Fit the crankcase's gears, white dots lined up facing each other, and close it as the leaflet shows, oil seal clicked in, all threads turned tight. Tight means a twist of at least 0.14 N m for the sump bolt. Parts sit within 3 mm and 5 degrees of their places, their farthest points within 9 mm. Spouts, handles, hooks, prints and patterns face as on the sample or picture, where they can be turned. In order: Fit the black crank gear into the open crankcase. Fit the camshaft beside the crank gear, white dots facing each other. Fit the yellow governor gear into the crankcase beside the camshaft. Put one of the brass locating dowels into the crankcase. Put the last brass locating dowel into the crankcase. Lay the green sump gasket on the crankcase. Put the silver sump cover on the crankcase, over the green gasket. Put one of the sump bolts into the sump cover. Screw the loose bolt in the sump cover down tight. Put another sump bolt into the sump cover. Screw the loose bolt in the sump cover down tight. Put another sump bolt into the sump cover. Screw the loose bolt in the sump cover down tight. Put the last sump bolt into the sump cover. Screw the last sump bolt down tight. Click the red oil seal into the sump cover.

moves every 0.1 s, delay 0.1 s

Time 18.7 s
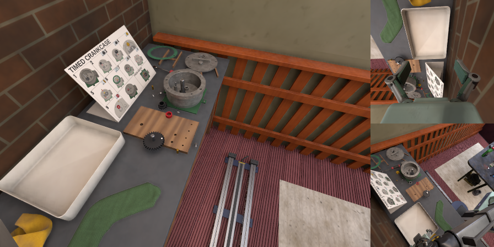C553 R381561314500600500406500535096e397512298

hold
B503500499
B512500496
B525500491
B537500487
B547501483
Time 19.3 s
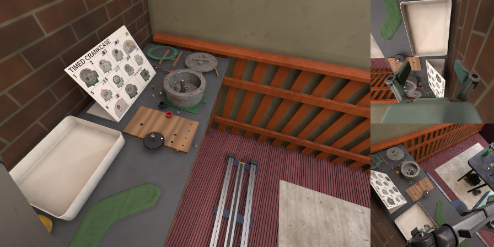C553 R390560330500600500407500537096e404512309

B555502480
B561502478
B565503477
B565505477
B563506478
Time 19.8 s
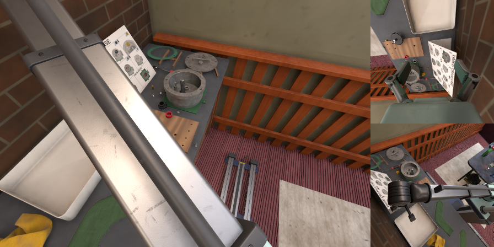C553 R413561369500600500410500544096e428512351

B558506479
B552506481
B543506484
B532505488
B521503492
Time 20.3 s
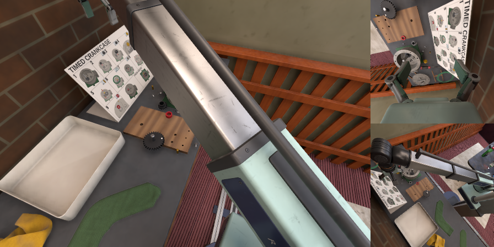C553 R435561402500600500413500550096e449512383

hold
hold
hold
hold
hold
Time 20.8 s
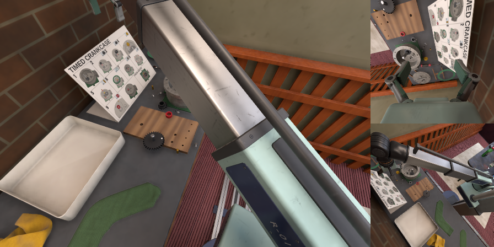C553 R437561405500600500414500550096e450512385

hold
hold
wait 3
R504510498501501500460
R509521496502501499460
R517539492503502499460
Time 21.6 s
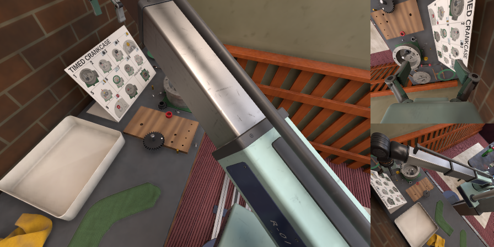C553 R438564404500600501414500551096e451515384

R523551490504503498500
R528562488505504498460
R529565487505504498500
R530566486506504498500
R530565486506504498500
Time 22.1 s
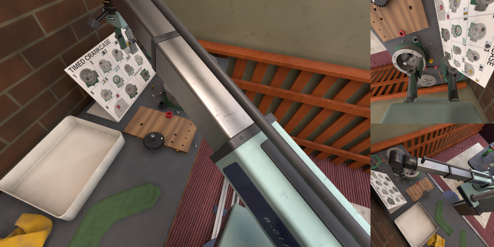C553 R451593399503600509417498556043e462539375

R530566486506504498500
R529566487505504498500
R529566487505504499500
R529566487505504499500
R528565487506504499500
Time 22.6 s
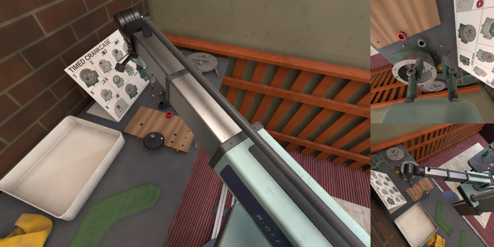C553 R465623393506598517421494561043e473566364

R526562489506504498500
R519551494505503499500
R512537499503502499500
R505521501
hold
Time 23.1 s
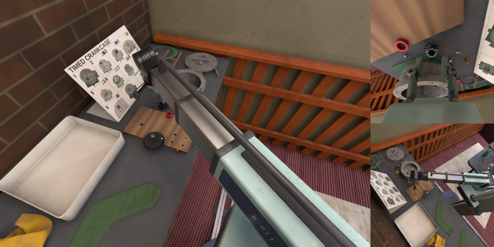C553 R471642392508597522423492563043e480585358

hold
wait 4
R499500500
hold
hold
hold
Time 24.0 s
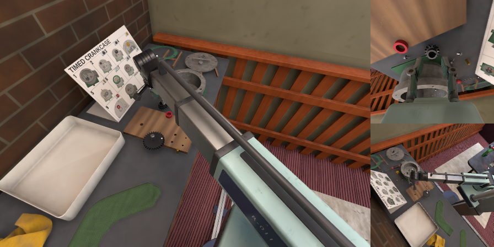C553 R471642392508597522423492563043e480586358

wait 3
R501507501
R502514503501500500500
R503521504
R503523505
R502520504
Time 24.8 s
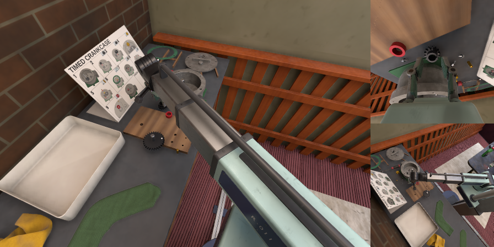C553 R472648393508597523423492563043e480591359

R501515503
hold
R500503501
hold
R500500500500500500477
hold
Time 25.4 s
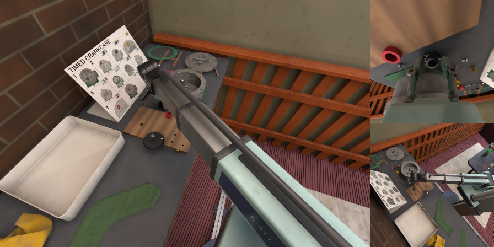C553 R472652394508597523423492563043e480595360

R500500500
hold
hold
hold
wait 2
R497491502
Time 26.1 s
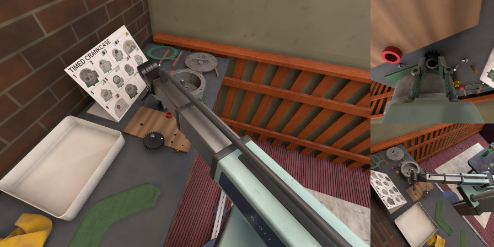C553 R472652394508597523423492563028e480595360

R494481503500502501500
R494468502499509503500
R496458501498518505500
R498445500498529508500
R501436500497538509500
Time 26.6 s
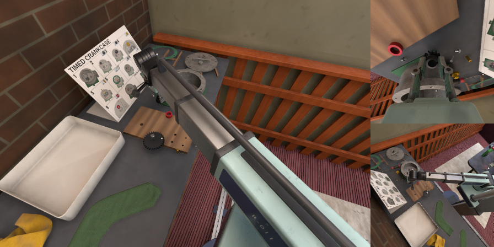C553 R470637395507598520437489577028e479582362

R509436503496544510500
R519443507495547510500
R536459514494549509500
R549473519494548507500
R557487523494545506500
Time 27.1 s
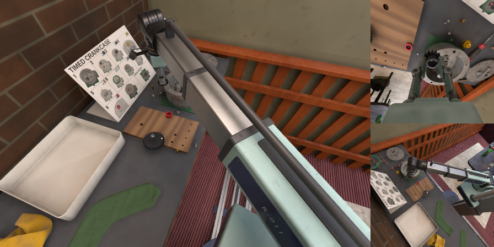C553 R481614399503600508505492600028e490561372

R555496522494540504500
R542504516495532503500
R526509510497523501500
R511508504499513500500
hold
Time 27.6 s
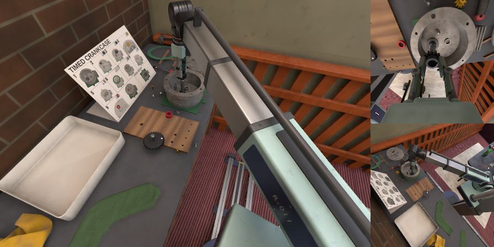C553 R497616406500600500550500586028e506562383

R501501500500501500500
hold
hold
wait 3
R499504500
R499508500
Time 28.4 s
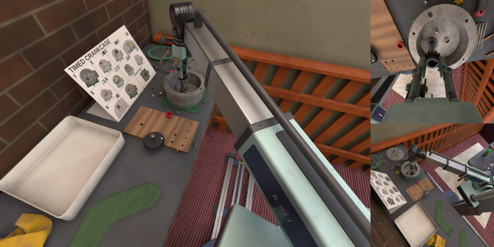C553 R498616406500600500550500586028e506562383

R500512500
R500515500
R500521500
R500528500
R500532500
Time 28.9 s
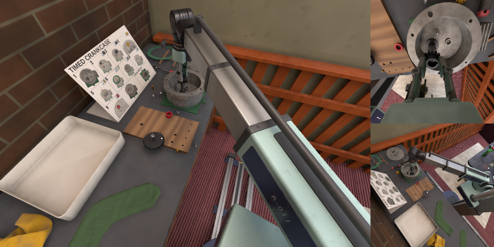C553 R497623406500600500550500586028e506569383

R500529500
R500519500
hold
hold
hold
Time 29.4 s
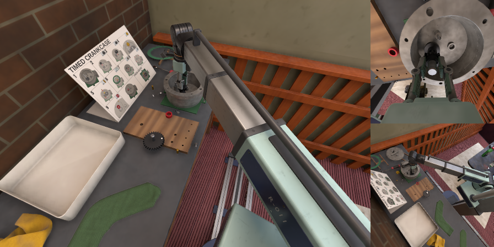C553 R497632406500600500550500586028e506576383

R500501500
R500503500
R500505500
R500506500
R500507500
R500507500
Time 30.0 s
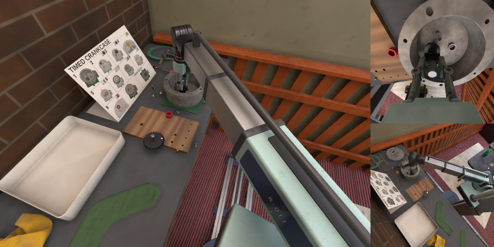C553 R497634406500600500550500586028e506577383

R500507500
R500507500
R500507500
hold
hold
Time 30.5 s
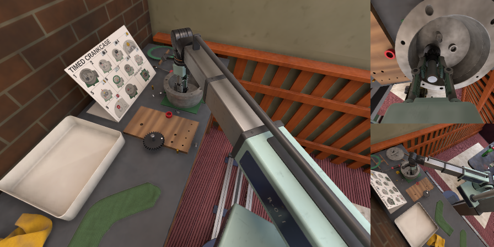C553 R497636406500600500550500586028e506580383

R500502500500500500510
R500501500
R500500501
R500498500
hold
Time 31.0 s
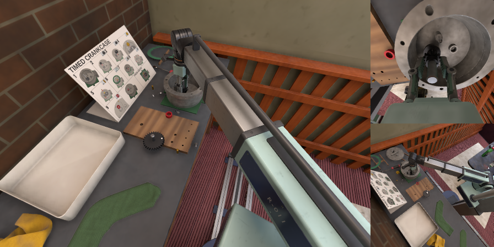C553 R497636406500600500550500586038e506580383

hold
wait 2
R500489500
R500477500500500500491
R500462500
R499456498500497500500
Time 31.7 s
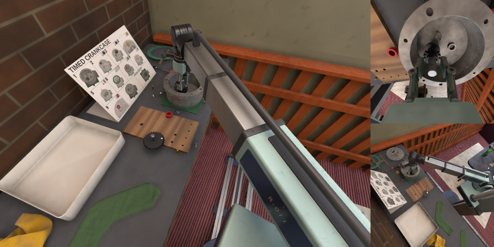C553 R497627406500600500550500586029e506574383

R494459487499485500500
R487471473499471500500
R479487454500461500500
R473500442500457500500
R470507434500456500500
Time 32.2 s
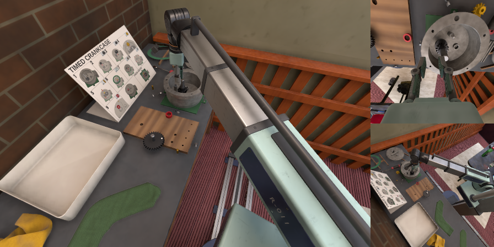C553 R491618392500600500510500599029e501564369

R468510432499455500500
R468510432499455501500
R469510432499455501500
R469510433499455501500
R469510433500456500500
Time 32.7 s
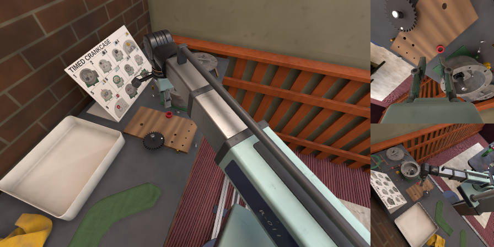C553 R477623358500600500438500578029e492568340

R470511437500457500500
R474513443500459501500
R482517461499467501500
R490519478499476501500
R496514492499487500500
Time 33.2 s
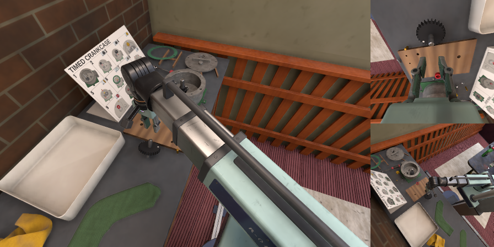C553 R469629339500600500408500539029e485574320

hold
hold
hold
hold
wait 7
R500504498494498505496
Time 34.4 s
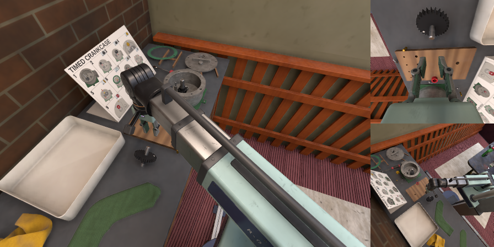C553 R469630338500600499406500535029e485575319

R499508494486495511500
R498513490476492519500
R498515487470490525500
R498513488472491525500
R499510491477493521500
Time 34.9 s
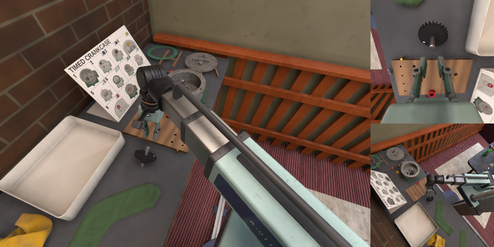C553 R468636334476591465405485526025e495584333

R499506494487496513500
hold
hold
hold
hold
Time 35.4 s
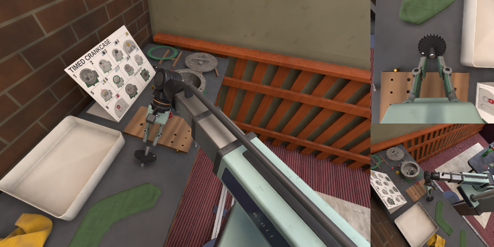C553 R468637332468583453406478525025e499589337

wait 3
R497506497499500499500
R495512493
R492518490
R492519489
R494517491
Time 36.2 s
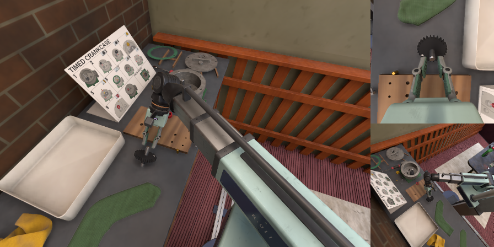C553 R466642329469582453406479525025e497593335

R495512493
hold
R499503498
hold
R500500500500500500483
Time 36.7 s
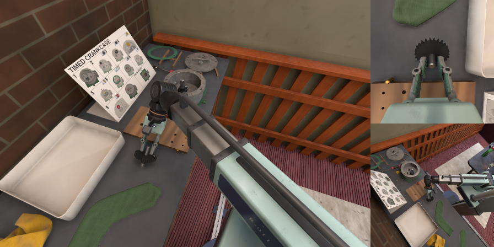C553 R465646327469582453406479525025e496596333

hold
hold
hold
hold
hold
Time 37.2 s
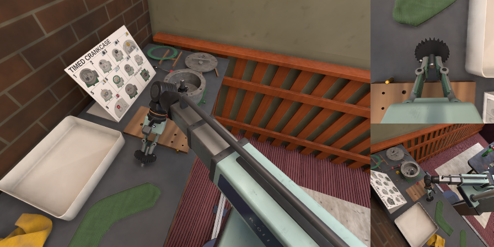C553 R465646327469582453406479525015e496596333

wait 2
R501490501
R503480505500502498500
R509472519498510492500
R515469535497519484500
R522467550495528478500
R526465559495533475500
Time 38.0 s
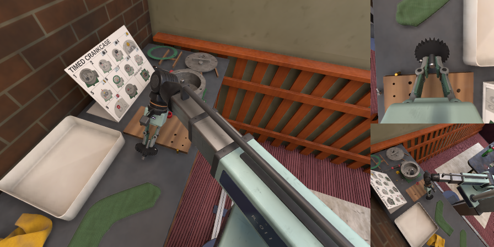C553 R469634338474586456410495544015e496585341

R528465563496536474500
R529464564498537474500
R529464564499538474500
R529464564500538475500
R529464565501539476500
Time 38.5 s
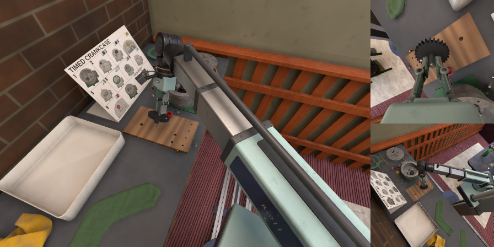C553 R481618367488593465453525585015e499568364

R529464565503539477500
R529463564505540477500
R529464564506540478500
R529464564507540479500
R529466564508541481500
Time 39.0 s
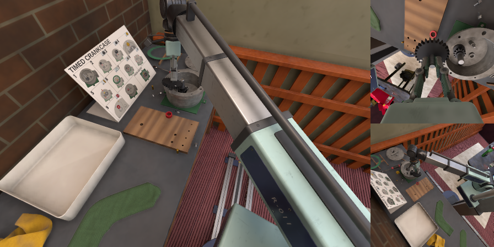C553 R492604394501597475514524596015e500551387

R527474561510543481500
R525488556512542482500
R519519543509530487500
R513548528
R506569514
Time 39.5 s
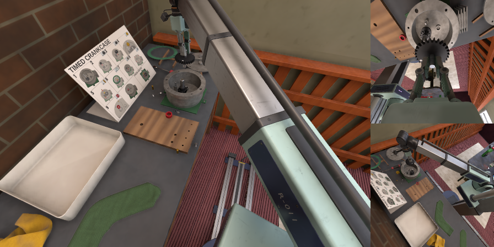C553 R502599418514598485568501573015e502551404

R502573505
R500561500
R500545499
R500524499
hold
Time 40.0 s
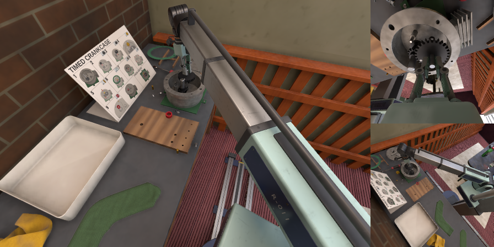C553 R503628421515598486569500573015e503573405

R500501500
hold
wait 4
R500501500
R500503499
R500505499500500499500
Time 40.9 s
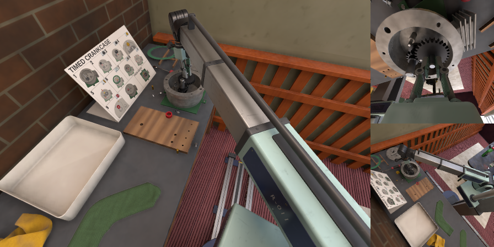C553 R503629421515598486569500573015e503574405

R500506500
R500506500
R500507500
R500507500
R500507500
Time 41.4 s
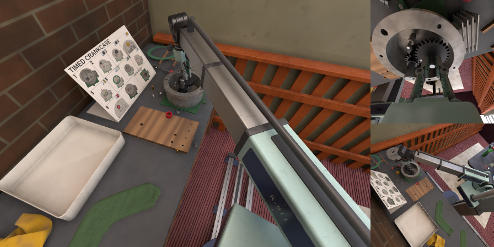C553 R503631420516598486569500573015e502577405

R500506500
R500506500
R500505500
R500503500
hold
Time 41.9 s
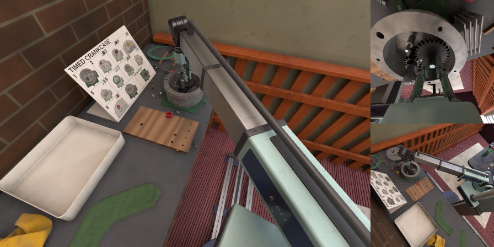C553 R503633420516598486569500573015e502578405

hold
R500502500500500500510
R500501500
hold
hold
hold
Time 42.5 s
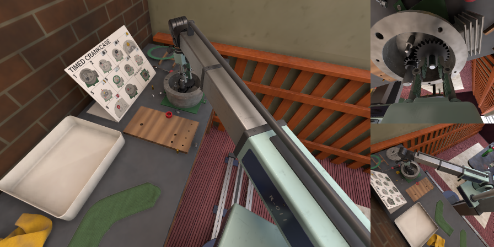C553 R503634420516598486569500573025e502579405

R500499500
hold
hold
hold
R500491500
R498483502500499500509
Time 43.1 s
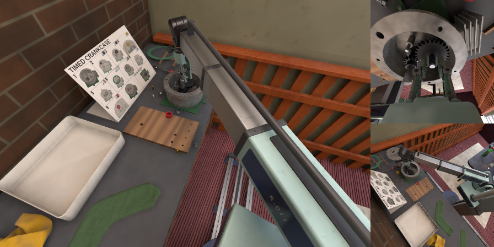C553 R503633420516598486569500573025e502578405

R487478513501496502500
R475481526502492504500
R463484539502489506500
R457489545503487507500
R456498546504484507500
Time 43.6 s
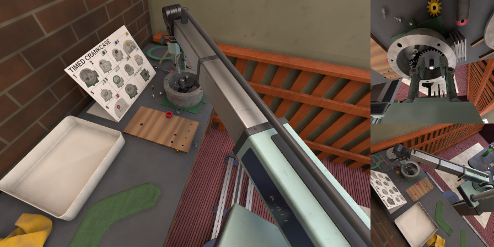C553 R491625432511599490559502581034e494570414

R459511543505483508500
R472530529505483507500
R486545515505485507500
R496545504504489505500
R500535500503492504500
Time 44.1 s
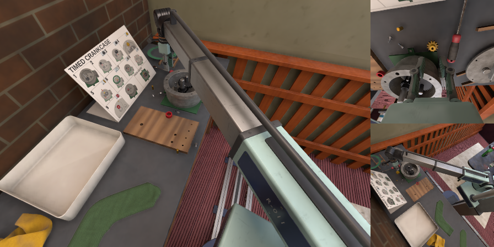C553 R479639443501600498537501593034e487581422

R500519499
hold
R500502500501500500500
hold
hold
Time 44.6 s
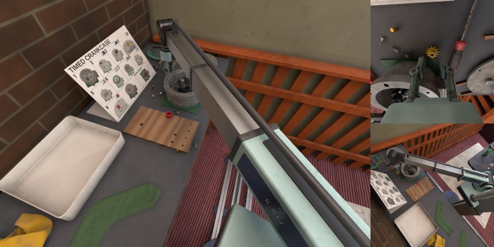C553 R479642443500600500535500594034e488585420

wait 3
R500507500
R500514500
R500522500
R500523500
R500520499
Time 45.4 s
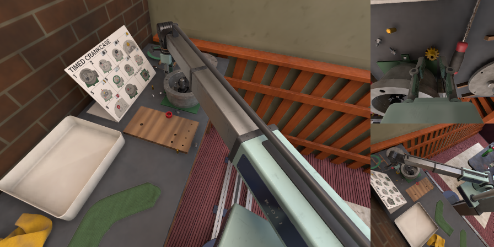C553 R479648443500600500535500594034e488591420

R500515500
R500508500
hold
hold
R500500500500500500476
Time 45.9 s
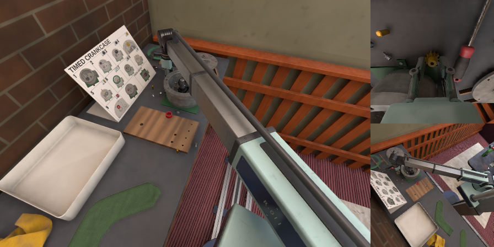C553 R479653443500600500535500594034e488594420

hold
hold
hold
hold
hold
hold
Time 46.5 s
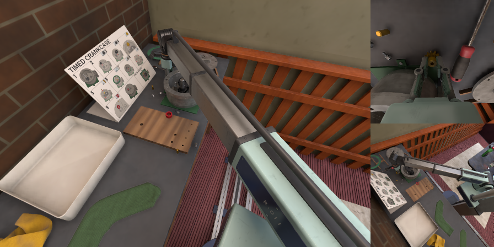C553 R479653443500600500535500594018e488594420

hold
R500491500
R500480500
R500464500500499500500
R500451499
R501441496500498500500
R504437489
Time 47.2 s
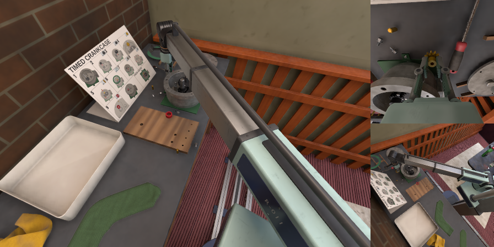C553 R479636443500600500534500594018e488580420

R509450471500498500500
R514469453500498500500
R518490440
R519503439500498500500
R515512453
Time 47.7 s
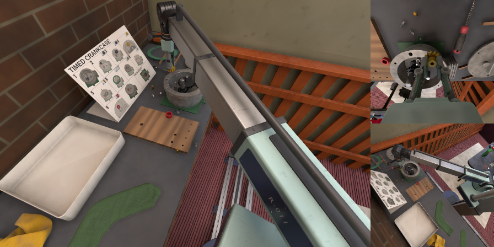C553 R486623424500600500531500595018e495568400

R509516470
R503512487
R501507496
hold
hold
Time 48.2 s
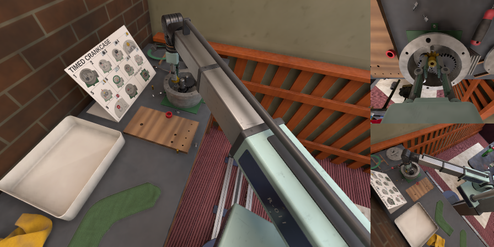C553 R489628416500600500530500595018e498572393

hold
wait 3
R500503500
R500507500
R500511500
R500511500
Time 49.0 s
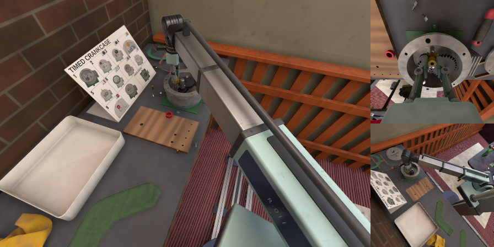C553 R489630416500600500530500595018e498574393

R500507500
hold
R500501500
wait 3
R500502500
R500504500
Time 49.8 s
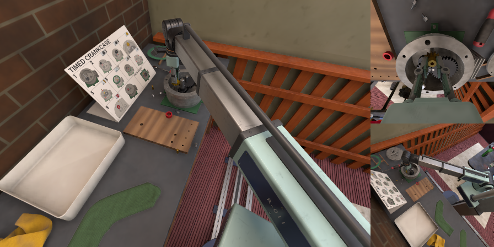C553 R489632416500600500530500595018e498576393

R500506500
R500507500
R500507500
R500507500
R500507500
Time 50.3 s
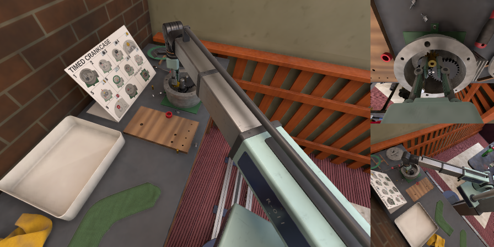C553 R489635416500600500530500595018e498578393

R500506500
R500504500
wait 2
R500502500499499500510
R500501500
R500500500500500500500
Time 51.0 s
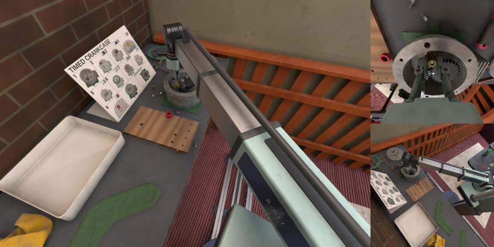C553 R489636416500600499530501596026e498579393

hold
hold
hold
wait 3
R499489500
R495478501500499500495
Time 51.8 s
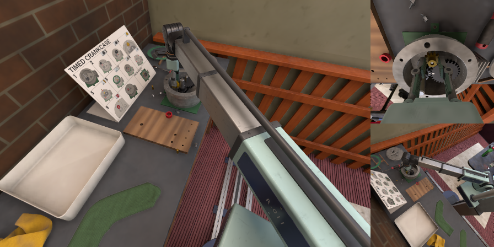C553 R489635416500600500530500595029e498578393

R478470509500498500500
R459473518500496500500
R442484526500495500500
R435500527500494500500
R440523525500494500500
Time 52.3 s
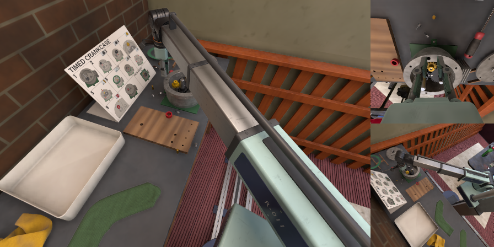C553 R471626423500600500524500597024e481570400

R450540521500494500500
R469544514500495500500
R483537507
R495522502
R499510500500499501500
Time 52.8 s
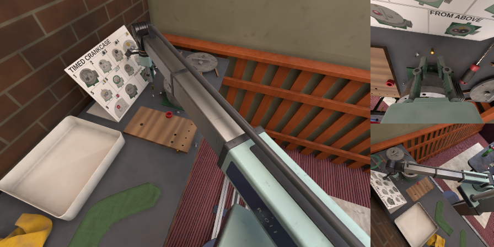C553 R456641428501600500518500598024e468584406

hold
hold
hold
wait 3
R500507500
R501515500
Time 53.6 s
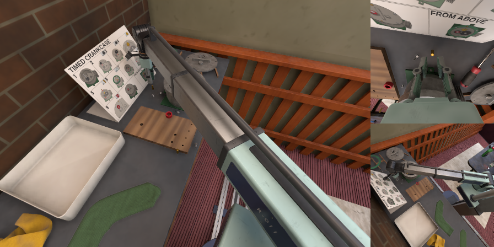C553 R456642428500600500517500598024e468585406

R501522500
R500524500
R500521500
R500516500
hold
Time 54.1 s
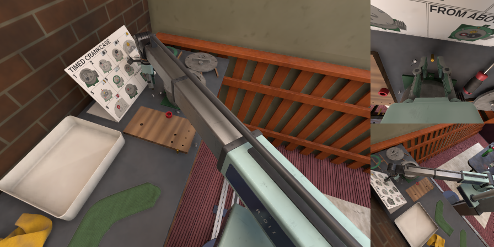C553 R456651428500600500517500598024e468594406

R500503500
hold
R500500500500500500477
hold
hold
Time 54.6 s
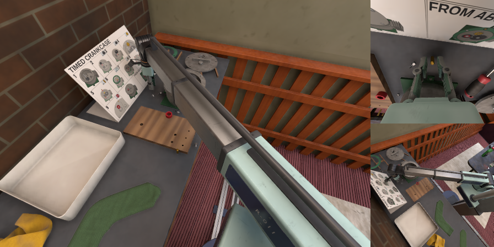C553 R456652428500600500517500598016e468594406

hold
hold
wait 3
R500492500
R502482499
R508470496
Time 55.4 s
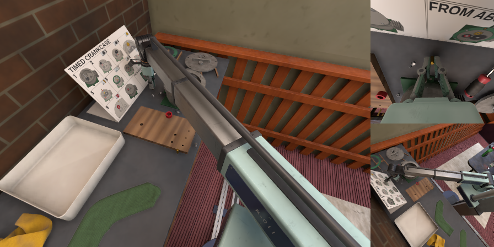C553 R456650428500600500517500598008e468592406

R516462491
R525455486
R532452482
R537454479
R539461479
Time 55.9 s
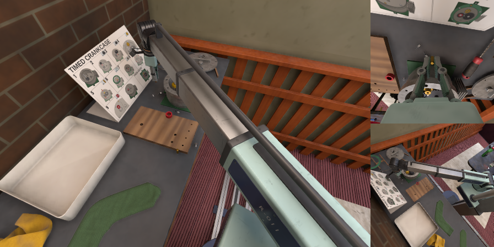C553 R468631422500600500517500598008e479575400

R533477483
R523491488
R511500494
hold
hold
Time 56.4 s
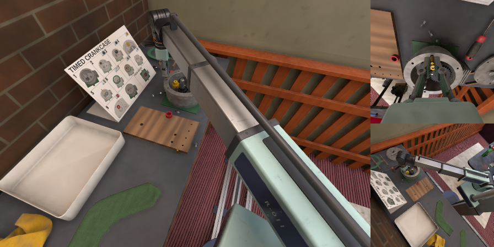C553 R478625418500600500517500598008e488570395

hold
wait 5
R500501499
R500504499
R500506500
R500506500
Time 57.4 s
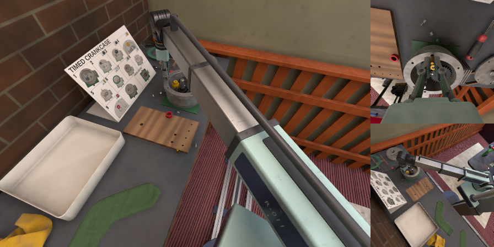C553 R478626418500600500517500598008e488571395

R500506500
R500506500
R500507500
R500507500
R500508500
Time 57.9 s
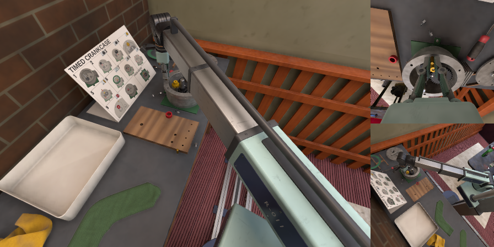C553 R478628418500600500517500598008e488573395

R500508500
R500509500
R500510500
R500511500500500499500
R500511500
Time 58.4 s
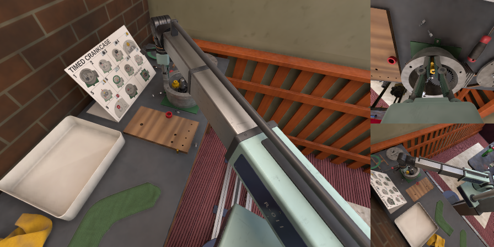C553 R478631417500600500517500598009e488575395

R500510500
R500510500500500500500
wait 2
R500506500
R500503500499500500510
R500502500
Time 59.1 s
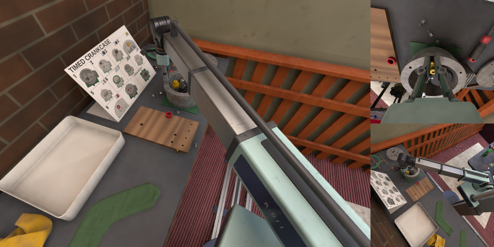C553 R478631417500600500517500598010e488575395

hold
hold
hold
hold
R500491499501499500500
R501483493501497500500
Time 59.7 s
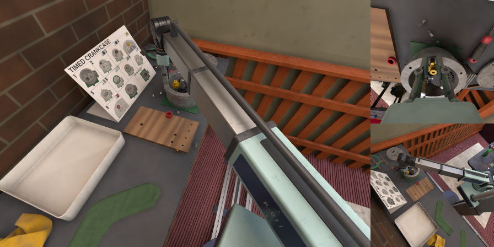C553 R478631417500600500517500598019e488575395

R503481473502489499500
R506486451502481498500
R508491435503474497500
R508493428503471497500
R509495427503470497500
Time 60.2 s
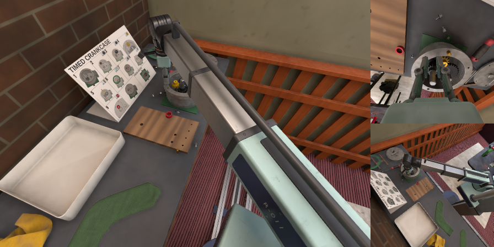C553 R480624400502600504493496600019e491569372

R509498427503470497500
R509502427503470496500
R508507427503470496500
R508512428503470495500
R508517429502470495500
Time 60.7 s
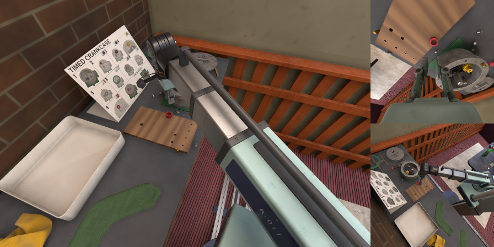C553 R485625367504599511448493585019e497571336

R508520430502470494500
R508522431502470494500
R508524433502471494500
R508525439502473494500
R506525458501478495500
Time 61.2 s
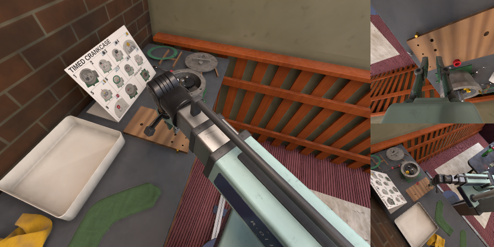C553 R490634336506598517415496552019e502580304

R504524478500483496500
R502517494500490498500
hold
hold
hold
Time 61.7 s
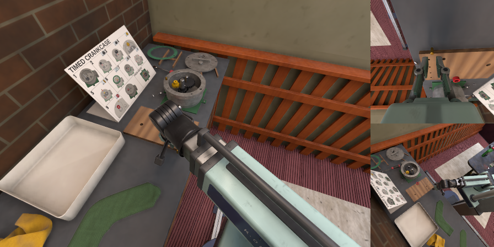C553 R492642328507598520406500534019e504586298

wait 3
R500507502
R501514503
R501521505
R502522505
R502519504
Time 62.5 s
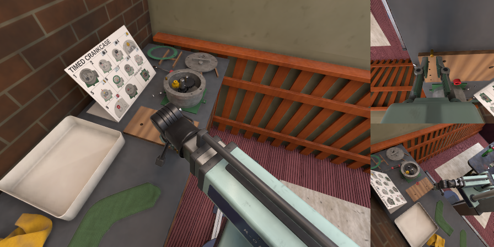C553 R492647329507598520406500535019e504591299

R501514503
R501508501
hold
hold
R500500500500500500481
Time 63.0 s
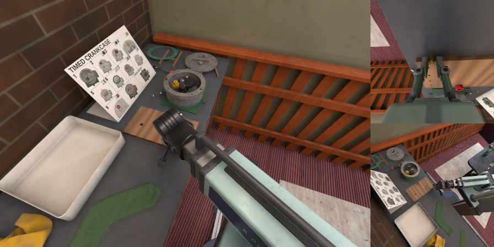C553 R493652330507598520406500535019e504594300

hold
hold
hold
hold
hold
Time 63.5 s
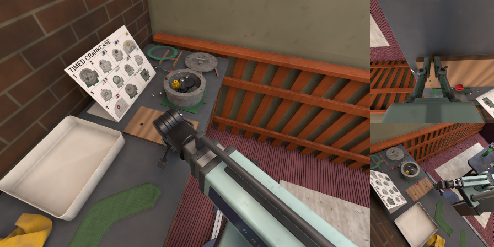C553 R493652330507598520406500535009e504594300

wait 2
R497491500
R495481502
R501474515500502500500
R511472532500504500500
R520472549500506500500
R525471557500506499500
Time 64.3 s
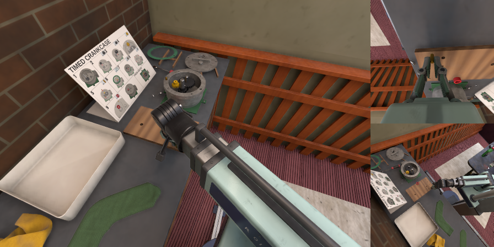C553 R494643337507598519407499537009e505585308

R527472561500507499500
R528473563500507499500
R528476564500507500500
R529478564501507500500
R529480565501507499500
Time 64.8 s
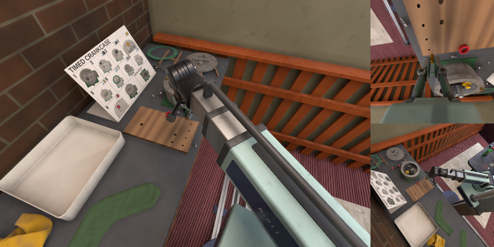C553 R506630368510598518412500548009e512576336

R529482565501506499500
R529485565501506499500
R528487561501506500500
R522494548500506500500
R514502532500504500500
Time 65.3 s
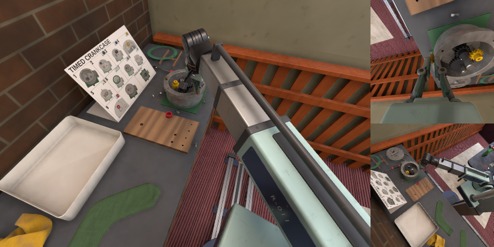C553 R517624394512598518417500555009e519570363

R507505516
hold
hold
hold
hold
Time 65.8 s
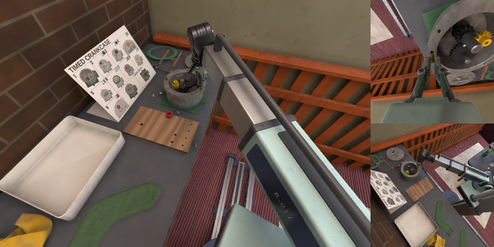C553 R519625401512598517418500558009e520571367

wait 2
R500501500
R499503500
R499505500
R499506500
R500506500
R500506500
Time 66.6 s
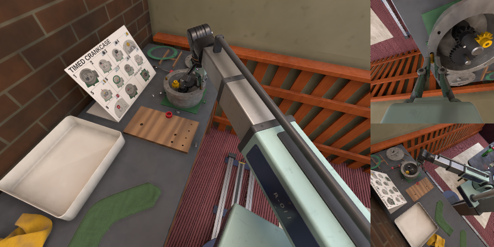C553 R519626401512598517418500558009e520573367

R500507500
R500507500
R500507500
R500508500
R500509500500501500500
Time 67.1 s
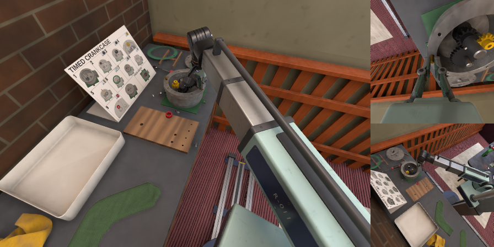C553 R519628401512598518418500558009e520574367

R500510500
R500511500
R500511500
R500510500
hold
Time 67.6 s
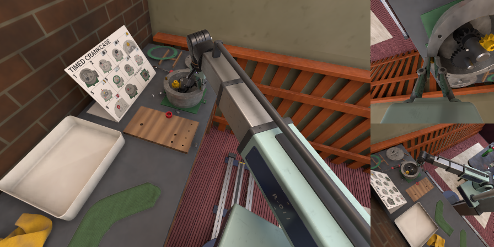C553 R519630401512598518419499558009e520576367

hold
R500506500
R500503500499500500510
R500502500
hold
hold
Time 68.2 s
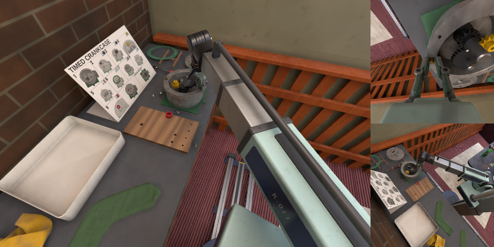C553 R519631400512598517419500558018e520576367

hold
hold
R500491500
R500482500
R500475500
R500475500
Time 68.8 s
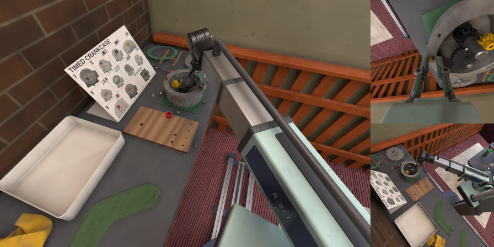C553 R519625400512598517419500558019e520572367

R500483500
hold
hold
hold
hold
hold
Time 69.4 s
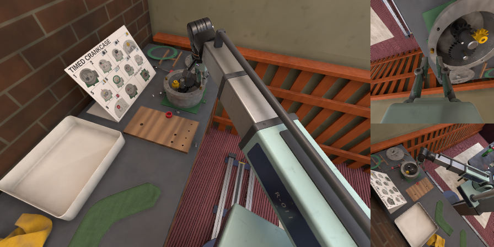C553 R519621400512598517419500558019e520568367

R499500501 B502501502
B509502506
B520503513
B532506520
B542507527
B551507532
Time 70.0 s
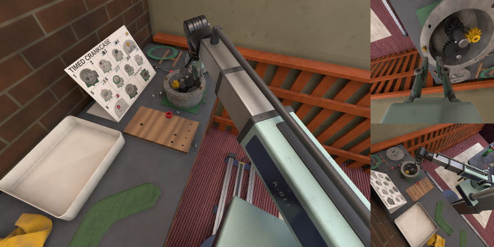C553 R512621410511598518416500553019e515568376

B558507536
B563506539
B566505542
B567503542
B566500541
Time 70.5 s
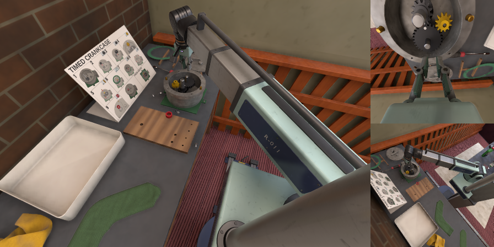C553 R497621432509598520409500541019e505568400

B563498540
B558497537
B551496533
B543495528
B534495522
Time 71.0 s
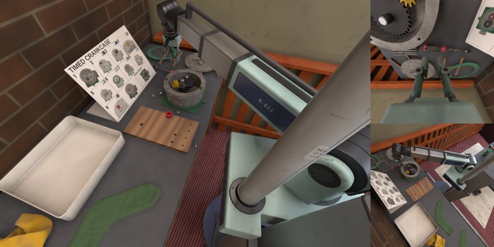C553 R485621449506598520404500528019e497568417

B524496515
B512498508
hold
hold
hold
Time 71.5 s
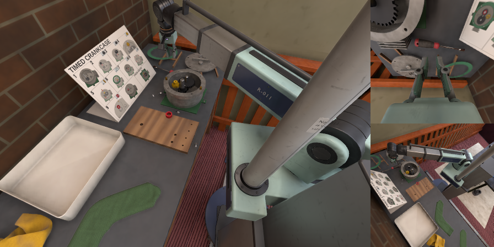C553 R482621451505598521403500525019e495568420

hold
hold
hold
R495502508499497500523
R488505518497493499500
R478510534495487499500
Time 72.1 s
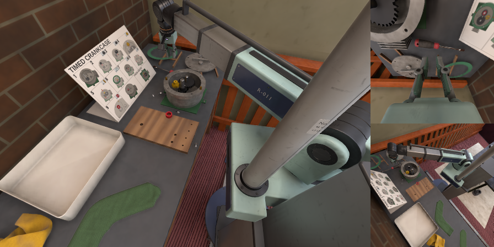C553 R481622454505598520402500522030e494568423

R470513547493482499500
R465515556492478499500
R463516560491477499500
R462516561491476500500
R462517560492476500500
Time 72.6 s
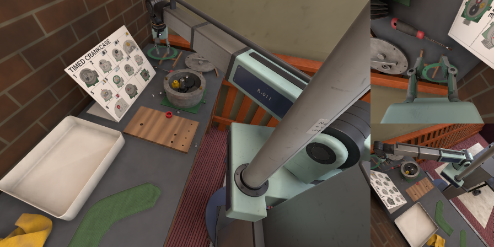C553 R465628477503600508401503490042e478573452

R462516561492476501500
R462516560492476502500
R463517559492476503500
R466519553493477503500
R476521538495481503500
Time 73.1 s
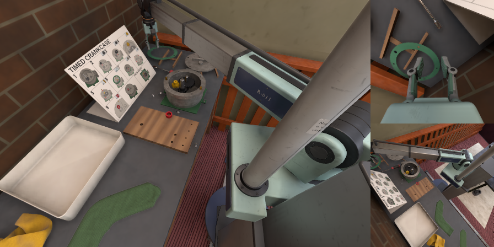C553 R449635501500600497410498457042e462580485

R486522521496486502500
R496516508
R499508502
hold
hold
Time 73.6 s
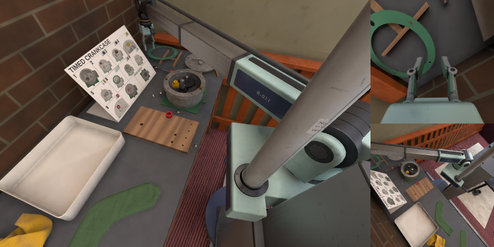C553 R443642509499600492418494443042e459585492

hold
hold
hold
hold
R501500501
hold
hold
R500500500
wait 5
R499508499502499497494
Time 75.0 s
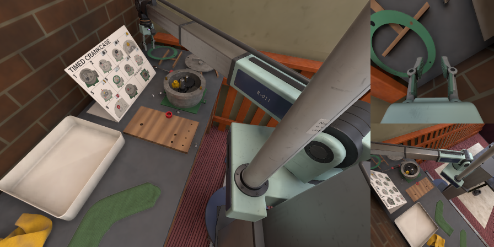C553 R444642509499600492418495444042e459585493

R498516498504499494500
R498525498505500493500
R499528499505500494500
R500525499
R500519499
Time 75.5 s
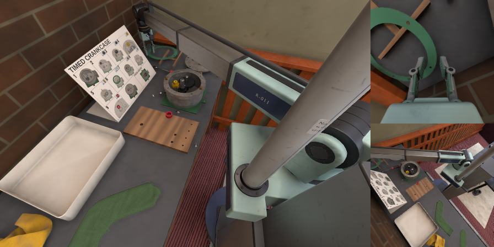C553 R443652508507600498418505443036e454594489

hold
hold
hold
R501501500500500500464
hold
hold
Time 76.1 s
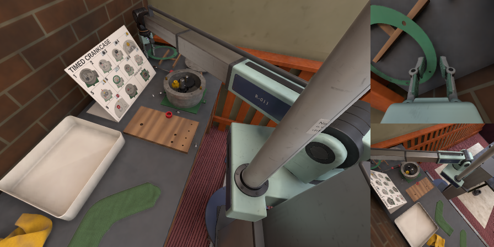C553 R443654508507600499418505443028e454596488

R500500500
hold
hold
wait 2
R498498495
R496496491
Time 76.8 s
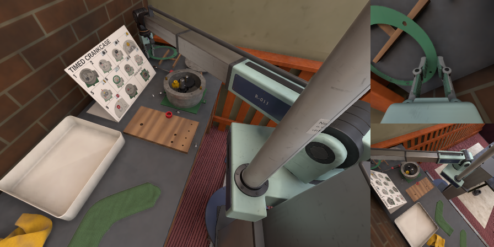C553 R443654508507600499418505443023e454596488

R495491488501500499500
R495486488503500498500
R497478492505500496500
R498472496507499495500
R500472500507499495500
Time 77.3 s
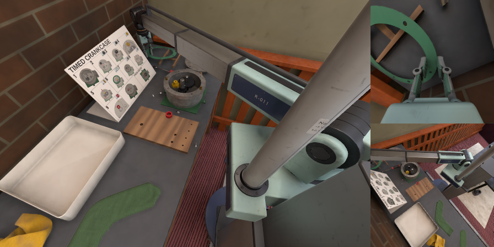C553 R442648503510599503418510443023e451589481

R500476501506500496500
R500485501
R500493500502500499500
R500499500
hold
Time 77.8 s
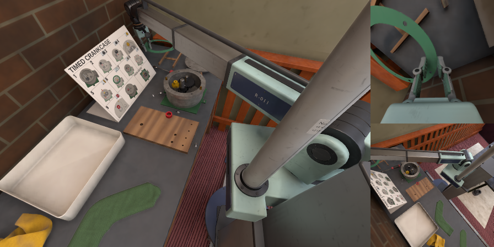C553 R442640503514599510419517444023e450584478

hold
hold
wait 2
R505494495500506501500
R512488488500513502500
R521478478500523504500
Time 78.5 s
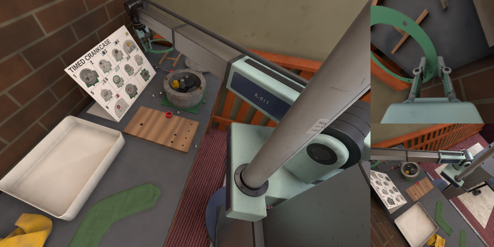C553 R443639502513599509415516449023e451582477

R527472472500531505500
R530468468500536506500
R532466467500538505500
R532467466499538505500
R532466466498538504500
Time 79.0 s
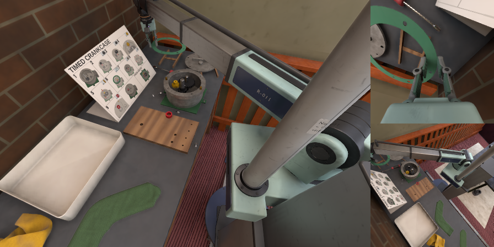C553 R457625489509600503400509500023e467570467

R532467466498538504500
R532468467498538503500
R532472466497538502500
R532476465496538502500
R533482465496539501500
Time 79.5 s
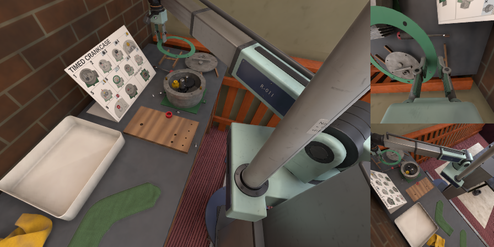C553 R472611474503600496417505555023e484558456

R534488464496539501500
R535494464496538500500
R535500463495538500500
R536506462495538499500
R537511462494538499500
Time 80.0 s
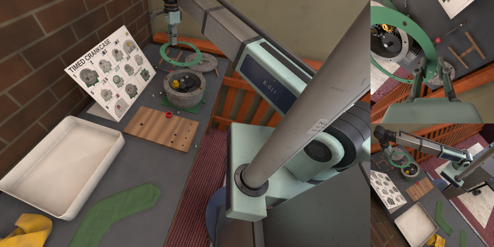C553 R488609458498599489463510592023e502556443

R537515461494538498500
R537517461494538498500
R537518461493538497500
R537519461493538497500
R535521464492538496500
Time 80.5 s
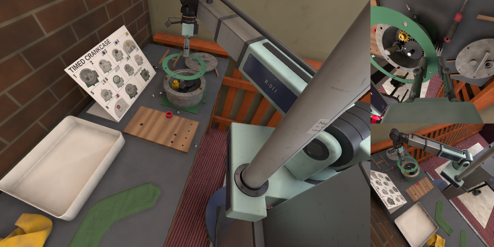C553 R506616441493598482521519596023e522564430

R531524468492536496500
R521525478493530496500
R511523488495523497500
R503516495497514498500
hold
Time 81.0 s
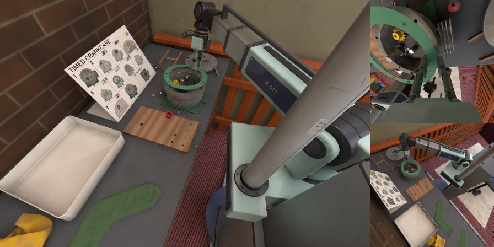C553 R515627432489597477561525575023e532573423

hold
hold
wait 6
R500501500501500499500
R500503500504500498500
R499506500505499497500
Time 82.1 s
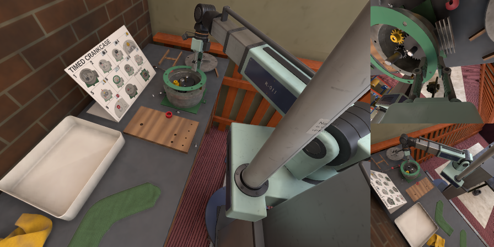C553 R515627432490597479562522576023e532574422

R499507500505499497500
R499507500
R500506500503500499500
R500505499505500498500
R500503499508500496500
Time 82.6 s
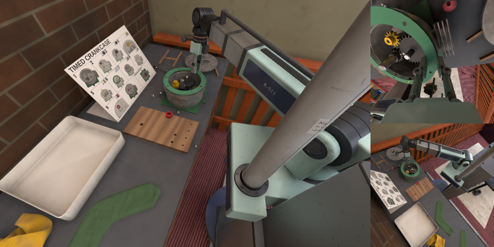C553 R514630432493599486562515577023e530575418

R500502499509500495500
hold
hold
R500500500
hold
hold
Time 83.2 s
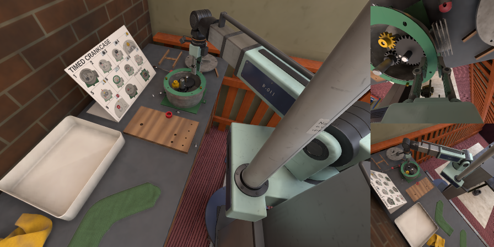C553 R514631432497600493562508578023e528575414

R500500500500500500510
hold
hold
hold
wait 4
R501492504500499500491
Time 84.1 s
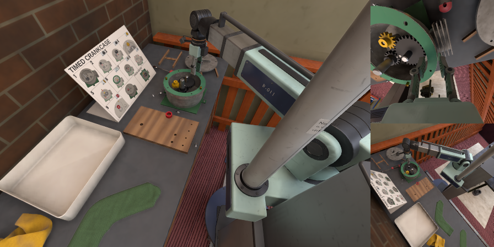C553 R514631432497600493562508578033e528575414

R502486511501498500500
R508487532502493500500
R513494553502489500500
R517500569502485500500
R519503574503484499500
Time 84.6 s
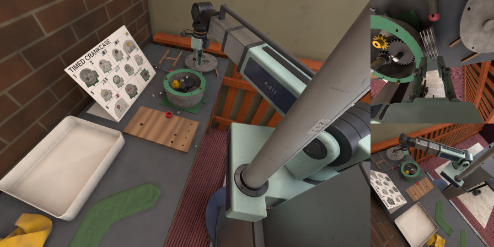C553 R518627448497600494552506585024e530572428

R519505574503484499500
R519508573503484499500
R519511572503484499500
R518513568503484499500
R513516551503487499500
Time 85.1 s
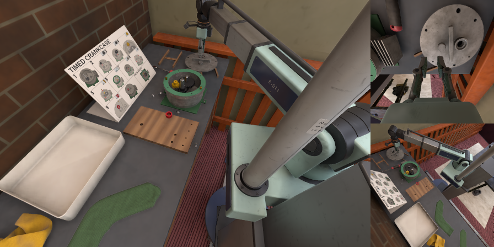C553 R525631481499600498529502596024e534575458

R508518532502490499500
R504514513
R501508504501498500500
hold
hold
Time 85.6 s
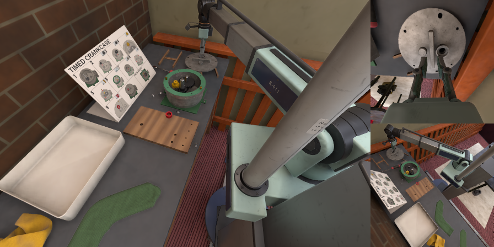C553 R527636489500600500521500598024e535579466

hold
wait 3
R500507500
R500515500
R500523500
R500526500
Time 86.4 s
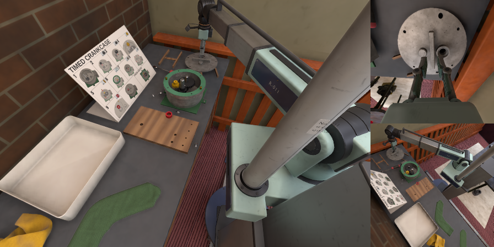C553 R527639489500600500521500598024e535583465

R500522499
R500516500
R500508500
R500504500
hold
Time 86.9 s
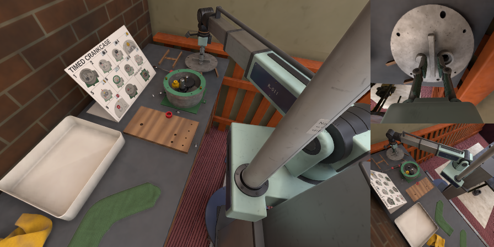C553 R527647489500600500521500598024e535589465

R500500500500500499476
R500500500
hold
hold
hold
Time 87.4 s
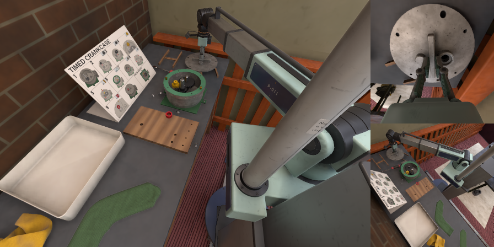C553 R527647489500600500521500598013e535589465

hold
R500493500
R500486500
R500478499
R500474498500498500500
R498472494500492500500
R495473488500484500500
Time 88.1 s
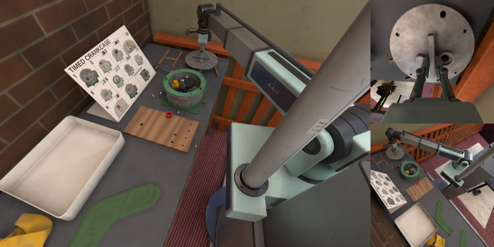C553 R527639488501600500518500598013e534582465

R492473480500475500500
R490473474500469500500
R489472471500465501500
R489473471500464501500
R489472471500464500500
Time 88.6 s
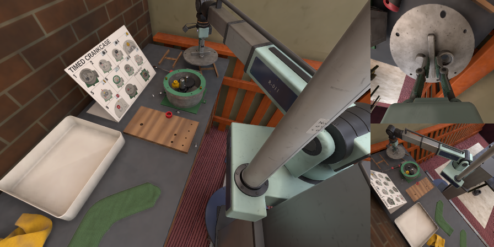C553 R523628477500600500471500596013e532572454

R489473471500464500500
R489472471500464500500
R489473471500464500500
R488474471500464500500
R488475471500465500500
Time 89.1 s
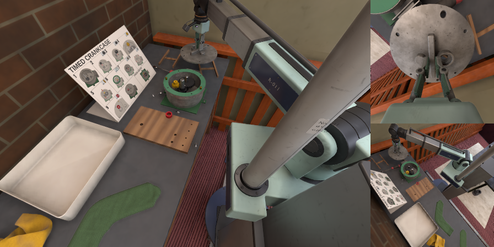C553 R518616464500600501424500565013e528563441

R489478470500465500500
R488480469500464500500
R488484468499464500500
R487486467500464500500
R487489467500464500500
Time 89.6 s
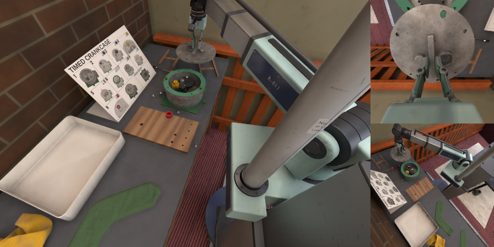C553 R513609450500600500401500514013e524556428

R487491466500464500500
R486494465500464500500
R486496464500464500500
R486499463500464500500
R486501463500464500500
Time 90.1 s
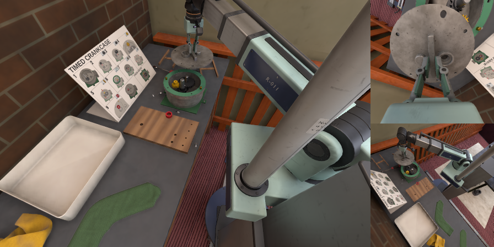C553 R508607436500600501407500464013e521555413

R485503463499464500500
R485503463500464500500
R486503464500464500500
R487504466500465500500
R490507474500470500500
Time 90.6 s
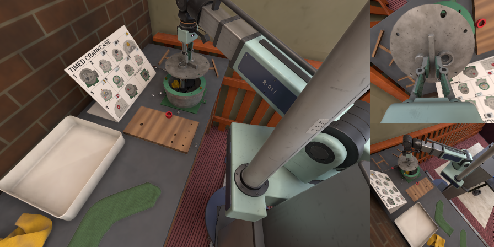C553 R502609419500600501441500419013e517557398

R494510484500476500500
R498508493500486500500
hold
hold
R500498500
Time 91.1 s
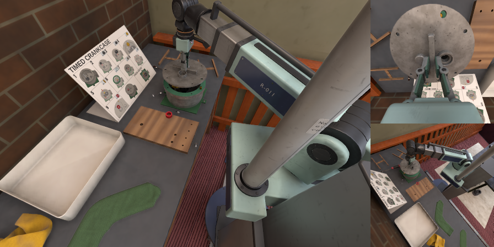C553 R500613414500600501465500406013e516560394

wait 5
R500501500
R500504500
R500507500499500500500
R500507499
R500508500
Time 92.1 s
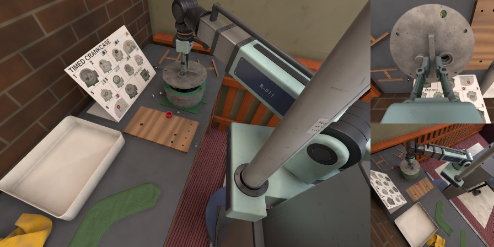C553 R500615414500600500465500406013e516563395

R500508500
R500510500
R501511499
R501508499
hold
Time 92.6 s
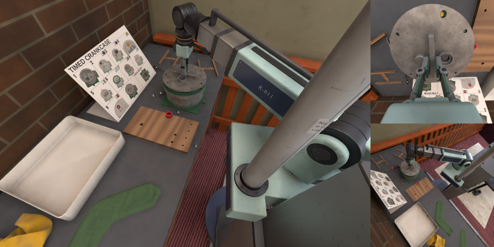C553 R500620413500600500465500406013e516567394

hold
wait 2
R500500500
R500502500
R500503500
R500503500
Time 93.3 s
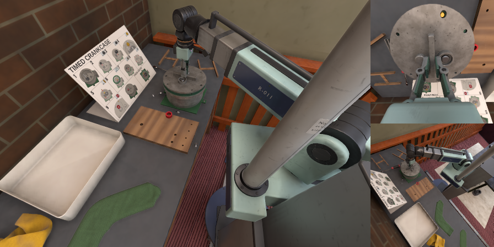C553 R500622414500600500465500406013e516568394

R500504500
R500504500
R500505500
R500505500
R500505500
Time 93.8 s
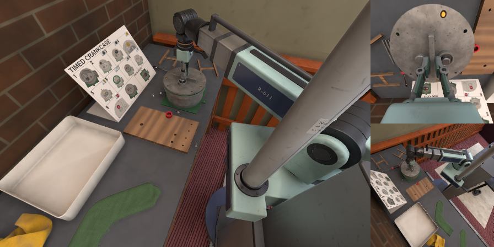C553 R500624414500600500465499406013e516570394

R500504500
R499506500
R499508500
hold
hold
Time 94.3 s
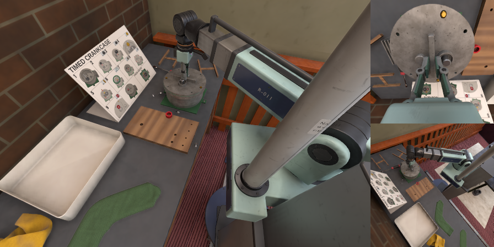C553 R500625414500600500465500406013e516571395

R500504500
R500501500500500500510
R499500500500500500505
hold
hold
hold
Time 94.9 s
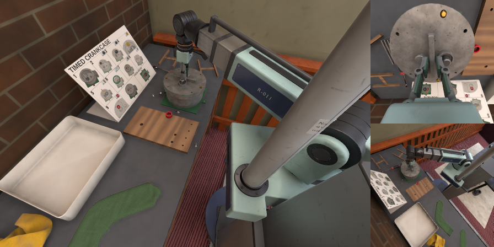C553 R500625414500600500465500406019e516571394

hold
R499491500500497500503
R494482501500492500500
R480477503499477500500
R464480505499460499500
R451486508498447499500
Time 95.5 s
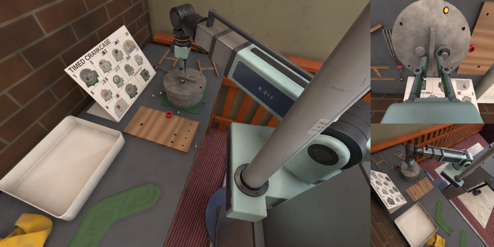C553 R494618414500600499489499401022e510565396

R445491508498440500500
R444499509498438501500
R445507508498437501500
R452519507497437501500
R459530506497437501500
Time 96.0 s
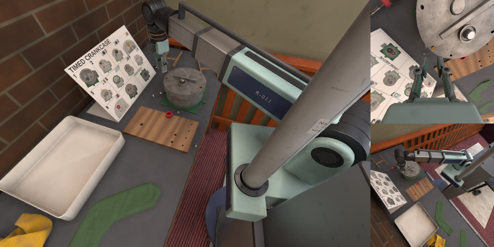C553 R468620417502600496581496441022e486565402

R467542505497437502500
R473549504497438503500
R479552503497440503500
R483550502497444503500
R489540500498455502500
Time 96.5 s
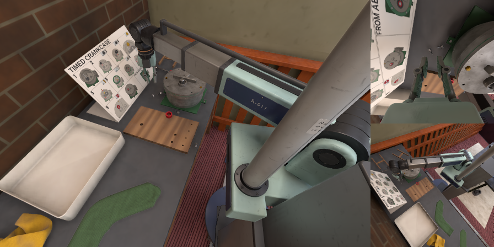C553 R457642418503600494596498529022e474583405

R494528500498468502500
R499515499499483501500
R500506500500493501500
hold
hold
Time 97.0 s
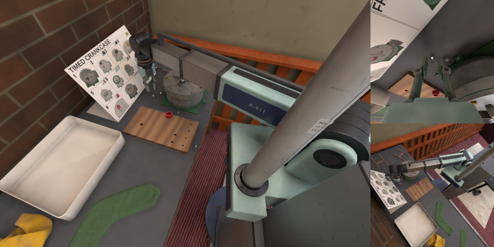C553 R456647418503600494587500549022e473589405

R500500500
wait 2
R501511500
R501521499
R501525499
R500521499500501500500
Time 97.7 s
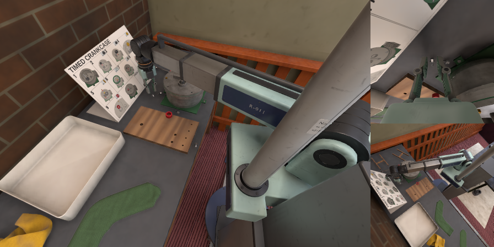C553 R456653418503600494587500549022e473594405

R500513499
hold
hold
R500500500500500500490
R500500500500500500490
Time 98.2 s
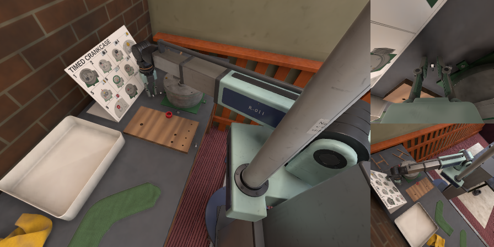C553 R456656418503600494588500548022e473597405

R500500500500500500490
R500500500500500500484
hold
hold
hold
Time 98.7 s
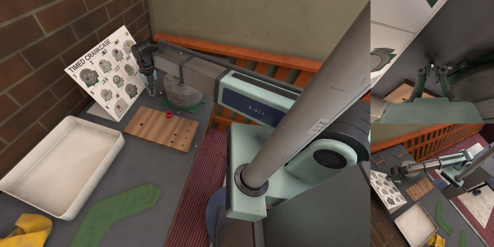C553 R456656418503600494588500548010e473597405

hold
R501490499
R502479499502501499500
R506469496513508492500
R511465493527517485500
R515461488541524480500
R518456486551527480500
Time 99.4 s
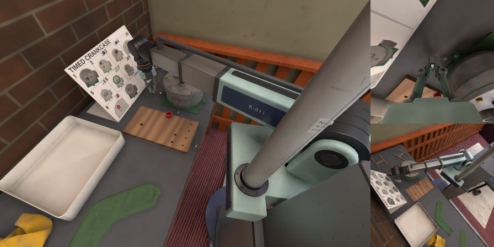C553 R459645416514598513592482535010e470588390

R520453485557526484500
R521453484560524487500
R523459481562520491500
R525468476564515494500
R528480471564509497500
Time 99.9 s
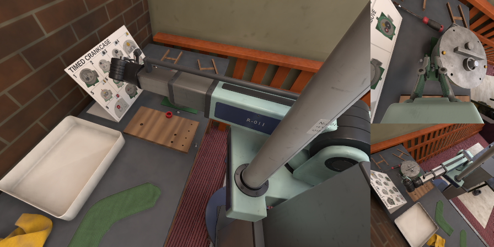C553 R470625408548544576587466465010e466597355

R529489470561505498500
R522499477550501499500
R512506486537499499500
R505507494521498500500
R501505498
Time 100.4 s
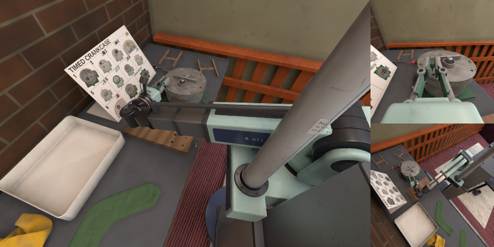C553 R479624399549485586587499450010e473624343

hold
hold
R500500500
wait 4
R500501500
R500503500500501500500
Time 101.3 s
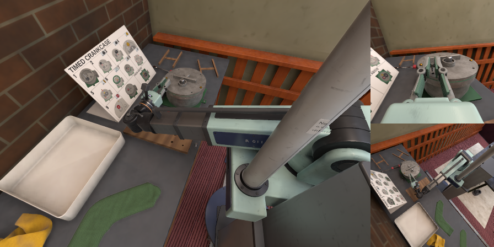C553 R479624399549484586587500450010e473625343

R500505500
R500506500
R500506500
R500506500
R500506500
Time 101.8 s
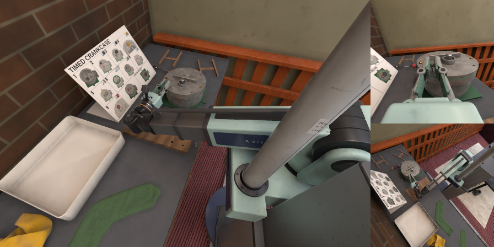C553 R479627399550484585586500450010e473627343

R500505500
R500504500
hold
hold
hold
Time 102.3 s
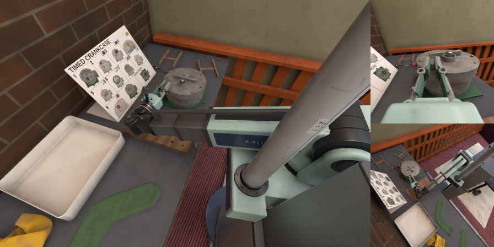C553 R479628399550484585586500450010e473629343

R500501500500500499510
hold
hold
R500500500
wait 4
R500499500491500503500
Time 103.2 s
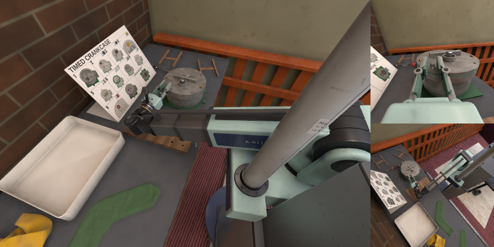C553 R479628399550484585586499450020e473629343

R500497500481500506500
R501494501465500510500
R501493501453498513500
R501492501444495516500
R501492500441492518500
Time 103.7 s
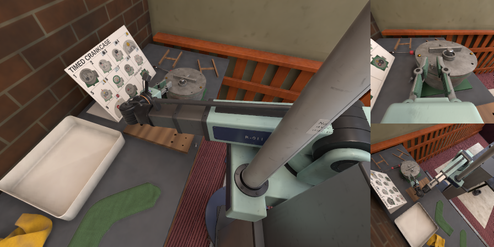C553 R479626400547537580588484455020e476601346

R501494501440489521500
R501496502442486523500
R501498504445484525500
R501499504450484525500
R501501504462487520500
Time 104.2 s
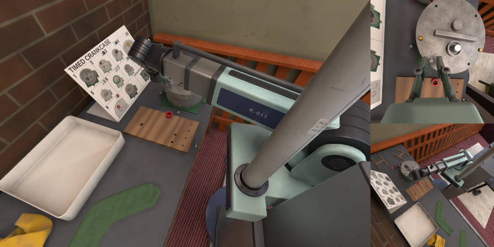C553 R480624401517594530598486487020e493572374

R501503503475491514500
R500507500487495508500
R500509499
R500508499
R500504500500500500480
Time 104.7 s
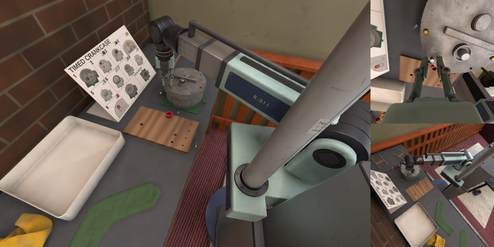C553 R480627402500600500600500500020e499572385

hold
hold
R500500500
hold
hold
R500500500500525500500
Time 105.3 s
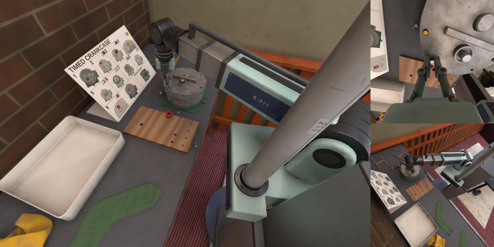C553 R480627402500600500600500500009e499572385

R500500500500549500500
R500500500500566500500
R500500500500570500500
R500500500500571500500
R500500500500571500500
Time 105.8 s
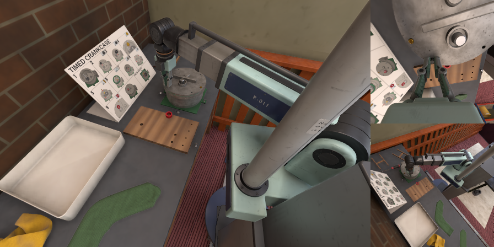C553 R480627402500600500562500421009e499572385

R500500500500571500500
R500500500500571500500
R500500500500571500500
R500500500500571500500
R500500500500571500500
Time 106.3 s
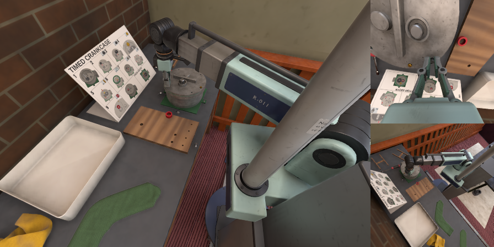C553 R480627402500600500468500405009e499572385

R500500500500571500500
R500500500500571500500
R500500499500571500500
R500500499500571500500
R500500499500571500500
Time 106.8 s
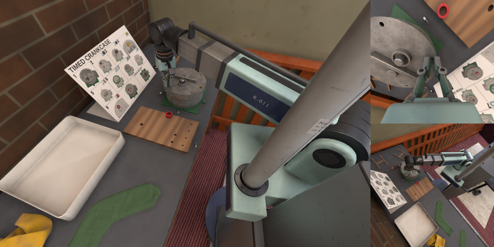C553 R480627402500600500400500496009e499572385

R500500499500571500500
R500500499500571500500
R500500500500570500500
R500500500500570500500
R500500500500571500500
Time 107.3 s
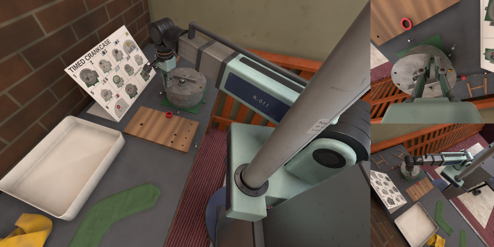C553 R480627402500600500450500587009e499572386

R500500500500571500500
R500500500500571500500
R500500500500567500500
R500500500500547500500
hold
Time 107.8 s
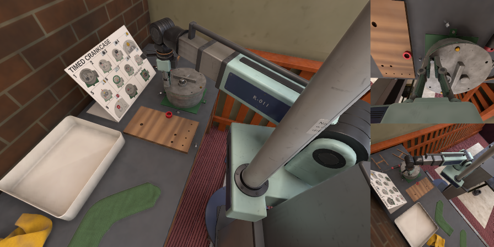C553 R480627402500600500542500591009e499572386

R500500500500507500500
hold
hold
R500500500500500500510
R500500500500500500509
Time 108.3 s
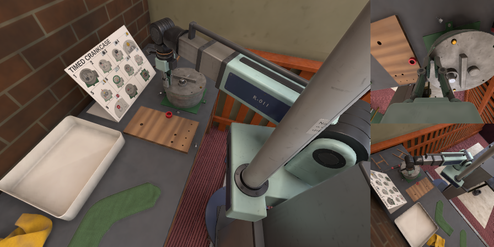C553 R480627402500600500553500585009e499572386

hold
hold
R500500500500496500500
R500500500500475500500
R500500500500451500500
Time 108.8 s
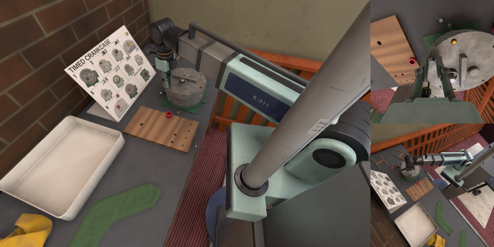C553 R480627402500600500550500587018e499572386

R500500500500434500500
R500500500500429500500
R500500500500428500500
R500500500500428500500
R500500500500427500500
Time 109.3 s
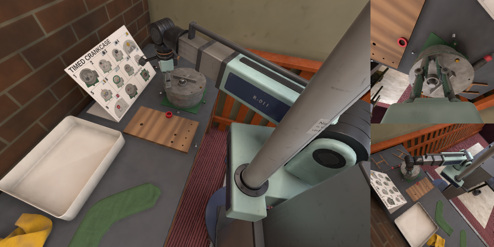C553 R480627402500600500454500589018e499572385

R500500500500427500500
R500500500500427500500
R500500500500428500500
R500500500500428500500
R500500500500428500500
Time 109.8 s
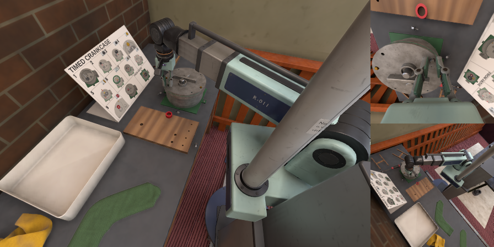C553 R480627402500600500401500486018e499572385

R500500500500427500500
R500500500500427500500
R500500500500427500500
R500500500500428500500
R500500500500428500500
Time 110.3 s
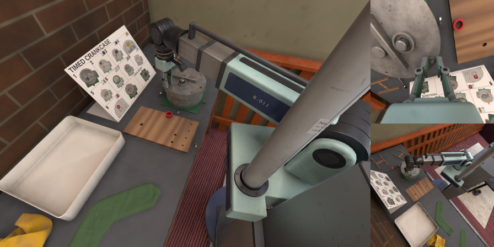C553 R480627402500600500460500409018e499572385

R500500500500427500500
R500500500500427500500
R500500500500427500500
R500500500500428500500
R500500500500428500500
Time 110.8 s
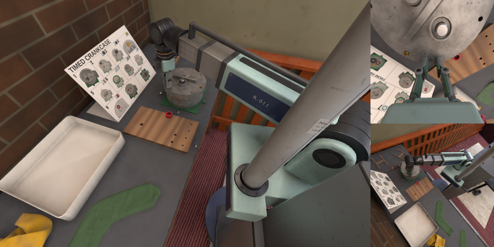C553 R480627402500600500573500432018e499572386

R500500500500427500500
R500500500500427500500
R500500500500427500500
R500500500500432500500
R500500500500453500500
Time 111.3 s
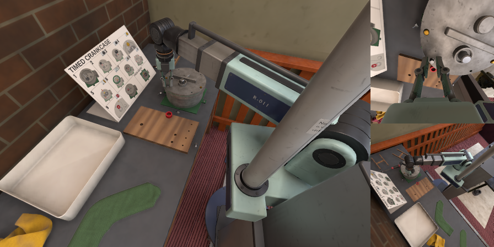C553 R480627402500600500597500525018e499572386

R500500500500476500500
hold
hold
hold
R500500500500500500482
hold
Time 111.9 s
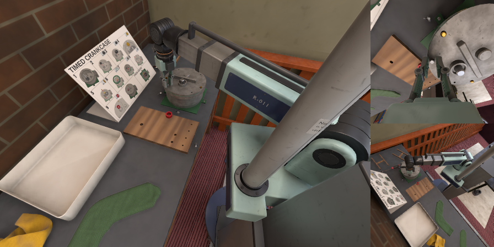C553 R480627402500600500584500554018e499572386

hold
hold
hold
hold
R500500500500505500500
R500500500500525500500
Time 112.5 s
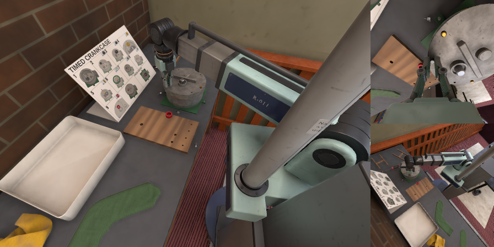C553 R480627402500600500585500553010e499572386

R500500500500549500500
R500500500500565500500
R500500500500571500500
R500500500500572500500
R500500500500573500500
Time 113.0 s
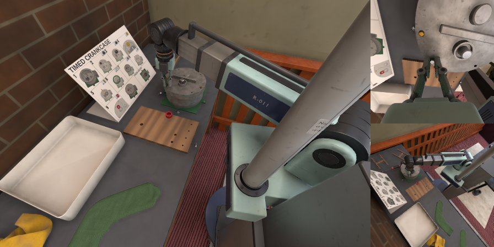C553 R480627402500600500589500455010e499572386

R500500500500573500500
R500500500500570500500
R500500500500556500500
R500500500500540499500
R500500500500529499500
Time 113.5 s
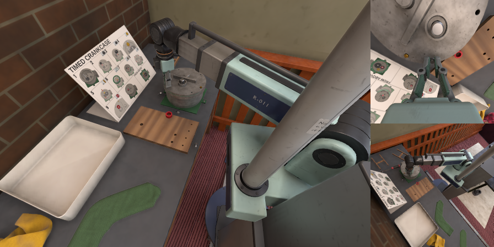C553 R480627402500600500522500402010e499572386

R501500500500525500500
R501500500500524500500
R501500500500526500500
R500500500500540500500
R500500500500556500500
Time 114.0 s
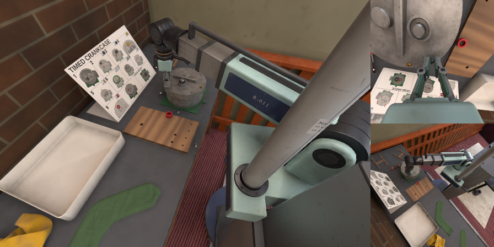C553 R480627402500600500483500402010e499572386

R500500500500568499500
R500500500500572499500
R500500500500573500500
R501500500500570500500
R500500500500556500500
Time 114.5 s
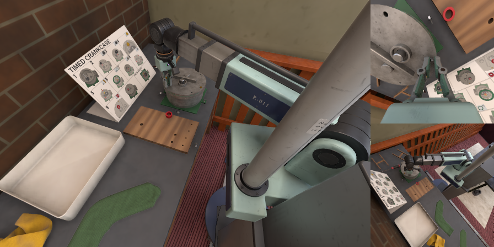C553 R480627402500600500405500468010e499572386

R500500500500540500500
R500500500500529500500
R500500500500525500500
R500500500500524500500
R500500500500526500500
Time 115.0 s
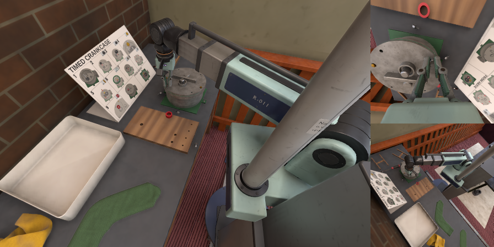C553 R480627402500600500403500523010e499572386

R500500500500540500500
R500500500500556499500
R500500500500568499500
R500500500500572500500
R500500500500572500500
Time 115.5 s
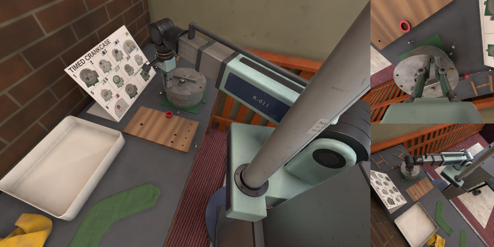C553 R480627402500600500459500591010e499573386

R500500500500570500500
R500500500500556500500
R500500500500540500500
R500500500500529500500
R500500500500525500500
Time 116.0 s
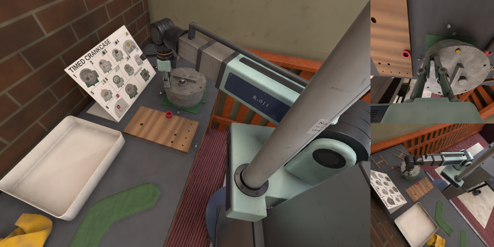C553 R480627402500600500526500596010e499573386

R500500500500524500500
R500500500500522500500
R500500500500515500500
R500500500500508500500
hold
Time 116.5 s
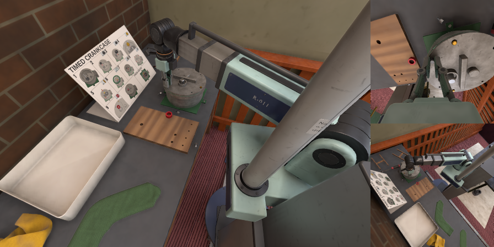C553 R480627402500600500553500585010e499573385

hold
hold
R500500500500500500510
R500500500500500500508
hold
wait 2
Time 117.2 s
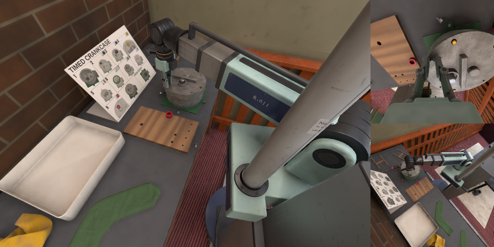C553 R480627402500600500553500585018e499573385

hold
R500500500500486500500
R500500500500462500500
R500500500500441500500
R500500500500431500500
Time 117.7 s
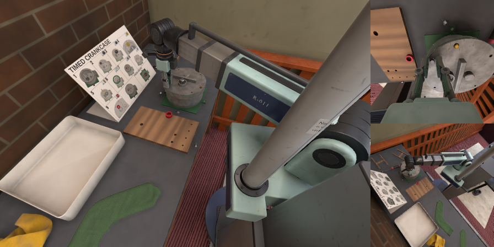C553 R480627402500600500518500598018e499573385

R500500500500428500500
R500500500500428500500
R500500500500428500500
R500500500500428500500
R500500500500427500500
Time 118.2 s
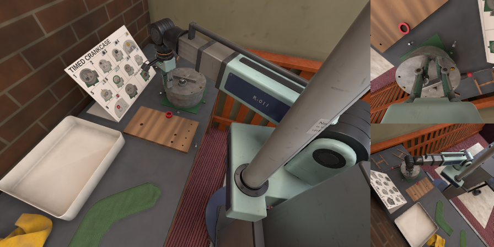C553 R480627402500600500414500551018e499573385

R500500500500427500500
R500500500500427500500
R500500500500428500500
R500500500500428500500
R500500500500427500500
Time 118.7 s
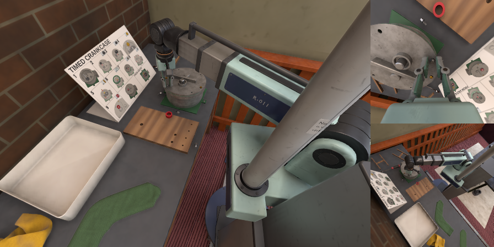C553 R480627402500600500411500454018e499573385

R500500500500427500500
R500500500500427500500
R500500500500428500500
R500500500500428500500
R500500500500428500500
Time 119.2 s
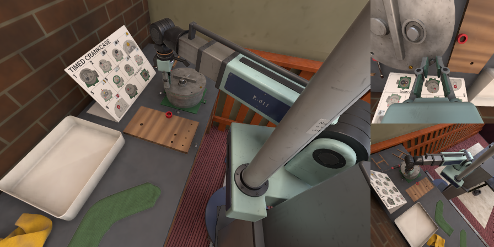C553 R480627402500600500514500401018e499573385

R500500500500427500500
R500500500500427500500
R500500500500427500500
R500500500500427500500
R500500500500428500500
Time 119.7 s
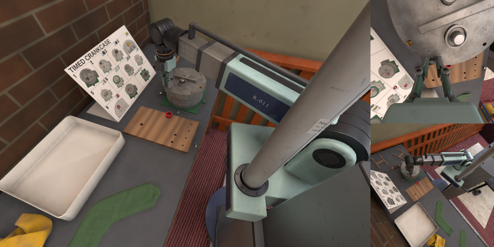C553 R480627402500600500591500460018e499573386

R500500500500428500500
R500500500500428500500
R500500500500440500500
R500500500500464500500
hold
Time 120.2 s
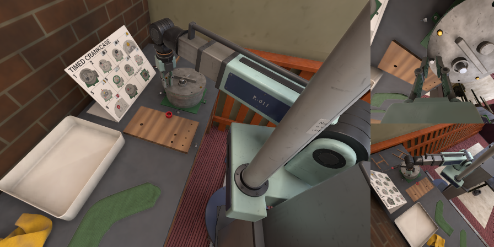C553 R480627402500600500585500553018e499573386

hold
hold
hold
R500500500500500500482
hold
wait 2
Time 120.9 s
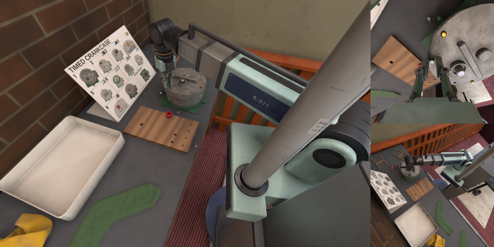C553 R480627402500600500584500554009e499573386

hold
hold
R500500500500514500500
R500500500500537500500
R500500500500558500500
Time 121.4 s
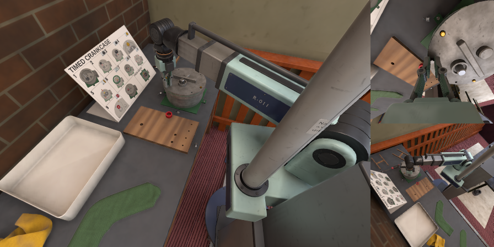C553 R480627402500600500595500530009e499573386

R500500500500569500500
R500500500500572500500
R500500500500573500500
R500500500500573500500
R500500500500573500500
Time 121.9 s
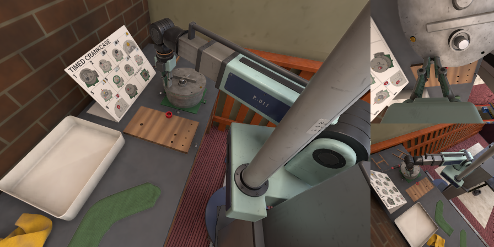C553 R480628402500600500569500428009e499573386

R500500500500572500500
R500500500500572499500
R500500500500572499500
R500500500500573500500
R501500500500573500500
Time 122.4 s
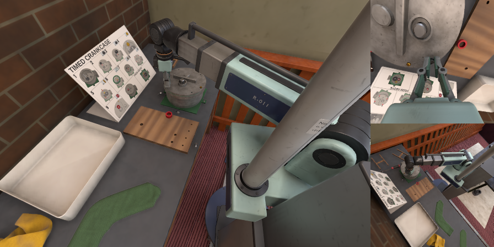C553 R480628402500600500476500403009e499573386

R501500500500573500500
R500500500500573500500
R500500500500573500500
R500500500500572500500
R500500500500572500500
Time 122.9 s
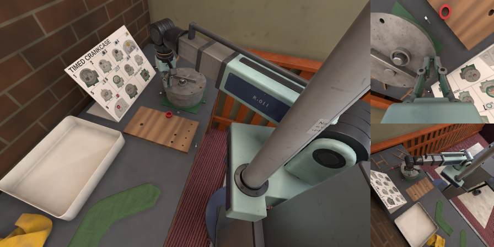C553 R480628402500600500402500480009e499573386

R500500500500572500500
R500500500500573500500
R500500500500573500500
R500500500500573500500
R500500500500573500500
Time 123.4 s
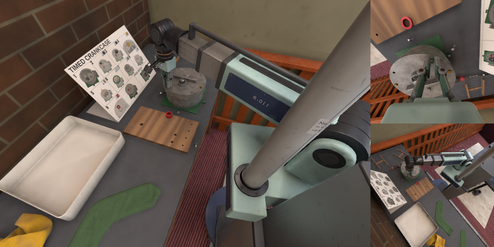C553 R480628402500600500449500586009e499573385

R500500500500572500500
R500500500500572500500
R500500500500572500500
R500500500500560500500
R500500500500536500500
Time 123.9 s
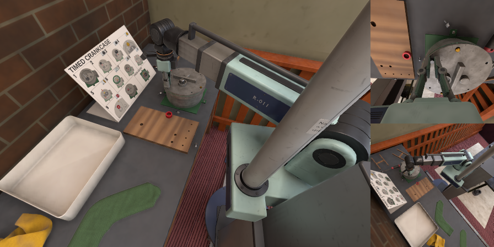C553 R480628402500600500542500591009e499573385

hold
hold
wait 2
R500500500500500500510
R500500500500500500509
hold
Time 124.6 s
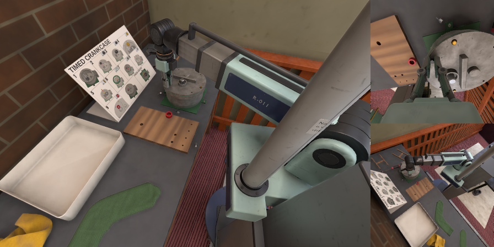C553 R480628402500600500553500585017e499573385

hold
R500500500500486500500
R500500500500463500500
R500500500500442500500
R500500500500431500500
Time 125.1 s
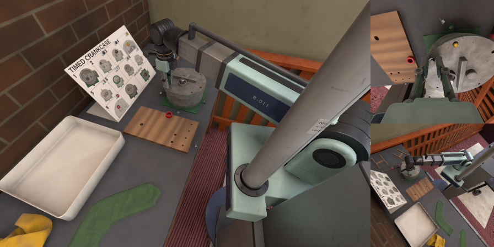C553 R480628402500600500529500596018e499573385

R500500500500428500500
R500500500500427500500
R500500500500427500500
R500500500500427500500
R500500500500428500500
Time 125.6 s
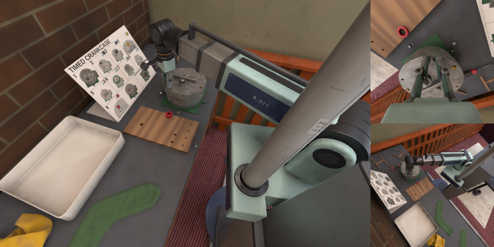C553 R480628402500600500420500560018e499573385

R500500500500428500500
R500500500500428500500
R500500500500427499500
R500500500500427499500
R500500500500427500500
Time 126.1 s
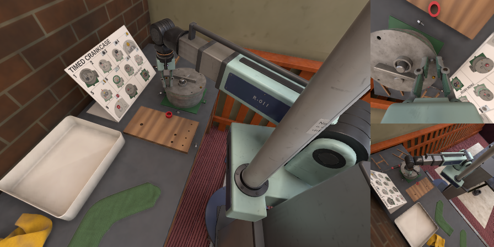C553 R480628402500600500407500464018e499573385

R500500500500427500500
R500500500500428500500
R500500500500428500500
R500500500500428500500
R500500500500427500500
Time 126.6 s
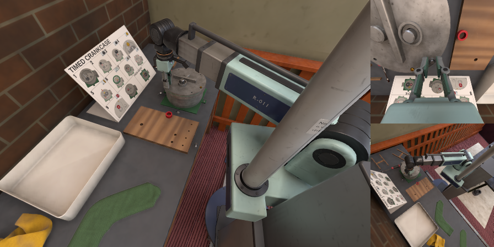C553 R480628402500600500492500400018e499573385

R500500500500427500500
R500500500500427500500
R500500500500428500500
R500500500500428500500
R500500500500427500500
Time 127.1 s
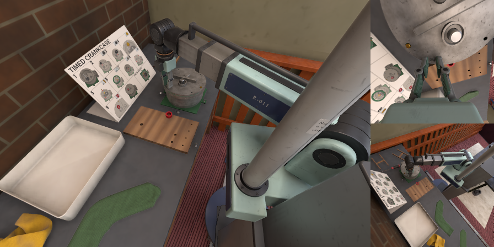C553 R480628402500600500591500459018e499573385

R500500500500427500500
R500500500500427500500
R500500500500441500500
R500500500500465500500
R500500500500486500500
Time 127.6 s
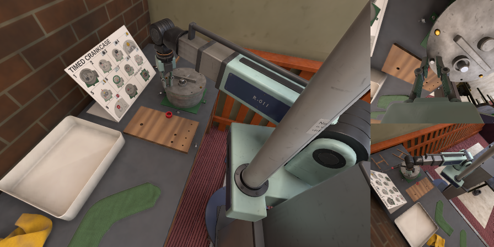C553 R480628402500600500586500551018e499573385

hold
hold
hold
R500500500500500500482
hold
hold
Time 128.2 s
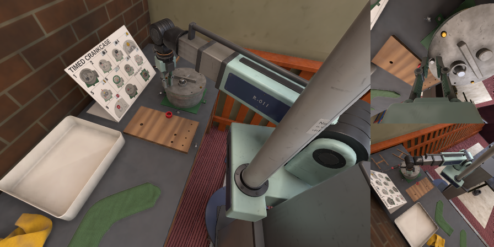C553 R480628402500600500584500554010e499573385

hold
hold
hold
R500500500500514500500
R500500500500538500500
R500500500500559500500
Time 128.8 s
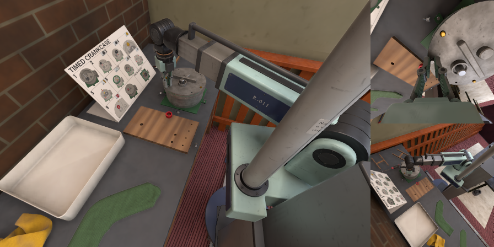C553 R480628402500600500595500530010e499573385

R500500500500569500500
R500500500500571500500
R500500500500572500500
R500500500500573500500
R500500500500573500500
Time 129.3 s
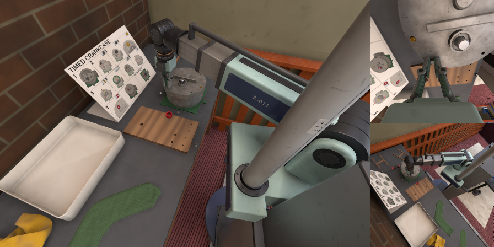C553 R480628402500600500577500436010e499573385

R500500500500573500500
R500500500500572500500
R500500500500572500500
R500500500500572500500
R500500500500573500500
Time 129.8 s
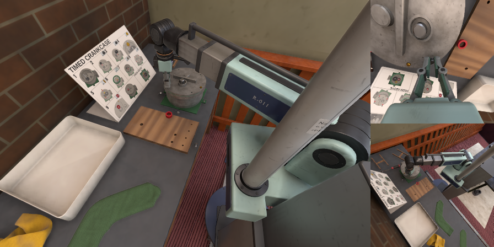C553 R480628402500600500466500406010e499573385

R500500500500573500500
R500500500500573500500
R500500500500573500500
R500500500500573500500
R500500500500572500500
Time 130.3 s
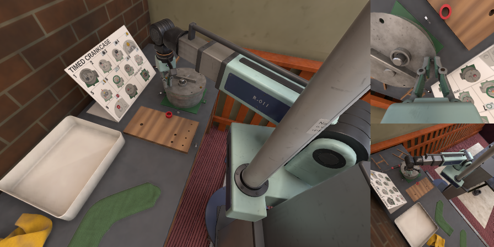C553 R480628402500600500402500480010e499573385

R500500500500572500500
R500500500500572500500
R500500500500573500500
R500500500500573500500
R500500500500573500500
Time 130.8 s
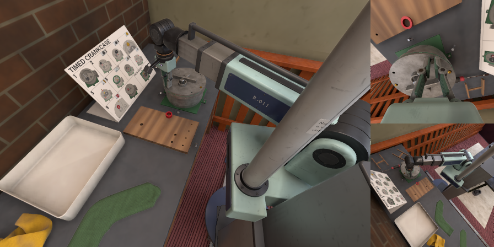C553 R480628402500600500439500579010e499573385

R500500500500573500500
R500500500500573500500
R500500500500572500500
R500500500500559500500
R500500500500535500500
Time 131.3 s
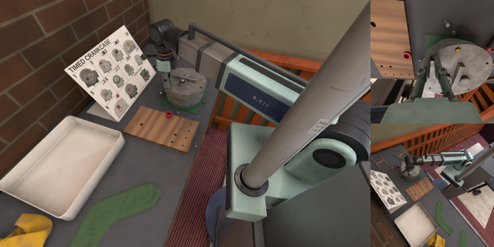C553 R480628402500600500547500588010e499573385

hold
R500500500500503500500
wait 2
R500500500500500500510
R500500500500500500508
hold
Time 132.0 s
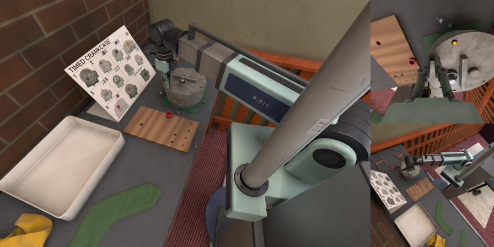C553 R480628402500600500553500585012e499573386

hold
R500499500500487500500
R500499500500463500500
R500500500500442500500
R500500500500431500500
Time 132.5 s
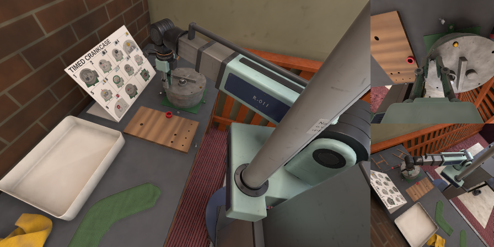C553 R480628402500600500519500598018e499573385

R500500500500428500500
R500500500500427500500
R500500500500427500500
R500500500500427500500
R500500500500428500500
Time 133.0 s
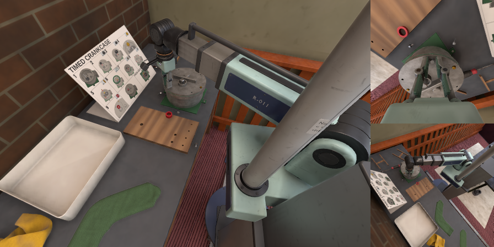C553 R480628402500600500420500560018e499573385

R500500500500428500500
R500500500499427500500
R500500500499427500500
R500500500500427500500
R500500500500428500500
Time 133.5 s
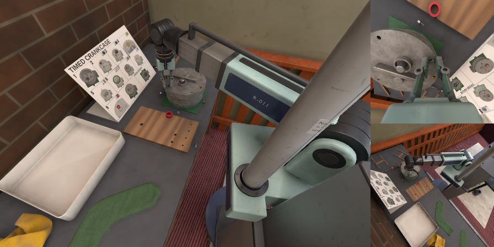C553 R480628402500600500411500454018e499573386

R500500500500428500500
R500500500500428500500
R500500500500427500500
R500500500500427500500
R500500500500427500500
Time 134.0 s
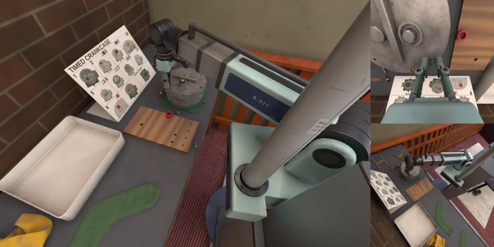C553 R480628402500600500492500400018e499573386

R500500500500427500500
R500500500500428500500
R500500500500428500500
R500500500500428500500
R500500500500427500500
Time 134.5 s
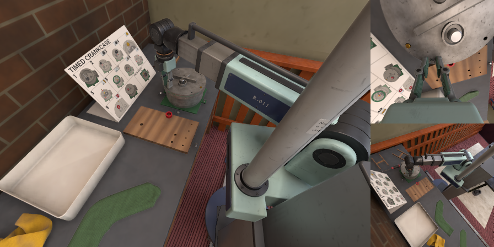C553 R480628402500600500591500459018e499573386

R500500500500427500500
R500500500500427500500
R500500500500441500500
R500500500500465500500
hold
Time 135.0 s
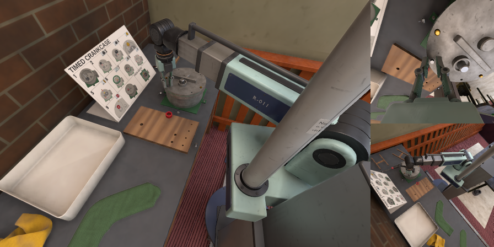C553 R480628402500600500587500548018e499573385

hold
hold
R500500500499500500482
hold
hold
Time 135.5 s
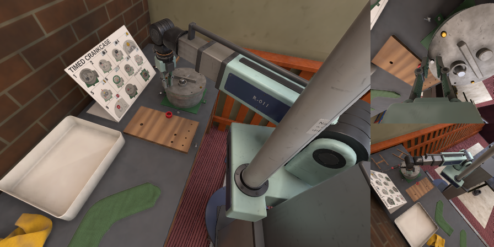C553 R480628402500600500584500554018e499573386

hold
hold
hold
R500500500500504500500
R500500500501525500500
R500500500501549500500
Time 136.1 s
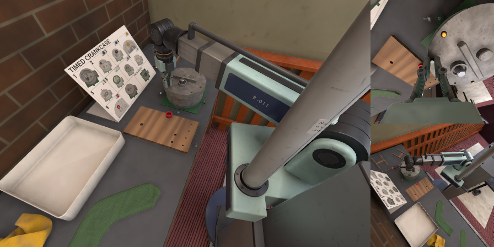C553 R480628402500600500589500546010e499573386

R500500500501565500500
R500500500500571500500
R500500500500572500500
R500500500500572500500
R500500500500572500500
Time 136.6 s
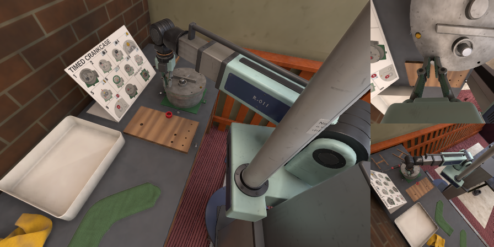C553 R480628402500600500589500455010e499573385

R500500500500573500500
R500500500500573500500
R500500500500573500500
R500500500500572500500
R500500500500572500500
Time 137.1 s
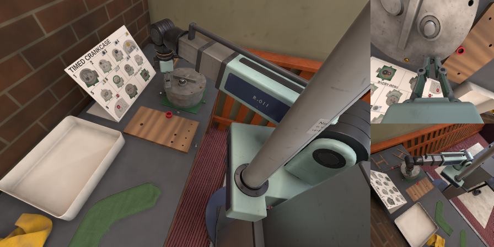C553 R480628402500600500498500400010e499573385

R500500500500572500500
R500500500500573500500
R500500500500573500500
R500500500500573500500
R500500500500573500500
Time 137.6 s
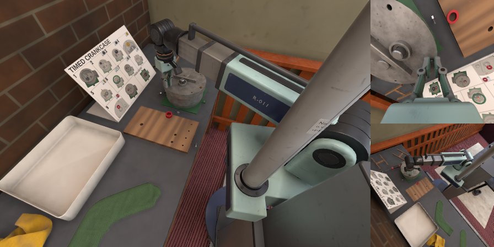C553 R480628402500600500405500469010e499573385

R500500500500572500500
R500500500500572500500
R500500500500572500500
R500500500500573500500
R500500500500573500500
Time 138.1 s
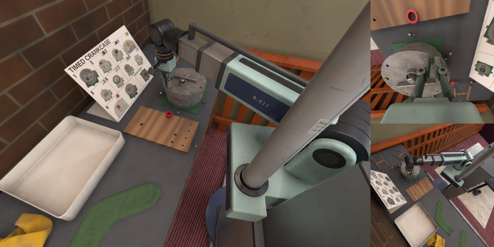C553 R480628402500600500430500572010e499573385

R500500500500573500500
R500500500500570500500
R500500500500556500500
R500500500500541500500
R500500500500483500500
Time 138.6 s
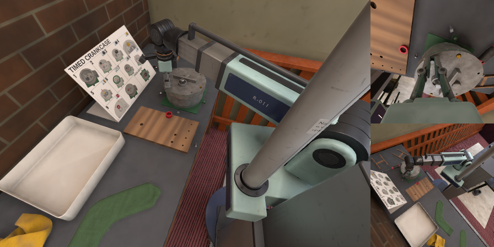C553 R480628402500600500512500599009e499573386

hold
hold
hold
hold
R500500500500521500500
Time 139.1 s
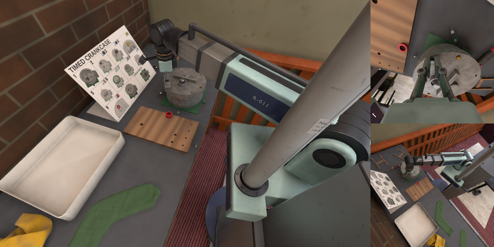C553 R480628402500600500492500600009e499573386

R500500500500539500500
R500500500500537500500
R500500500500521500500
hold
hold
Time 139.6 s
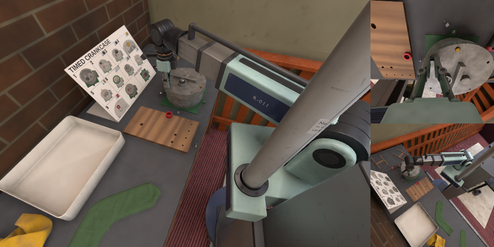C553 R480628402500600500529500596009e499573386

hold
R500500500500500500511
hold
hold
hold
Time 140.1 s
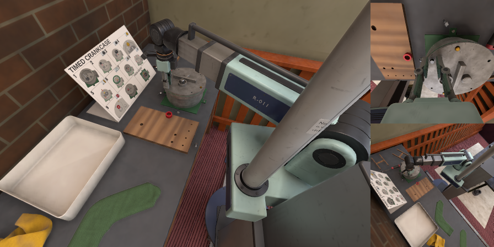C553 R480628402500600500529500596020e499573386

hold
hold
R501493498500497500516
R502486495501491499500
R506485486503475497500
R509489478504459496500
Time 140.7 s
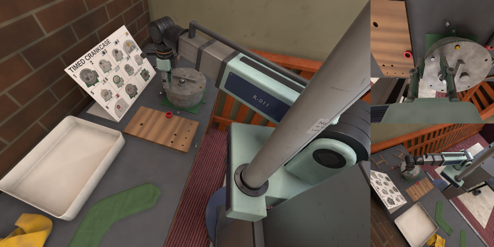C553 R482624399502600502511498599036e499570383

R512492472505447494500
R513493470504442492500
R512496471504441490500
R511502474503443489500
R510515476502452490500
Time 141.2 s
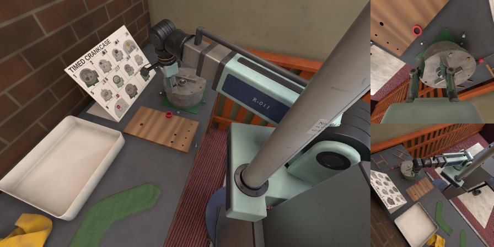C553 R487622387508599514431496572036e503569366

R509530479501463492500
R506547486500479496500
R503557494500491498500
R501553500
R501540502
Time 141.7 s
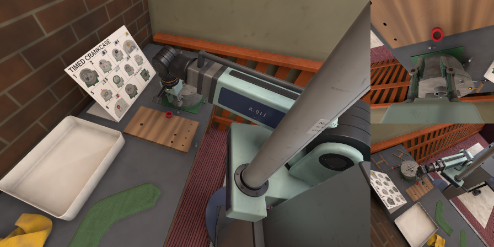C553 R489644383510598517414500552036e505585359

R501521502
hold
hold
hold
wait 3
R501507501
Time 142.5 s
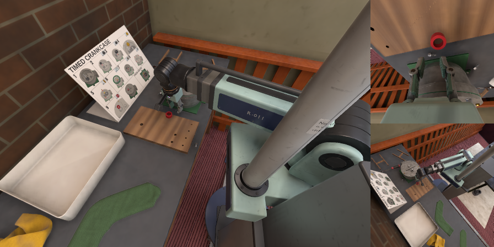C553 R490647383510598517415500552036e505589360

R502514502499499500500
R502518503
R502518503
R502516502
R501513502
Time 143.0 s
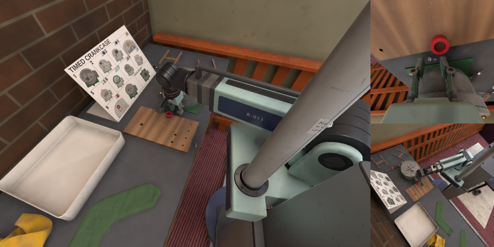C553 R491654384510598516414500551036e506595361

R500508502
hold
R500501500
R500500500500500500464
hold
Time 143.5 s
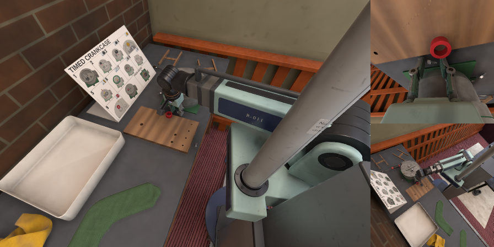C553 R491656385510598516414500551035e506597361

hold
hold
hold
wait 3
R500493498
R499485496
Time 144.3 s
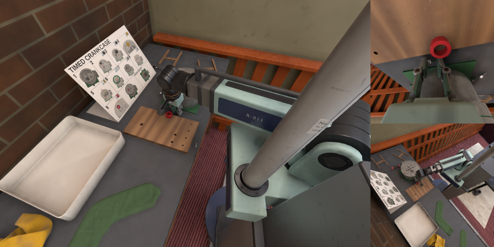C553 R491655384510598516414500551022e506596361

R497476492
R494473487
R487474471
R482481457
R481497454
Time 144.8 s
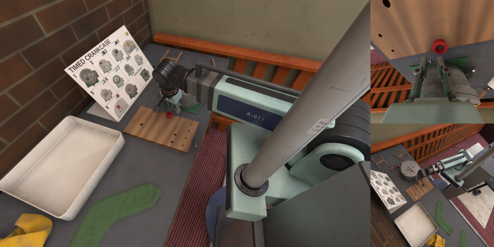C553 R487645375510598516414500551022e503588353

R485511463
R491517478
R496515490
R499511497
R500509500
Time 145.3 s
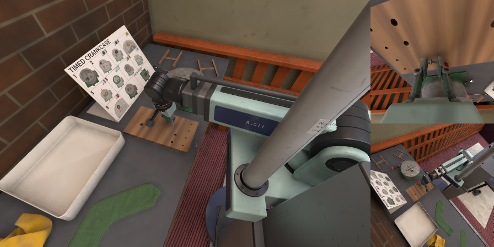C553 R483650365510598516414500551022e500592345

R500506500
hold
hold
hold
R500500500500500500510
R500500500500500500507
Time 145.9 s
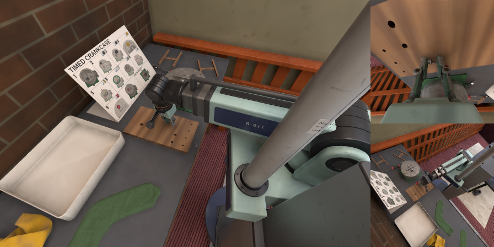C553 R483651365510598516414500551022e500593345

hold
hold
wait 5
R499490499
R498480498
R499473497
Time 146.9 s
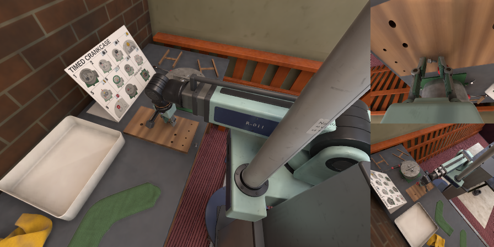C553 R483647364510598516414500551029e500590345

R499473498
R500482499
R500491500
hold
hold
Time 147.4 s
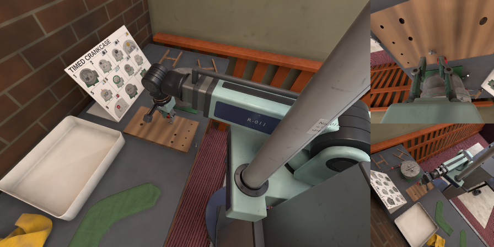C553 R483641364510598516414500551029e500585344

hold
B496500498
B485503493
B470506486
B456508479
B447509475
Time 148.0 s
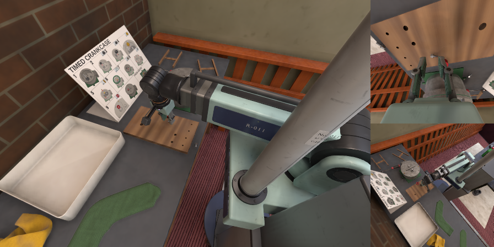C553 R482641357510598515416500554029e498585337

R499500500 B444508474
B447507475
B457505479
B470503485
B486501493
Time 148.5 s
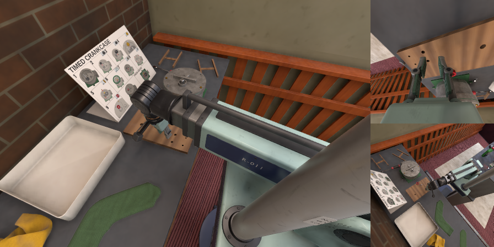C553 R480641341512598515421500561029e494585320

hold
hold
hold
hold
hold
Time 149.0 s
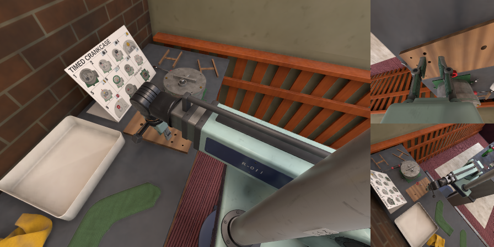C553 R480641341512598515421500561029e494585320

hold
R502499504499492500493
R504499509497483500500
R507498517495468499500
R510497523493456499500
R512496528493448499500
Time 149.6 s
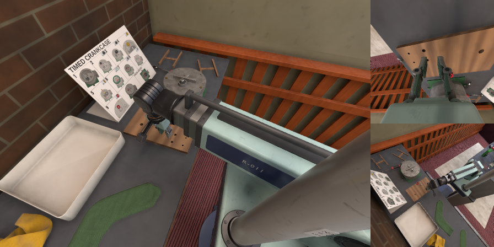C553 R481640345509599513408503539022e498584325

R513495530493444500500
R513496530495442500500
R513497530496441501500
R511502525497441502500
R508507520497444502500
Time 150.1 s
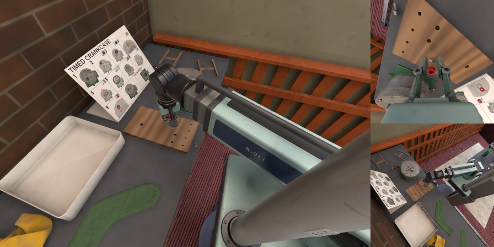C553 R487639358499600507411503455022e506582338

R504511512499455502500
R501512506500467501500
R500508501500482501500
hold
R500501500500498500500
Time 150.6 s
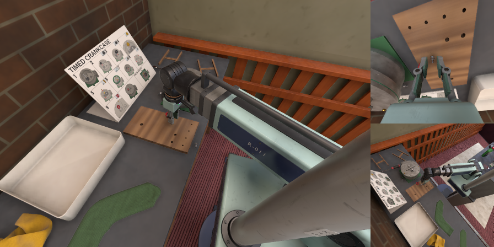C553 R488643363494600503449500414022e508585343

R500500500
hold
hold
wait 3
R500511500
R499522501
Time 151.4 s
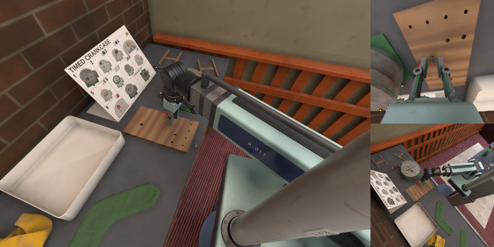C553 R488644363494600503449500414022e508586343

R498526501
R498521501
R499512500
hold
hold
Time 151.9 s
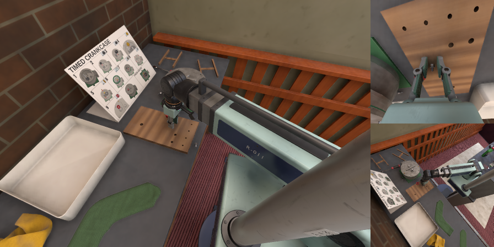C553 R487652363494600503449500414022e508593343

R500500500500500500478
hold
hold
hold
hold
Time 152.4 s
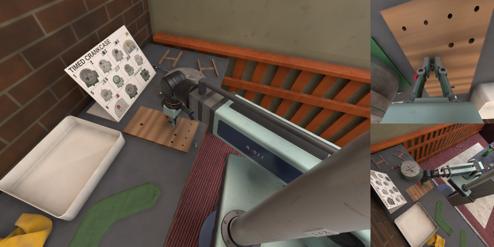C553 R487652363494600503449500414010e508593343

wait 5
R501500501
hold
hold
hold
R500491501
R501481503500502502500
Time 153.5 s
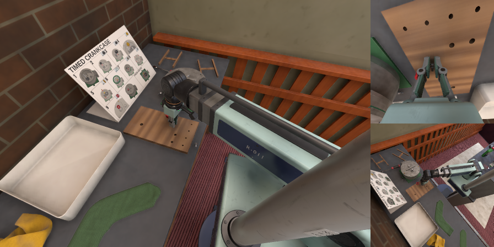C553 R487650363494600503449500414010e508592343

R505472509498511508500
R511469517494523516500
R517465527489535524500
R521461535484542530500
R523457539479544532500
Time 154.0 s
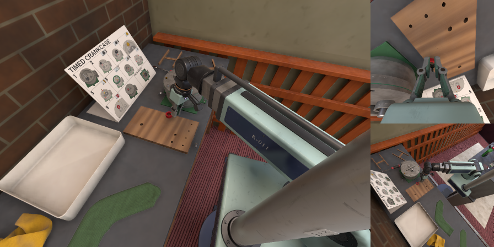C553 R492637372469595498425474440010e524583352

R523456540474544532500
R524458541468541532500
R524463542464539531500
R526471544460535531500
R527479545456531530500
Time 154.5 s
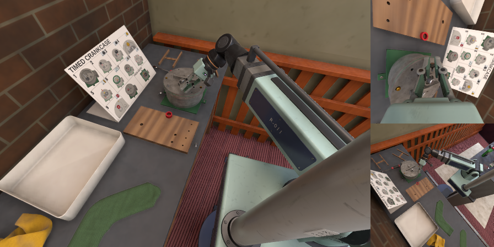C553 R502619391426566490433428517010e551582372

R529488547453526529500
R530497548451521528500
R531505550449516528500
R532511550447511527500
R532514549448506526500
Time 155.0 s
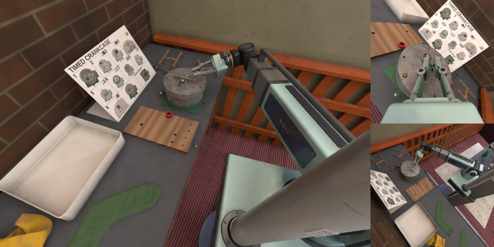C553 R515618413403518484477452584010e572603397

R529515543453502524500
R520515530463499519500
R511515517473498513500
R504510506485498507500
hold
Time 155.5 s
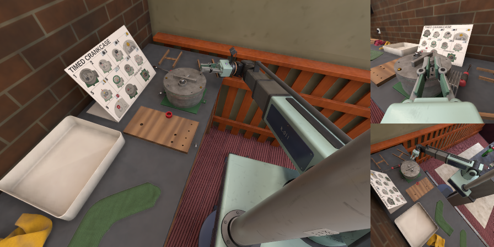C553 R523624426403483483483500599010e579626411

hold
hold
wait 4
R500501500
R499503500501500499500
R499505500501500498500
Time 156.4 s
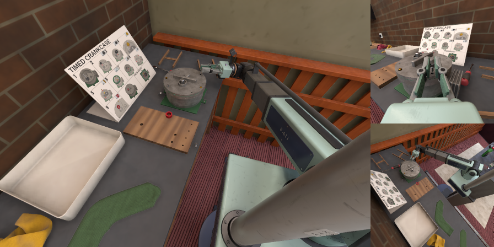C553 R523625426403484483483499598010e579626411

R499506500
R500506500
R500505500
R500505500
R500505500
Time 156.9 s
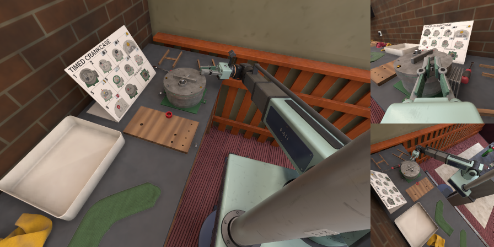C553 R523627426403485483483499598010e579628412

R500505500
hold
hold
R500501500500500500510
hold
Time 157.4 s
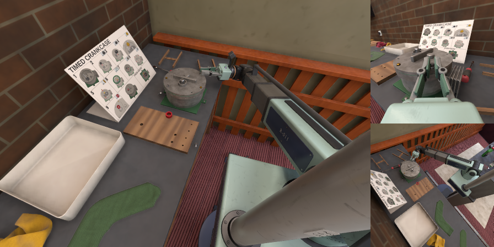C553 R523628426403485483483499598010e579629412

hold
hold
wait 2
R500491500
R500483500503501499500
R498480500516502495500
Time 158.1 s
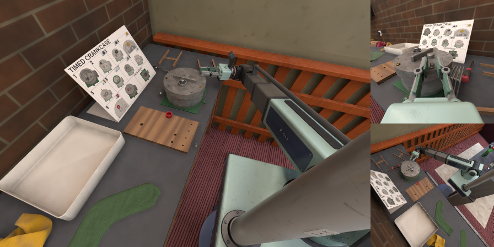C553 R523627426403485483483499598020e579627411

R496485499532502490500
R496493499547501486500
R497498500556498483500
R498501500560493482500
R499501500561488481500
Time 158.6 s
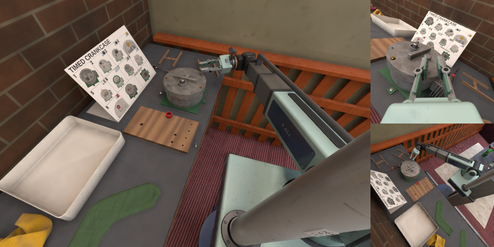C553 R522622425403516482476439575020e577608411

R499502500560483481500
R498502500559479481500
R498503500557474481500
R498503501554469481500
R498502500551464480500
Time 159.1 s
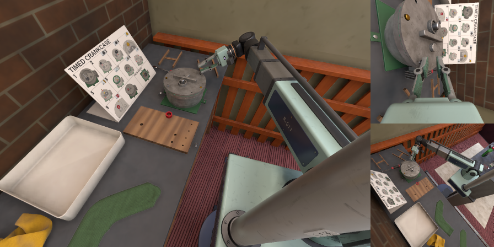C553 R521623425419556485445417488020e569590408

R498502500548461480500
R498503500544457479500
R499502500541454479500
R499502500537451478500
R499501500533448478500
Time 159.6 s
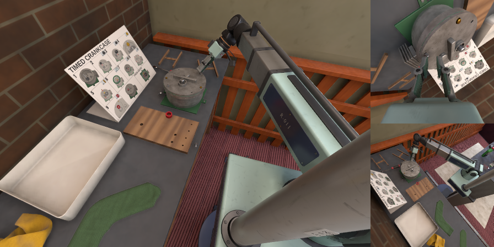C553 R520624425446583490459463416020e554576406

R499501500528446477500
R499501500523444476500
R500501500518445476500
R500501500513447477500
R500501500508458482500
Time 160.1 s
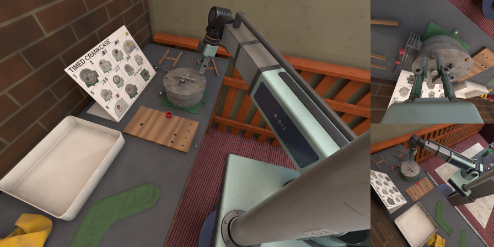C553 R520624425488599498543503410020e535570403

R499503500504471487500
R500506500502485493500
R500508499
R500507500500499499500
R500504500500500500480
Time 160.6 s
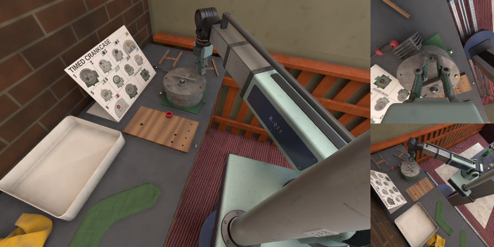C553 R520627425500600500565500424020e529572401

hold
R500500500
hold
hold
hold
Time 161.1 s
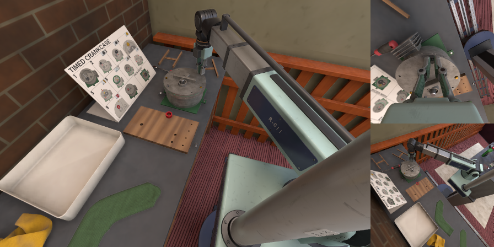C553 R520627425500600500565500424009e529572402

hold
hold
R500500500500525500500
R500500500500550500500
R500500500500567500500
R500500500500570500500
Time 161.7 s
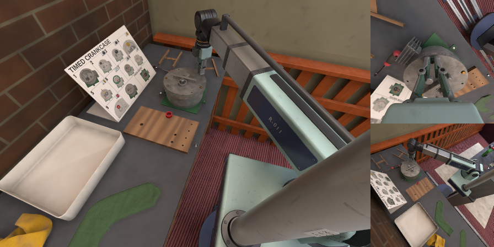C553 R520627425500600500523500403009e529572402

R500500500500571500500
R500500500500572500500
R500500500500572500500
R500500500500572500500
R500500500500572500500
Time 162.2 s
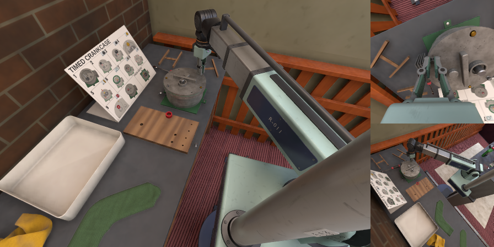C553 R520627425500600500417500444009e529572402

R500500500500572500500
R500500500500572500500
R500500500500572500500
R500500500500572500500
R500500500500572500500
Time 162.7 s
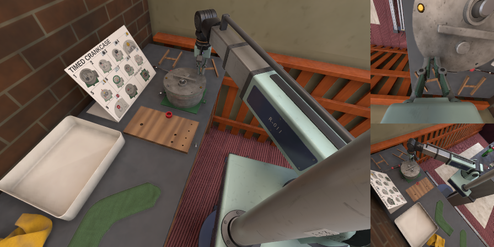C553 R520627425500600500408500540009e529572402

R500500500500572500500
R500500500500572500500
R500500500500572500500
R500500500500572500500
R500500500500571500500
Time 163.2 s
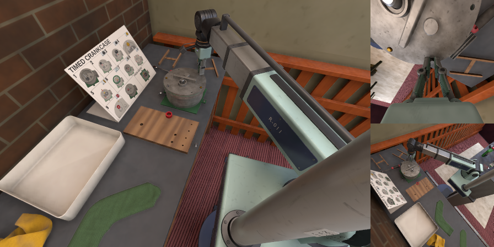C553 R520627425500600500506500600009e529572402

R500500500500571500500
R500500500500572500500
R500500500500568500500
R500500500500547500500
R500500500500524500500
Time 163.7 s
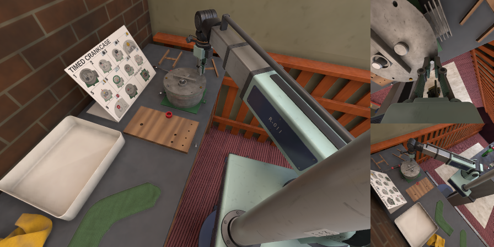C553 R520627425500600500583500556009e529572402

hold
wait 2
R500500500500500500510
R500500500500500500509
hold
hold
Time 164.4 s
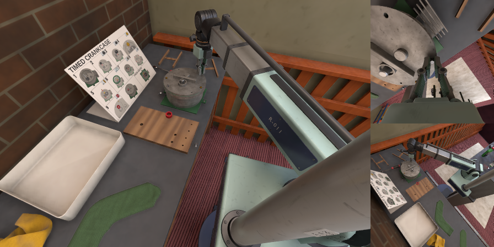C553 R520627425500600500586500551016e529572402

R500500500500495500500
R500500500500475500500
R500500500500451500500
R500500500500435500500
R500500500500429500500
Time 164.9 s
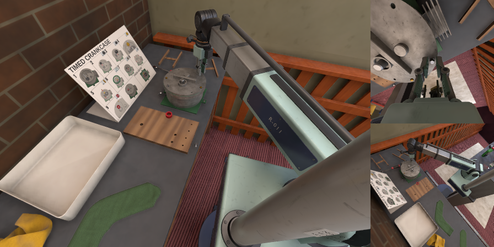C553 R520627425500600500553500585018e529572402

R500499500500428500500
R500499500500427500500
R500500500500427500500
R500500500500427500500
R500500500500428500500
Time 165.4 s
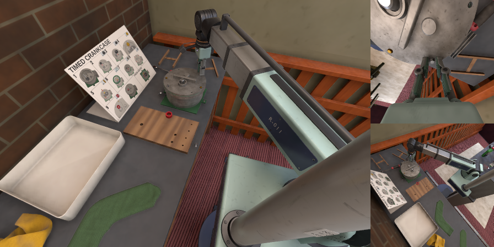C553 R520627425500600500456500590018e529572402

R500500500500428500500
R500500500500427500500
R500500500500427500500
R500500500500427500500
R500500500500428500500
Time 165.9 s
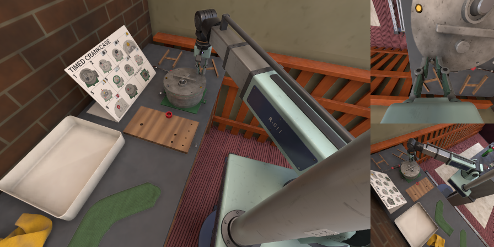C553 R520627425500600500400500500018e529572402

R500500500500428500500
R500500500500428500500
R500500500500427500500
R500500500500427500500
R500500500500427500500
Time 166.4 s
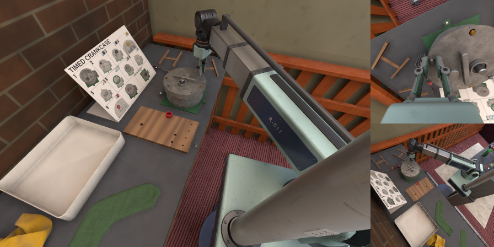C553 R520627425500600500457500410018e529572402

R500500500500428500500
R500500500500428500500
R500500500500427500500
R500500500500427500500
R500500500500427500500
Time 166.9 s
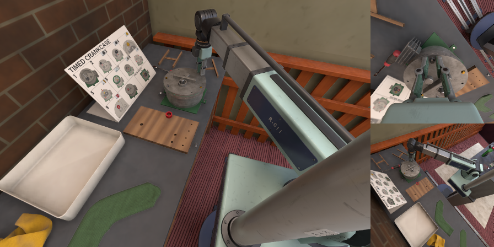C553 R520627425500600500563500422018e529572402

R500500500500428500500
R500500500500432500500
R500500500500452500500
hold
hold
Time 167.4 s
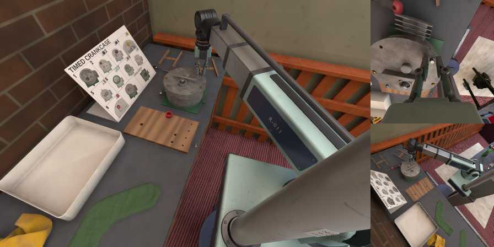C553 R520627425500600500600500508018e529572402

hold
hold
R500500500500500500482
hold
hold
hold
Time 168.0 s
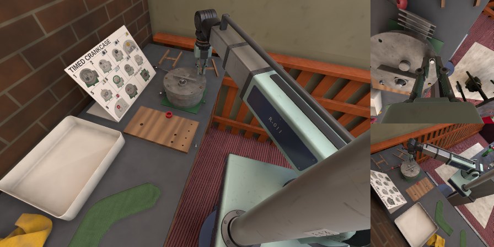C553 R520627425500600500600500509010e529572402

hold
hold
R500500500500513500500
R500500500500537500500
R500500500500558500500
R500500500500569500500
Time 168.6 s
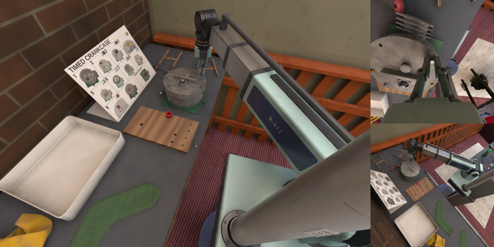C553 R520627425500600500598500483010e529572402

R500500500500572500500
R500500500500573500500
R500500500500564500500
R500500500500548500500
R500500500500533500500
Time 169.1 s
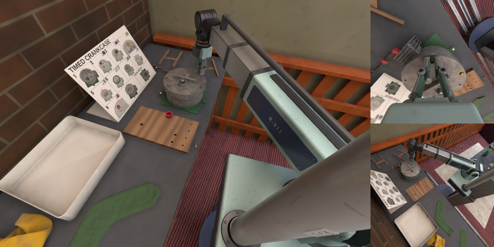C553 R520627425500600500534500406010e529572402

R500500500500526500500
R500500500500524500500
R500500500500524500500
R500500500500533500500
R500500500500549500500
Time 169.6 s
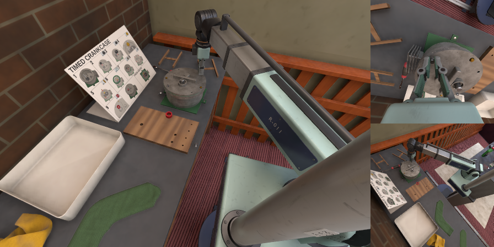C553 R520627425500600500487500401010e529572402

R500500500500563500500
R500500500500570500500
R500500500500572500500
R500500500500572500500
R500500500500572500500
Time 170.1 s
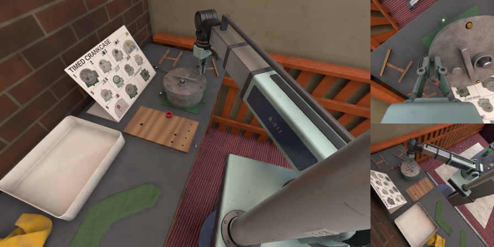C553 R520627425500600500413500451010e529572402

R500500500500573500500
R500500500500564500500
R500500500500548500500
R500500500500533500500
R500500500500526500500
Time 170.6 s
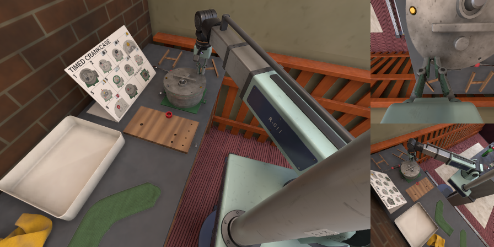C553 R520627425500600500411500546010e529572401

R500500500500524500500
R500500500500524500500
R500500500500533500500
R500500500500549500500
R500500500500563500500
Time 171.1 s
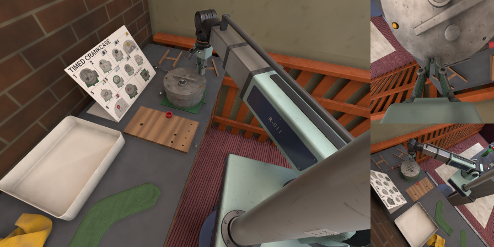C553 R520627425500600500436500577010e529572401

R500500500500570500500
R500500500500572500500
R500500500500572500500
R500500500500572500500
R500500500500573500500
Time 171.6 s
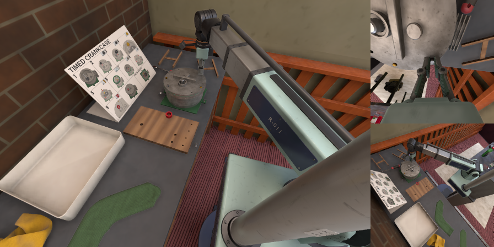C553 R520627425500600500547500588010e529572402

R500500500500560500500
R500500500500536500500
hold
hold
hold
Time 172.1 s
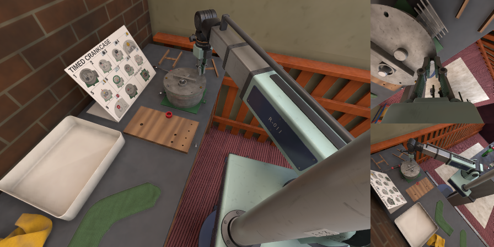C553 R520627425500600500586500551010e529572402

hold
R500500500500500500510
R500500500500500500508
hold
hold
R500500500500486500500
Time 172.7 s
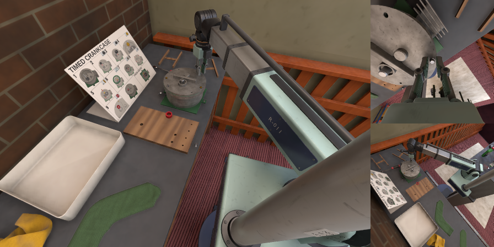C553 R520627425500600500586500551018e529572402

R500500500500462500500
R500500500500441500500
R500500500500431500500
R500500500500429500500
R500500500500428500500
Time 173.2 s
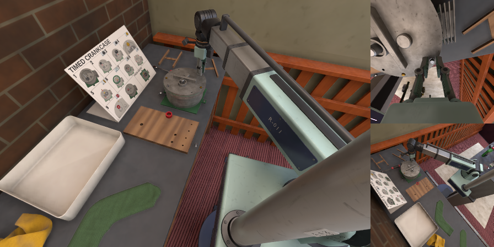C553 R520627425500600500522500598018e529572402

R500500500500427500500
R500500500500427500500
R500500500500427500500
R500500500500428500500
R500500500500428500500
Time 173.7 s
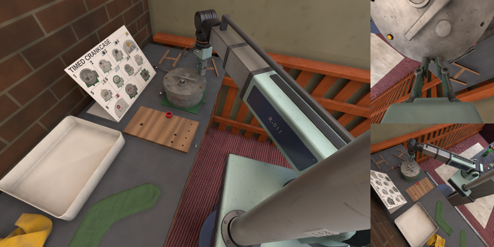C553 R520627425500600500421500562018e529572401

R500500500500428500500
R500500500500427500500
R500500500500427500500
R500500500500427500500
R500500500500428500500
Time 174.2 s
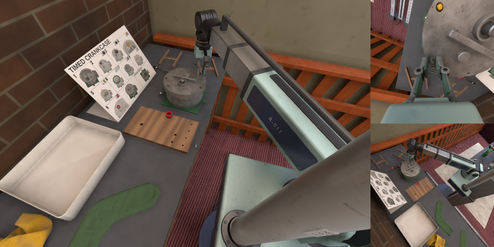C553 R520627425500600500410500456018e529572401

R500500500500428499500
R500500500500427499500
R500500500500427500500
R500500500500427500500
R500500500500428500500
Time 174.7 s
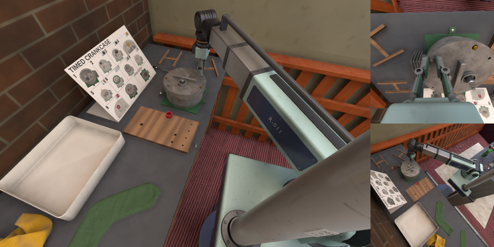C553 R520627425500600500489500401018e529572402

R500500500500428500500
R500500500500427500500
R500500500500427500500
R500500500500427500500
R500500500500428500500
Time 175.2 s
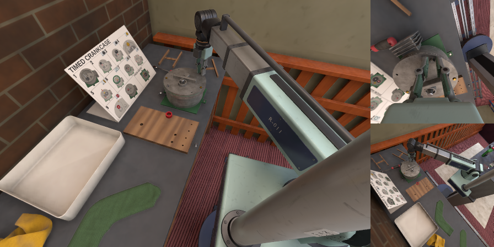C553 R520627425500600500590500457018e529572402

R500500500500441500500
R500500500500465500500
hold
R500500500500497500500
hold
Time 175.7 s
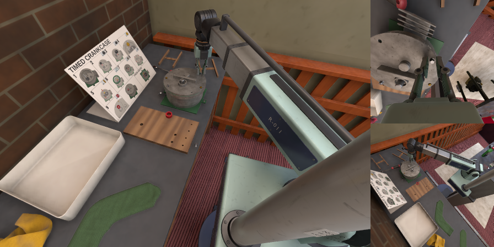C553 R520627425500600500600500509018e529572402

hold
R500500500500500500482
hold
hold
hold
R500500500500513500500
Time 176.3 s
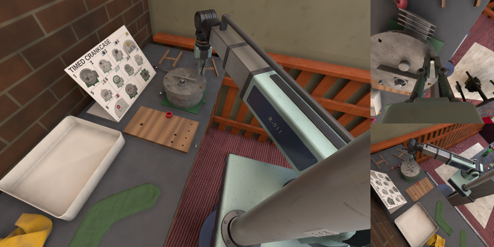C553 R520627425500600500600500509009e529572402

R500500500500537500500
R500500500500559500500
R500500500500569500500
R500500500500572500500
R500500500500572500500
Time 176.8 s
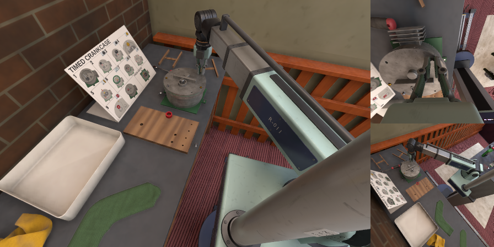C553 R520627425500600500582500443009e529572402

R500500500500573500500
R500500500500573500500
R500500500500573500500
R500500500500572500500
R500500500500572500500
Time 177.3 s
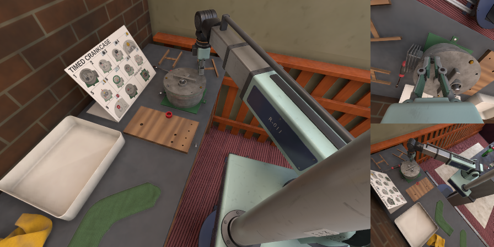C553 R520627425500600500473500404009e529572402

R500500500500573500500
R500500500500573500500
R500500500500573500500
R500500500500572500500
R500500500500572500500
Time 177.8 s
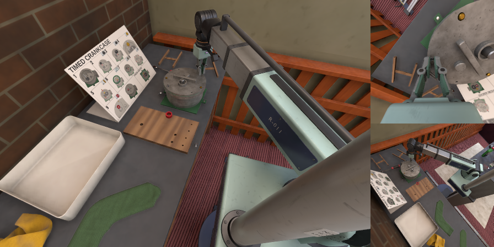C553 R520628425500600500404500471009e529572402

R500500500500573500500
R500500500500573500500
R500500500500573500500
R500500500500572500500
R500500500500572500500
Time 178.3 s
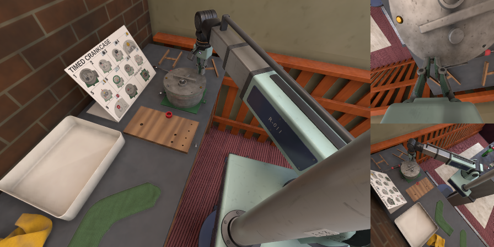C553 R520628425500600500433500574009e529572402

R500500500500573500500
R500500500500573500500
R500500500500573500500
R500500500500572500500
R500500500500572500500
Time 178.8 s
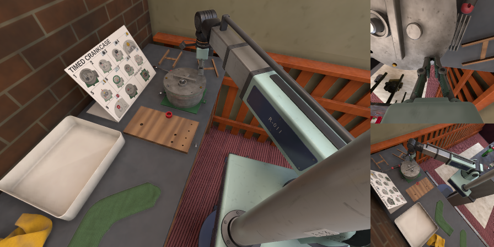C553 R520628425500600500537500593009e529572402

R500500500500559500500
R500500500500536500500
hold
hold
hold
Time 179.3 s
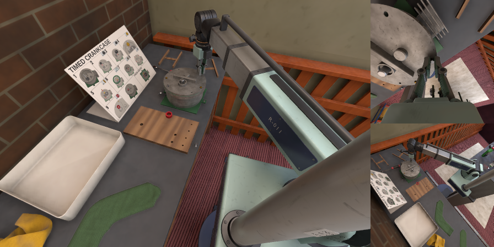C553 R520628425500600500586500551009e529572402

hold
R500500500500500500510
R500500500500500500509
hold
hold
R500500500500486500500
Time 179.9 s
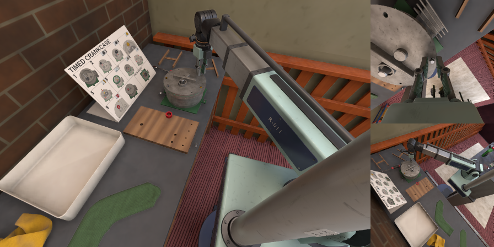C553 R520628425500600500586500551018e529572402

R500500500500462500500
R500500500500442500500
R500500500500431500500
R500500500500428500500
R500500500500427500500
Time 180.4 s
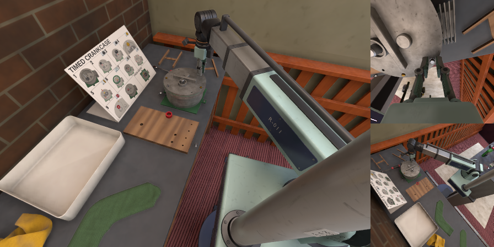C553 R520628425500600500522500598018e529572401

R500500500500428500500
R500500500500428500500
R500500500500428500500
R500500500500427500500
R500500500500427500500
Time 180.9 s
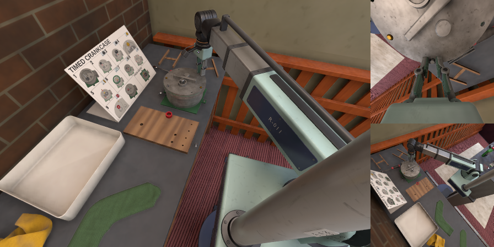C553 R520628425500600500422500562018e529572401

R500500500500427500500
R500500500500428500500
R500500500500428500500
R500500500500427500500
R500500500500427500500
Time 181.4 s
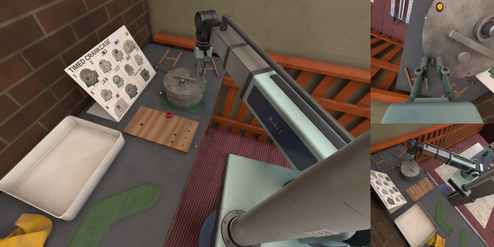C553 R520628425500600500406500467018e529572402

R500500500500427500500
R500500500500428500500
R500500500500428500500
R500500500500427500500
R500500500501427500500
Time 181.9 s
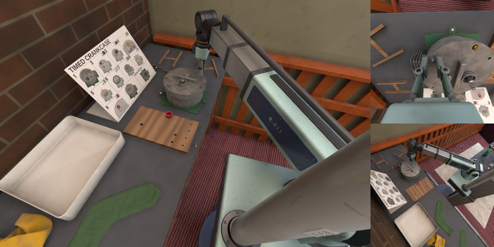C553 R520628425500600500501500400018e529572402

R500500500501427500500
R500500500500428500500
R500500500500428500500
R500500500500428500500
R500500500500427500500
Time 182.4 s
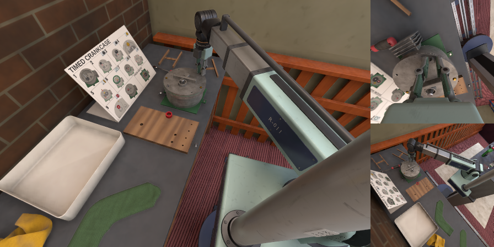C553 R520628425500600500590500457018e529572402

R500500500500440500500
R500500500500464500500
R500500500
hold
hold
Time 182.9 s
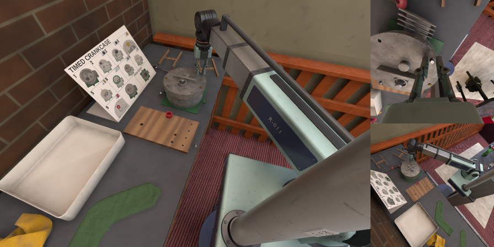C553 R520628425500600500600500510018e529572402

hold
R500500500500500500482
hold
hold
hold
R500500500500514500500
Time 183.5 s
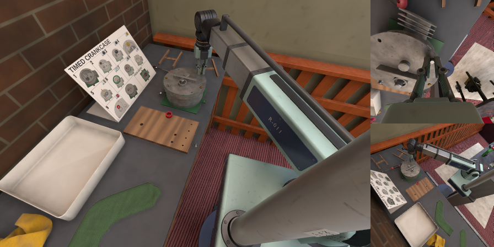C553 R520628425500600500600500510010e529572402

R500500500500538500500
R500500500500559500500
R500500500500569500500
R500500500500572500500
R500500500500572500500
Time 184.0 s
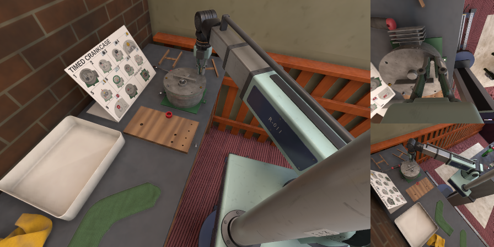C553 R520628425500600500582500443010e529573402

R500500500500572500500
R500500500500572500500
R500500500500573500500
R500500500500573500500
R500500500500573500500
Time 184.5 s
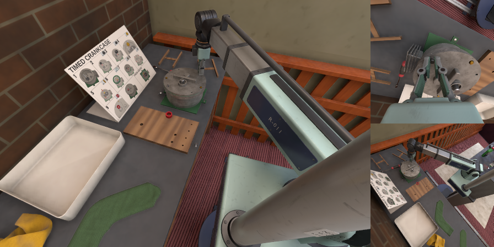C553 R520628425500600500484500401010e529573402

R500500500500573500500
R500500500500573500500
R500500500500572500500
R500500500500572500500
R500500500500572500500
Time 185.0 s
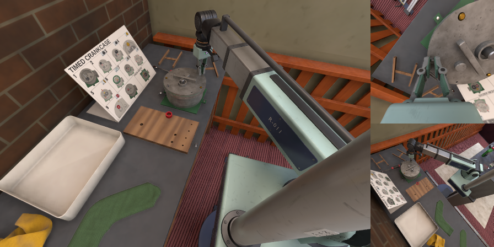C553 R520628425500600500404500471010e529573401

R500500500500564500500
R500500500500548500500
R500500500500534500500
R500500500500526500500
R500500500500524500500
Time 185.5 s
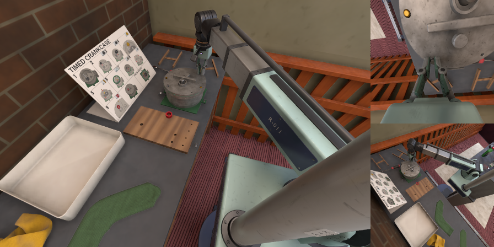C553 R520628425500600500415500553010e529573401

R500500500500524500500
R500500500500533500500
R500500500500549500500
R500500500500563500500
R500500500500570500500
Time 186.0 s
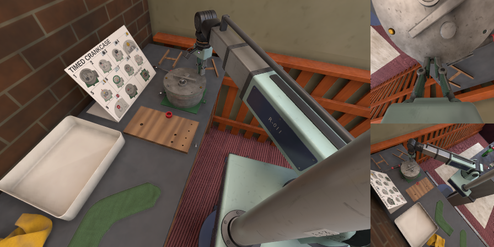C553 R520628425500600500461500592010e529573402

R500500500500572500500
R500500500500572500500
R500500500500573500500
R500500500500573500500
R500500500500559500500
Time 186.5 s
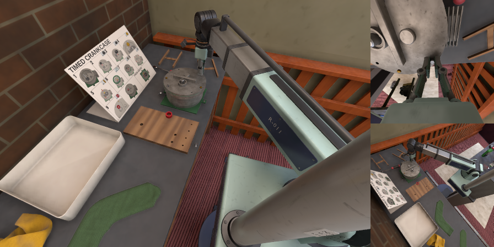C553 R520628425500600500566500575010e529573402

R500500500500535500500
hold
hold
hold
hold
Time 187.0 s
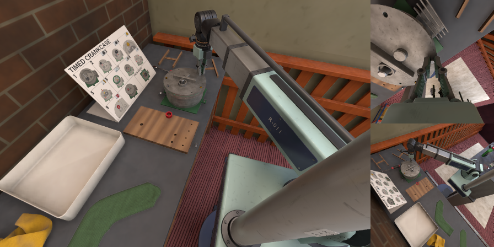C553 R520628425500600500586500552010e529573402

R500500500500500500510
R500500500500500500508
hold
hold
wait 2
R500500500500487500500
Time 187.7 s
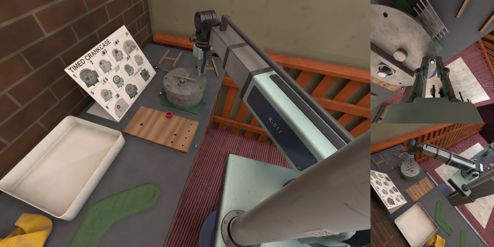C553 R520628425500600500586500552018e529573402

R500500500500463500500
R500500500500442500500
R500500500500431500500
R500500500500428500500
R500500500500427500500
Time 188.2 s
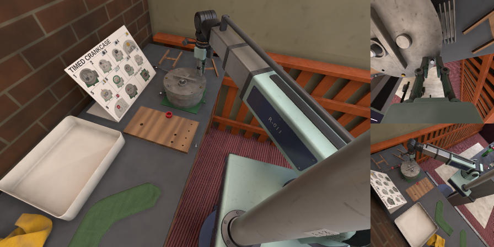C553 R520628425500600500522500598018e529573402

R500500500500427500500
R500500500500427500500
R500500500500428500500
R500500500500428500500
R500500500500428500500
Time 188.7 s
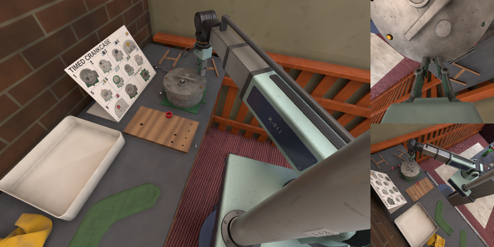C553 R520628425500600500429500570018e529573401

R500500500500427500500
R500500500499427500500
R500500500499427500500
R500500500500428500500
R500500500500428500500
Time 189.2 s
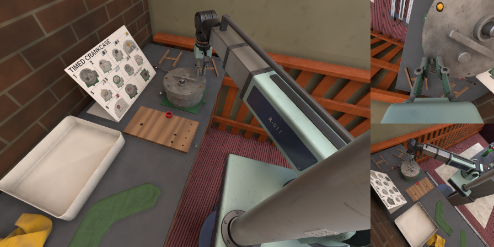C553 R520628425500600500406500466018e529573402

R500500500500427500500
R500500500500427500500
R500500500500427500500
R500500500500428500500
R500500500500428500500
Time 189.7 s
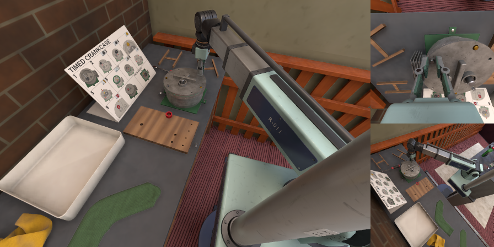C553 R520628425500600500501500400018e529573402

R500500500500427500500
R500500500500427500500
R500500500500427500500
R500500500500428500500
R500500500500428500500
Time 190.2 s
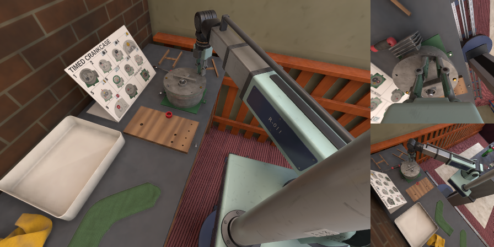C553 R520628425500600500590500457018e529573402

R500500500500441500500
R500500500500464500500
hold
hold
hold
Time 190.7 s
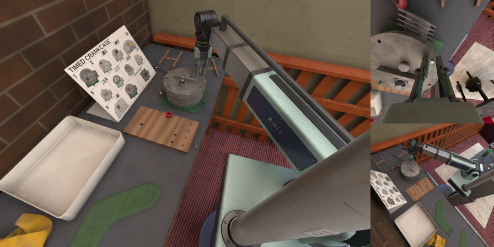C553 R520628425500600500600500510018e529573402

hold
R500500500500500500482
hold
hold
hold
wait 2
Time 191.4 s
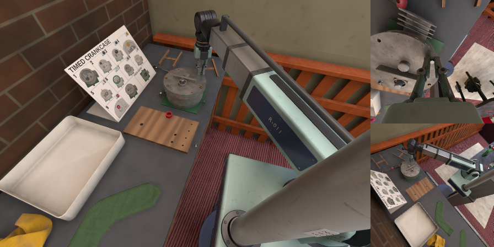C553 R520628425500600500600500510009e529573402

R500500500500514500500
R500500500500538500500
R500500500500559500500
R500500500500569500500
R500500500500572500500
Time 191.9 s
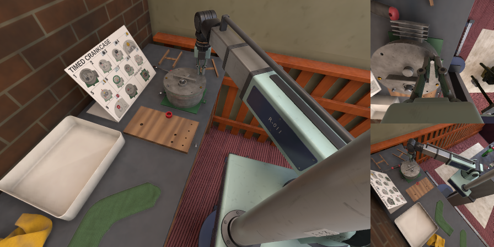C553 R520628425500600500588500452009e529573402

R500500500500572500500
R500500500500572500500
R500500500500572500500
R500500500500573500500
R500500500500573500500
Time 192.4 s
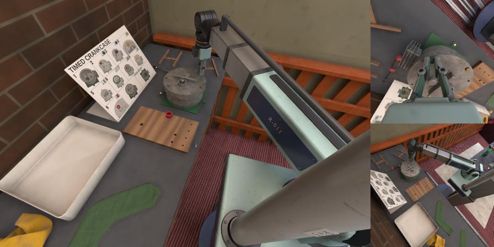C553 R520628425500600500507500400009e529573402

R500500500500573500500
R500500500500573500500
R500500500500573500500
R500500500500572500500
R500500500500572500500
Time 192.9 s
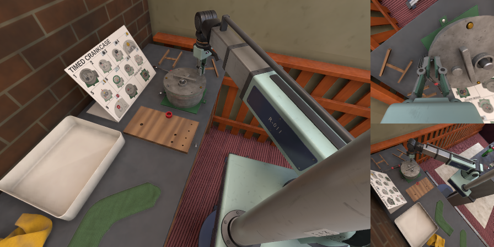C553 R520628425500600500413500451009e529573402

R500500500500572500500
R500500500500573500500
R500500500500573500500
R500500500500573500500
R500500500500573500500
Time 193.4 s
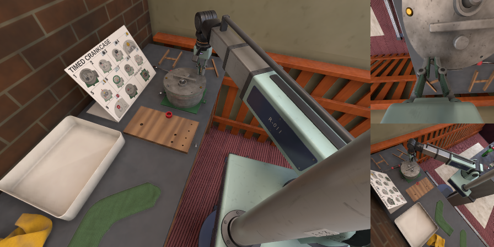C553 R520628425500600500418500557009e529573401

R500500500500572500500
R500500500500572500500
R500500500500573500500
R500500500500573500500
R500500500500573500500
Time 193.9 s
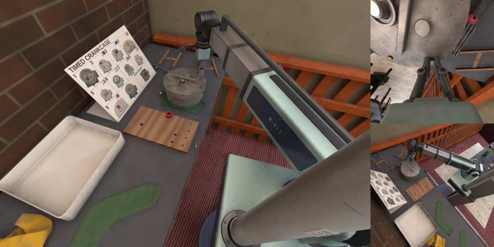C553 R520628425500600500516500599009e529573401

R500500500500573500500
R500500500500560500500
R500500500500485500500
hold
hold
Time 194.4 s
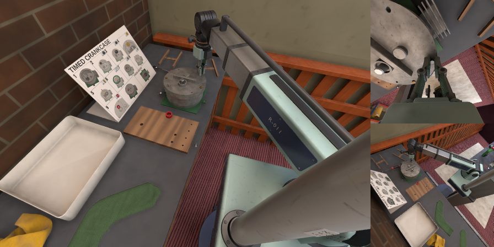C553 R520628425500600500566500575009e529573402

hold
hold
R500500500500521500500
R500500500500539500500
R500500500500537500500
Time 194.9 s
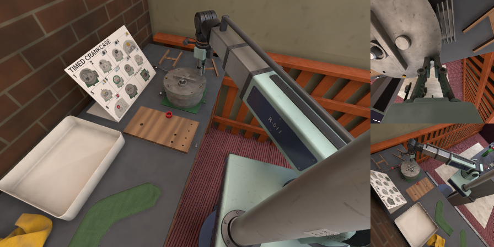C553 R520628425500600500565500576009e529573402

R500500500500521500500
hold
hold
hold
R500500500500500500511
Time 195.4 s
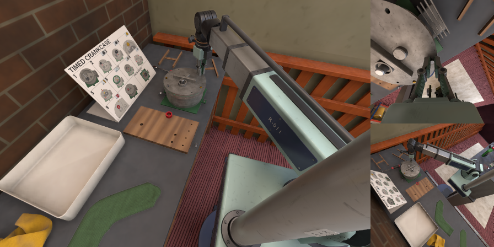C553 R520628425500600500582500557009e529573402

hold
hold
hold
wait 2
R500492500
R500484500
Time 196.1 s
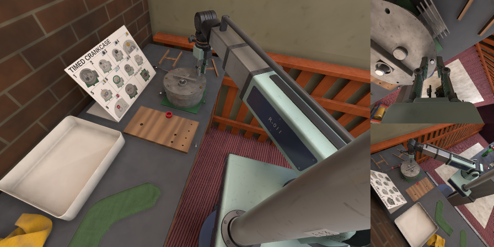C553 R520628425500600500582500557020e529572402

R500477500
R500477500
R500485500
R500493500
hold
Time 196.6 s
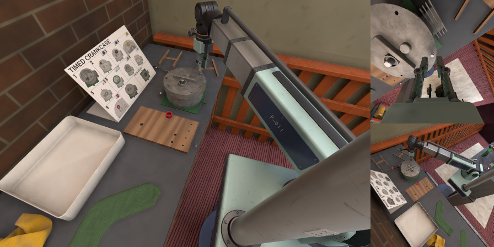C553 R520620425500600500582500557020e529566402

hold
hold
B505500506
B513499515
B523498527
B532498537
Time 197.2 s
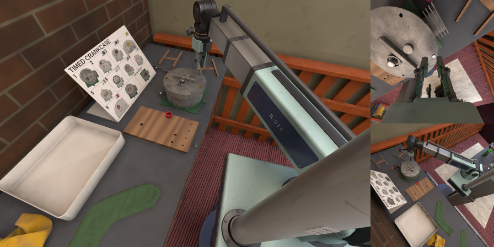C553 R516620426500600500581500559020e524566404

B541496547
B548493556
B555490563
B560487568
B563483573
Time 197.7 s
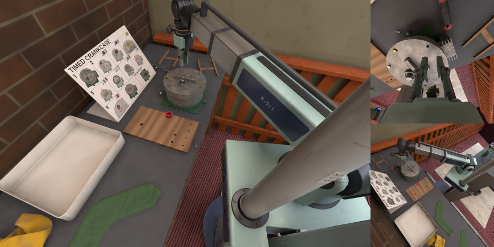C553 R490620436500600500565500576020e504566415

B564478576
B564474577
B562472576
B558469574
B553467570
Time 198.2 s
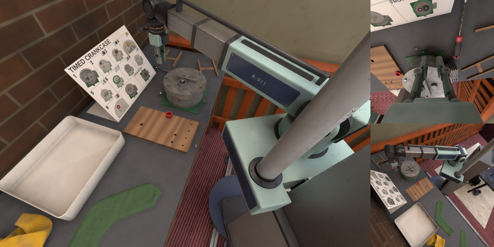C553 R464620437501600500541500591020e483566421

B546468564
B539470556
B532473548
B525477540
B517483530
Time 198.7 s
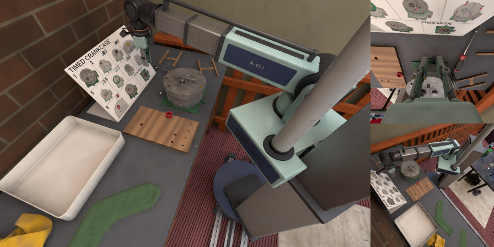C553 R453620432500600500523500597020e474566420

B510490518
B504496507
hold
hold
hold
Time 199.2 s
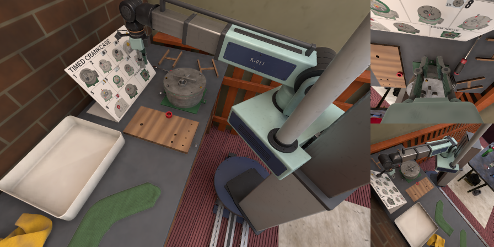C553 R451620429500600500519500598020e473566419

hold
hold
R501502499500491500505
R503505497500480499500
R505509495500464498500
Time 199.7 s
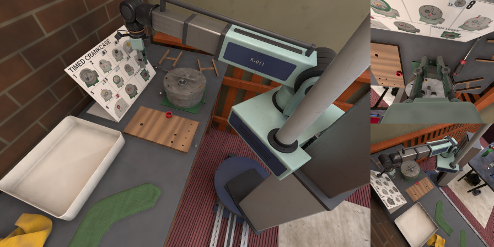C553 R451620429500600500509500600025e473566419

R507512493500452497500
R508514492500443497500
R509515491499440497500
R509515491499439496500
R508515491498438496500
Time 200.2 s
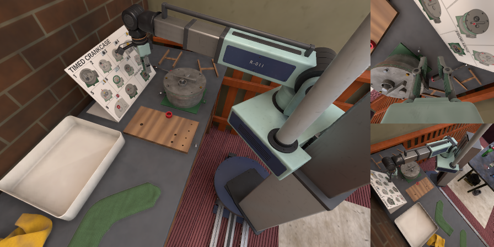C553 R455626426504600502432502573025e475572415

R508515491498438496500
R508515492497438495500
R509515492496439495500
R508515491496439495500
R509514491495439495500
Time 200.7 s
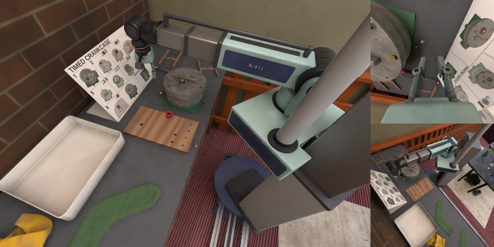C553 R458633422509600504401509487025e476578410

R509514491495439495500
R508515492494439494500
R508515492494439494500
R508515493493439494500
R508516494492439494500
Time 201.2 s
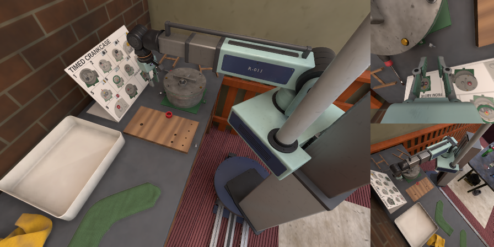C553 R462640419513599506454512412025e478583406

R506517496492440493500
R505516497492442494500
R504513498493452495500
R503510499494465496500
R501506500497480497500
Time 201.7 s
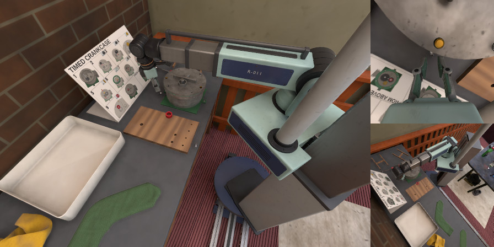C553 R465647417517598507533501405025e479589404

hold
hold
hold
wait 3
R501506501
R503513501
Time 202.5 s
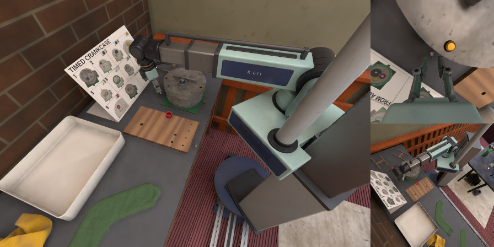C553 R465648418518598508540500408025e478590404

R504518501
R504519501
R502516501
R502513501
hold
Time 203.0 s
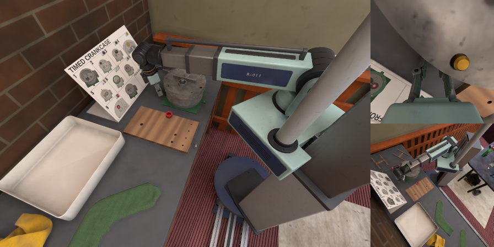C553 R466656418518598508540500408025e479597405

hold
hold
R500501500500500500475
hold
hold
hold
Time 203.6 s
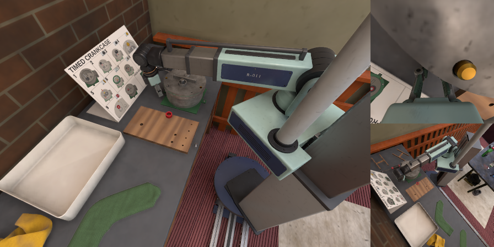C553 R466656418518598508540500408012e480597405

hold
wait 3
R492497502
R485494503
R485497503
R490502502
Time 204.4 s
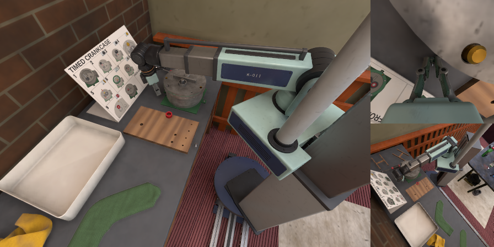C553 R462655419518598508540500408012e476596406

R496504501
hold
hold
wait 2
R500500500500500500510
R500500500500500500509
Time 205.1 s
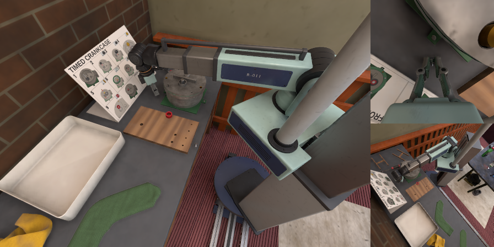C553 R462656419518598508540500408012e475597406

hold
hold
hold
hold
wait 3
R504501501500501502500
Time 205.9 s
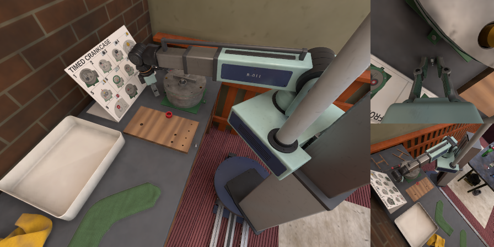C553 R462656419518598508540500408021e475597406

R508501503499502503500
R511501503498503504500
R510501503498503504500
R507501502
hold
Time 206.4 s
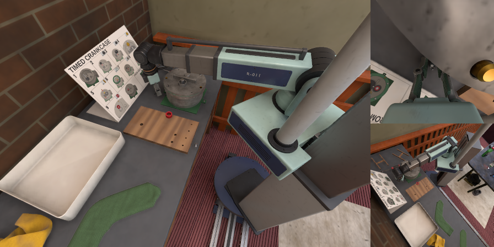C553 R465656420513599505536500407021e481597408

hold
hold
R500500500500500500490
R500500500500500500490
R500500500500500500490
R500500500500500500488
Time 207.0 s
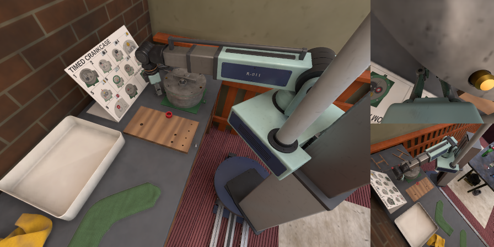C553 R465656420513599505536500407011e481597408

hold
hold
hold
hold
hold
hold
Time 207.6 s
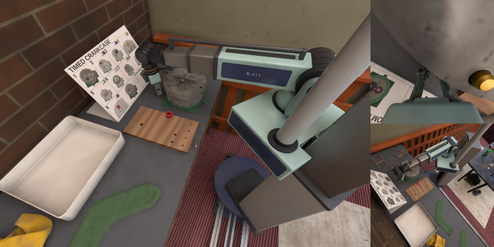C553 R465656420513599505536500407010e481597408

hold
hold
R500491500
R500481500499502501500
R500471500496513505500
R500467499491526509500
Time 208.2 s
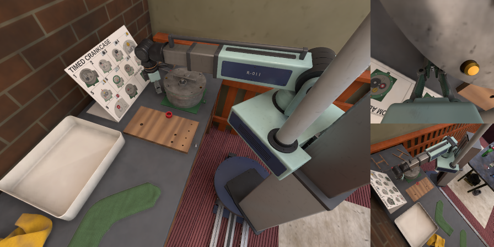C553 R465649420510600501528498404009e482592409

R499462499485539512500
R499459498480547513500
R500458499475551512500
R503459501472552509500
R508464504468551505500
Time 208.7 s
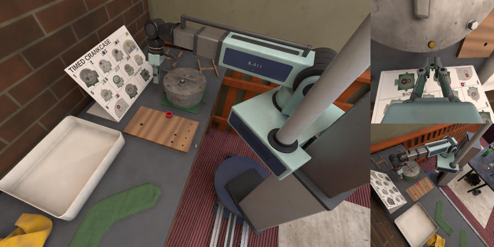C553 R466631420482594469459465416009e495579423

R513470507465549502500
R519478510462546499500
R524483513459544496500
R530489516456540493500
R534494519454537491500
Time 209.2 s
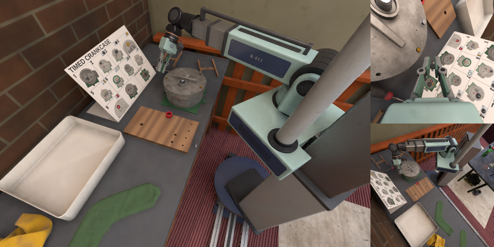C553 R474622425458570443422440484009e516582440

R537497521452533488500
R538498521450529487500
R536498520449524485500
R533500518451519485500
R523504513460513488500
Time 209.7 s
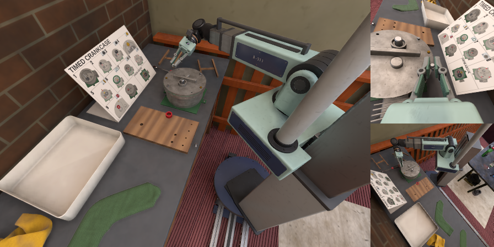C553 R490621434440531426420476555009e538600456

R512508507471508491500
R504507503483504495500
hold
hold
hold
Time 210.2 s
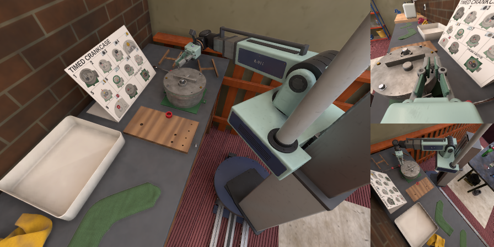C553 R493623436436516424423500564009e542609459

hold
hold
R500500499
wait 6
R500502500
R500503499
R500505499501500500500
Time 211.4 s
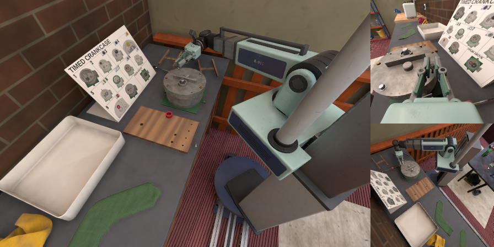C553 R493624436436516424423500564009e542609458

R500505500
R500506500
R500506500
R500506500
R500505500
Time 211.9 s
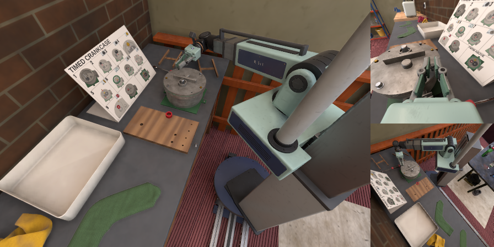C553 R493627436436516425423499564009e542611458

R500504500
hold
hold
R500501500500500500510
hold
hold
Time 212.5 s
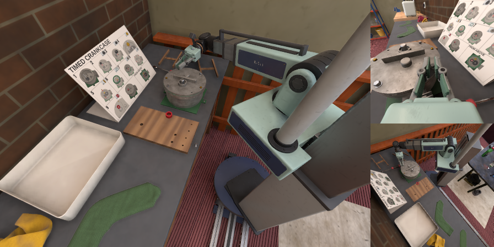C553 R493627436436516425424499564011e542612458

hold
hold
hold
R500490499
R499482499503499501500
R499483498518495510500
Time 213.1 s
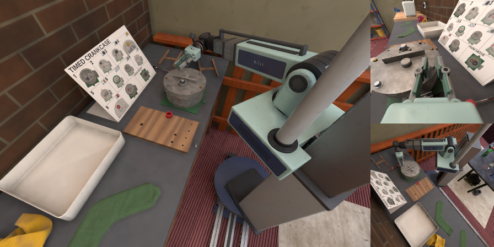C553 R493625436436517425423498564020e542609458

R499492499535490521500
R499499499548485529500
R500501499554481532500
R500501500555476532500
R500501500554472531500
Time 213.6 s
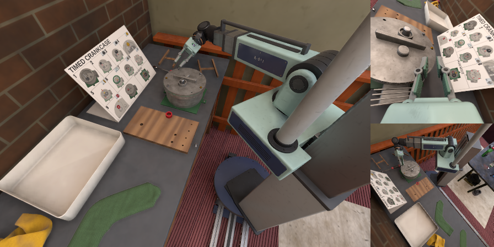C553 R493623435443543430431429513020e540597455

R499501500553468530500
R497503503552465529500
R496503505550462528500
R494504504549458526500
R498502500547455524500
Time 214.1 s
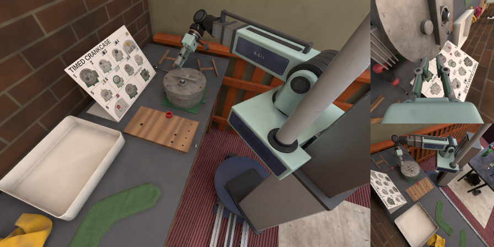C553 R493623436453566442478428435019e535585448

R499502499545452521500
R499502499542449518500
R499501499540447516500
R499501499538445514500
R500501500536443511500
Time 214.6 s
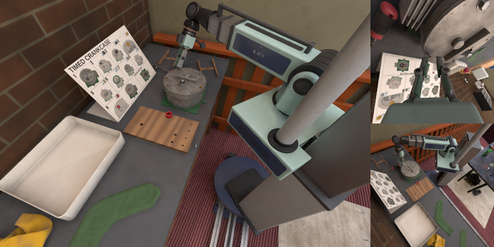C553 R492624435470588463564491424020e528576439

R500501499533440508500
R500501500531439505500
R500501500528437502500
R500500500525437500500
R500501500522437497500
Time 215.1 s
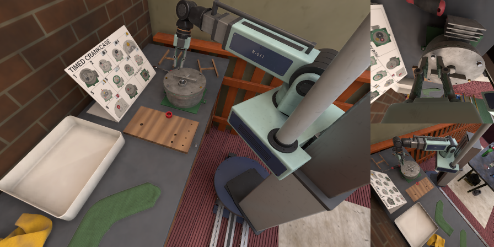C553 R493624435487598483599514502020e519571429

R500501500519440494500
R500501500514451494500
R500502500509465494500
R500505500505481497500
R500508500
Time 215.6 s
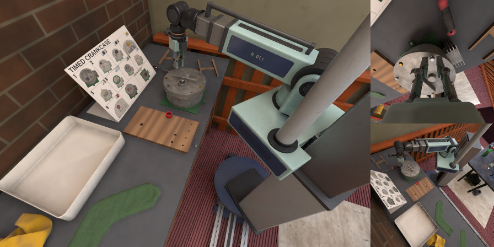C553 R493625435500600500575500566020e513571421

R500507499500498500500
R500504500500500500480
hold
hold
hold
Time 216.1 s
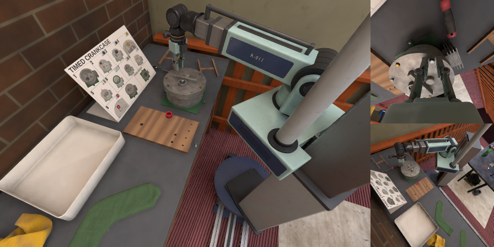C553 R492627435500600500574500567009e513572421

hold
hold
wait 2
R500500500500525500500
R500500500500550500500
R500500500500567500500
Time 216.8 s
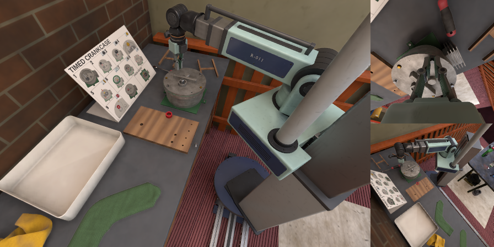C553 R492627435500600500589500546009e513572421

R500500500500571500500
R500500500500572500500
R500500500500573500500
R500500500500573500500
R500500500500573500500
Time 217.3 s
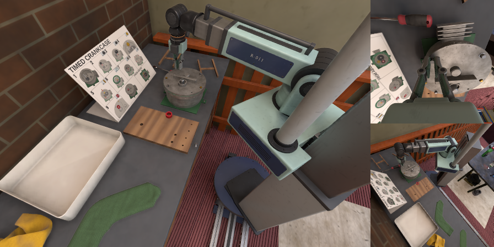C553 R492627435500600500573500432009e513572421

R501500500500572501500
R501500500500572501500
R501500500500573500500
R500500500500573500500
R500500500500573500500
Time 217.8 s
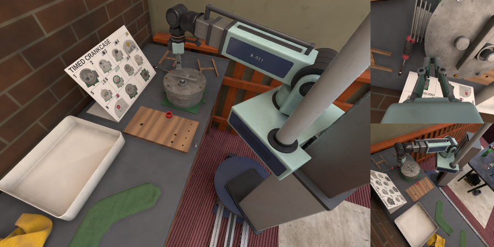C553 R492627435500600500470500404009e513572421

R500500500500572500500
R501500500500572500500
R501500500500573500500
R501500500500573500500
R500500500500573500500
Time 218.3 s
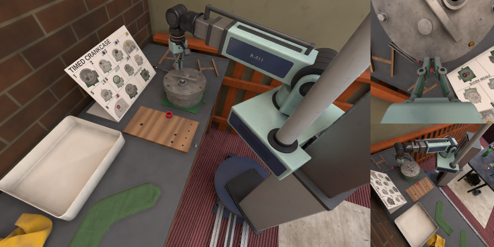C553 R492627435500600500403500474009e513573421

R500500500500572500500
R500500500500573500500
R500500500500573501500
R500500500500573500500
R500500500500572500500
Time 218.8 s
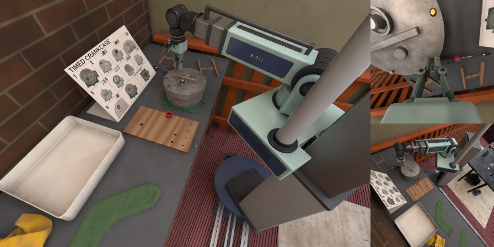C553 R492627435500600500435500576009e513573421

R500500500500572500500
R500500500501572500500
R500500500500569500500
R500500500500548500500
R500500500500524500500
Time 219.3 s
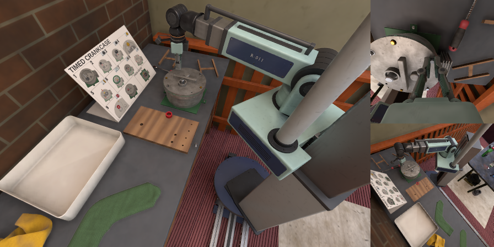C553 R492627435500600500535500594009e513573421

hold
hold
hold
R500500500500500500510
R500500500500500500509
hold
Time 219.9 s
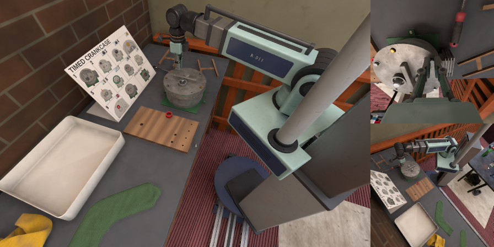C553 R492627435500600500538500593019e513573421

hold
R500500500500496500500
R500500500500475500500
R500500500500452500500
R500500500500435500500
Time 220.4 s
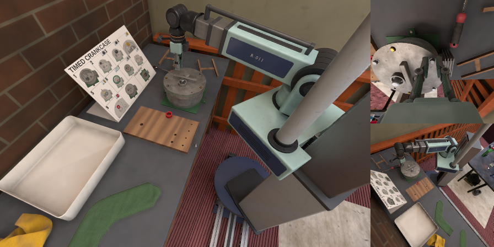C553 R492627435500600500522500598018e513573421

R500500500500429500500
R500500500500427500500
R500500500500427500500
R500500500500427500500
R500500500500428500500
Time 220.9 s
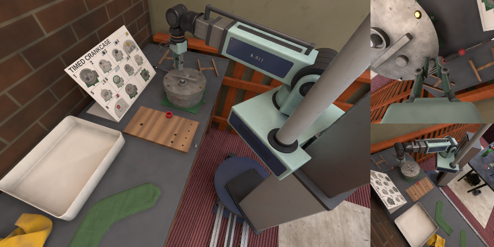C553 R492627435500600500423500564018e513573421

R500500500500428500500
R500500500500428500500
R500500500500427500500
R500500500500427500500
R500500500500427500500
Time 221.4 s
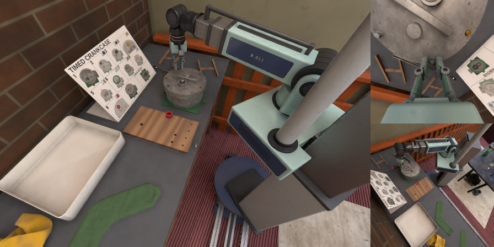C553 R492627435500600500414500449018e513573421

R500500500500428500500
R500500500500428500500
R500500500500428500500
R500500500500427500500
R500500500500427500500
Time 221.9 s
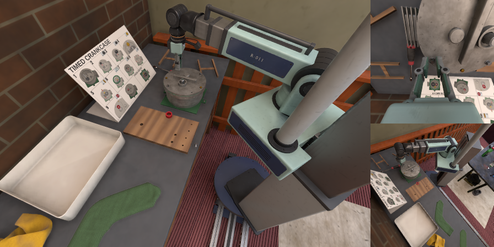C553 R492627435500600500497500400018e513573421

R500500500500427500500
R500500500500427500500
R500500500500428500500
R500500500500428500500
R500500500500428500500
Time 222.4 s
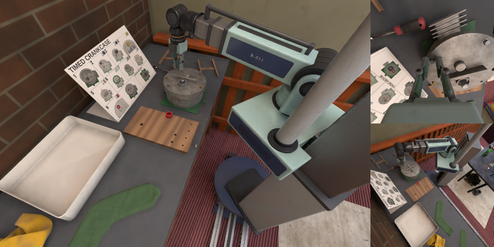C553 R492627435500600500593500464018e513573421

R500500500500427500500
R500500500500427500500
R500500500500431500500
R500500500500452500500
hold
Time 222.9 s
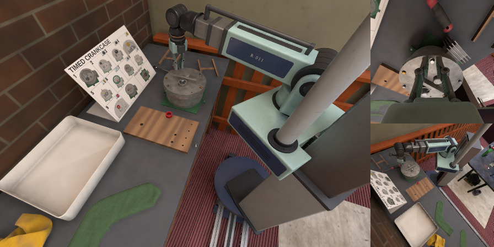C553 R492627435500600500578500563018e513573421

hold
hold
hold
R500500500500500501482
hold
hold
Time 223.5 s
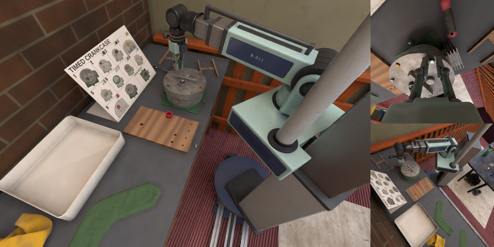C553 R492627435500600500574500567015e513573421

hold
hold
hold
R500500500500513499500
R500500500500537499500
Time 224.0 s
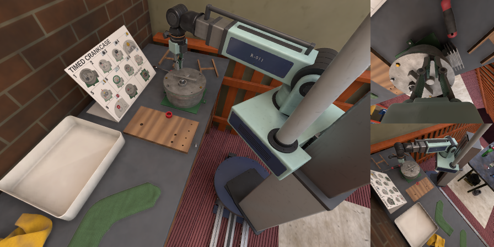C553 R492627435500600500576500564010e513573421

R500500500500558500500
R500500500500569500500
R500500500500572500500
R500500500500573500500
R500500500500573500500
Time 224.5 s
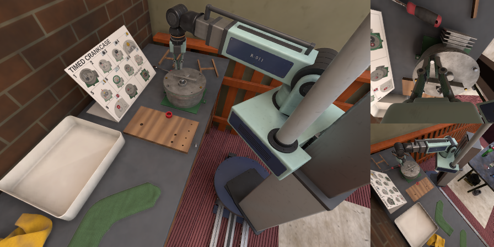C553 R492627435500600500596500471010e513573421

R500500500500573500500
R500500500500572500500
R500500500500572500500
R500500500500572500500
R500500500500573500500
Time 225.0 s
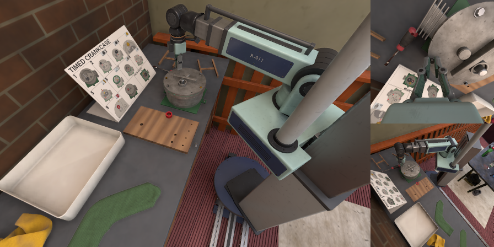C553 R492627435500600500504500400010e513573421

R500500500500573500500
R500500500500573500500
R501500500500573500500
R500500500500573500500
R500500500500572500500
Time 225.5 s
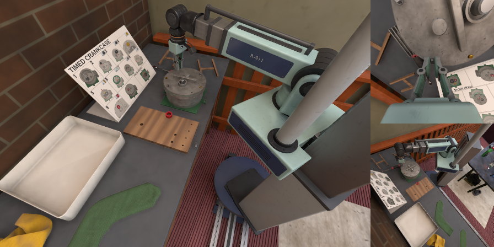C553 R492627435500600500417500444010e513573421

R500500500500572500500
R500500500500572501500
R500500500500573501500
R500500500500573500500
R500500500500573500500
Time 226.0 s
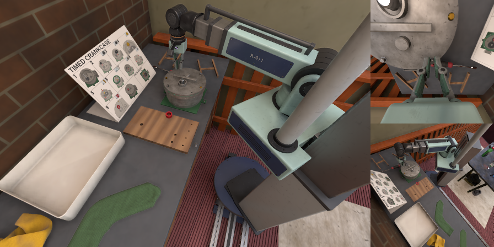C553 R492627435500600500420500559010e513573421

R500500500500573500500
R500500500500573500500
R500500500500572500500
R500500500500572500500
R500500500500559500500
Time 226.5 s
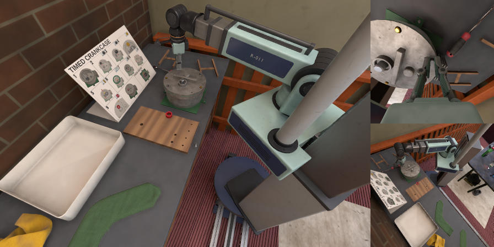C553 R492627435500600500507500600010e513573421

R500500500500536500500
hold
hold
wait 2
R500500500500500500510
R500500500500500500508
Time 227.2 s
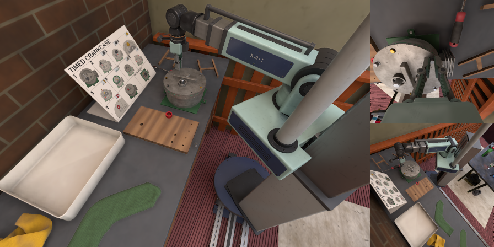C553 R492627435500600500538500592010e513573421

hold
hold
hold
hold
R500500500500486500500
R500500500500463500500
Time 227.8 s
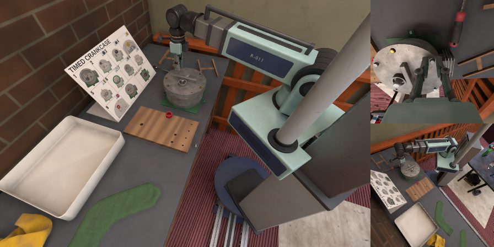C553 R492627435500600500537500593018e513573421

R500500500500441500500
R500500500500431500500
R500500500500428500500
R500500500500428500500
R500500500500427500500
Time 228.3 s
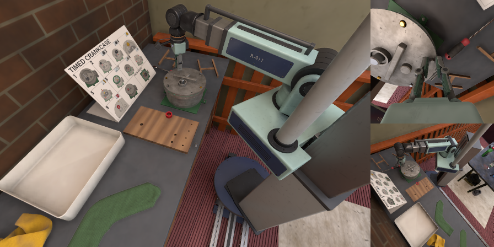C553 R492627435500600500440500580018e513573421

R500500500500427500500
R500500500500427500500
R500500500500428500500
R500500500500428500500
R500500500500428500500
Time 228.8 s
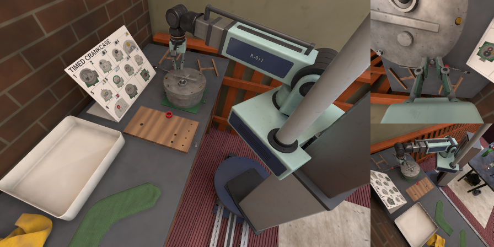C553 R492627435500600500400500491018e513573421

R500500500500427500500
R500500500500427500500
R500500500500427500500
R500500500500428500500
R500500500500428500500
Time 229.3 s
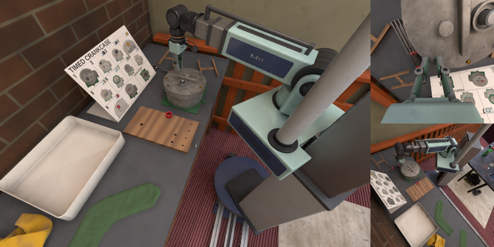C553 R492627435500600500465500406018e513573421

R500500500500428500500
R500500500500427500500
R500500500500427500500
R500500500500427500500
R500500500501427500500
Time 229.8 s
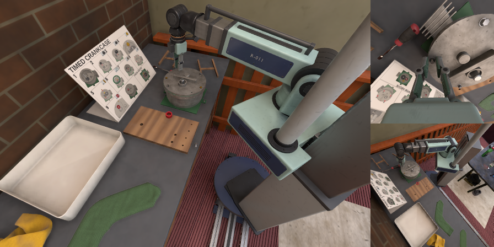C553 R492627435500600500577500436018e513573421

R500500500501428500500
R500500500500428500500
R500500500500428500500
R500500500500427500500
R500500500500440500500
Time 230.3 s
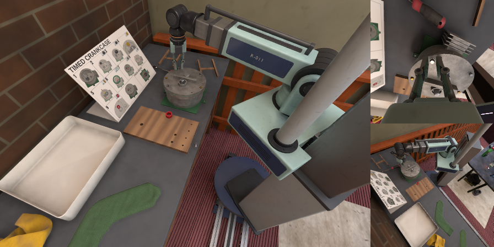C553 R492627435500600500591500541018e513573421

R500500500500464500500
hold
hold
hold
hold
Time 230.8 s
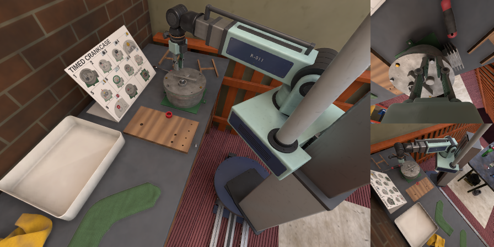C553 R492627435500600500574500567018e513573421

R500500500500500500482
hold
hold
hold
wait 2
R500500500500514500500
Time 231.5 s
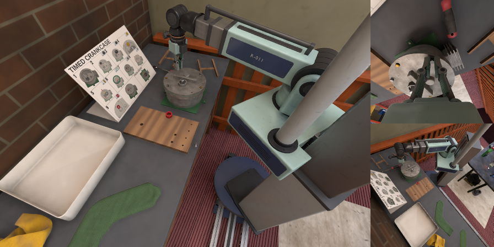C553 R492627435500600500574500567009e513573421

R500500500500538500500
R500500500500559500500
R500500500500569500500
R500500500500571500500
R500500500500572500500
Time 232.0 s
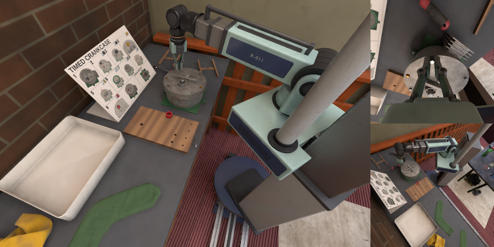C553 R492628435500600500600500504009e513573421

R500500500500573500500
R500500500500573500500
R500500500500573500500
R500500500500572500500
R500500500500572500500
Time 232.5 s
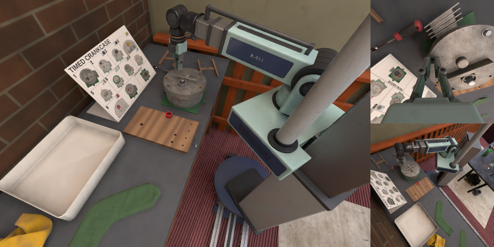C553 R492628435500600500547500412009e513573421

R500500500500573500500
R500500500500573500500
R500500500500573500500
R500500500500572500500
R500500500500572500500
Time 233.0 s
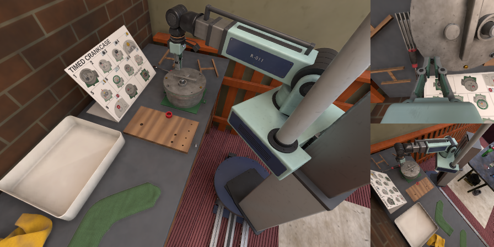C553 R492628435500600500440500420009e513573421

R500500500500573500500
R500500500500573500500
R500500500500573500500
R500500500500572500500
R500500500500573500500
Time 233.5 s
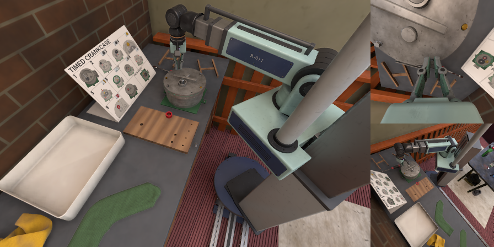C553 R492628435500600500404500530009e513573421

R500500500500573500500
R500500500500573500500
R500500500501572500500
R500500500501572500500
R500500500500572500500
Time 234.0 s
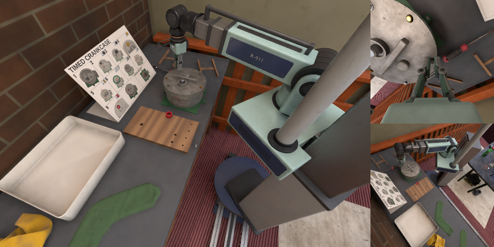C553 R492628435500600500474500597009e513573421

R500500500500559500500
R500500500500536500500
hold
hold
hold
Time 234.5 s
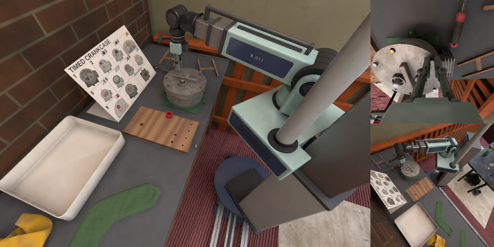C553 R492628435500600500538500592009e513573421

hold
R500500500500500500510
R500500500500500500509
hold
hold
R500500500500486500500
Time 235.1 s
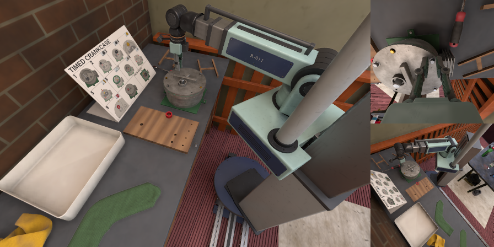C553 R492628435500600500538500592018e513573421

R500500500500462500500
R500500500500441500500
R500500500500431500500
R500500500500429500500
R500500500500428500500
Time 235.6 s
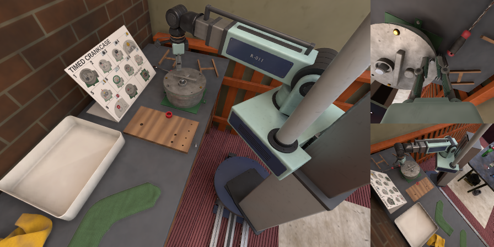C553 R492628435500600500459500591018e513573421

R500500500500427500500
R500500500500427500500
R500500500500427500500
R500500500500428500500
R500500500500428500500
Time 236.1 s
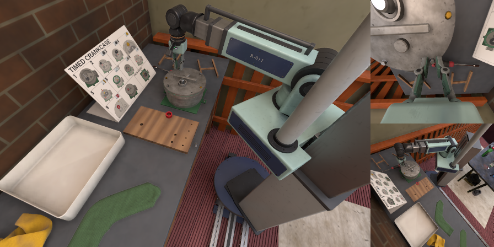C553 R492628435500600500400500502018e513573421

R500500500500428500500
R500500500500427500500
R500500500500427500500
R500500500500427500500
R500500500500428500500
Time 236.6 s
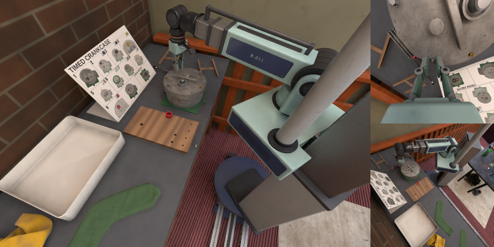C553 R492628435500600500455500411018e513573421

R500500500500428500500
R500500500500427500500
R500500500500427500500
R500500500501427500500
R500500500501428500500
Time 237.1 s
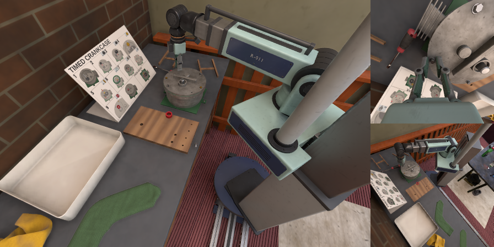C553 R492628435500600500561500420018e513573421

R500500500500428500500
R500500500500428500500
R500500500500427500500
R500500499500427500500
R500500500500427500500
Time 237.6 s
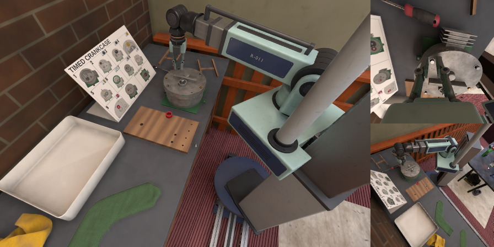C553 R492628435500600500598500520018e513573421

R500500500500441500500
R500500500500465500500
R500500500500486500500
hold
hold
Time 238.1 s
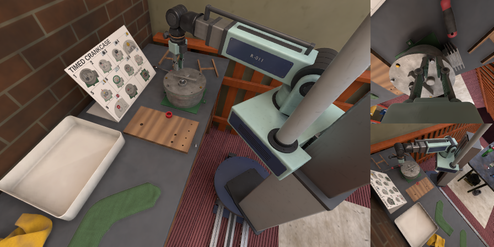C553 R492628435500600500574500567018e513573421

hold
R500500500500500500482
hold
hold
hold
hold
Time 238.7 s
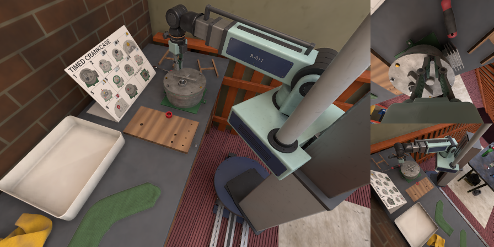C553 R492628435500600500574500567010e513573421

hold
R500500500500514500500
R500500500500538500500
R500500500500559500500
R500500500500569500500
R500500500500571500500
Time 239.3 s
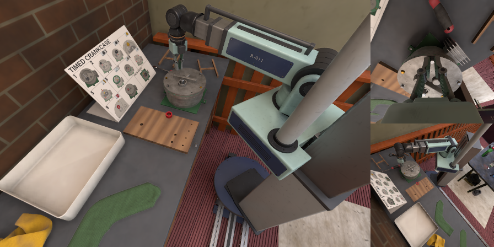C553 R492628435500600500599500515010e513573421

R500500500500572500500
R500500500500572500500
R500500500500573500500
R500500500500573500500
R500500500500573500500
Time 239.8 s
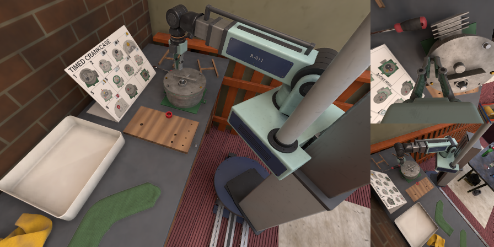C553 R492628435500600500556500417010e513573421

R500500500500573500500
R500500500500572500500
R500500500500572500500
R500500500500572500500
R500500500500573500500
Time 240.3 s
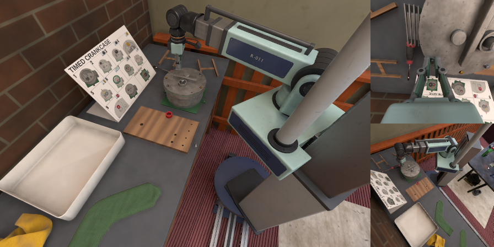C553 R492628435500600500450500413010e513573421

R500500500500573500500
R500500500500573500500
R500500500500573500500
R500500500500573500500
R500500500500572500500
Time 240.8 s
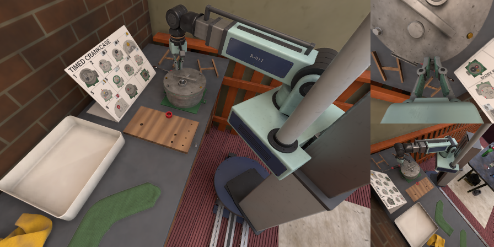C553 R492628435500600500400500497010e513573421

R500500500500572500500
R500500500500573500500
R500500500500573500500
R500500500500573500500
R500500500500572500500
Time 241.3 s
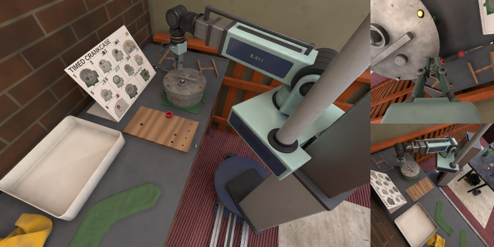C553 R492628435500600500454500589010e513573421

R500500500500572500500
R500500500500559500500
R500500500500536500500
hold
hold
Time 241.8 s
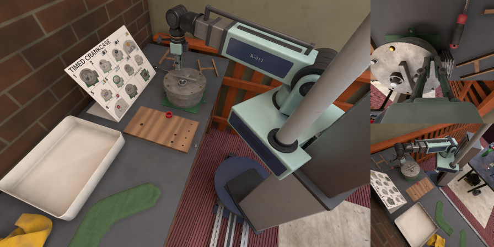C553 R492628435500600500538500593010e513573421

hold
hold
R500500500500500500510
R500500500500500500508
hold
hold
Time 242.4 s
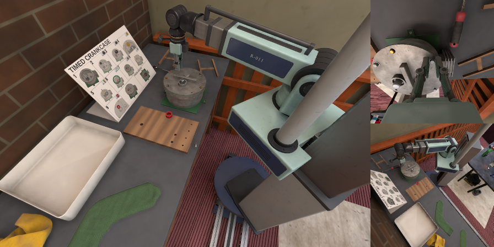C553 R492628435500600500538500592018e513573421

R500500500500486500500
R500500500500462500500
R500500500500441500500
R500500500500431500500
R500500500500429500500
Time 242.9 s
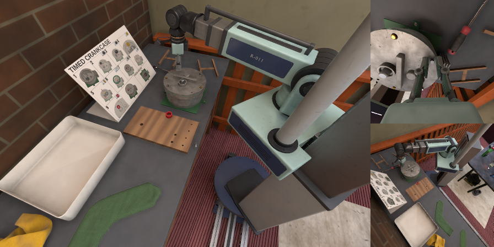C553 R492628435500600500480500598018e513573421

R500500500500428500500
R500500500500427500500
R500500500500427500500
R500500500500427500500
R500500500500428500500
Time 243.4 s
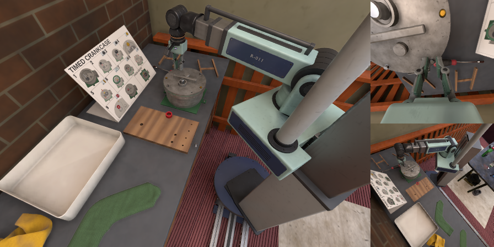C553 R492628435500600500401500513018e513573421

R500500500500428500500
R500500500500428500500
R500500500500427500500
R500500500500427500500
R500500500500427500500
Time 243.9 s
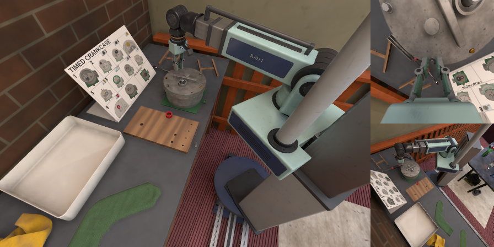C553 R492628435500600500436500423018e513573421

R500500500500428499500
R500500500500428499500
R500500500500427500500
R500500500500427500500
R500500500500427500500
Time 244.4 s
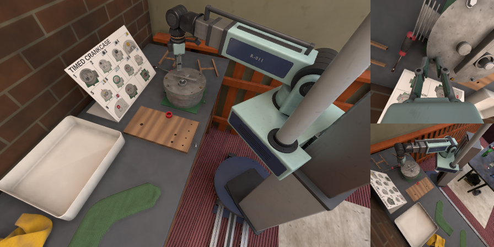C553 R492628435500600500541500409018e513573421

R500500500500428500500
R500500500500428500500
R500500500500428500500
R500500500500427500500
R500500500500427500500
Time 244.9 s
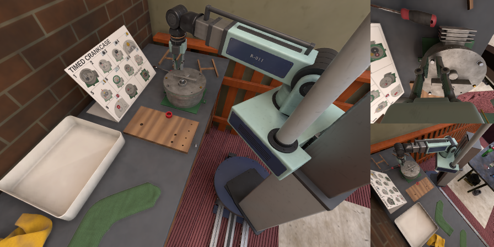C553 R492628435500600500600500509018e513573421

R500500500500427500500
R500500500500441500500
R500500500500465500500
R500500500500486500500
hold
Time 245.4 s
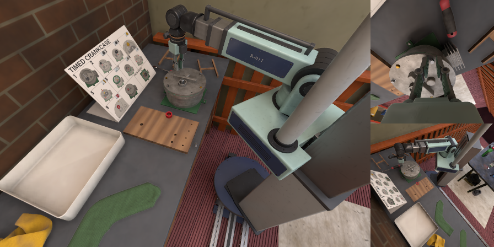C553 R492628435500600500574500567018e513573421

hold
hold
R500500500500500500482
hold
hold
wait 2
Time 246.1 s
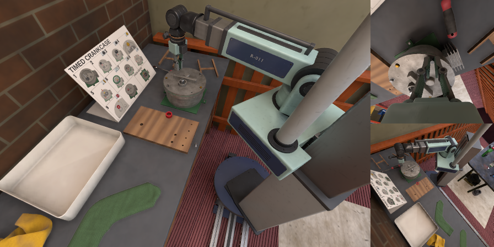C553 R492628435500600500574500567010e513573421

hold
R500500500500514500500
R500500500500537500500
R500500500500559500500
R500500500500569500500
R500500500500572500500
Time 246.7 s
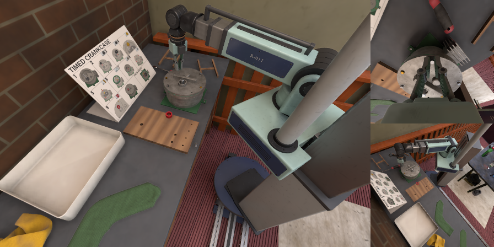C553 R492628435500600500597500526010e513573421

R500500500500572500500
R500500500500573500500
R500500500500573500500
R500500500500573500500
R500500500500572500500
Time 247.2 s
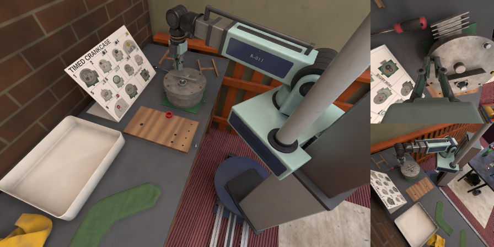C553 R492628435500600500556500417010e513573421

R500500500500572500500
R500500500500572500500
R500500500500573500500
R500500500500573500500
R500500500500573500500
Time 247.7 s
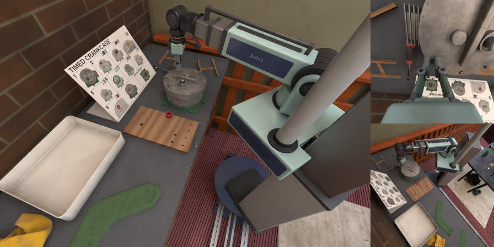C553 R492628435500600500460500408010e513573421

R500500500500573500500
R500500500500572500500
R500500500500572500500
R500500500500572500500
R500500500500573500500
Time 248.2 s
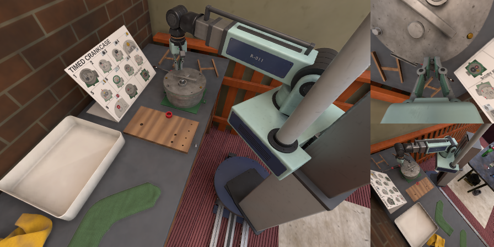C553 R492628435500600500400500507010e513573421

R500500500500573500500
R500500500500573500500
R500500500500564500500
R500500500500490500500
hold
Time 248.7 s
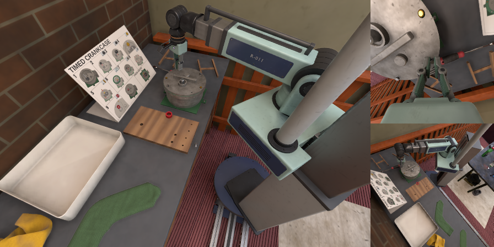C553 R492628435500600500446500584009e513573421

hold
hold
hold
R500500500500521500500
R500500500500539500500
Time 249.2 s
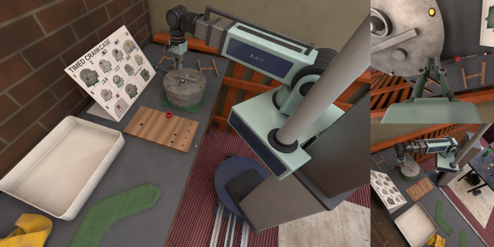C553 R492628435500600500424500565009e513573421

R500500500500538500500
hold
hold
hold
hold
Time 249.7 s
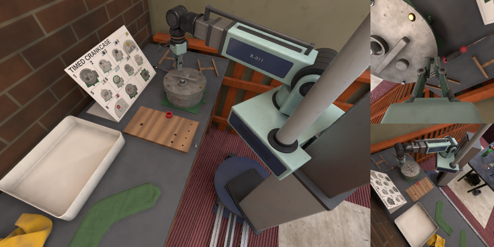C553 R492628435500600500449500586009e513573421

R500500500500501500511
hold
hold
hold
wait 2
R500493500
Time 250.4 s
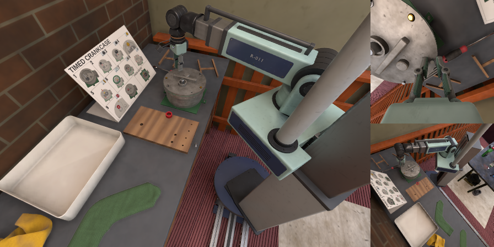C553 R492628435500600500450500586020e513573421

R500485500
R500473500
R500466500
R500467500
R500475500
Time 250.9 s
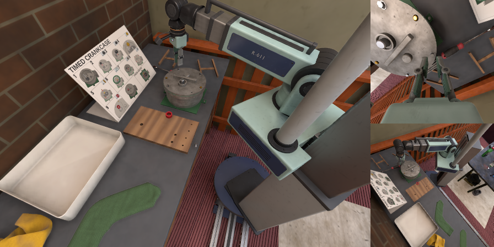C553 R492616435500600500450500586020e513564421

R500486500
hold
hold
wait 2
B498503498
B493507494
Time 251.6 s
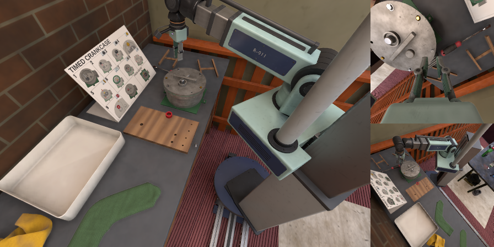C553 R492613435500600500450500587020e512561421

B488512490
B484518486
B479523482
B474528478
B470532474
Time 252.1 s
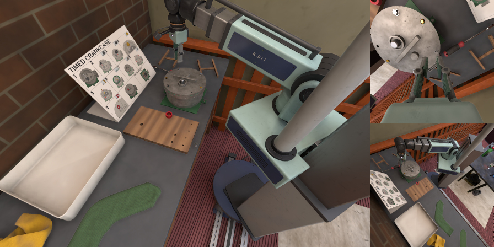C553 R493613429500600500454500589020e512561413

B465535471
B460537468
B456540466
B452542463
B448542461
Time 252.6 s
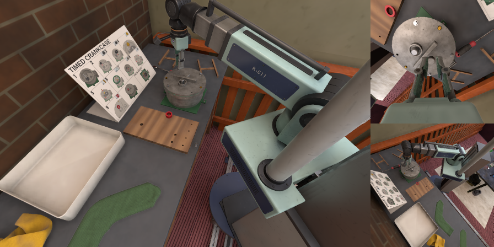C553 R494613415500600500465500594020e512561395

B445542460
B443542460
B441541459
B439539458
B438537458
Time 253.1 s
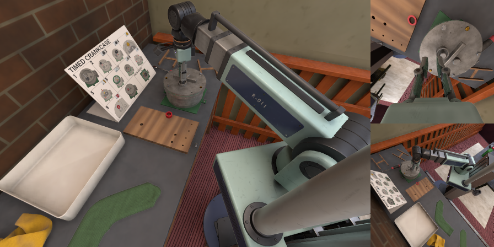C553 R499613393500600500479500598020e514561371

B438534460
B439531461
B441528462
B444525464
B447522467
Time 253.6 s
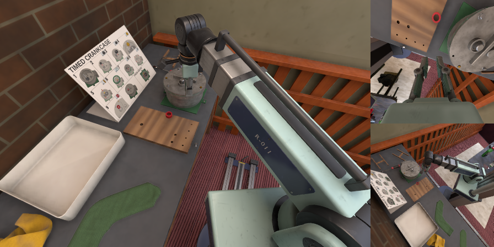C553 R505613369500600500494500600020e517561345

B451518470
B456515473
B462512476
B468510480
B474508484
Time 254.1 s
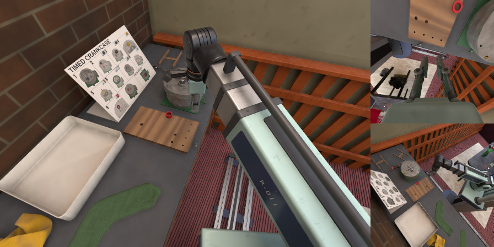C553 R510613350500600500505500600020e519561327

B480505488
B486503492
B493502496
hold
hold
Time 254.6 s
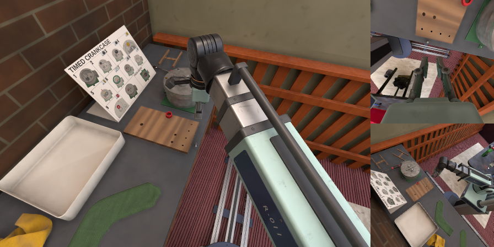C553 R511613345500600500508500600020e520561322

hold
hold
hold
R500502500500491500497
R500505499500480500500
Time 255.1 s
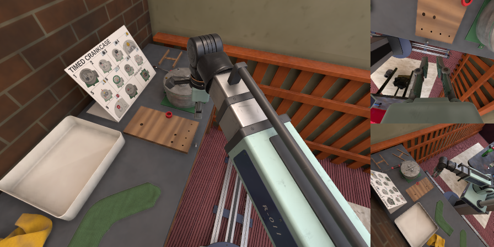C553 R512613345500600500505500600019e520561322

R501510499499464500500
R502513499499453501500
R502515499499445501500
R501515499500441501500
R501515498500439501500
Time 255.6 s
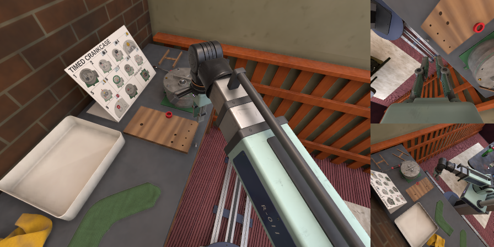C553 R512620345499600499432500573017e521566322

R501516499500439501500
R502516499499439501500
R502516499499439501500
R502516498500439502500
R501515498500439502500
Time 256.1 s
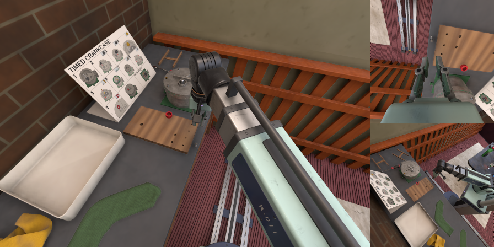C553 R513627344499600498401499488017e522572322

R501515498500440502500
R501516499500440502500
R502516499500439502500
R502516499500439503500
R502515499500439503500
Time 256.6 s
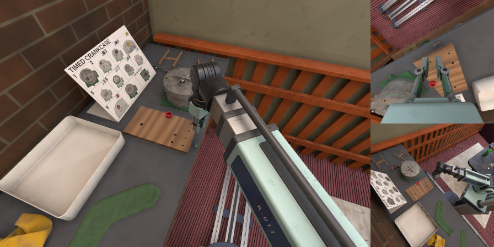C553 R514634343499600496443496418017e523578322

R501515499500440503500
R501515499501439503500
R501516498501439503500
R501516498501439503500
R501516498500440503500
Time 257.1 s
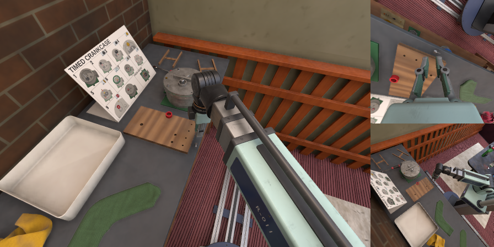C553 R514641343498600495542496409017e523584322

R500516499500440504500
R500514499500443504500
R500512499501452503500
R500509499501465502500
R500505500501480501500
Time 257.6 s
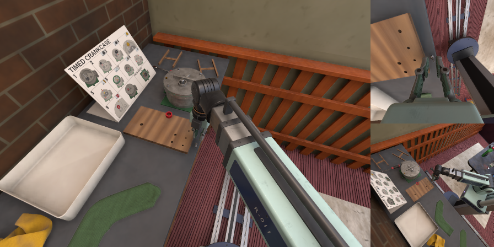C553 R514647342498600494591499458017e524589322

R500502500500491501500
hold
hold
hold
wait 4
R500506500
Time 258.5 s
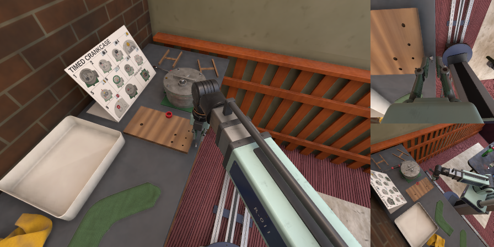C553 R514647342497600493594500466017e524589322

R499513500
R499516500
R499515500
R500512500
R500510499
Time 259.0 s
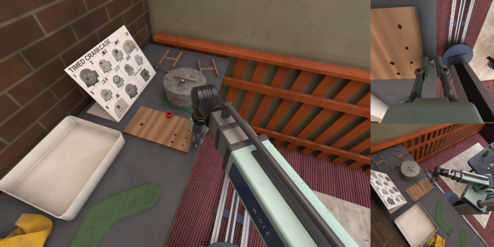C553 R514654342497600493594500466017e523594323

R500509499
R500508499
hold
R500503500
hold
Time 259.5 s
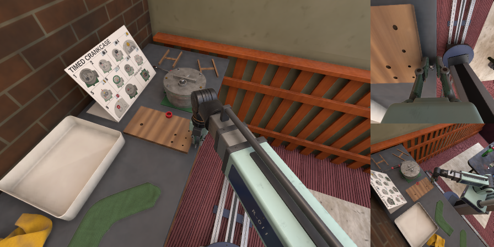C553 R514656342497600493594500466017e523596322

R500500500500500500483
hold
hold
hold
hold
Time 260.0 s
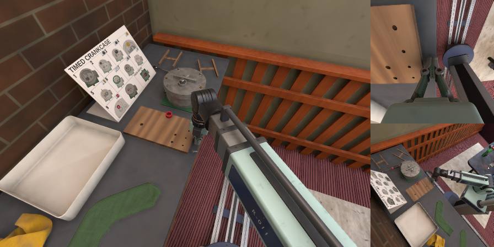C553 R514656342497600493594500466000e523596322

hold
hold
hold
hold
hold
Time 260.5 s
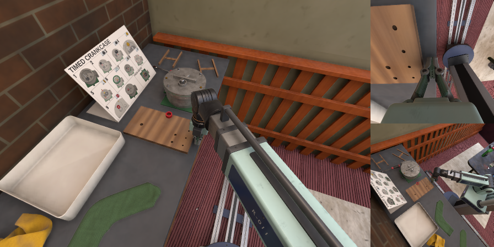C553 R514656342497600493594500466000e523596322

hold
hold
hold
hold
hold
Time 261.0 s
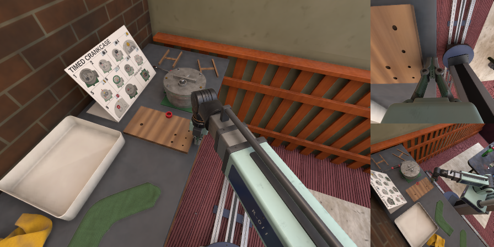C553 R514656342497600493594500466000e523596322

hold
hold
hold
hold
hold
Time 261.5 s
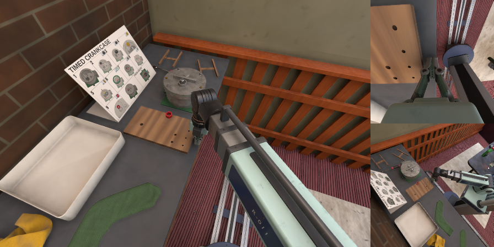C553 R514656342497600493594500466000e523596322

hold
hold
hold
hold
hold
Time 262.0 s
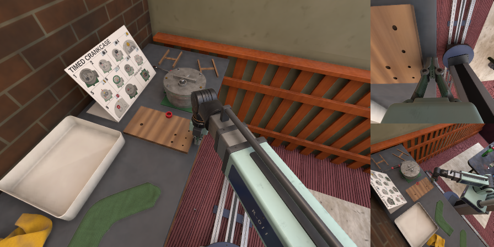C553 R514656342497600493594500466000e523596322

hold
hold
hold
R503492499500500500522
R505485498
R507479497
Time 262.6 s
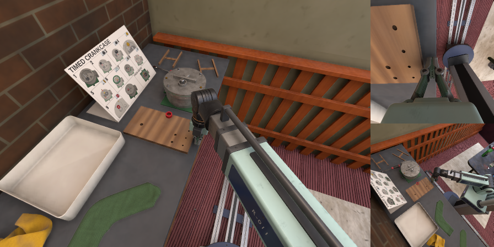C553 R514655342497600493594500466000e524594322

R507479497
R505486498
R502493499
hold
hold
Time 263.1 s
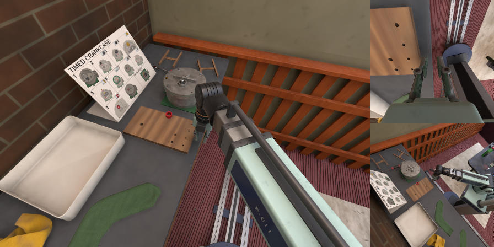C553 R517648341497600493594500466022e526590321

hold
B492502493
B479505482
B464508470
B452510461
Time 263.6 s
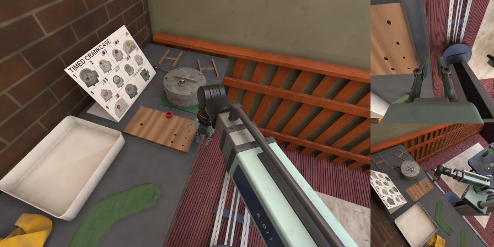C553 R520648335497600493592500461022e529590315

B445511455
B443509453
R500500500 B446506456
B455504463
B467502473
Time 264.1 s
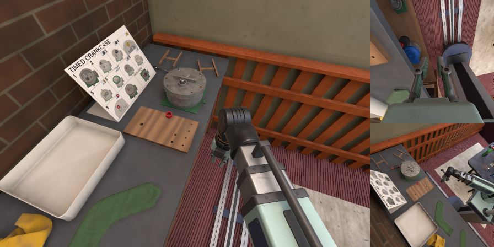C553 R533648311496600494585501447022e538590290

B482500485
hold
hold
hold
hold
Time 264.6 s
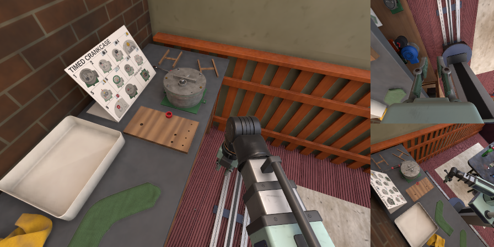C553 R535648308496600494583500445022e539590286

hold
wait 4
R500501500
R500503500e500503500
R500507500e500507500
R500512500e500512500
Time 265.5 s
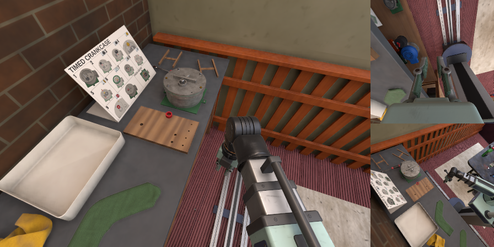C553 R535649308496600494583500445022e539591286

R500516500e500516500
R500520500e500520500
R500524500e501524500
R500527500e500527500
R500531500e500530500
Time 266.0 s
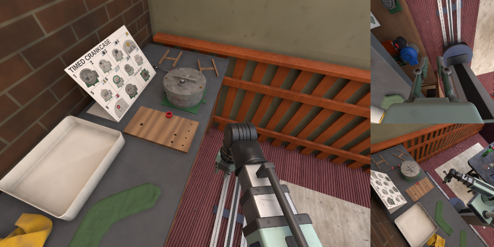C553 R535658308496600494583500445022e539600286

R500530500e500529500
R500527500e500527500
R500526500e500526500
R500525500e500525500
R500524500e500524500
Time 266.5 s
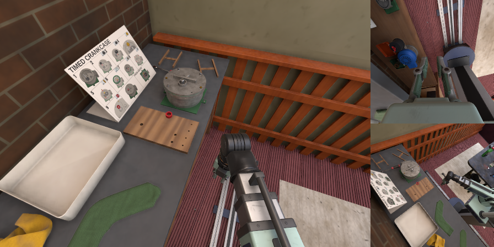C553 R535670308496600494583500445022e539613286

R500524501e500524500
R500522500e500522500
R500522500e500522500
R500521500e500522500
R500524500e500525500
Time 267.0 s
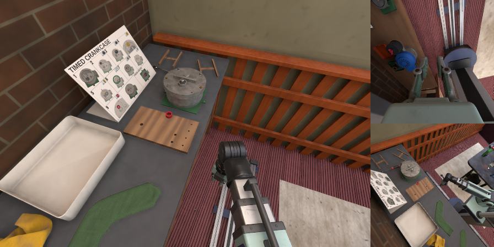C553 R535681308496600494583500445022e539623286

R500526500e500526500
R500526500e500526500
R500527500e500527500
R500527500e500527500
R500526500e500526500
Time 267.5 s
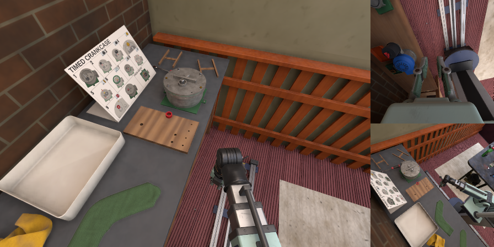C553 R535693308496600494583500445022e539635286

R500526500e500526500
R500525500e500525500
R500526500e500526500
R500526500e500526500
R500527500e500527500
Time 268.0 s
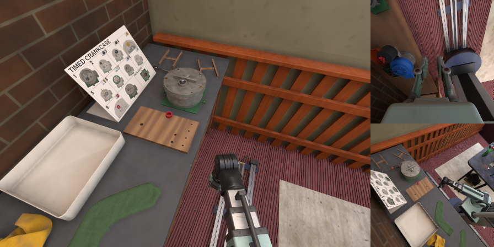C553 R535706308496600494583500445022e539647286

R500526500e500526500
R500525500e500525500
R500524500e500524500
R500524500e500524500
R500524500e500524500
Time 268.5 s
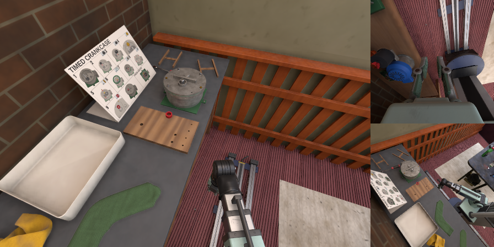C553 R535717308496600494583500445022e539658286

R500524500e500524500
R500524500e500524500
R500524500e500524500
R500523500e500524500
R500523500e500523500
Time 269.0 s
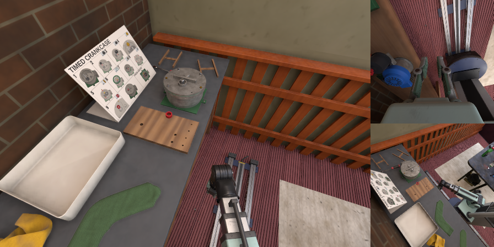C553 R535728308496600494583500445022e539669286

R500521500e500521500
R500518500e500519500
R500514500e500515500
R500509500
R500505500e500505500
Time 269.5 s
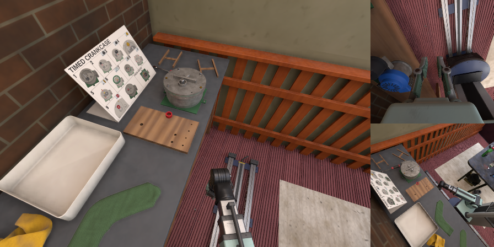C553 R535735308496600494583500445022e539677286

hold
hold
hold
hold
R500504500e500504500
R500511500e500511500
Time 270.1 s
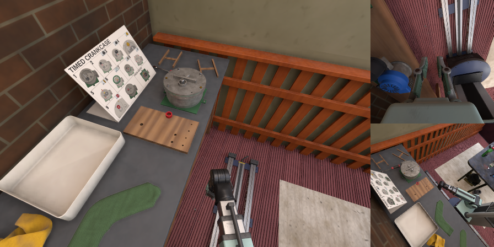C553 R535736308496600494583500445022e539677286

R500520500e500520500
R500527500e500527500
R500530500e500529500
R500526500e500526500
R500525500e500525500
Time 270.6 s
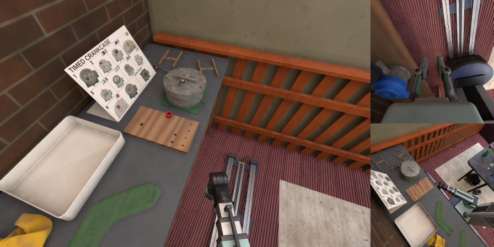C553 R535747308496600494583500445022e539688286

R500526500e500526500
R500527500e500527500
R500527500e500527500
R500523500e500524500
R500517500e500518500
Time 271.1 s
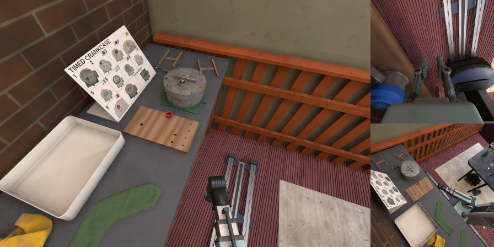C553 R535759308496600494583500445022e539700286

hold
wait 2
R500501500
hold
hold
R500506500500509500500
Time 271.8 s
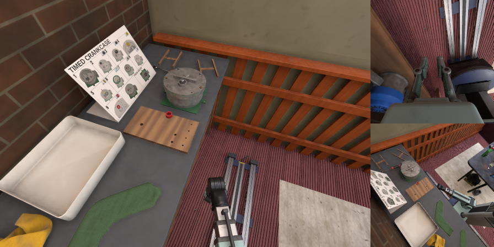C553 R535761308496600494583500445022e539702286

R500513500500519499500
R500524500500535498500
R501532501499548498500
R501539500499559498500
R501542500499564498500
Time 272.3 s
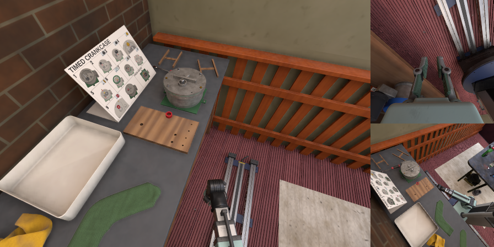C553 R535769308495600496550498413022e540711286

R500543500499566498500
R500543500499566499500
R500543501499566499500
R501543500499566500500
R501543501499566500500
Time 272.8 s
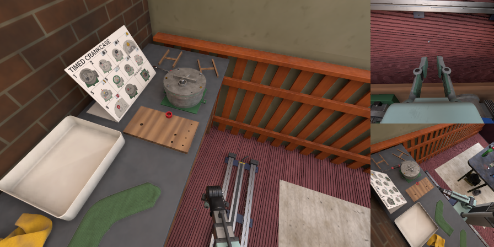C553 R535791308495600499444497417022e540727285

R501543500499567501500
R501543500499567501500
R500543500499567502500
R500542501498566502500
R499542501498566503500
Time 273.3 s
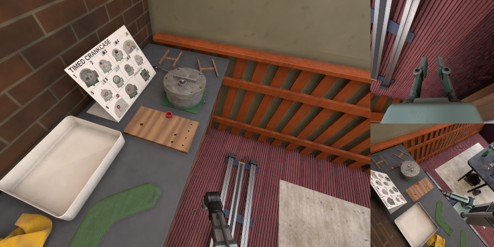C553 R535811308494600503400494506022e540743284

R497541502498566503500
R495541503499566504500
R493540505499566504500
R492539506498566504500
R489538507498566505500
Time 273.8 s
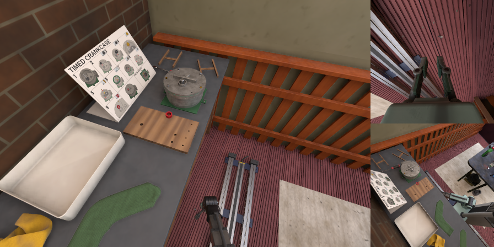C553 R534827310494600507444491583022e539759285

R487538508498566506500
R484537509498566506500
R483536511498566506500
R481535512498564507500
R481532512499560507500
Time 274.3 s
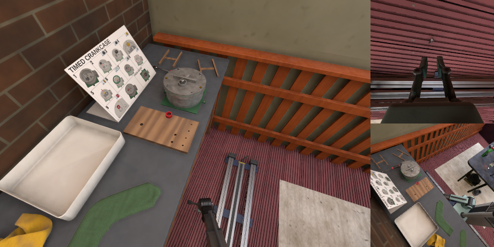C553 R527844313494599509542494591022e533775288

R485526509499549506500
R489518507499535504500
R494509504499520502500
R497504502
hold
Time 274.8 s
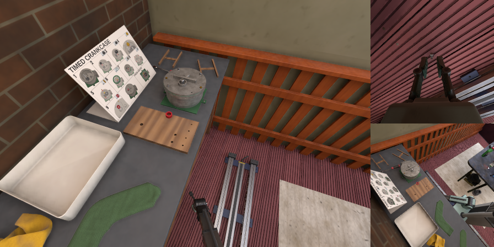C553 R521853317493599512586500551022e528782290

hold
hold
hold
hold
R501500500
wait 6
R499507502
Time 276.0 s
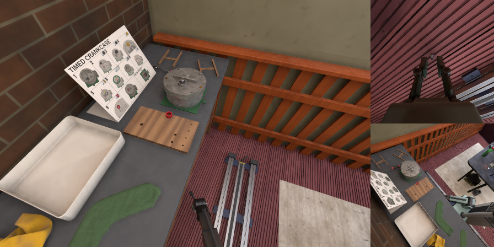C553 R521854317493599512586500550022e529782290

R498514503
R497521504500501501500
R497523504
R497522505
R498519505
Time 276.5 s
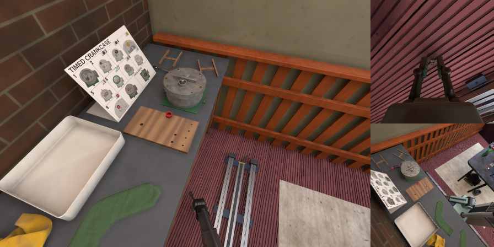C553 R520862318493599512587501550022e528789293

R499512503
hold
hold
hold
R500501499
R500502499
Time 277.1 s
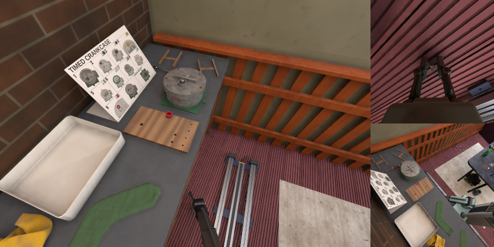C553 R520865319493599512587501550022e527792293

R500503499
R501504499
R501504499
R501504498
R500500500
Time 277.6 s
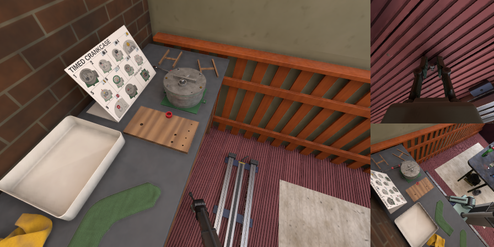C553 R520866319493599512587500550022e528793293

hold
hold
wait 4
R499500501500500500478
hold
hold
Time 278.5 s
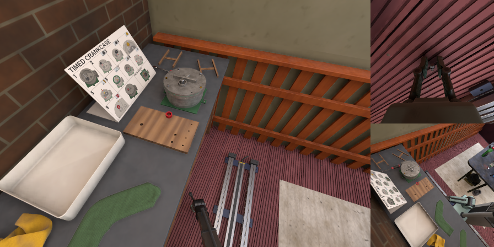C553 R520866319493599512587500550021e527793293

hold
hold
hold
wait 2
R502490498
R503480496500499500500
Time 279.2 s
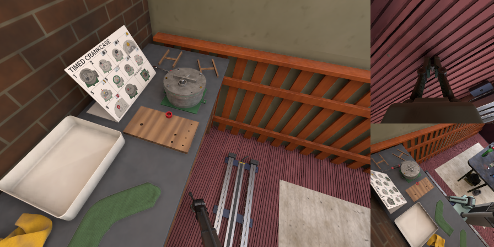C553 R520864319493599512587501550008e528793293

R507470494501494499500
R511465492501486498500
R519458489501472496500
R525451486501459494500
R529446484502450493500
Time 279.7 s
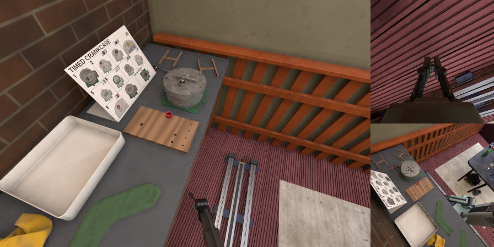C553 R528846314494599511562495578008e533777289

R529441484502445493500
R525438487501442493500
R521434492501440493500
R514431498501439493500
R510428502501438494500
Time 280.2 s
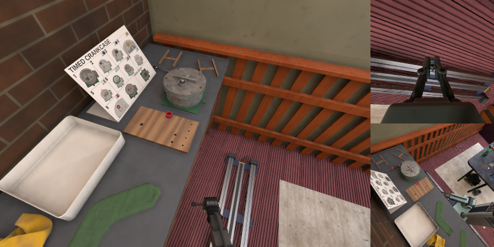C553 R538817310495600508476491597008e542751283

R507427505501438494500
R505426506501438494500
R505425506501438494500
R504425506501437495500
R505425507500437496500
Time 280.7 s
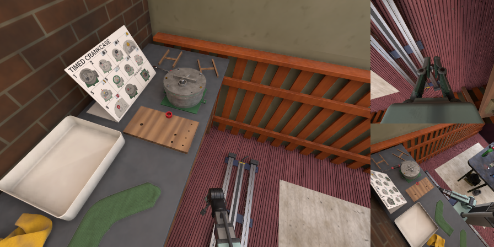C553 R540783313497600506406495535008e543723285

R504426507500437496500
R504426508500438496500
R504426507500438496500
R505425507500438496500
R505425507499438497500
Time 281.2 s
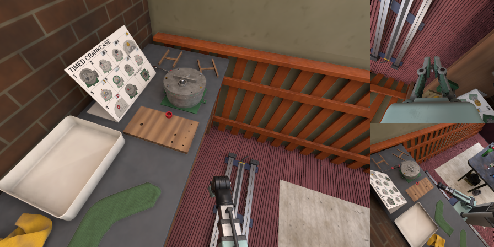C553 R542749315498600504418500443008e544696288

R505425508499438497500
R504426508499438498500
R504430507499442498500
R504438506498448498500
R503452505499459499500
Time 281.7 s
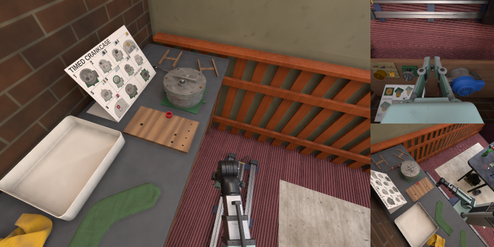C553 R544721318499600501485501401008e545669293

R501466504499471499500
R500482503499484500500
hold
hold
hold
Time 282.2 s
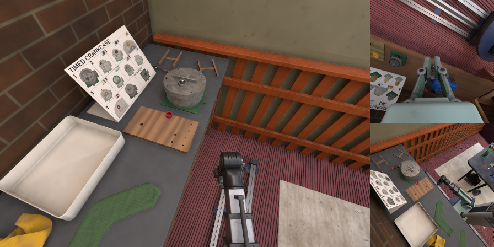C553 R545712319500600500512500401008e545662295

R500499500
R500498500
R500494500e500494500
R500490501
R500485500e499485500
R500482500e499481500
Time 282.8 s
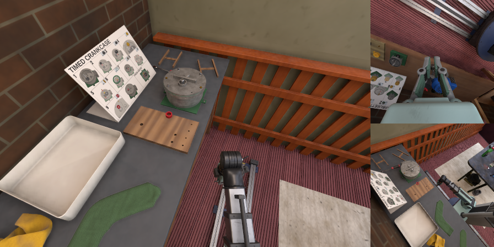C553 R545709319500600500512500401008e545659295

R500477500e500476499
R500474500e500474500
R500471500e499471500
R500470500e500470500
R500471500e499471500
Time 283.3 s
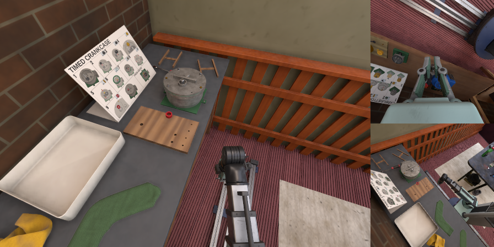C553 R545696319500600500511500401008e545647295

R500472500e500472500
R500473500e500473500
R500474500e500474500
R500476500e500475499
R500477500e500476499
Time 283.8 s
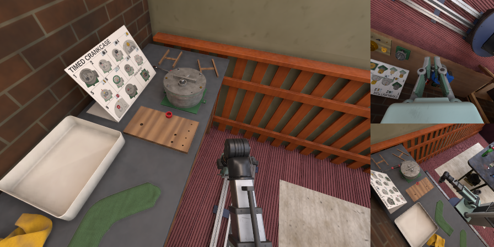C553 R545684319500600500511500401008e545635295

R500476500e500476500
R500476500e500475499
R500476500e500476500
R500477500e500476499
R500476500e500476500
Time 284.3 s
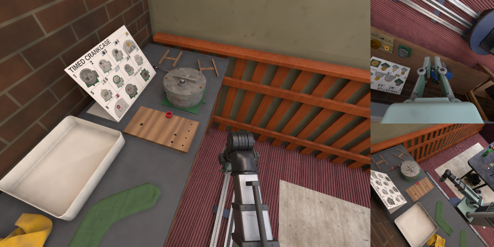C553 R545674319500600500511500401008e545624295

R500475500e500475500
R500475500e500475500
R500476500e500476500
R500477500e500477500
R500477500e500477500
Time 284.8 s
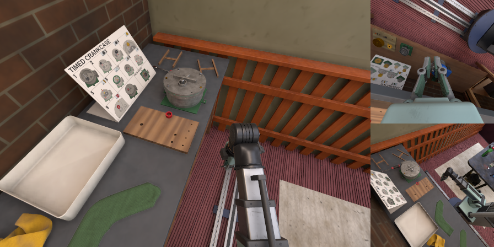C553 R545664319500600500511500401008e545613295

R500477500e500476499
R500476500e500476500
R500475500e500475500
R500475500e500475500
R500475500e500475500
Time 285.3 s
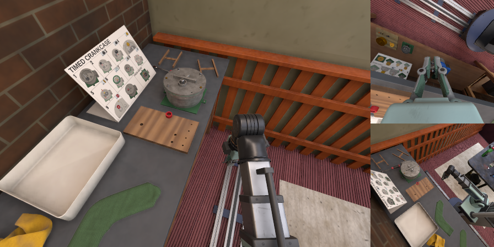C553 R545652319500600500511500401008e545602295

R500475500e500475500
R500474500e499474500
R500475500e500474499
R500475500e500475500
R500476500e500476500
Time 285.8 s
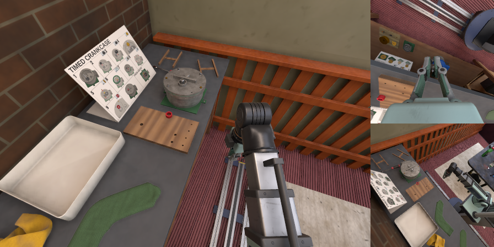C553 R545640319500600500511500401008e545591295

R500476500e500476500
R500478500e500477499
R500480500e499479500
R500484500e499483500
R500489500
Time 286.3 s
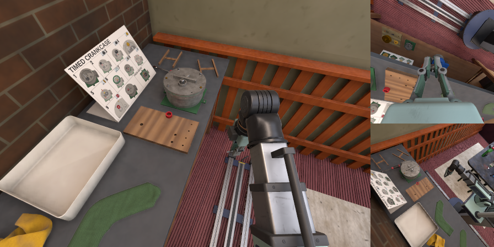C553 R545631319500600500511500401008e545581295

R500494500
hold
hold
hold
hold
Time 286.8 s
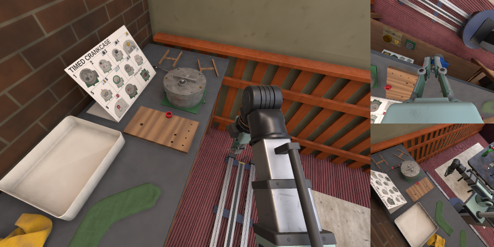C553 R545629319500600500511500401008e545579295

R496499508504497498500
R492498518508494495500
R484496533514488489500
R479495546519484484500
R473494557523481480500
R471493563525479477500
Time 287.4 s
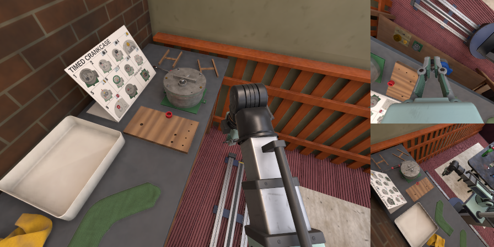C553 R537628334514596523531518407008e532580297

R469491566525479474500
R469491567525480471500
R468491567523481469500
R468490566522482468500
R468490566521484466500
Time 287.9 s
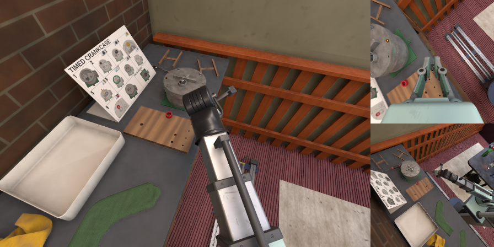C553 R522624363537569562567527431008e508590304

R468490565520486465500
R470491562519489466500
R472493556517491468500
R479500540514494473500
R487506524510496480500
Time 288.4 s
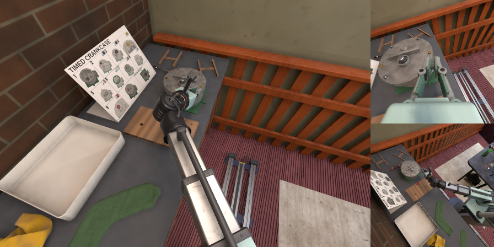C553 R509621387548529583585508448008e490608318

R494507510506498489500
hold
hold
hold
hold
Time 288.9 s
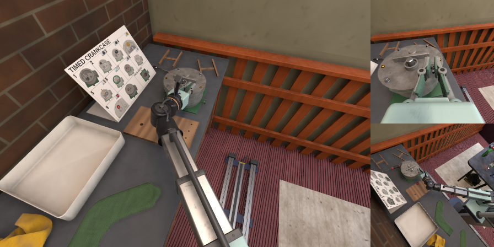C553 R507623391549516586587501450008e489614319

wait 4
R501501500500500499500
R502503500
R502505500
R501506500
R501506500
R500506500
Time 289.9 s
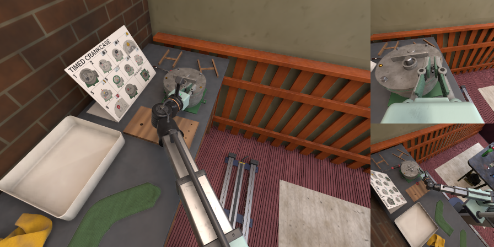C553 R508625391549515586587500450008e489616319

R500505500
R500506500500500499500
R500505500
hold
hold
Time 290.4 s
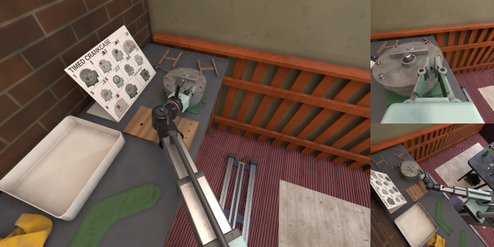C553 R507627391549515586587499450008e489618319

R501501500500500500512
hold
hold
hold
hold
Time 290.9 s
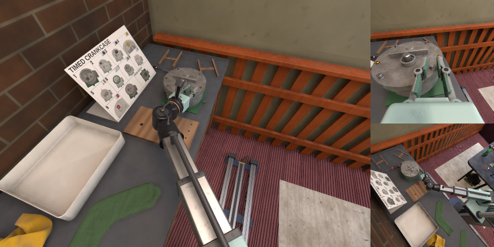C553 R508627391549515586587499450021e489618319

hold
R500500500492500505500
R500499500484500510500
R501497500473500516500
R501497500466500519500
R500497501459499523500
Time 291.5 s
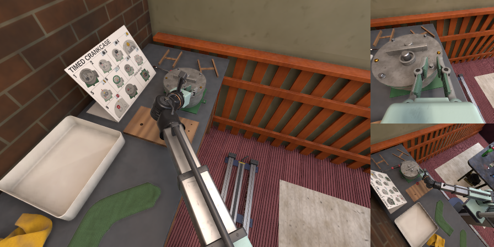C553 R508627391545545577587498450021e491602324

R499498502453498528500
R499497503449498531500
R499495503448497532500
R499495502453497529500
R500497501464498522500
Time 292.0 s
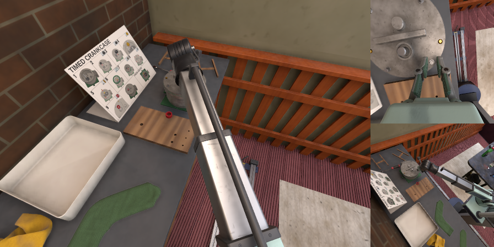C553 R508625392509599515589499455021e507575356

R500501500477499514500
R500506500
R501508500496500503500
R501506500
R500503500500500500480
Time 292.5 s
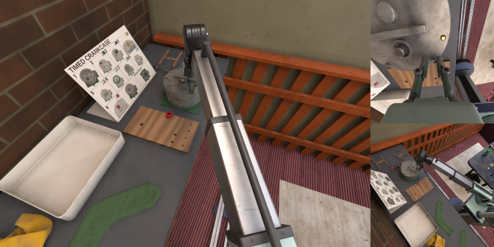C553 R508627392500600500590500456021e513575368

hold
hold
hold
hold
hold
R500501500500524500500
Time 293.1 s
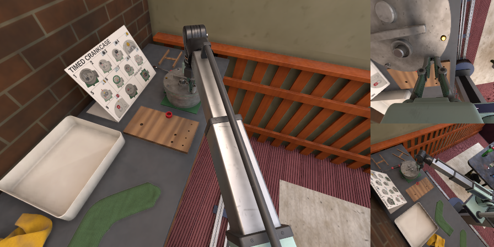C553 R508627392500600500589500455009e512575368

R500501500500547500500
R500501500500563500500
R500501500500566500500
R500501500500568500500
R500501500500568500500
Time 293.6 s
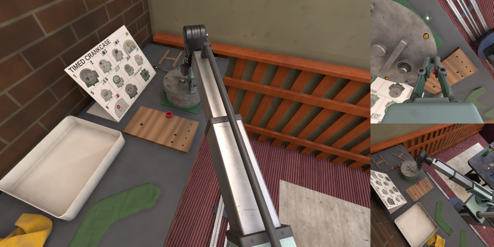C553 R508627392500600500524500403009e512575368

R500501500500568500500
R500501500500568500500
R500501500500568500500
R500501500500568500500
R500501500500568500500
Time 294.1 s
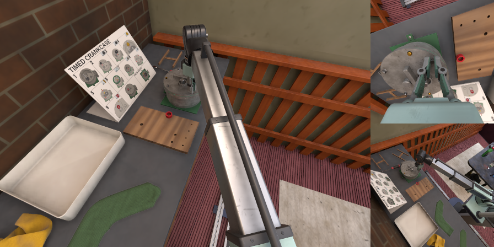C553 R508627392500600500428500431009e512575368

R500501500501568500500
R500501499501568500500
R500501499501568500500
R500501499500568500500
R500501500500568500500
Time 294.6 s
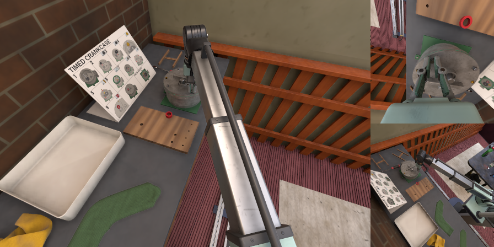C553 R508627392500600500404500528009e512575368

R500501500500567500500
R500501500500567500500
R500501500500568500500
R500501500500568500500
R500501500500568500500
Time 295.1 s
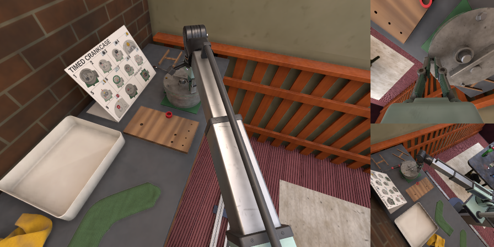C553 R508627392500600500476500597009e512575368

R499501500500568500500
R499501500500568500500
R499501500500568500500
R500501500500568500500
R500500500500564500500
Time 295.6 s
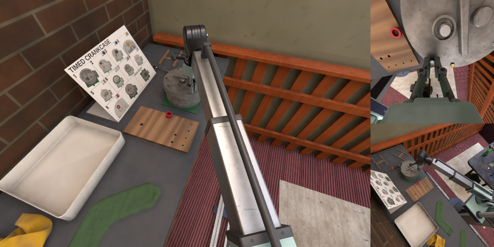C553 R508627392500600500579500561009e512575368

R500500500500544500500
R500500500500522500500
hold
hold
hold
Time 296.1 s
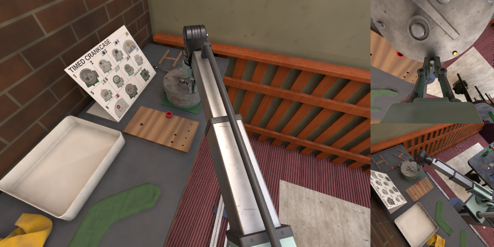C553 R508627392500600500593500536009e512575368

R500500500500500500510
R500500500500500500509
hold
hold
R500500500500496500500
R500500500500475500500
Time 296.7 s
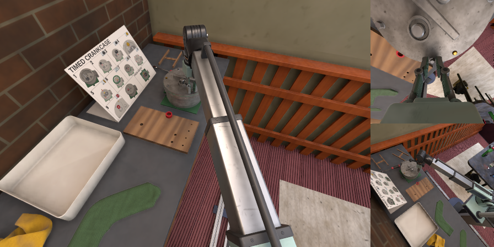C553 R508627392500600500593500537018e512575368

R500500500500451500500
R500500500500435500500
R500500500500429500500
R500500500500428500500
R500500500500427500500
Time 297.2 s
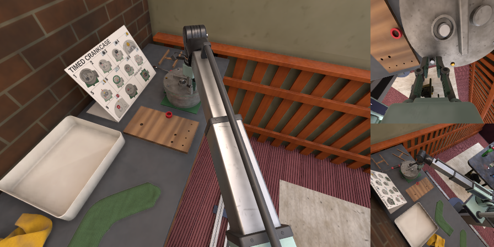C553 R508627392500600500539500592018e512575368

R500500500500428500500
R500500500500428500500
R500500500500427500500
R500500500499427500500
R500500500499427500500
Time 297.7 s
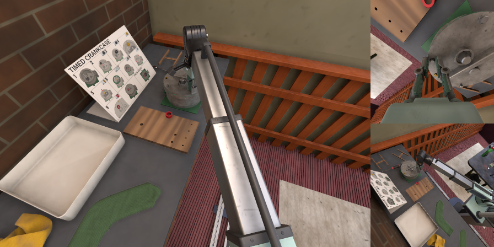C553 R508627392500600500426500567018e512575368

R500500500500428500500
R500501500500428500500
R500500500500427500500
R500500501500427500500
R500500500500427500500
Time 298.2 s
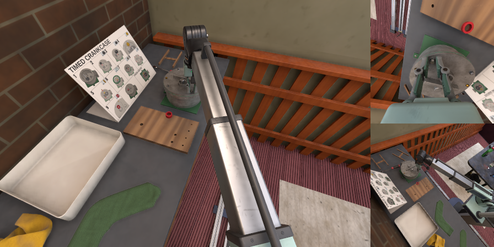C553 R508627392500600500404500473018e512575368

R500500500500428500500
R500500500500428500500
R499500500500428500500
R500500500500427500500
R500500500500427500500
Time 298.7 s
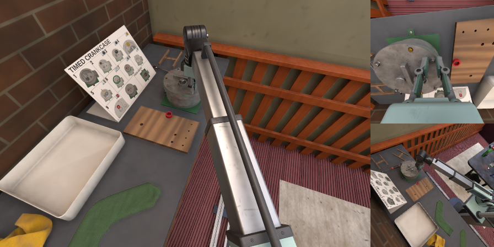C553 R508627392500600500494500400018e512575368

R500500500500427499500
R500500500500428499500
R500500500500428500500
R500500500500427500500
R500500500500431500500
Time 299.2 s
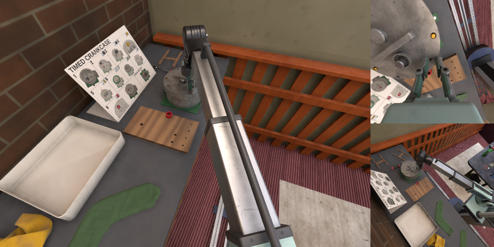C553 R508627392500600500587500451018e512575368

R500500500500452500500
R500500500
R500500500500493500500
hold
hold
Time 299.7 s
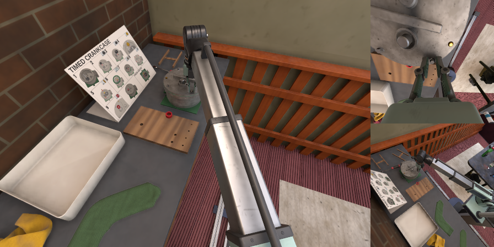C553 R508627392500600500600500492018e512575368

R500500500500500500482
hold
hold
hold
hold
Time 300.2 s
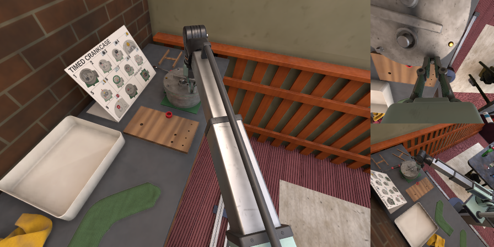C553 R508627392500600500600500492010e512575368

hold
R500500500500504500500
R500500500500525500500
R500500500500549500500
R500500500500566500500
R500500500500571500500
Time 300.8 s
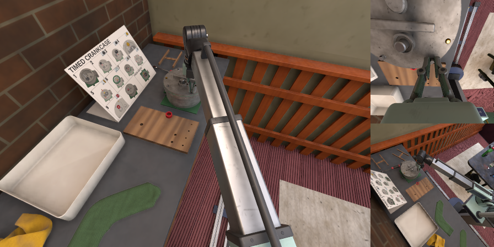C553 R508627392500600500585500447010e512575368

R500500500500572500500
R500500500500572500500
R500500500500573500500
R500500500500573500500
R500500500500573500500
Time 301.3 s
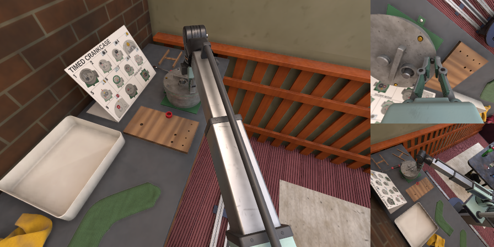C553 R508627392500600500500500400010e512575368

R500500500500572500500
R500500500500572500500
R500500500500573500500
R500500500500573500500
R500500500500573500500
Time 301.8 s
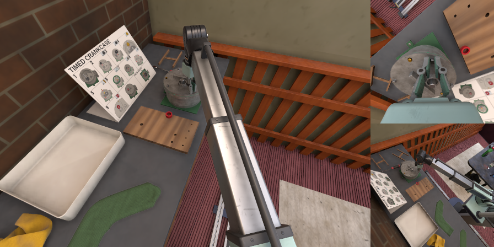C553 R508627392500600500410500456010e512575368

R500500500500572499500
R500500500500572499500
R500500500500573500500
R500500500500573500500
R500500500500573500500
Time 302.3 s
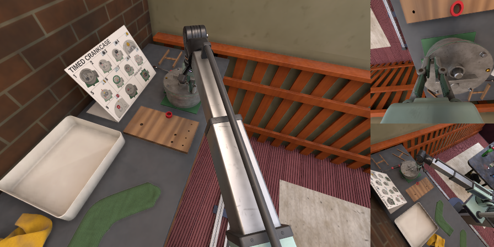C553 R508627392500600500429500571010e513575368

R500500500500572499500
R500500500500572499500
R500500500500573500500
R500500500500573500500
R500500500500573500500
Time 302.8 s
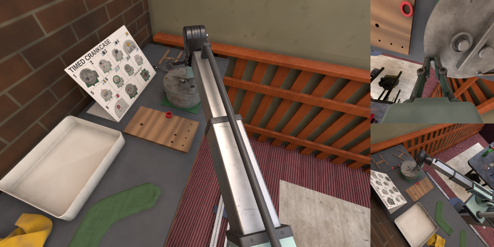C553 R508627392500600500533500594010e512575368

R500500500500572500500
R500500500500568500500
R500500500500548500500
hold
hold
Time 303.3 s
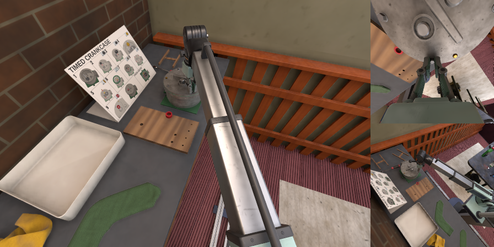C553 R508628392500600500592500538010e513575368

hold
hold
R500500500500500500510
R500500500500500500508
hold
hold
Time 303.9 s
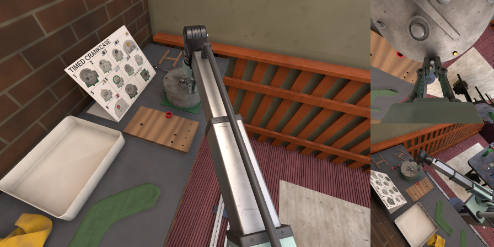C553 R508628392500600500593500536018e513575368

R500500500500487500500
R500500500500463500500
R500500500500442500500
R500500500500431500500
R500500500500428500500
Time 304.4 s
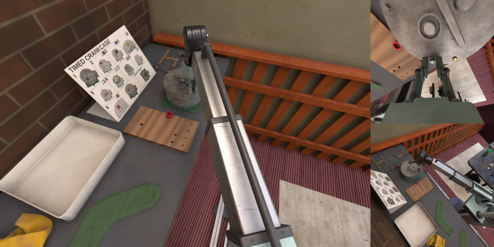C553 R508628392500600500567500574018e512575368

R500500500500427500500
R500500500500427500500
R500500500500428500500
R500500500500428500500
R500500500500427500500
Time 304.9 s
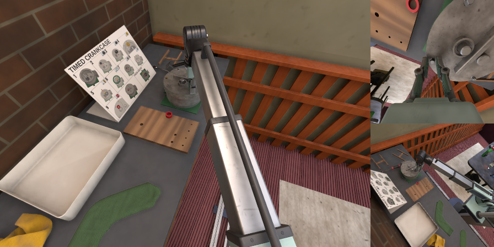C553 R508628392500600500462500593018e512575368

R500500500500427500500
R500500500500427500500
R500500500500428500500
R500500500500428500500
R500500500500428500500
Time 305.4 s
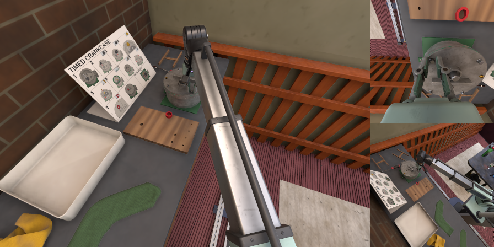C553 R508628392500600500400500495018e512575368

R500500500500427500500
R500500500500427500500
R500500500500427499500
R500500500500428499500
R499500500500428500500
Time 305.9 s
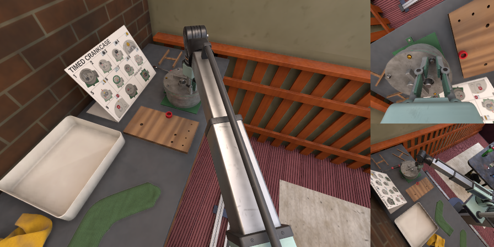C553 R508628392500600500462500408018e512575368

R500500500499427500500
R500500500499427500500
R500500500500427500500
R500500500500428500500
R500500500500428500500
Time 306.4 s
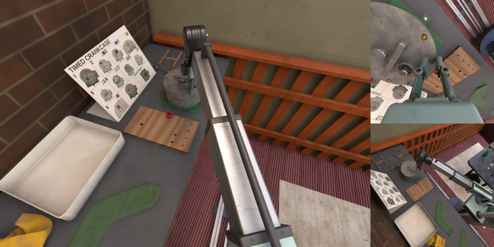C553 R508628392500600500567500425018e512575368

R500500500500427500500
R500500500500440500500
R500500500500465500500
R500500500500486500500
hold
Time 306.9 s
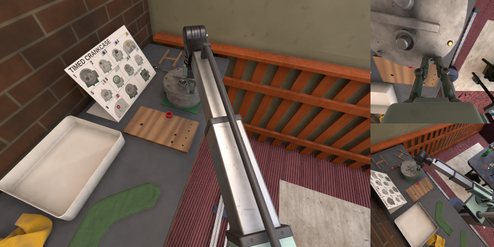C553 R508628392500600500600500491018e512575368

hold
hold
R500500500500501500482
hold
hold
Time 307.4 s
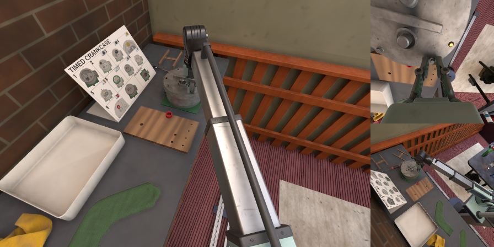C553 R508628392500600500600500492009e512575368

hold
R500500500500513500500
R500500500500537500500
R500500500500558500500
R500500500500569500500
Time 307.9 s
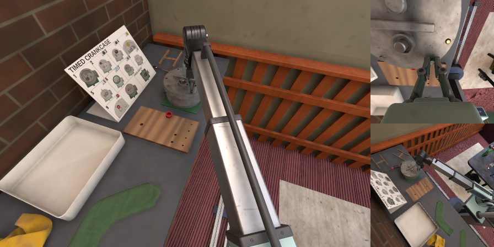C553 R508628392500600500590500456009e512575368

R500500500500572500500
R500500500501573500500
R500500500501573500500
R500500500500572500500
R500500500500572500500
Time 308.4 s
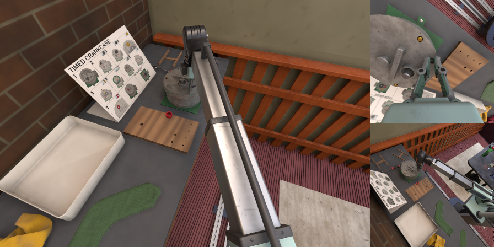C553 R508628392500600500500500400009e512575368

R500500500500572500500
R500500500500573500500
R500500500500573500500
R500500500500573500500
R500500500500572500500
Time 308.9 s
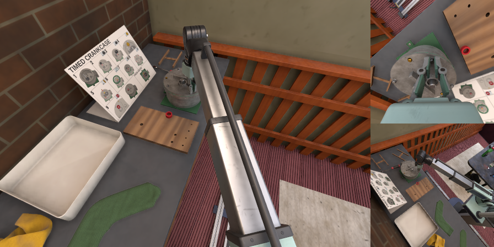C553 R508628392500600500406500467009e512575368

R500500500500572500500
R500500500500573500500
R500500500500573500500
R500500500500573500500
R500500500500572499500
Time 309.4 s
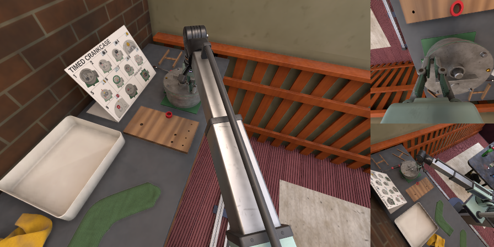C553 R508628392500600500422500562009e513575368

R500500500500572499500
R500500500500573499500
R500500500500573500500
R500500500500573500500
R500500500501572500500
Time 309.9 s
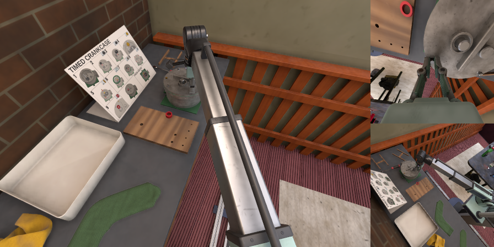C553 R508628392500600500522500598009e512576368

R500500500501573500500
R500500500500573500500
R500500500500559500500
R500500500500535500500
hold
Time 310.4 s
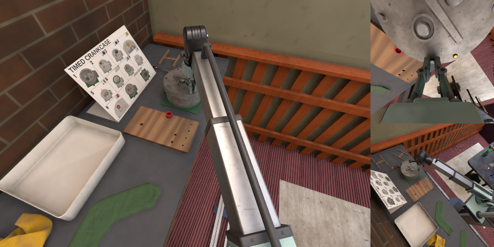C553 R508628392500600500593500537009e513576368

hold
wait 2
R500500500500500500510
R500500500500500500509
hold
hold
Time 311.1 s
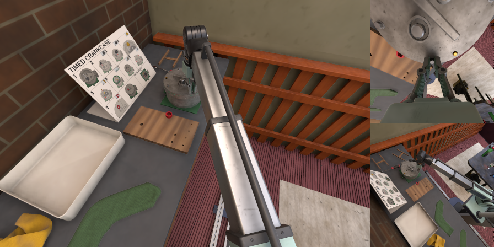C553 R508628392500600500593500536019e513576368

hold
hold
R500500500500487500500
R500500500500463500500
R500500500500442500500
R500500500500431500500
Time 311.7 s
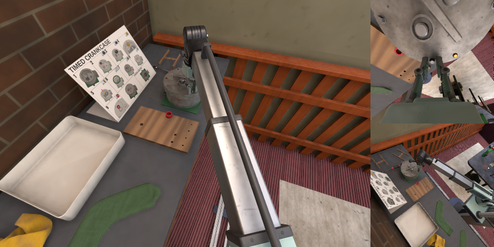C553 R508628392500600500575500567018e512576368

R500500500500428500500
R500500500500427500500
R500500500500427500500
R500500500500427500500
R500500500500428500500
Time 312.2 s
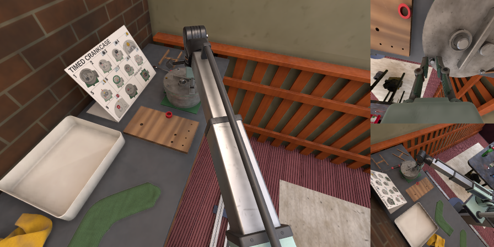C553 R508628392500600500472500596018e512576368

R500500500500428500500
R500500500500428500500
R500500500500427500500
R500500500500427500500
R500500500500427500500
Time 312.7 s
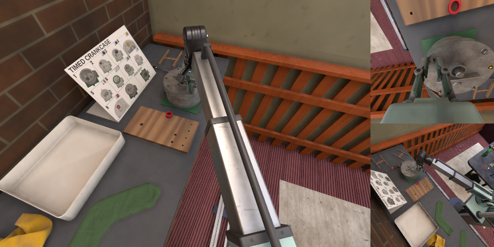C553 R508628392500600500401500517018e512576368

R500500500499427500500
R500500500500428500500
R500500500500428500500
R500500500500428500500
R500500500500427499500
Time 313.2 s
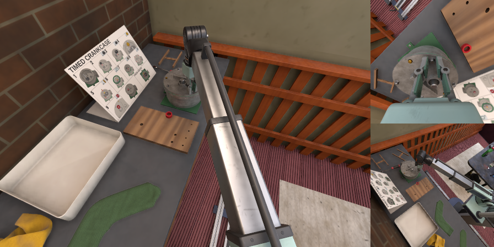C553 R508628392500600500442500419018e513576368

R499500500500427500500
R499500500500427500500
R500500500500427500500
R500500500500428500500
R500500500500428500500
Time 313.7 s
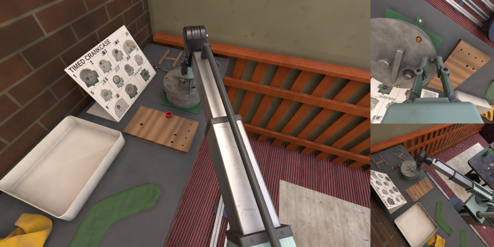C553 R508628392500600500548500412018e512576368

R500500500500428500500
R500500500500427500500
R500500500500440500500
R500500500500464500500
hold
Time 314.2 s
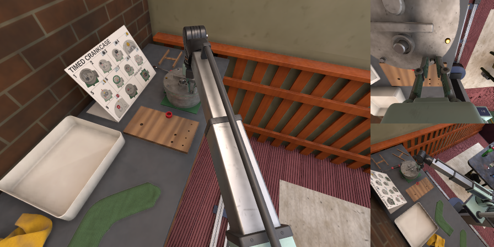C553 R508628392500600500599500486018e512576368

hold
hold
hold
R500500500500500500482
hold
hold
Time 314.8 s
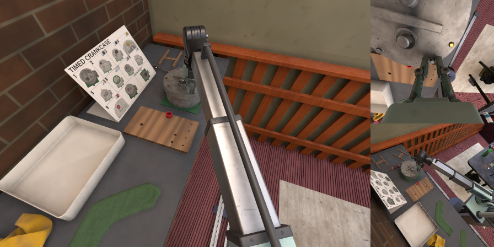C553 R508628392500600500600500492010e512576368

hold
R500500500500514500500
R500500500500538500500
R500500500500559500500
R500500500500569500500
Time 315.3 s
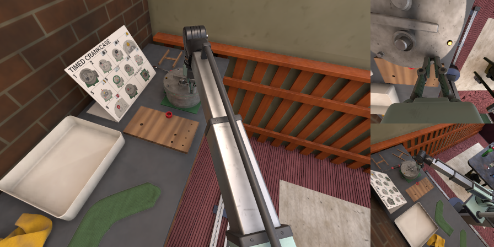C553 R508628392500600500590500456009e512576368

R500500500500572500500
R500500500500572500500
R500500500500572500500
R500500500500572500500
R500500500500573500500
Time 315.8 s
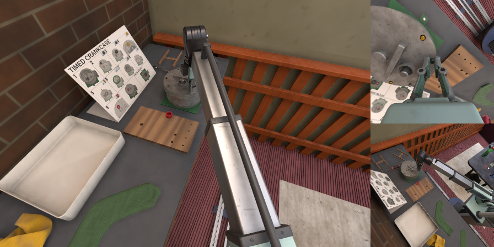C553 R508628392500600500512500401009e512576368

R500500500500573500500
R500500500500573500500
R500500500500573500500
R500500500500572500500
R500500500500572499500
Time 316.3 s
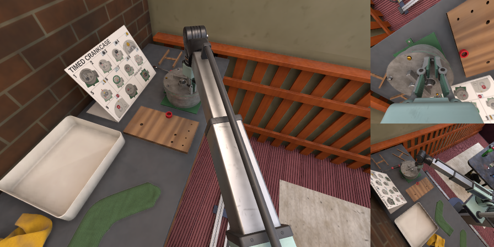C553 R508628392500600500415500447009e513576368

R500500500500572499500
R500500500500573499500
R500500500500573500500
R500500500500573500500
R500500500500573500500
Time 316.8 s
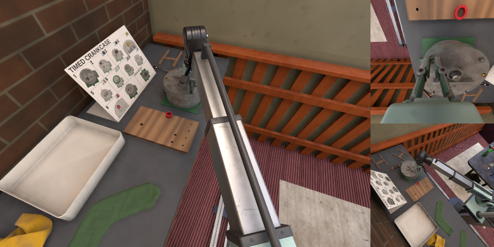C553 R508628392500600500422500562010e512576368

R500500500500573500500
R500500500500572500500
R500500500500572500500
R500500500500572500500
R500500500500573500500
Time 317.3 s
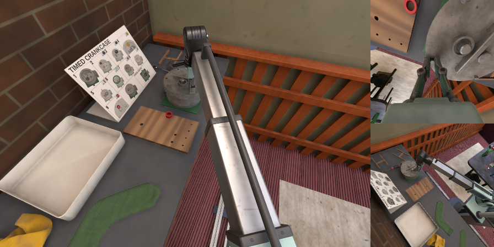C553 R508628392500600500511500599010e513576368

R500500500500573500500
R500500500500573500500
R500500500500559499500
R500500500500535499500
R500500500500514500500
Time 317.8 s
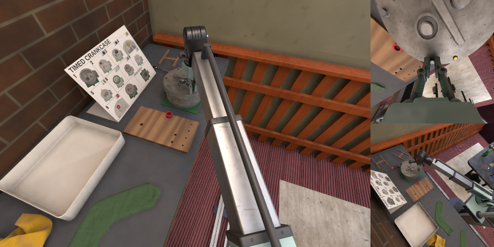C553 R508628392500600500592500538010e512576368

hold
hold
hold
R500500500500500500510
R500500500500500500508
hold
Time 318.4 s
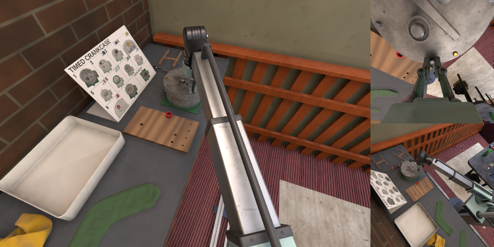C553 R508628392500600500593500535010e513576368

hold
hold
hold
R500500500500487500500
R500500500500463500500
R500500500500441500500
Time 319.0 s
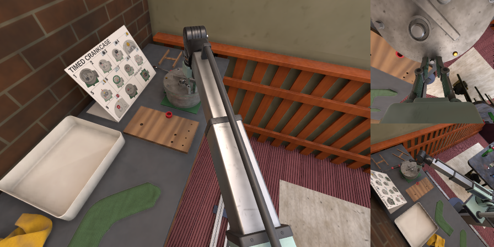C553 R508628392500600500586500550018e513576368

R500500500500431500500
R500500500500428500500
R500500500500428500500
R500500500500427500500
R500500500500427500500
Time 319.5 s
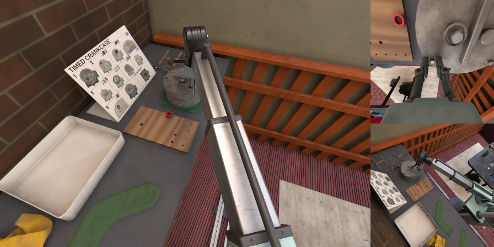C553 R508628392500600500506500600018e512576368

R500500500500427500500
R500500500500428500500
R500500500500428500500
R500500500500427500500
R500500500500427500500
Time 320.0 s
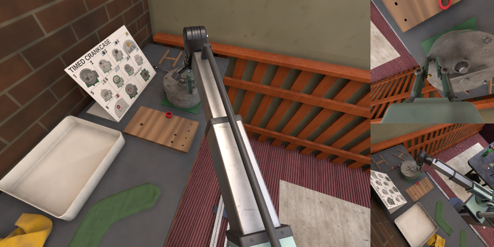C553 R508628392500600500408500539018e513576368

R500500500500427500500
R500500500500428500500
R500500500500428499500
R500500500500428499500
R499500500500427500500
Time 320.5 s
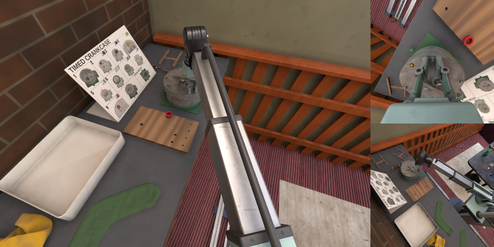C553 R508628392500600500425500434018e512576368

R500500500499427500500
R500500500499427500500
R500500500500428500500
R500500500500428500500
R500500500500427500500
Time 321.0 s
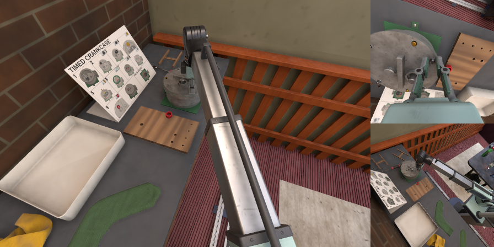C553 R508628392500600500527500404018e512576368

R500500500500427500500
R500500500500427500500
R500500500500428500500
R500500500500441500500
R500500500500465500500
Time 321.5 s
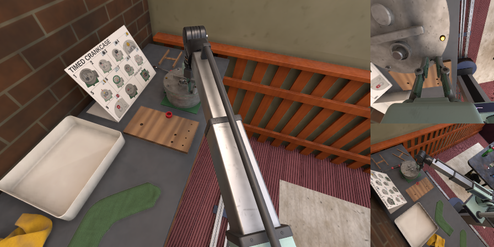C553 R508628392500600500596500471018e512576368

R500500500500486500500
hold
hold
hold
R500500500500500500482
hold
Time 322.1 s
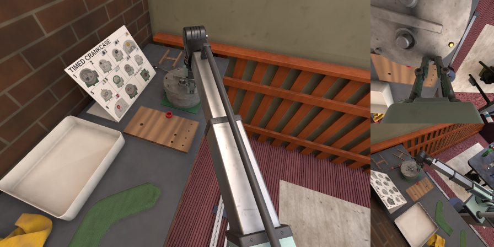C553 R508628392500600500600500492014e512576368

hold
hold
hold
hold
R500500500500513500500
R500500500500537500500
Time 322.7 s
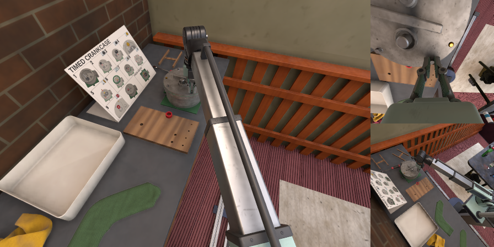C553 R508628392501600500599499488010e512576368

R500500500500559500500
R500500500500569500500
R500500500500572500500
R500500500501572500500
R500500500501573500500
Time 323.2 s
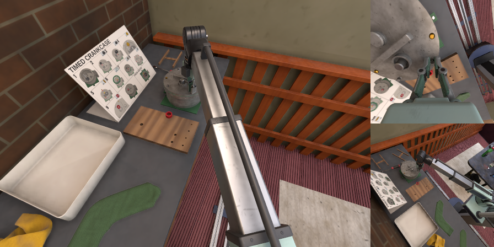C553 R508628392500600500534500406010e512576368

R500500500501573500500
R500500500500573500500
R500500500500572500500
R500500500500572500500
R500500500500572500500
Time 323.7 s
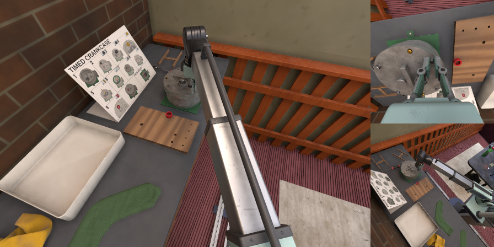C553 R508628392500600500438500421010e512576368

R500500500501573500500
R500500500501573500500
R500500500500573500500
R500500500500572500500
R500500500500572500500
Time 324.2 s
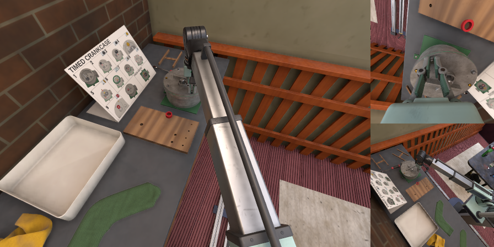C553 R508628392500600500405500532010e512576368

R500500500500573500500
R500500500500573500500
R500500500500573500500
R500500500500572500500
R500500500500572500500
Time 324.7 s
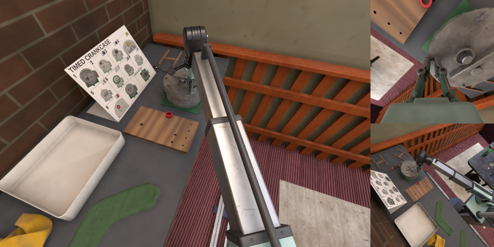C553 R508628392500600500477500597010e512576368

R500500500500573500500
R500500500500573500500
R500500500500564500500
R500500500500485500500
hold
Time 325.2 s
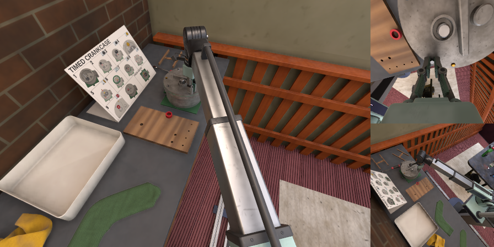C553 R508628392500600500554500584009e513576368

hold
hold
hold
R500500500500521500500
R500500500500539500500
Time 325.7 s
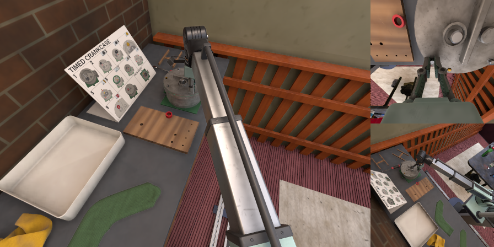C553 R508628392500600500536500593009e513576368

R500500500500537500500
R500500500500521500500
hold
hold
hold
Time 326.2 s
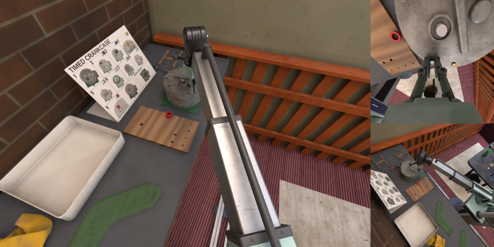C553 R508628392500600500564500577009e513576368

R500500500500501500511
hold
hold
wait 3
R498492499500498500525
R495484497500494500500
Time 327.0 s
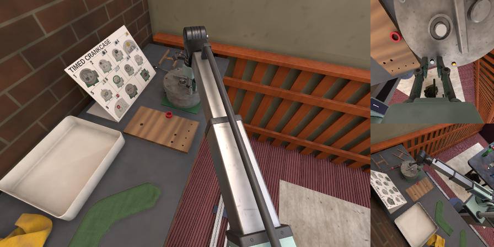C553 R508628392500600500564500577020e512575368

R484478491500483500500
R471478484500471500500
R459486477500461500500
R453497473500456500500
R455513474500453500500
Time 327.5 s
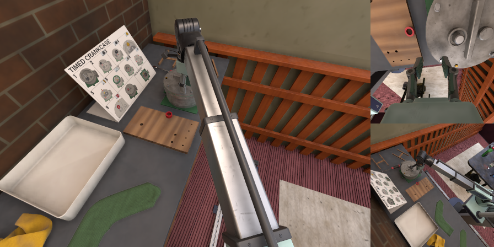C553 R495620384500600500525500597045e501569361

R461527478501453500500
R471539484501455500500
R479543489500459500500
R487537493500468501500
R494527497500477501500
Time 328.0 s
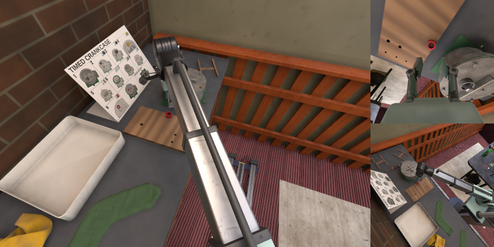C553 R482636376500600501460499592045e490583353

R498515499500488500500
R500506500500495500500
hold
hold
hold
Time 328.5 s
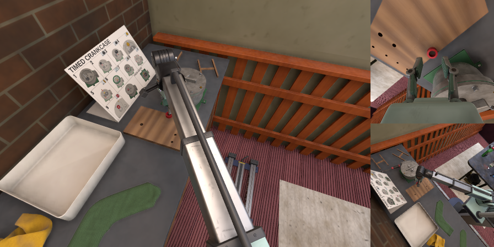C553 R482639376499600501450499587045e490586352

hold
R500500500
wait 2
R500507500
R500515500499500499500
R500522500
R499524501
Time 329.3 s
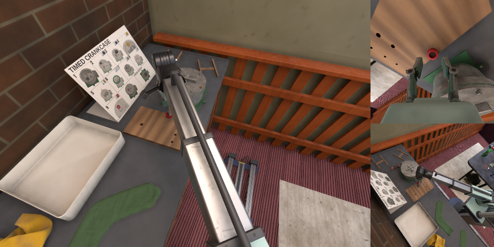C553 R482645376500600500450500587045e490590353

R500521500
R500515500
R500508500
hold
hold
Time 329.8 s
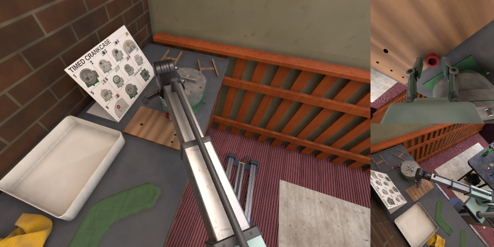C553 R482650376500600500450500587045e489595353

R500500500500500500460
R500500500500500500460
R500500500500500500460
R500500500500500500464
hold
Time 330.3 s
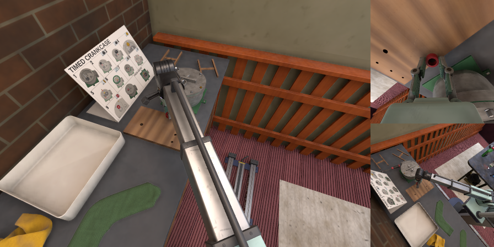C553 R482650376500600500450500587030e489595353

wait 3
R500491500
R500480500
R500465500500497500500
R501455502500495500500
R508450513500492500500
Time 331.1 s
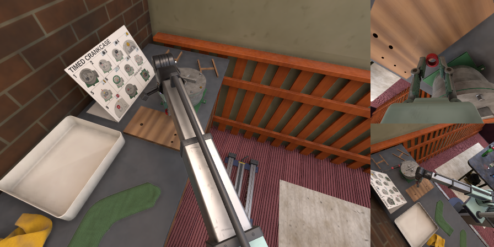C553 R482640377500600500448500585030e489586353

R516451527500490500500
R524458542500489500500
R528465550500490500500
R530470553500490500500
R530474550500491500500
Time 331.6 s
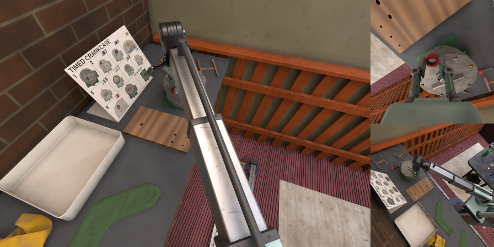C553 R491621394500600500435500576030e497569371

R523485539500492500500
R515496526500494500500
R508502513
hold
hold
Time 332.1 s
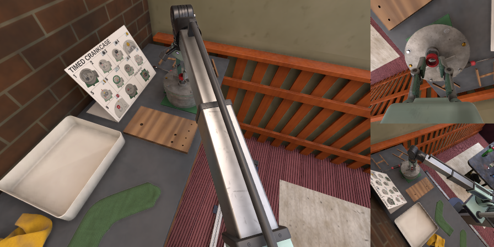C553 R498618406500600500429500571030e503566382

hold
hold
hold
R499500500
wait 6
R500501500
R500503500
R501506500
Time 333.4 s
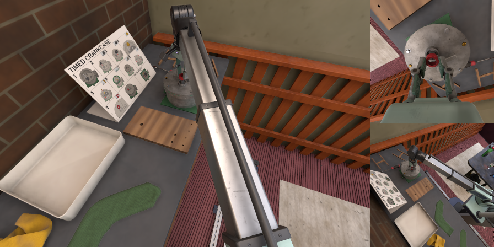C553 R497618406500600500429500571030e503566382

R501507500
R501507500
R500506500
R500506500
R500507500
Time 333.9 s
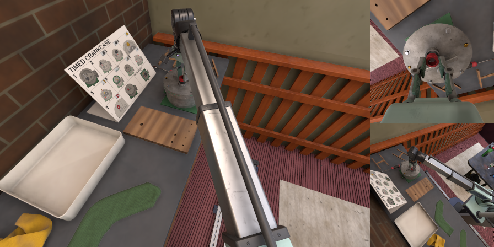C553 R498620406500600500429500571030e503569382

R500509500
R500511500
R500514500
R500516500
R500518500
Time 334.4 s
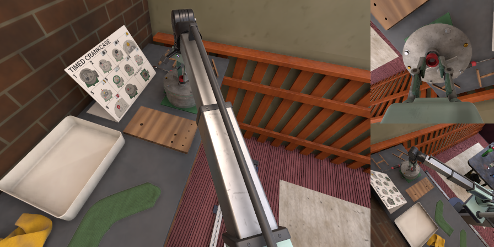C553 R498620406499600501429499571030e503569382

R500521500
R500522500
R500516500
R500508499
hold
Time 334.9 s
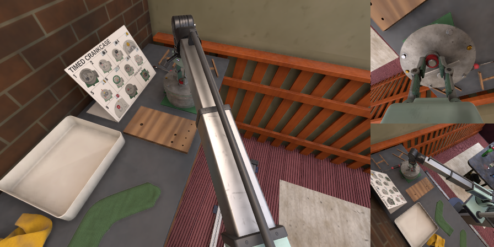C553 R498625406499600500429499571030e503573382

hold
R500505499
R500503499500500499510
R500502499
hold
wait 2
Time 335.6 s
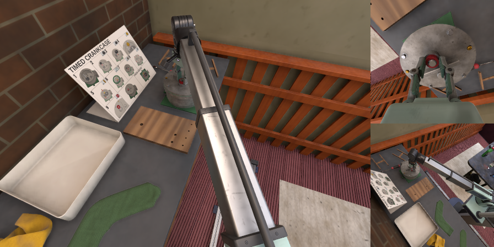C553 R498625406500600500429500571040e503573382

hold
hold
hold
R500490499500500500540
R500479495500500500540
R503464481500500500540
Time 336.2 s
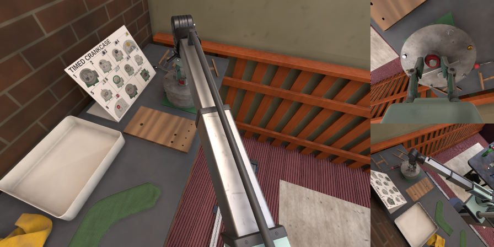C553 R498621405500600501429500571058e503570381

R505456465500500500540
R507451455500500500527
R508452453
R507460461
R505470471
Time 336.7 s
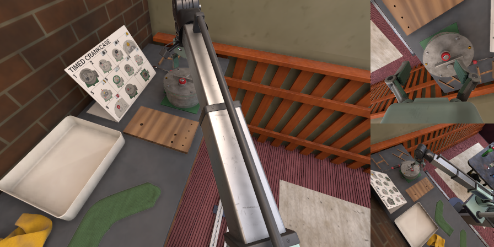C553 R501601387500600501429499571096e506553364

R502483484
hold
hold
hold
hold
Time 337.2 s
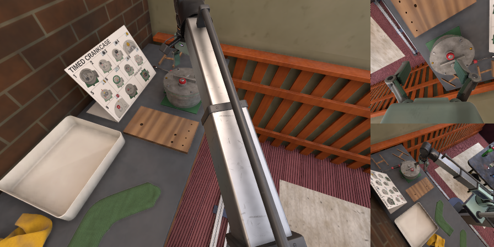C553 R502598384500600501429500571096e507549360

hold
hold
hold
hold
hold
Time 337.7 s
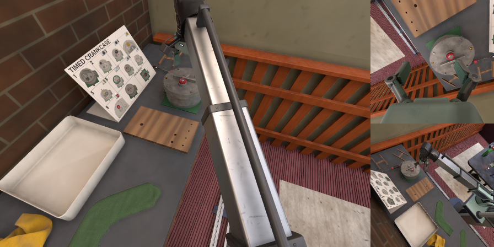C553 R502598384500600501429500571096e507549361

done
